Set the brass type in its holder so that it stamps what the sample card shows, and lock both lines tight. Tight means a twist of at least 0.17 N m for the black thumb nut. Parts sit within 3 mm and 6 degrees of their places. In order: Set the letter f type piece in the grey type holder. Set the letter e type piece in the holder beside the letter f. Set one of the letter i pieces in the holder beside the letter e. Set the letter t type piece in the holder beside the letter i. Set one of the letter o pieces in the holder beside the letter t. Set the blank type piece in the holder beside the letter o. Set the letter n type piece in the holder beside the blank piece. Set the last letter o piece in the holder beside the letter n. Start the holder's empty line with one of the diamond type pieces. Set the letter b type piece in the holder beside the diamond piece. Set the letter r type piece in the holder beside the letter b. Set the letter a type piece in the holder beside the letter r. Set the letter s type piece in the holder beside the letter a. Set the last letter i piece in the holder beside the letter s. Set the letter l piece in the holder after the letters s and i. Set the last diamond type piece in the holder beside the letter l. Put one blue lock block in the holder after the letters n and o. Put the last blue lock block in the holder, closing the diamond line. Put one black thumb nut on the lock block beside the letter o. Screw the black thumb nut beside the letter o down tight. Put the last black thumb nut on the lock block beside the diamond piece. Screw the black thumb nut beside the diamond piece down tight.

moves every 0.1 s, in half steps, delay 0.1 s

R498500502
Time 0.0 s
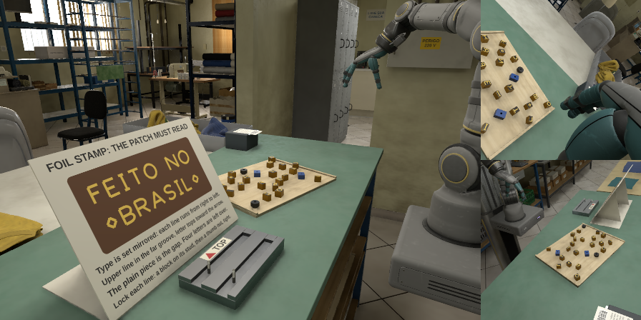C518 R593527512500600500415500553080t513490603i518589604m503589605e629496425

Rm500499500
Ri498500500m500484499
R500500500i496500500m500463488
Ri496500500m501453468
Ri497500500m502463463
Rm502483472
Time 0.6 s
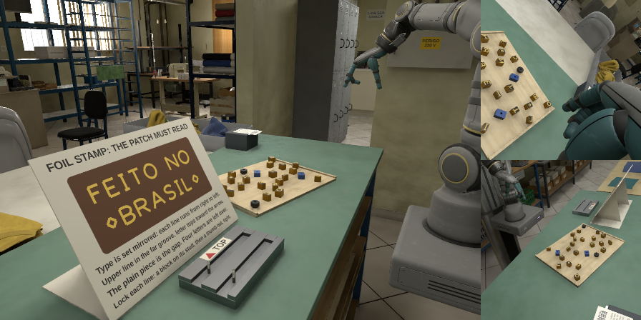C518 R593527512500600500415500553065t513490603i514589604m504546585e629496425

hold
Rm500498494
Rm500500496
B504503503
B515511509
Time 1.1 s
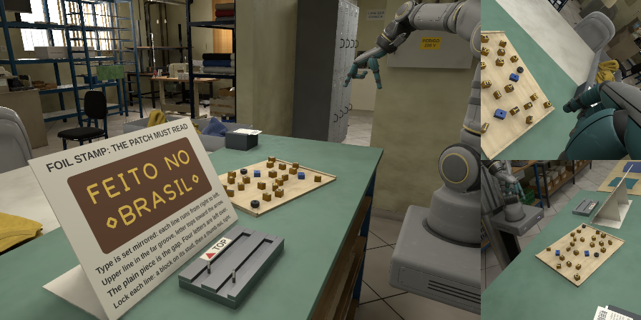C518 R593527512500600500415500553060t513489603i513589604m505536563e629496425

B527520516
B533526520
B530524519
B521516513
hold
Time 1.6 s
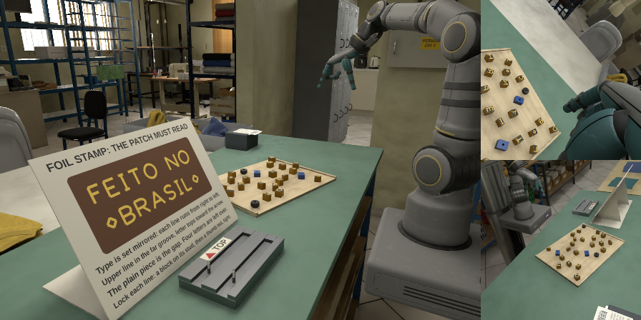C518 R571527507500600500412500548061t513489603i513589604m505537563e613496423

B504501501
B503499499
hold
hold
hold
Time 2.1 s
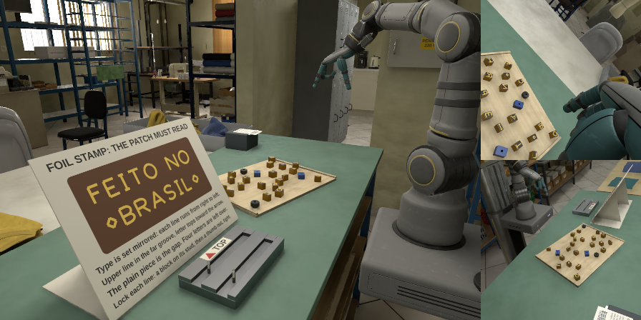C518 R569527508500600500412500547061t513489603i513589604m505537563e610496423

hold
hold
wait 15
R480512501500496500500t500502500i500499500
R456528503502492500500t500507501i500494501
R414556507504484497500t500512501i500488501
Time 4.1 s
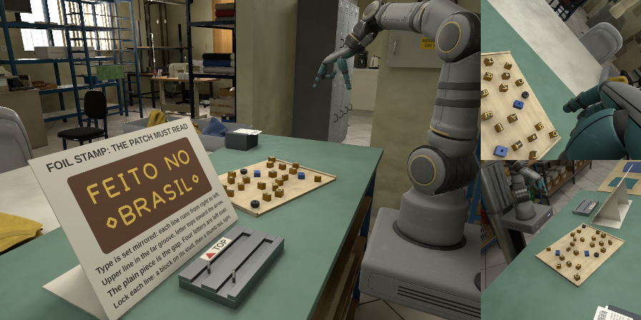C518 R569527508500600500412500547060t513490603i513588604m505537563e610496423

R380578508506478497500t500515501i500485501
R354596511508472497500t500513500i500486500
R342602511508470499500t500502500i500498500
R337606510508470499500t500511500i500490500m500500499
R337606510508470499500t500503500i500497500
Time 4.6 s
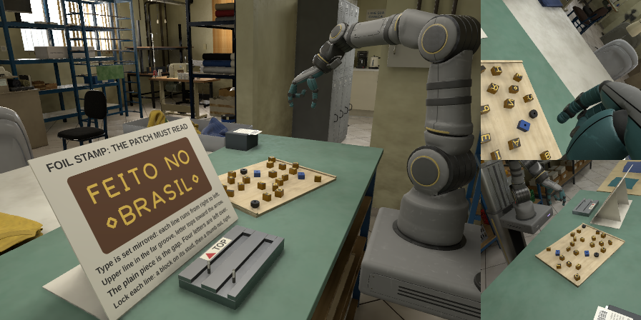C518 R545543509502600504406500533035t513506604i513571605m505537563e604497432

R337606510508470499500t500507500i500493500
R337606510510470500500t501519497i501482497m500500498
R337606510510468500500t500501500i500501500m500500501
R337606508509468503500t500496500m500500501
R339606509509470503500
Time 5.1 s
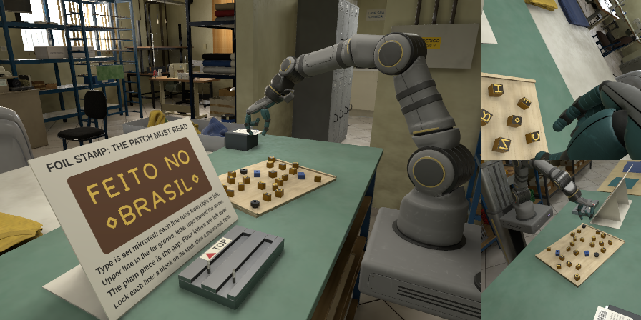C518 R511565512502600510401501511014t513520604i514557604m505537561e587505449

R347600510509472503500
R377582507509478503500
R412558505507484503500
R452532504
R478514504502496502500
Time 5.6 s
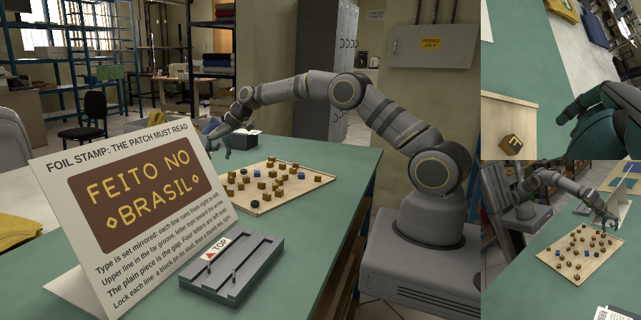C518 R482584513500599515400501492029t513511604i513568605m505537562e568527461

hold
hold
hold
R504518501t500503500i500497500
R508538501t500506500i500495500
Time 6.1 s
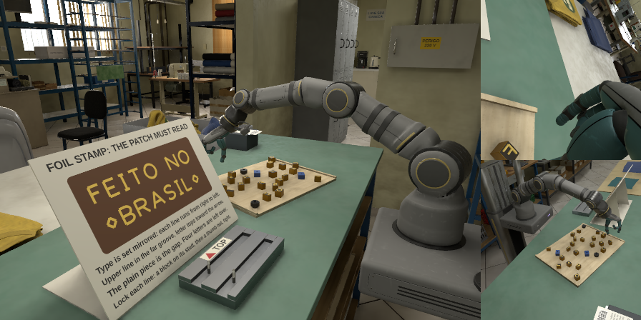C518 R479586514499599516400500490029t513511604i513568605m505537562e566531462

R510554500
R512554500t500505500i500495500
R508540501t500504500i500495500
Rt500504500
Rt500504499i500496499
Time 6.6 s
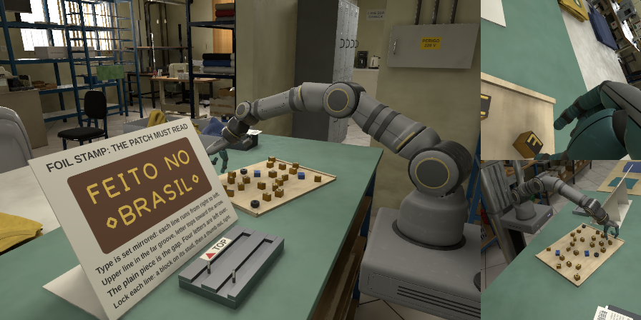C518 R481596514499599516400500490018t513518605i513560605m505537562e567531463

Rt501513497i501487497m500500498
Rt500501500i500498500m500499500
R502500500t500507499i500493499m500500499
R502510500t499495501i499507501m500500501
R502520498t499499501i499501501
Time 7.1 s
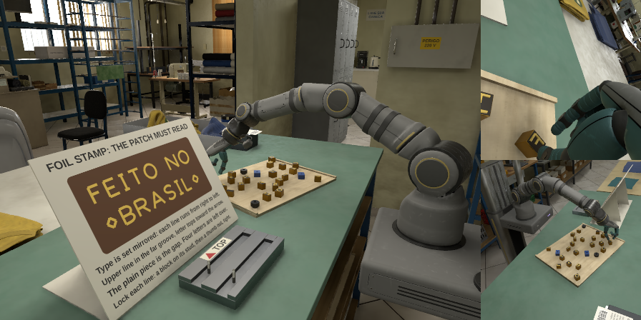C518 R481596514499599516400500490008t513524604i513553604m505536562e567532464

R502528498t499501501i499499501
R502528498i500497501
R502520500t500505500i500495500
R500512500t500505500i501494500
R500506500t500501500i500497500
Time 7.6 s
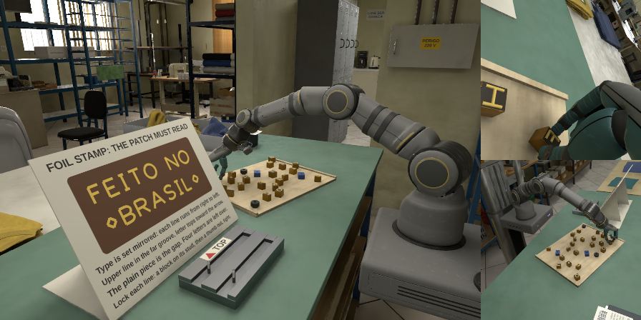C518 R482601513499599516400500490006t512526604i513553606m505537562e566533464

Rt501506498i501492497m500500499
Rt501513496i502487495m500500497
Rt502517494i503484493
Rm500500497
R500496500t502517494i503484494m500500497
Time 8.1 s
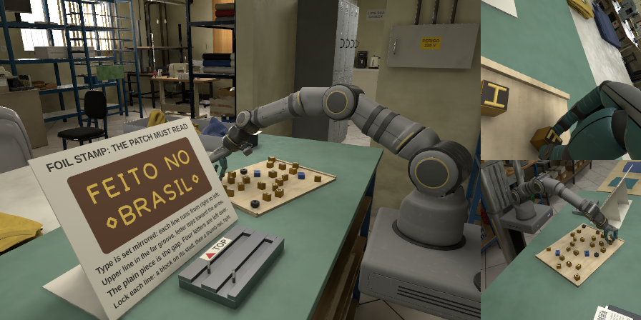C518 R481602513499599516400500490004t512527604i513550605m505537560e566533464

R500478500
R500458500m500500497
R504448497500494500500
R509452492500486500500
R523468480500462500500m500500498
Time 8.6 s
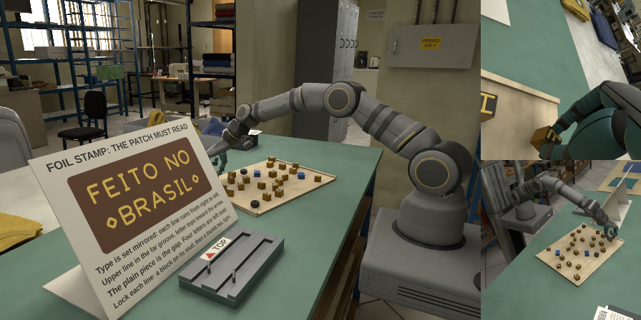C518 R482596513499599516401500489003t513527604i514550605m506537556e567531464

R535480466500440500500
R546490451498418500500
R551496445498406500500m500501498
R555498444498400500500
R557500444498398500500
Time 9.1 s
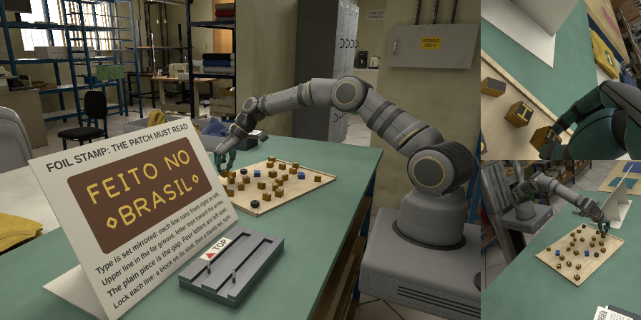C518 R489593504491599513418501443004t512528604i514550605m506538553e572529467

R557498444498398500500
R557500442498398500500
R555504442500400500500
R552510446500404498500
R543518456500422498500
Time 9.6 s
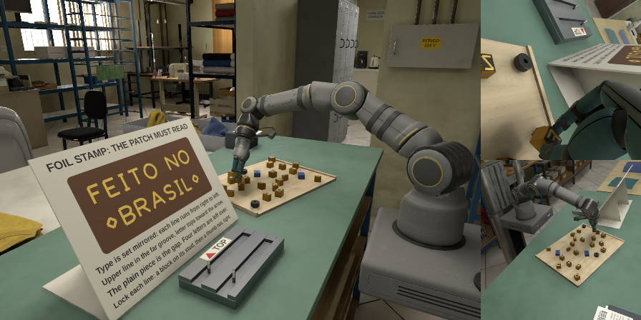C518 R501593492484599504477501403004t512528604i514550605m506538553e573533470

R531524468498442498500
R517532481498468498500t503516495
R509538490
R504534497
R502526500
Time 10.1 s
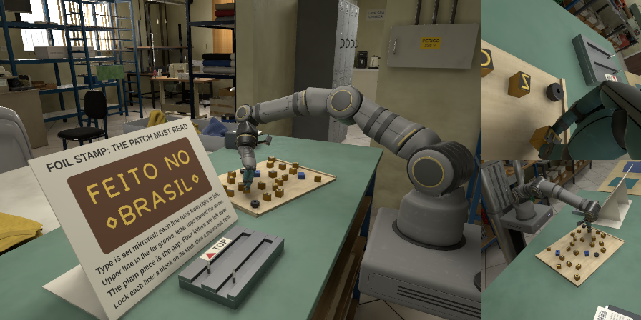C518 R506599487484599498509500400004t513527604i514550605m506538553e570536469

R500516500
hold
hold
hold
Rt502512496i501488496
Rt501504499i500496499
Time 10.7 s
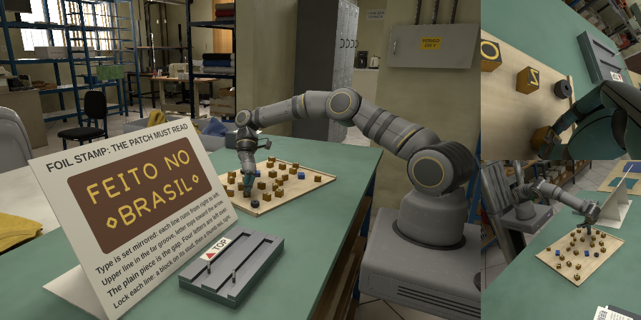C518 R506602487485599498509500400004t513527604i514550605m506538553e570537470

Rt500499500i500501500
Rt500499500
Rt500498500i500502500
Rt500498500i500502500
Rt500494500i500506500m500500501
Rm500499505
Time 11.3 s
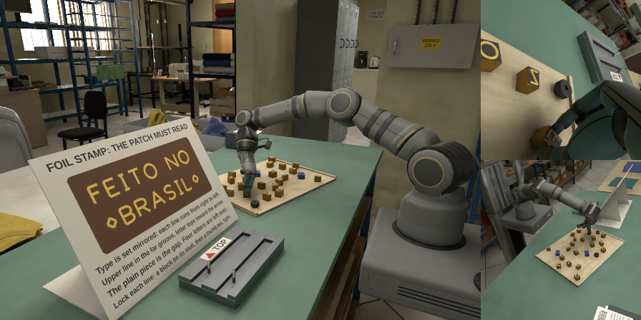C518 R506602486485599498509500400009t513524605i514554606m506538553e570537470

Ri499504500m500498506
Rt500499500m500499506
Rm500500505
hold
hold
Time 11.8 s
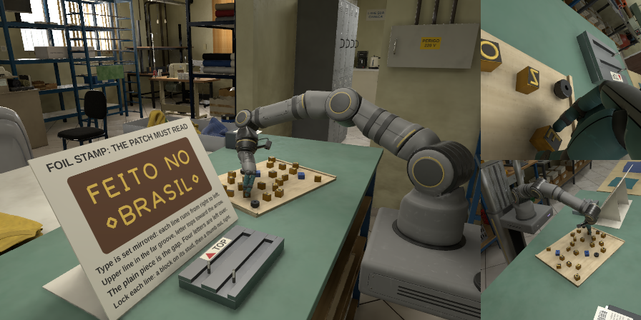C518 R506602486485599498509500400015t513520605i513558606m506536560e570537470

Rm500500501
R500496500t500498500i500502500
R500474500t500497500i500503500
R500452502500502500500
R500444502500518500500
R502454500500538500500
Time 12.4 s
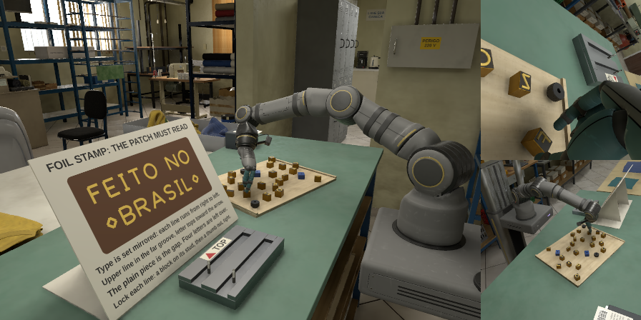C518 R506597487485599498509500400018t513518605i513561606m506536562e570536469

R502472500500566500500
R502486498500586500500
R500496500500602500500
R500498500500608500500
R500500500500608500500
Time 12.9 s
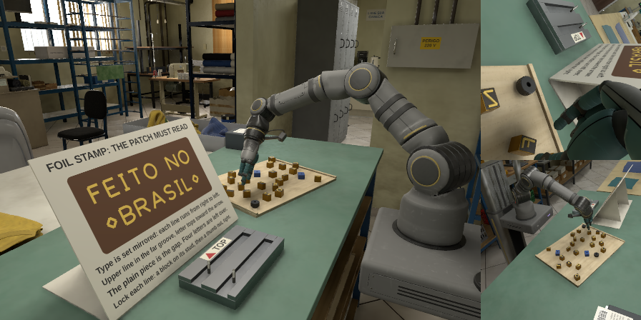C518 R506593487486599507456500410019t513517605i513561606m506536562e580522467

R500500500500608500500
R500504500500606500500
R500508502500602500500
R500516502502582502500
R500520502502560502500
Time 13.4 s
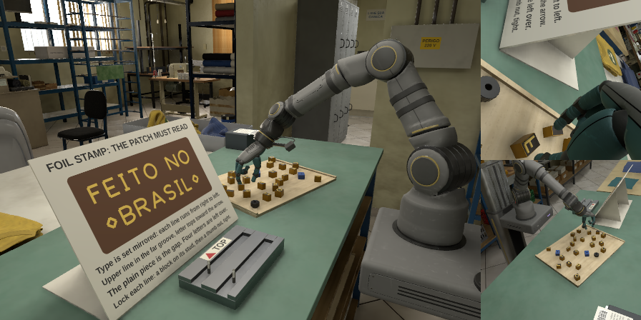C518 R506594487495599514406500467019t513517605i513561606m506536562e588508455

R500516502502532500500
R500508502500514500500
hold
hold
hold
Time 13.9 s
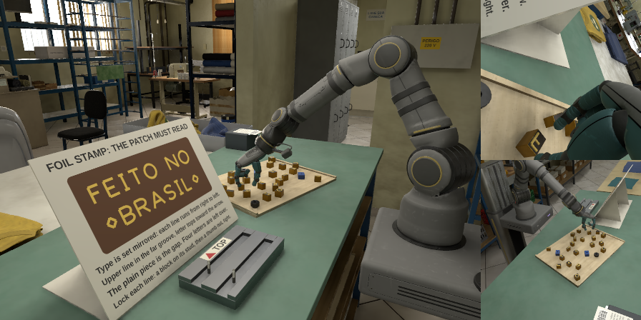C518 R506596487498599515401500486019t513517605i513561606m506536562e587506451

R498512498500504500500
R496524499500508500500t500504500i500496500
R496532499t500506500i500493500
R498530498t500506500
R500520498t500505500i500493500
R500512500t499500500i500493500
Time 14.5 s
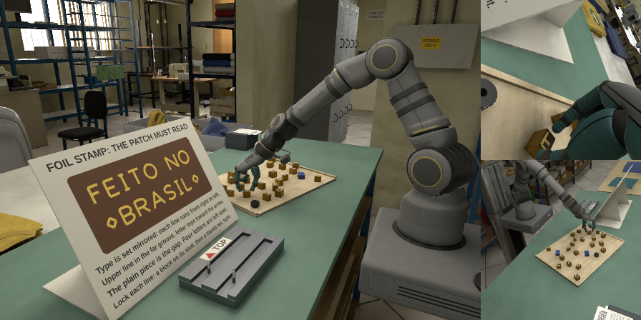C518 R506601487498599515401500490012t513522605i513556606m506536562e586507453

R500506500t500503499i501494498
Rt501510497i502489496m500500498
Rt502517495i503486494m500500497
Rt502518495i502485495
Ri502485495m500500497
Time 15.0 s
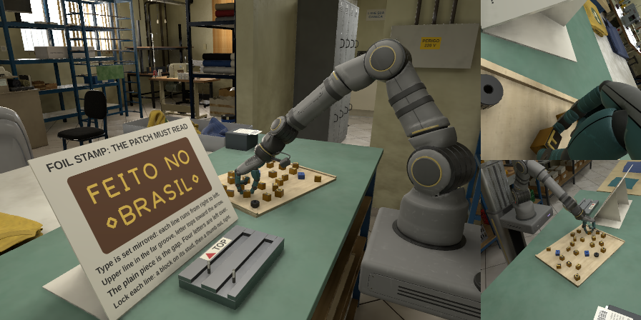C518 R506602487498599515401500490009t513523604i513552605m506537560e586508454

R500494500m500500497
R500472500
R500446500m500500497
R505432495500494500500
R512436486500484500500
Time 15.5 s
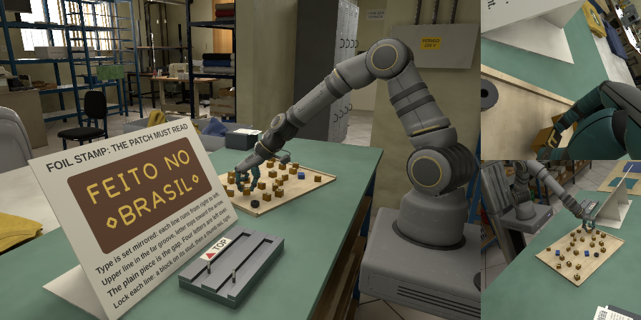C518 R506599486498599515401500490008t513524604i513553605m506537556e587507451

R526456461500458500500m500500498e524482476
R538476437500430500500
R546490415500404500500
R544496403500390500500m500501499
R537498396498384500500
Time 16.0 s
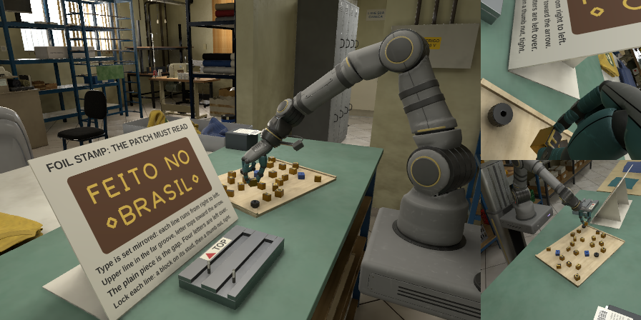C518 R511590477493599515410500457008t513524604i513553605m506537554e592503447

R529500396498382498500
R519500395498380498500
R507500397500380498500
R495500397500380498500
R483500399500380498500
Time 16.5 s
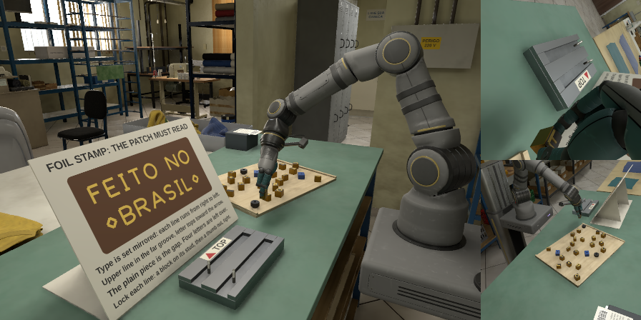C518 R516590455485599505473500404009t513524604i513553605m506538553e589505449

R471500401498382498500
R461502401498382500500
R451504403498386500500
R444510408500390500500
R449516426500412500500
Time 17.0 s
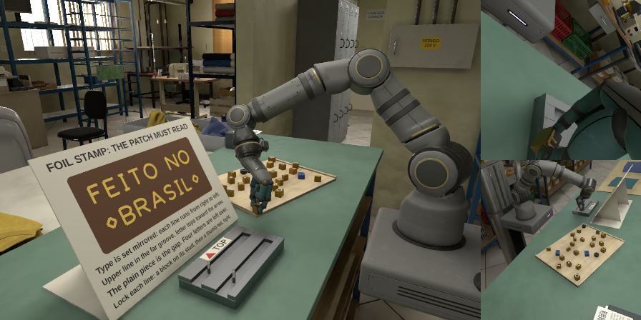C518 R510590433487599491557500418009t513524604i513553605m506538553e572515452

R460522446500436500500
R478516469500466500500
hold
hold
R500498502500500502500
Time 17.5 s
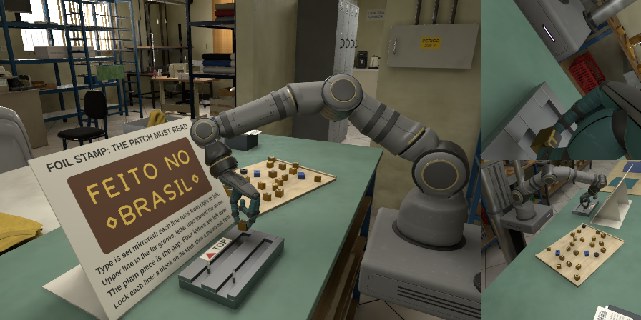C518 R503593422493599486587499450009t513524604i513553605m506538553e557527446

hold
R500500502
R504506501506502509500
R509514503509502519500
R511518502512502522500
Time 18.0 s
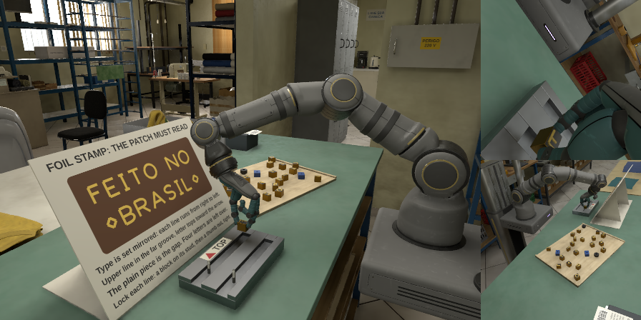C518 R503593422492599487587500451009t513524604i513553605m506538553e558527446

R510518500510502521500
R508514501
R506508499503500506500
R506504499
R504500499
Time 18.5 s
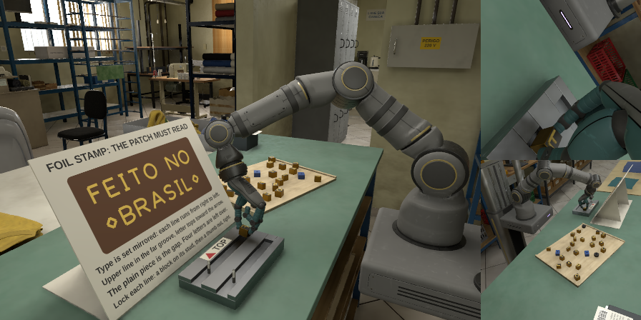C518 R504597422479598493585515450009t513524604i513553605m506538553e563521446

R504500499497500496500
R500502502494500491500
R497506505489500484500
R493508509488500478500
R495508509489500482500
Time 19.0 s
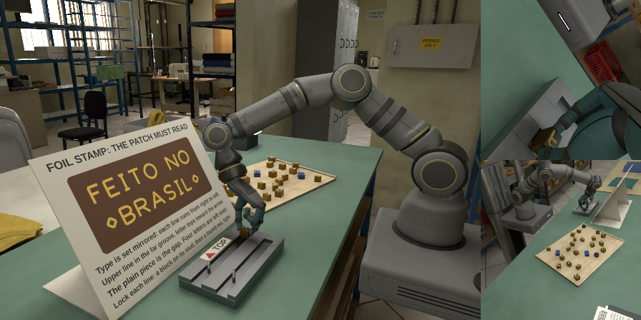C518 R504598422483598491586510450009t513524604i513553605m506538553e561523446

R497506509494500487500
hold
R501500504
R501500504
hold
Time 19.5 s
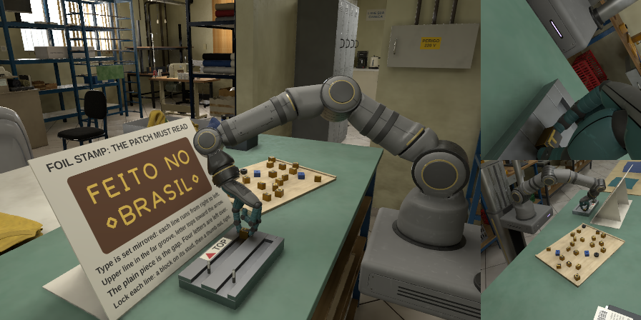C518 R504599423492599486586500449009t513524604i513553606m506538553e557528447

hold
Rt501508498i501492498
Rt501500500i500499500
Rt500499500i500501500
Rt500498500i500501500
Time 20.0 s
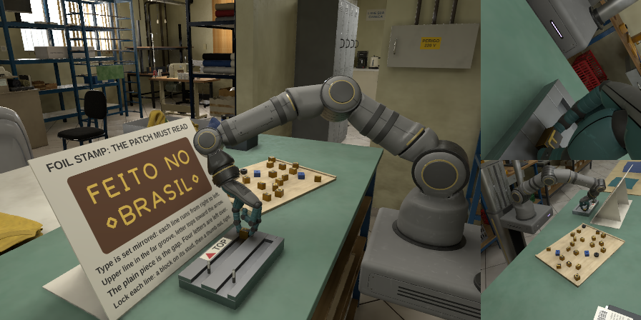C518 R504599423492599486586500449010t513523605i513554606m506538553e557528447

Rt500498500i500502500
Rt500497500i500502500
Rt500494500i500508500m500499503
Rt500496500i500509499m500499506
Ri500509499m500499507
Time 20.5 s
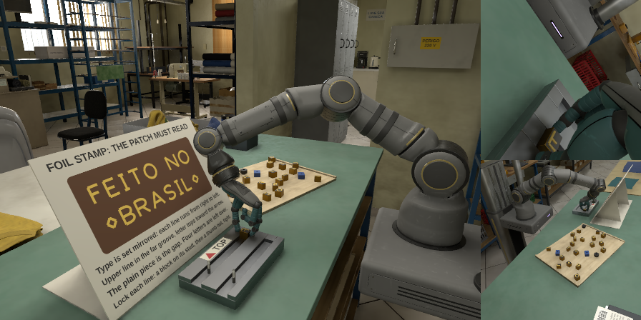C518 R504599423492599486586500449017t512518605i513558606m506537554e557528447

hold
Ri500499500m499500504
hold
R500490500
R502472500i500498500
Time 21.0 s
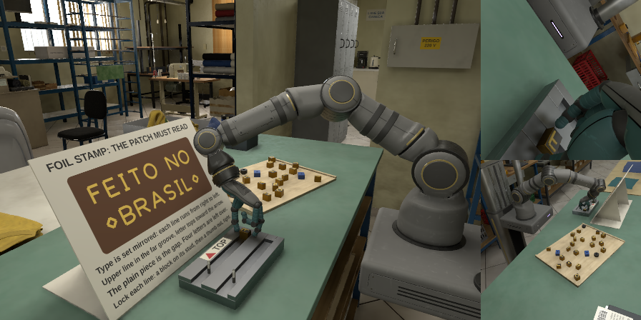C518 R504599423492599486586500449020t512517605i513563605m505536562e557528447

R503460506500516500500
R509462517502542498500
R513474526503566495500
R515486530505578495500
R516494532505580493500
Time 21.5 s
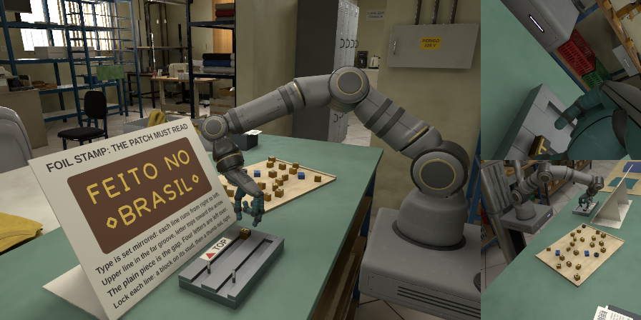C518 R505593425491599489575500434019t512517605i513562605m505536562e562523449

R516498532503578493500
R517498538503590493500
R520498547503610491500
R526498556500628490500
R527500562498634488500
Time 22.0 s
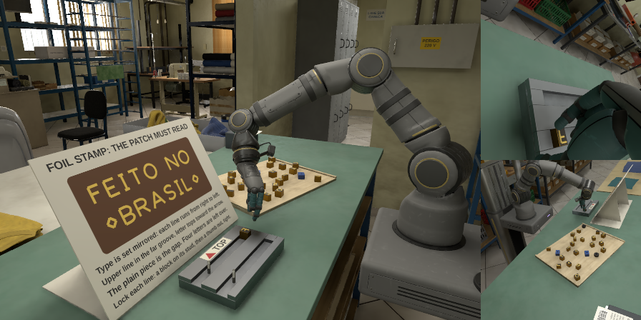C518 R509592434492600499511500401019t512517605i513562605m505536562e574513451

R528500566496632489500
R526500567494626489500
R526500567494620491500
R526500567493614493500
R526500567493608495500
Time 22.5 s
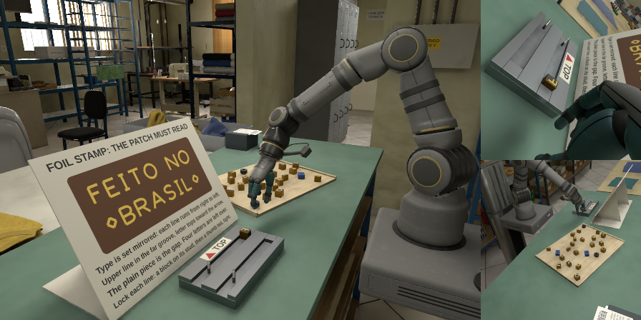C518 R514593447500600499426500433019t512517605i513562605m505536562e590502444

R526498567493602495500
R526498567493596497500
R526500569492590499500
R526500569492584501500
R524500567494578501500
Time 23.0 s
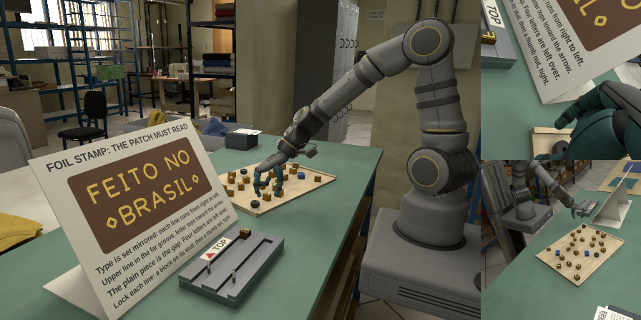C518 R520592461500600493400500499019t512517605i513562605m505536562e598498435

R524500567494572501500
R521500565496566501500
R522500567496560501500
R522500567496556501500
R522500567496550503500
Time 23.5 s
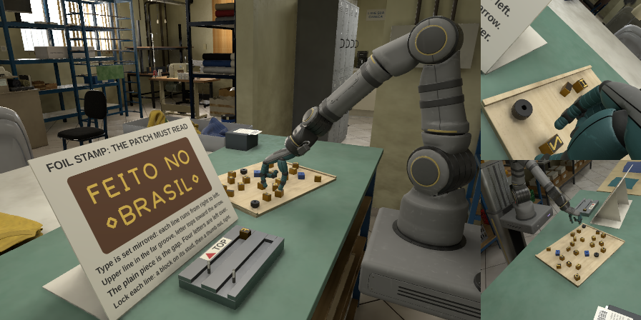C518 R525593475494599490412500548019t512517605i513562605m505536562e600497432

R522500567498546502500
R522500567498540502500
R520500568498536502500
R520500568498530502500
R520500568498526500500
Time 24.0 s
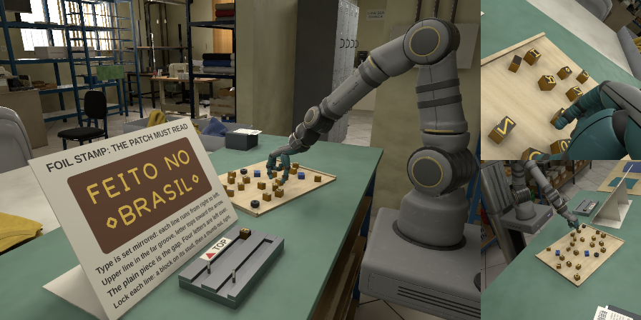C518 R529592488490599490430500571019t512517605i513562605m505536562e599498434

R520500568500522500500
R520500568500518500500
R518502568500512502500
R518506568500508500500
R514512558
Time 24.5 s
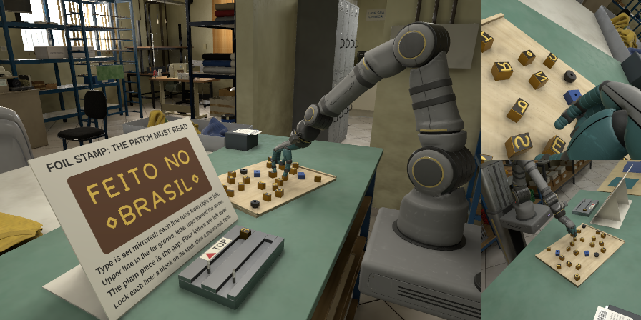C518 R533593504487599491442500582019t512517605i513562605m505536562e596499439

R510520545500502500500
R507520527
hold
R501504506
hold
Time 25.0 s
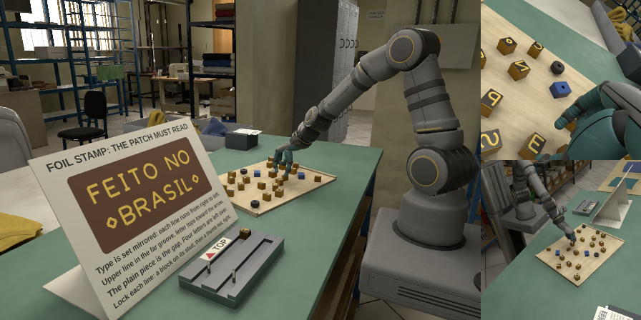C518 R535596511487599491443500582019t512517605i513562605m505536562e595502446

hold
hold
R495514497500498500500
R490526491500496500500t500503500i500498500
R490534491t500505500i500496500
R493530495t500505500
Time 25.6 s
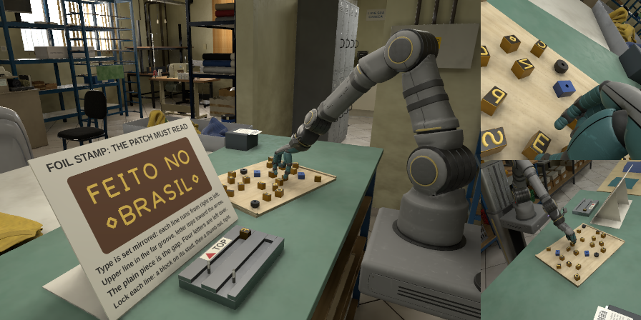C518 R534599510487599491442500582018t512518605i513561605m505536562e595502448

R496520499t500505500i500496500
R498512500t500505500i500496500
Ri500496500
Rt500504500i500496500
Rt500502499i500498499
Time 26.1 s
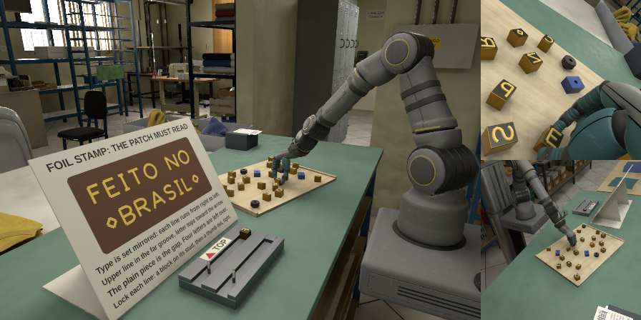C518 R533602510487599491442500581009t513524605i513556605m505536562e595504451

Rt501508497i501493498m500500499
Rt501514495i502487496m500500497
R500496500t501516495i502485496
R500472500m500500497
R500444500m500500497
R499430496
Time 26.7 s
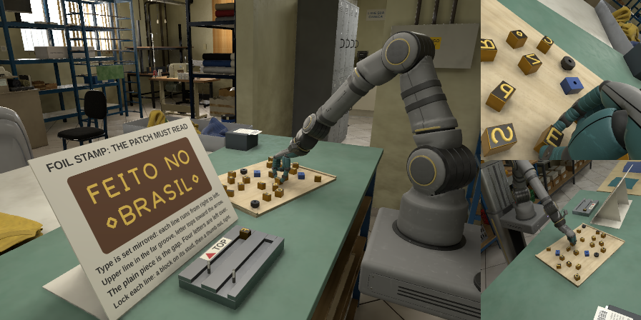C518 R533600510487599491442500581007t512526604i513555605m505536558e595503450

R498436488i502485495m500500497
R495458472
R493476457500498500500
R490490441500494500500t502514495m500500498
R488496431500490500500
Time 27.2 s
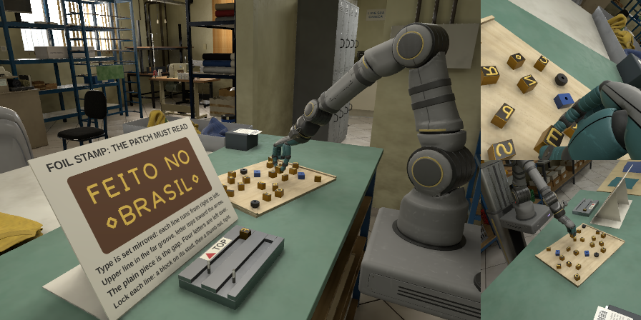C518 R533590505487599491442500581007t512526604i513555605m505536555e596499440

R486498427500486500500
R486500427500484500500m500501499
R484500428500478500500
R483500426498474498500
R482500428498468498500
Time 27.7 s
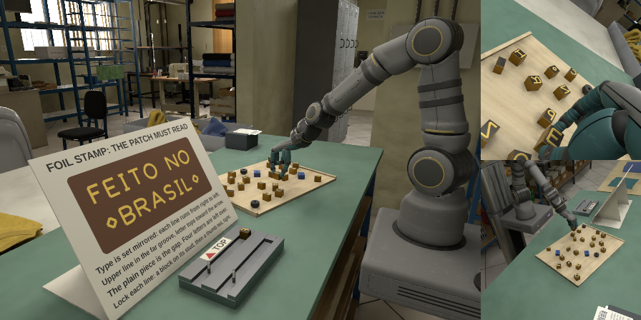C518 R530590489488599490433499574007t513526604i513555605m505537553e599497433

R480498428498462500500
R480500430500456500500
R478498431500452500500
R478500429500446500500
R476498431498442500500
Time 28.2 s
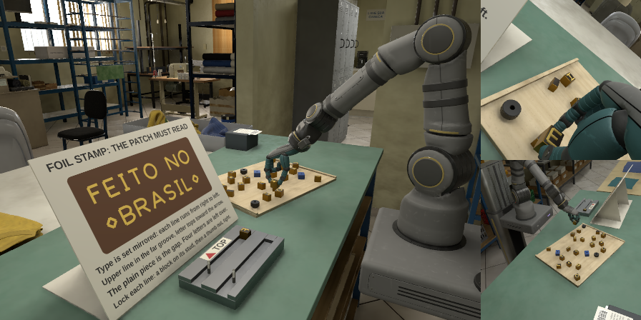C518 R526590474492599487414500551007t513526604i513555605m505537553e601497429

R474500431498434500500
R474498431498430500500
R474500431500422500500
R472498432500418500500
R470500432498410500500
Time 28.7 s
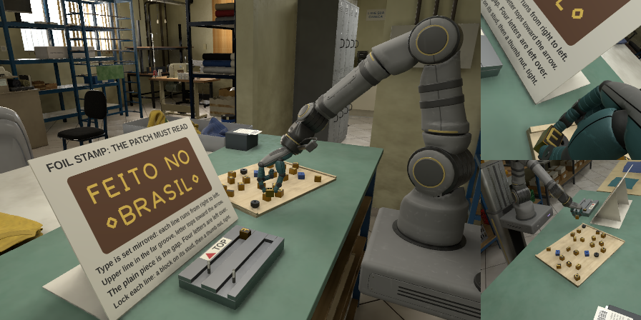C518 R521590459500599485400500503007t513526604i513555605m505537553e599497431

R470500432498406500500
R470500432498400500500
R468500430500394500500
R468498430498386500500
R466500431498380500500
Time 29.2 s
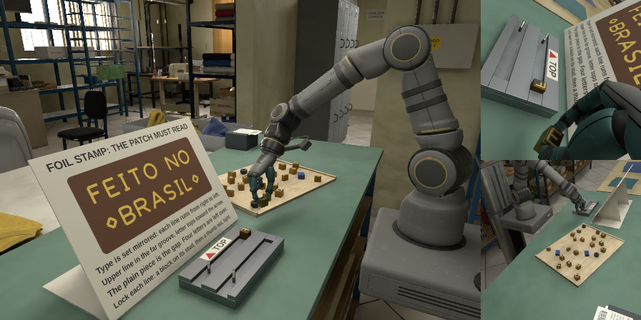C518 R514590444510599489423500436007t513526604i513555605m505537553e590501440

R466500433498374500500
R466500433500368500500
R466498431500362500500
R466500433500360500500
R470502444500376500500
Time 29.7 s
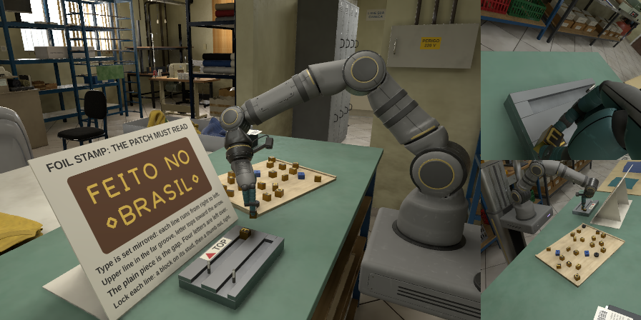C518 R507589430515599501509500400007t513526604i513555605m505537553e570514447

R476504455500398500500
R482504465500416500500
R484506468500424500500
R487512472500430500500
R487518474500438500500
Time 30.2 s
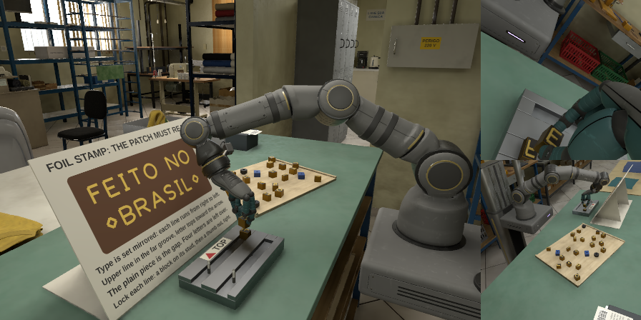C518 R502591421511599511573500431007t513526604i513555605m505537553e553529439

R493514483502458500500
Rt501514496
hold
hold
hold
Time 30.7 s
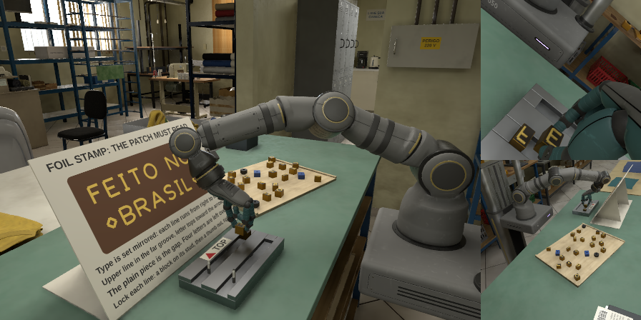C518 R501593418508599514587500450008t513526604i513555605m505537553e549535433

hold
hold
R501498504
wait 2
R502506502506500511500
R504516501512500520500
R506520501515500526500
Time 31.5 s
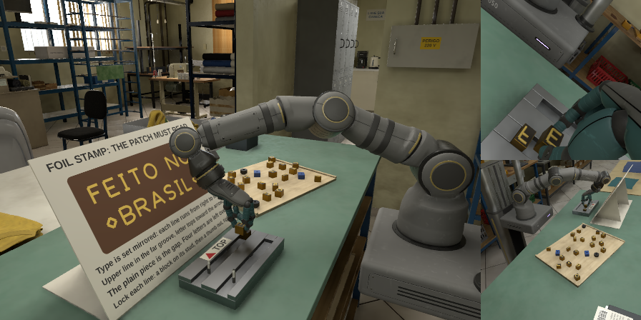C518 R501593418507599515587501450008t513526604i513555605m505537553e550534433

R509520503512500520500
R508514501508500513500
R506508501
R506502499
R506502499
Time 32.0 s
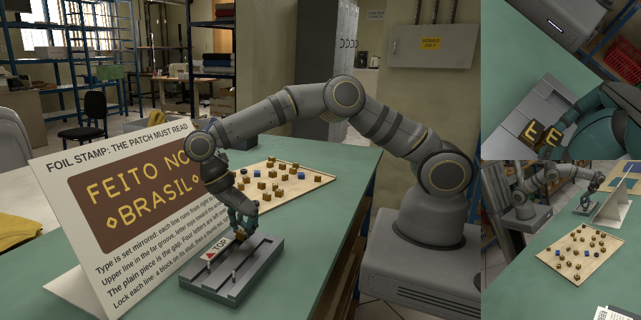C518 R502597418494597523585517451008t513526604i513555605m505537553e554526434

R504502499495500495500
R500504502492500489500
R497506505489500482500
R495506507488500480500
R497506509489500482500
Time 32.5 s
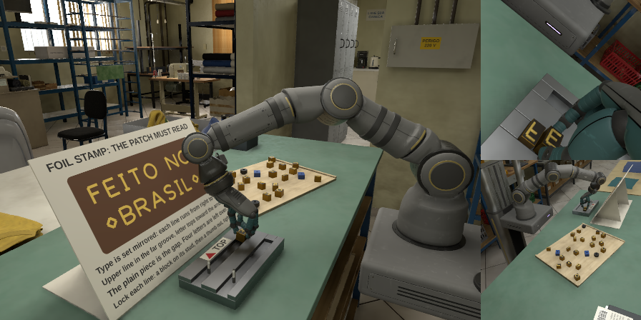C518 R502598418499598520586511450008t512525604i513554605m505537553e552529434

R500504510492500487500
R502502510
hold
hold
Rt501511497i502489497
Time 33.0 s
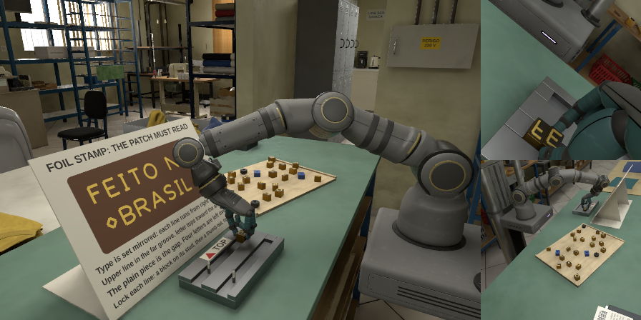C518 R502599419507599514587501450008t512525604i513554605m505537553e549535434

Rt500504499i500496499
Rt500499500i500501500
Rt500499500i500501500
Rt500498500i500501500
Rt500498500i500502500
Rt501493500i500505500m500500501
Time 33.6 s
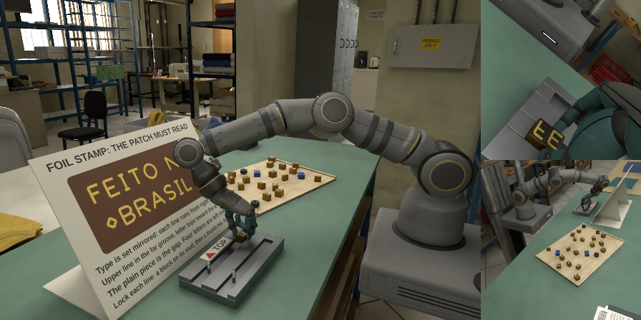C518 R502599420507599515586501450011t511523604i512557605m505537553e549535434

Rt501494500i500505500m500499505
Ri500503500m500499506
Rm500499506
Rm500500505
hold
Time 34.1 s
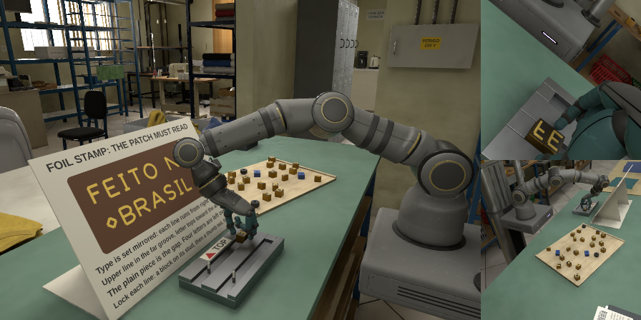C518 R502599420507599515587501450019t512517604i512561605m505536559e549535434

R502496500
R502482502
R503466506500502500500
R513460528498514502500m500500501
R526466554496530503500
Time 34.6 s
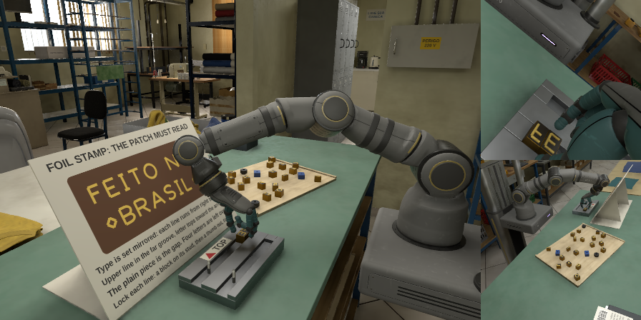C518 R502597420507599515586501450019t512517604i512562605m505536562e550534434

R543480594493550505500
R556490624491566508500e574432577
R563496643490576510500
R566498651491582510500
R565498653492582512500
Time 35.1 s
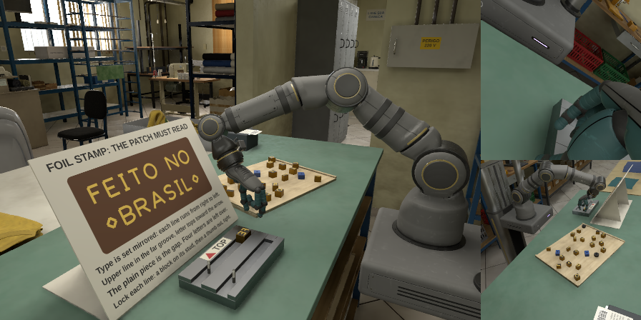C518 R510593438507599507563501423019t512517604i512562605m505536562e562522447

R563498654494582511500
R561498654496582513500
R561500654498582513500
R559500654500582514500
R557500655500582514500
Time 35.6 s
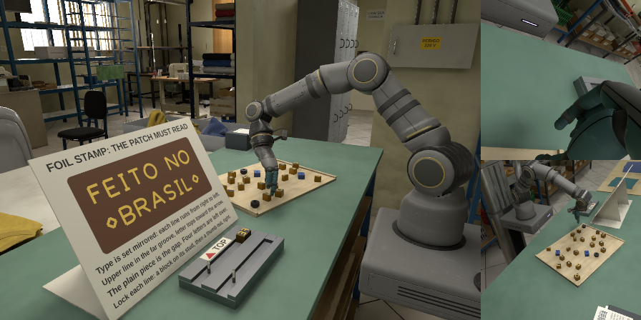C518 R523592471500600501508501400019t512517604i512562605m505536562e579515459

R553500655502582514500
R551500654504582513500
R548504652506580513500
R545508642508576511500
R536518618508562509500
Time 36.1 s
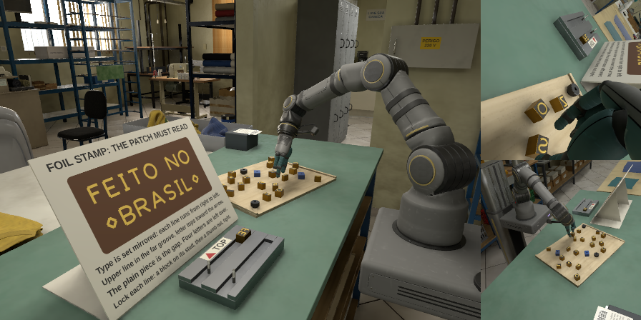C518 R534592503491600505450500414019t512517604i512562605m505536562e591516467

R525520585507546507500
R512518547505526503500
hold
hold
hold
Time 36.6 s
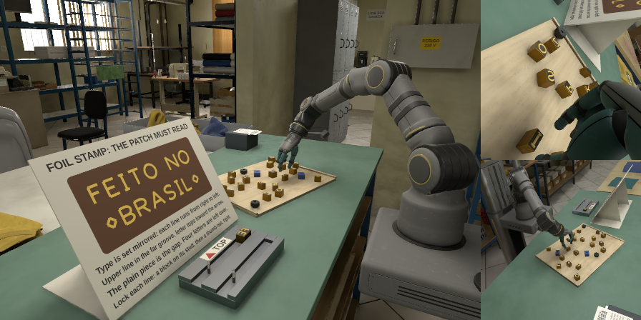C518 R539596521490599511425500434019t512517604i512562605m505536562e594519471

R500500500
R500502500
R499512496
R499524492t500503500i500498500
R500530490t500505500i500495500
R501528494
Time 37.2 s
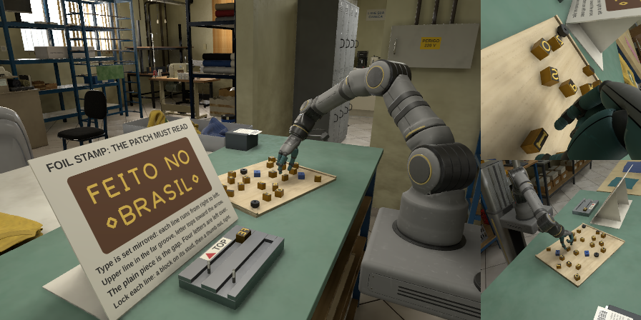C518 R539598520490599512425500434018t512518604i513561605m505536562e594519471

R502520498t500504500i500495500
R500512500t500504500i500495500
Rt500504500i500495500
Rt500504500i500497500
Rt501503499i501496499
Rt501509497i502490497m500500498
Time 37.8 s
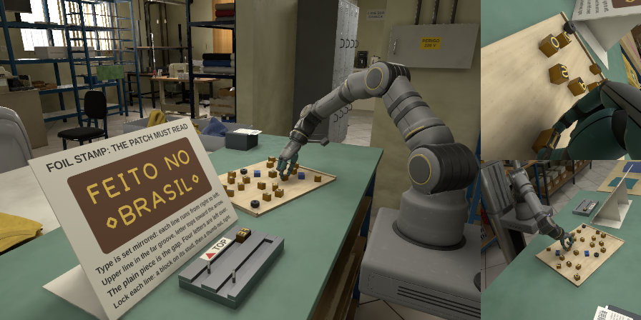C518 R539602519490599512425500434009t512523605i512555606m505536562e594520472

Rt502514495i503485494m500500497
R500496500t501515495i502484494
R500470500t502516495i502485495m500500497
R500444498m500500497
R496432490500496500500
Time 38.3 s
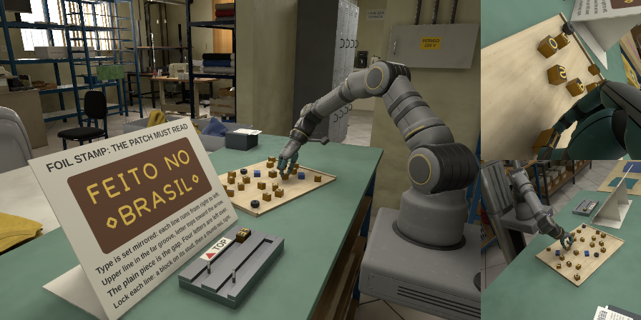C518 R539600520490599512425500434008t513524604i513553605m505536559e594520472

R491438473500488500500m500500497
R481458436500468500500
R468474396500446500500
R456488359498428500500m500500498
R448496340498418500500
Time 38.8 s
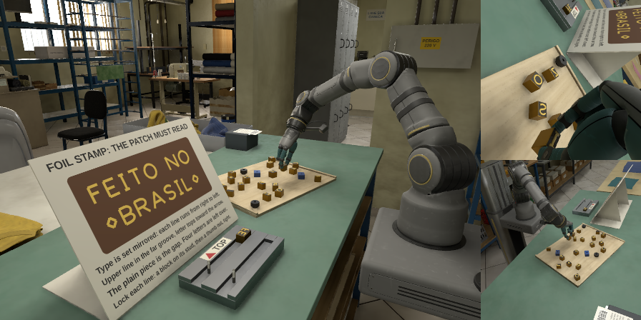C518 R536590508487599510440501420008t513524604i513554605m505536555e594514466

R445500333498414500500
R443500331500412500500m500501499
R439498332500410498500
R437498332500410498500
R435500333498410498500
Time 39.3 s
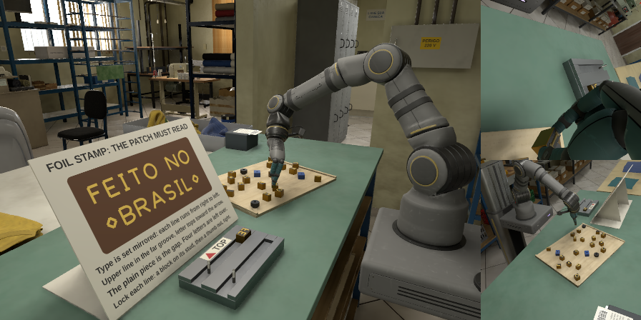C518 R524589472484599501499501400008t513525604i513554605m505537553e588510458

R433500335498412500500e426520468
R431498335498412500500
R429500336500412500500
R428504340500414500500
R429508348498418502500
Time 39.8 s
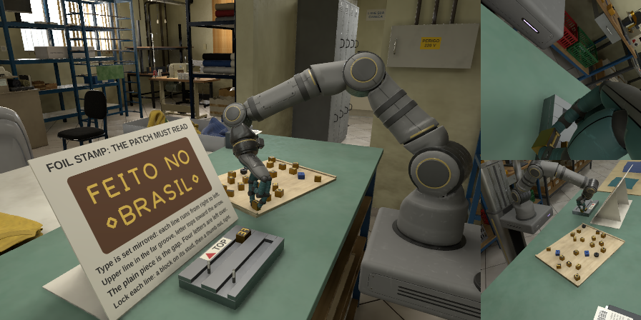C518 R509589437488599491560500420008t513525604i513554605m505537553e572515451

R443516378498434502500
R458520412498454502500
R478516453500474500500
R490508479
hold
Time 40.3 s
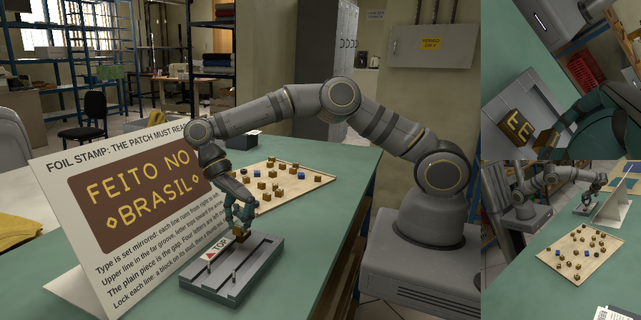C518 R499593415493599486587500450008t513525604i513554605m505537553e555528441

hold
hold
R505506505504502511500
R507514505509502519500
R509518505512502522500
R509518503509502519500
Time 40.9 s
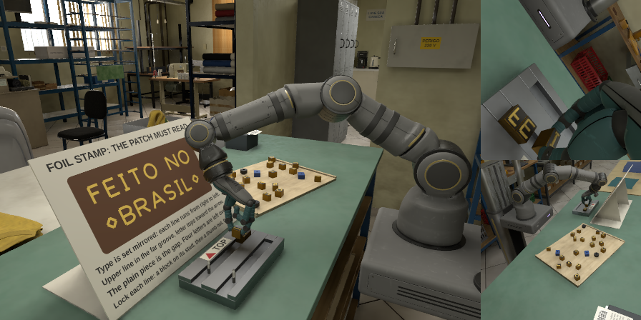C518 R499594415488599488586505450008t513525604i513554605m505537553e556526441

R506514501506502513500
R506508499
R506504499
R504502499500500500500
R502502502497500494500
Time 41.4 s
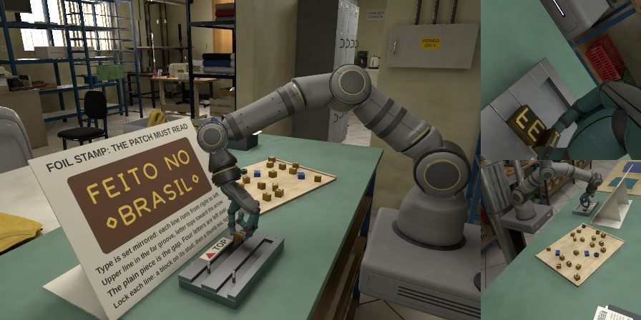C518 R500597415479598493585515449008t513525604i513554605m505537553e559522441

R501504504494500489500
R497506507489500482500
R495508507488500480500
R495508509489500482500
R499506508
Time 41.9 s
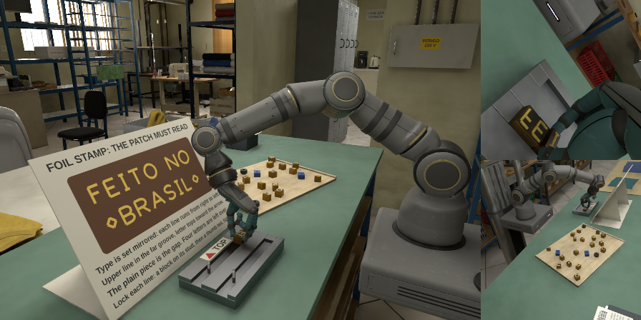C518 R500598416487599489586505449008t513524604i513553605m505537553e556527442

R501504508497500494500
R501500506
hold
hold
hold
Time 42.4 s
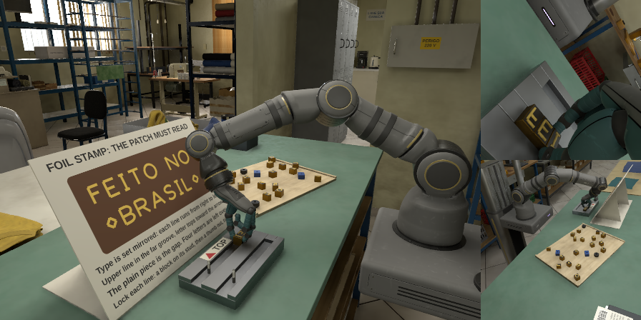C518 R500599416492599486586499449008t512525604i513554605m505537553e554530442

Rt502508498i501492498
Rt501500500i500499500
R503498504t500499500i500501500
Rt500498500i500501500
Rt500498500i500502500
Rt500497500i500502500
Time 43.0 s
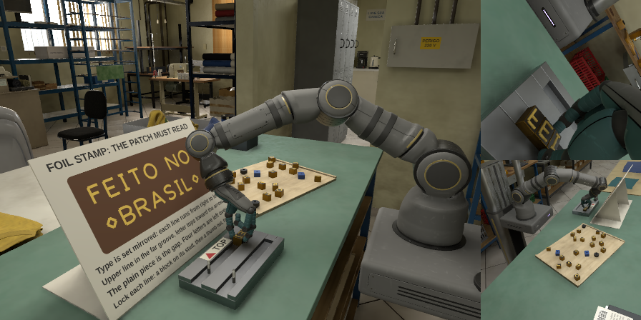C518 R500599417492599486586499449011t512522604i513556605m505537553e554530442

Rt500495500i500505500m500499503
Rt501496500m500499506
Rm500499506
Ri500502500m500500505
Rm500500504
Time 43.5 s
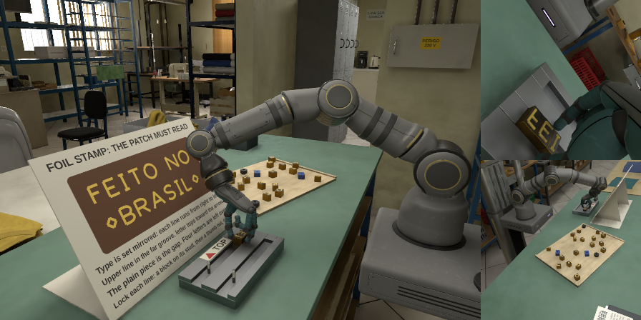C518 R500599417492599486586499449018t513518604i513561605m505536559e554530442

hold
R500490502
R500472502
R509462515500510500500
R518462535500530500500
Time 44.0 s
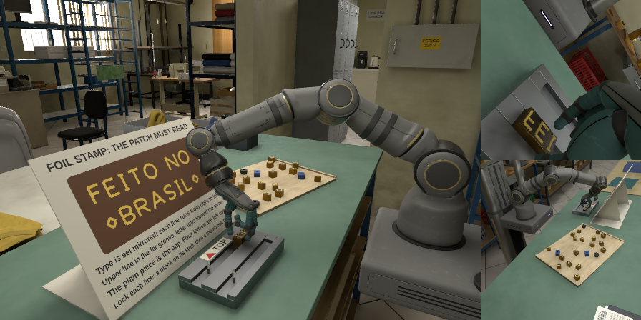C518 R500597417492599486586499449019t513518604i513562606m505536562e554530442

R536474569500556500500
R550486601500584500500
R562494625500604500500
R568498636498614500500
R569498640498618500500
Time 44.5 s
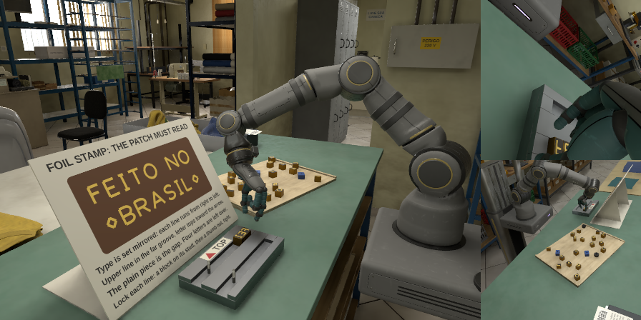C518 R509592434486599492550500413019t513518604i513562606m505536562e568517450

R567500641500618498500
R563498641500618498500
R561500642500618498500
R561500642500618500500
R559500642500618500500
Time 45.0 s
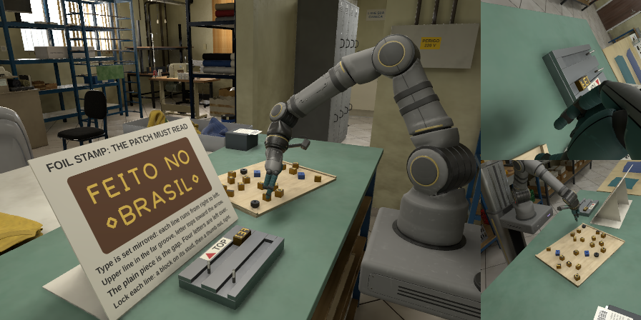C518 R522592465485599505465499406019t513518604i513562606m505536562e590506452

R557498642502618500500
R555498643502618500500
R555500645500618498500
R553500645500618500500
R551500645500618500500
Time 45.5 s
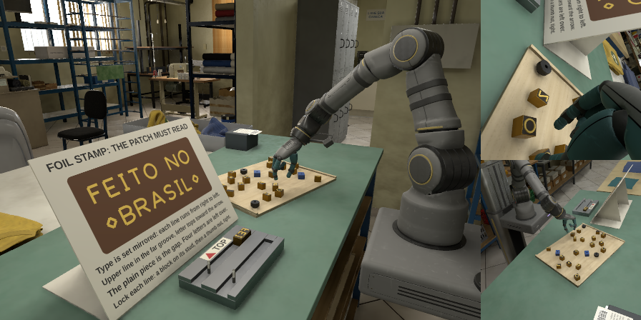C518 R535592495494599514406500466019t513518604i513562606m505536562e598502448

R549500646502618500500
R547502646502616498500
R545506644502614498500
R536510628502600500500
R525518599502576500500
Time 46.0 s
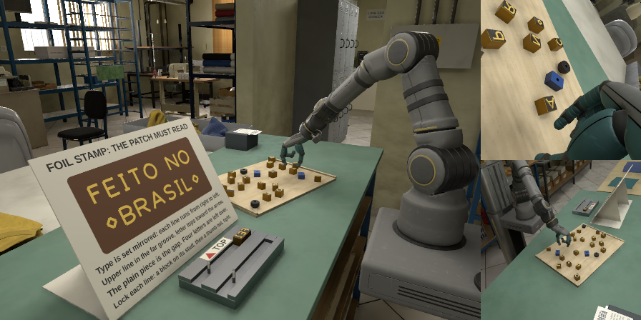C518 R546593526508599512413501549019t513518604i513562606m505536562e597503451

R513518563504548499500
R505512532504524497500
hold
hold
R498502500500500500500
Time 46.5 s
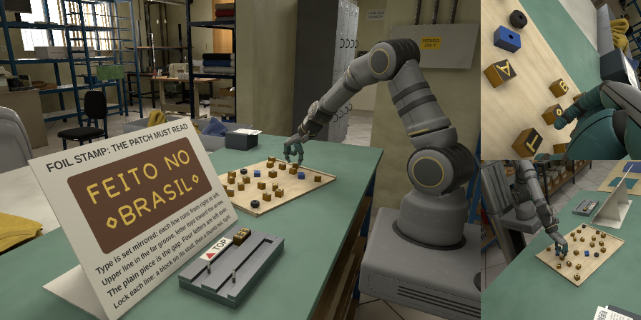C518 R549596537511599511431500572019t513518604i513562606m505536562e589507453

hold
hold
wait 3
R498500498
hold
hold
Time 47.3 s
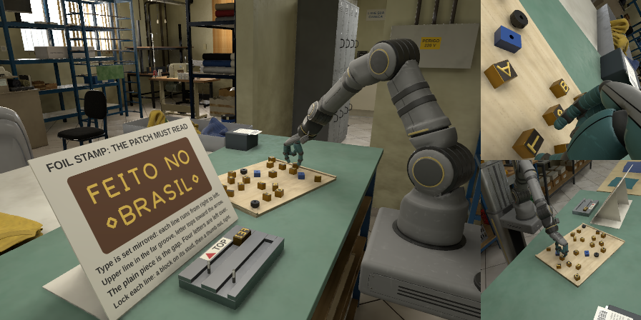C518 R549596536511599511431500572019t513518604i513562606m505536562e589507454

hold
R500512498500498500500
R499524496t500502501i500497500
R499532496t500504501i500494500
R497530496t500505500
R498520498t500506500i500494500
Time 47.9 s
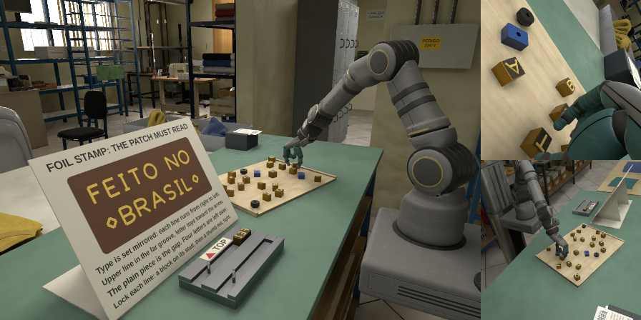C518 R549599536511599511430500571016t513519605i513559606m505536562e589508455

R498514498t500506500i500494500
Ri500494500
R500502500t500503499i500496499
Rt501509497i501490497m500501498
Rt502515495i503485494m500500497
Rt502516495i503484494
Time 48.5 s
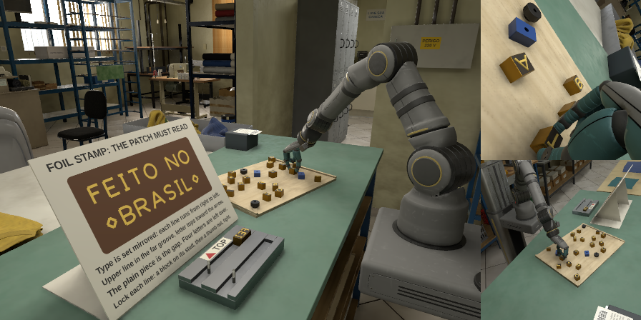C518 R548602535511599511430500571009t513523605i513554606m505536562e589508456

R500494500t502518494i503483494m500500497
R500472500
R500444498500498500500m500500497
R497432492500494500500t501517495
R492436479500484500500
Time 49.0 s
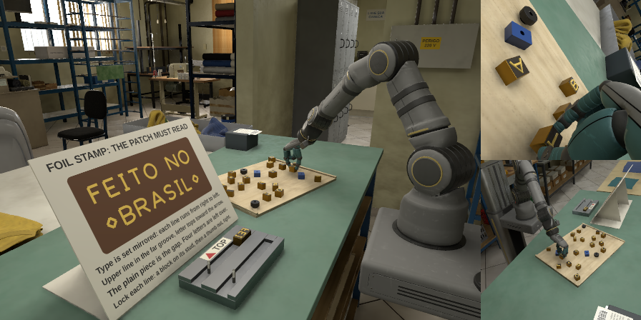C518 R548600535511599511430500571008t513525604i514553605m505537558e589507454

R481458446500458500500m500500497
R471476414500432500500e544476472
R462490383500408500500
R455494366500396500500
R449498357500388500500m500501499
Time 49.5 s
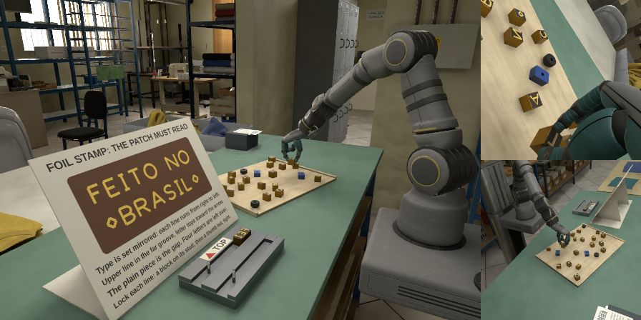C518 R544590523507599514410500544008t513525604i514553605m505536554e596502448

R449498355498386500500
R447500355498386500500
R447500357498386500500
R447500357498386500500
R445500357498386500500
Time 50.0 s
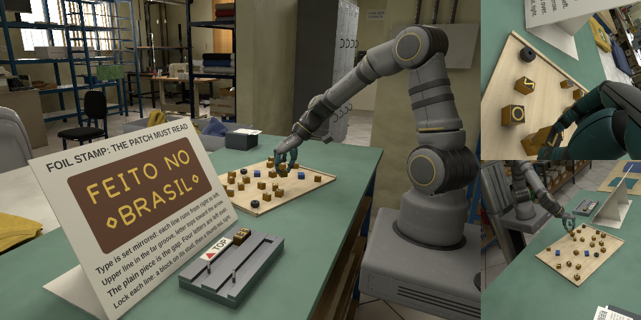C518 R533589493495599516406501466008t513525604i514553605m505537553e598500444

R443500360498386500500
R441500360498386500500
R440500362498386498500
R440500362498386498500
R440500362498386498500t503517495
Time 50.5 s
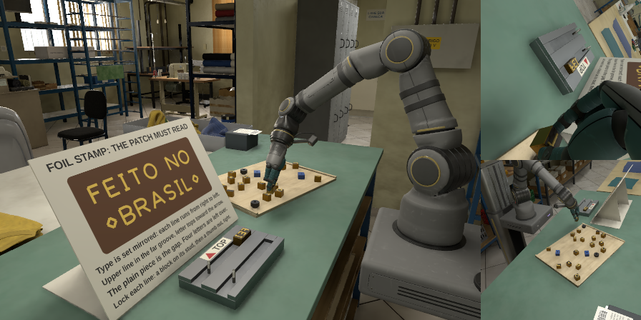C518 R521589463485599507462501407008t512525604i514553605m505537553e591503447

R438500363498386500500
R436498363498388500500
R434500363500388500500
R435504367500392502500
R438510373500396502500
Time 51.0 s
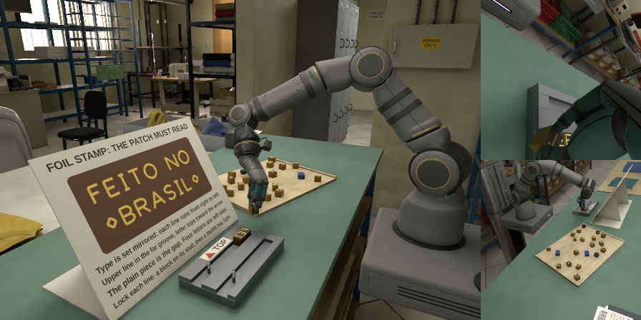C518 R508589433486599493544500410008t514525605i514553605m505537553e572514449

R450516399498416500500
R463520427500440500500
R479516461500468500500
R491508483500486502500
hold
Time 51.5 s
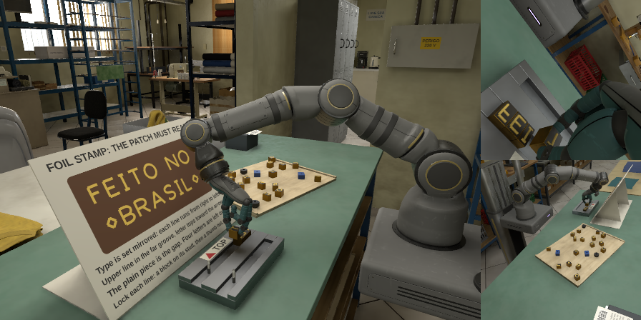C518 R498593413493599487586499449008t514525605i514553605m505537553e553530439

hold
hold
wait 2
R501496504
hold
hold
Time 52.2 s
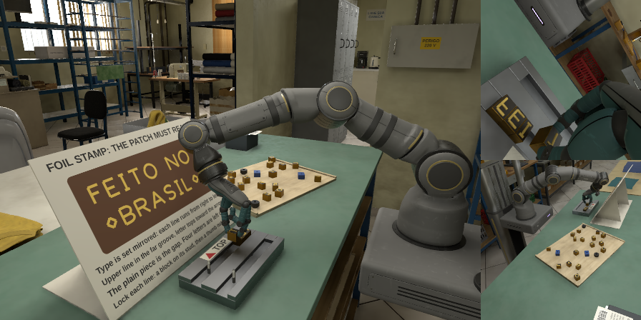C518 R497593412492599487587500450008t514525605i514553605m505537553e553531438

hold
R504506501504500510500
R506514501507498519500
R508520501510498523500
R508518499510500521500
R508514499506500513500
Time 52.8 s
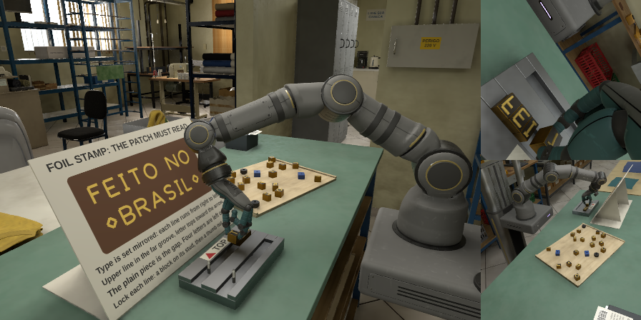C518 R498595412484598490587509451008t514525605i514553605m505537553e555526439

R508508499
R506504499
hold
R502502500497500494500
R500504502494500489500
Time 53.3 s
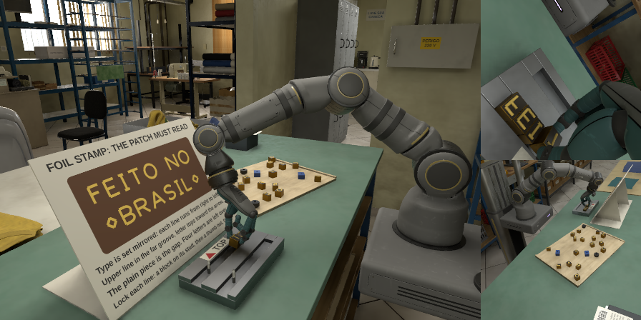C518 R499597412479597493586515451008t514524605i514553605m505537553e558523439

R497506505489500482500
R495508509488500480500
R498508511489500482500
R500506510
R501502508497500494500
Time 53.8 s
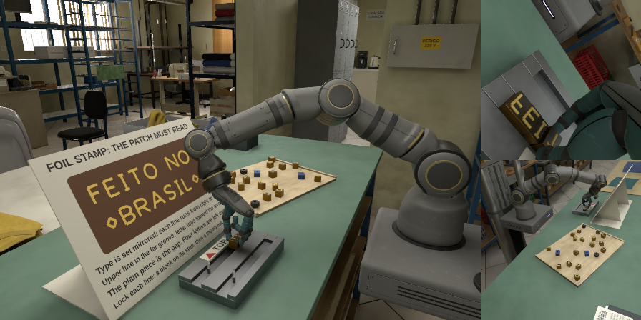C518 R498598413490599486587502450008t514524605i514553605m505537553e553530440

R501500506
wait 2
Rt501513496i501488496
Rt500505499i500496499
Rt500499500i500501500
R502498502i501501500
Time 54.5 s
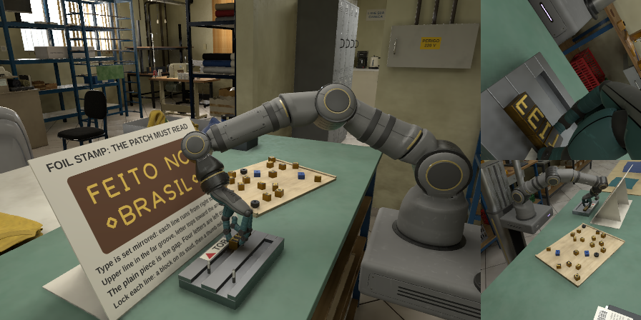C518 R498599413492599485587499450009t512524605i513554606m506537553e552532440

Rt501498500i501501500
Rt501498500i501502500
Rt501494500i500505500m500500501
Rt500494500i499506500m500499505
Rt500496500m500498506
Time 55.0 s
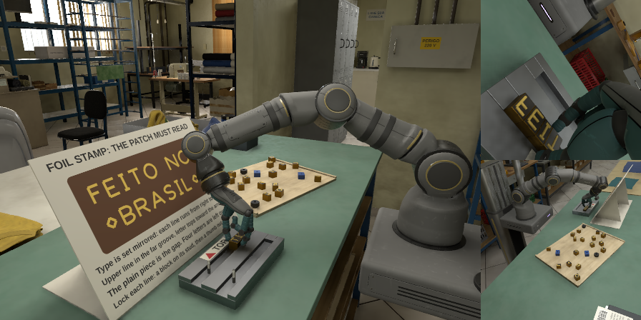C518 R498599413492599485587500450014t513520605i514557606m506537553e553532440

Rm500499506
Rm500500505
hold
hold
hold
R500496502
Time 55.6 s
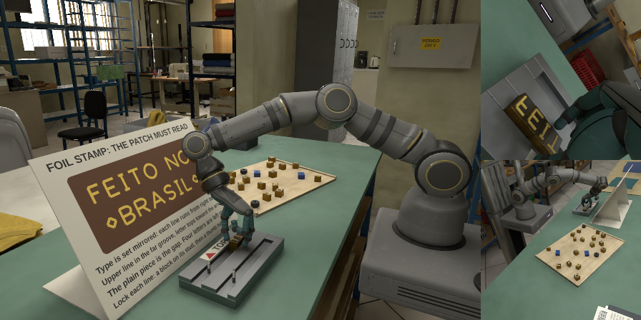C518 R498599413492599485587500450020t513516605i513562606m506536562e553532440

R500482502t500501500
R503466508498504500500
R517460526500516500500
R531466551500532500500
R550480589500554500500
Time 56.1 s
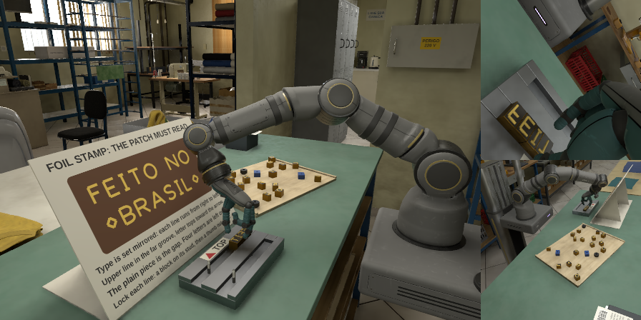C518 R500594415491599485584500446019t513517605i513562606m506536562e554529441

R565490619500572500500e592422553
R573496640500584498500
R576498647500588498500
R572498650500590498500
R568500651500590498500
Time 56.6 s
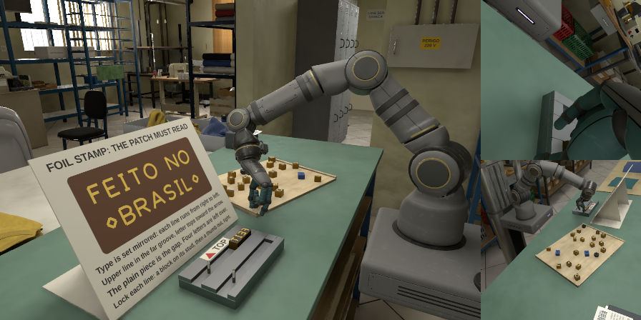C518 R513592441485599492544500410019t513517605i513562606m506536562e573514451

R564500651502590498500
R561500652502590498500
R554504651502588498500
R549508644500584498500
R539516619500568500500
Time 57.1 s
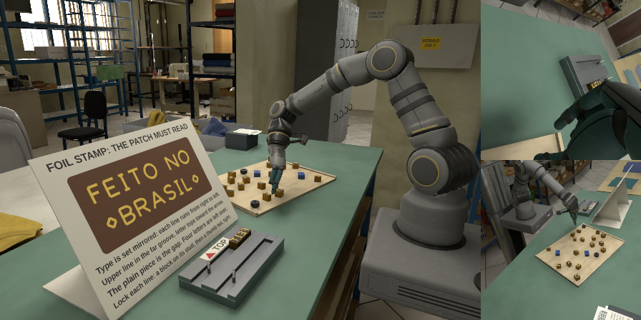C518 R526593473485599503480500402019t513517605i513562606m506536562e588508455

R527520587500548500500
R514518548502528500500
hold
hold
R500500500500500500500
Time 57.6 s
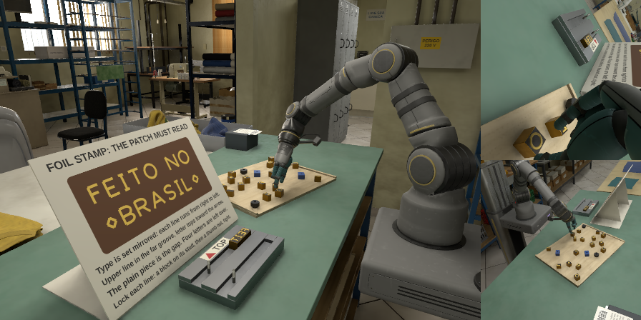C518 R530596488486599507453500412019t513517605i513562606m506536562e591510459

hold
R500500500
R502512498
R503524495500502500500t500504500i500496500
R503532495t500506500i500493500
R502528498
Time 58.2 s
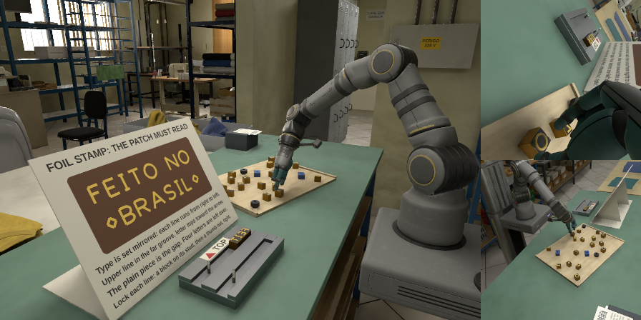C518 R531598487486599507452500412017t513519605i513560606m506536562e591510460

R502520500t499506500i500493500
R500512500t499505500i500493500
Rt500501499i501496499
Rt501507498i501492498
Rt502514496i502487495m500500498
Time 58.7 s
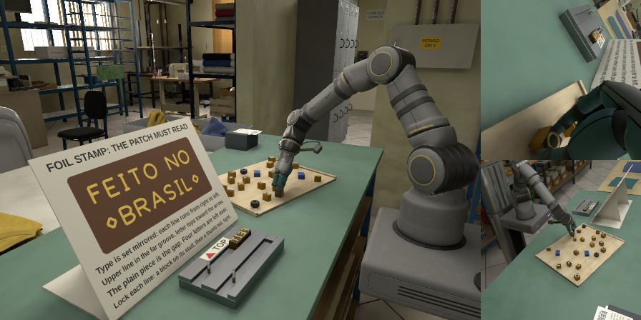C518 R531602487486599507452500412010t512523605i513554606m506536562e591511461

Rt502518494i503483494m500500497
hold
R500496502t502518494m500500497
R500472502i502483494m500500497
R500446500t502517495
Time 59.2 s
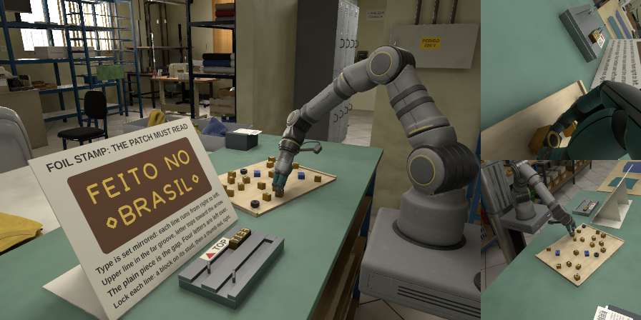C518 R531602487486599507452500412008t513524604i514553606m506536558e591511461

R498432490500494500500
R492436477500488500500m500500497
R480456443500468500500
R466474408500450500500
R454490376500432500500
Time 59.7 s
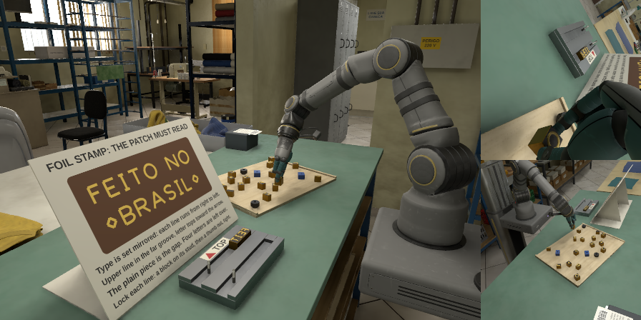C518 R529590482486599506461500408008t513524604i513553606m506536554e592507456

R447496359500422500500m500501499
R442500352498418500500
R438498350498416500500
R434498353500416500500
R432498353500416500500
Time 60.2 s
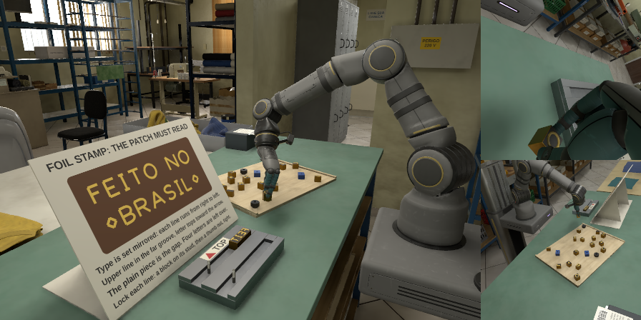C518 R517589452485599497517500402008t513524604i513553606m506537553e584508452

R430500354500418500500
R427500356498418500500
R425504359498420500500
R426508367498424500500
R441516392500438502500
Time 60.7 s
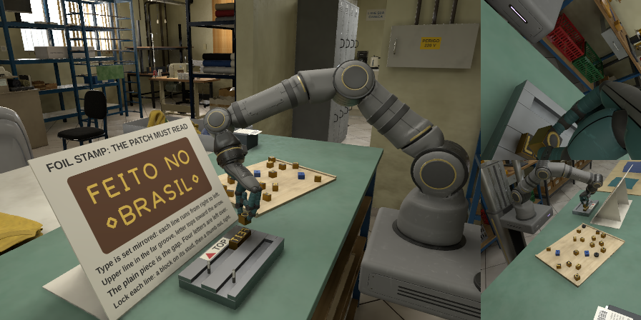C518 R504589424489599489567500425008t513524604i513553606m506537553e564520447

R457520424500456502500
R477516459500476502500
hold
hold
hold
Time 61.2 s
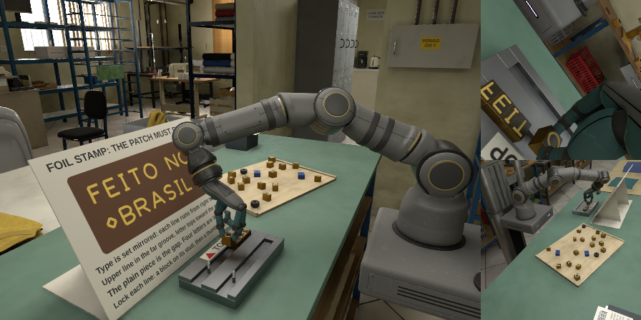C518 R495593407492599486587500450008t513524604i513553606m506537553e550533436

hold
R503506504506498509500
R507514505509496517500
R509520503512496522500
R509520503509498519500
R508514501506500513500
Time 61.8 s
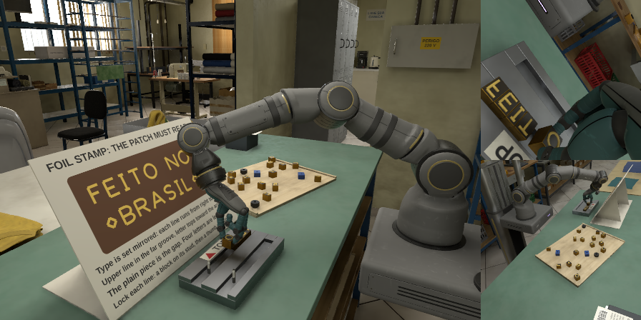C518 R495595408485598490587508452008t513524604i513553606m506537553e553529437

R508508499503500506500
hold
R506500499
R502502502497500494500
R501504504494500489500
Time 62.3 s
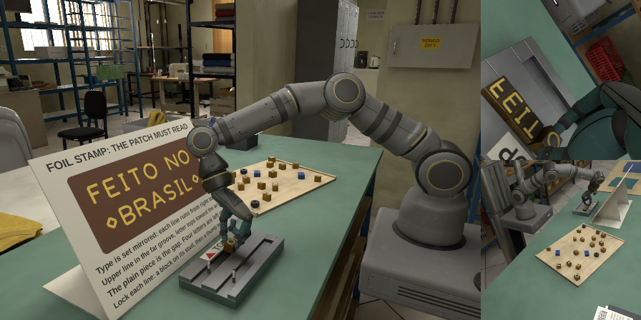C518 R496597408480598493587515452008t513524604i513553606m506537553e555526437

R497506507491500481500
R495508507488500480500
R497508509489500482500
R500506510
R501502508497500494500
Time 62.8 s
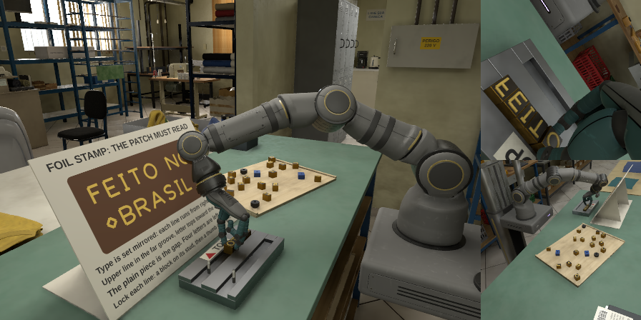C518 R496598408491599487587502452009t513524605i513552605m506537553e551533437

R501500506
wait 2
Rt502514496i502488496
Rt501505499i501496499
Rt500499500i500501500
Rt500498500i500501500
Rt500498500i500501500
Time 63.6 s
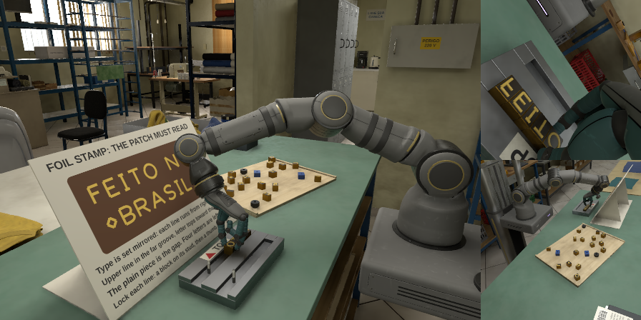C518 R496599409493599486587499452010t513523605i513554606m506537553e550535437

Rt500498500i500502500
Rt500495500i500506500m500500501
Rt500494500i500507500m500499504
Rm500500505
Ri500502500m500500505
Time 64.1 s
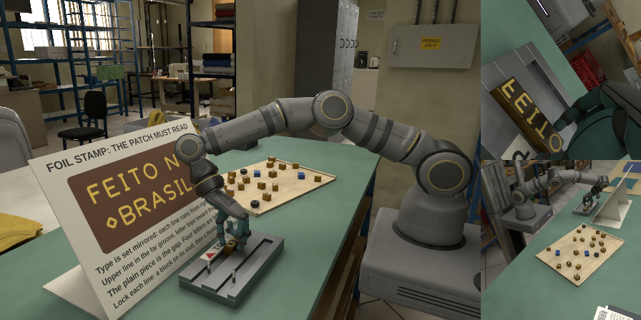C518 R496599409493599486587499451019t512517605i513561606m506537555e550535437

Rt501500500m499500505
Rm499500504
hold
Rt500501500
R500496502m500500501
R502480502
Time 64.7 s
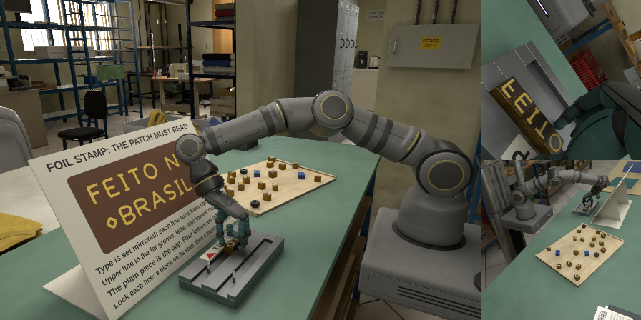C518 R496599409493599486587499452020t513517605i513562606m505537562e550535437

R505464505500504500500
R522460521500520500500
R543466539500542500500e557422539
R570480567502570498500
R586488589503594495500
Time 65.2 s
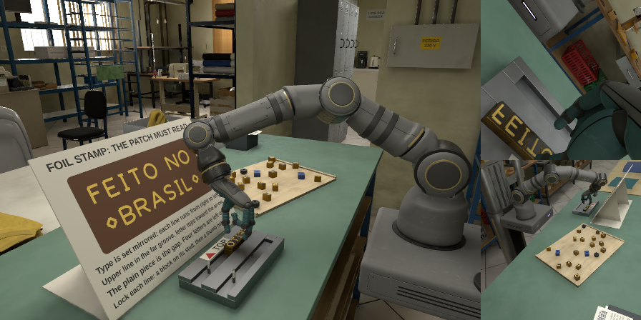C518 R500593413491599487580499440019t513517605i513562606m505537562e554528440

R589496604503608493500
R580498610503614493500
R566500611501616494500
R549500609501618494500
R533500608501618492500
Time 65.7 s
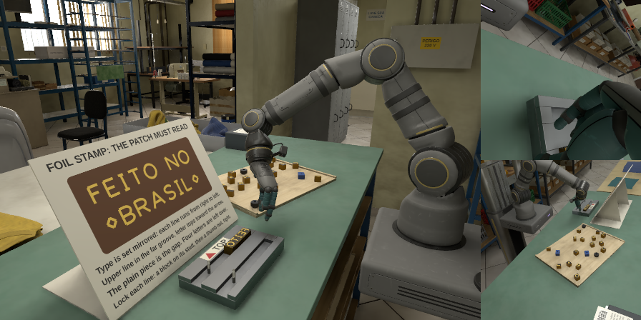C518 R516592435489599498513499401019t513517605i513562606m505537562e579508447

R518500606499616492500
R502500607497614492500
R488500608497614494500
R470498607497616494500
R455498607497616496500
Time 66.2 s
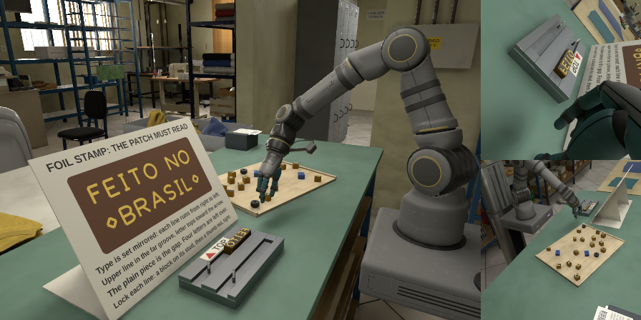C518 R518592457495600503434499425019t513517605i513562606m505537562e591502445

R439498606495616497500
R425500606496616499500
R412504602496614499500
R403510596496608501500
R412516576498588502500
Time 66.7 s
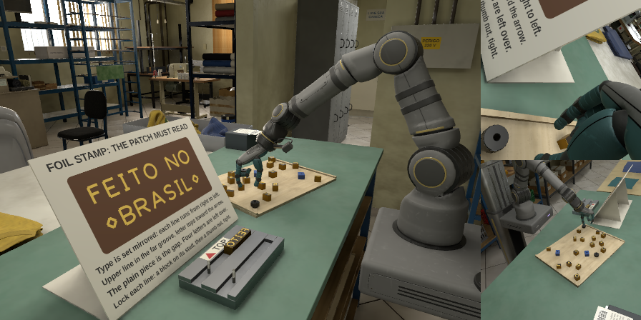C518 R505593480501600501400501501019t513517605i513562606m505537562e587504445

R428522555500564502500
R456518530502534502500
hold
hold
R498500498500500500500
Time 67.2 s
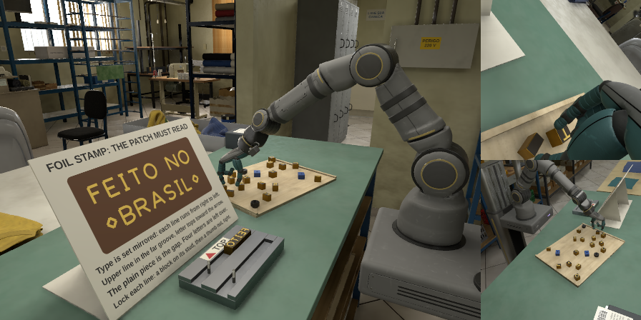C518 R494596489500600500407500536019t513517605i513562606m505537562e575509444

hold
R500500500
R500502500
R502512498
R501524496t500503500i500495500
R501532496t500505500i500493500
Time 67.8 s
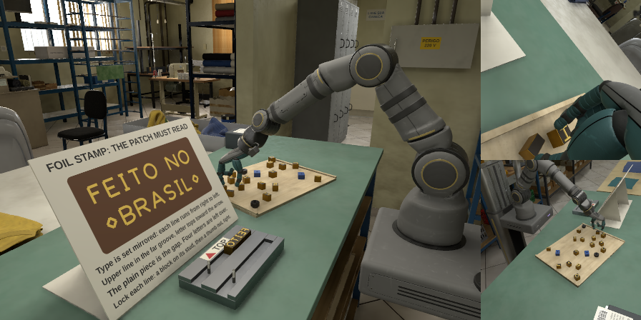C518 R494597489500600500407500536019t513517605i513562606m505537562e574509444

R499530496t500505500i500493500
R500522498t500505500i500492499
Rt500505500i501492500
R500506500t500500499i500497500
R500502502t500506498i501493498m500500499
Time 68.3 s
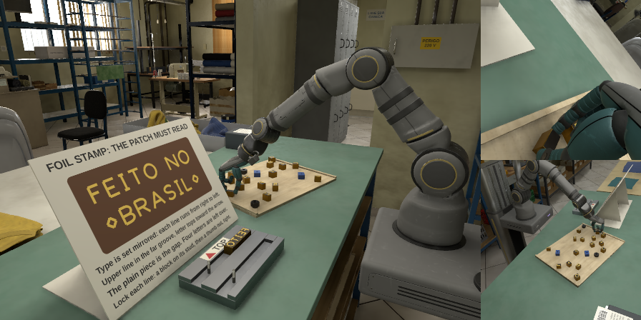C518 R494602488500600500407500536010t513522605i513554606m505537562e573511446

Rt501512496i502487495m500500497
Rt502517495i503484493
Rm500500497
R500494500t501517495i502484494m500500497
R500470500t502517495
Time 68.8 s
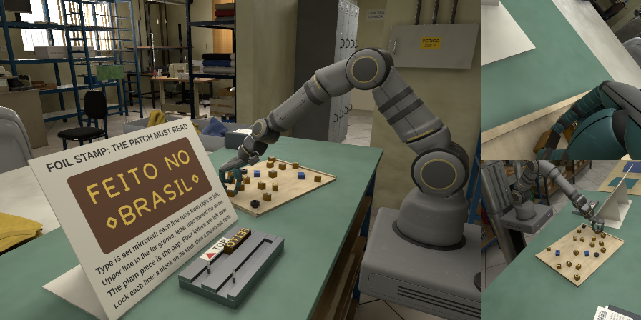C518 R494602488500600500407500536009t513523604i514552605m505537559e573511446

R502442500i502485495m500500497
R511428494
R526434483500502500500
R561456455i502484494m500500498
R593474427500504500500
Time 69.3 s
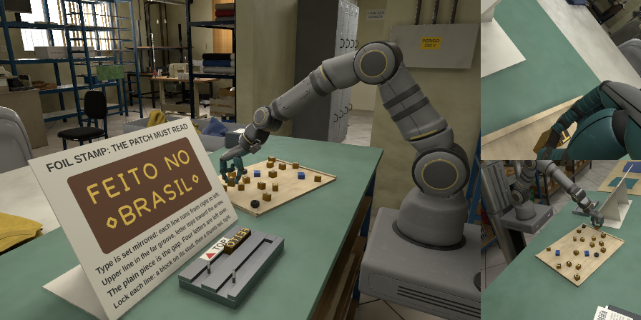C518 R495592487500600500407500537009t513523604i514552605m505537556e577507442

R615488401500504500500
R619496388500506500500m500501498
R606500382500506498500
R589502379498506498500
R563502380498506498500
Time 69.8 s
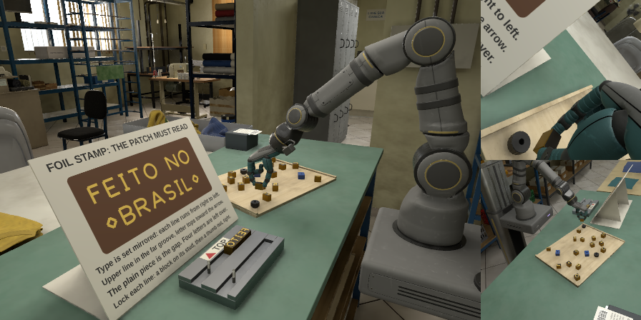C518 R516589468499600501408499540009t513523604i513552605m505538553e598497428

R542500379
R518500381500506498500
R498500381500506498500
R474502383500506498500
R451502383500506498500
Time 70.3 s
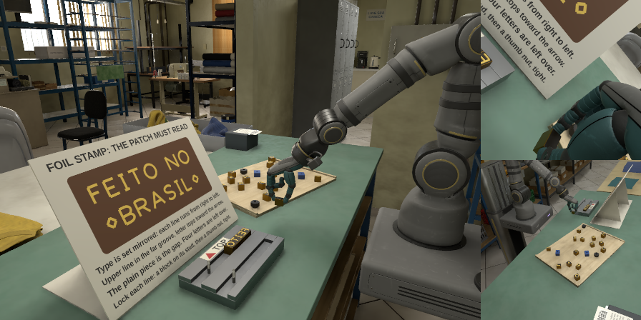C518 R525589442500600500410500544009t513523604i513552605m505538553e611496418

R427502383500506498500
R407502382498506500500
R385504384496506503500e359524589
R372506390497506505500
R385518410
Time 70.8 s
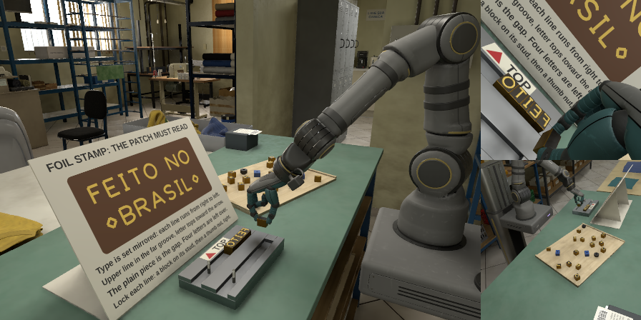C518 R510589417501600500412501548009t513523604i513552605m505538553e596497425

R412526436500504502500
R450522466
hold
hold
hold
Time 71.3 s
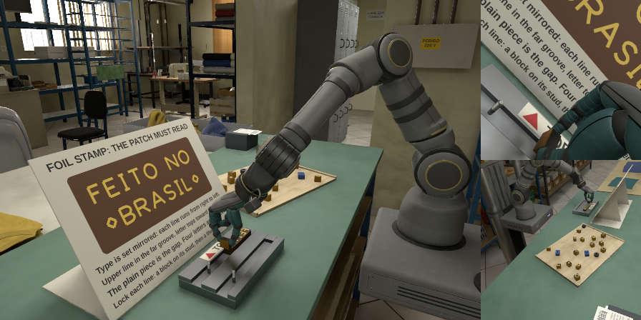C518 R493593404500600500413500550009t513523604i513552605m505538553e574506430

hold
R499506504494498491500
R499512506491498481500
R497518507488498478500
R497520507488498480500
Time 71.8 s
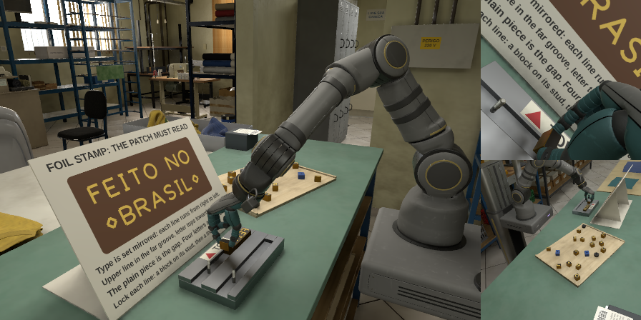C518 R493595404506600497413507549009t513523604i513552605m505538553e573507431

R497516507
R495510507
R495504505
hold
R498502502503500506500
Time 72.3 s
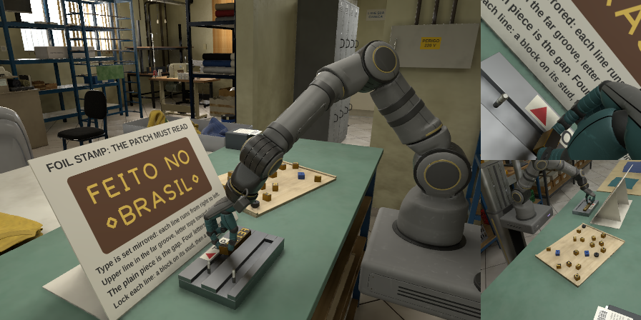C518 R492597405513599493414515548009t513523604i513552605m505538553e569510434

R502504502506500511500
R506506501509500517500
R508506501512500520500
R511506502509500517500
R509504505508500513500
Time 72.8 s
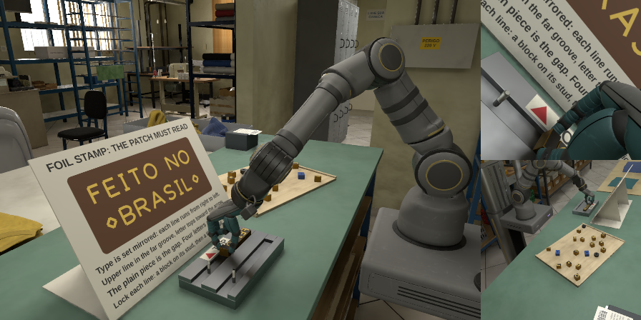C518 R493598405504600498413504549009t513523604i513552605m505538553e571509432

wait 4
Rt500509498i501492498
Rt499500500i500499500
Rt500499500i500501500
Rt500498500i500501500
Rt500498500i500502500
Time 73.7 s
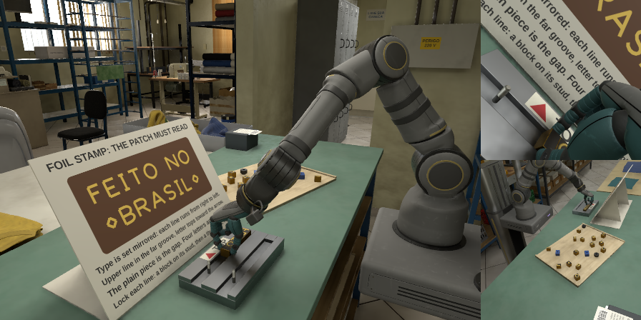C518 R493599405500600501413499549011t513522604i513553606m505538553e572507430

Rt500497500i500502500
Rt500495500i500508499m500498503
Rt500497500i500507500m500499503
Ri500505500m500499507
Rm500499506
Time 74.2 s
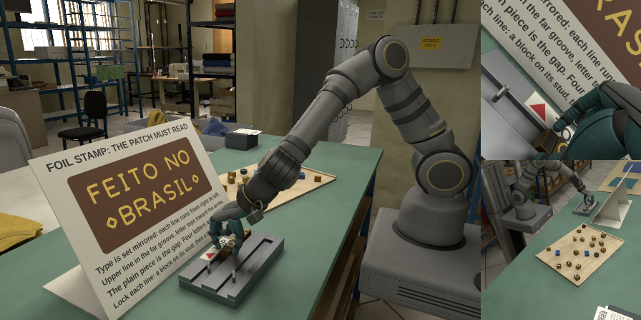C518 R493599405500600501413499549017t513518604i513558605m505537554e572507430

Rt499500500m500500505
Rm500500503
R500488502
R503472504
R513460516500502500500
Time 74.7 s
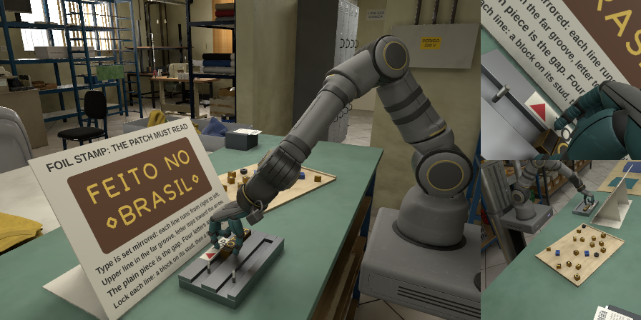C518 R493599405500600501413499549019t513517604i513562605m505536561e572507430

R531464541500508500500m500501501
R554474576500514500500
R574486613500522500500
R583494640500526498500
R584498656500530498500
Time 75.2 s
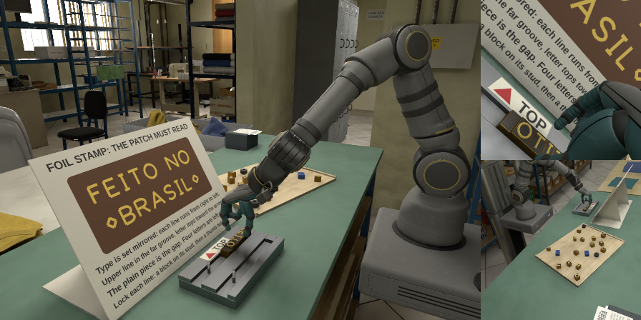C518 R501592416499600501416499554020t512517604i513562605m505537562e584501429

R572500662498530498500
R561500664500532500500
R546500665500532500500
R532500665500530500500
R519498669500530500500
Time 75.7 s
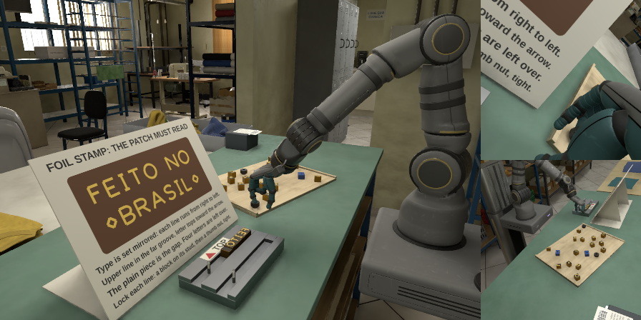C518 R515592449500600500430499571020t512517604i513562605m505537562e597497426

R505498672500530500500e475514565
R493498674502530500500e466522583
R479500674502530500500e459534594
R465502674500530500500
R454506672500530500500
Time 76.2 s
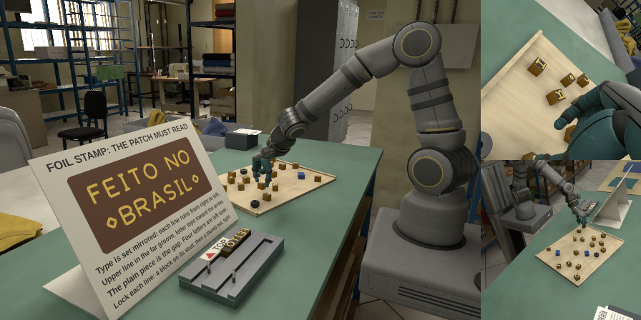C518 R516592485500600500447500585020t512517604i513562605m505537562e592500440

R451512652500526500500
R457520619502520500500
R468520576502512502500
R482514538
R490506512502502502500
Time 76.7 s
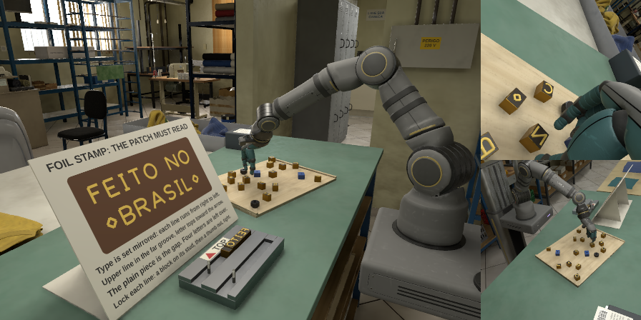C518 R508595514501600499463501593020t512517604i513562605m505537562e582513458

R496500501
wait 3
R500500500
hold
R500500498
hold
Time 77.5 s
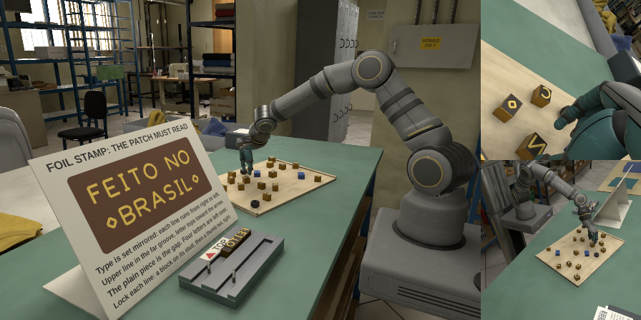C518 R507596516500600500464500593020t512517604i513562605m505537562e581514459

hold
hold
R500514500500504500500
R500526498500508500500t500503500i500497500
R500534498t500505500i500495500
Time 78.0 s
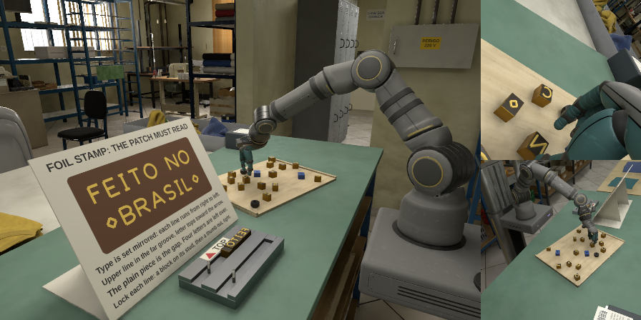C518 R507597515500600500465500593020t512517604i513562605m505537562e580514458

R498530498i500494500
R500520500t500504500i500494500
R498512500t500504500i500494500
Rt500504500i500494500
Rt501500500i500498499
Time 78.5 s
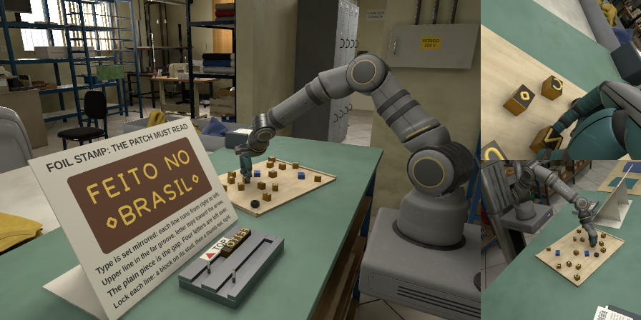C518 R506602515500600500467500594010t513522604i513555606m505537562e578516459

R500500500t501506498i501492497m500500499
Rt501512496i502487495m500500497
Rt501517495i502484495
R500494500m500500497
R500470500m500500497
R502444500
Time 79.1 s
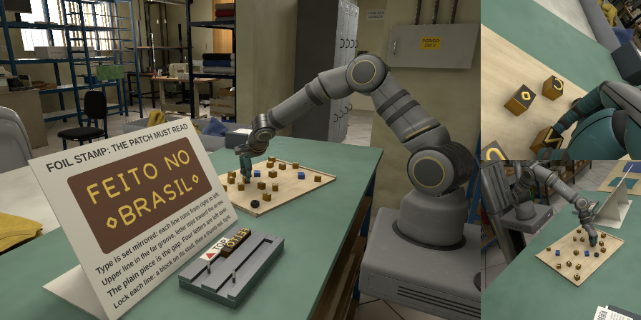C518 R506602515500600500467500594009t513523604i513552605m505537560e578516459

R507432491i503485494m500500497
R514436473500496500500
R529456434500490500500
R543474393500482500500m500500498e554440436
R553488359500476500500
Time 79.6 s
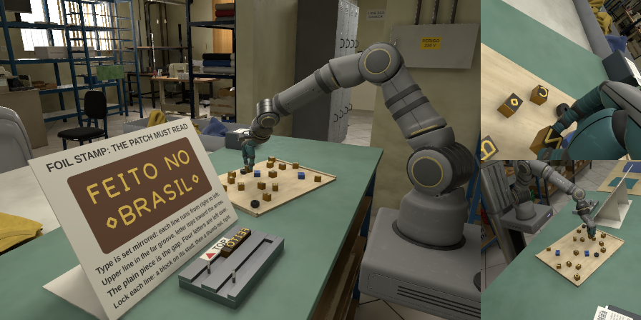C518 R509590509500600500464499593009t512523604i514552605m505537556e583510454

R554496339498472498500
R544500330498472498500t502516495m500500498
R531502328498472498500
R518502331500470498500
R504502333498470498500
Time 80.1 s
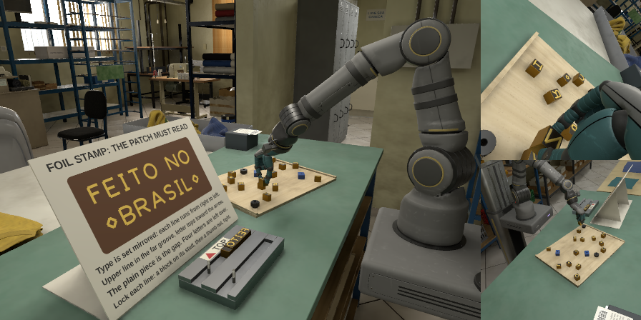C518 R518589475499600501446499584009t512523604i514552605m505537553e595498435

R490502335498470498500
R476500336498470498500
R462500338498470500500
R448500340498470500500
R435500343498470500500
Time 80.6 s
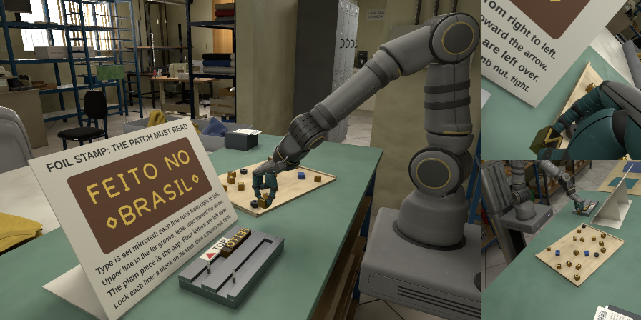C518 R515589440500600501429499571009t512523604i514552605m505537553e599496424

R421500345498470500500
R409504349498470500500e389538541
R405510358500472500500
R416518387500478500500
R435522418498484500500
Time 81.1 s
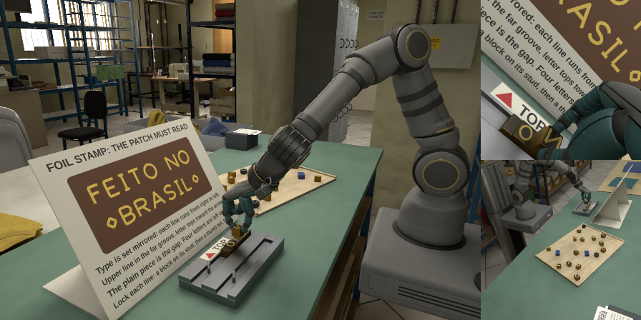C518 R497590408500600501416500554009t512523604i514552605m505537553e582502430

R462516458
R483508483498496502500
Rt503516495i501486495
hold
hold
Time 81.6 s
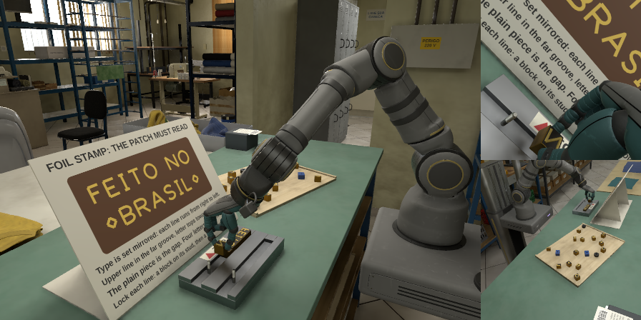C518 R491593400500600500413500550009t513523604i513552605m505537553e571508430

hold
R501498504
hold
R501498504
R501498504
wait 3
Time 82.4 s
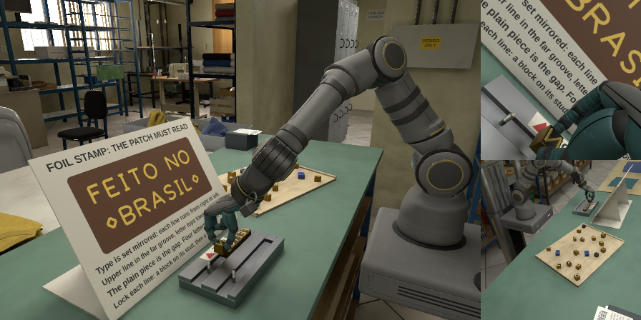C518 R491593400500600500413500550009t514524604i513553605m505537553e571508430

R499506504496496490500
R497512505493492483500
R495518507490492477500
R497520507491496481500
R497514507492498487500
R497510505495500495500
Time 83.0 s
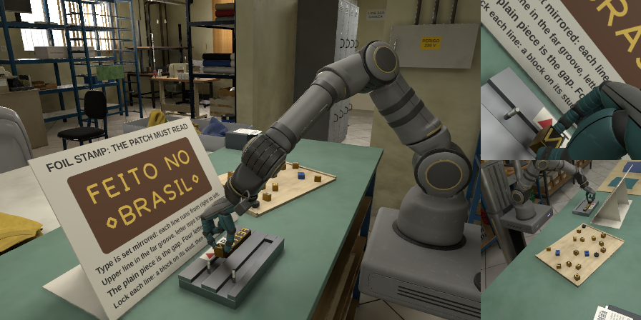C518 R491596401511599496412511546009t514524604i513553605m505537553e568511433

R495502505
R495502505500500502500
R498500502503500506500t500516495m500501500
R502502502506500511500
R506506501509500517500
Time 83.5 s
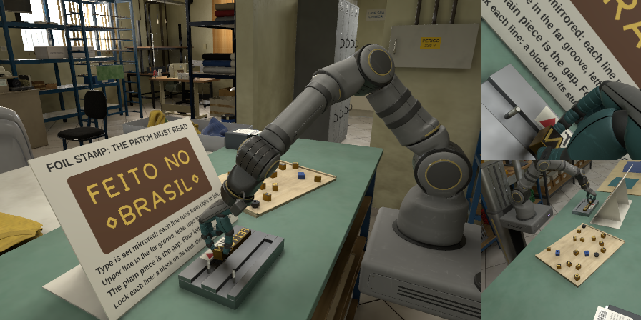C518 R490597401512599494412513546009t514523604i513552605m505537553e567512434

R508510501512500520500
R511510502511500518500
R509508505
R507502505503500506500
hold
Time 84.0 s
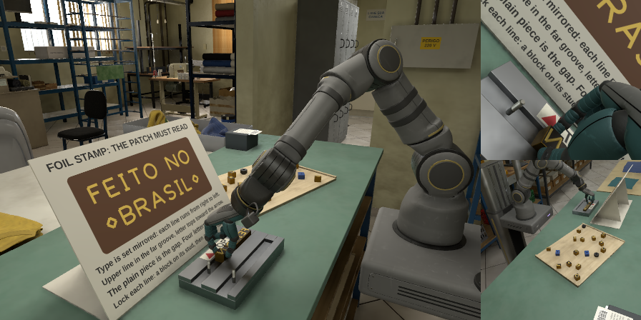C518 R491599401500600501411500546009t513524604i513553605m505538553e569509430

hold
hold
Rt500508498i501492498
Rt499500500i500499500
R501498504t500499500i500501500
Rt500498500i500501500
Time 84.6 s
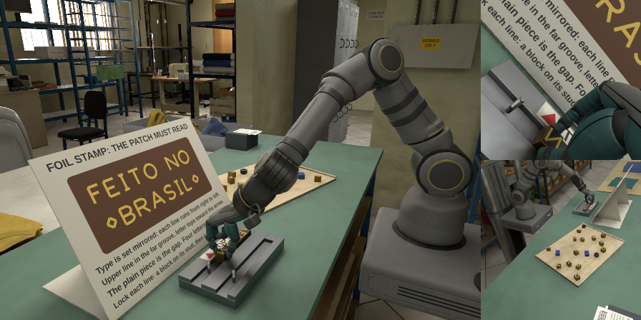C518 R491599402500600502411499546009t513524604i513553605m505538553e569509430

Rt500498500i500502500
Rt500497500i500502500
Rt500495500i500506500m500499503
Rt500496500m500500504
Rm500500505
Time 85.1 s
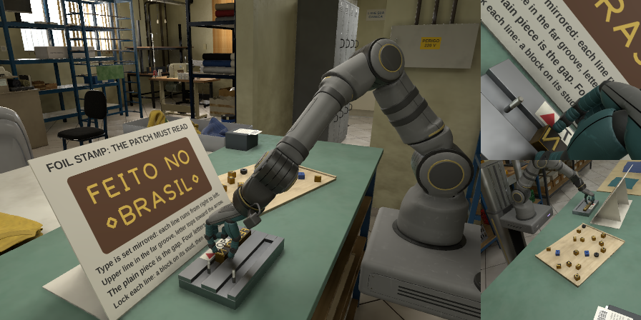C518 R491599402500600502411499546017t513518604i513558605m505538554e570509430

Ri500502500m500500505
Rm500500504
Rm500499504
R500490502m500500502
R500472502
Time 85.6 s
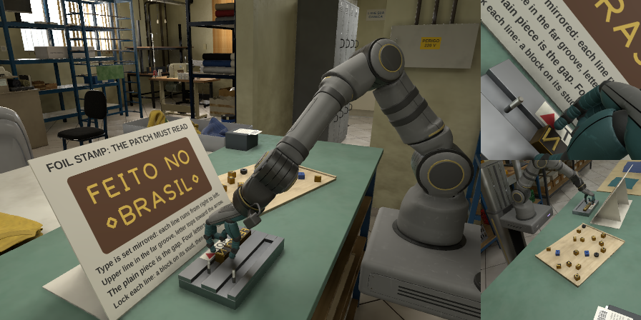C518 R491599402500600502411499546020t513517604i513562606m505537561e570509430

R509462517500502500500m500500501
R525462540500506500500
R548474577500510500500
R568486612500514500500
R579494639500516500500
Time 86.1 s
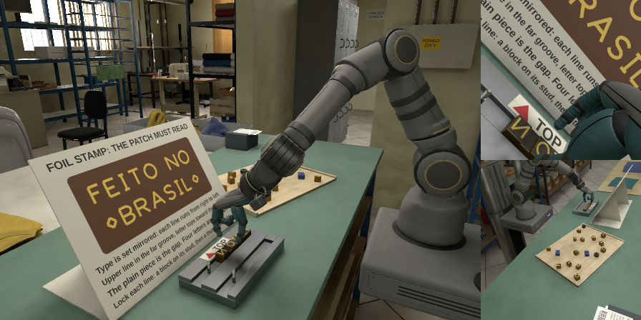C518 R496593410499600502413499549020t513517604i513562606m505537562e577504430

R583498654500518500500
R582500658500518498500
R578500661500520498500
R572500660500520498500
R567500663500520500500
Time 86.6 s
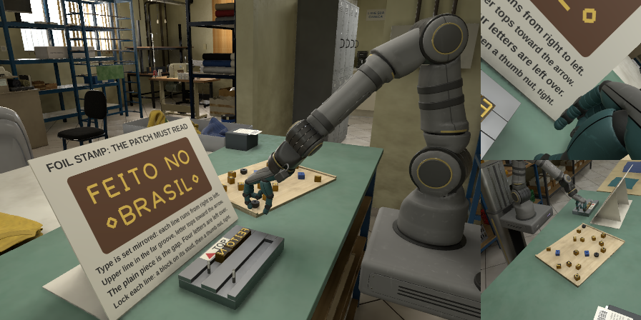C518 R513592442499600501420499560020t513517604i513562606m505537562e596497426

R561500664500518500500
R557500665500518500500
R551500666500518498500
R547498666500520498500
R541498669502520500500
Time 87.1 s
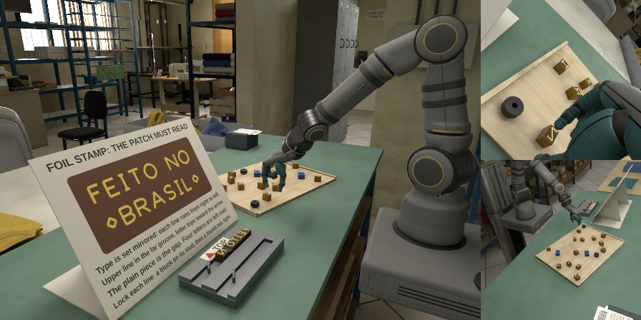C518 R525593476500600500429500570020t513517604i513562606m505537562e600497429

R538498672502520500500e496520582
R534498673502518500500
R530498673500518500500
R523496673500518500500
R518498674500518500500
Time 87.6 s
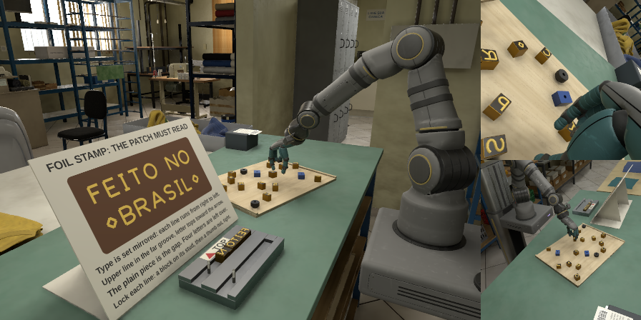C518 R532592512500600500440500580020t513517604i513562606m505537562e598501446

R512498675502518500500
R506500678502518500500
R500502677502518502500
R493506674502518502500
R491512652502516502500
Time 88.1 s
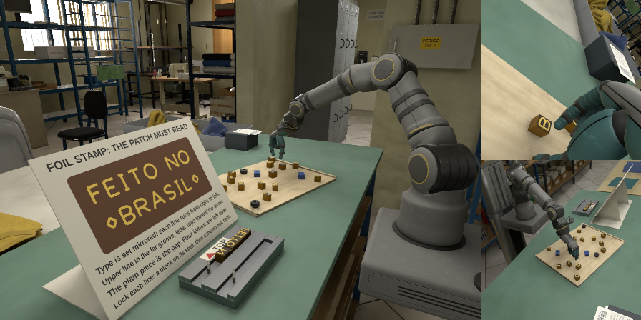C518 R535592549500600499451501587020t513517604i513562606m505537562e597516469

R492520617502514500500
R492522574
hold
hold
R496500501
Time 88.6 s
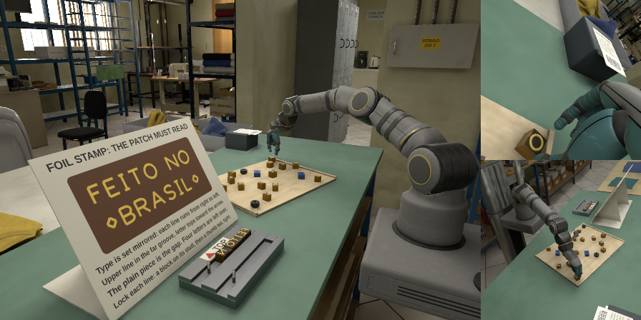C518 R534596569500600499457501590020t513517604i513562606m505537562e589538481

hold
hold
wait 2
R497500496
hold
hold
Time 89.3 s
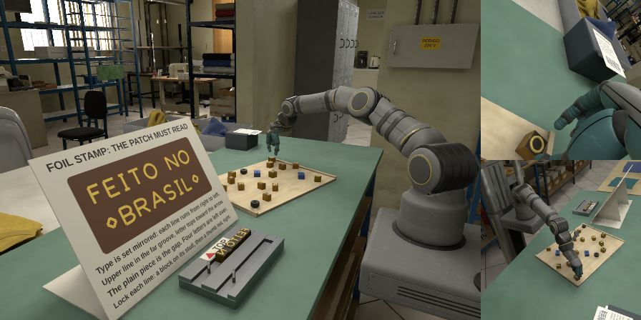C518 R533596569500600500457500590020t513517604i513562606m505537562e589538481

hold
hold
R498512498500498500500
R498522498500496500500t500502500i500496500
R498532498t500505500i500494500
R498528500i500494500
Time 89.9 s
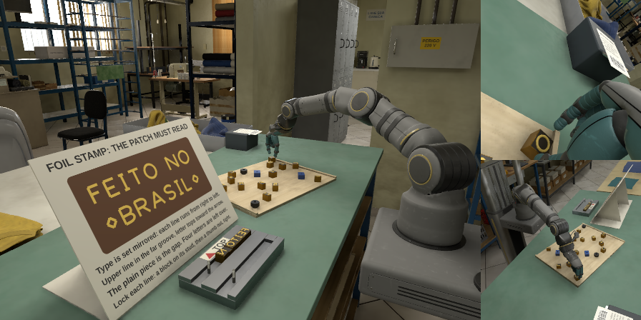C518 R533598569500600500456500590018t513517604i513560606m505537562e589539481

R498520500i500494500
R498512498t499504500i500494500
Ri500494500
Rt500499500i500498499
Rt501505499i501492498m500500499
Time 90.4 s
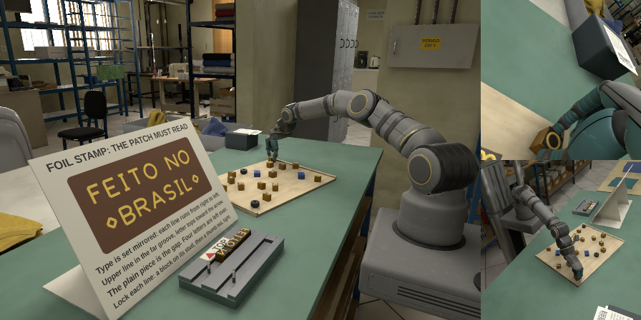C518 R533602569500600500456500590011t512522605i513554606m505537562e589540482

Rt501512497i502487495m500500497
Rt502517495i503484494
R500496500m500500497
R500472500t502517495i503485495m500500497
R500444498
R500430490500498500500m500500497
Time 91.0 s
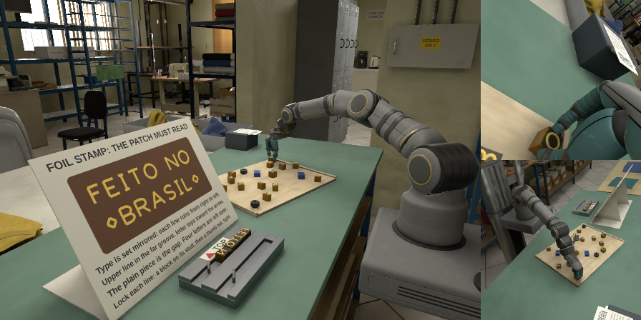C518 R533601569500600500456500590009t513522604i514551605m506537558e589540481

R502434473e522452486
R503456435500494500500e539418469
R504474394500490500500i501484494m500500498
R503488353500486500500
R502496333498484500500
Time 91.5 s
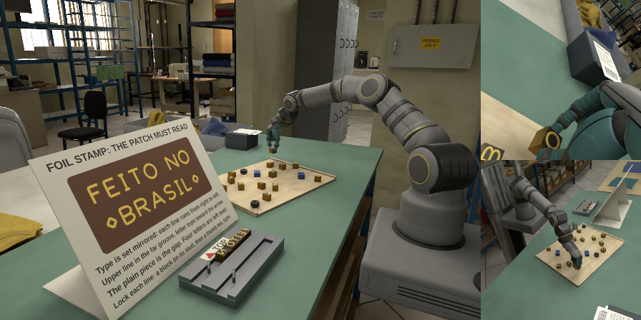C518 R533590560500600501453499588009t513523604i514552606m506537555e594527476

R498498324498484500500t502516495m500501498
R494500322498484498500
R488500323498484498500
R484502326498484498500
R478500327498484500500
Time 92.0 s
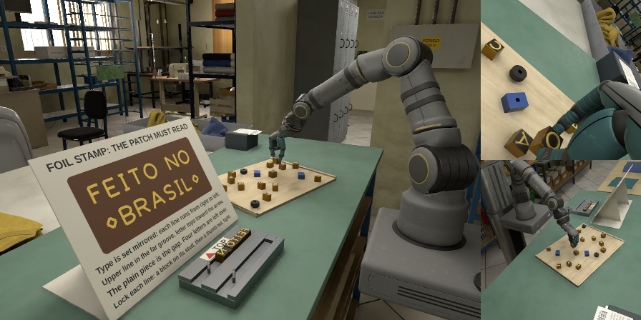C518 R532589524500600501443499582009t513523604i513552605m506538553e598505455

R475500328498482500500
R469500329498482498500
R465502331498484498500
R459502332498484498500
R453500334498484500500
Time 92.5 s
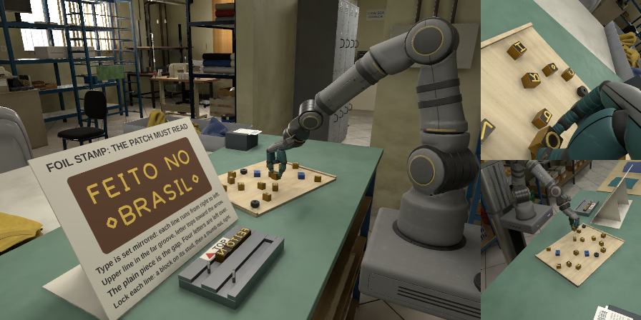C518 R527589488500600501434499575009t513523604i513552605m506538553e599497433

R450500336498484500500
R446500337498484500500
R442500339498482500500
R438500340498482500500
R432500341498482500500e453508532
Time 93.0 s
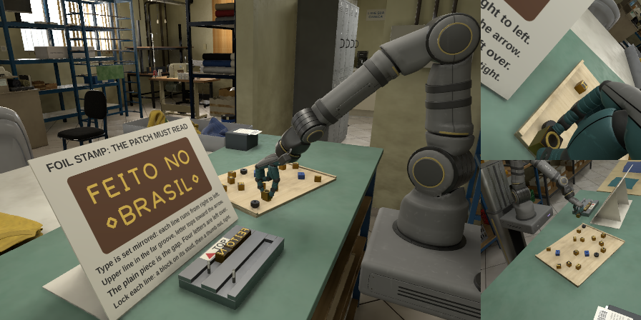C518 R517589453500600501426500567009t514523604i513552605m506538553e601496424

R428500342500484500500e433516546
R422498343498484500500
R419500346498484500500
R417502350498484500500
R419506358500484500500
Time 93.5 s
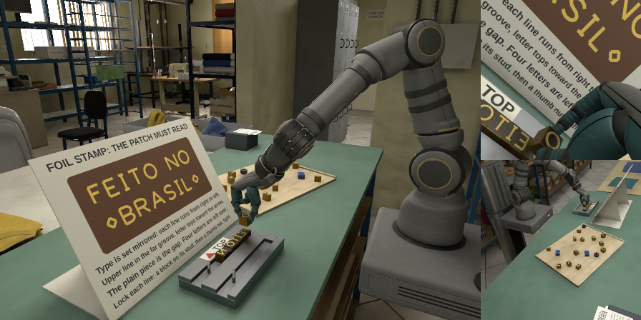C518 R503589422500600500419500558009t514523604i513552605m506538553e586500432

R432508386500488502500
R449510417500490502500
R473508458
hold
R498500498
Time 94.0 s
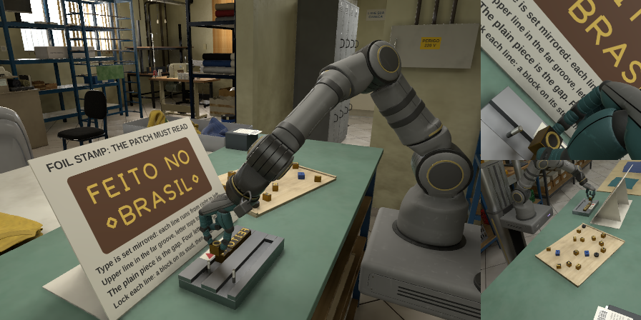C518 R488591396500600501413500550009t514523604i513552605m506538553e568510430

hold
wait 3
R501496504
R501496506
hold
hold
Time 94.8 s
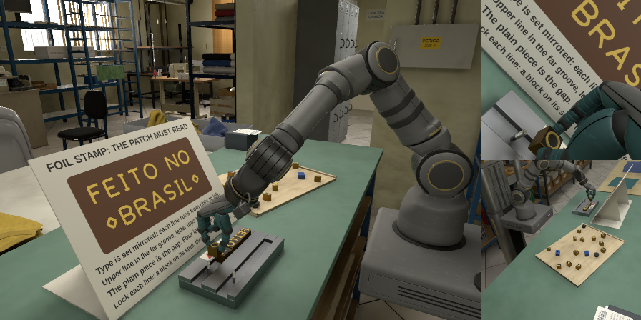C518 R488591396500600500413500550009t514523604i513552605m506538553e568510430

hold
R500514502497498492500
R499526504493496485500e479522518
R497532507491496481500
R497526507491498483500
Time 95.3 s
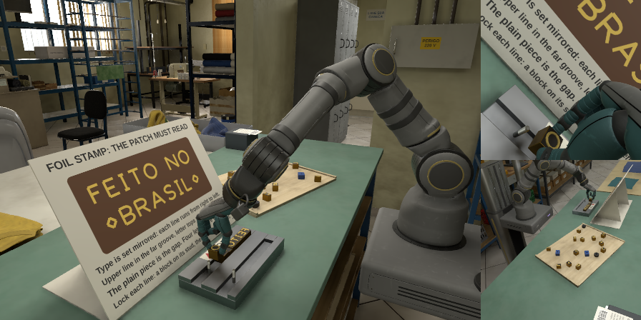C518 R488593396503600499413503549009t514523604i513552605m506538553e566512431

R497516507492500489500
R495508505
R495504505
R497502505500500500500
R500502502503500506500
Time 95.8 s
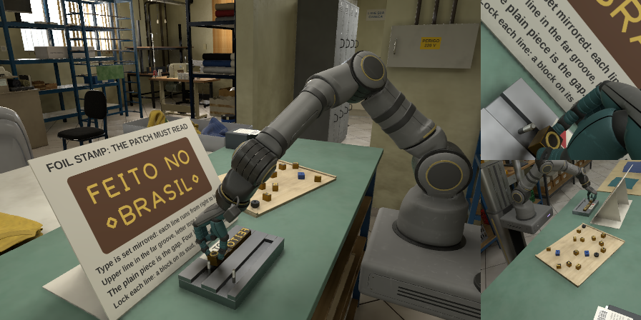C518 R487597397511599495413512548009t514523604i513552605m506538553e563515433

R502502502506500511500
R506506499509500517500
R510508500512500520500
R511508502511500516500
R511504504508500513500
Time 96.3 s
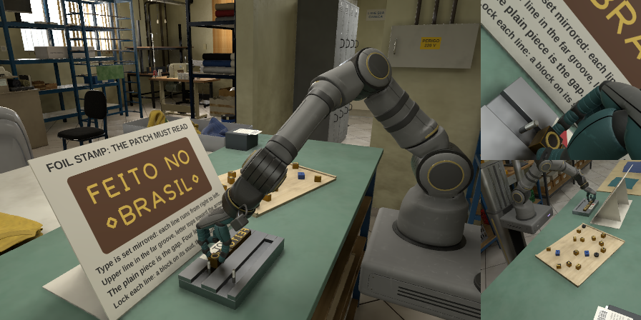C518 R488598397502600500412501548009t514523604i513552605m506538553e564514431

R507502505
hold
R503500504
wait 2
Rt500508498i501492497
Rt499500500i500500501
Rt500499500i500501500
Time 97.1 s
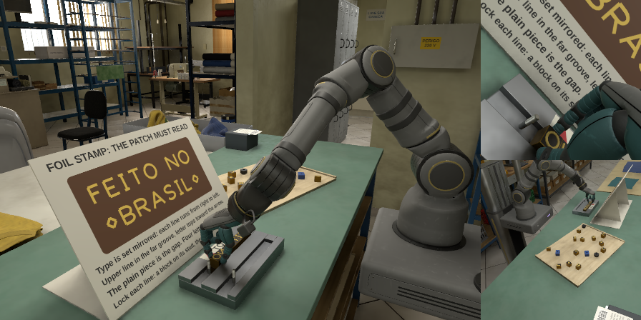C518 R489599397498600503412497548009t514523604i513552605m506538553e566512430

Rt500498500i500501500
Rt500498500i500501499
R500498502t500497500i500502500
Rt500494500i500509499m500498503
Rt499496500i500507500m500499503
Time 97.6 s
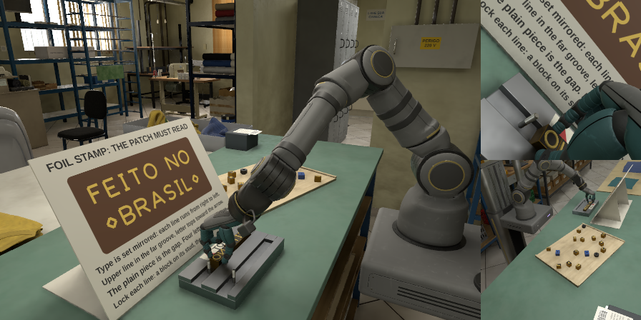C518 R489599398498600503412497548014t514520604i513555606m506538553e566512430

Rt499498500m500499507
Ri500501500m500499506
Rm500500505
Rm500500503
R500490502
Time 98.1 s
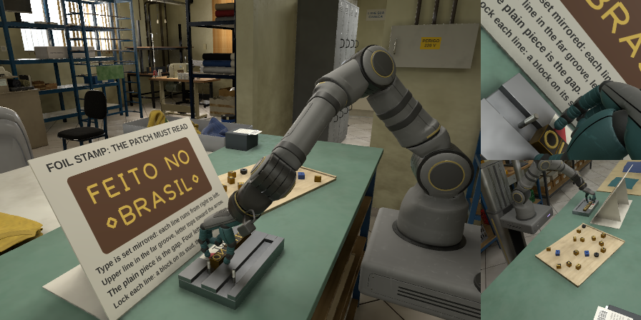C518 R489599397498600503412497548019t513517604i513562605m506536560e566512430

R500472502
R515462516500502500500
R537462540500506498500
R566474576502512498500
R592486610504518497500
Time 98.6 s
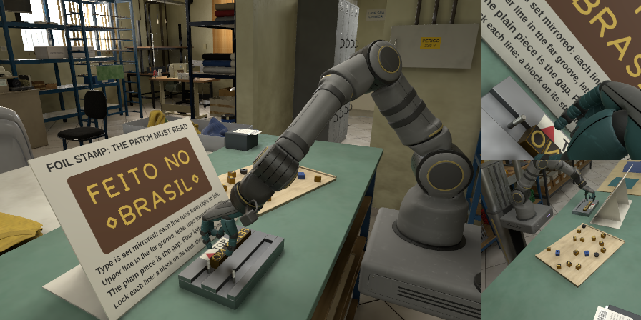C518 R491594400498600503413497549020t513517604i513562605m506536562e570509430

R603494637503522495500
R603498651503524495500
R590500657503526493500
R574500658505526493500
R556500659505526493500
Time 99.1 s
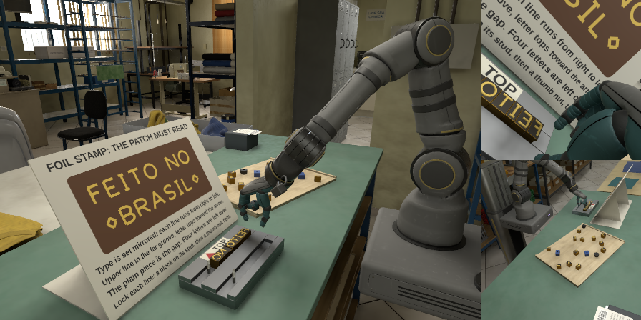C518 R510592426500600505421497561020t513517604i513562605m506536562e593498427

R539500658505524493500
R521500659503524495500
R505500659503524495500
R487500661503526495500e465516577
R472500659503526495500
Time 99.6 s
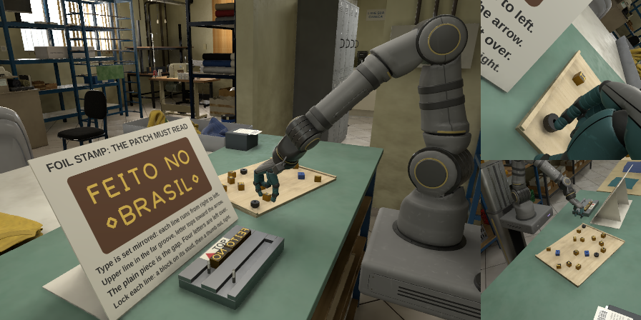C518 R518592459505600506433499574020t513517604i513562605m506536562e596497429

R454498660503526495500
R437498663503524495500
R420502662505524495500
R406508660503524495500
R408514640503520495500
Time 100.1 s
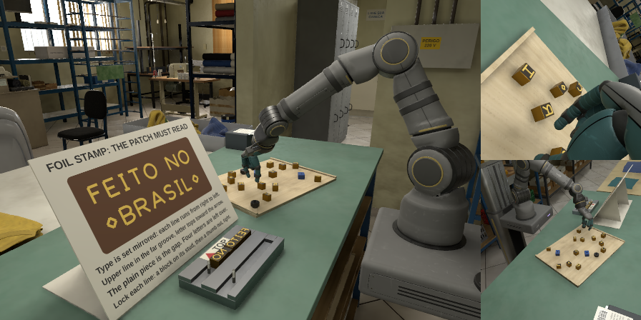C518 R509592493511599506448500585020t513517604i513562605m506536562e585506450

R423522607504516497500
R448522566504510499500
R471514531
hold
hold
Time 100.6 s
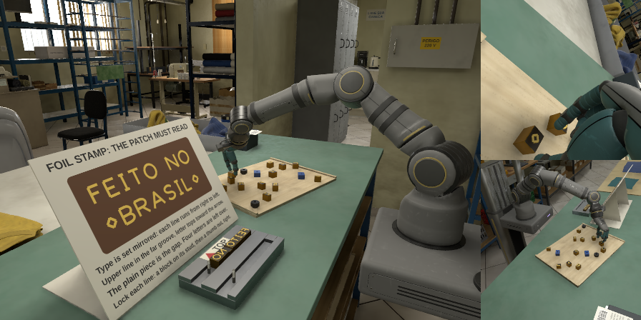C518 R495596515515599506458501591020t513517604i513562605m506536562e571524461

hold
R500500500500500500500
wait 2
R500510498500498500500e503506508
R499522496500496500500t500502500i500497500
R499530496t500504500i500495500
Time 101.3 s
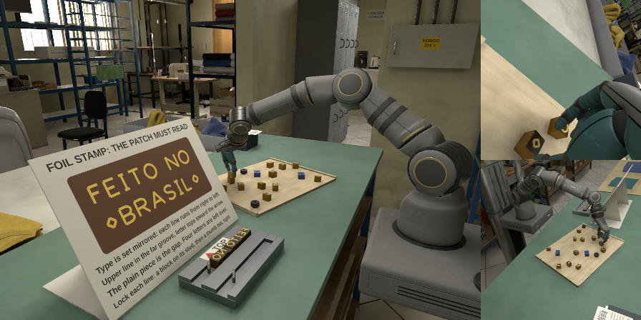C518 R494596515514599507457500591020t513517604i513562605m506536562e570524461

R498530498t500504500i500495500
R498522500t500504500i500495500
Rt500503500i500495500
R500504500t499503500i500495500
Rt499503500i500495500
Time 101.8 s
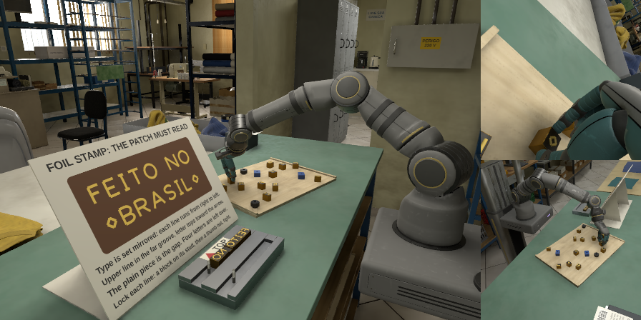C518 R494602514514599507456500590012t513521604i513555605m506536562e570527463

Rt500502500i501496499
Rt501508498i502491497m500500499
Rt502514496i503486495m500500497
R500496500t502516495i502485494
R500472500t502517495i502484494m500500497
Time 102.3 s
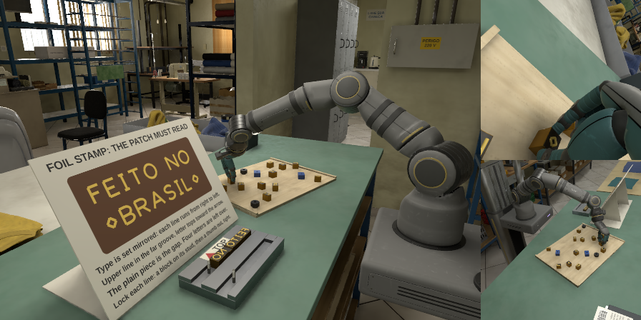C518 R494602514514599507456500590009t513523604i514552605m506536561e569527462

R502446500m500500497
R507432493500498500500
R517436479500494500500m500500497
R538454447500488500500
R560472413500484500500
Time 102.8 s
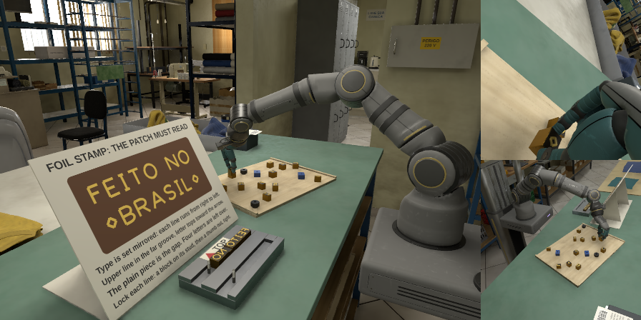C518 R494593513514599507455500589009t513523604i513552605m506536556e572522461

R577488379500478500500m500500498
R584496360500476500500
R578500351498474498500e572426413
R569500346498474498500m500501499e566442410
R556500344498472498500
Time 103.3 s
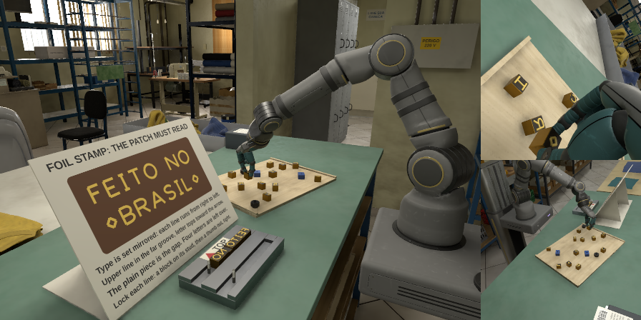C518 R507589492512599510443499582009t513523604i513552605m506537554e587504446

R546502340500472498500
R535502338500472498500
R525502335498472498500
R512500334498472498500
R502500331498472498500
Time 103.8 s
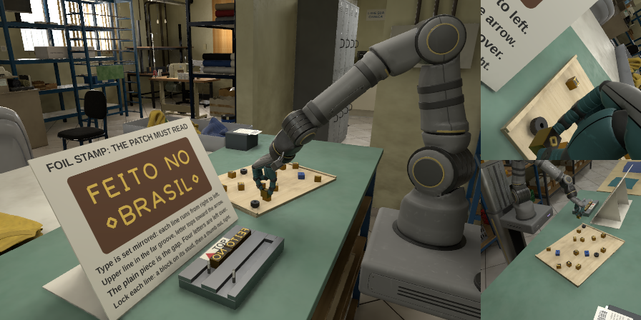C518 R518589456510599512427499568009t513523604i513552605m506537553e598497427

R489504331498472498500
R482508339498474498500
R479516368498480498500
R481520404498486500500
R487516447498492500500
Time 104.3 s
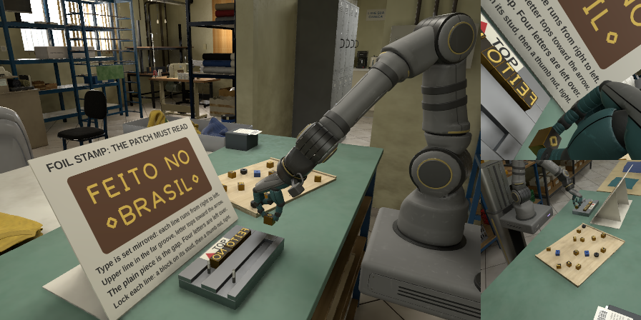C518 R517590424508599514416500554009t513523604i513552605m506537553e596497424

R494508477
hold
hold
hold
R497508505494500491500
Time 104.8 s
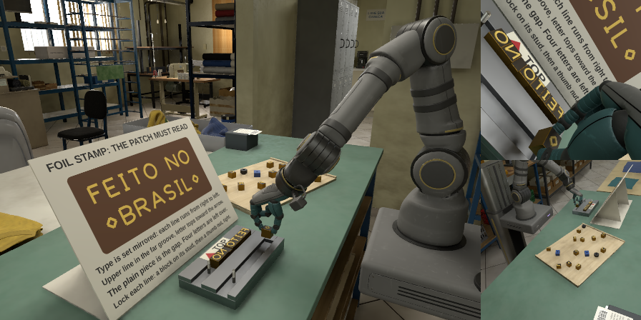C518 R515593414508599514413500550009t513523604i513552605m506537553e591498426

R495516507491500481500
R495522509488500478500e462516539
R495522509490500479500e466516536
R495516507t502517495i502485495
R495508505497500494500
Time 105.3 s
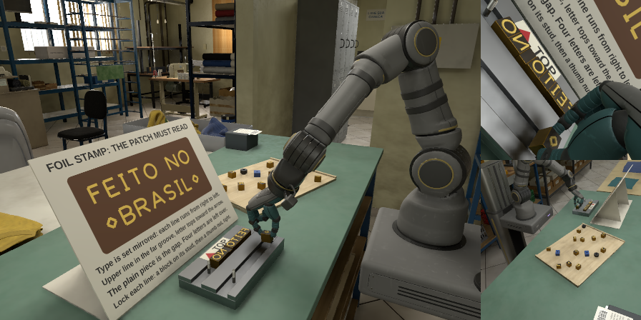C518 R515596415520598508414513549009t513523604i513552605m506537553e586500431

R495502505
R495500505
R499502504503500506500
R502504502506500511500
R506508501509500517500
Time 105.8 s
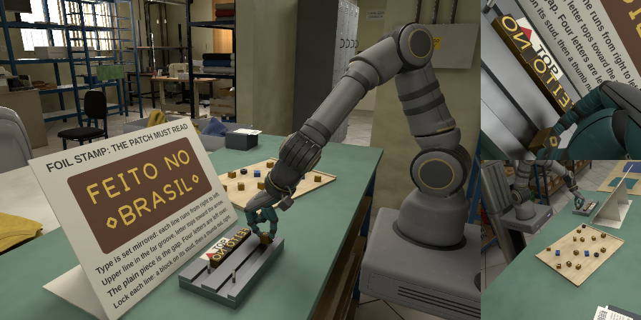C518 R514597416520598508414513549009t513523604i513552605m506537553e584501433

R508508501512500520500
R508508501509500519500
R507506503506500513500
R505504503
hold
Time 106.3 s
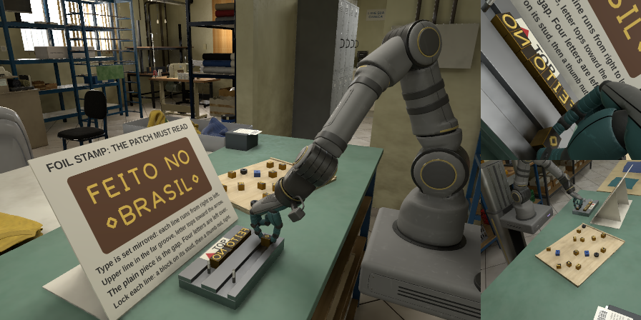C518 R515599416509599514413501550009t513523604i513552605m506537553e586500429

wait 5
R500500502
hold
hold
Rt501508498i501492498
Rt500499500i500499500
Ri500501500
Rt500499500i500502500
Rt500499500i500502500
Rt500498500i500503500
Rt500493500i500509500m500500502
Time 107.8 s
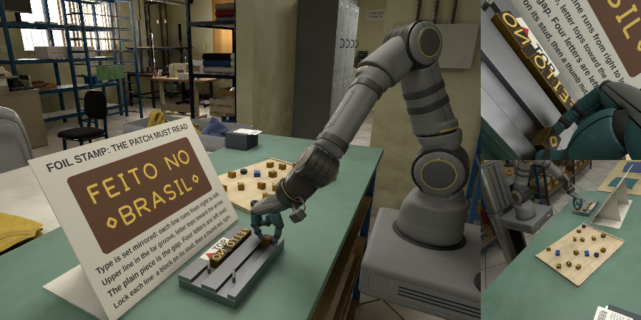C518 R515599416508599514413500550012t513521604i513554606m506537553e586500429

Rt500493500i500510500m500499506
Ri500509500m500498506
Rt500498500i500506499m499499506
Rt500501500i500503499m499500504
Rt500503500i500499500
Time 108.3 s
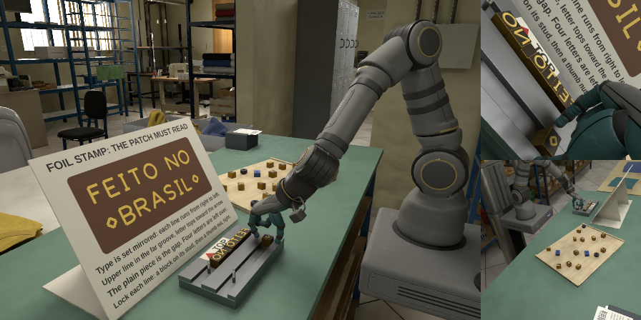C518 R515599416508599514413500550024t513514604i513565605m505536560e586500429

R500490502t500506499i500496500
R500474502t501512498i501489499m500501499
R501462518500506500500t501516496i502485497m500500497
R503462544498516502500t501514497i502486497
R508474582496532503500t499492502i499505502m500500502
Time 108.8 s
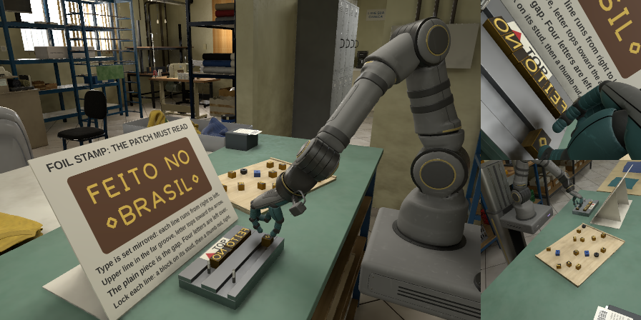C518 R516595417508599514414500551005t514527602i514553603m505536560e589499428

R512486620495546505500i498510503m500500502
R517494647493558505500
R520498663493564507500m500500501
R520498667493566509500t500498500m500500501
R520498667493564509500
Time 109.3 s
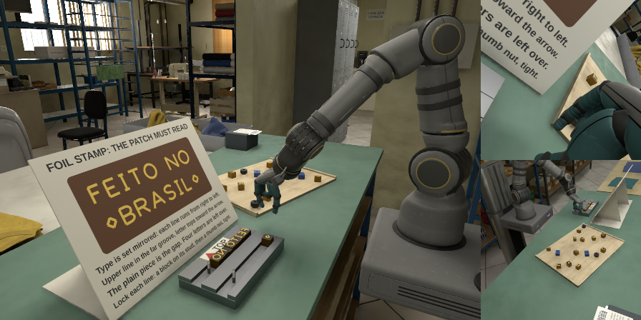C518 R518593440508599507434500575018t513518605i513561606m505536561e595497427

R520500667496564511500
R520500667498564511500
R520500667498566511500e477520567
R520500667500566510500e476524573
R520500667500566510500e477530577
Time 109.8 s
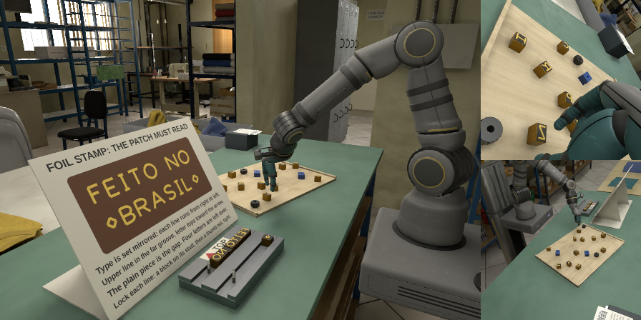C518 R522592478502600500481500598019t513517605i513561606m505536562e592499436

R520500667502564512500e474536575
R520500665502564512500
R520500665504564511500
R520500663504564511500
R520500663506564509500
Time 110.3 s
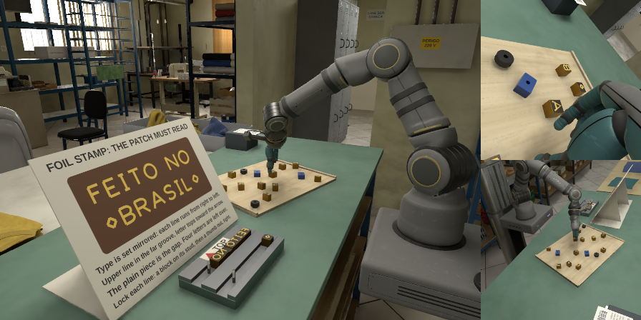C518 R526592513494600501528501596019t513517605i513561606m505536562e586507453

R519502661508564509500
R517506659508564509500
R513514638508556509500
R510520606507542507500
R505520566507526503500
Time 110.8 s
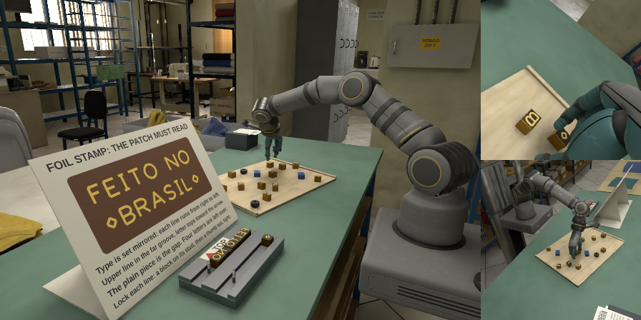C518 R530594546490599508568501574019t513517605i513561606m505536562e577526468

R501514532
hold
hold
hold
R500498500
hold
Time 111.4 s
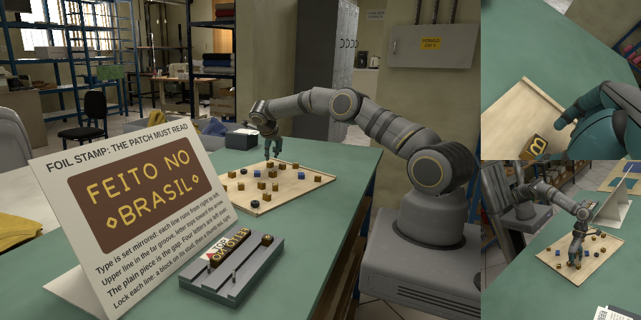C518 R531596552490599512573499568019t513517605i513561606m505536562e573537472

hold
R500498498
hold
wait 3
R498512502500496500500
R494524503500492500500t500504500i500496500
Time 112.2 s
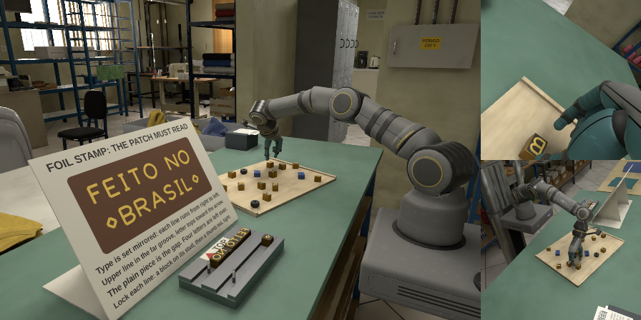C518 R531596552490599512573499568019t513517605i513561606m505536562e573536472

R494532503t500506500i500494500e504514510
R494530503i500493500
R496520503t500505500i500493500
R498512502t500504500i500493500
Rt500502500i500496499
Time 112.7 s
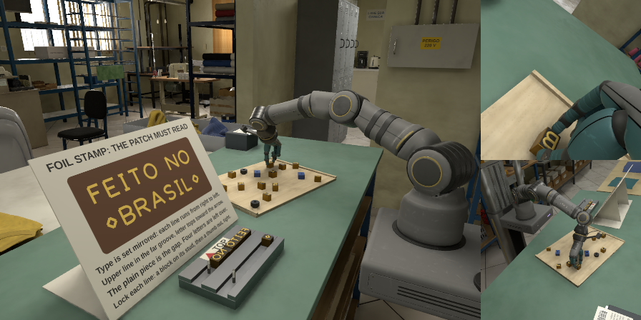C518 R530601553490599511571499571011t513522605i513555606m505536562e573539473

Rt501508498i502490497m500500499
Rt502514495i503485494m500500497
Rt502516495i503483494
Rt501518495i502483494m500500497
R500494500t501518495m500500497
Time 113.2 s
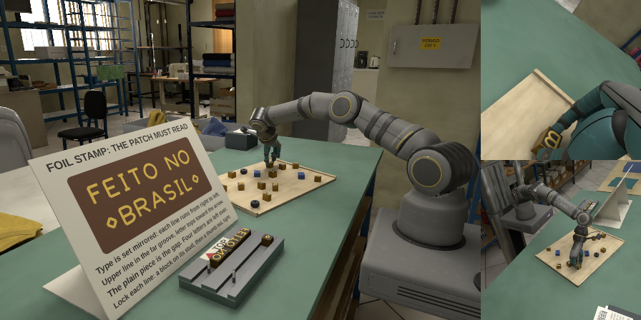C518 R530602553489599511571499571008t513523604i514552605m505536560e573539473

R500472500
R500444498i503483494m500500497
R498430490500496502500
R498436474500490500500
R493456436500476500500m500500498
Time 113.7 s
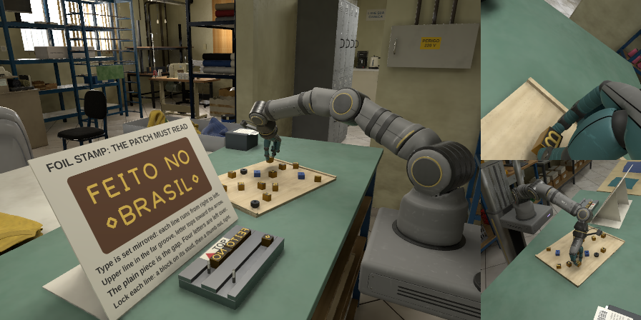C518 R530595552489599511571500571008t512524605i513553606m505537556e574536472

R489474398500462500500
R484488359498448500500
R484496336498440500500m500501498e559388417
R482498323498434498500e558404411
R481500321498432498500
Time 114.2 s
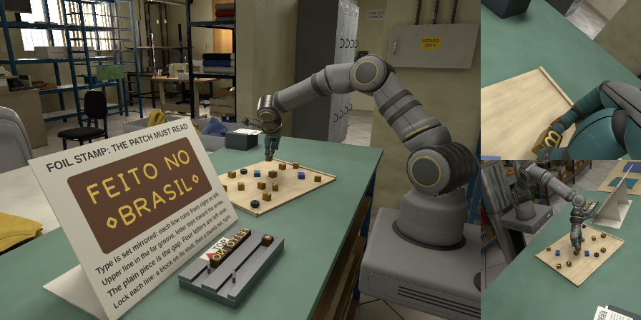C518 R527589531486599508548500588008t512524605i513553606m505537554e583514461

R479500319498432498500
R479500319498432500500
R479500319498432500500
R477500321498432500500
R477500321498432498500
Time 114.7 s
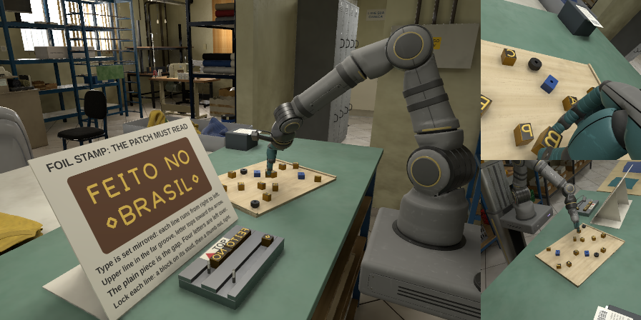C518 R523589493484599501501499600009t512524605i513553606m505538552e593500440

R476500322498432498500
R477500321498432498500
R476500322498432500500
R476500322498432500500
R475500320498432500500
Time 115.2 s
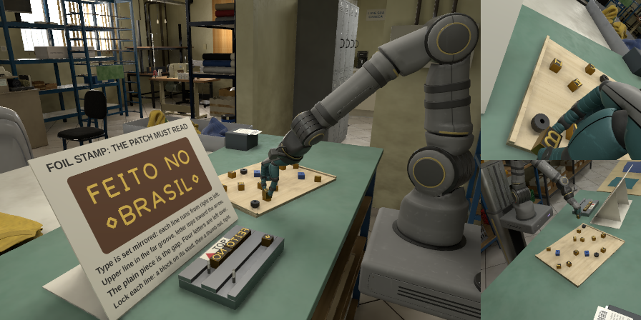C518 R519589455486599493454500589009t512524605i513553606m505538552e601496423

R476502322498432500500
R475508330498436500500
R480514359498446500500
R484520395498460500500
R490516439498476500500
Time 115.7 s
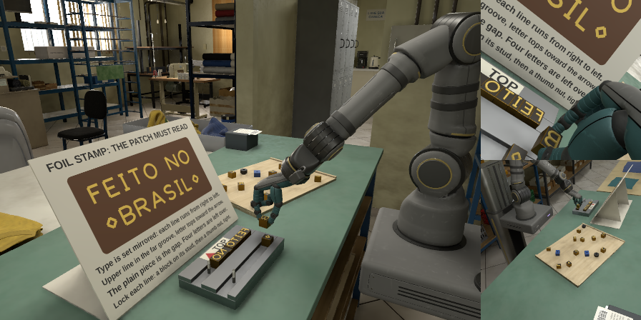C518 R514591419491599488419499558009t512524605i513553606m505538552e603496419

R493508471
hold
hold
hold
hold
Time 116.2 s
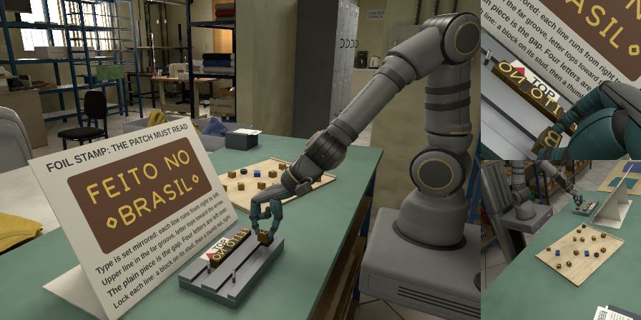C518 R513593411492599487413500549009t512524605i513553606m505538552e599497421

hold
R499500504t503517495
hold
R499502504
hold
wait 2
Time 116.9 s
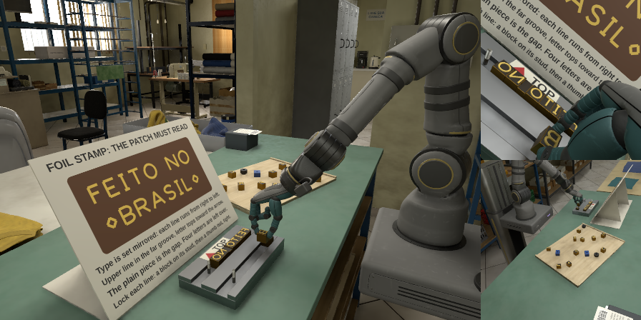C518 R513593411492599487413500549009t513524605i513553606m505538552e599497422

R499504504494498491500
R499510506491498483500
R497516509488498480500
R497520509491498481500
R497516507e473506533
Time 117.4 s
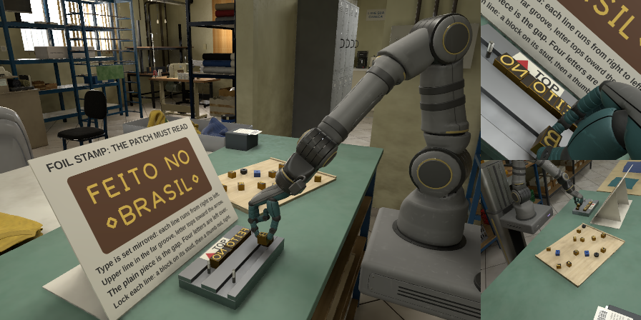C518 R513595412501598482413509548009t513524605i513553606m505538552e597497424

R495510507497500494500e482506523
R495504507
R495502505
R498502502503500506500
R500504502506500511500
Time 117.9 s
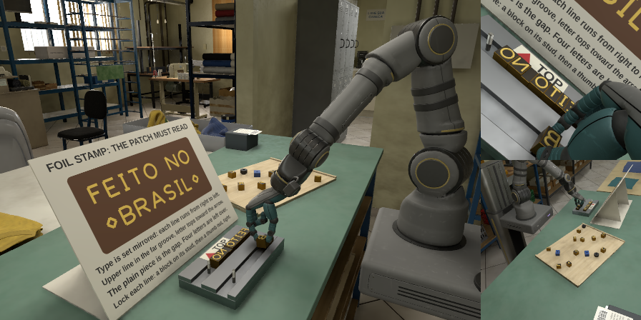C518 R512597412504598480413514548009t513524605i513552606m505538552e593498429

R506506501509500519500
R508508501512500520500
R510508500509500519500
R509506503506500513500t501518494i503484494
hold
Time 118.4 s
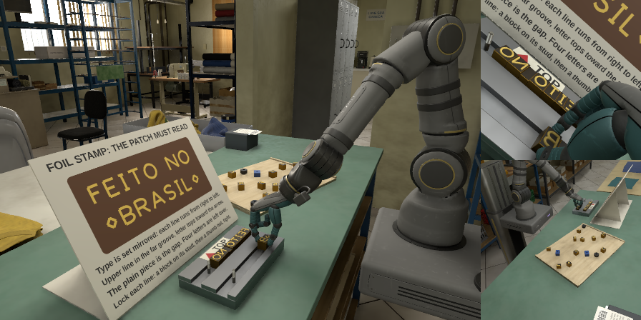C518 R513599412492599487413500548009t514523605i513552605m505538552e594498425

hold
hold
hold
Rt500513496i501487496
Rt500504499i500496499
Rt500499500i500501500
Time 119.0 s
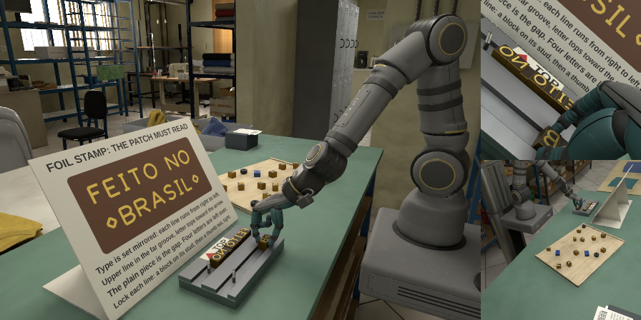C518 R514599413491599488413498549009t514523605i513553606m505538552e595497425

R501498504t500499500
Rt500498500i500501500
Rt500498500i500502500
Rt500495500i500507500m500500502
Rt500494500i500507500m500499505
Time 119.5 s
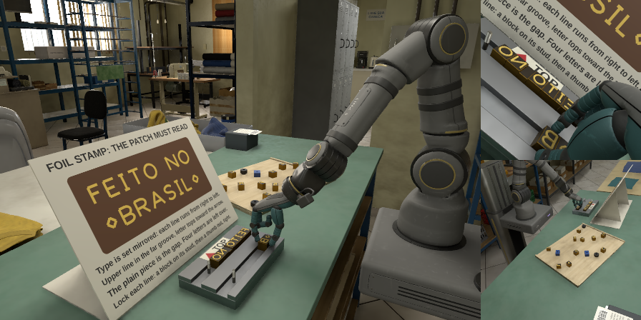C518 R514599413491599487413498549013t514521605i514556606m505538552e595497425

Rt499497500m500498506
Rm500499506
Rm500500505
Ri499500500
Rm500501502
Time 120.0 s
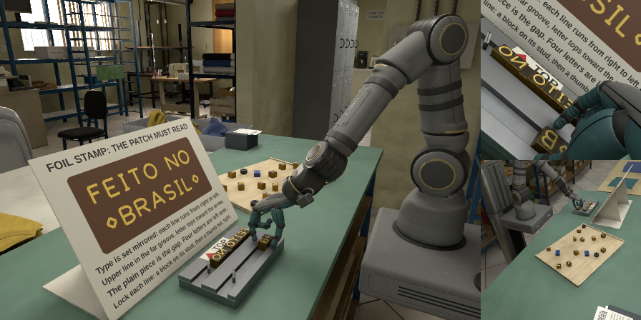C518 R514599413491599488413498548020t513517605i513562606m505536561e595497425

hold
R500498502m500500501
R500484502
R501468508500502500500
R507462529500508500500
R514468558500516500500
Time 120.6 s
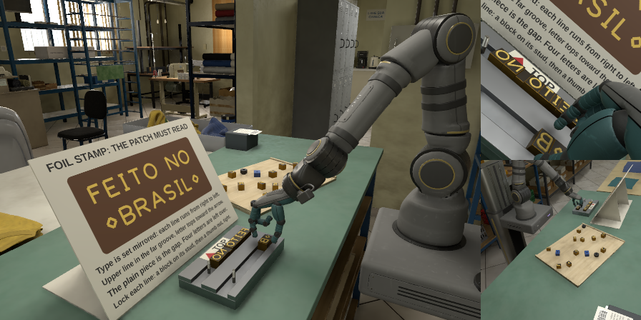C518 R514596413491599488413498549020t513517605i513562606m505536562e597497423

R523482598500530498500
R526492629500540498500
R523496648500546498500
R516500655500548500500
R507500657500548500500
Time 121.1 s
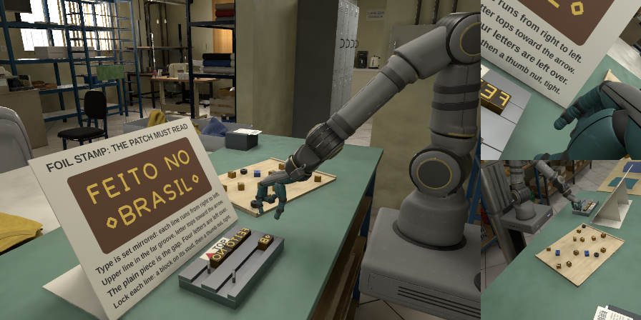C518 R518593433489599489425499566020t513517605i513562606m505536562e604496419

R498500657500548500500
R488498654500548500500
R477498652500548500500
R465498652500550500500
R455500652500550500500
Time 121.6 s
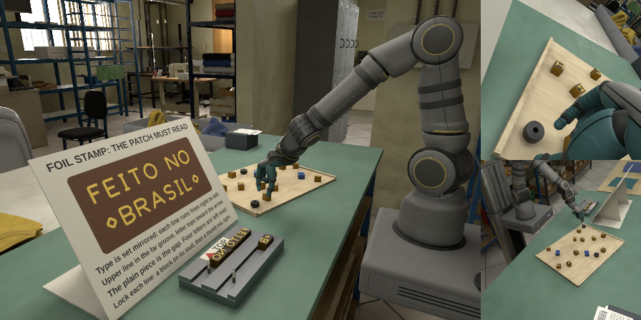C518 R517593468486599493455500589020t513517605i513562606m505536562e597497430

R446504647500548500500
R441508640500546500500
R448516612502536500500
R459522580502526500500
R475518545502514502500
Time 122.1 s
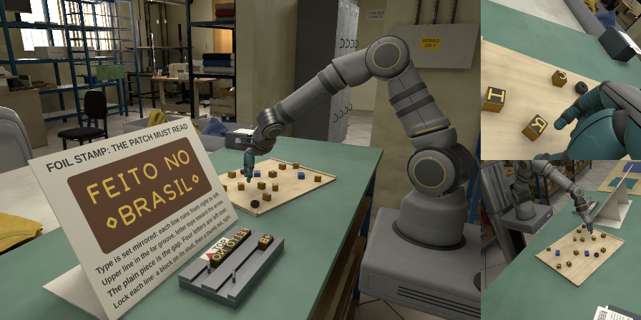C518 R506594497485599497485501599020t513517605i513562606m505536562e583506448

hold
hold
R498500500
hold
hold
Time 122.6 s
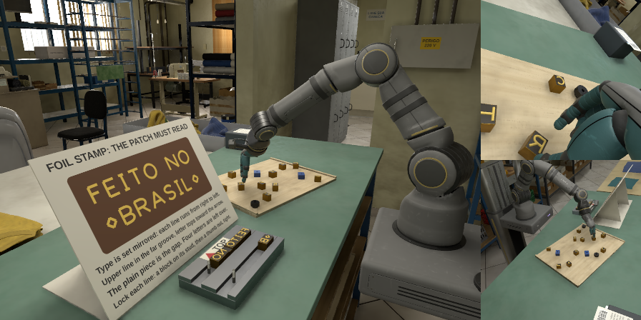C518 R504596501484599498490500599020t513517605i513562606m505536562e579510452

hold
R500498498
hold
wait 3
R496512503e496508511
R492524503500498500500t500504500i500494500
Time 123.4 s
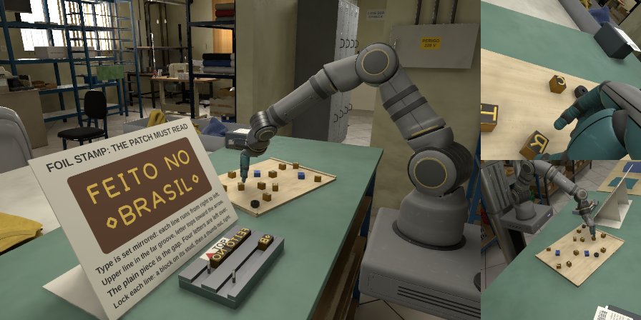C518 R504596501484599498490500599020t513517605i513562606m505536562e579510451

R490532504t500506500i500492500
R492528501i500492499
R496520501t500505500i501492499
R500512500t500505500
R500506500t500503499
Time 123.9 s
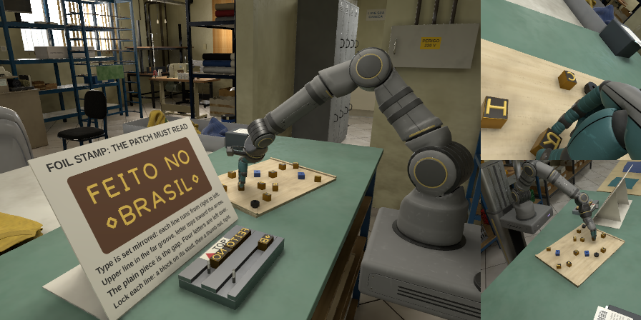C518 R502601501484599498489500599010t513522605i513554606m505536562e577513454

Rt500509497i501491497m500500498
Rt501515495i502485494m500500497
Rt501516495i502483494
Rt502516495m500500497
R500496500m500500497
R500472500
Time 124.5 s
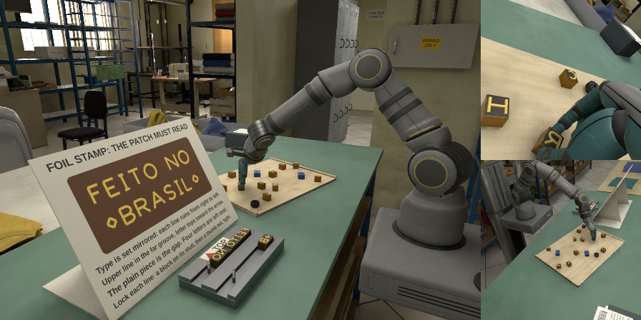C518 R502602501484599498489500599008t513523604i513552605m505537559e577513454

R502446500t501516495m500500497
R505432493500498500500
R515436481500494500500
R531456446500482500500m500500498
R548474415500474500500
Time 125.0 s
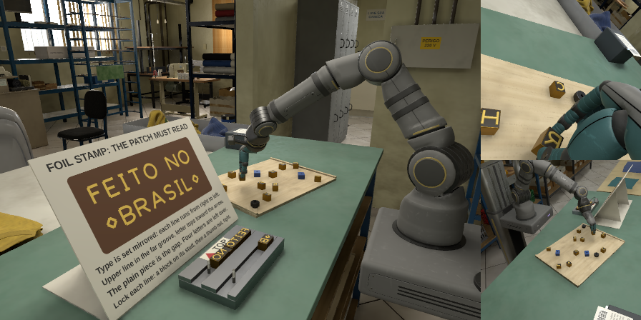C518 R503592499484599498487500599008t513524604i513553605m505537555e581509451

R559488382500464500500
R562496366500460498500m500501498
R557500356498458498500
R548500352498456498500
R533502350498456498500
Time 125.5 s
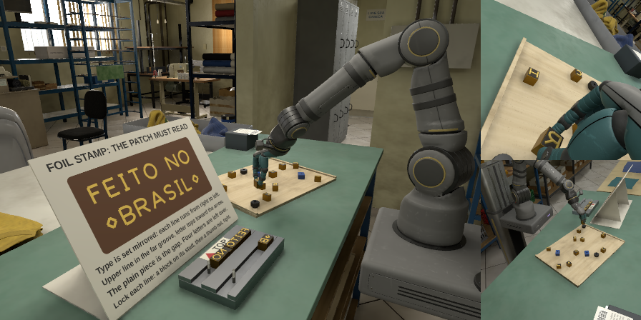C518 R515589473485599495461499592009t513524604i513553605m506538553e594499435

R523502350500456498500
R510502348500456498500
R500500348498456500500
R490500347498456500500
R480502345498456500500
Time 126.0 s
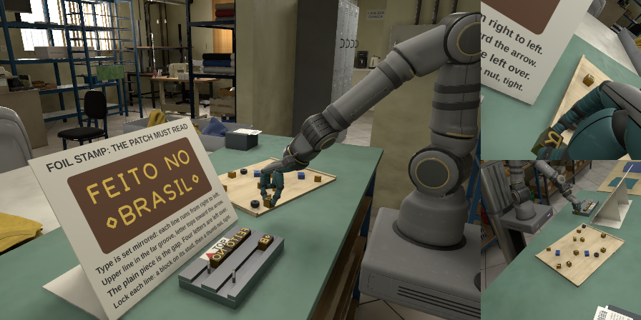C518 R519589441488599491434499575009t513524604i513553605m506538552e605496419

R468506347498456498500
R461510353498458498500
R461516381498466498500
R469520412498474500500
R479514451
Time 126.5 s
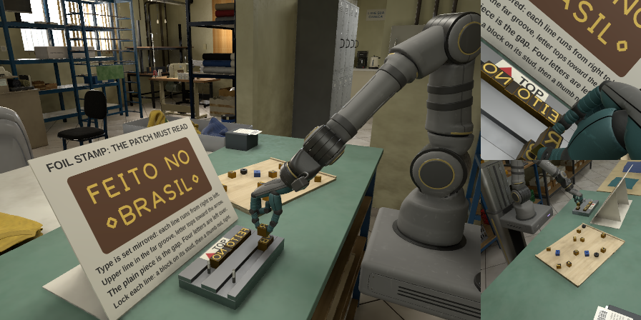C518 R513591411492599488416500553009t513524604i513553605m506538552e601496420

hold
hold
R500500502
hold
hold
R499506504495500493500
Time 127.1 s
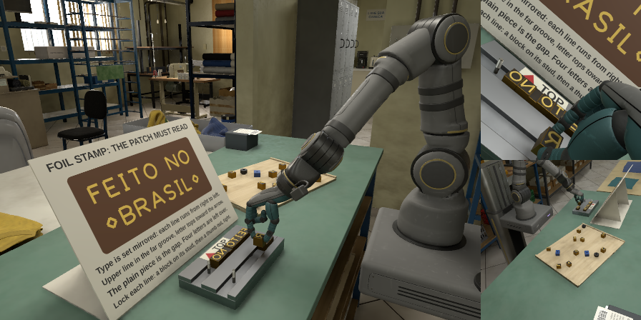C518 R511593407492599487413500550009t513524604i513553605m506538552e595497424

R497514507491500485500e476506528
R495520509488500480500
R495520507489500482500
R495514507
R495510505497500494500
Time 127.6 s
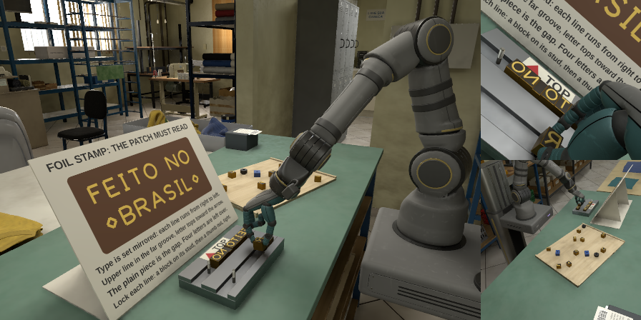C518 R510596408501598481414511550009t513524604i513553605m506538552e591498429

R495504505
R495502505
R498502502503500506500
R502504502506500511500
R506508501511500516500
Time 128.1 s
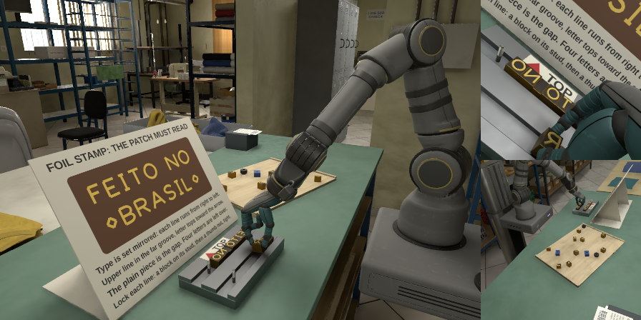C518 R510597408503598481414512549009t513523604i513552605m506538552e589499431

R508508501512500520500
R511508502509500519500
R509506505506500513500
hold
R503500504
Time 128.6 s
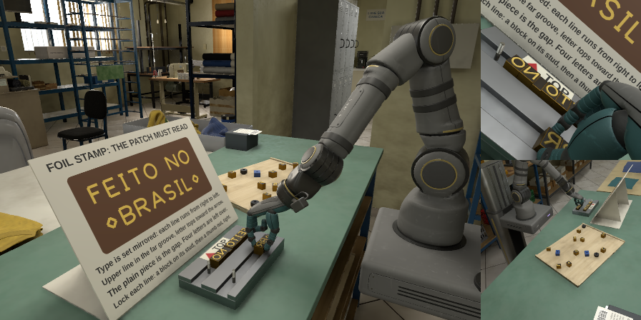C518 R511599408491599487413498550009t513523604i513552605m506538552e591498427

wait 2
Rt501513497i502488496
Rt500504499i500496499
Rt500499500i500501500
Rt500499500i500501500
Rt500498500i500502500
Rt500498500i500502500
Rt500494500i500507500m500500501
Ri500507500m500499505
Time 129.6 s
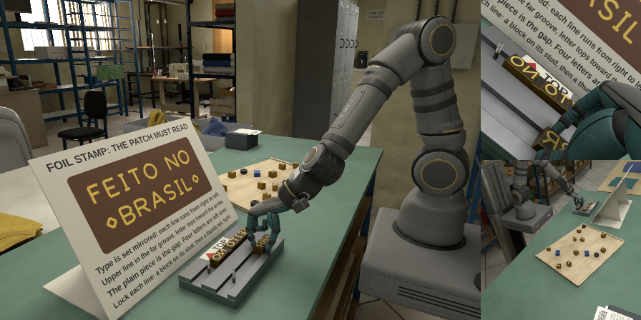C518 R511599409491599488413498550013t513520604i513555606m506538552e591498426

Rt499498500m500498506
Rm500499506
Rm500500505
Rm500501504
R498496502
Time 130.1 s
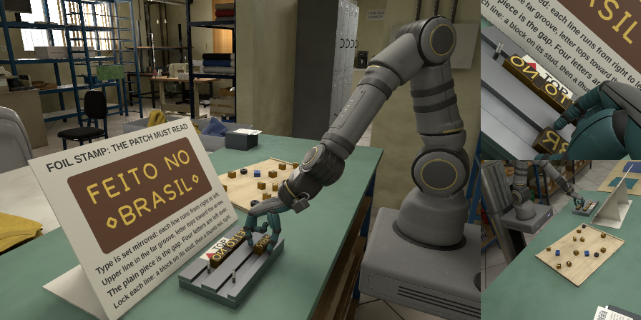C518 R511599409491599488413498550019t513517604i513562606m506536559e591498426

R500482502
R501466508500502500500
R505462532500514500500
R511468565500532500500
R517482611500554500500
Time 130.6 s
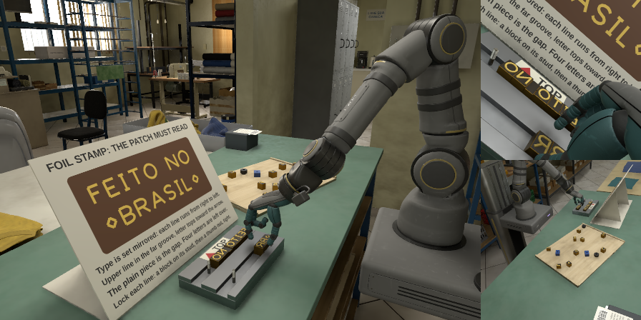C518 R512595410490599488414498551020t513517604i513562606m506537562e595497424

R523490646500572500500
R529496670500584498500
R530498677500590498500
R531500679500590500500
R531500679500590500500
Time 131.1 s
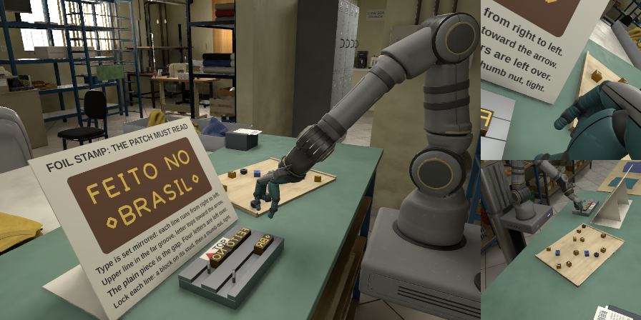C518 R516592439486599493449499586020t512517604i513562606m506537562e599497424

R531500681500590500500
R529500682500592500500
R529500682500592500500
R529500682502592500500e448540590
R531502681502592500500
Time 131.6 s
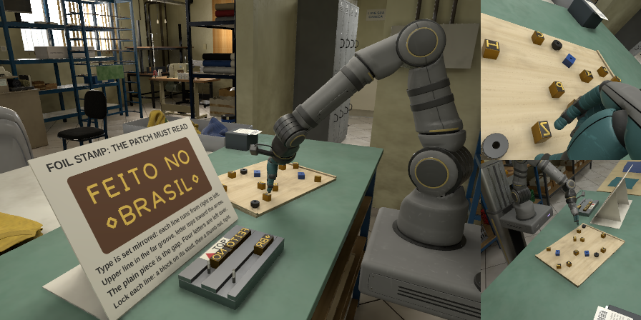C518 R522592473484599501506500600020t512517604i513562606m506537562e590500436

R529502682502590500500
R529506680500588500500
R527510670502584500500
R524518638502568500500
R517522599502550500500
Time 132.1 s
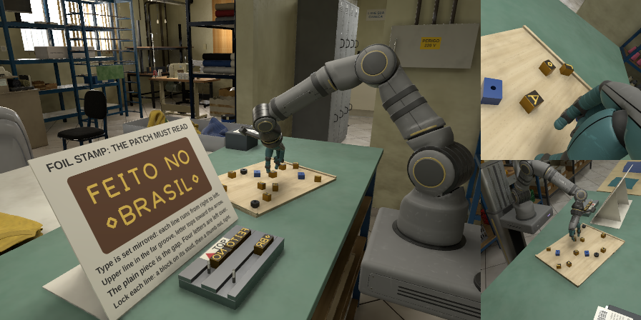C518 R528593514489599510570501571020t512517604i513562606m506537562e579513456

R509518555502528500500
R504510526
hold
hold
hold
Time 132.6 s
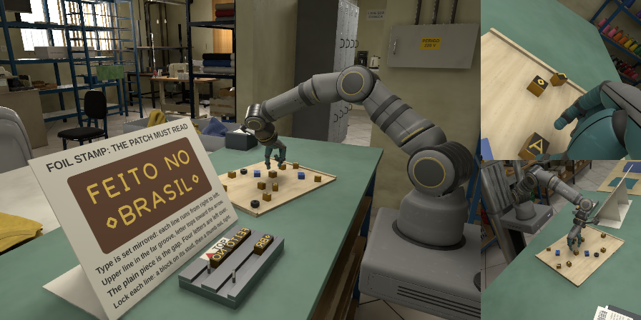C518 R531596527492599513585500553020t512517604i513562606m506537562e574523463

R498512502500494500500
R496524503500490500500t500503500i500496500
R497532505t500505500i500494500e502510510
R497530505t500505500i500494500
R499522504t500504500i500494500
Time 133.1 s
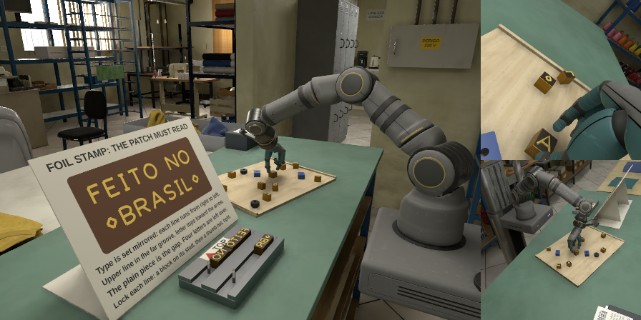C518 R530599527492599513582500557016t513519604i513559606m506537562e574523463

R498512502t500504500i500494500
Rt500504500i500494500
Rt500502500i500496499
Rt501508498i502490497m500500499
R500502500t502514495i503484494m500500497
Rt502516495i503483494
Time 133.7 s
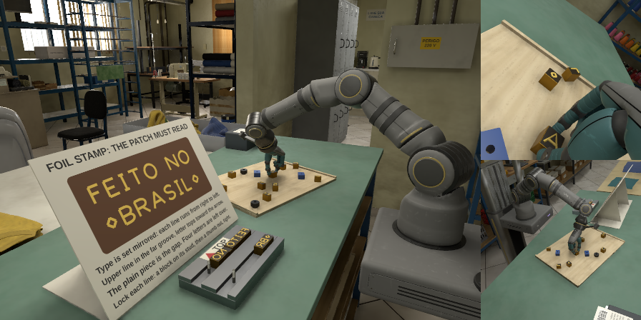C518 R530602528491599513582500557010t513523605i513553606m506537562e573525464

R500496500t502517495i503482494m500500497
R500472500t501517495m500500497
R500444500500498500500i502483494
R498430490500494500500m500500497
R498436474500488500500
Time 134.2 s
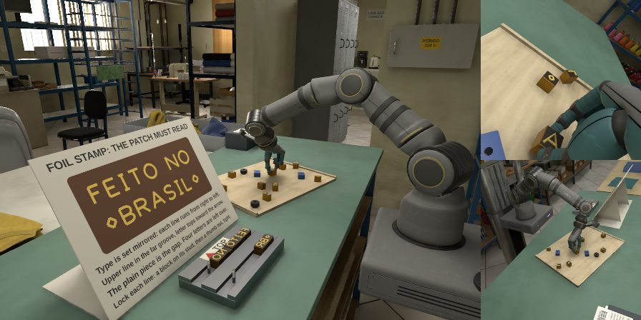C518 R530600528491599513582500557009t513523604i514552606m506537558e574523464

R489456435500470500500
R482474394500452500500t502517495m500500498
R475488356500434500500e550420424
R474496336500424500500e555426418
R472498326498418500500m500501498
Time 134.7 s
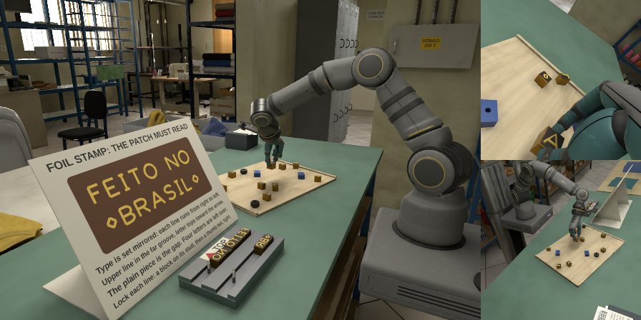C518 R527589513488599511566500575009t512523604i513552606m506537554e580511453

R472500324498418498500
R472500322498418498500
R470500323498418498500
R470500323498418500500
R468498325498418500500
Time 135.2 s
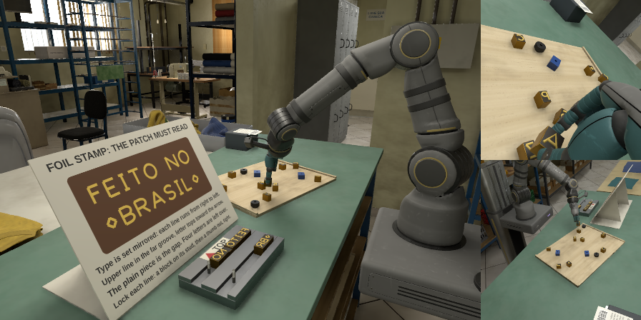C518 R521589475485599503512499599009t512523604i513552606m506538552e591499435

R468498325498418500500
R468498325498416500500
R468500323498416500500
R466500323498416500500
R466504325498418500500
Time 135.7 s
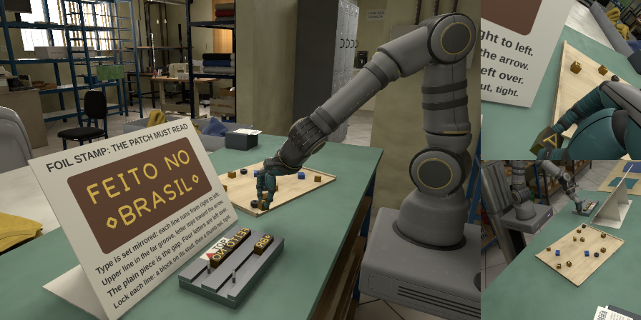C518 R515589438486599493453499588009t512523604i513552606m506538552e598497424

R468508335498422500500
R473514365498438500500
R479518402498454500500
R487514445498474500500
hold
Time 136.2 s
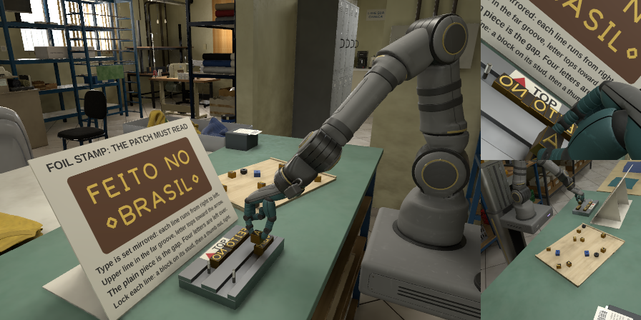C518 R509592406491599488416499554009t512523604i513552606m506538552e593498424

hold
R500498500
R500498500498500500500
hold
hold
R497506507496502490500e485506517
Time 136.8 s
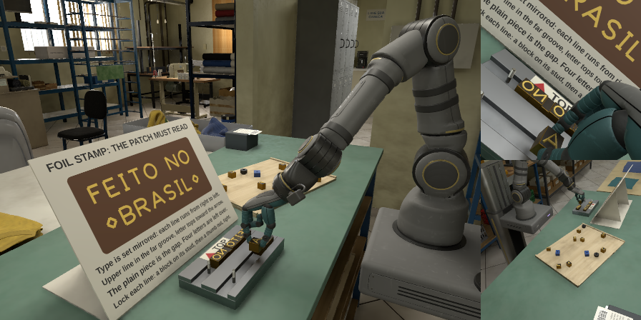C518 R508593402492599486413500550009t512523604i513552606m506538552e592498425

R495514509491504483500
R494520511488504480500
R493520507489502484500
R495514505494500489500
R495508507
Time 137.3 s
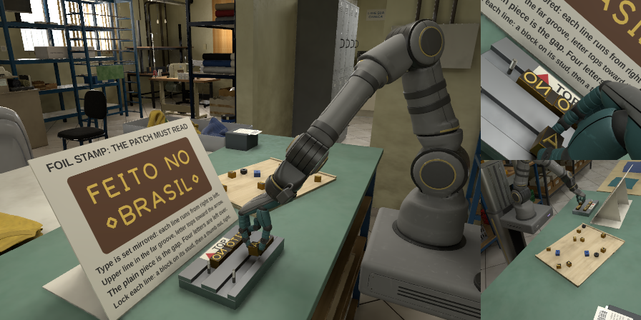C518 R508596403501598481415511551009t512523604i513552606m506538552e587500429

R495504507
hold
R498502502503500506500
R500504502506500511500
R504508501511500518500
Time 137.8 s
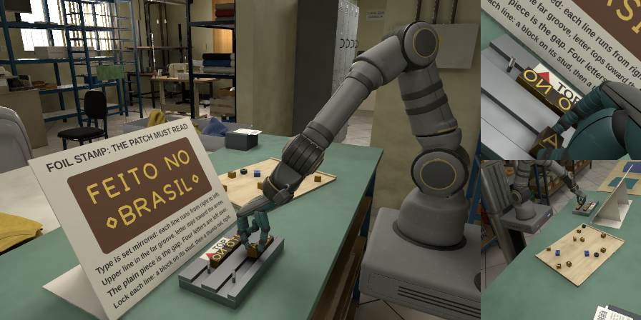C518 R507597404502598481415512551009t513523605i513551606m506538552e585501431

R508510501512500520500
R508510501509500519500
R509506505506500513500
hold
hold
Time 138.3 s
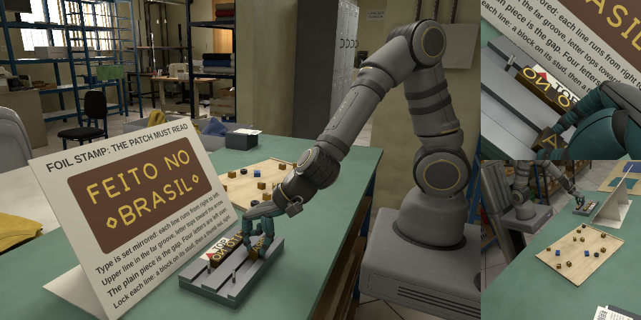C518 R508599404490599488414498551010t513522605i513551605m506538552e587500427

Rt503519494i503485494
hold
hold
hold
hold
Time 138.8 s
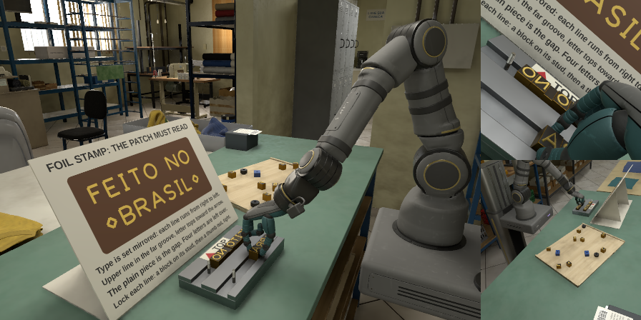C518 R509599404490599488414497551009t514523604i514552606m506538552e587500427

R501498504
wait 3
Rt500509498i500492498
Rt499500500i499500500
Rt500499500i500501500
Rt500498500i501501500
Rt500498500i501502500
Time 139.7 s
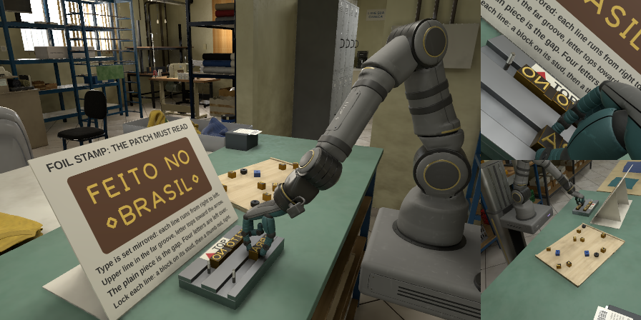C518 R509599404490599488414497551012t514522605i513554606m506538552e587500426

Rt500498500i500502500
Rt500494500i500508500m500499504
Rt499496500i499507500m500499505
Rt499498500
Rm499500505
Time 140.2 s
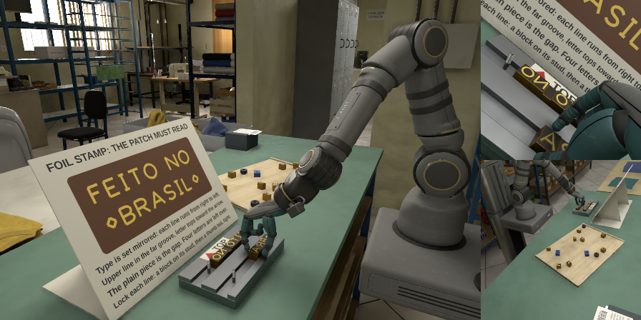C518 R509599404490599488414497551019t514517605i514560606m506537555e587499426

Rm499500505
hold
Rm500500502
Rm500500501
R500490502m500500501
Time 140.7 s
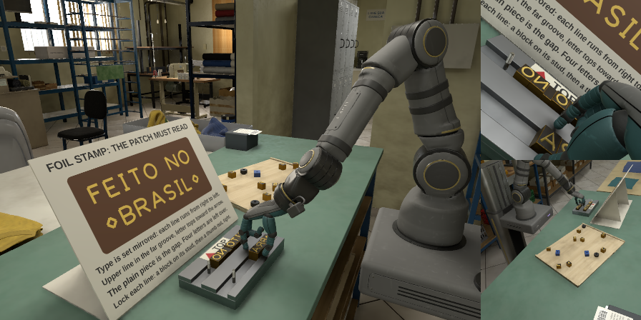C518 R509599404490599488414497551020t513517605i513562606m505537561e587499426

R500474502
R503462518502506500500
R509464543504514497500
R516474580505526495500
R524488618507538493500
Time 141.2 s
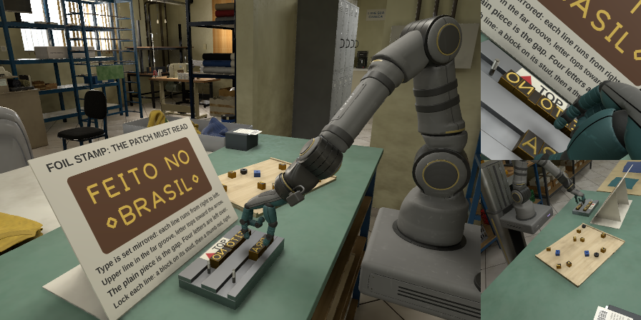C518 R510593408490599490416497555020t513517605i513562606m505537562e592498425

R531494645510546490500
R534498661510552488500
R536498664510552486500
R534500665510554486500
R535500667508554486500
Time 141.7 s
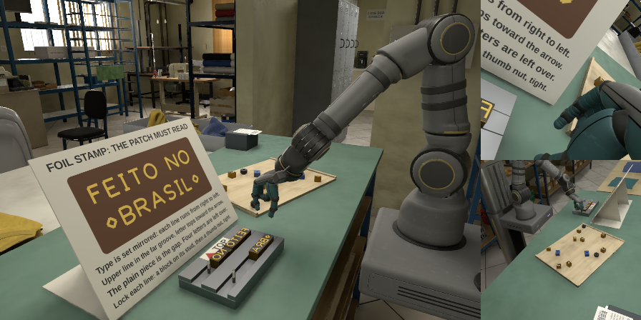C518 R516592439496600498440499580020t513517605i513562606m505537562e597497424

R535500667507554485500
R535500667506552485500
R535500667506552485500
R534502665506552485500e464524571
R534506663504552485500
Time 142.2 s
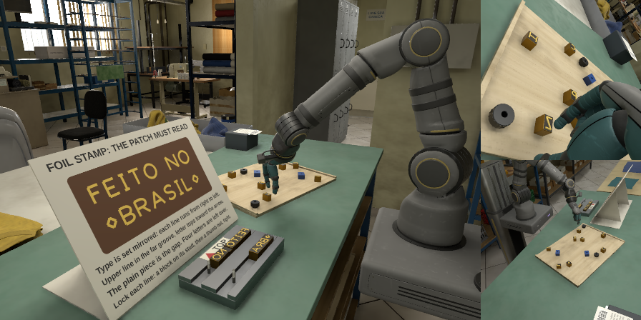C518 R524592474507600502474500597020t513517605i513562606m505537562e592499433

R531512643502546486500
R523520610502536489500
R514520571501522494500
R506514535
hold
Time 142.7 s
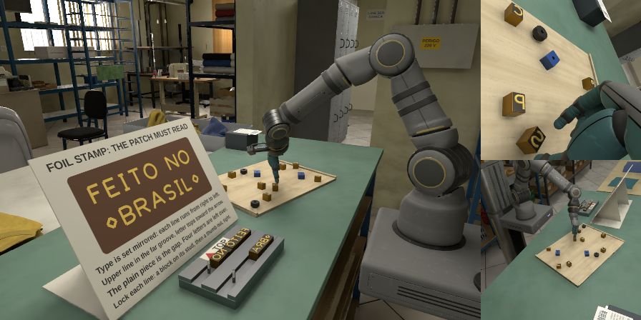C518 R529596498515599499502500600020t513517605i513562606m505537562e585505447

R500502502502500500500
hold
hold
hold
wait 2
R498498498
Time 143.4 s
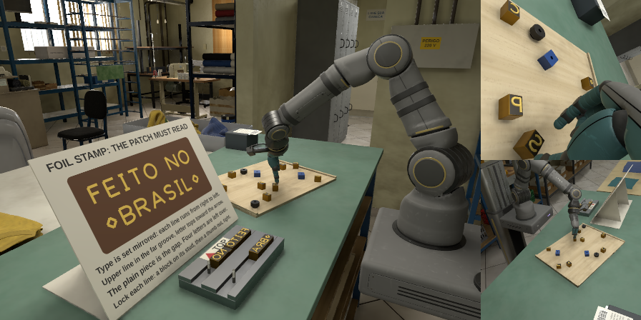C518 R529596499516599500502500600020t513517605i513562606m505537562e584506448

hold
hold
hold
hold
R500512500
R498524500500502500500t500503500i500495500
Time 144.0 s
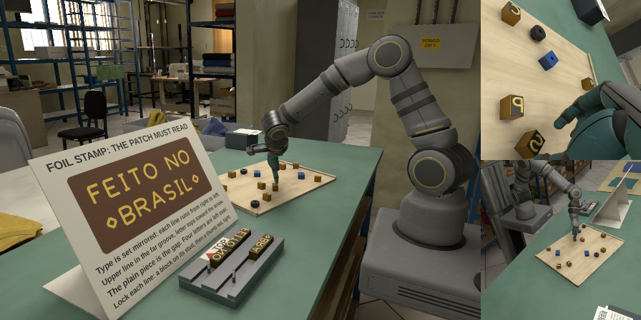C518 R529596499515599500502500600020t513517605i513562606m505537562e584506448

R498532500t500506500i500493500
R498530500i500493500
R498522500t500505500i500493500
R500514500t500505500i500493500
Ri500497499
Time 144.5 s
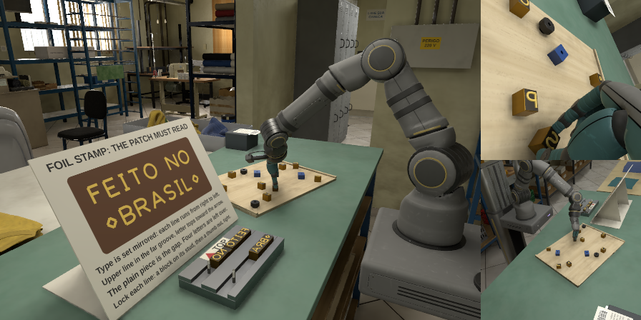C518 R529601499516599500503500600011t513522605i513555606m505537562e582508449

Rt500505498i501492497
Rt501511496i502486495m500500497
Rt502516494i503482493
Rt501517495i502483494
R500494502m500500497
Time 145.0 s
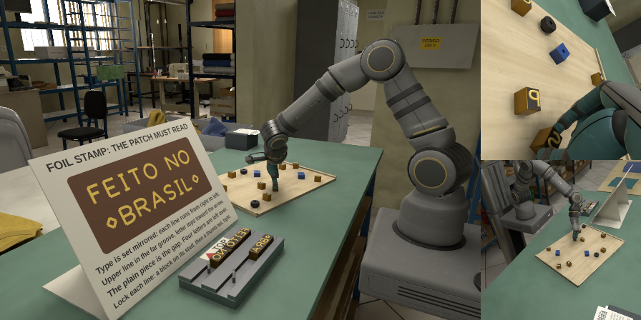C518 R529602499516599500503500600009t513523604i514552605m505537560e582508450

R500470502
R498444500m500500497
R496432490500498500500
R494436477500492500500
R486456440500482500500m500500498
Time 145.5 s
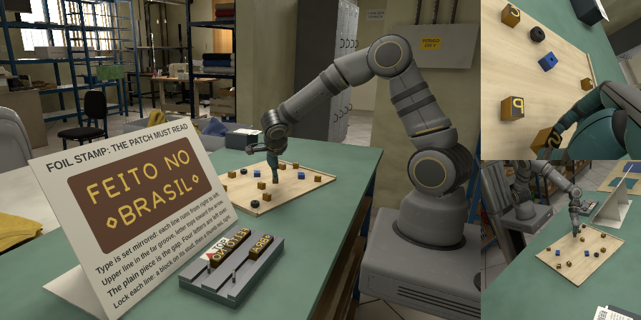C518 R528594498515599500502499600009t513523604i513552605m505537556e584506447

R477474402498470500500
R469490367500460498500
R466496348500454498500m500500498
R464500340500450500500
R464500338498450500500
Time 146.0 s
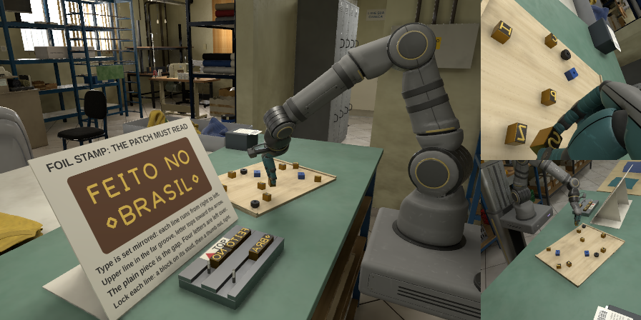C518 R523589475515599504478499597009t513523604i513552605m505537554e589501437

R464500338498450500500
R464500338498450498500e500496476
R464498338498450498500e493500483
R464500338498450500500
R464500338498450500500
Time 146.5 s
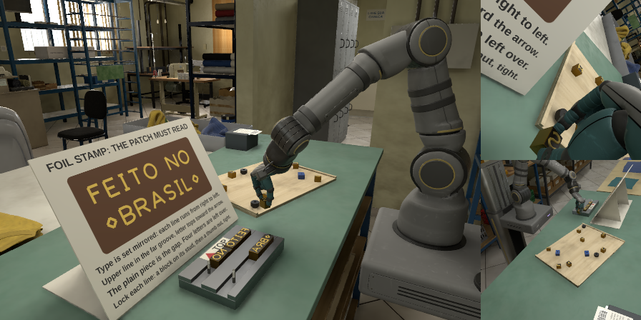C518 R515589440513599509444500583009t513523604i513552605m505537553e590499429

R462500338498450500500
R464504340500450500500
R466508350500452500500
R473516379498462500500
R481520414498472500500
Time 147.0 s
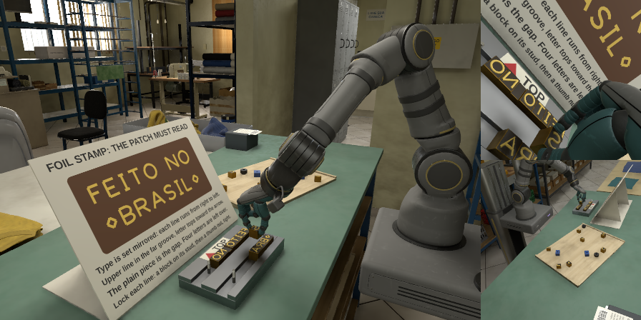C518 R508590406509599514418499558009t513523604i513552605m505537553e582502427

R490516453
hold
hold
hold
hold
hold
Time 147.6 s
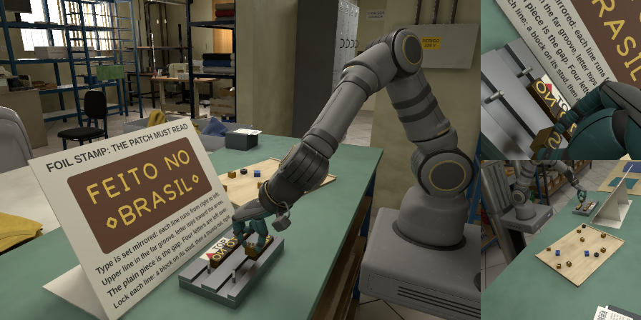C518 R506593398508599514413500550009t513523604i513552605m505537553e576505425

hold
R501498504
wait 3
R497506505494498491500
R493514505489498482500e479514522
R493522507486500478500e472518525
R493520507489500482500
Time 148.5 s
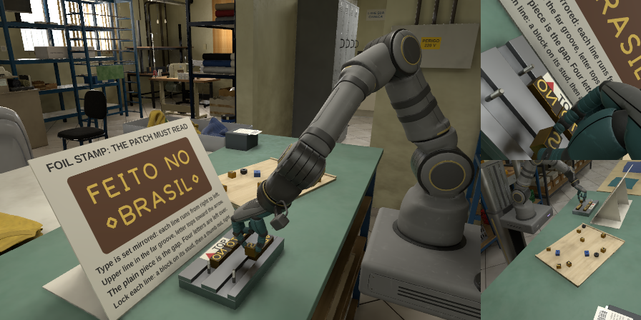C518 R506594398512599512413505549009t513523604i513552605m505537553e575505427

R495516507
R495508505497500494500
R495504505
R497502505500500500500
R499502504503500506500
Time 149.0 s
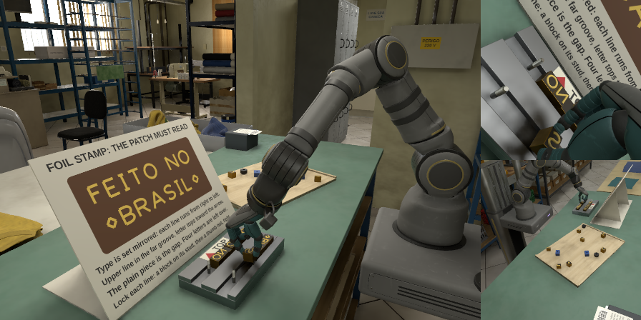C518 R505597399520598507414515549009t513523604i513552605m505537553e571508429

R503504504506500511500
R506506501509500519500
R508508501512500520500i503486495m500501499
R509508503509500519500
R509506505506500513500
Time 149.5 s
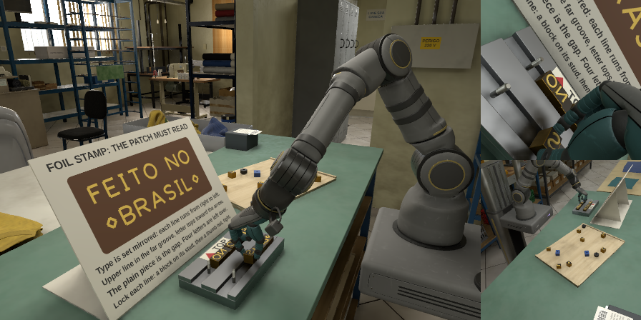C518 R505598399512599511413505550009t513523604i513552605m505537553e572507427

hold
hold
R503500504
hold
hold
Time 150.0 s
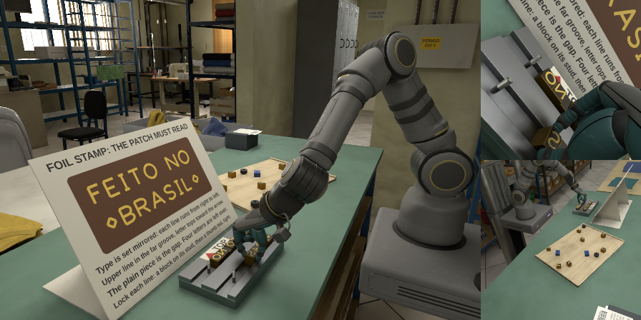C518 R506599399506599514413499550009t513523604i514552605m505538552e573506426

Rt502513496i501488496
Rt500504499i500496499
Rt500499500i500501500
R498500502i500501500
Rt499498500i500502500
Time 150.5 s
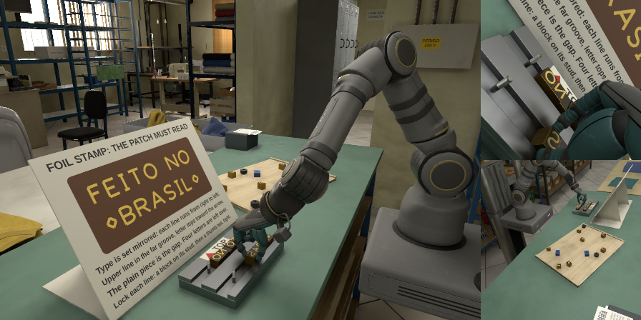C518 R506599399506599514413499550011t513522604i514553606m505538552e573506426

Rt500498500i501502500
Rt500494500i500507500m500500502
Rt500493500i499509500m500499505
Ri498509500m500498506
Rt500495500i498507500m500499506
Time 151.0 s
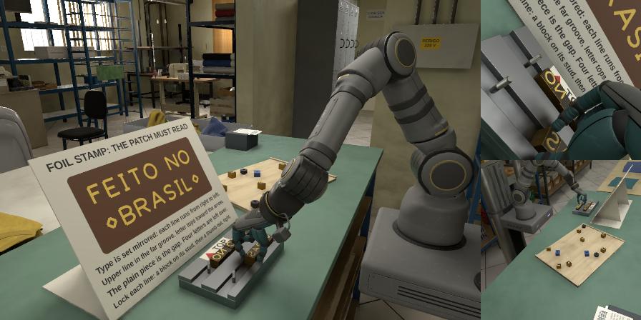C518 R506599399507599514413499550018t513517605i514559605m505538554e573506426

Ri499502500m500500505
Ri500498500m500500504
R500496502t500499500
R501482504t501500500
R503466508500504500500t501502500
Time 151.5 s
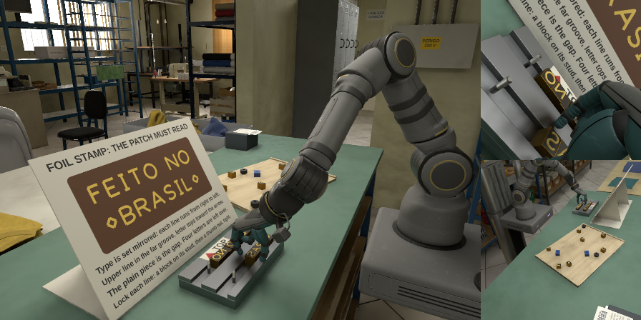C518 R506599399507599514413499550024t512513604i513563606m505536562e573506426

R515460530500518500500t500504500
R530466558498538500500
R549480599498564500500
R565490629496586503500
R575498652497600505500
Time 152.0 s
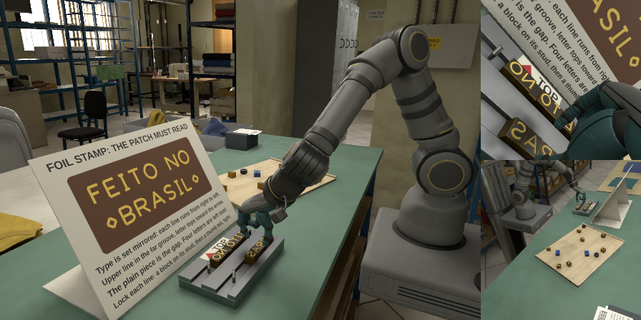C518 R510593407509599512424499564020t513516604i513562606m505536562e580502426

R580500659497606505500
R583500662499608504500
R585498662499608504500
R583498662501608504500
R584500660501608504500
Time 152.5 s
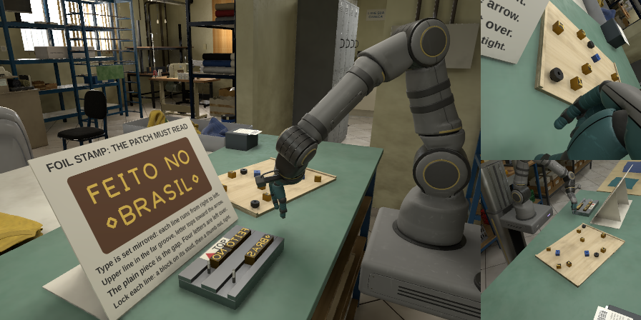C518 R526592439510600502488500599020t513517604i513562606m505536562e589499428

R582500660503608504500e500508545
R584500660503608506500e495512554
R584500660505606503500
R584500660505606503500
R584500658507606503500
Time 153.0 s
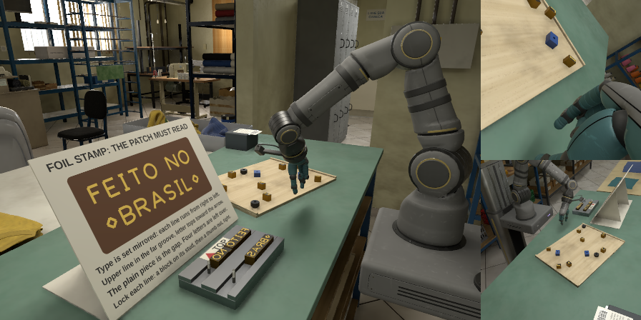C518 R544592473504600496562500578020t513517604i513562606m505536562e589500436

R584500658507606503500
R581504654506604501500
R576510647506598501500
R563518619506580499500e489558587
R547522585506558499500
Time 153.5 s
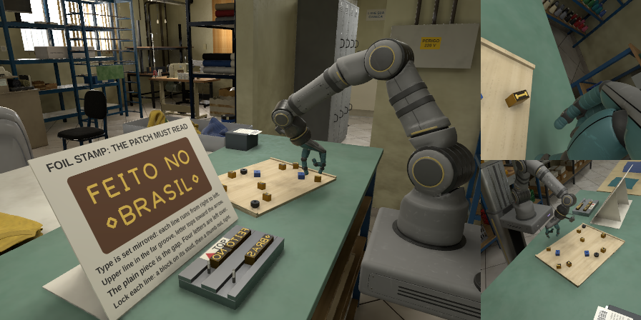C518 R560593506500600497599500513020t513517604i513562606m505536562e585509454

R526518546504532499500
hold
hold
hold
hold
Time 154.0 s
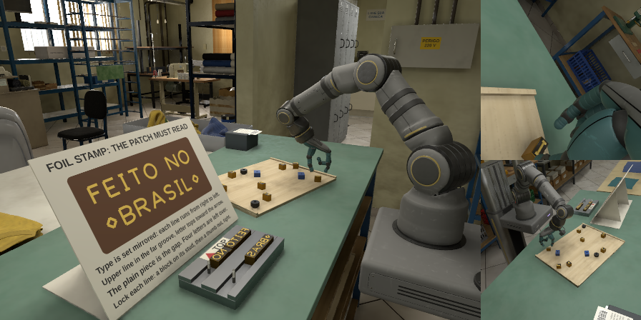C518 R567596517500600500599500486020t513517604i513562606m505536562e584515463

hold
hold
R498500498
hold
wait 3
R500510498500506500500
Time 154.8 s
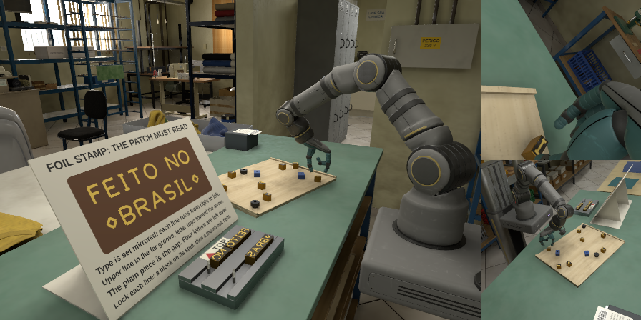C518 R566596517500600500599500486020t513517604i513562606m505536562e584515463

R497522496500512500500t500502500i500497500
R498530498t500504500i500495500
R500530500t500504500i500494500
R500520502t500504500i500494500
R500512502t500504500i500494500
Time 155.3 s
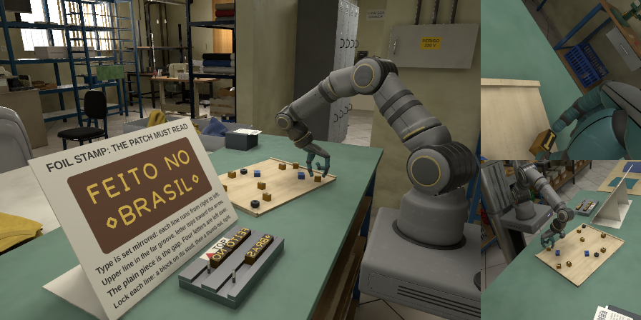C518 R566600516500600500598500481015t513520605i513558606m505536562e583517464

Rt500504500i500494500
Rt500504500
R500500500t501505499i501494498
Rt501511497i502488496m500500498
Rt502516495i503483494m500500497
R500496500t501516495i502484494
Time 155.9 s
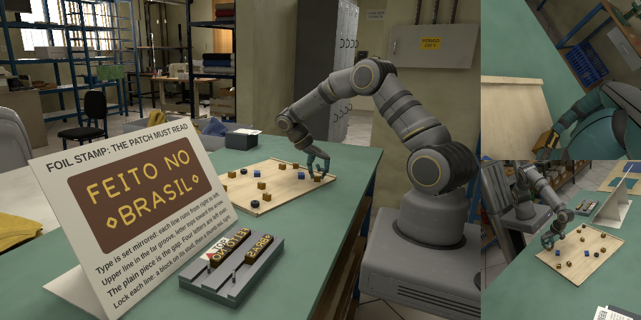C518 R566602516500600500598500481009t513523605i513553606m505536562e583518465

R500472500t501517495i502483494m500500497
R500446498m500500497
R494432491500494500500
R488438478500486500500
R470458444500462500500m500500497
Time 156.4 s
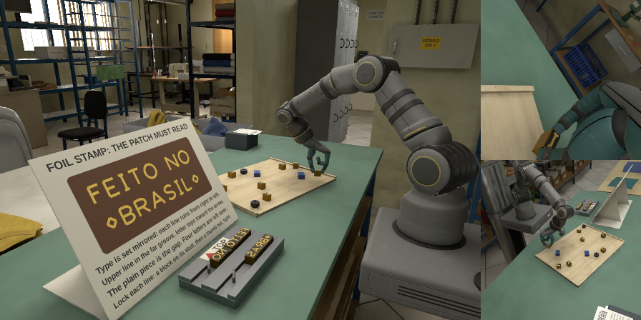C518 R566595516500600500598500482008t513523605i513552605m505536557e584515463

R452476407500438500500
R436490373500416500500
R427496356500406500500
R423498349498400498500m500501499
R421498347498398498500
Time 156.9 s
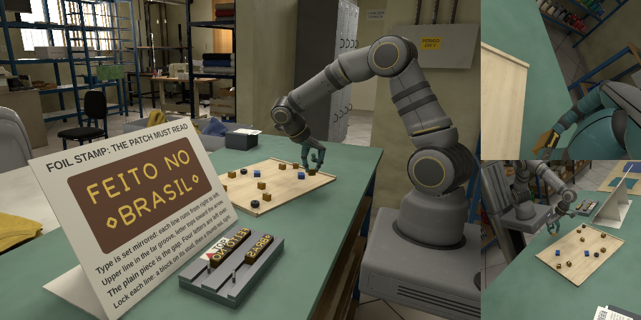C518 R556590497500600501597500526008t513523605i513552605m505537554e587504447

R421498347498398498500
R421500347500398500500
R421500347500398500500
R421500347498398500500
R421498347498398500500
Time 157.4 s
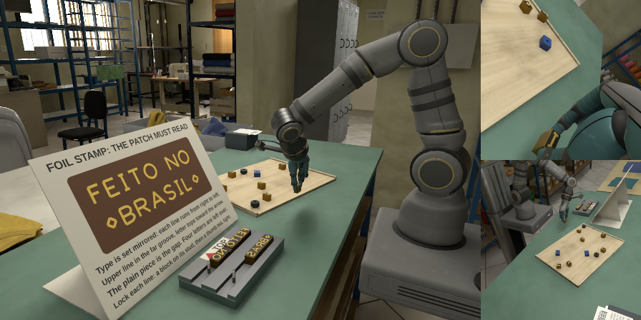C518 R541590467500600501559499581009t513523605i513552605m505538553e591498431

R421498347498398500500
R421500347498398500500
R421500347498398500500e486504492
R419500347498398500500
R419500349498398500500
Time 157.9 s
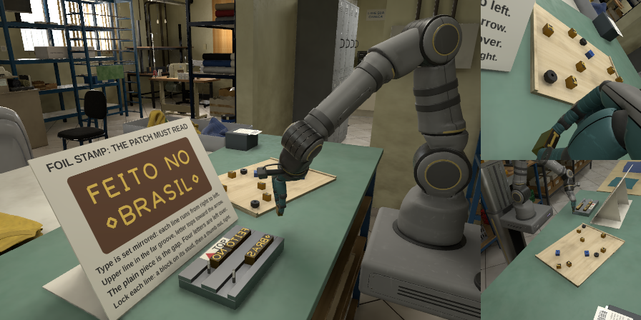C518 R524590435500600501487499599009t513523605i513552605m505538553e592498425

R420502351496398501500
R425506357496404501500
R438514385498422500500
R456518418498444502500
R474516458498468502500
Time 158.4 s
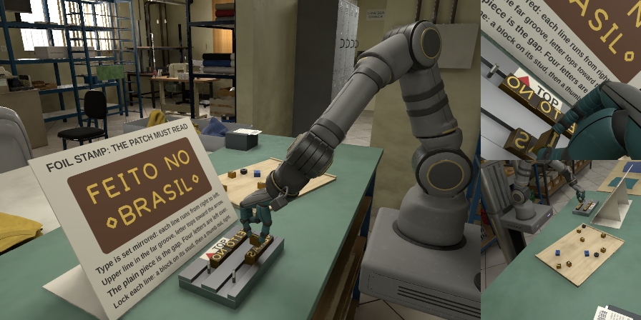C518 R507591400501600501421500561009t512523605i513552605m505538553e583501425

R487508484
hold
hold
hold
hold
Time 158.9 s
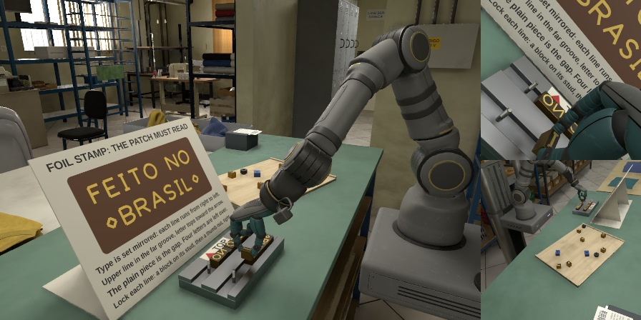C518 R504593394500600500413500549009t512523605i513552605m505538553e579503425

hold
R501498504
R501498506
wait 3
R498506502494500491500
R497514505489500484500
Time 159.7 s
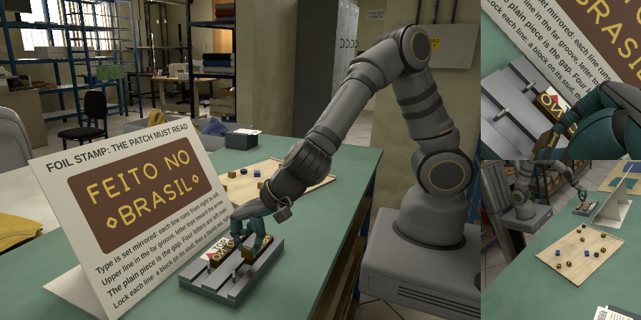C518 R504593395500600500413500549009t512523605i513552605m505538553e580503425

R495520507486500480500
R495520509489500482500
R495516507
R495510505e484510515
R495504505e490508510
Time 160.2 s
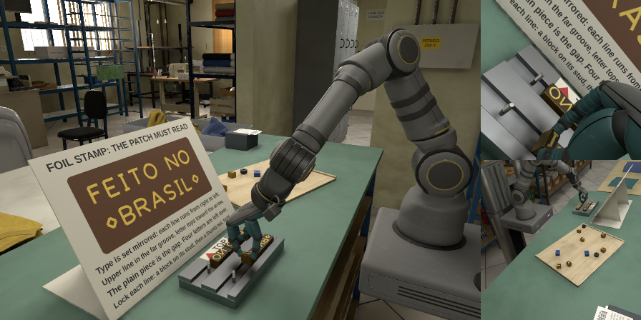C518 R503596396511599493414513549009t512523605i513552605m505538553e576505428

Re495504507
R499502504503500504500
R502502502506500509500
R506506501509500517500
R508508501512500522500
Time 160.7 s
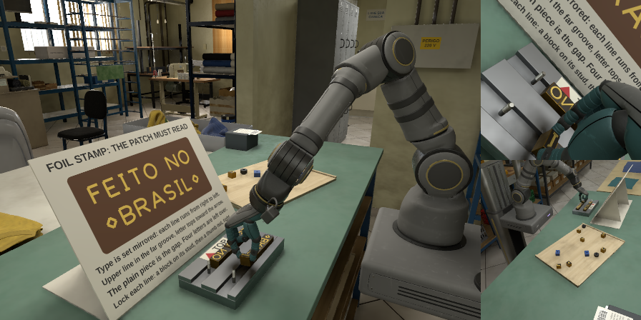C518 R503597396510599494414511549009t513523605i513552605m505537553e575506429

R511510502509500519500
R509506505506500513500
hold
R503500504
hold
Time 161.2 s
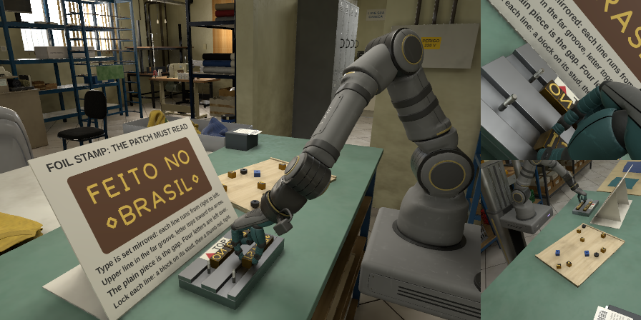C518 R504599396499600500413499549009t513523605i513552605m505537553e577504426

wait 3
R502500502
hold
hold
Rt501513496i502488496m500500499
Rt500504499i500496499m500500499
R500498502t500499500i500501500m500500501
Rt500498500m500500501
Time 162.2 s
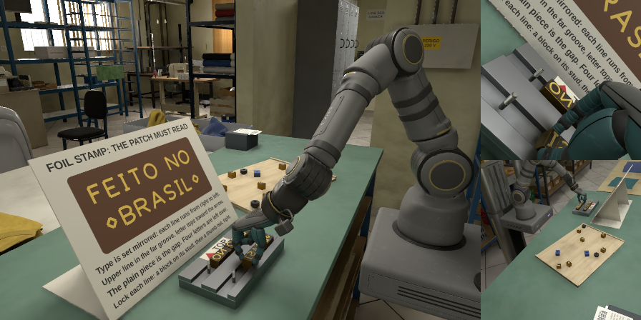C518 R504599396498600500413498549010t513523605i513553606m505537553e577504426

Rt500498500i500501500
Rt500497500i500501500
Rt500495500i500506500m500500501
Rt500495500i500507500m500498503
Rt500497500m500498504
Rt500499500m500499506
Rm500500505
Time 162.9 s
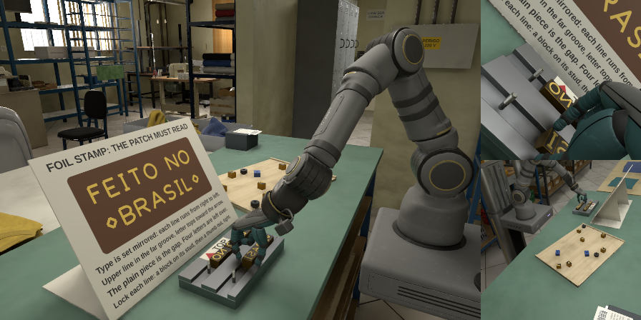C518 R504599396498600500413498549019t512517605i513561606m505536556e577504426

Rm500501504
hold
hold
R500496502t500504500i500496500m500500501
R500482502i500495499
R503466508500502500500t501509499i501489498m500500499
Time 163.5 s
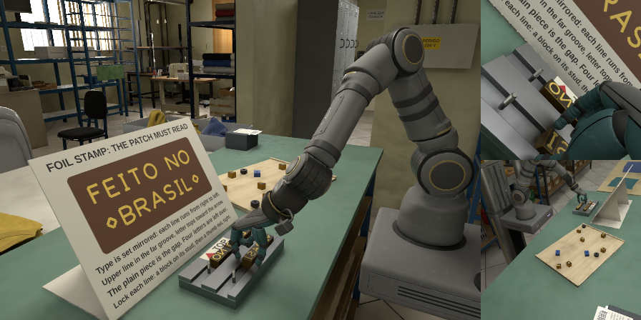C518 R504599396498600500413498549019t512517605i513562606m505536562e577504426

R509462531500506500500t500502499i500497499m500501500
R519468562500512500500t500499500i500501500
R532482604500520500500t500498501m500500501
R544492637500526500500
R552498660500530498500
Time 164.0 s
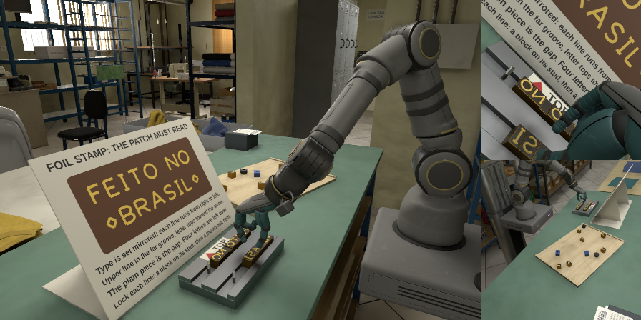C518 R507593405498600500416498554013t513521604i513557605m505537562e586500426

R555498667500532498500
R555498669500532498500
R555498667502534500500
R555500667502534500500
R553500667502534500500
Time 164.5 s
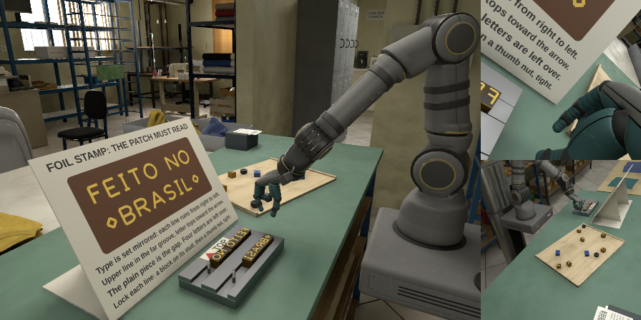C518 R518592439499600500430499572013t513521605i513557605m505537562e600496423

R553500669500532498500
R553500669500532498500
R555500669500532498500
R555498669500532500500
R555498667502532500500
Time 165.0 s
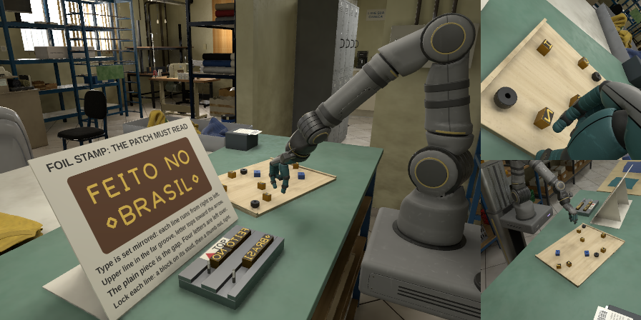C518 R529593474499600500449500586013t513521605i513557605m505537562e600496427

R553498669502532500500
R553500669502534500500
R553500669500534500500
R555498669500532500500e489532587
R553498667502532500500e494538592
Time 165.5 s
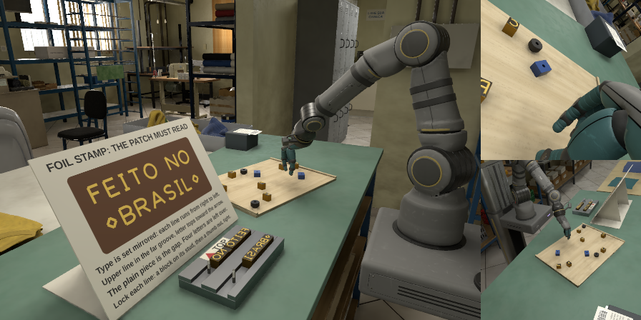C518 R541593510500600500471500596013t513521605i513557605m505537562e596499441

R553502665502532500500
R549508656502530500500
R540516627502524500500
R528522593502518500500
R513518551
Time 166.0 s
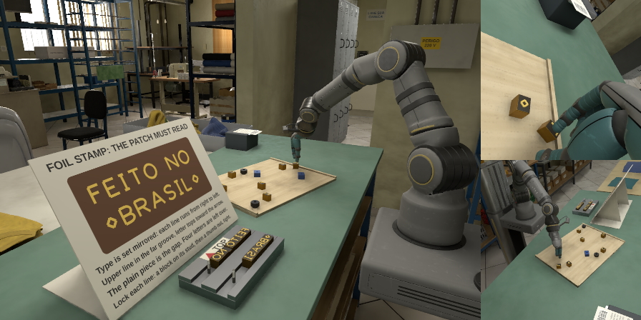C518 R552594543500600500493500600013t513521605i513557605m505537562e595509460

R504510522
R499502506
hold
hold
hold
hold
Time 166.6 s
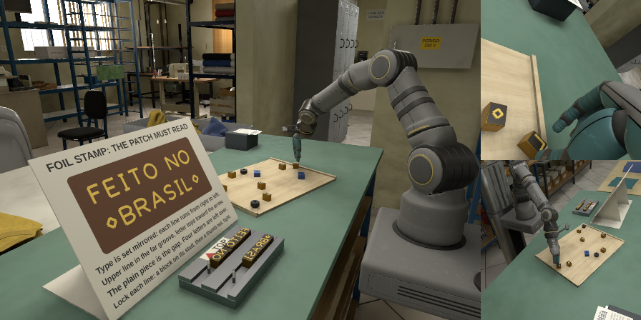C518 R554596549500600500497500600013t513521605i513557605m505537562e594513464

R498500498
hold
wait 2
R496510501500506500500
R494522501500510500500t500505499i500499500
R494530501t500507499i500496500
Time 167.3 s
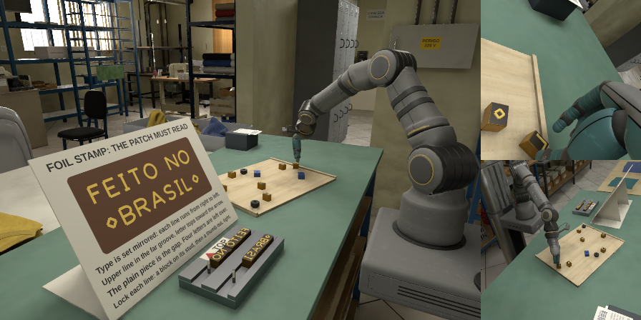C518 R554597549500600500499500600013t513521605i513557605m505537562e593513464

R496530501
R498520500500502500500t500504500i500496500
R498512500t500503500i500496500
Rt500503500i500496500
Rt500502499i500498499
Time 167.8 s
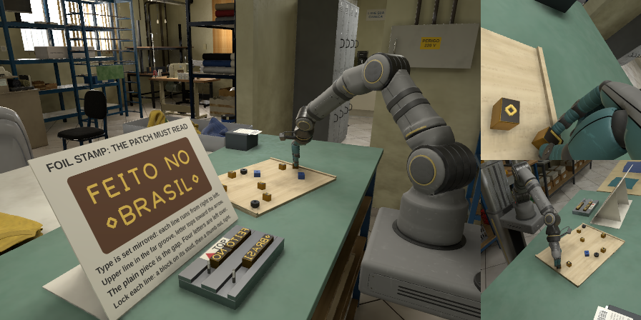C518 R553602549500600500502500600004t513528604i513553605m505536562e590515465

Rt501508497i501493497m500500498
Rt501513495i502487495m500500497
R500500500t501515495i502486495
R500496500t501514495m500500497
R500478500m500500497
R500458500
R499450492500502500500m500500497
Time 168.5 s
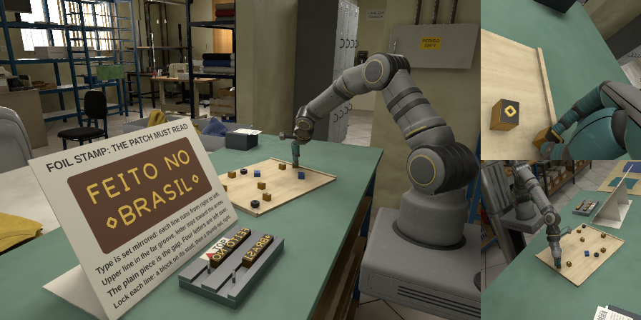C518 R553600549500600500502500600002t513529604i513552604m506537558e590515465

R493454481500508500500
R482468452500518500500
R470480422500530500500m500500498
R461492393500540500500
R457498380500546500500e475478448
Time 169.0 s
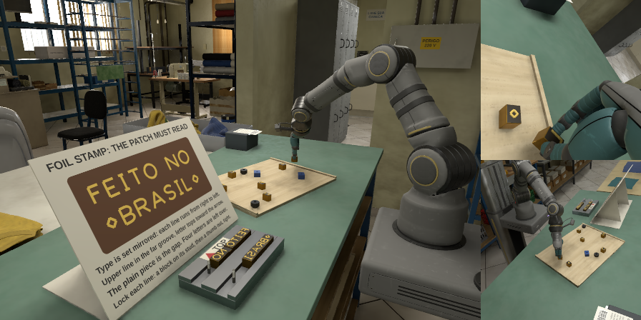C518 R550593541500600500513500599002t513529604i513552604m506537555e590510459

R454504376500548500500m500501498
R455510380498546498500
R465518401498538498500
R473526427498528498500
R485532460
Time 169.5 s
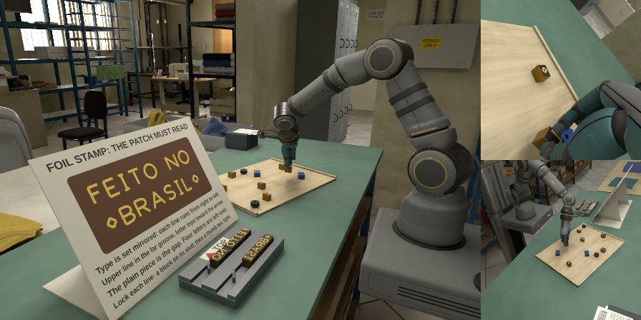C518 R541594518500600500542500591003t513529604i513552604m506538553e584507449

R493536483
R499534496
R500528500
hold
hold
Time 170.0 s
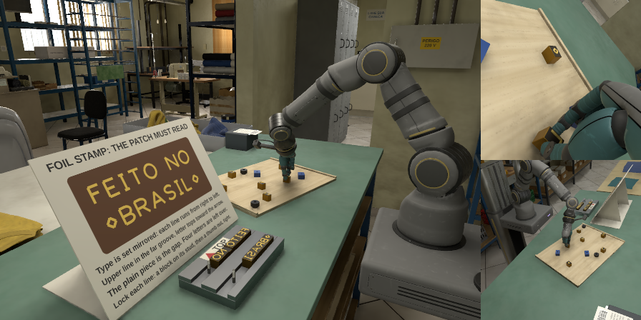C518 R540601513500600500548500588003t513529604i513552604m506538552e581509450

hold
hold
hold
hold
R502500502
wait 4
Rt501507498i501493498
R500500500t500501500i500499500
Rt500499500i500501500
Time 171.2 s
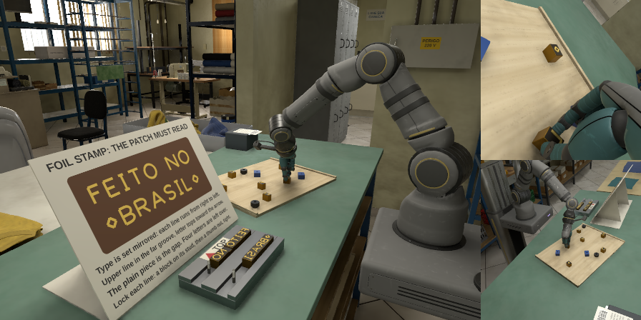C518 R540602513500600500548500588003t513529604i513552604m506538552e580509450

Rt500498500i500502500
Rt500498500i500502500
Rt500497500i500503500
hold
Rt500496500m500499504
R500500502t500496500i500501500m500498506
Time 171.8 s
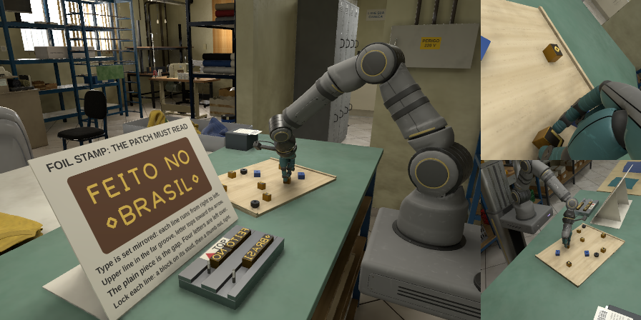C518 R540602513500600500548500588009t513525604i513556605m506538553e580509450

Ri500501500m500499507
Rm500500505
Rt500499500m499501504
R500486500t500495500i500504500m499500502
R500462500m500500502
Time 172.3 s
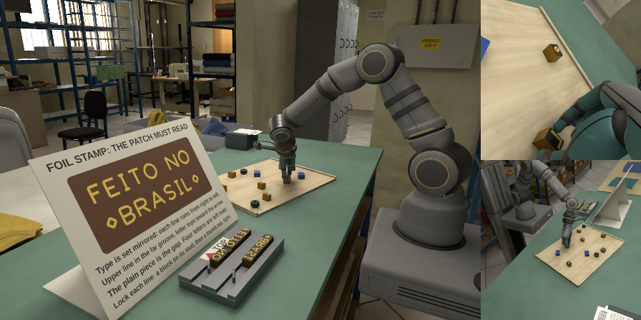C518 R540602513500600500548500588013t513521604i513558605m505537561e580509450

R500446500500490498500m500500501
R498448500497472492500
R498464500495446485500
R496480501494420477500
R496492501497402470500
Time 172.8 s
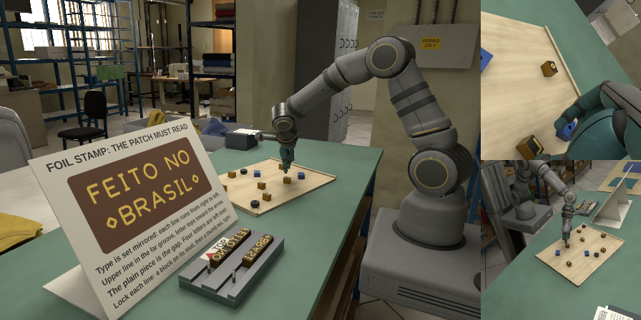C518 R540593513506600499530500595019t512517604i513561605m505536562e584506447

R496498499499394468500
R497500496504390467500
R497500496509390468500
R499504494515390471500
R499508494520392474500
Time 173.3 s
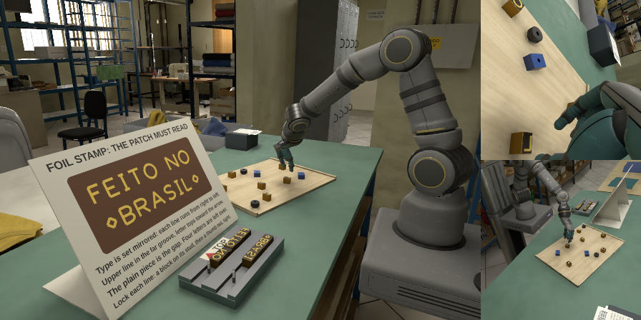C518 R540592513526596514454500589019t512517604i513561605m505536562e590502444

R501514496519406481500
R501522496516426485500e514496502
R501522496509454490500e508500509
R501516496503476495500e504500510
Re501500504
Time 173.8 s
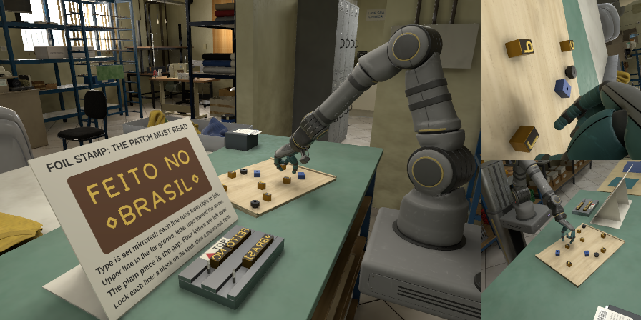C518 R540596513522589539413500549019t512517604i513561605m505536562e594500442

R500502500
hold
hold
hold
R500512502
R498522502t500502500i500499500
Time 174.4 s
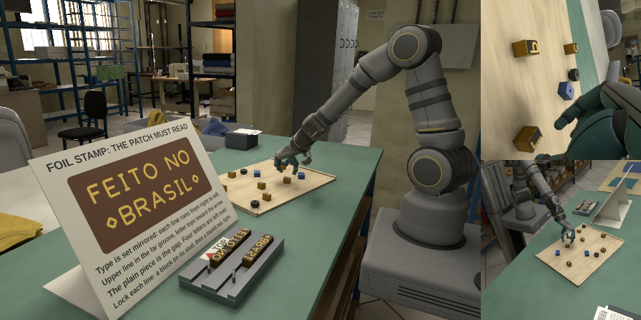C518 R540596513522589540412500548019t512517604i513561605m505536562e594500442

R500530502t500505500i500496500
R498528502
R500520502i500496500
R498512500t500503500i500496500
Rt500503500
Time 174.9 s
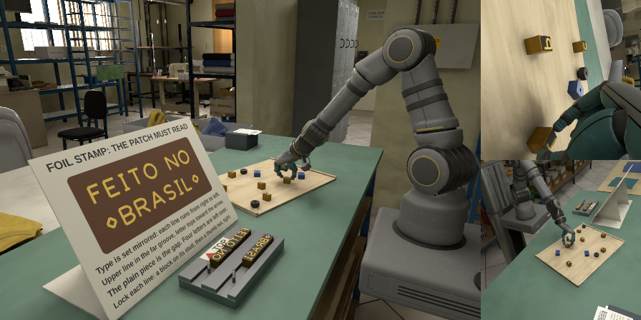C518 R540601513522589540412500548013t513521604i513558605m505536562e593502447

R500502500i500496500
Rt500498500i500496500
Rt500502500i500498500
Rt501509498i501492498m500500498
R500496500t502516496i502488496m500500497
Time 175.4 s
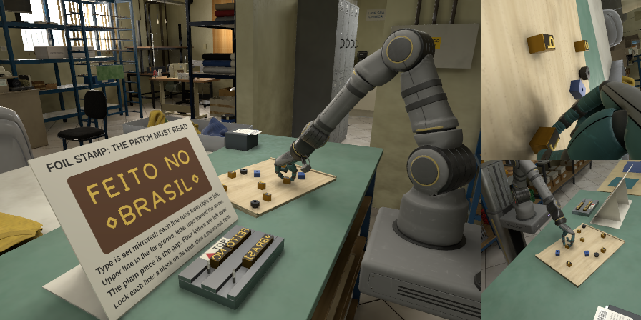C518 R540602513522589540412500548011t512522604i513554605m505536562e593502447

R500472500t502516495i502486495
R500446500t501516495i502485495m500500497
R495432493502502500500
R490436475m500500497
R477458437500500500500
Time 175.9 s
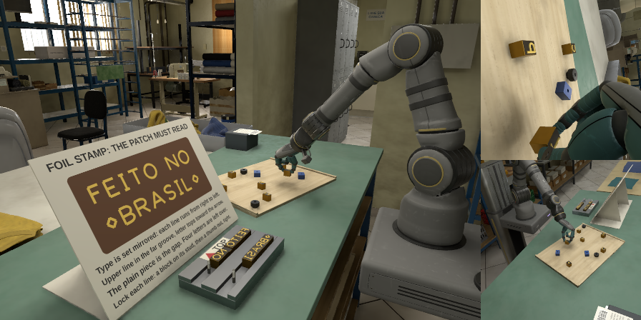C518 R540594512522589540412500548008t512525604i513554605m505537558e594500442

R468476396
R456490359m500500498
R450496340
R447500331500502500500
R446502329m500501498
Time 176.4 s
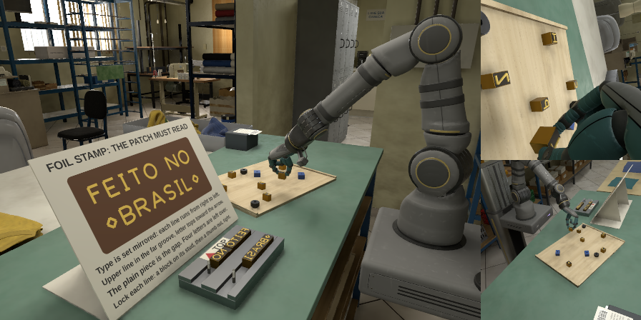C518 R532589488522589540412500548008t512525604i513554605m505537555e599497430

R446502329
R446500329
R446500329
R446500329
R446500329
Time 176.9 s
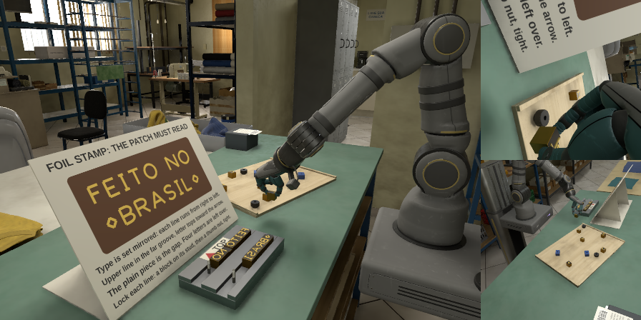C518 R520589451522589540413499549008t512525604i513554605m505538553e596497425

R446500329
R446500329
R446500329498502500500
R447504333
R451510342
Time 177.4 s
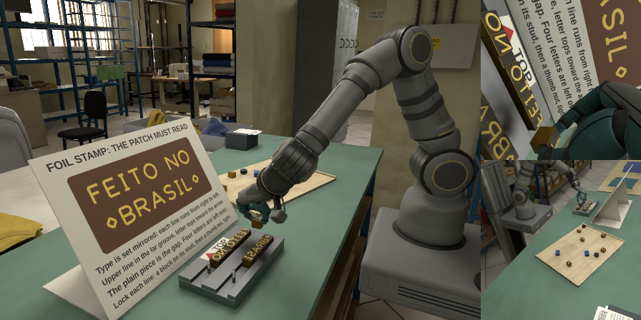C518 R509589414522589540413500549008t512525604i513554605m505538553e579503423

R460516373500500500500
R472520409
R486516452
R495508481
R499502496
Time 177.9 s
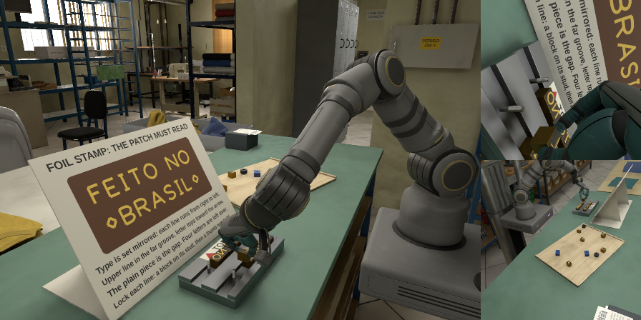C518 R502593392523589540413500550008t512525604i513554605m505538553e564514414

hold
hold
R499506504495500493500
R497514505489498484500
R495520507486498480500
R495520507489500482500
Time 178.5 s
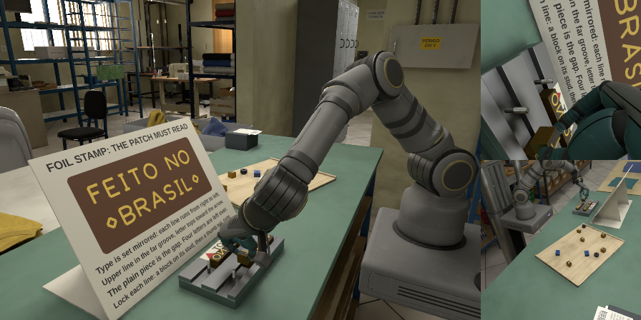C518 R502593391524589539413502549008t512525604i513554605m505538553e563515414

R495514507492500489500
R495510507
hold
R497502505500500500500
R498502502503500504500
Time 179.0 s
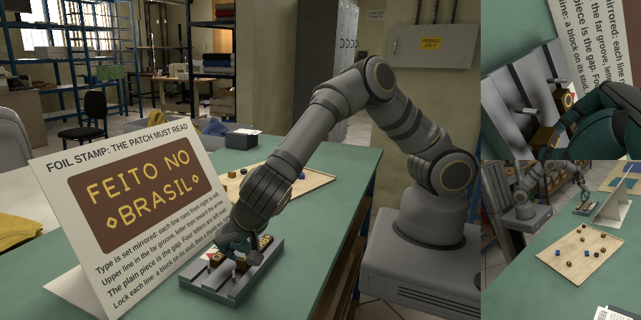C518 R501597392533588533414514548008t512524604i513553605m505538553e561517416

R500504502506500509500
R504506501509500517500
R509508503512500522500
R509508505512500520500
R509506507
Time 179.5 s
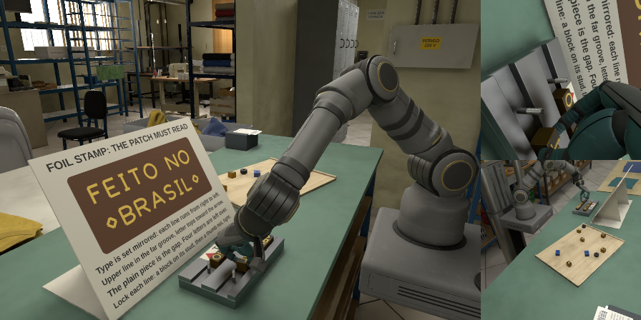C518 R501598392526589537413505549009t512524604i513553605m505538553e561516414

hold
R503500504
hold
hold
Rt501508498i501493498
Rt500499500i500499500
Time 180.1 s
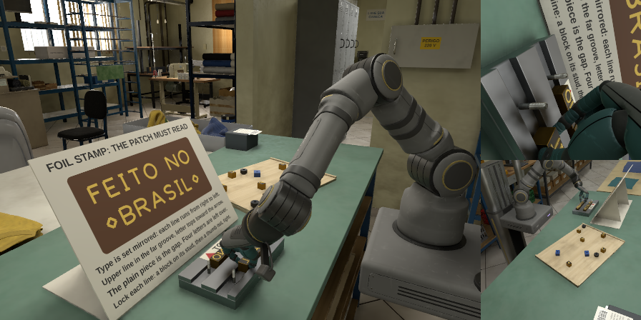C518 R502599393521589540413499549009t512524604i513553605m505538553e562516413

Ri500501500
Rt500498500i500501500
Rt500498500i500502500
Rt500497500i500503500
Rt500494500i500507500m500500502
Rt501495500i500507500m500499506
Rt501497500i500507500m500498506
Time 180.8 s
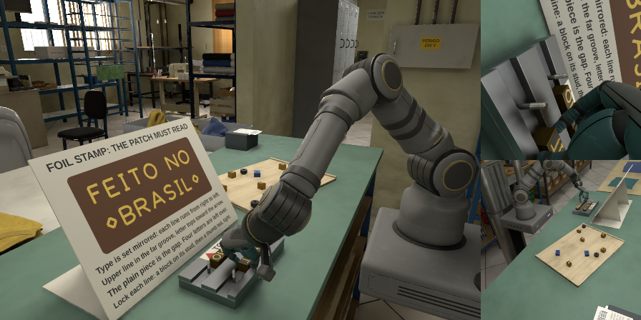C518 R502599393521589540413499549014t512520604i513557605m505538553e562516413

Ri500503500m500499506
Ri500499500m500500504
Ri500498500
R501490504t501499501
R501472504
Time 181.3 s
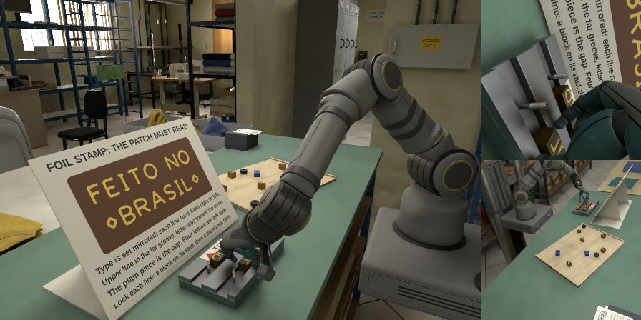C518 R502599393521589540413499549020t512517604i513562605m505536561e562516413

R503460520500502502500t501500500m500500501
R512462545500504502500t500501500e527472528
R520474584498508502500
R529486623496510501500
R536494652496512501500
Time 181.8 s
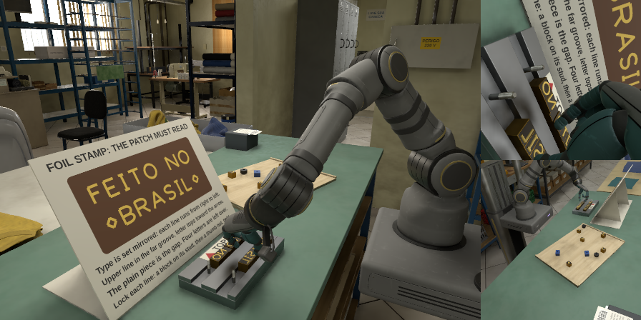C518 R503594397521589540413498550020t513517605i513562605m505536562e567511417

R541498666496514501500
R542498671496514503500
R542498671496514503500
R544498671496514503500
R544498671496514503500
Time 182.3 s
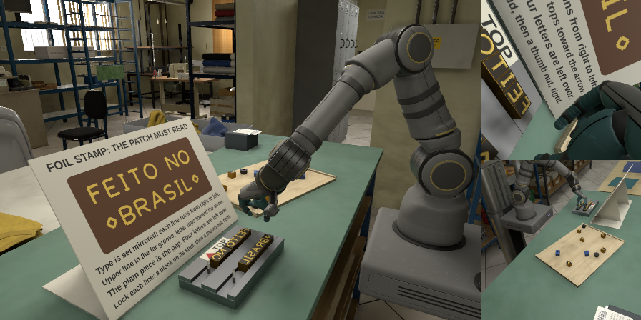C518 R512593432523591535419498558019t513517605i513562605m505536562e582502426

R544498671496514503500
R542498671496514503500
R542500671496514503500
R542500671496514503500
R542500671496514503500
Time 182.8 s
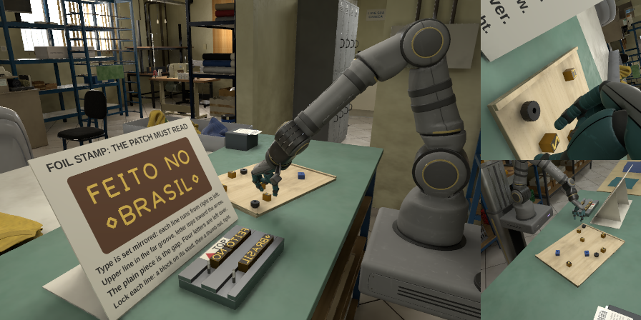C518 R521593468525592529425499566019t513517605i513562605m505536562e591499430

R542498671496514503500
R542498671496514503500
R544498671497514505500
R544500671499514504500e492526574
R542498671499514504500
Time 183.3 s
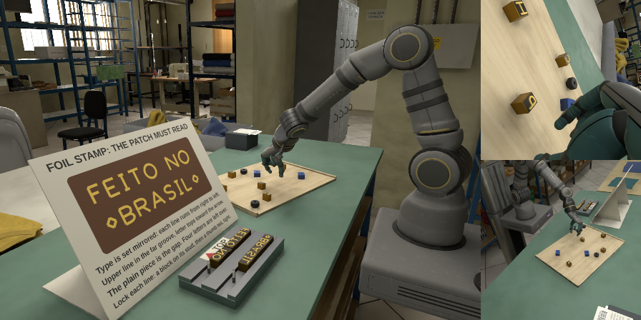C518 R529593504526594523433500574019t513517605i513562605m505536562e589501440

R541502669499514504500
R541504666497514505500
R535512644499512504500
R527520613498508502500
R516520570500506502500
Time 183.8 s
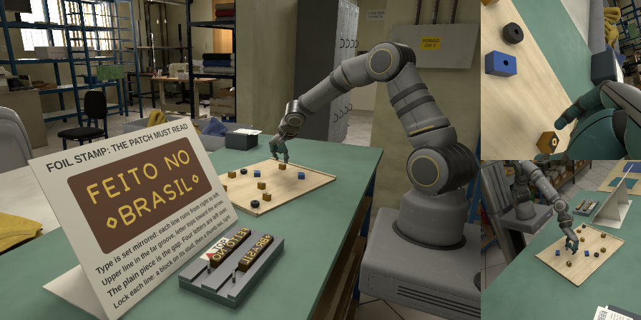C518 R538593539526595519441500580019t513517605i513562605m505536562e589510459

R506514535
hold
hold
hold
hold
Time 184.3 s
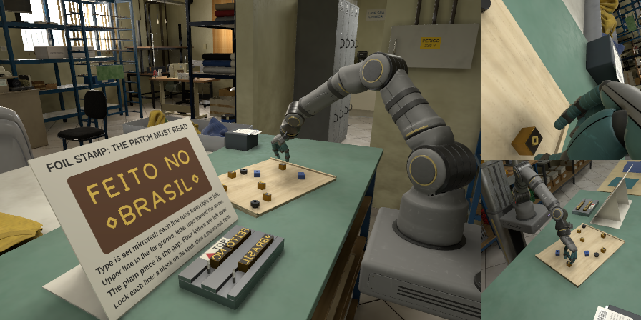C518 R541596548525595518443500582019t513517605i513562605m505536562e589515465

hold
hold
R498498498
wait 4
R500512498500498500500
R499524496500496500500t500503500i500497500
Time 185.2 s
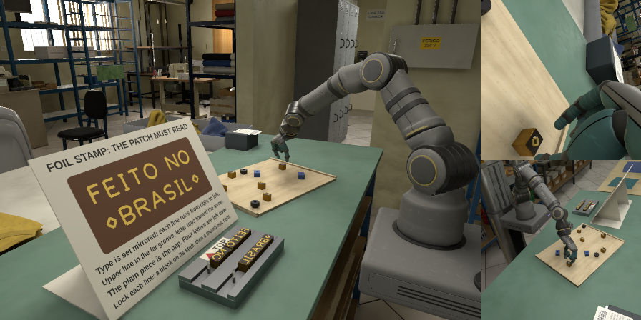C518 R540596548525595518443500582019t513517605i513562605m505536562e588515464

R499532496t500505500i500495500
R500530498t500505500i500495500
R500522500t500505500i500495500
R500514500t500505500i500495500
Rt500504500i500495500
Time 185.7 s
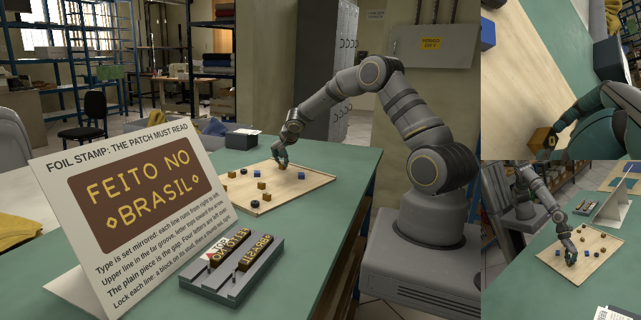C518 R540601547525595518441500581012t513522605i513557605m505536562e587516465

Rt500501500i500499500
Rt500506498i501493498m500500499
Rt501512496i502487496m500500497
Rt502516494i503484494
R500494500m500500497
R500470500t501516495i502484495m500500497
R500444500
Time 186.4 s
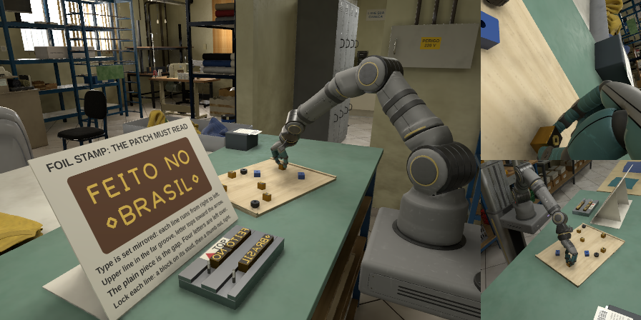C518 R540602547525595518441500581008t513525604i514554605m505536560e586516465

R499432492500498500500m500500497
R494438477
R483458438500494500500
R475474399500492500500t502516495m500500498e508456440
R465488364500490500500
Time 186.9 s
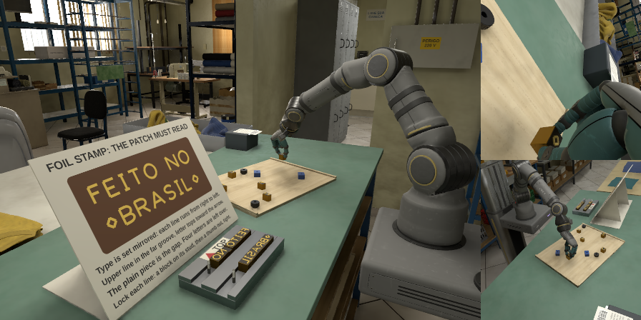C518 R539591543525595519440500580008t513525604i513554605m506536556e590511461

R461496346498490500500
R458500337498488498500m500501498
R459500332498488498500
R459500332500488498500
R459500332500488500500
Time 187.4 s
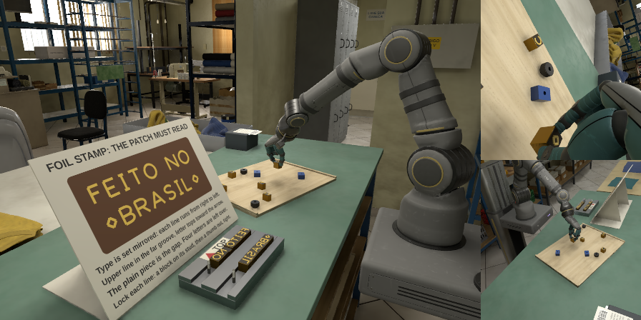C518 R532589516523595521434499576008t513525604i513554605m506537554e591502443

R457500333498488500500
R457500333498486500500
R457500333498488498500
R457500333500488498500
R457500333500488500500
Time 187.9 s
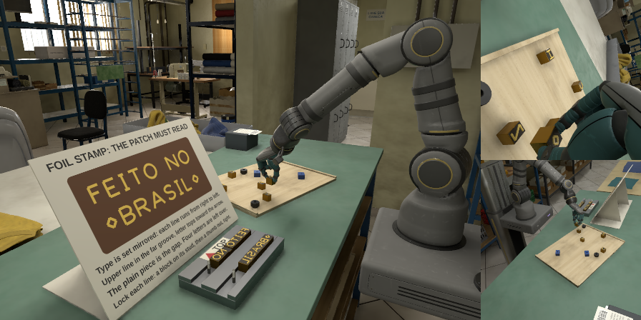C518 R522589477521595523427499568008t513525604i513554605m506537553e594498431

R457500333500486500500
R457500335498486500500
R457500335498488500500
R457500335498488500500e447516497
R457500335498488500500
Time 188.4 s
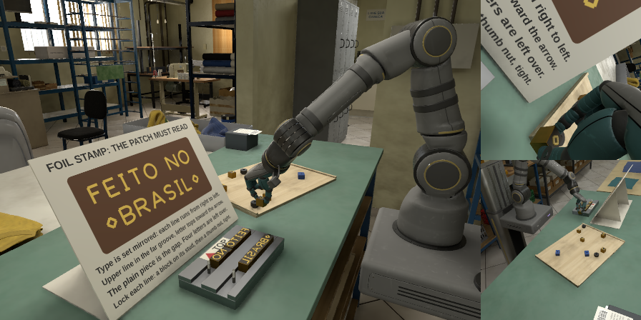C518 R513589442519595525421499561008t513525604i513554605m506537553e590499426

R457500335498486500500
R460500336498486500500
R460502338500486500500
R461504346500488500500
R469508376
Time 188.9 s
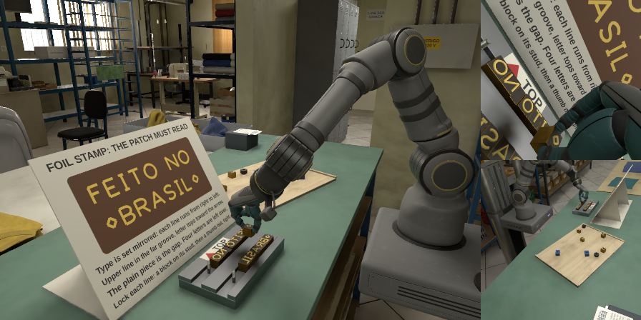C518 R504590406516595527416500554008t513525604i513554605m506537553e575505423

R479510410498494500500
R490508453498496500500
hold
Rt500515495i503484494
hold
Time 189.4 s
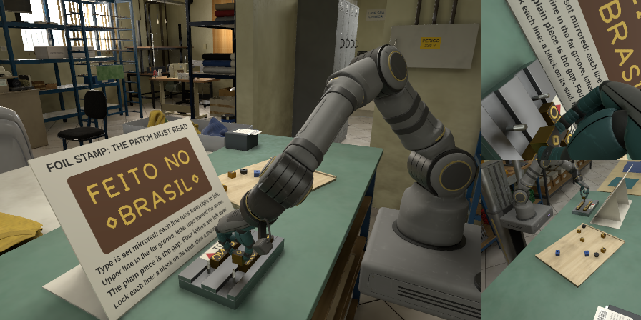C518 R500591388516595527413500550008t513525604i513554605m506537553e566512416

hold
hold
hold
R501498504
hold
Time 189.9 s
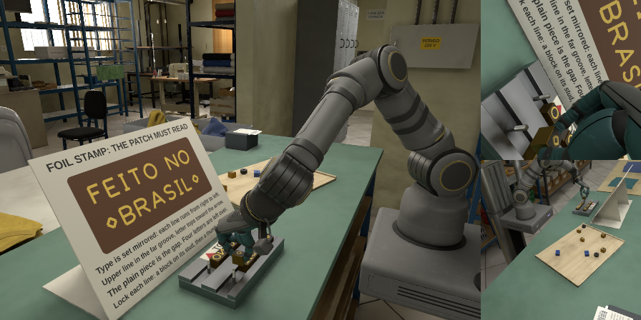C518 R500591388515595527413500550008t512524604i513553605m506537553e566512416

hold
R501512506499502492500
R499526506496506487500t502516495
R497532509493506481500
R495526507491504483500
R495516507
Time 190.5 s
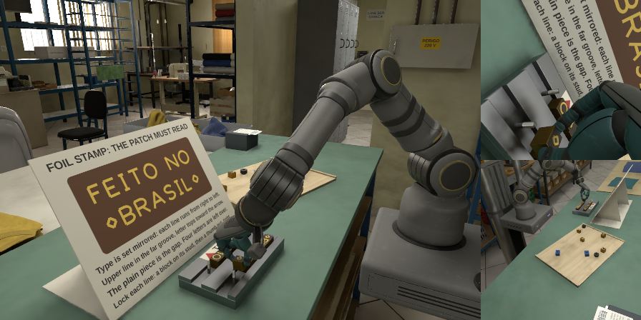C518 R500595389523594524415508552008t513524604i513553605m506537553e563514416

R497510507
R497504505
R497502505
R499500504503500506500
R500502502506500511500
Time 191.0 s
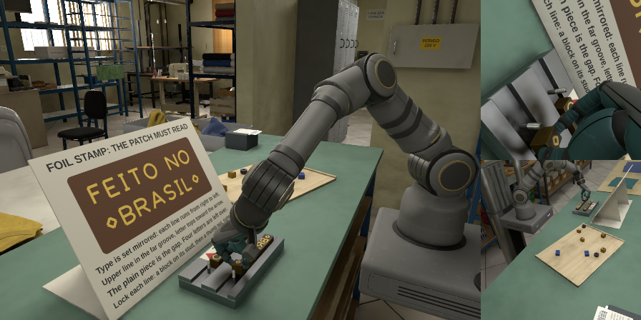C518 R499597389526594522415512552008t512524604i513553605m506537553e562516417

R504506501509500517500
R508508501512500520500
R509508505509500519500
R509506507508500513500
Rt503516495
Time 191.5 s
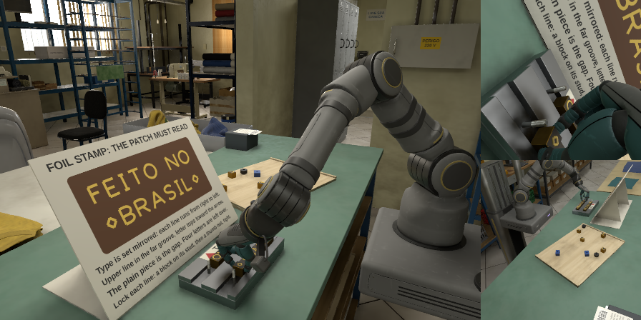C518 R500599389516595528415499552008t512524604i513553605m506537553e563515415

hold
R503500504
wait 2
Rt501508498i501492498
Rt499500500i500499500
R501500504t500499500i500501500
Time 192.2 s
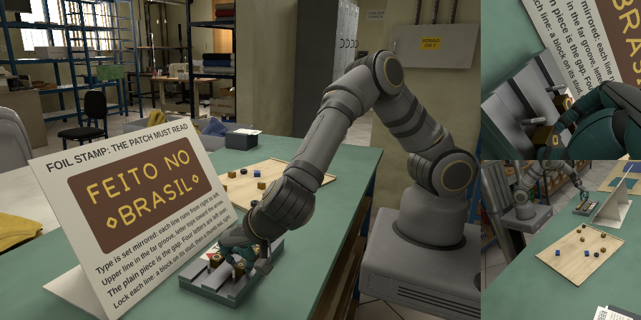C518 R501599390514595529415496552009t513524604i514553605m506537553e564514414

Rt500498500i500501500
Rt500498500i500502500
Rt500497500i500502500
Rt500494500i500505500m500499504
Rt500493500i500505500m500499506
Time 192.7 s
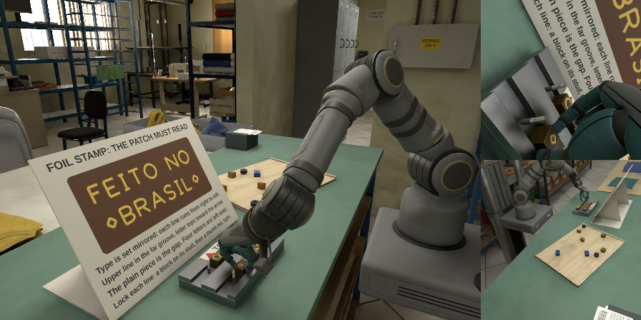C518 R501599390514595530415496552013t513521604i513556605m506537553e564514414

Rt499493500i499504500m500499507
Rm500500505
Rm500500504
Rt500498501
R500490502
R501474504t501499501
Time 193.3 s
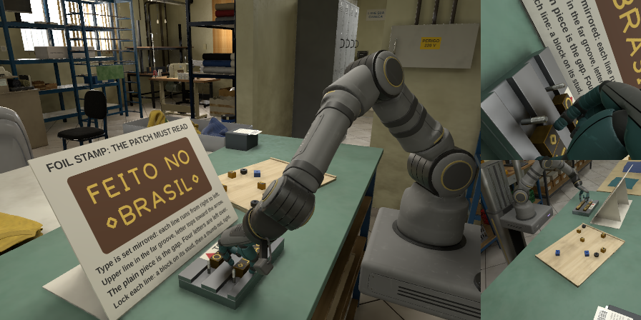C518 R501599390514595530415496552021t512515604i513561605m506536561e563514414

R507462519498508502500t501501500
R518462544496522503500t500503500e522478525
R530472582493544505500
R545486620491566508500
R556494647490582510500t500501500
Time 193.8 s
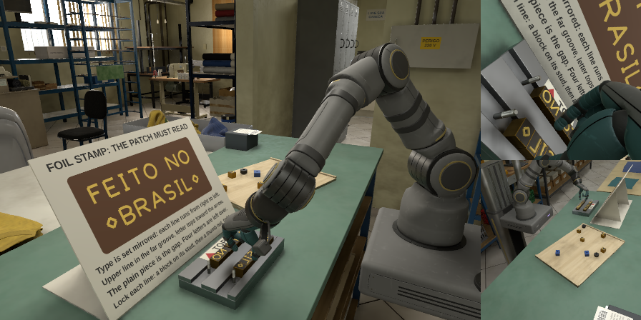C518 R503593396515595526421496561020t513516605i513561605m506536562e567511418

R562498662490590512500
R565498667490592514500
R566498669492592514500
R567498667494592515500
R567498667498592514500
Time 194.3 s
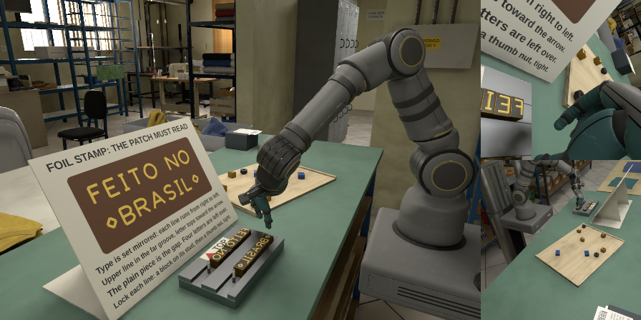C518 R515593427517598508472497596019t512517605i513561605m506536562e578504426

R567498665501592516500
R567500665503592516500
R567500663505592515500
R568500663507592515500
R568498663510592512500e493514554
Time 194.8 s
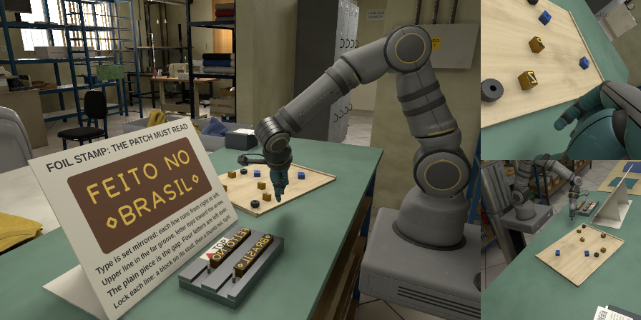C518 R528592458508600499532499595019t512517605i513561605m506536562e583502432

R568498661512592512500e488520561
R566500661514592512500e481528568
R566500659514592510500e478538571
R564504658515590507500e473550578
R563508656515588506500e472562584
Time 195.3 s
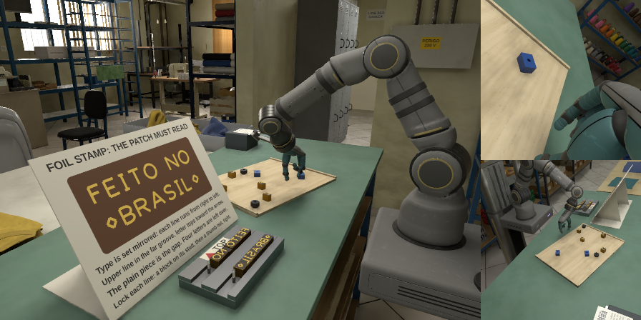C518 R543592496498600505588499547019t512517605i513561605m506536562e580506445

R556516637515576504500e473568580
R543526606513558502500e479564567
R528526566510538500500
R514518532
hold
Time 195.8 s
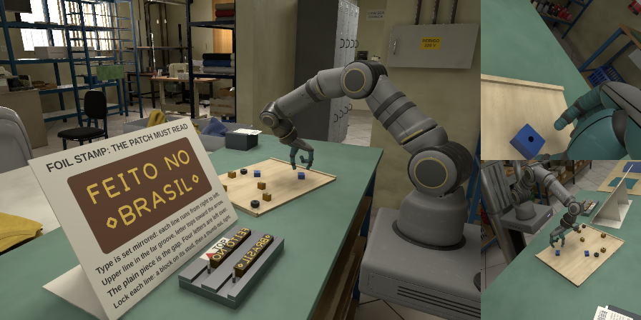C518 R554596523501599514600500497019t512517605i513561605m506536562e575519461

hold
hold
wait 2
R498500498
hold
hold
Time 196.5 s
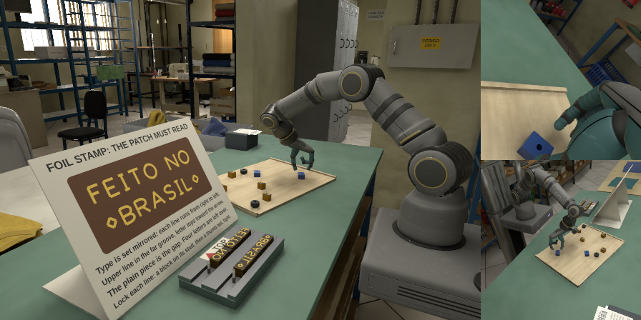C518 R554597524501599516600500494019t512517605i513561605m506536562e575521461

hold
hold
R498510500500504500500
R498522502500508500500t500504500i500497500
R499530504t500506500i500495500
R499528506i500495500
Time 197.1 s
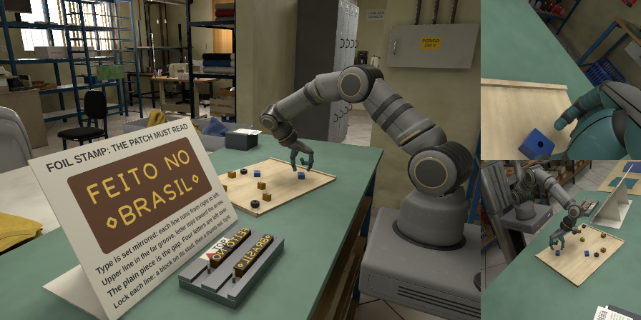C518 R554598524502599516600500493019t512517605i513561605m506536562e574522462

R501522504t500506500i500494500
R500512502t500505500i500494500
Rt500505500i500494500
Rt501503499i501496499
Rt501508497i502491497m500500498
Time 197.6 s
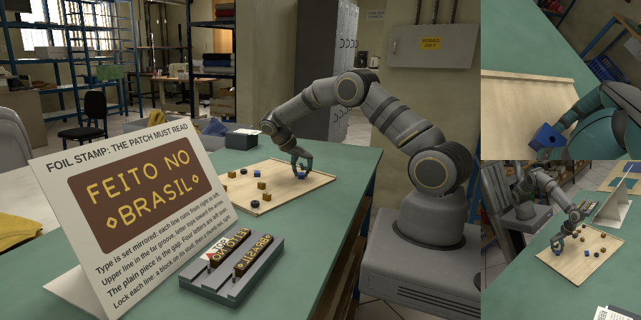C518 R554603525502599516600500491009t513524605i512555606m506536562e573524463

Rt501513495i502486495m500500497
Rt501514495
R500496500t501514496m500500497
R500470500m500500497
R500442498
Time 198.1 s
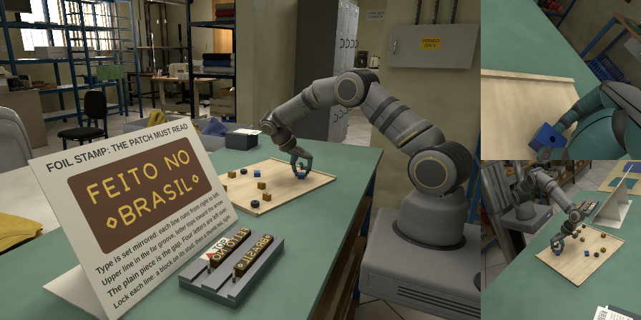C518 R554603525502599516600500491008t513524604i513554605m506536558e573524463

R497426492500496500500m500500497
R488432478500488500500
R472454444500466500500
R454474408500446500500m500500498
R438488375500428500500
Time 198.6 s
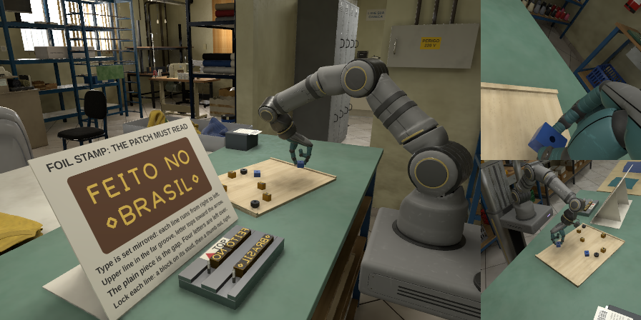C518 R551590519500599516600500502008t513524604i513554605m506536555e575517458

R429494358498418500500e532436417
R426498350498412500500m500501499
R425498348498410500500
R423500349500410500500
R423498349500412500500
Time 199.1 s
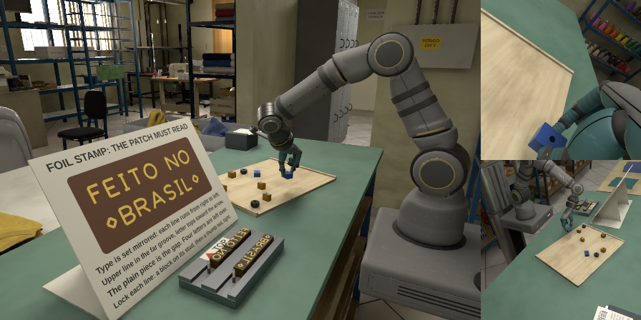C518 R536589489491599513581500559008t513524604i513554605m506537553e582504441

R423500349500412498500
R423498349498412500500
R423500349498410500500
R424498351498410500500
R424500351500410500500
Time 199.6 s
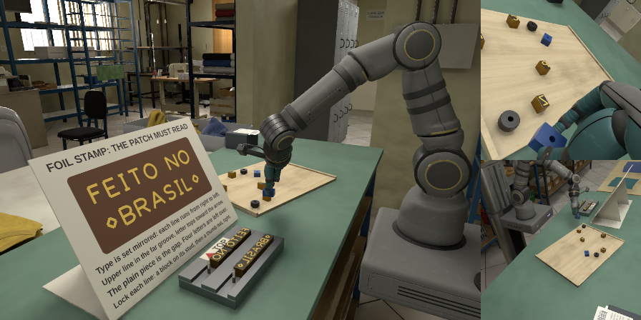C518 R519590456485599505528500596008t513524604i513554605m506537553e586500429

R422498351498412500500
R422500351498412500500
R420498351498410500500
R419500349498410500500e467514496
R420500351498410500500e459520499
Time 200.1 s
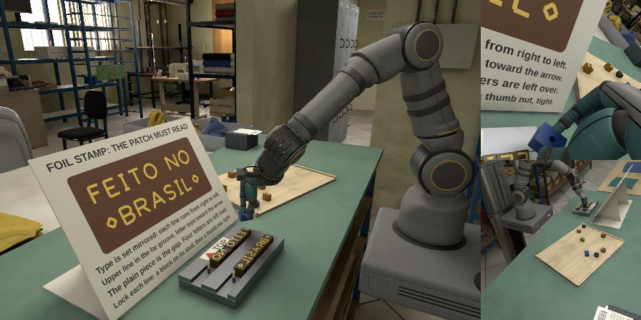C518 R503590424486599495463499593008t513524604i513554605m506537553e584500425

R422502353498412500500e451526500
R426504363498416502500e447530499
R438510389498432502500
R454514421498452502500
R474512458498474500500
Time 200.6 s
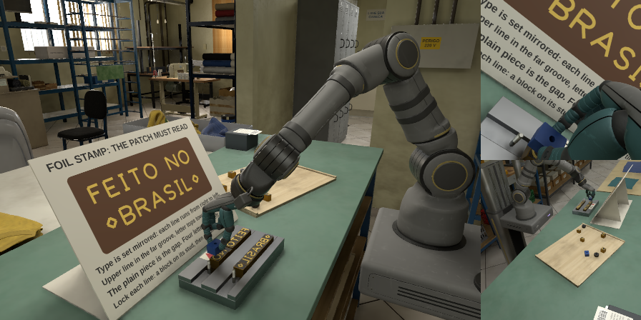C518 R488591395491599488418500557008t513524604i513554605m506537553e574506424

R487506484498488500500
R496500499
hold
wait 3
R501498506
Rt500514496i502486495
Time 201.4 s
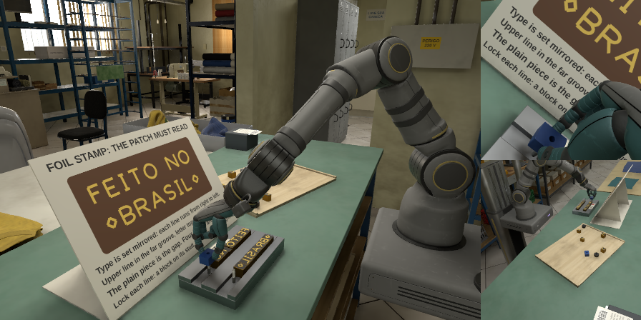C518 R485592391492599487413500550008t513524604i513554605m506537553e571508424

R501498506
hold
hold
hold
R501500504494502501500
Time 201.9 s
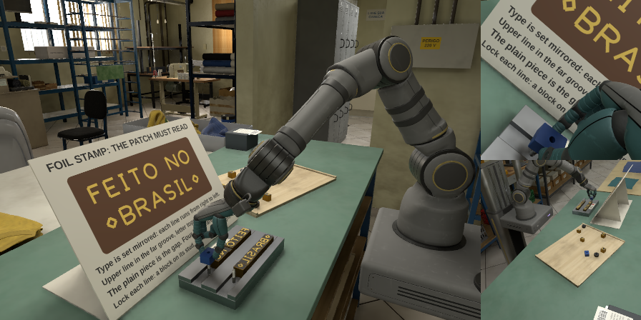C518 R486592391492599487413500550008t512524604i513553605m506537553e571508424

R501502504490504502500
R501504506490504502500
R501506504
R500510502
R500514502500498500500
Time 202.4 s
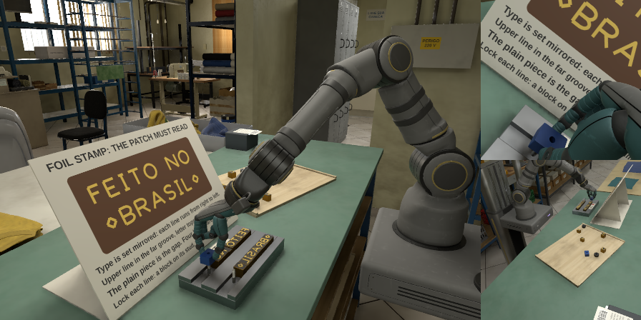C518 R486593392491598482414502551008t512524604i513553605m506537553e571508425

R500520502500488500500t502514497
R500524502500480500500
R500522502500490500500
R500514502500508500500
R500506502500526502500
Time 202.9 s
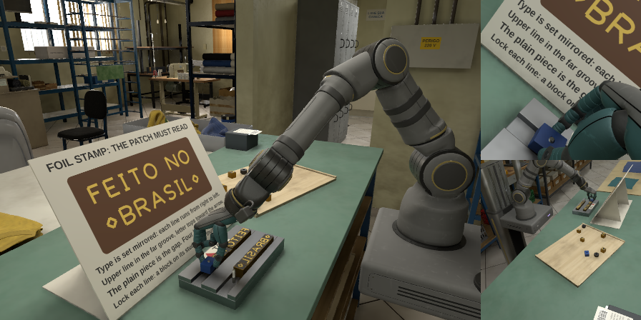C518 R485598391493598482411502545009t512524605i513553605m506537553e570509425

R502502502500532502500
R500504502500516500500
R500504502498494500500
R500504502498486500500
Rt503515495i502488496
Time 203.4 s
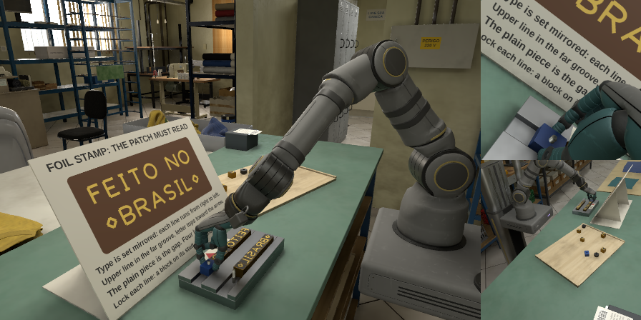C518 R485599391490598483417501556009t512524605i513553605m506537553e568510423

R500500502500496500500
hold
R500498502
hold
R500498502t501510497i502490497
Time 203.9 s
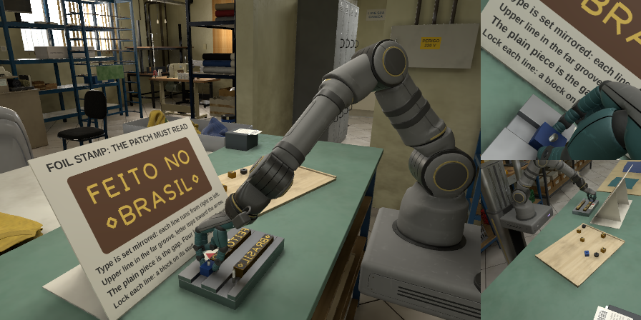C518 R486599391491598482414501551008t513524604i513554605m506537553e569509424

Rt500503499i500496499
R500498502t500499500i500501500
Rt500499500
Rt500499500i500502500
Rt500498500i500502500
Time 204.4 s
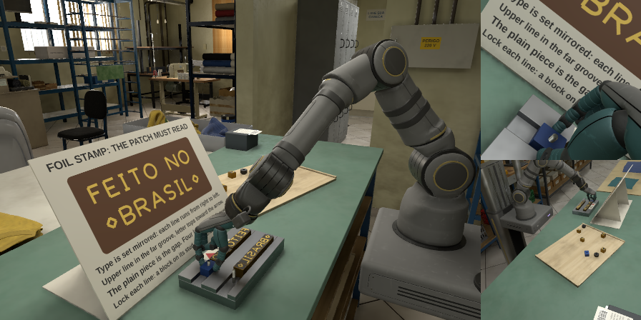C518 R486599391491598482414501551011t513522605i513555605m506537553e569509424

R500498502t500494500i500506500m500500501
Rm500499505
Rt500496500m500499506
Rm499499506
Rm499500505
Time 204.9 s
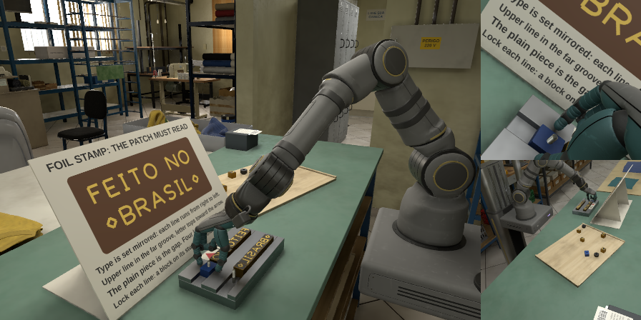C518 R486599391491598482414501551019t513517605i513561605m506536558e569509424

hold
R500496502
R500482502
R505466507
R521462527502496500500
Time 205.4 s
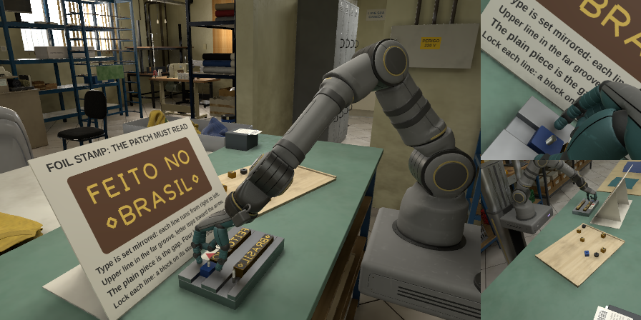C518 R485597391491598482414501551020t513517605i513562605m505536562e569509424

R540468556506494497500
R565480594511488494500
R582490624513486492500
R592498645515482491500
R591500655517482491500
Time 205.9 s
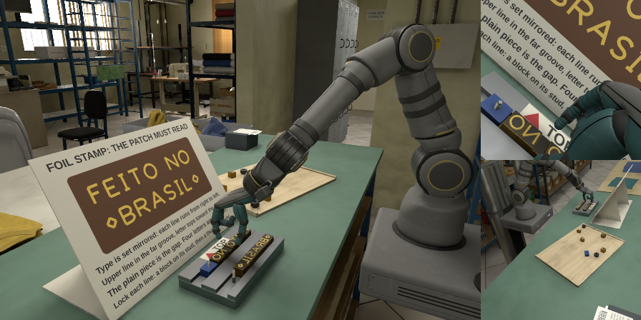C518 R497592407494599487411501545020t513517605i513562605m505536562e582502426

R584500658517480493500
R574500658517482493500
R560500646515484493500
R547500634515486493500
R538500625513484496500
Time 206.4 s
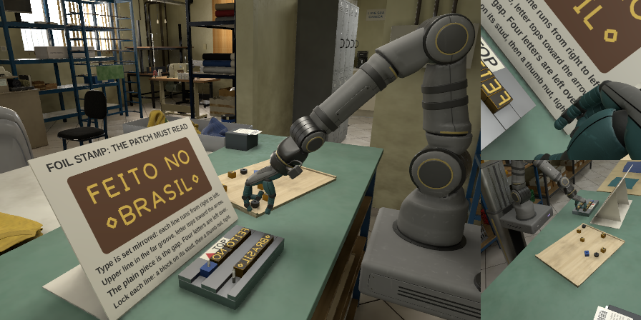C518 R513593440500600498406501534020t513517605i513562605m505536562e598497425

R534498626513484496500
R531498631516484497500
R528498641516484497500
R525500656518482497500e494510572
R517500668518480497500e495518592
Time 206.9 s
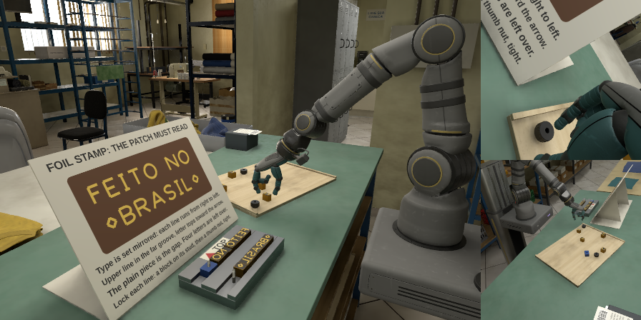C518 R520592467502600508403500523020t513517605i513562605m505536562e599497430

R511500673518480497500e498528604
R501500674518480499500
R494500678520482499500
R486504677520482499500
R479510674520482499500
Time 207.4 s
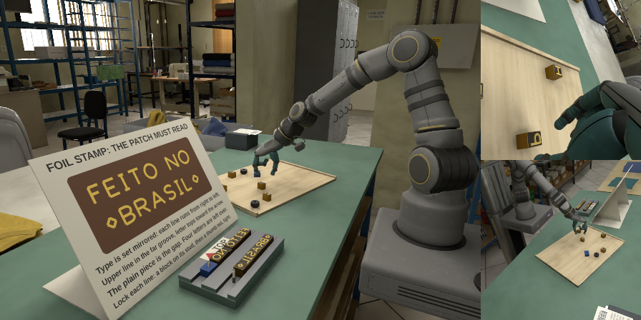C518 R520592504502598521400500509020t513517605i513562605m505536562e598503451

R479520648516484499500
R480528611512488500500
R485524566508494501500
R489514530
hold
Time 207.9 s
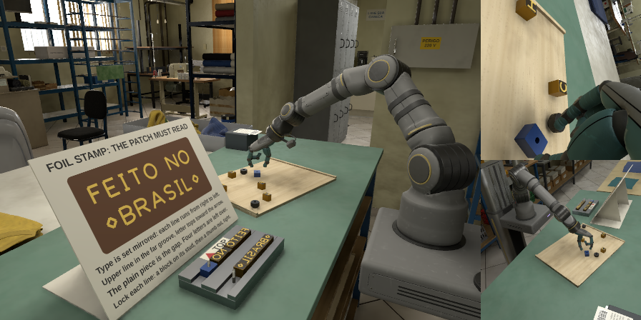C518 R517597530500595530400500500020t513517605i513562605m505536562e593517469

hold
R500500500
hold
hold
R500500498
R499500496
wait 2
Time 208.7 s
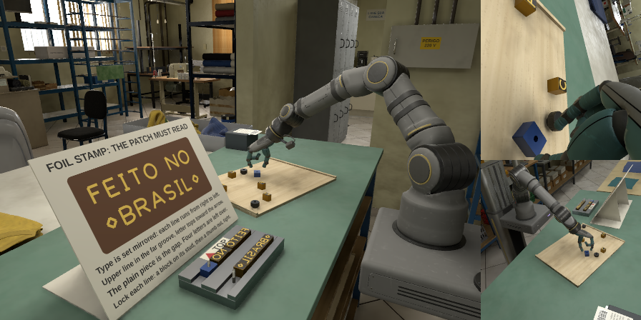C518 R517597531500595531400500500020t513517605i513562605m505536562e593518469

hold
R498512500
R498524500t500503500i500497500
R498532500t500506500i500495500
R498530498i500495500
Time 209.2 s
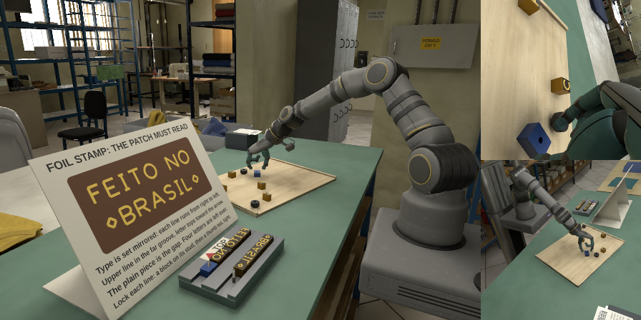C518 R516599531500595531400500500019t513517605i513561605m505536562e593519470

R498520500t500505500i500495500
Rt500504500i500495500
R500504500t500504500i500495500
Rt500499500
Rt500505499i500495499
Rt501510497i502490497m500500498
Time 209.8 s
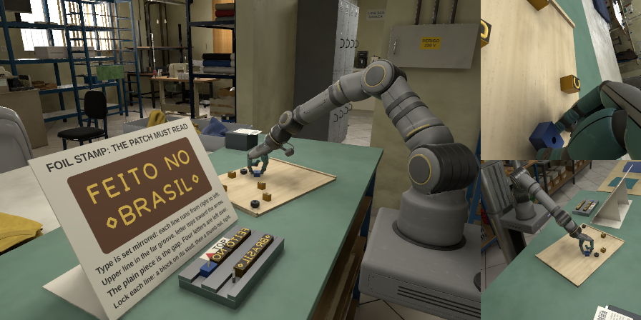C518 R516603530500595531400500500010t513523605i513555606m505536562e592520471

Rt501515495i502487495m500500497
R500496500t501514496
R500470500t501514496i502486496m500500497
R500440498
R500426490500494500500m500500497
R504432475500486500500
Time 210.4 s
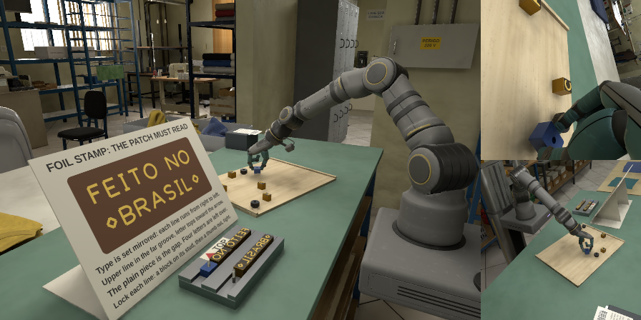C518 R516597530500595531400500500008t513524604i513554606m505536558e593519470

R510454437500468500500
R513472398500448500500m500500498
R517488361498430500500
R515496341498420500500
R512500332498414500500m500501498
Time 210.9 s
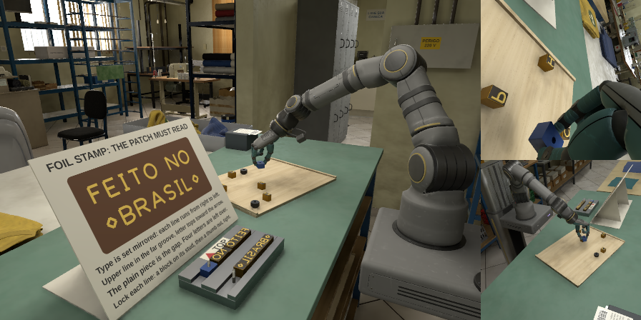C518 R518590516492595530403500474008t513524604i513553606m505536555e600512465

R507500328500412500500
R501500329498412500500
R497500330498412500500
R494498333498412500500
R490500333498412500500
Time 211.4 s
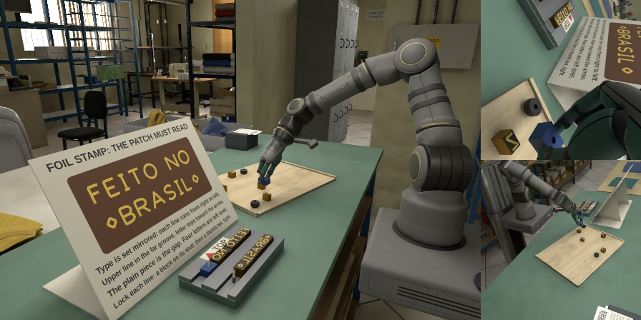C518 R518590476475595519441500419008t513524604i513553606m505537553e607509461

R484498334498412498500
R480500335498412498500
R474498336500412500500
R470500337500412500500
R464500338500412500500
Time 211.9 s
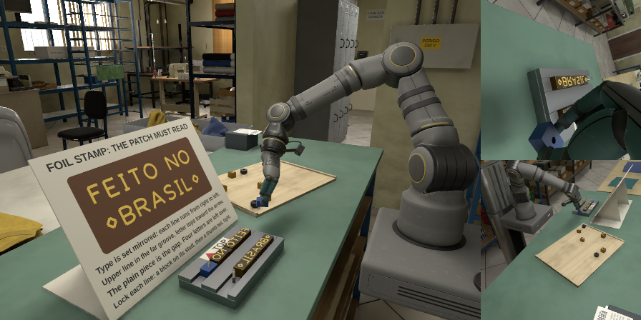C518 R514590441469595500502501400008t513524604i513553606m505537553e598511463

R460500338498414500500
R454498339498414500500
R450498340498414500500
R447502343500416500500
R446506349500420500500
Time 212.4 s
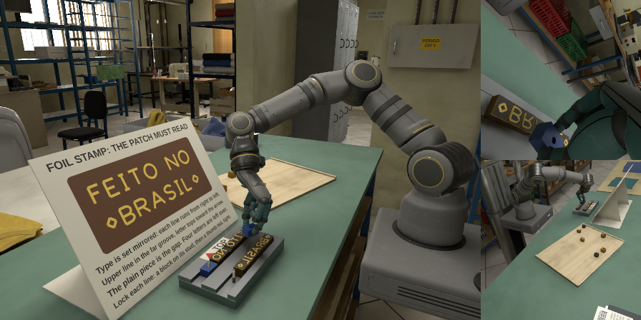C518 R505589406476595481561500421008t513524604i513553606m505537553e573521460

R456514376500436500500
R468516410500454500500t503514496
R483512450500474502500
hold
hold
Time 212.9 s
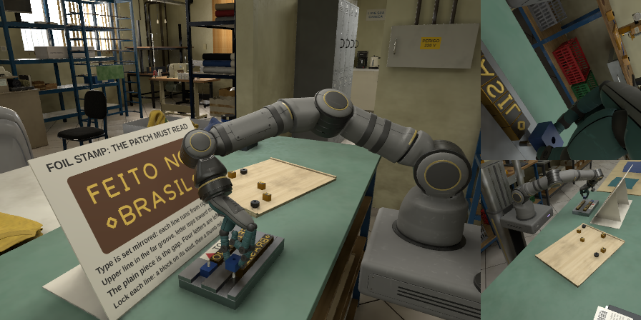C518 R498592384485595474587499450008t514524604i513553606m505537553e551535441

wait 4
R501496504
Rt500514496
hold
hold
R502500502496498501500
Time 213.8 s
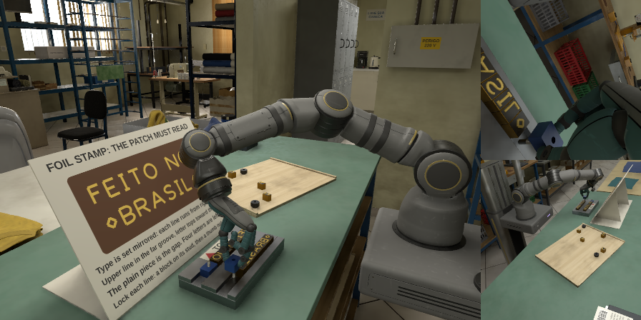C518 R498592384485595473587500451008t514524604i513553606m505537553e551536440

R502502502496496503500
R502506502496496503500
R502508502
R502510502498498500500
R500514502
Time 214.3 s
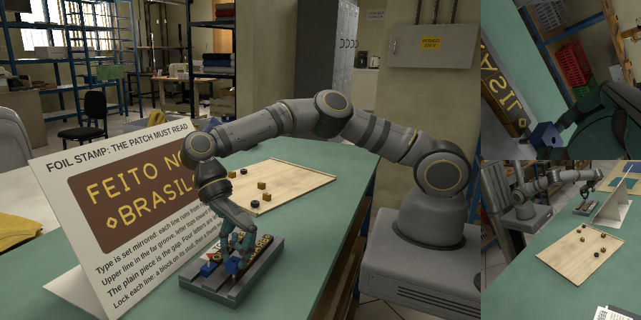C518 R498593384484595472588500452008t513524604i513553606m505537553e551536441

R500520502500488500500
R500524502500480500500
R500520500500488500500
R500514500500508500500
R502506502500526500500
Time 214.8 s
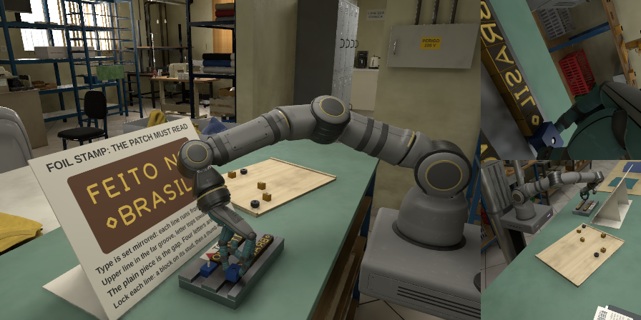C518 R498597384486594470591500459008t513524604i513554606m505537553e549539439

R502502502500532500500
R502504502500514500500
R500506502500494500500
R500506502500486500500
R500502502
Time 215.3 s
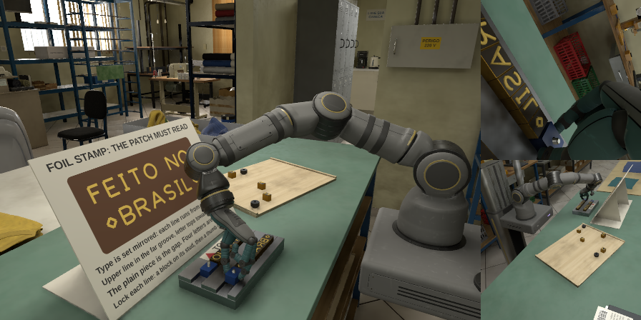C518 R498599384483595472586500449008t513524604i513554606m505537553e550537442

R500500502500496500500
hold
hold
Rt501510497i501489496
Rt500504499i500496499
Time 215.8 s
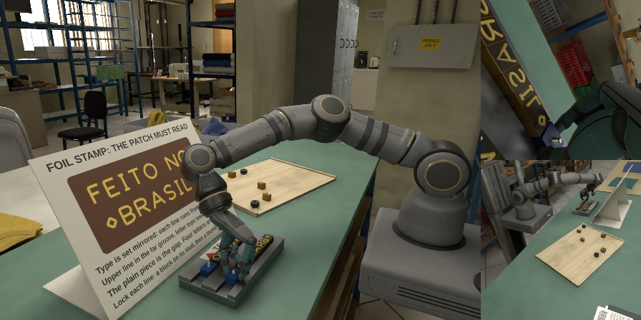C518 R498599384485595471588500453008t513524604i513554606m505537553e550539441

Rt500499500i500501500
Rt500499500i500501500
Rt500498500i500502500
Rt500498500i500503500
Rt500494500i500507500m500500501
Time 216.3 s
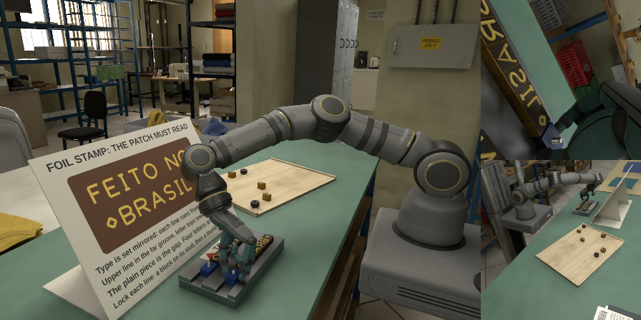C518 R498599384485595471588500453011t513522604i513555606m505537553e550539441

Rt500493500i500508500m500498503
Rt500495500i500508500m500500505
Rt500498500m500500505
Rm500500505
Rm500500505
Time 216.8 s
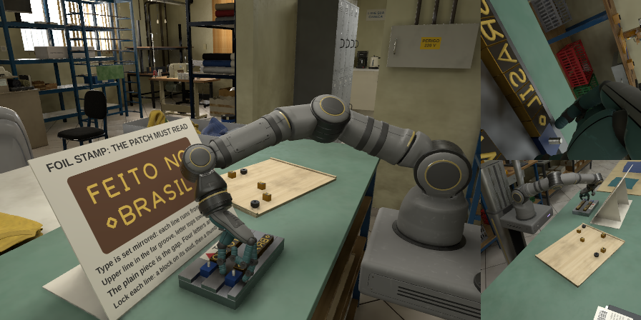C518 R498599384485595471588500453022t513516604i513564605m505537557e550539441

R502494502t500499500i500501499
R502480502t500498500
R503464508500502500500t500499500i500499500
R515460528502508498500
R528466558506518497500t500501500i500498501
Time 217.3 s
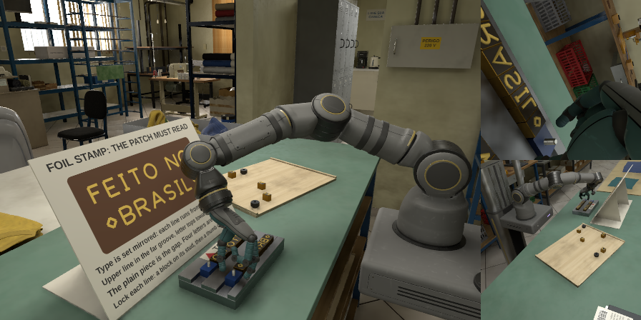C518 R498597385485595471588500452023t512515604i513565605m505537562e550537441

R546480600509530494500
R558490634512540490500i500499500
R559496656514546487500
R555498665514548485500
R543498667513550483500
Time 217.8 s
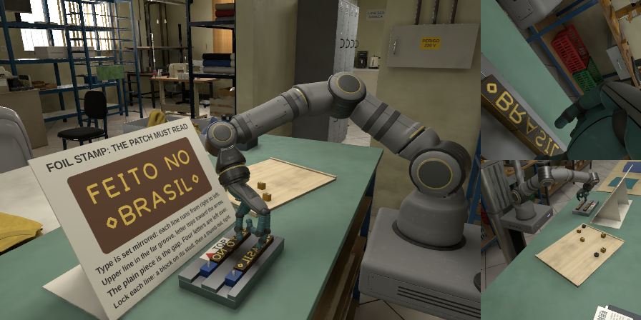C518 R505592402483596480578500437022t512516604i513563606m505537562e563526455

R531500671511550484500
R520500673511550482500
R510500675511550482500
R499504673509550482500
R492510666507546483500
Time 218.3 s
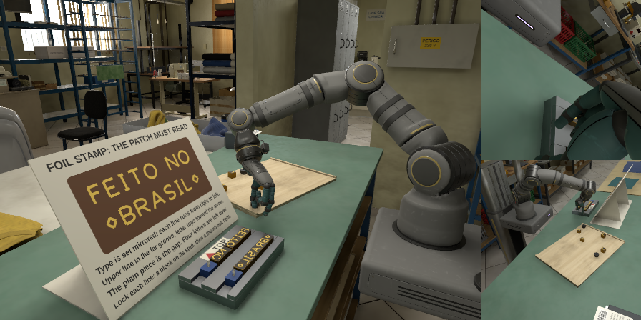C518 R513592438489599493550500414022t512516604i513563605m505537562e577522464

R489520636506538485500
R489528599504526489500
R491524554503514493500
R496512523504506497500
R499502506502502500500
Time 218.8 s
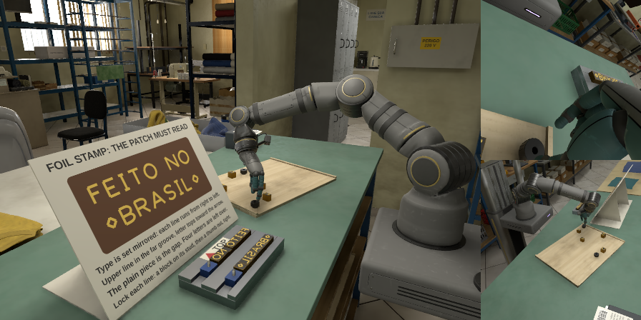C518 R512596468500600499523499403022t513516604i513563605m505537562e574531470

hold
hold
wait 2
R498500498
hold
hold
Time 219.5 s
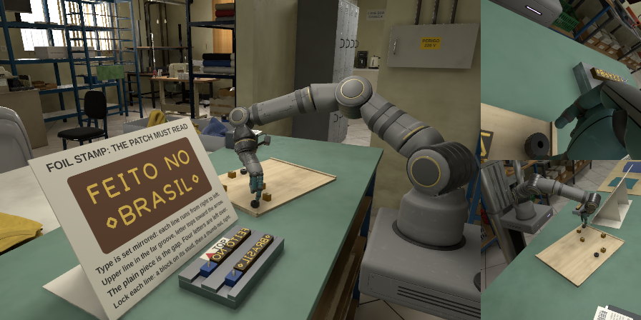C518 R511597469500600500522500402022t513516604i513563605m505537562e574531470

R500500500
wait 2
R502512500
R502524500t500502500i500497500
R502530500t500505500i500495500
R502528500i500495500
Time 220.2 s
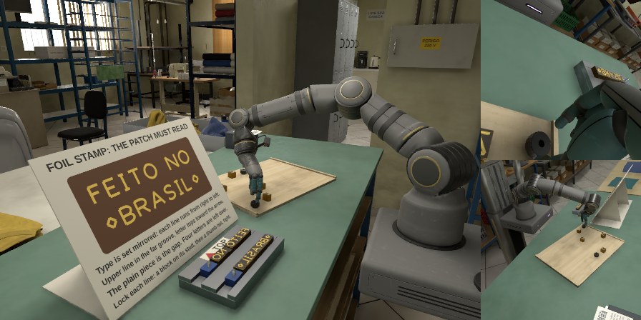C518 R511598469500600500522500402021t513516604i513563605m505537562e574532470

R502520500t500504500i500495500
R502512500t500504500i500495500
Rt500504500i500495500
Rt500504500
Rt500503499i500496499
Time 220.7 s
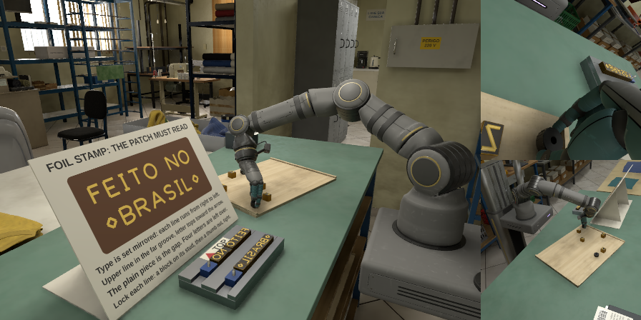C518 R512603469500600500522500402012t513522605i513556606m505537562e574533471

Rt501509498i502490497m500500498
Rt501515495i502484494m500500497
R500496500t501516495
R500470500t502517495i502485495m500500497
R502442500
R503428491500504500500m500500497
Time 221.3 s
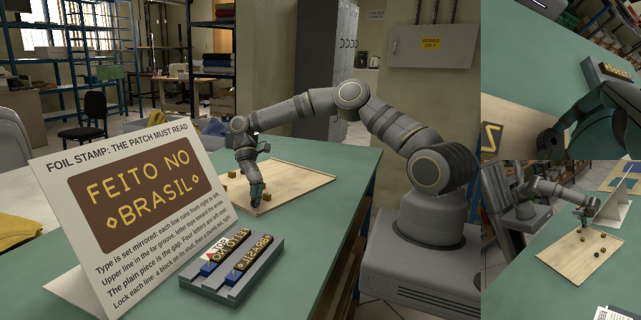C518 R512602469500600500522500402010t512523604i513554605m505537559e574532470

R506434475500508500500
R510454437500520500500
R513474398500534500500m500500498
R512488366500546500500
R505496349498552500500
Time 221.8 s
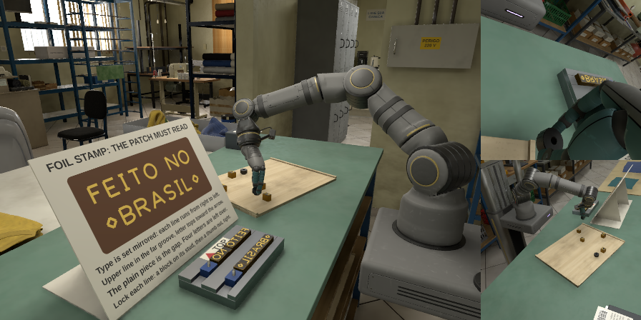C518 R513590460500600500512500401010t512523604i513554605m505537556e579522467

R492500345498556500500m500500498
R480500345498558500500
R464500350498558500500
R451500354498558500500
R436500361498558500500
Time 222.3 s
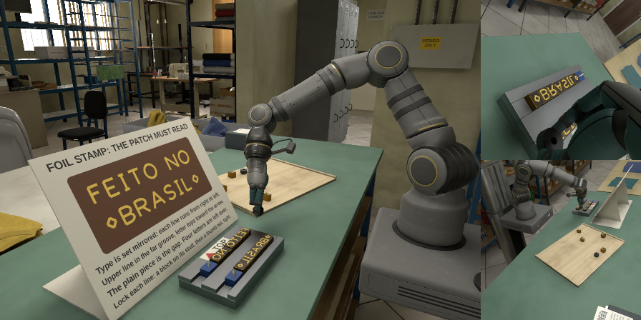C518 R511590428500600501473500404010t512523604i513554605m505537553e585509455

R422500363498556500500
R409502370498556500500
R402504379500554502500
R412510403500544502500
R431512431501532504500
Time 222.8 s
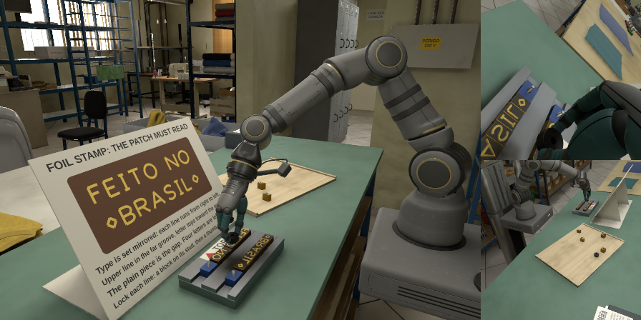C518 R494590400501600500437501422010t512523604i513554605m505537553e575508441

R459510462499518504500
hold
hold
hold
hold
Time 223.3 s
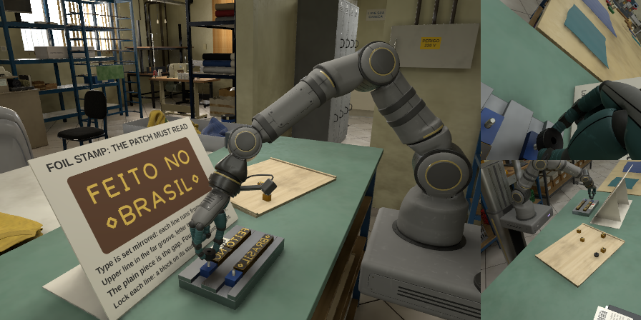C518 R486592391500600500426500432010t512523604i513554605m505537553e569510434

R498500500500500498500
R498502500
R498506500
R498508502
R500508502
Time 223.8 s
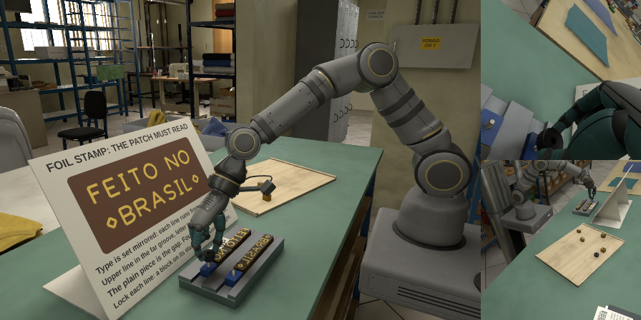C518 R485593391501600500426500432010t512523604i513554605m505537553e569511434

R500510502
R500510502500500498500
R500510502
hold
hold
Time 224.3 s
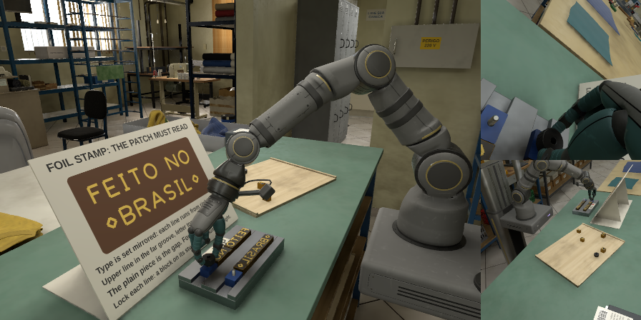C518 R485595391501600500426501432010t512523604i513554605m505537553e567512434

hold
R500500502500512500500
R500500502500520500500t502513497i501489497m500501499
Rt501504499i501496499m500501500
Rt500499500i500501500m500499500
R504500501504518497500t500499500i500501500m500499501
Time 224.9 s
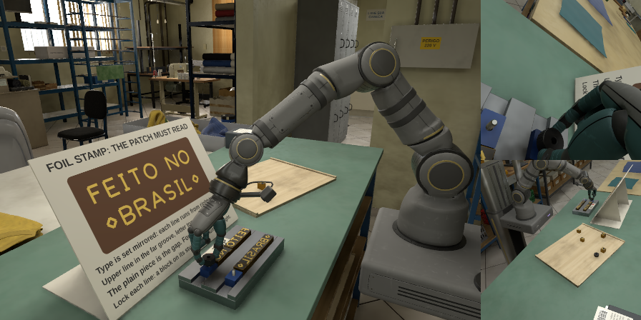C518 R485595391501600500421501439011t512522604i513555605m505538553e568510432

R509498503505538495500t501498500i500502500
R513496502507556493500t500498500i500502500
R513494504505564491500t500494500i500505500m500500501
R513494504505564491500t500489500i500511500m500500505
R513494506505562491500t500485500i500517499
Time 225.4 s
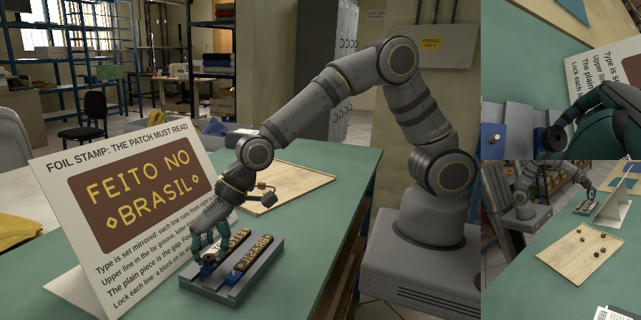C518 R487595391506600502408506461017t512519604i513561605m505537554e572507422

R509494505503544493500t501487500i501518499m500500505
Ri500510499m500500504
Ri500501500m500500504
Rt500498500i499496501
Ri500497501
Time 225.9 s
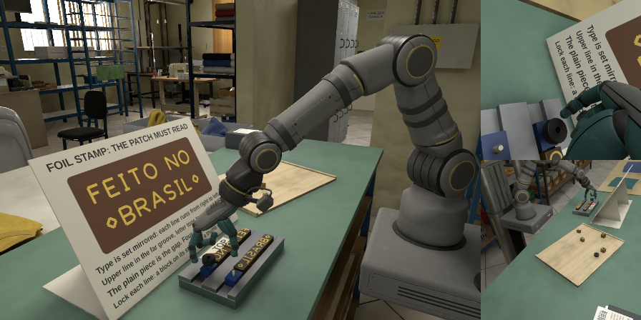C518 R489594391510599501401510489041t513504604i513578605m505536561e576506413

hold
hold
hold
R501498504
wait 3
R511500502
R519500505
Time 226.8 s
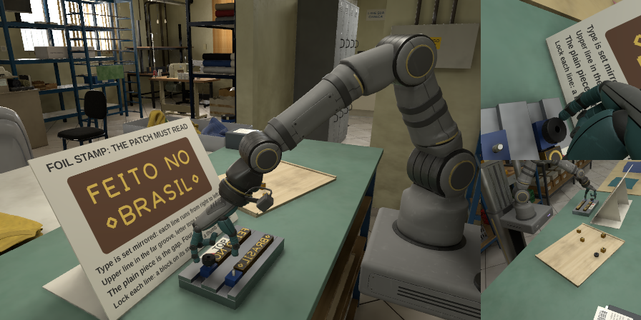C518 R489594391510599501401511489041t513503604i513576605m505536562e576506413

R522500512
R518498521
R519500525i500496500
R522498523
R528500511i500493500
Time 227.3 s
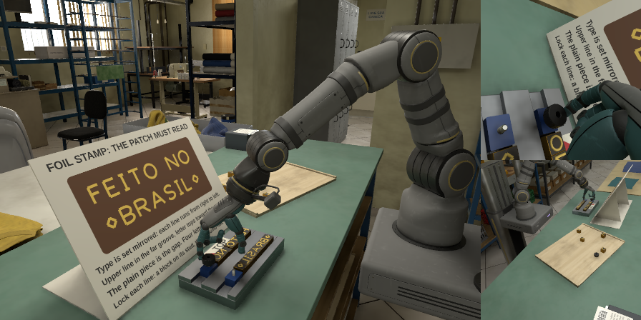C518 R492594394510599501401510489043t513503604i513581605m505536562e578504414

R531500501i500491501
R528500487i501491501
R523500478i502491501
R511498470
R501500467
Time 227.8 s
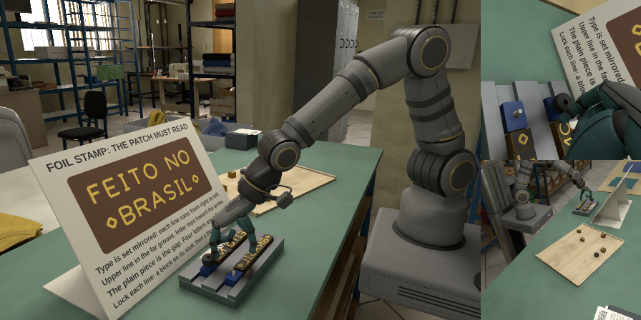C518 R498594394510599501401510490038t513503604i512570605m505536562e582502415

R487500474i501503500
R479500483i500505500
R472500493i500507500
R472500505i499507500
R472500517i499509500
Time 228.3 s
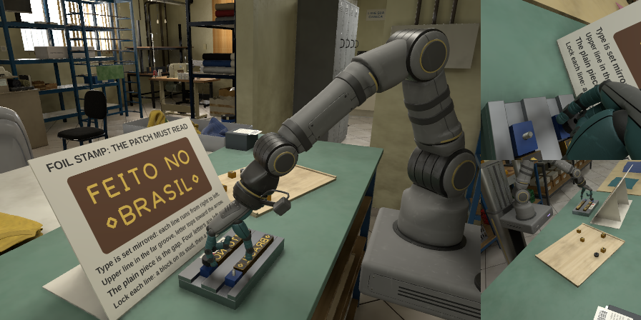C518 R495594388511599501401511489038t513503604i514570606m505536562e580503412

R478500528i498509499
R488500537
R501500538i497504499
R513498530i497499500
R522498523i498496500
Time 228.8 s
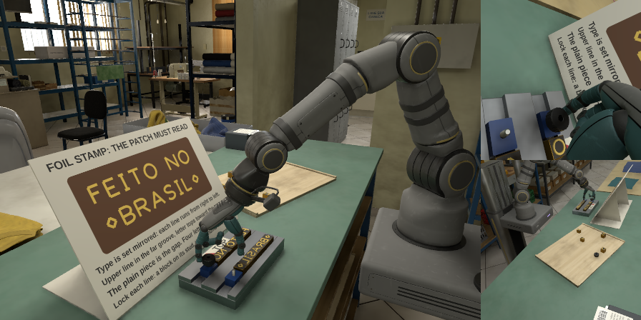C518 R492595393510599501401510489044t513503604i513582605m505536562e578504414

R526500510i499495500
R529500501i500493501
R527498489i501492501
R523498478i502492502
R511500470i503492501
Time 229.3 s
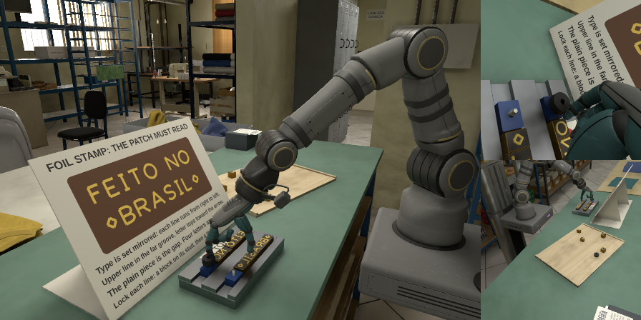C518 R497594395510599501401510490042t513503604i510579604m505536562e581502415

R500500465i503495501
R487502472i503500500
R479500481i503503500
R472500493i502505500
R472500503i501506500
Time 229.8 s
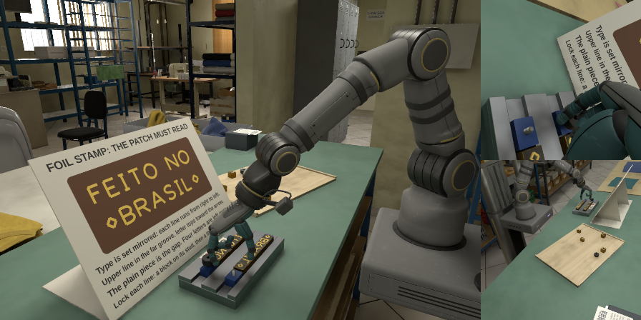C518 R496595389511599501401511489037t513503604i514569605m505536562e581503413

R472500515i499508500
R478500526i499508500
R490500534i498508499
R499500539i497506499
R512500532i496501499
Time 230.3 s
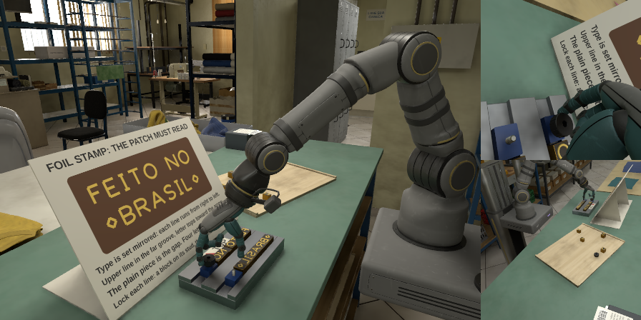C518 R492595392510599501401510489043t513503604i516580605m505536562e577505413

R521500525i497497500
R529500513i497495501
R531498501i499493501
R526498487i500491501
R523500478i502490501
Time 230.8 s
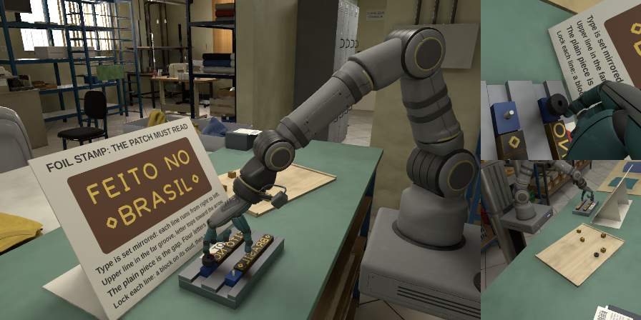C518 R496595395510599501401510490044t513503604i510582604m505536562e580503415

R511500470i503492501
R500500465i503495501
R487500472i503500501
R478500479i502503501
R472500493i501505500
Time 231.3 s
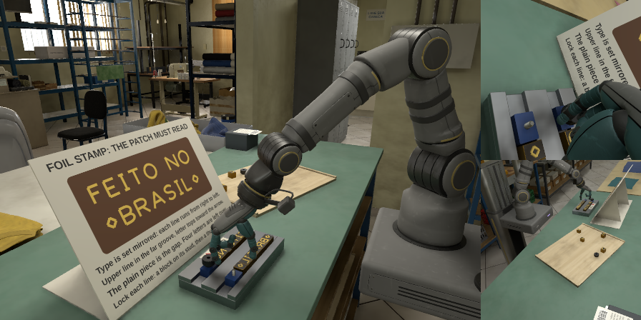C518 R497595390510599501401510489037t513503604i513569606m505536562e581503413

R472500503i500506500
R474500517i500508499
R478500526i499509499
R488498535i499509499
R497498539i496508499
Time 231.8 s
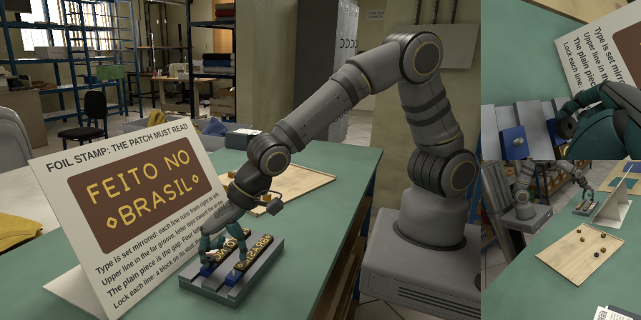C518 R492595390510599501401510488040t513503604i517575606m505536562e578504413

R512498534
R522500525i496498500
R529500513i498495500
R529500501i499493500
R527498489i500491501
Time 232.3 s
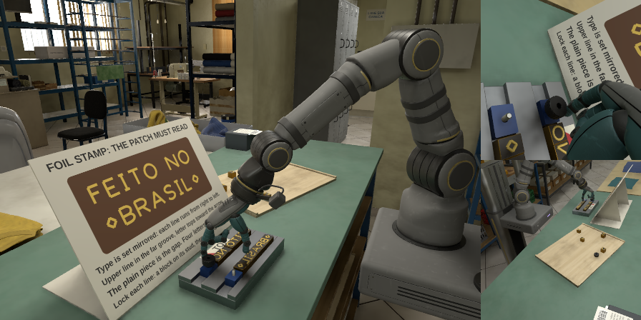C518 R495595395510599501401510489044t513503604i511583604m505536562e579503415

R521498478i502491501
R511498470i503492501
R500500465i503495501
R489500469i503500501
R480500479
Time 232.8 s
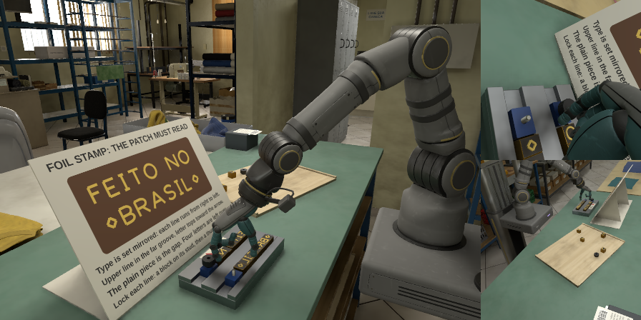C518 R498595391510599501401510490037t513503604i512569605m505536562e582502414

R472500491i502505500
R470500503500500500500i501506500
R472500517i500508500
R476500524i499509500
R475500522i497509499
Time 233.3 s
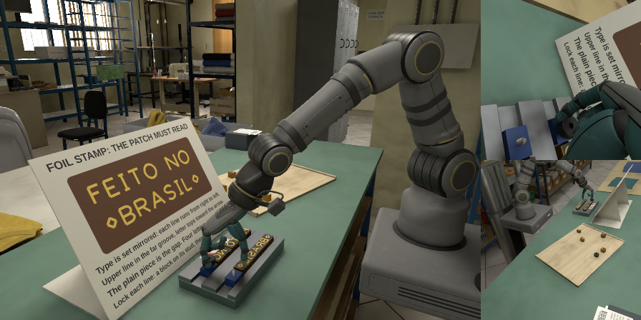C518 R493595389511599501401511489038t513503604i516572606m505536562e578504412

R473500519
R481500507
Ri499498500
R498498500i499497500
Ri500497500
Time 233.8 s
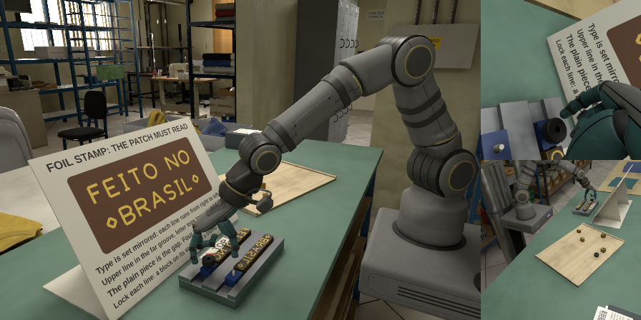C518 R489595391510599501401511489042t513503604i513578605m505536562e575506413

Ri500498500
hold
R511498502
R519498505
R521498515
R518498523
R519500525
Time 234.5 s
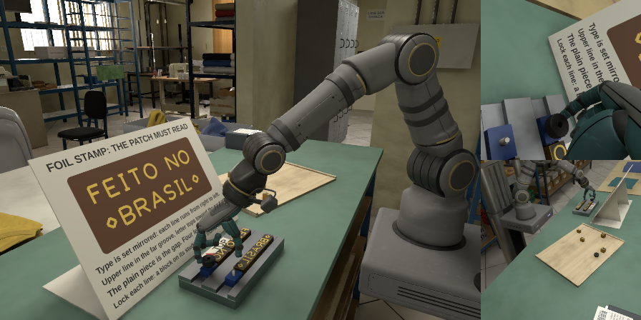C518 R491595392510599501401510489042t513503604i513578605m505536562e577505414

R524500522i500495501
R528500511
R531500501i500492501
R526498487i501490501
R523500478i502490501
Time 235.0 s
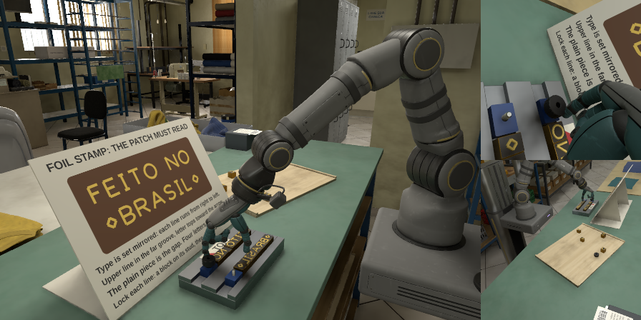C518 R495595395510599501401510490043t513503604i511580605m505536562e580503415

R511498470
R501500467i503498501
R487500474i501502500
R481500483i500505500
R475500494
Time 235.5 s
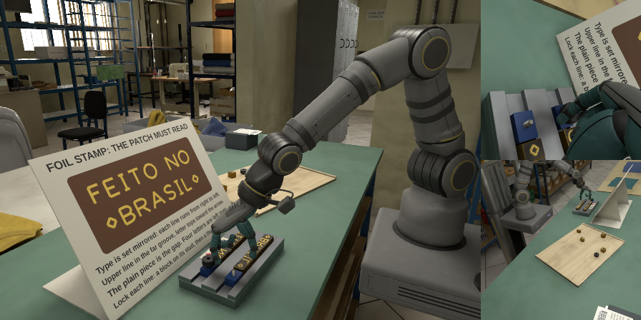C518 R497595390510599501401510490037t513503604i513570606m505536562e581503413

R472500505i499507499
R472498517i499508499
R476498526i498509499
R474498525i497509499
R473500519t500503500i497502499
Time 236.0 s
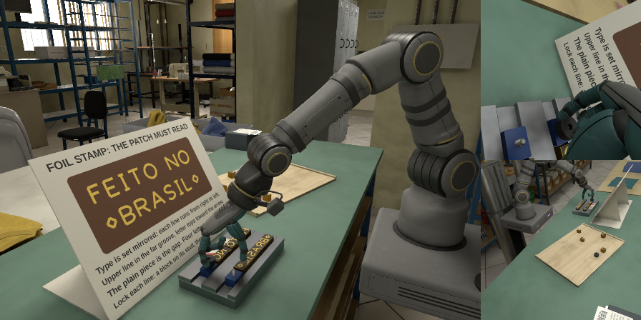C518 R492595389511599501401511489040t513503604i515575606m505536562e577505413

R477500508501502504500t500509500i498498500
R484500501499504506500t500512500
R490500500499504508500t500501500i500496501
R490502502499504508500t501503500i501490501m500500499
R490502502500504510500t500501500i500494500m499500500
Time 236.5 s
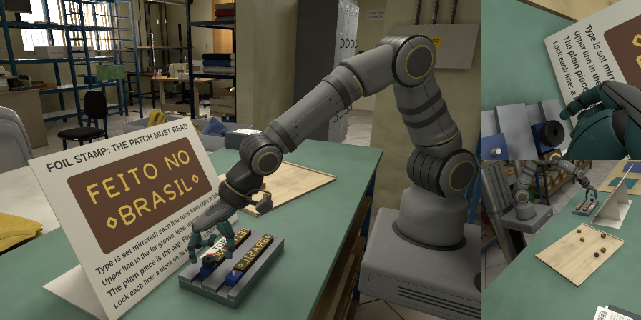C518 R488595391509600501401509490033t512511604i512577605m505536562e575506413

R492502501500504510500t500502500i500491500m500500501
R492500501500504510500t500503500i500496500m500500501
R492500499499504508500t500503500i500495500
R494506501499504506500t500503500i500496500
R498512502t500503500i500495500m500500499
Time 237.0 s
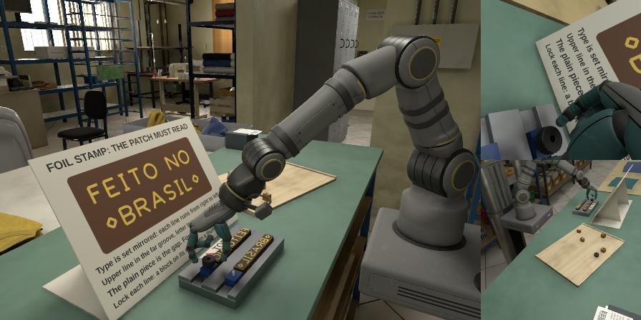C518 R486595391502600501400502493026t513513605i513566606m505536563e576506410

R500510502t500508499i501490499m500500498
R500506502t500504500i500496500m500500499
Rt500504500i500495500m500500501
Rt500503500i500496500m500500501
Rt500504500i500495500
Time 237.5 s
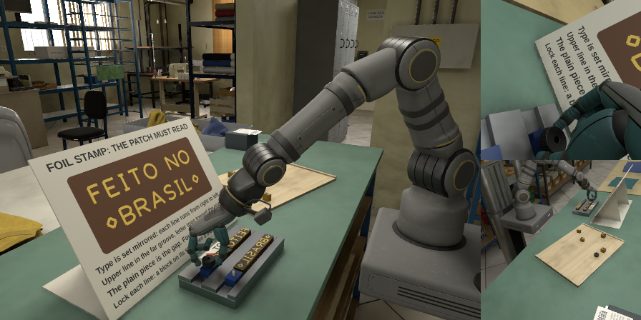C518 R485597391500600500400500494015t513519604i513558605m505536562e575507409

Rt500504500i500495500
Rt500499500i500497500
Rt500505499i501494498
Rt501512497i502488496m500500498
Rt501517495i502485494m500500497
hold
Rt501516495i502485495m500500497
Rm500500497
R500498502500506500500
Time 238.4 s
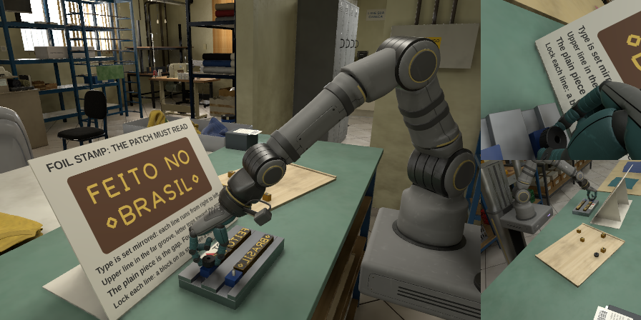C518 R485597391500600500400500495009t513523604i513553605m505536559e575507409

R500500502500536498500i503484495m500500497
R500500502500570498500
R500498502500600500500e515534396
R498498502500618502500t502515496m500500498
R499498504503628504500
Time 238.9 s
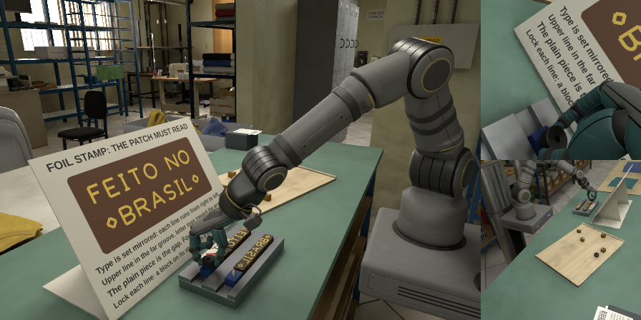C518 R485597391501600499403502526009t512524604i514554605m505537555e577509399

R500498502502632502500t503514496i502485495
R502498502502602502500t501508498i500493498
R502500500502554500500t500501500i500501500m500500501
R500500502502490500500t501500500i500502500
R500498502500434500500t501499500i500502500
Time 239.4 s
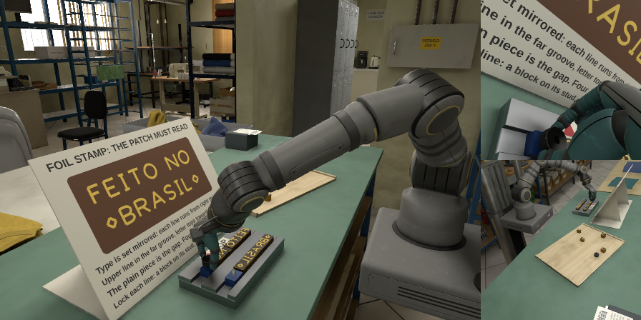C518 R485597391500600500448500585010t511522604i514553605m505537554e573522385

R500498502500398500500t501498500i500502500
R500500502498380500500t501500500i499501500m500500502
R500500502500378500500t501502500i499495500m500500508
R502500502498382500500t500502500i499495500
R500496500498400500500
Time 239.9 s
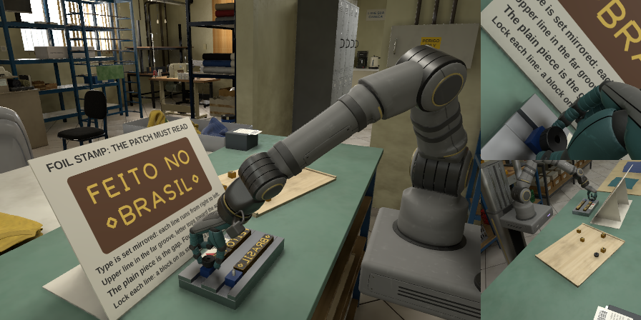C518 R485597391501600500408501539013t512520605i513556606m505536557e577511395

R500494500498436502500t501506499i501494498m500500501
Rt501512497i502488496m500500498
R500496500t501514496i502488495m500500497
R500498500498510500500t501512497i502489497
R500498502498546498500t501514496i502487496m500500497
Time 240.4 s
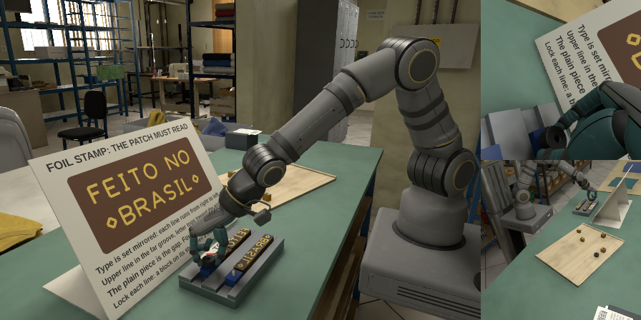C518 R485597391500600501400500495010t513522604i513553605m505536561e575507409

R500498502500580498500t501516495i502485495
R500496502502608500500t502517495i502484494m500500497
R500494502502622502500
R500494502503630504500m500500497
R500494502503628504500
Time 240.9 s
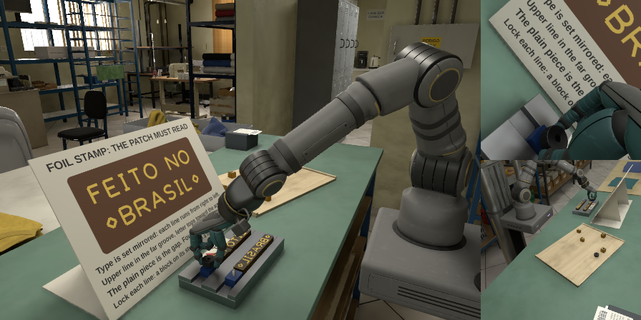C518 R485598391501600499412502547009t511523604i513553605m506537557e577512393

R500496500502594502500
R500496500502552502500t504517495m500500498
hold
hold
R500496502500502500500
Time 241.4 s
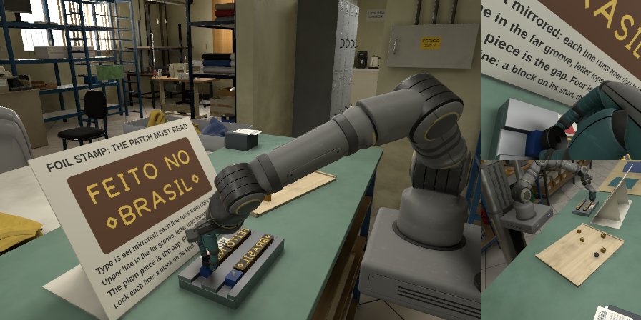C518 R485597391500600500454500589009t511523604i513553605m506537554e572523384

Rt505517495m500501499
Rt504514496i502487496
R500496502500496500500t501505499i501495499
R500496502500486500500t499500500i500501500m500499501
R498496502500454500500t500499500i500501500
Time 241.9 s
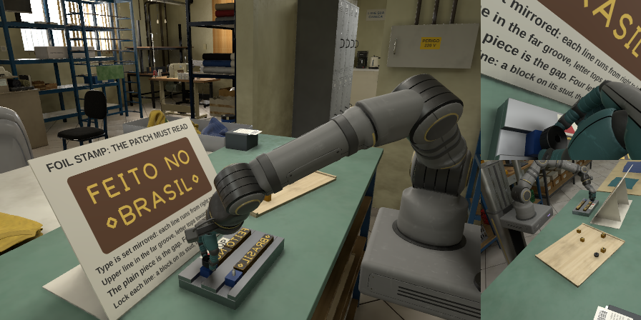C518 R485597391500600500454500589010t511523604i513554605m506538553e572523384

R498496502500418500500t500498500i500501500
R500498502500390500500t500498500i500502500
R502500502500378500500t501504499i500497499m499500509
R502502502498378498500t502511498i502490498m500500507
R502500502498384498500t502517496i502485495m500501503
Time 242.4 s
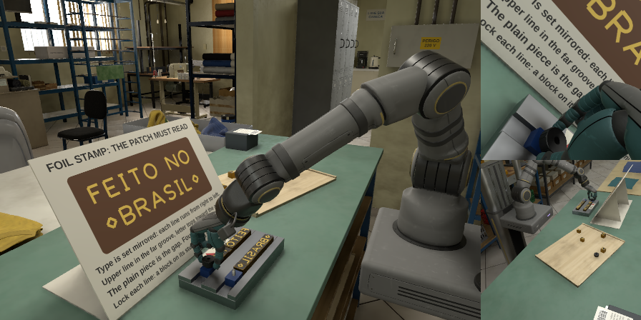C518 R485597391500600501414500550013t511520605i513556605m506536555e577513391

R500496502498410502500t502517495i503483494m500500498
R498494502498446502500t501516495
Rm500500497
Rt500516495
R500498500498522500500m500500497
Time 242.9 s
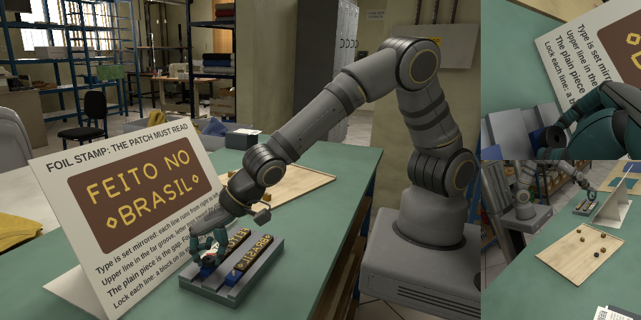C518 R485597391500600501400500495009t513523604i513553605m505536558e575507409

R500500502500558500500e513514433
R500498502500590500500
R500496502502612500500m500501498
R501496504502624502500
R501496504502632502500
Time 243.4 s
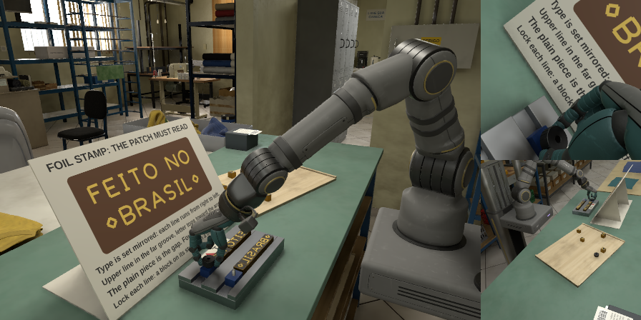C518 R485597391501600499404501527008t511523604i514553605m505536554e577510397

R500496502502620502500
R500498502502582502500t504517495m500501500
hold
hold
R500496502500504500500
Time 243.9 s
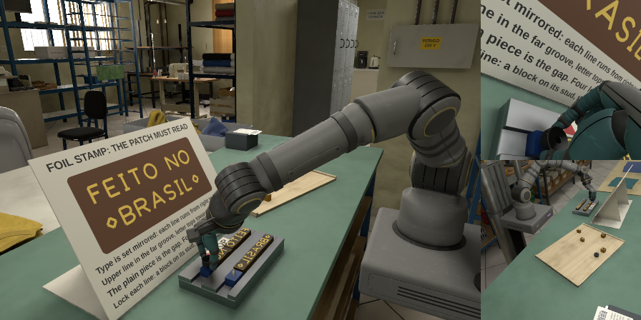C518 R485597391500600500453500588009t510523604i514553605m505538553e572522385

hold
Rt505517495
R500498502500498500500t504511497i501490497
R500498502500494500500t501503500i500498500
R500498502500478500500t500499500i500501500
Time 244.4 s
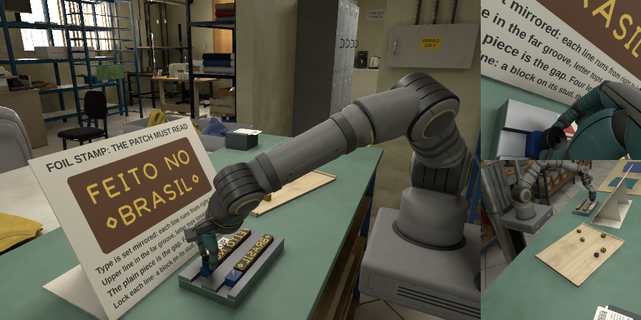C518 R485597391500600500454500589010t510523604i514553605m505538553e572523385

R500498502500442500500t500499500i500501500
R500498502500408500500t500498500i500502500
R502498502500384500500t500498500
R502500502500378500500t500494500i500506500m500499502
R502500502498380500500t501494500i500506500m500499505
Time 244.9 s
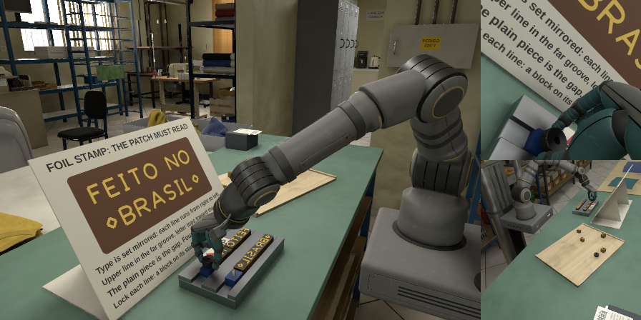C518 R485597391500600500426500568014t511520605i514556605m505538553e576514390

R500500502498390500500t502504500i499497500m500499509
R500494502498422502500t502507500i499495500
R498492502498458502500
Rt500506500i500494500
Rt500501500i500494500
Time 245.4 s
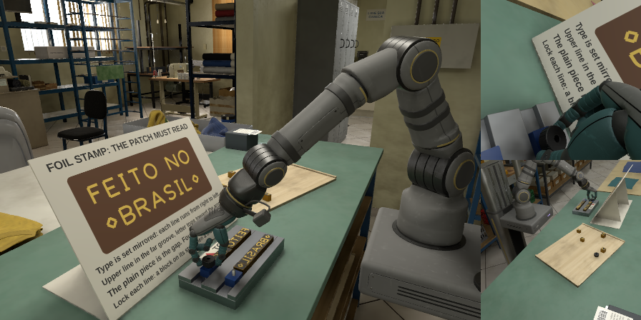C518 R485597391499600501400499496012t512521605i513556606m505537562e575507409

Rt501506498i501494498
Rt502518494i503483493m500500498
Rt503530488i505474487m500500497
Rt504532486i506471485
Rm500500497
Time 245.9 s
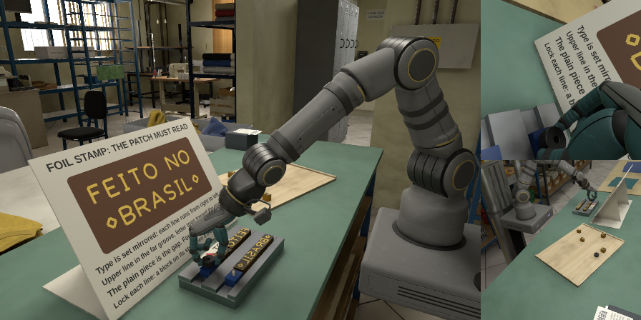C518 R485597391500600500400500495009t513523604i513553605m505537561e575507410

Rm500500497
R500498502t503531486
R500498502500502500500i506471485m500500497
R500500502500528498500
R500500502500558498500
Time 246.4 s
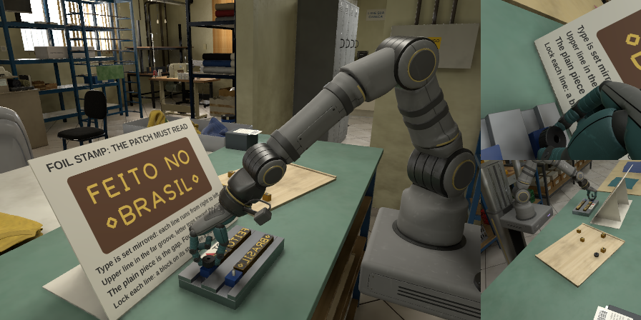C518 R485597391500600500400500495009t513524604i513553605m506537557e575507410

R500500502500584500500m500500498
R500498502502596502500e514540394
R501498504502600502500
R501498504502600502500t506530486m500501498
R501498504502600502500
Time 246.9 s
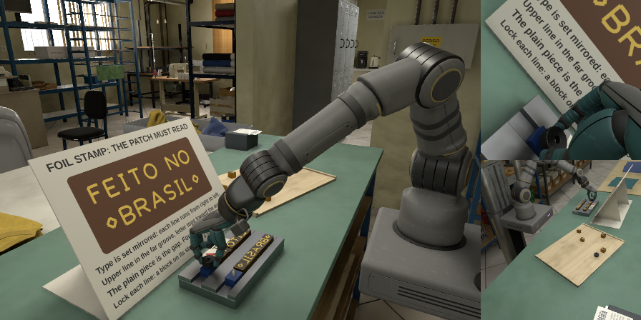C518 R485597391500600500412501548008t510524604i513553605m506537554e577512393

R500498502502596500500
R500498502502570500500
hold
R502498502500512500500
hold
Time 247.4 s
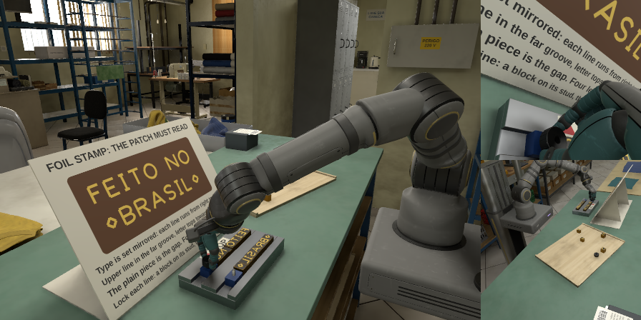C518 R485597391500600501454499589009t510524604i513553605m506538552e572523384

Rt507531487
R500498502t505525491i504476490
R500498502500494500500t502510497i501490497
R500498502500484500500t499500500i500501500
R500498502500452500500t500499500
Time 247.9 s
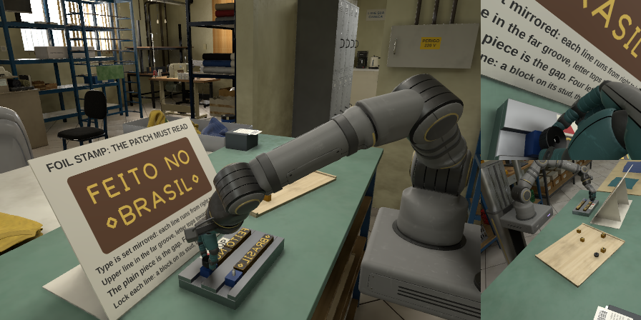C518 R485597391500600501454500589010t511523604i514553605m506538552e572523384

R500498502500418500500t500499500i500501500
R500500502498390500500t500499500i500502500
R502500502498378500500t499496500i500505500m500500501
R502500502498380498500t500493500i500509500m500499504
R502500500500384500500t501497500i500504500m500498508
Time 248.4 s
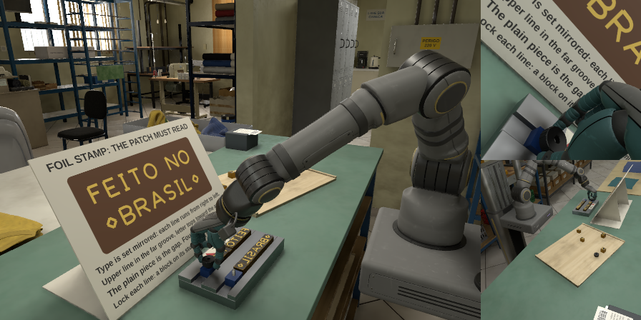C518 R485597391500600500418500558014t511520604i513556605m506538552e577513392

R498496500498410502500t502506500i500495500m500499509
R496492501498446502500t501507500i500495500
R498492502498478502500t501506500i500495500
Rt500501500i500494500
R500500502
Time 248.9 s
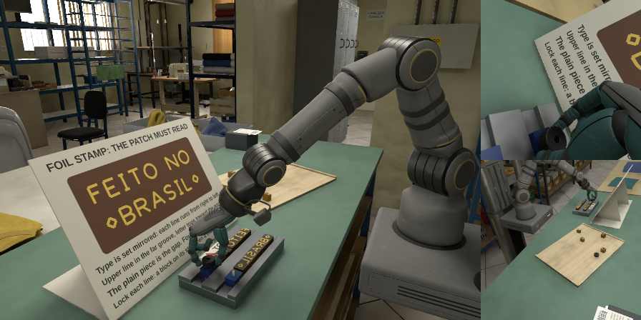C518 R485597391500600501400500495014t512521605i513557606m506537562e575507409

Rt500502499i500498499
Rt501515496i502487496m500500499
Rt503527491i504477490m500500497
Rt504533486i506471485
Rt503528489i505474488m500500497
Rt502524491i504478491m500500497
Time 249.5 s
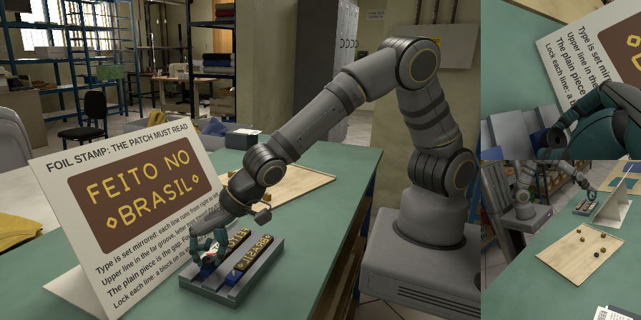C518 R485597391500600500400500495009t513523604i513553605m506537560e575507409

Rt502527489i504476489
Rt503530487i506473487m500500497
Rt503531486i506471486
R501500504500518500500m500500497
R501500506500548498500
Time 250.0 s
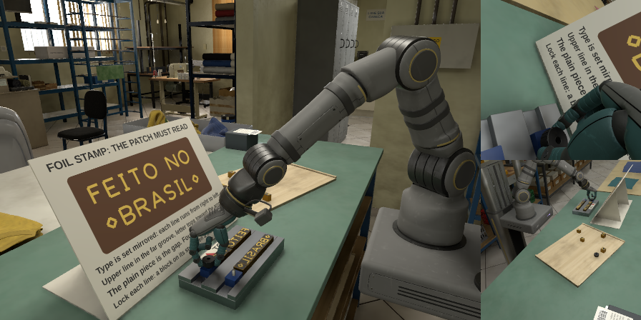C518 R485597390500600500400500495009t513524604i513553605m506537556e575507409

R501500506500576500500m500500498
R499498506500592500500
R499498506502598502500
R501498506502600502500m500501499e497558413
R501498506502602502500
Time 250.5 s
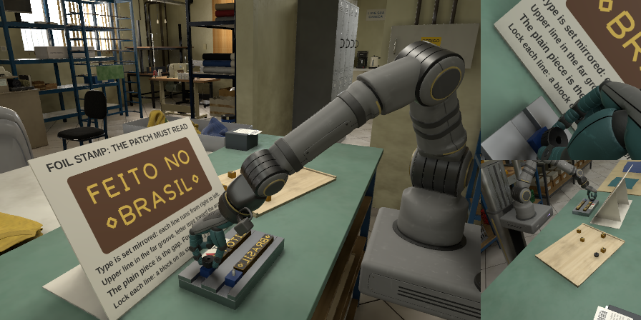C518 R485597390500600499409501542008t513524604i513554605m506537554e577511393

R501498506502600500500
R503498506502584500500
R505498505502552500500
hold
hold
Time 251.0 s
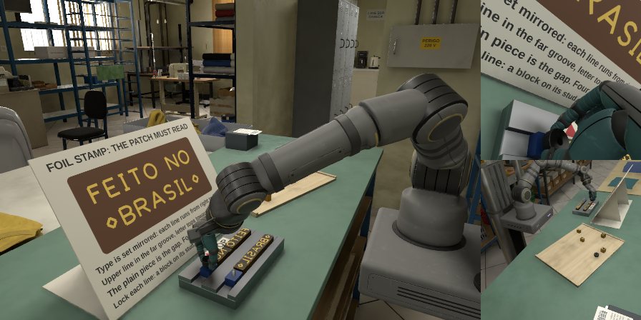C518 R485597390500600500452500587008t509525604i514553605m506538553e573524382

Rt509529487
R505498505500502498500
hold
hold
Rt509530487
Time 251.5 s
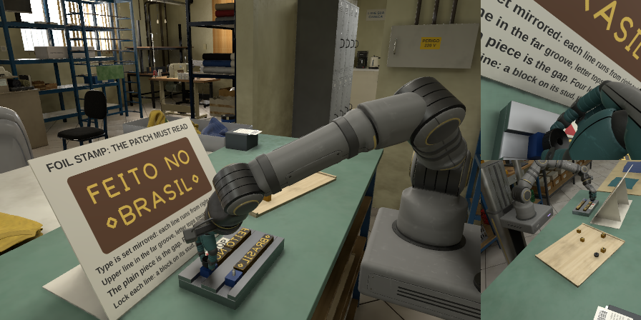C518 R485597391500600500454500589008t509524604i514553605m506538553e573524382

R507498505500498500500t505516495i501485494
R507498505500492500500t499500500i500499500
R505498505500468500500t500499500i500501500
R503498504500432498500t500499500i501501500
R500500502500400498500t499499500i500501500
R500500502500380498500t499499499i501502500
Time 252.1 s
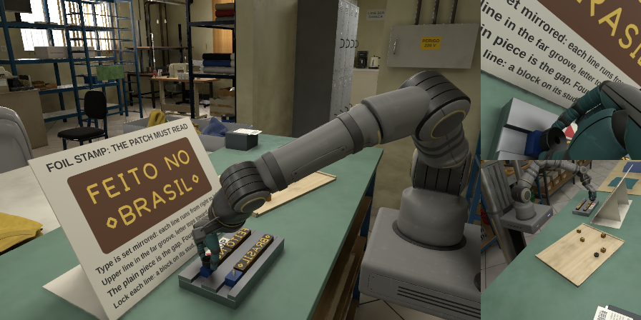C518 R485597391500600500441500581013t510521604i514556605m506538553e575521384

R502500502498378500500t500493499i500508500m500499503
R502500500498380500500t502494500i499507500m500500505
R502496500498396502500t503504501i498496500m499499509
R498492500498430502500t503506501i499495500
Ri500494500
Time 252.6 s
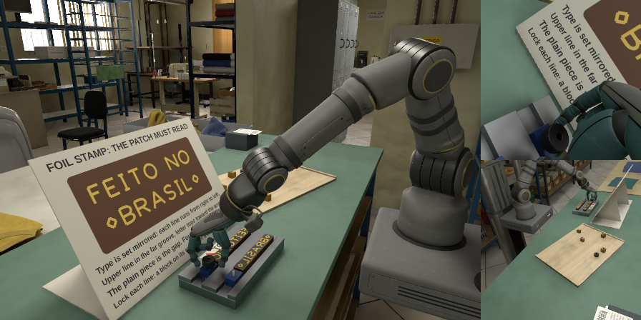C518 R485598391501600501401501510020t511516604i513561606m506537558e576508402

R500494498498488502500t501506500i500494500
Rt500501500i500494500
Rt501503499i500497499
Rt502516495i502485495m500500499
R500500502t503525491i504477490m500500497
Rt503519494i503482494
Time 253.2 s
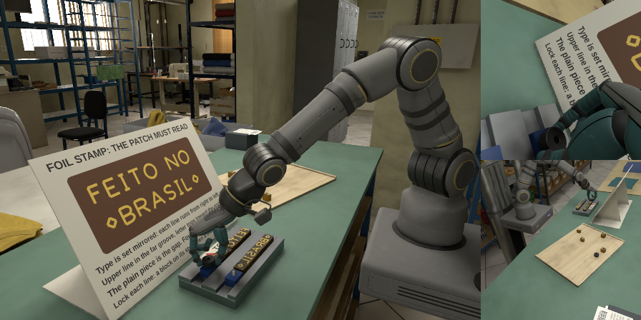C518 R485597391500600500400500495012t512521605i513555606m505537562e575507408

Rt504517495i503484494m500500497
Rt504520494i503482493m500500497
hold
R500498502500508500500m500500497
R500500502500536498500e513512443
R500500502500564498500
R500498502500584500500t505522492i502480492m500500498
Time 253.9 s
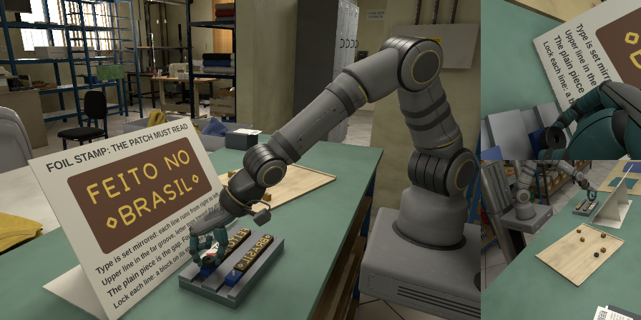C518 R485597391500600500400500500010t511523604i515554605m505537556e576507406

R500496502502590502500t507525491i502477490m500500498
R501496504502592502500t508528489i502474488
R500498502502592502500t509530487i502471486m500501498
R500498502502592502500t511530487
R502498502502584502500t514530486
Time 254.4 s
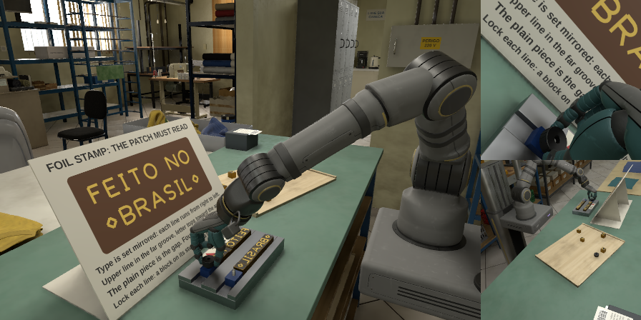C518 R485597391500600500415501553008t507524604i515553605m505537554e578516387

R502498502500556500500t516530486
R502498502500528500500
hold
Rt518530486i503473486
hold
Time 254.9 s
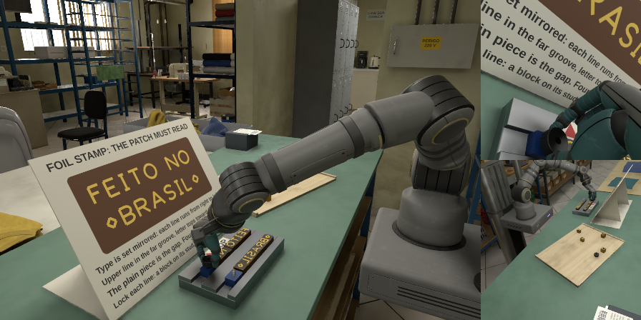C518 R485597391499600500447500584007t504526603i515552605m505538552e575524381

Rt513520493i501480491
R502498502500494498500t503505499i500495499
R502498502500480498500t500499500i499501500
R500498500500446500500t499498500i496502500
R500498502500414500500t500498500i499502500
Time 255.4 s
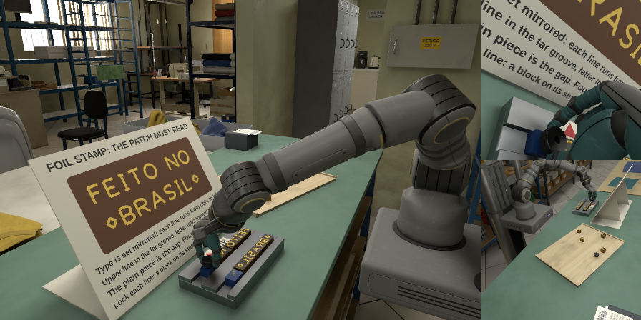C518 R485597391500600500444500583008t503525603i517553606m505538552e575523381

R500498502498392500500t501498500i500502500
R500500502498386498500t503493500i499507500m500499502
R502500502498386498500t507490501i498509500m500500505
R500498502500396500500t509504502i497498500m500499510
R500492502499428504500t507506501i498496500
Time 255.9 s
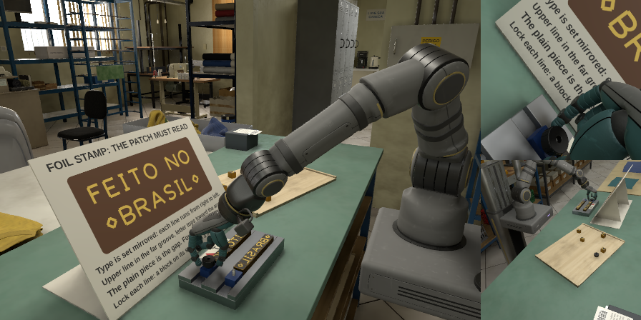C518 R485598391501600500406501534016t505519603i516559606m505537553e578510396

R498492500499462504500
Rt501507500i500494500
Rt501501500i500494500
Ri500494500
Rt501510497i500492497m500500499
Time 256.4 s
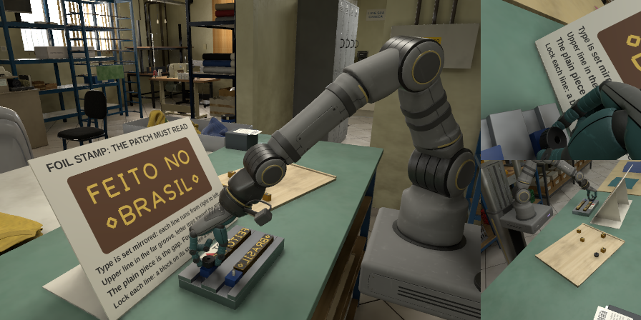C518 R485597391500600500400500495011t512522605i513555606m505537563e576507407

Rt503523492i503481492m500500497
Rt504533486i505472486
Rt505534485i506470485m500500497
Rm500500497
hold
Rm500500497
hold
R500498502500506500500
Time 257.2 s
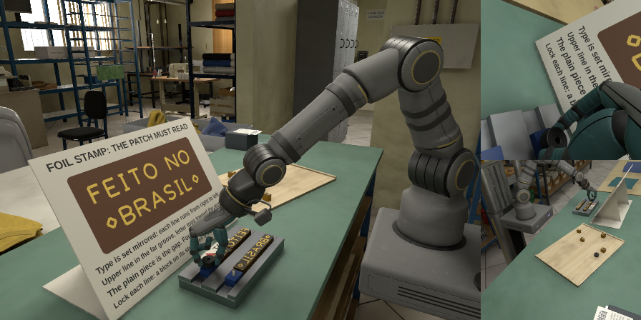C518 R485597391500600500400500495008t511524605i513553605m505537557e575507407

R501500504500534498500m500500498
R501500504500564498500
R501498504500586500500
R501498504502594502500m500501498e519552387
R501496506502596502500
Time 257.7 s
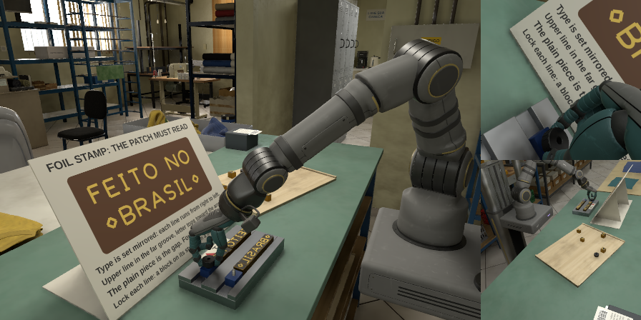C518 R485597390501600499404501529008t506524604i514553605m505537555e578510397

R501498506502590502500t514532486
R503498506502564500500
R505498507502536500500t520532486
hold
Rt522532485i504473485
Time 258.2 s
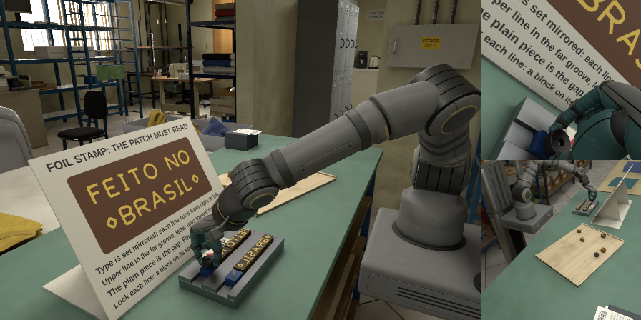C518 R484597390499600500428500569007t501525603i515551605m505538553e578520382

hold
R506498511500500498500t510523491i502479490
R506498511500496498500t501507498i500493498
R504498513500482498500t498499500i501500500
R504498511502446498500t498499500i501501500
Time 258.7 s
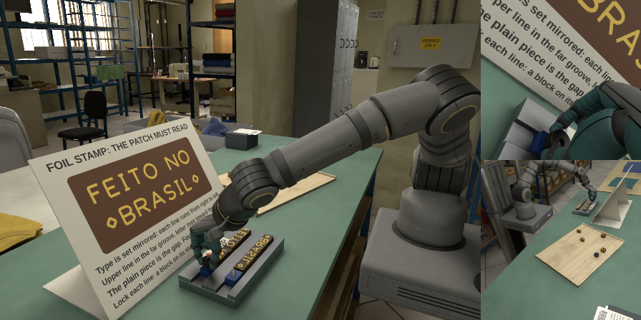C518 R484597390499600500427500568008t509524604i515552605m505538553e578520382

R504500511502408498500t499499500i500501500
R504502510500386498500t499499500i500502500
R503502506498384500500t502502500i498501500m500499506
R500496502498412502500t505517496i499487496m500499508
R498492500499448504500t506526491i501477490m500499505
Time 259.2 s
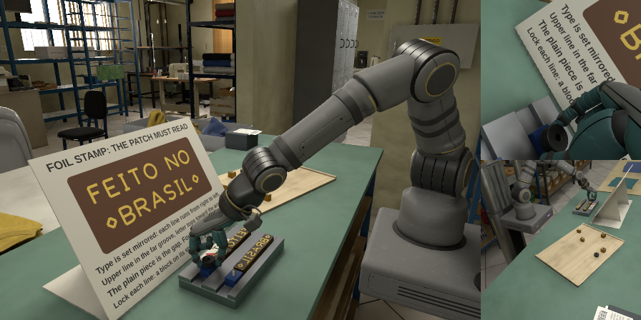C518 R485598391501600500400501510012t509522605i515555606m505537556e577509398

Rt504523492i502479491m500500499
Rt503524491i504479491
Rt503525491i504479491
Rt503526490i504478491m500500498
Rt503527490i504477490m500500498
Rt503528489i504476489
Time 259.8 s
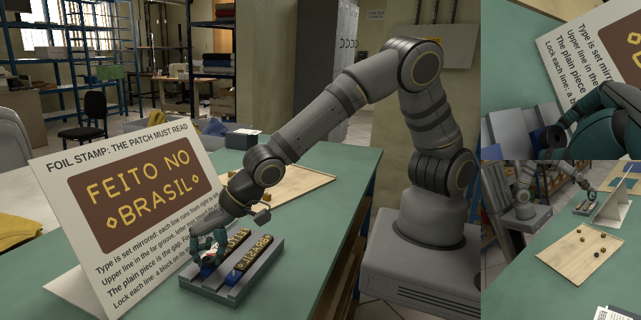C518 R485598391500600500400500495009t511523605i514553605m505537557e575507407

R500496498500516500500
R500496498500542500500t502530488i503474488m500501499e518516430
R500496500500564500500t503530487i505473487m500501499
R498494500500574502500t505531486i505472486m500501499
R498494502500578502500
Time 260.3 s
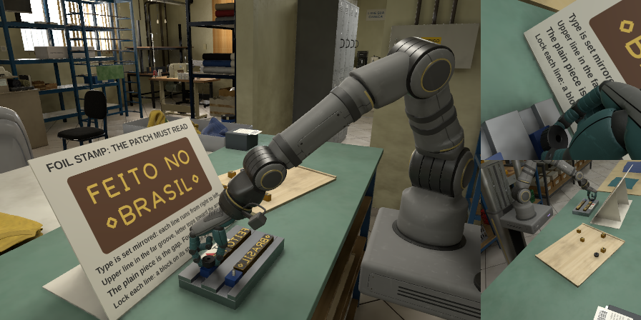C518 R485598391501600500401501513008t508525604i514553605m505538554e577509399

R498492502502578502500t509531486i504471485m500500499
R501494504502578502500
R501494504502576502500t514530487m500500499
R503494504500560500500t517531487i503473486
R505494505502536500500
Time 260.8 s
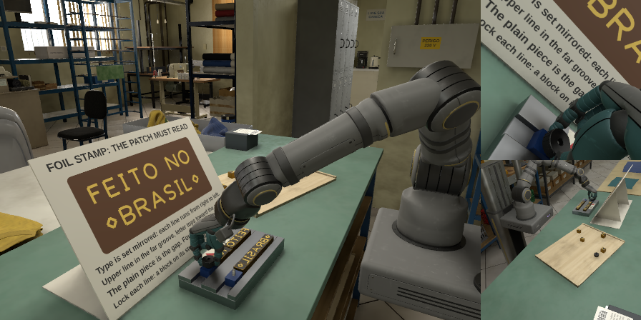C518 R484598391500600500423500564005t499527602i515551605m505538553e579519382

Rt522530487
hold
Rt523530486
Rt516527489i503476488
R499494496498492498500t508513497i500489496
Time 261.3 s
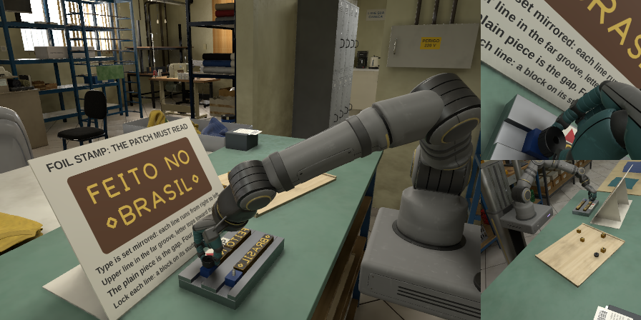C518 R485598392499600501434499575004t502528603i515550605m505538553e578523380

R499494496498484498500t499500500i501500500
R500490498498474498500t500499500i501501500
R500486500500470500500t501501500i501498500
R502476502500476500500t501501500i500498499
R503466504t501499500i500499499
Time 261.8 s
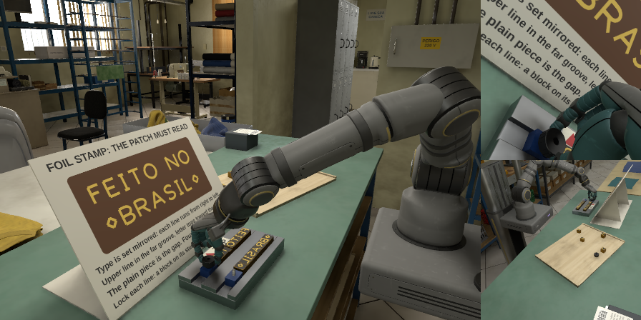C518 R485597391500600500426500567008t500525603i515554605m505538553e579520382

R516464520500498500500t504491500i500507499m500499502
R534468543498506500500t508488501i499512500m500499505
R560480579498514500500t509491501i498510500m500498506
R580488612496520503500t507496501i498504500m500499506
R590496637496524503500t505500500i499500500m500500505
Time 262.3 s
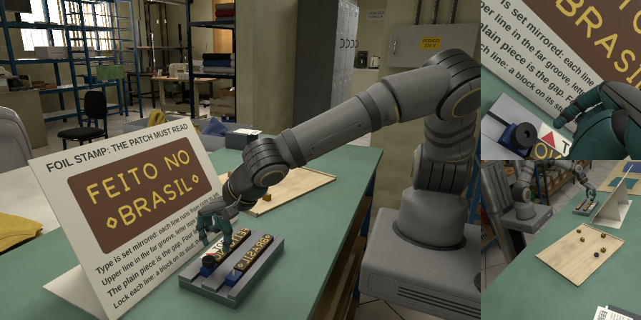C518 R489590397499600500424499565021t507516604i514563605m505536557e584513386

R592500649496526503500t503500500e551458540
R585502652496528503500e539466540
R577500653498528502500
R567500655498528502500
R559500656498528502500
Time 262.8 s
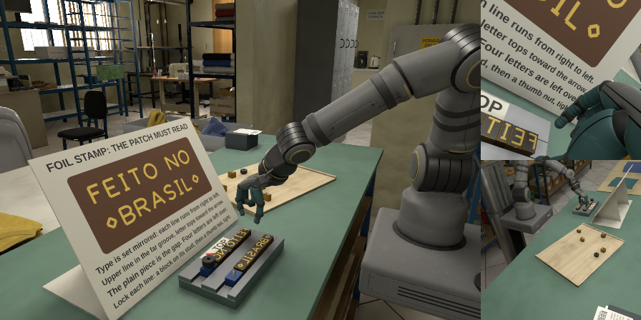C518 R507590426496600497438500578022t512515604i513563605m505536562e594504395

R549500658498528502500
R541500657498528502500
R531500659499528504500
R521500661499526504500
R512500662499526504500
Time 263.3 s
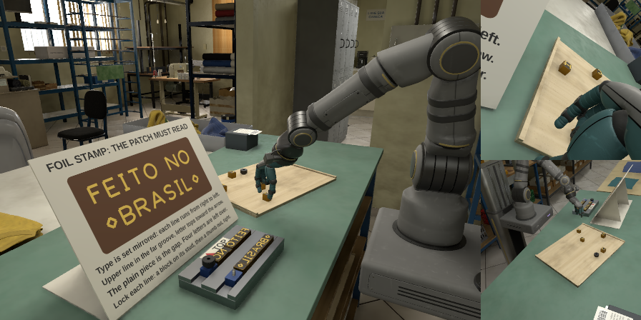C518 R518590459493600496454500589022t512515604i513563605m505536562e591501405

R504498664499526504500
R494498663499528506500
R486500665499528506500
R476500666501526506500
R466502668501526506500
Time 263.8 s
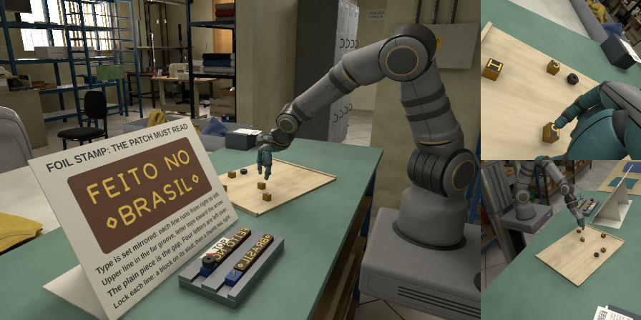C518 R518590493489599497473500596022t512515604i513563605m505536562e578503421

R457506666501526506500
R451516663499526506500
R453530638499522504500
R461544604499516504500
R474542561
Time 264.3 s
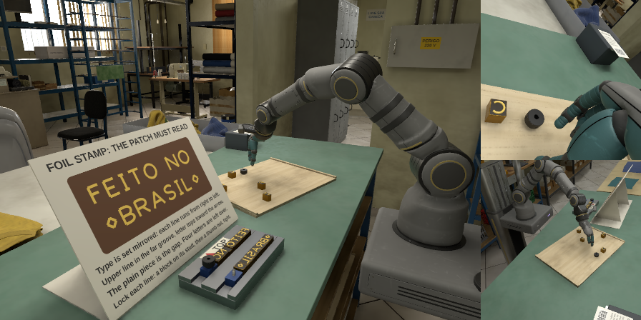C518 R510591528486599499492500600022t512515604i513563605m505536562e562518441

hold
R491510508
R496502499502500502500
hold
hold
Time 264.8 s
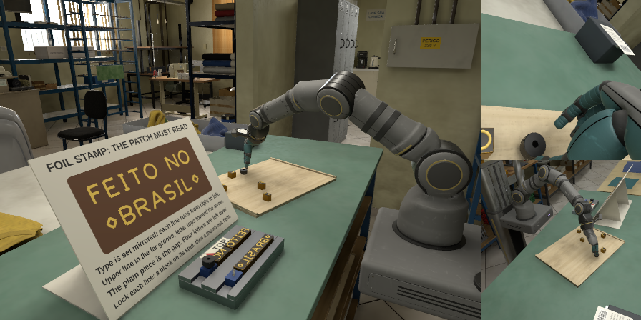C518 R507597536485599499495500600022t512515604i513563605m505536562e559526448

R494512499
R489524498t501502500i500498500
R489532498t501504500i500496500
R491528497
R496520499t500504500i500496500
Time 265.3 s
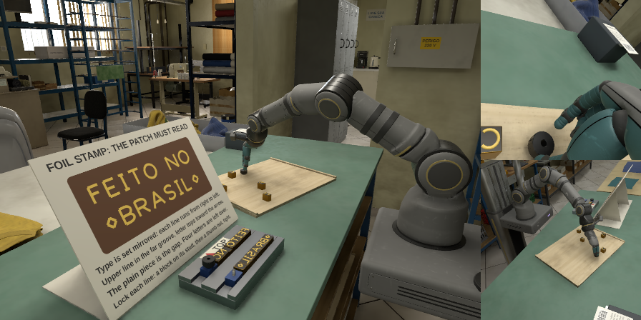C518 R505600535485599500495500600019t513517604i513561605m505536562e558528448

R498512500i500496500
Rt500503500
Rt500503500i500496500
Rt500503500i500496500
Rt500498500i500498500
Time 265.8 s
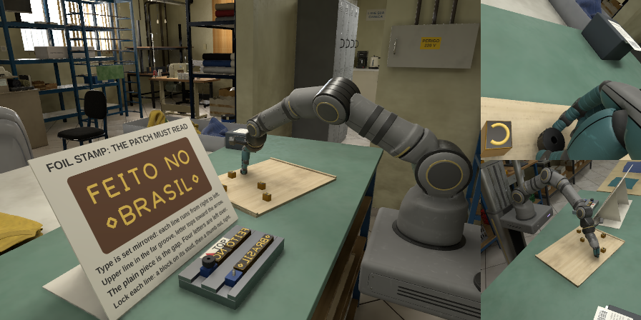C518 R505603535484599500495500600013t513521604i513556605m505536562e557530448

Rt500504499i500496499
R500494500t500511498i501490497m500500498
R500464500t501517496i502486495m500500497
R500430498t501515496
R505414491500496500500t501515496i502485495m500500497
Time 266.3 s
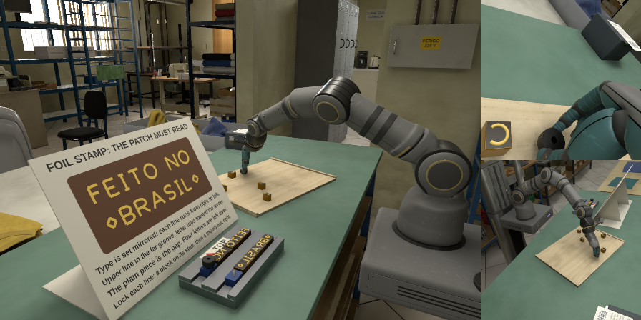C518 R505602535485599500495500600010t513523604i513554605m505537560e557529448

R512420476500490500500
R526446437500474500500m500500497
R537468396500458500500
R546488356498444500500
R549496335498436498500m500500498
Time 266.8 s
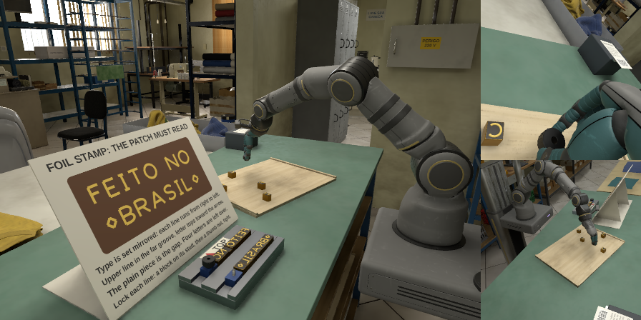C518 R507588529484599499487499599009t513523604i513554605m506537557e565516442

R543500326498432498500
R537500323500430498500
R529500325500430498500m500501498
R523498326500430498500
R513498327498430498500
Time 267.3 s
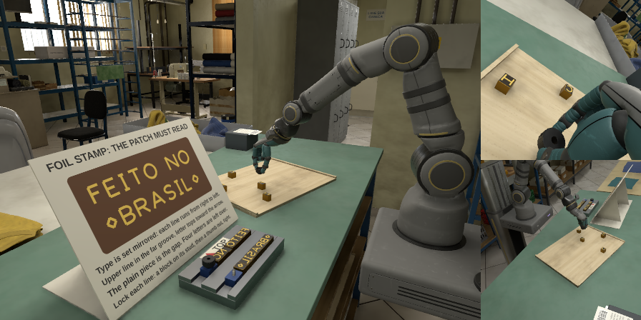C518 R516587495487599492444499583009t513523604i513554605m506537555e590499432

R505498327498430498500
R497500326498430500500
R488500325498430500500
R480500327498430500500
R473498328498430498500
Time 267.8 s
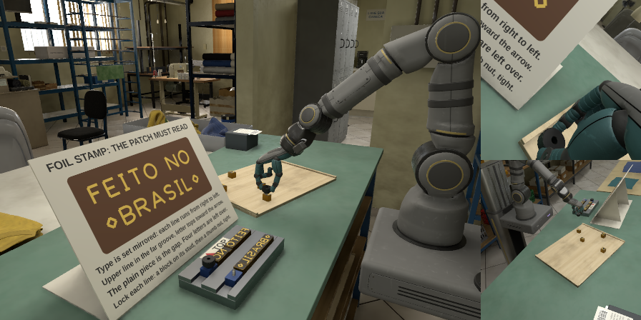C518 R518587454493599487409499541010t513523604i513554605m506538553e604496425

R464498328498428498500
R458498327498430498500
R450498328496430501500
R442500327496430501500
R434504331498430500500
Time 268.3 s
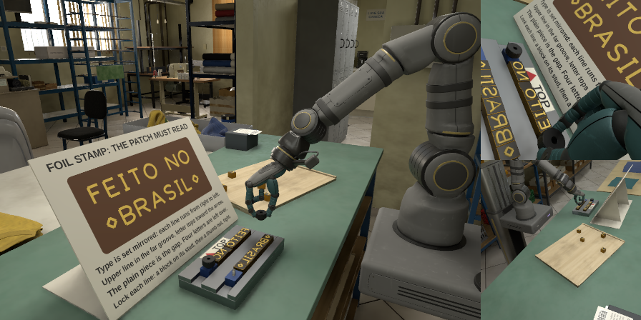C518 R511587418501599486400500491010t513523604i513554605m506538553e600496424

R432512339498434500500
R441522368498448500500
R453530405496462501500
R472524446496478501500
hold
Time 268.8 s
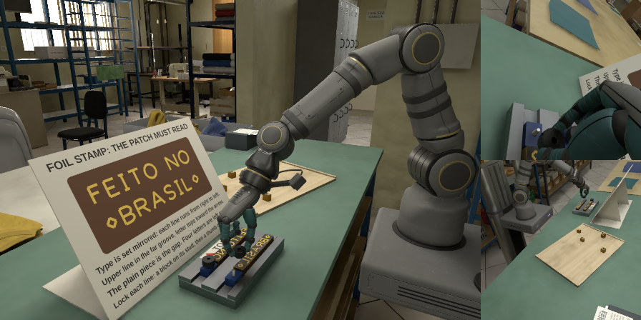C518 R500590389508599487412501452010t513523604i513554605m506538553e581502421

hold
hold
hold
R498502500504500499500
R498504500508500499500
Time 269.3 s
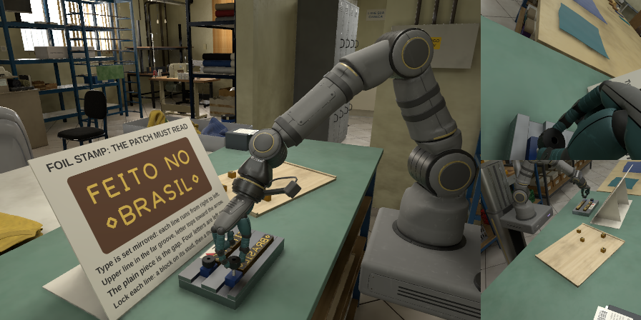C518 R498592384508599487416500446010t513523604i513554605m506538553e578503421

R498506500
R500508502t500516495
R500508502
R500510502
R500510502
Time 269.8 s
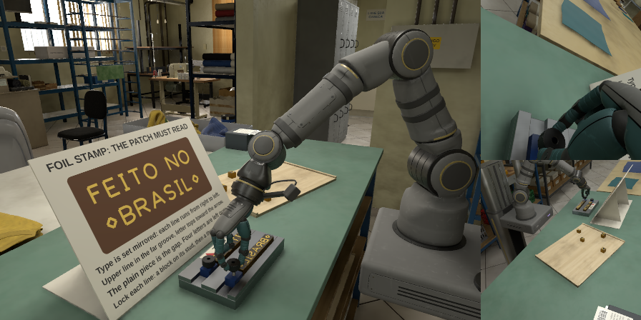C518 R497593384509599490416502446010t513523604i513554605m506538553e577504420

R500510502
Rt501513496i502488496
Rt501510497i502490497
Rt501512497i502489497
Rt500511497i501490498
Rt500507498i501495499
R500500502500502500500t500508498i501493498
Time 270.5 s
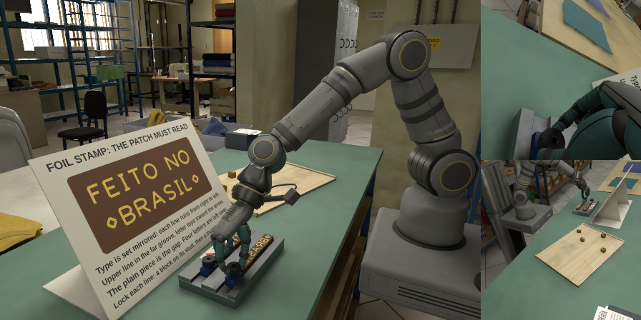C518 R497595384509599490416502446010t513523604i513554605m506538553e576504420

R500500502500512500500t500510497i502491497
R500500502500520500500t500506499i501495499
Rt500502500i500498500
R500500502502504500500t501500500i499501500
R503498504506490499500t501499500i500501500
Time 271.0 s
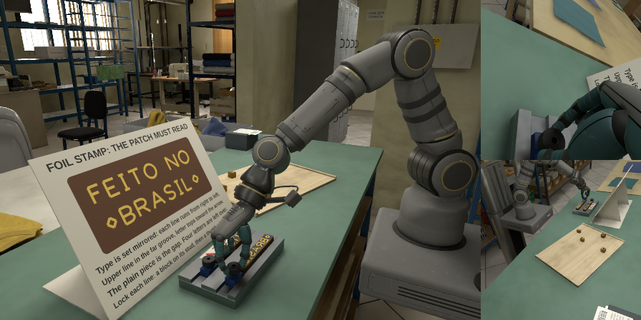C518 R497595384508599489412502453012t512522604i513555605m506538553e578504419

R505498507512480500500t501498500i500502500
R508496509514476500500t500497500i500502500
R510494510516474501500t500494500i500506500m500500501
R512494510516476501500t500489500i500512499m500499505
R512494510516476501500t500485500i500517499m500500505
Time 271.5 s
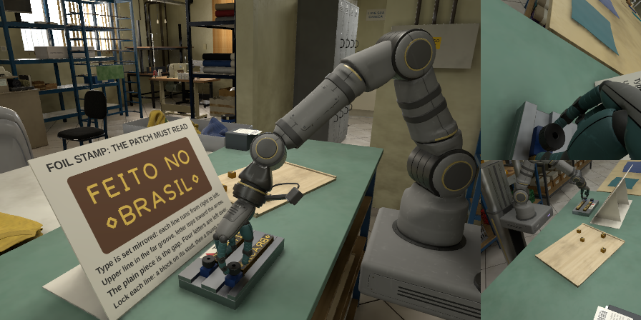C518 R499595385509600499419507441020t512518604i513562606m506538554e578504419

R507496507512484500500t500487500i500518498m500500505
Ri500509500m500500505
Ri500501500
Ri500496501
hold
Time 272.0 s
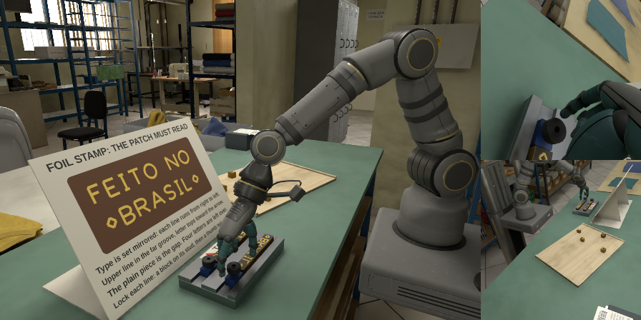C518 R500594386508599507425511435042t512503604i513578605m506537561e578503418

R503498504
R510498509m500500501
R517498515
R512498522
R505500528
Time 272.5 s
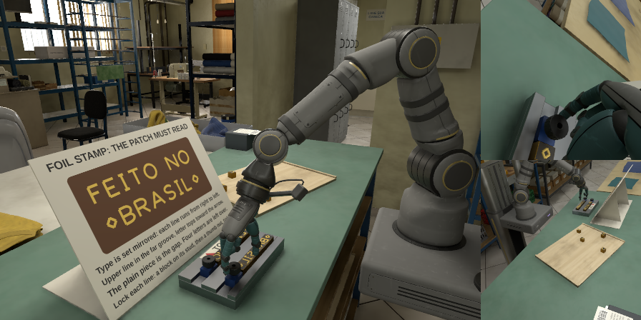C518 R501594387508599507425510435041t512503604i513577605m506537562e579503418

R501500532
R508500533500500500500i499494501
R517500528i499492501
R525500518i500491501
R531500505i501490501
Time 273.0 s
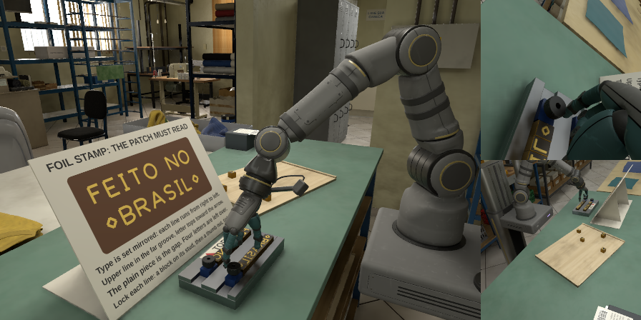C518 R502594393508599507425510435043t513503604i511581604m506537562e581502421

R531500493i502491501
R527500481
R518500475i502499500
R503500473i501503500
R494500475i500506500
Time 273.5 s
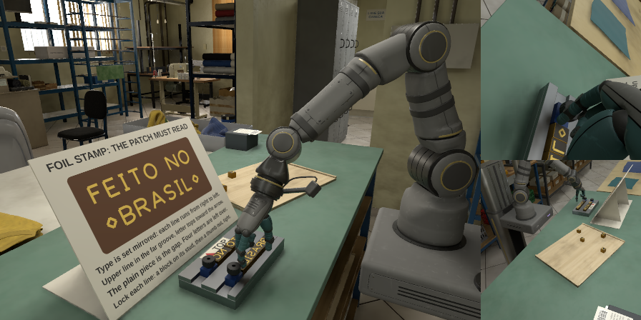C518 R508594391508599507425510435038t512503604i513570605m506537562e585500420

R484500478i500506500
R476500488i499507500
R469500499i499508499
R467500510i498509499
R472498523
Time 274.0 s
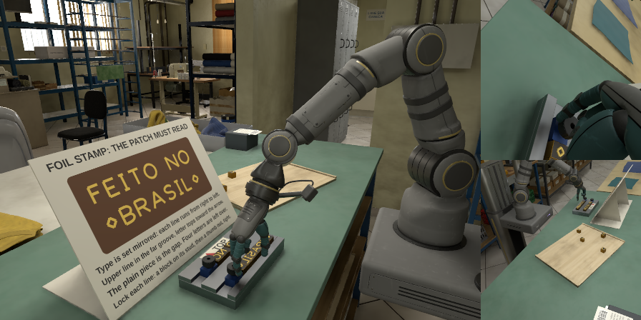C518 R505594386508599507425511434039t512503604i515573606m506537562e582502419

R479498532i497505499
R494498534
R504498534i498497500
R517500528i498494500
R523500518i499493501
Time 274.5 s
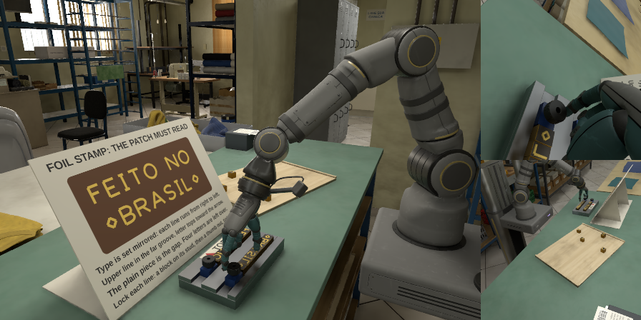C518 R502594392508599507425510435044t513503604i511583604m506537562e580502420

R529500505i501492501
R532500495i502491502
R528500483i503492501
R522500472i503495501
R507500468i503499500
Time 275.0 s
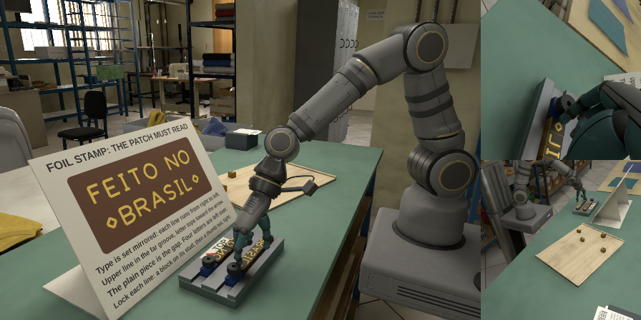C518 R507594392508599507424510436038t513503604i511571605m506537562e584500421

R495500470i502502500
R484500478i501503500
R475500486i501506500
R471500499i500506500
R469500509i499508500
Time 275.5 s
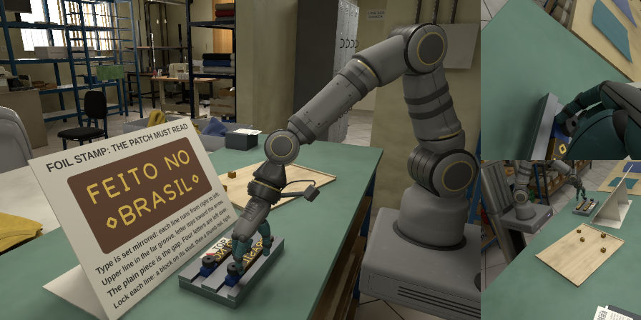C518 R506595387508599507425511435038t512503604i515570606m506537562e583501419

R473498523i499508500
R477500532i496507499
R492500536
R504500534i496497500
R517498528i497494500
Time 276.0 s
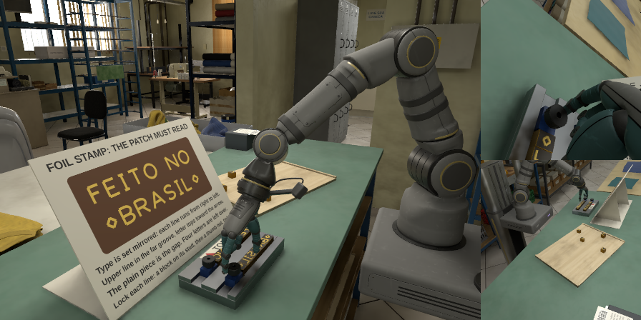C518 R502595391508599507425510435044t513503604i513583604m506537562e580503420

R525498518i498492501
R530500507i500491501
R532500495i502490501
R528500483i503491501
R522500472i503495501
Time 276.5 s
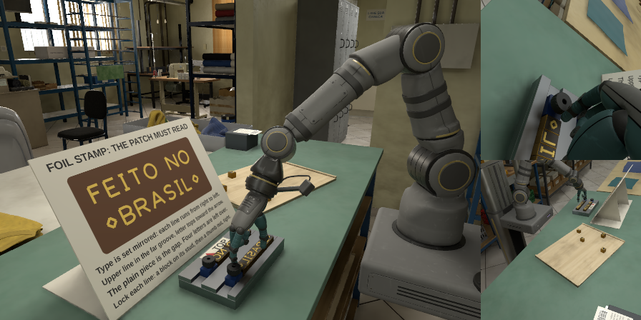C518 R505595394507599507424510436041t513503604i510576605m506537562e583501421

R507500470i503500501
R495500472i502503501
R484500478i501504500
R476500488i500506500
R471500497i500508499
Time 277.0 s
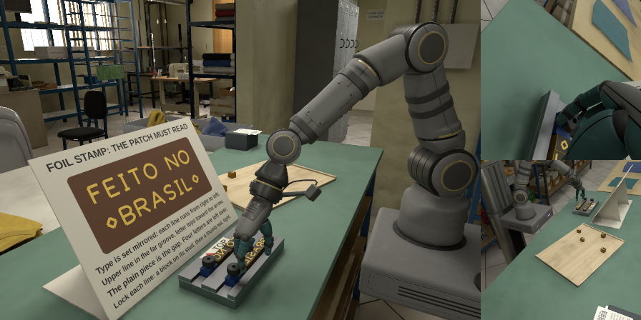C518 R507595387508599507425510435037t512503604i514568606m506537562e584501420

R469500511i499510499
R473500523i498510499
R477498532i496508499
R492498536
R504498534i497498500
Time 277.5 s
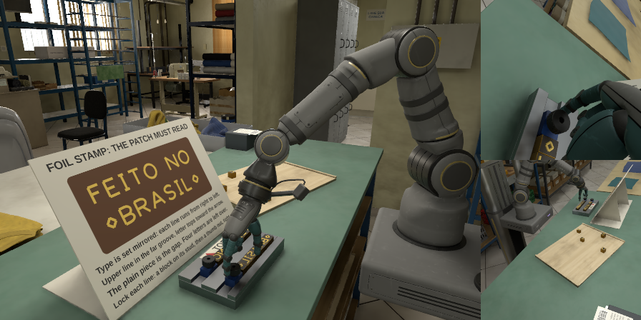C518 R502595389508599507425510435044t512503604i514582605m506537562e580503420

R517500528i498495500
R525500518i499493501
R530500507i500491501
R532498495i502491502
R527498481i503491501
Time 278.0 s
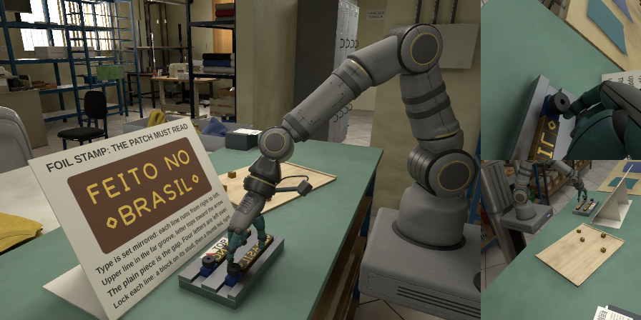C518 R505595394507599507424510436042t513503604i510579604m506537562e582501422

R522500472i503494501
R507500468i503499500
R495500472i502502500
R484500480i501504500
R475500486i500507500
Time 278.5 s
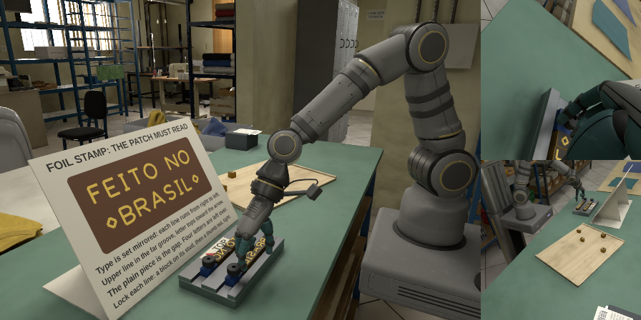C518 R508595389508599507425510435037t512503604i513569605m506537562e584501420

R471500499i500506500
R469498507i499507500
R468498505i498508499
R469500499i498506499e482510489
R479500495i498502499
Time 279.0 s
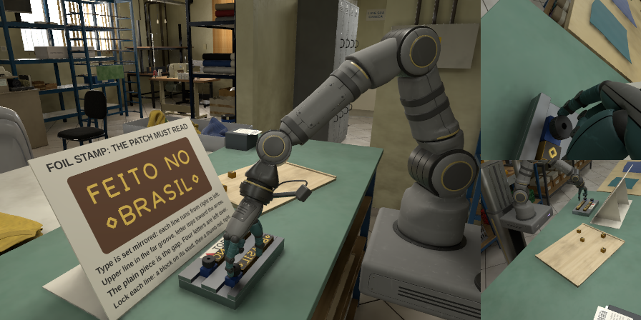C518 R502595387508599507425511435042t512503604i515578605m506537562e580502420

Ri498499500
Ri498497500
Ri499497500
hold
R503500504
R510500509
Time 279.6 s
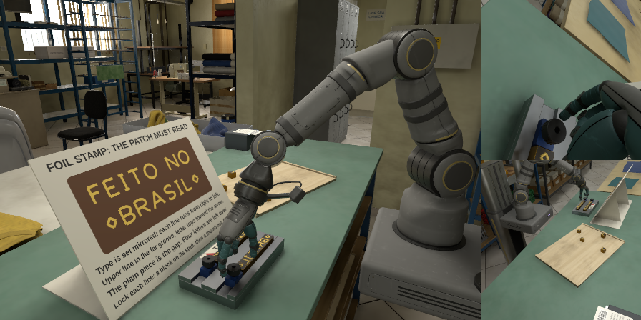C518 R500595386508599507425510435041t513503604i512576605m506537562e578503418

R515498516
R510498525
R503498530
R501500532i500497501
R507500531
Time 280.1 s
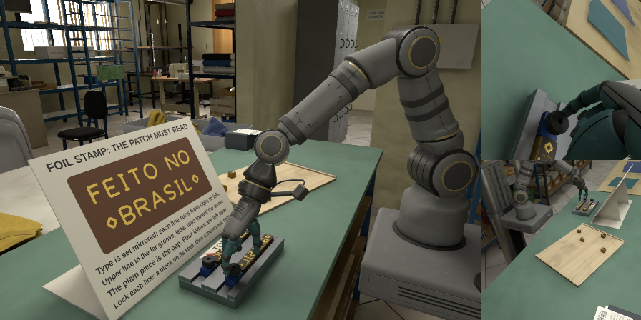C518 R502595389508599507425510435043t513503604i513580604m506537562e580503419

R519500525i500492501
R525500518i500491501
R532500507i501489501
R532500495i502490502
R528498483i503493501
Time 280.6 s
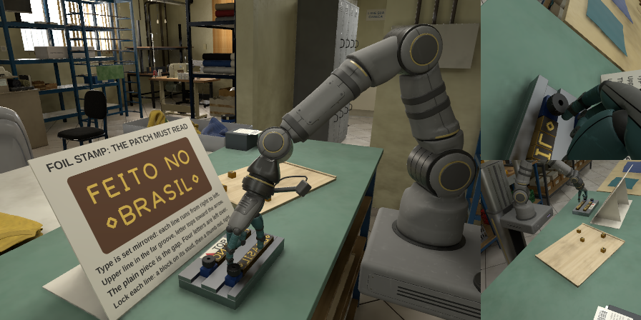C518 R504595393507599507424510436042t513503604i510578604m506537562e583501421

R518500475i503498501
R505498473i501503500
R496500474i500505499
R484500480i499505499
R476500488i499506499
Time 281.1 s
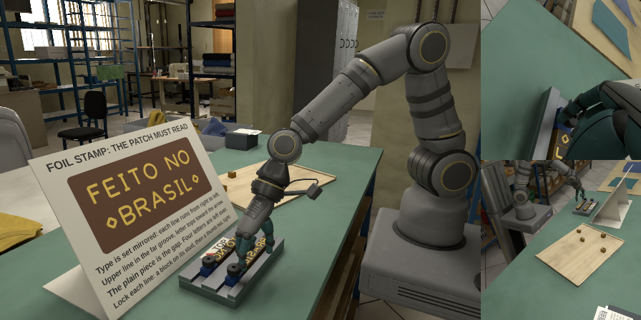C518 R508595389508599507425510435038t512503604i514571606m506537562e584501420

R469498497i499508499
R467498508i498509499
R466498506i497508499
R468500501500504502500t500503500i497501500
R477500494499520504500t500509500
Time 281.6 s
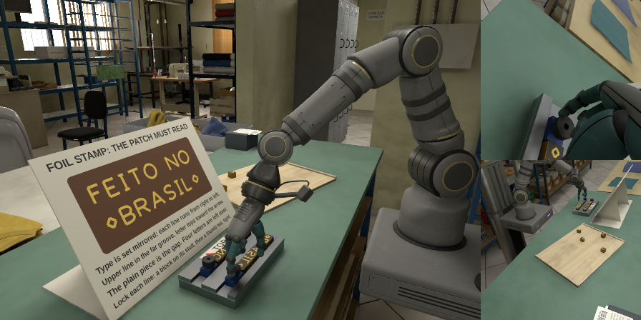C518 R503595387508599507425511434041t512503604i515577605m506537562e580502419

R486500492497536505500t500512500i500497501
R491500495495550507500t500501500i500496500
R493502497495554509500t501504500i501490500m500500498
R495502497495556509500t500501500i500496500m499500500
R495502495497556509500i500495500
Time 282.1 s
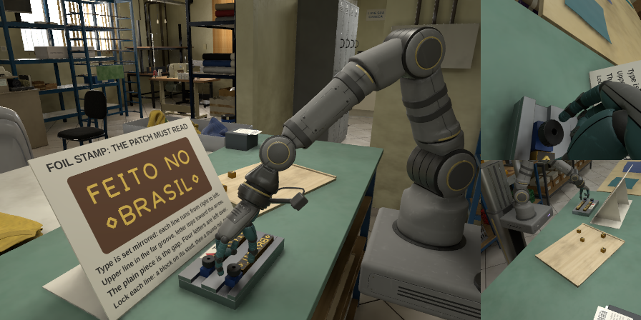C518 R499595385506600503411507455032t513510605i512572605m506537562e581503415

R495500495497556509500t500502500i500495500m500500501
R493502495499554508500t500503500i500495500
R493504497499538508500t500503500i500495500
R496508499t500504500i500495500m500500499
R498508502t500501500i500498500m500499500
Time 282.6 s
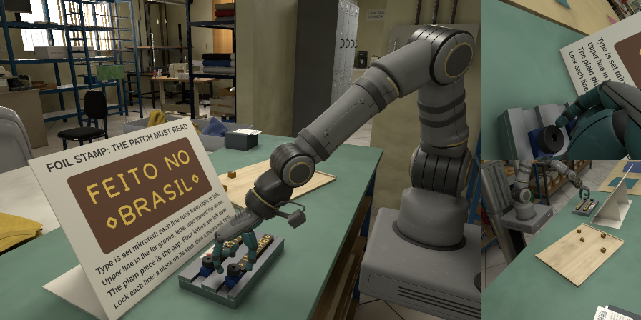C518 R498596384501600500400501491024t513514604i513565605m505537562e586504402

R501506504500502500500t500504500i500495500m499500500
Rt500504500i500495500m500500501
Rt500504500i500495500
Rt500504500i500494500
Rt500504500i500495500
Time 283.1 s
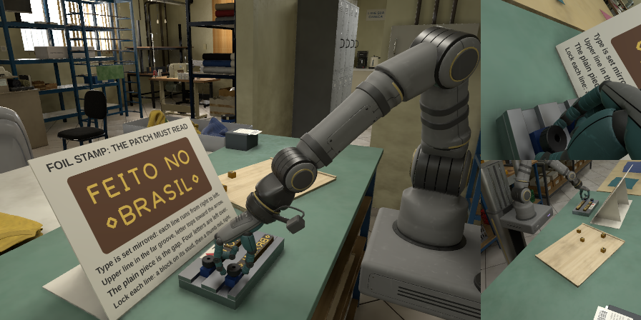C518 R498597384500600500400500494015t513519605i513558605m505536562e586504400

Rt500505500i500494500
Rt500505500i500500499
Rt500502500i501495499
Rt501508498i502489497m500500498
Rt501513496i503483495m500500497
Rt501516495i503482494
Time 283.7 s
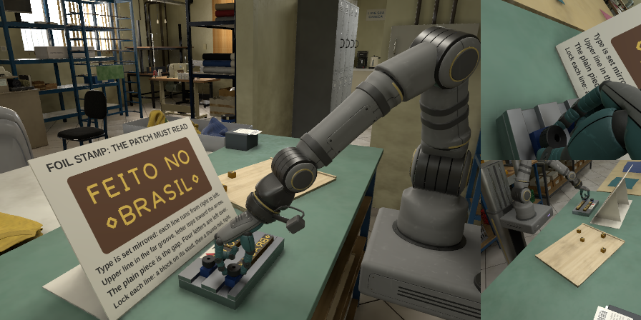C518 R498597384500600500400500494010t513523605i513555606m505537562e586504400

Rt501516495i503481494m500500497
Rm500500497
Ri502482494
R500500502500506500500m500500497
R500502502500536500500
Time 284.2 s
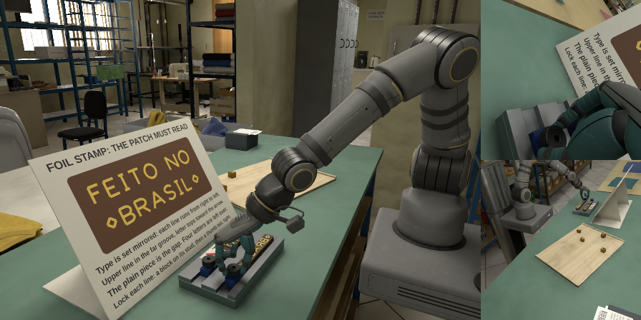C518 R497597384500600500400500495009t513524605i514554606m505537558e586504400

R500502502500570500500
R500500502500600500500t502516495m500500498
R500498502502618502500
R500498502502628502500
R500498502502632502500t503515495i502483494m500500498
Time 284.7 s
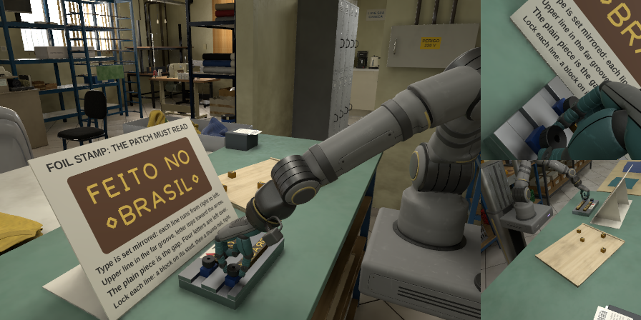C518 R497597384501600500413501550009t512523604i514554606m506537555e591513382

R502500502502602502500t501508498i500492498m500500499
R502500502502554500500t500501500i500501500m500500501
R500498502500490500500t500499500
R500498502500436500500t500498500i500501500m500500501
R500498502500398500500t500498500i500502500
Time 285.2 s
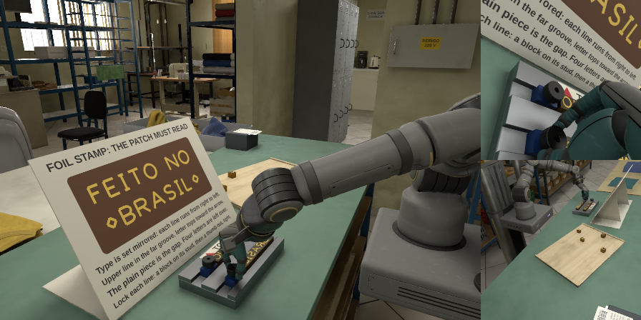C518 R497597384500600500445500583012t512522605i513556606m506537555e588527370

R500500502500380500500t501500500i500500499m500500502
R500502502500378498500t501509499i501491498m500500507
R500502502498382498500t501515497i501485496m500500504
R500498500498400500500t502518495i502482495m500501500
R500494500498436502500t501516495i503482494m500500497
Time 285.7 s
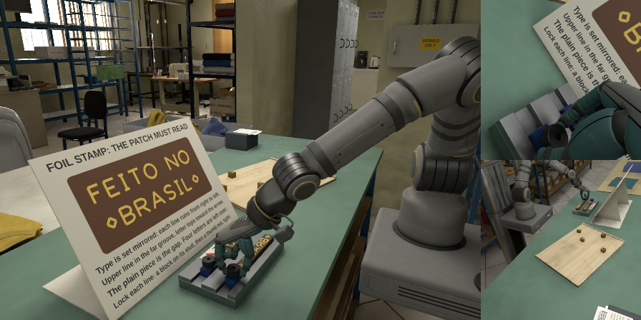C518 R498598384502600501401501515009t513524605i513555605m506537559e590509388

hold
R500496500498492502500m500500497
R500498500498512500500i502483494
R500500502498546498500
R500498502500580498500m500500498
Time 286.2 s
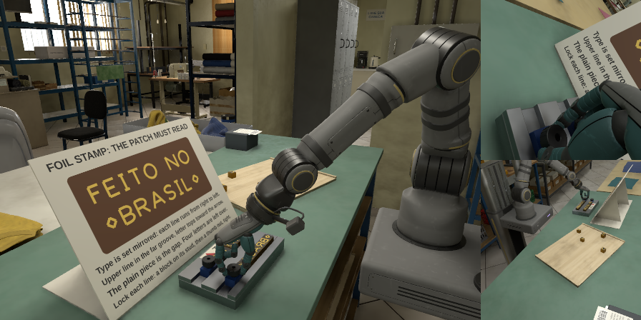C518 R498597384500600500400500498009t512524605i514554606m506537555e586505399

R500496502500608500500
R500494502502622502500
R500494502503630504500
R500496502503628504500
R500498502502594502500
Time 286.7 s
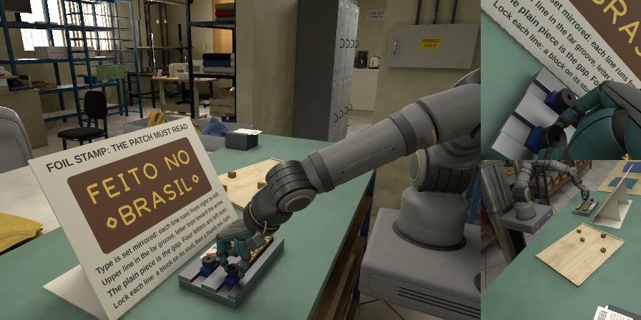C518 R498597384501600500422501563009t512524604i514554606m506537553e591519376

R500498502500552502500
hold
R500496502500504500500t504516495m500501499
hold
hold
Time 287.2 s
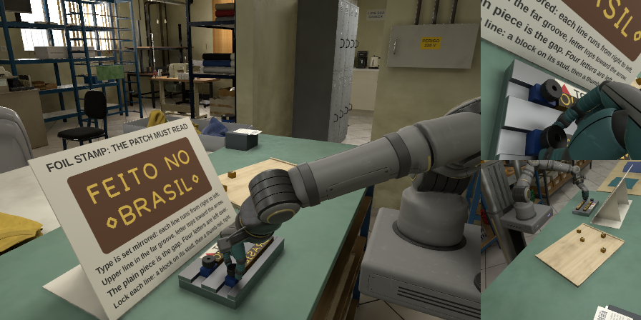C518 R498597384500600500454500589009t511524604i514554605m506537553e588529370

R500498502500494500500t503513496i501487495
R500498502500484500500t501505499i500495499
R500496502500450500500t500499500i500501500
R500496502500414500500t500499500
R500498502500388500500t500498500i501502500
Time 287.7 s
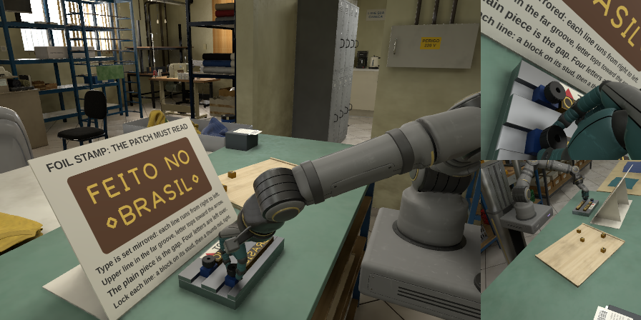C518 R498597384500600501446500584011t512523605i514555606m506538552e589527371

R500500502498378500500t500504499i499496499m500499510
R500502502498380498500t501512497i500490497m500499508
R500502502498386500500t501517495i501484495m500499504
R500496500498414502500t501518495i502482494m500500497
R500494500498450502500t500516495m500500497
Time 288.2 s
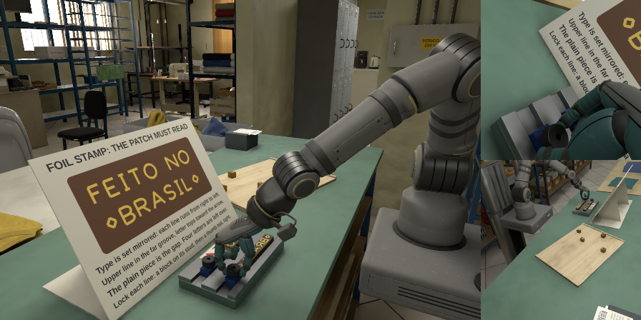C518 R498598384501600500400501509009t513524604i513555605m506537559e589508390

R500494500m500500497
R500496500500496500500m500500497
R500498502500524500500
R500500502500560498500
R500498502500594500500i503483494m500501498
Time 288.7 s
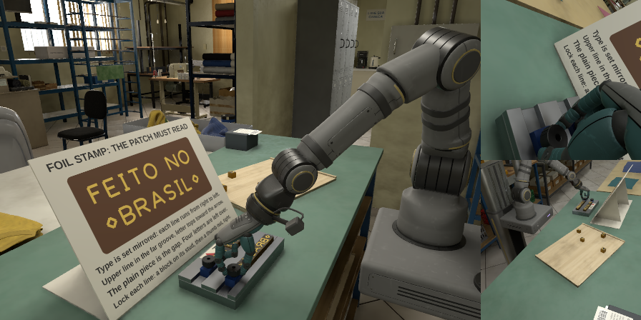C518 R498598384500600500400500501009t512524604i513554605m506537554e586505399

R500496502500616502500
R500494502503626504500
R500496502502630502500
R500496502502616502500
R500498502500578502500
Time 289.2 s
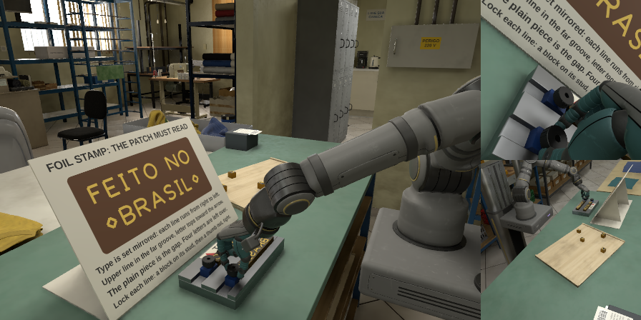C518 R498597384500600500434500575009t512524604i513554605m506538553e591521374

hold
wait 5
R501496504
R501494504
hold
hold
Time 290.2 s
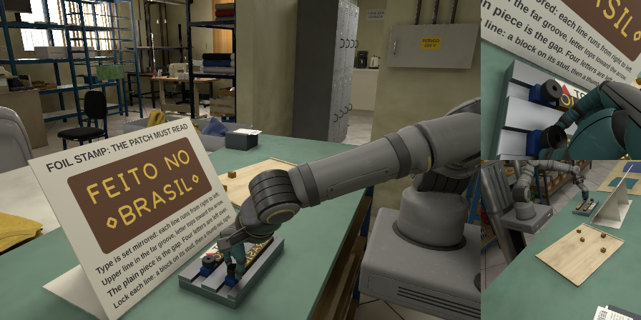C518 R498597384499600500454500589009t511524604i513554605m506538553e588529370

R501496504500494498500t501510497i501490497
R501496504500482498500t500502500i500498500
R501496504500450500500t500499500i500501500
R501496504500414500500t500499500i500502500
R500498502500388500500t499499500i500502500
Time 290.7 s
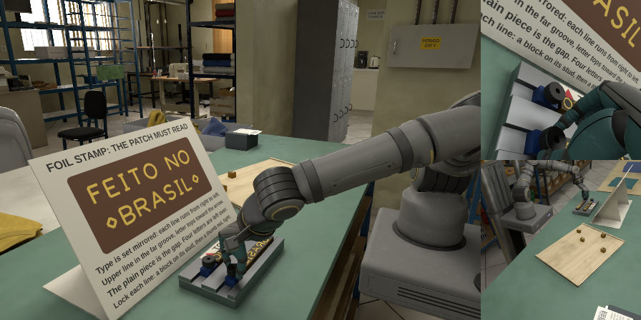C518 R497597384500600500440500580012t512521605i513555605m506538553e589527371

R500500502500378500500t499498500i500503500
R500502502500380500500t500494500i500506500m500499503
R500500502498386500500t501500500i500501500m499499510
R500494500498414502500t501507500i500495500
R498490500498450502500t501507500i500495500
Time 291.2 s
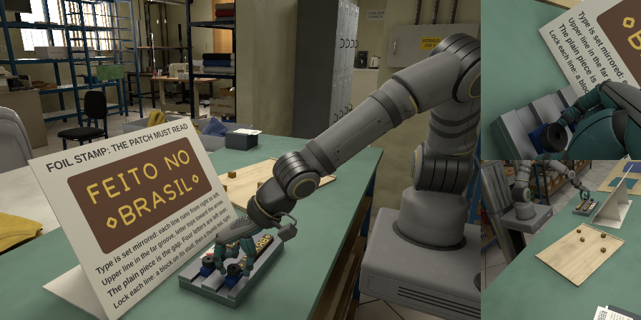C518 R498598384501600501400501509017t512518605i513560605m505536558e589508390

Rt500507500i500494500
Rt500503499
Rt501515496i502486496m500500499
Rt503526490i504476490m500500497
Rt504533485i506470485
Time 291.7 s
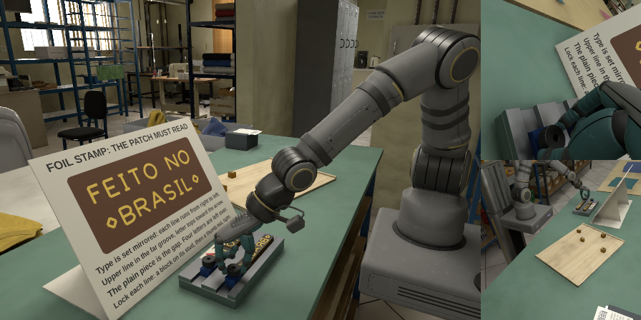C518 R497597384500600501400500494009t512523605i513554606m505537562e586504400

Rm500500497
R502500500500522500500t507531486i499471485m500500497e515512457
R501500504500552500500
R501498504500578500500t509531485m500500497
R500498502500592500500
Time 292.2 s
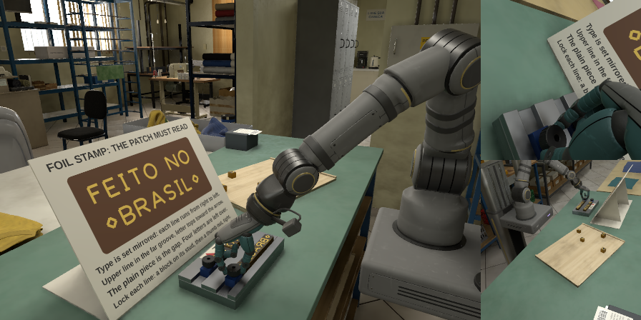C518 R498597384500600500400500505007t510525604i514554605m505537557e588506395

R500496502500598502500
R500498502502600502500m500500498
R500498502502598502500
R498498502502598500500
R498498502500578500500t507532485m500501498e468570465
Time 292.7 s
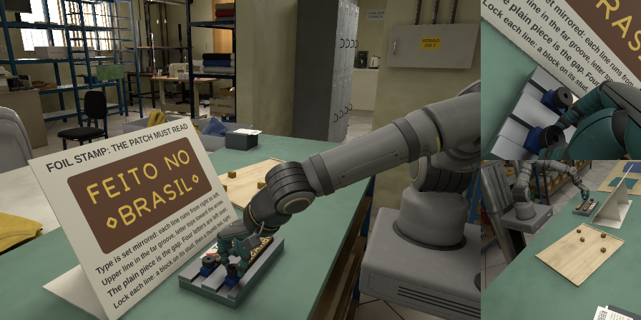C518 R498597384500600500431500573008t512525604i513553605m505537554e592522373

R498498502500548500500
hold
hold
hold
Rt507531487i505473487
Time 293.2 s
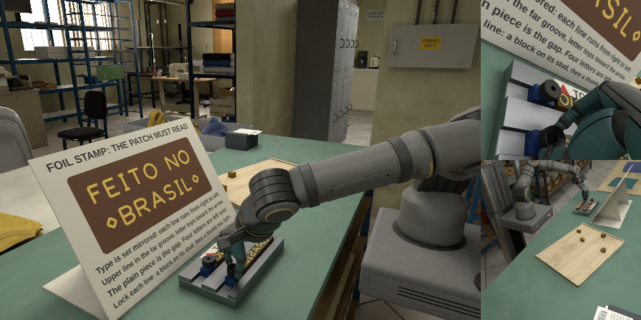C518 R498597384500600500455500589008t512524604i513553605m505538552e588531368

R498498502500494500500t503516495i502486495
R498498502500482500500t500499500i501500500
R498498502500448500500i500501500
R498498502500414500500t500499500i500501500
R501498504500388500500t500499500i500501500
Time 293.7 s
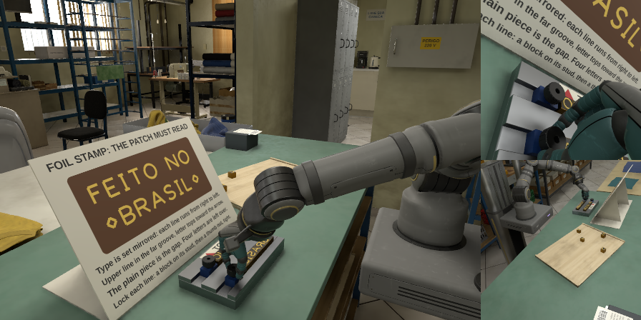C518 R497597384500600500440500580012t512522605i513556605m505538552e590529369

R503500504500378500500t500498500i500503500
R503502504500378500500t500492499i500509500m500499504
R502502502498384500500t501501500i500501500m500499510
R500496500498414502500t501507500i500495500
R498490500498452502500t501506500i500494500
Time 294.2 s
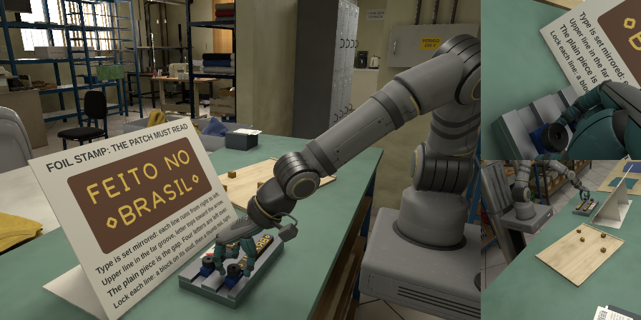C518 R498598384501600501400501508018t512518605i513561606m505536559e589509389

Rt500506500i500494500
Rt500504499i500496499
Rt501515496i502485496m500500498
Rt503525491i504476490m500500497
Rt503530487i505471486
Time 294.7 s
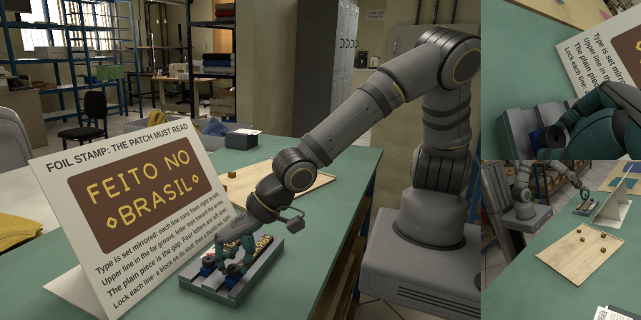C518 R498597384500600501400500494011t513523605i513556606m505537562e587504399

R500498502498502500500t504531486i506470485m500500497
R500500502500526500500e516518453
R500500502500556500500m500500497
R500498502502582500500
R500496502500596502500
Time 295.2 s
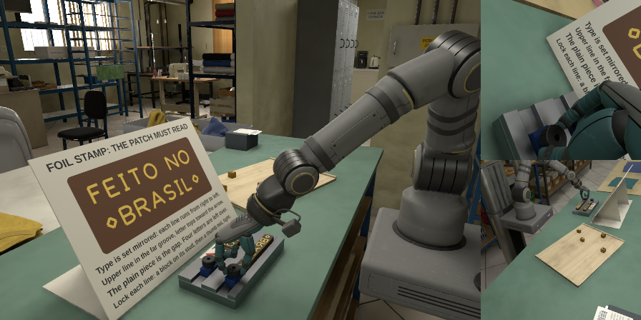C518 R498597384501600500401501513008t512525604i513554605m505537557e588507393

R498496502500600502500m500500498e526598382
R498496502500600502500
R498496502502598500500t504528488i505474488m500500498
R500498502502596500500t505530486i506472486m500500498
R501498504502572500500m500501498
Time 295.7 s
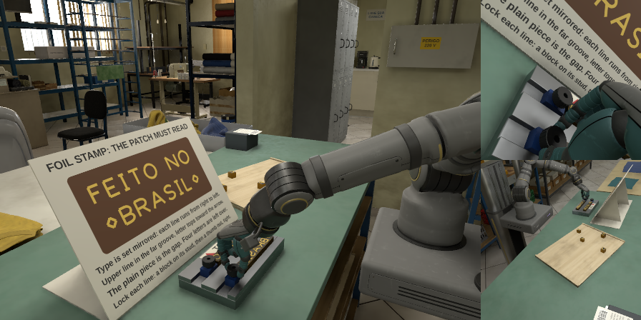C518 R498597384500600500434500575008t511524604i513554605m505537554e593525370

R501498504500542500500
Rt506530486
R501498504500504500500
hold
Rt506526489i505475489
R500496502500496500500t502512497i502489497
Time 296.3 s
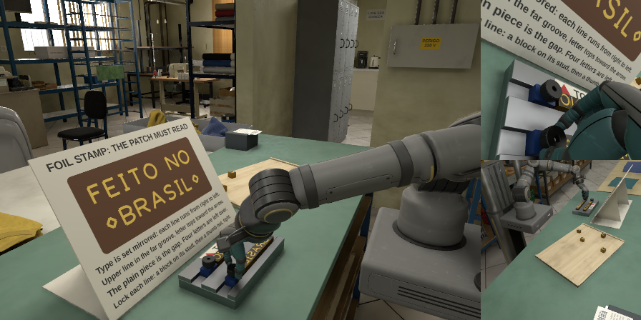C518 R498597384500600500454500589008t511524604i513554605m505538553e589533367

R500496502500488500500t500499500i500501500
R500496502500456500500i500501500
R500498502500420500500t500499500i500501500
R500498502500392500500t500499500i500502500
R501500504500380500500t500496500i500504500
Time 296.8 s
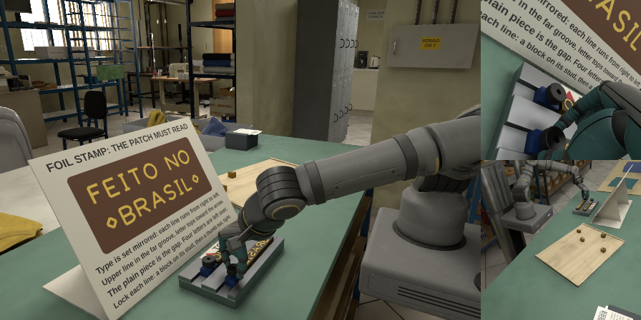C518 R497597384500600500443500582012t511522605i513556605m505538553e592528369

R500502502498378498500t500492500i500508500m500499504
R500502502498382498500t501497500i500504500m500499508
R500496500498408502500t501507500i500495500m500499509
R498490500499444504500t501508500i500495500
Rt501507500i500494500
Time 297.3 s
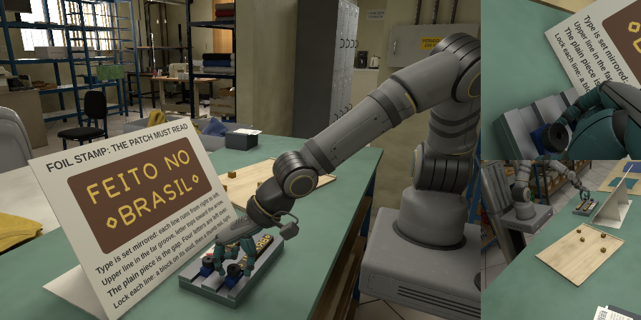C518 R498598384501600501400501505018t512518605i513561605m505536560e588507393

Rt500501500i500494500
hold
Rt501509498i501493498
Rt503522493i503482493m500500498
Rt504532486i505472487m500500497
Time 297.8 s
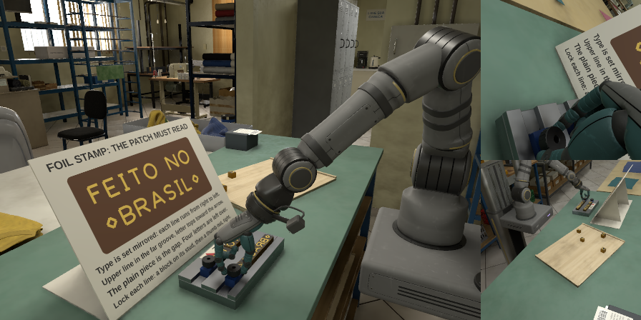C518 R497597384500600500400500494011t512522605i512556606m505536562e587505398

Rt505533485i506471486
Ri505471486m500500497
Rm500500497
hold
R500500502500520500500m500500497
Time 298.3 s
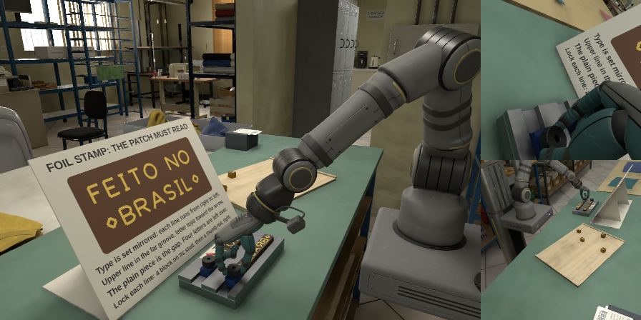C518 R498597384500600500400500494008t511525604i513555605m505537558e587505398

R499500504500552498500e531540409
R498500502500580500500
R498496502500594500500t506531486m500500498
R498496502500598502500
R498496502502600502500
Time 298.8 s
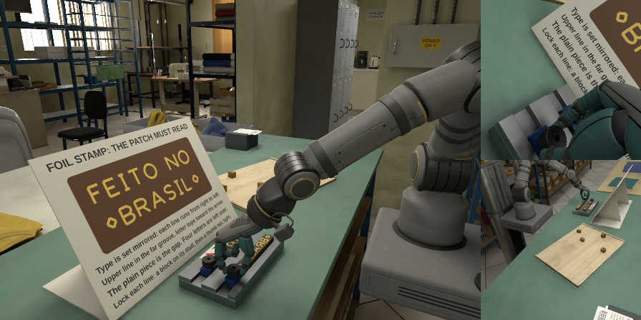C518 R498597384501600500405501530008t510525604i514555605m505537555e592513381

R501498504502600502500t508531486m500501499
R501498504502600502500t510531486m500501499
R501498504500580500500
R500498502500548500500t513531486
hold
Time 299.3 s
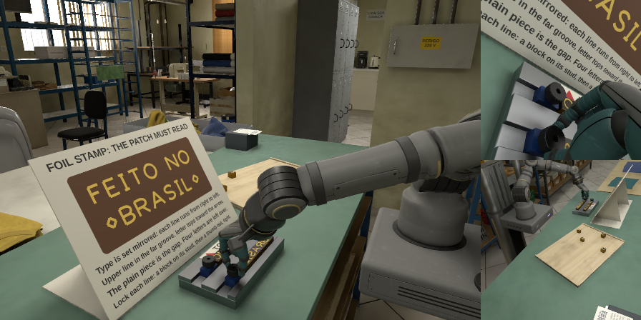C518 R498597384500600500447500585007t506526604i514553605m505537553e591532367

Rt516531485
hold
Rt515530487i503473487
R498498500500496500500t508515496i501487495
R498498500500490500500t500499500i499500500
R498498500500464500500t500499500i500501500
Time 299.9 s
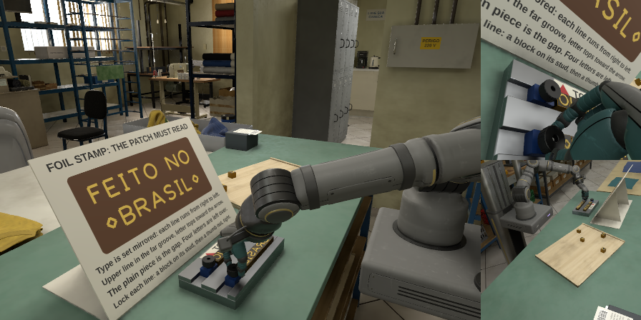C518 R498597384500600501453499588007t505526604i515553605m505538553e589534366

R498498500498428498500t500499500i500501500
R500498502498396498500t501499500i500501500
R500500502498380498500t501498500i500502500
R503502504500378500500t504490500i499509500m500499504
R502504502500378500500t506492501i499510500m500499506
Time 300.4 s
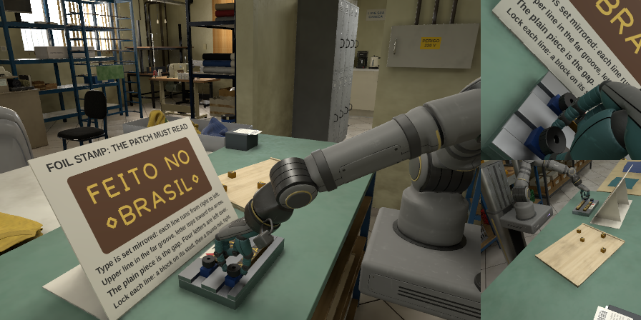C518 R497597384501600500411501546012t505522604i514557605m505537553e594521373

R500496500498400502500t507506501i498496500m500499509
R498490500499438504500t505507501i499495500
Rt503508500
Rt501502500i500493500
Rt501502499
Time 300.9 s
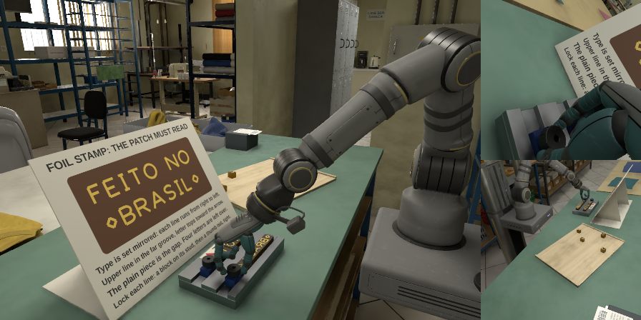C518 R498597384499600501400499495013t512522605i513558606m506536562e587505397

Ri500496500
Rt502515496i502488496m500500499
Rt503526491i504478491m500500497
Rt504534485i506470485
Rm500500497
R500500502500516498500i506470485m500500497
R500502502500546498500t502532485
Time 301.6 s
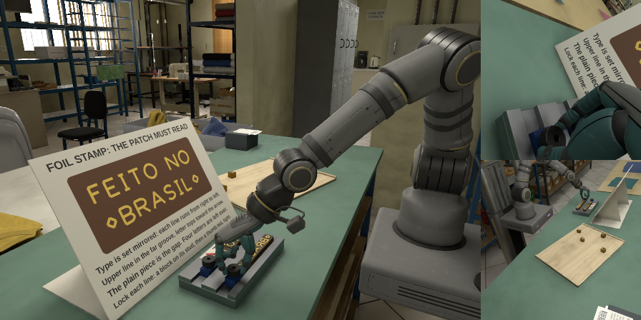C518 R498597384500600500400500495008t514525604i513554605m506536559e587505397

R500500502500574498500m500500497e542566377
R498498502500590502500
R498496502500594502500
R501496504502596502500t508531486m500500497
R501498506502580502500
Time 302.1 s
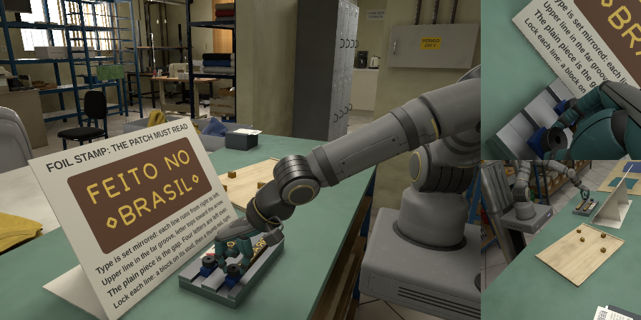C518 R497597383500600499412500547006t505526604i514553605m506536556e594517377

R503498506502552502500t514531486
hold
Rt518531486m500501499
hold
hold
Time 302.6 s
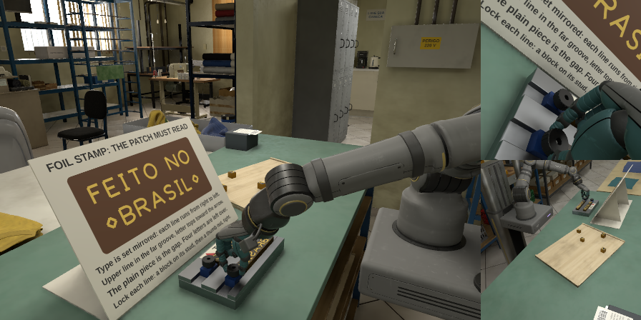C518 R497597383499600500429499570006t503526603i515552605m506537553e594528368

Rt519532485e495492505
Re491478516
Rt520532485i504473486e486466527
R503498506500500498500t515527490i503476489e483462533
R503498506500492498500t506511498i500491497e488462535
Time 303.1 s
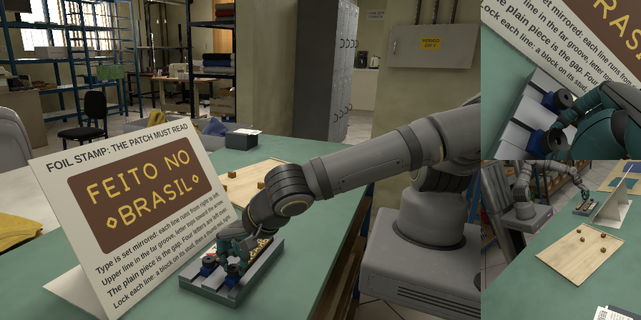C518 R497597384499600500429499570007t504526604i515552605m506537553e593525370

R503498506500484498500t499500500i501500500e495466529
R505494505500476498500t499500499i501501500
R503480504500474498500t500499499i501502500
R502416502500478500500t500499500i500502500
R502344502500488500500t501494500i500504500m500500501e528430568
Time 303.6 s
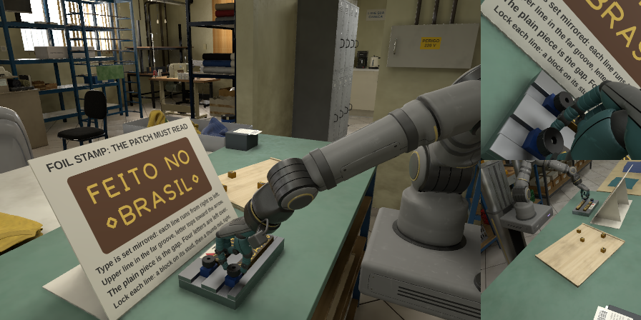C518 R497595384500600500420500560010t504523603i515556605m506537553e592518376

R513314506t505490501i499509500m500499505
R529332513t506497501i498503500m500498506
R558390518t506495501i498506500m500499506
R587444524t505492500i499509500m500500505
R606486528t503486500i499515500e587464568
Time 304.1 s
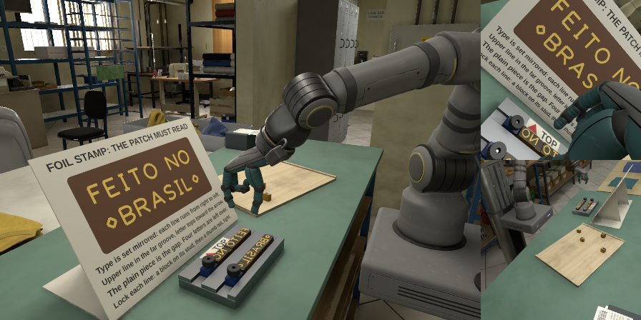C518 R503564385499600500418499557020t510516605i513563605m506536559e600505390

R611508532t502483500i500517500e597484544
R594508527t501483500i500517499m500501501e593504512
R570498520t501484498i500514498e580514490
R540492511i500508498e551514487
R519494507t500495499
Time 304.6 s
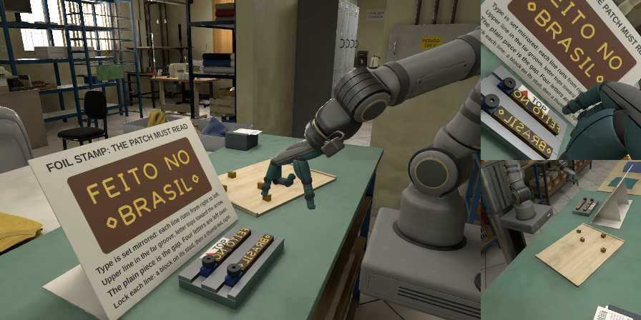C518 R522564390499600500418499557054t512494604i513586605m506537562e619502398

hold
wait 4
R499500504
R499502504
hold
hold
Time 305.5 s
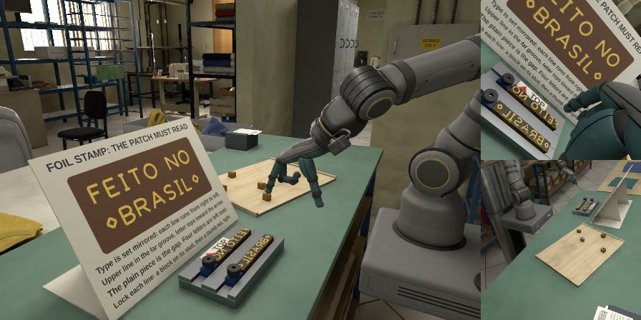C518 R524563391500600500418500557061t512489603i513589604m506537562e622503397

hold
hold
hold
hold
hold
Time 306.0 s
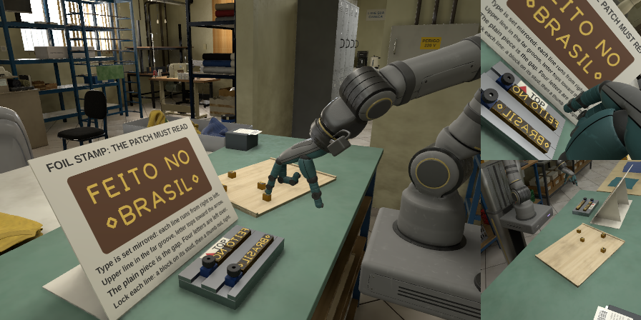C518 R524563391500600500418500557061t512489603i513589604m506537562e622503397

hold
hold
hold
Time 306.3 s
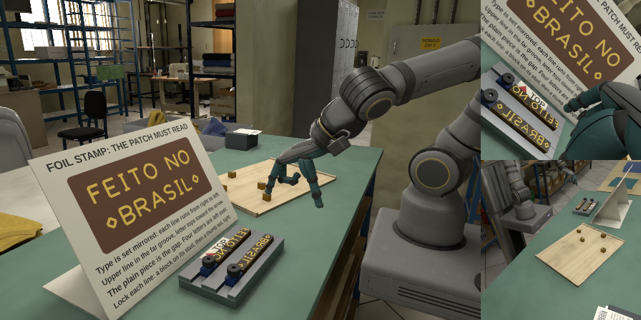C518 R524563391500600500418500557061t512489603i513589604m506537562e622503397

hold
hold
hold
hold
hold
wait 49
done
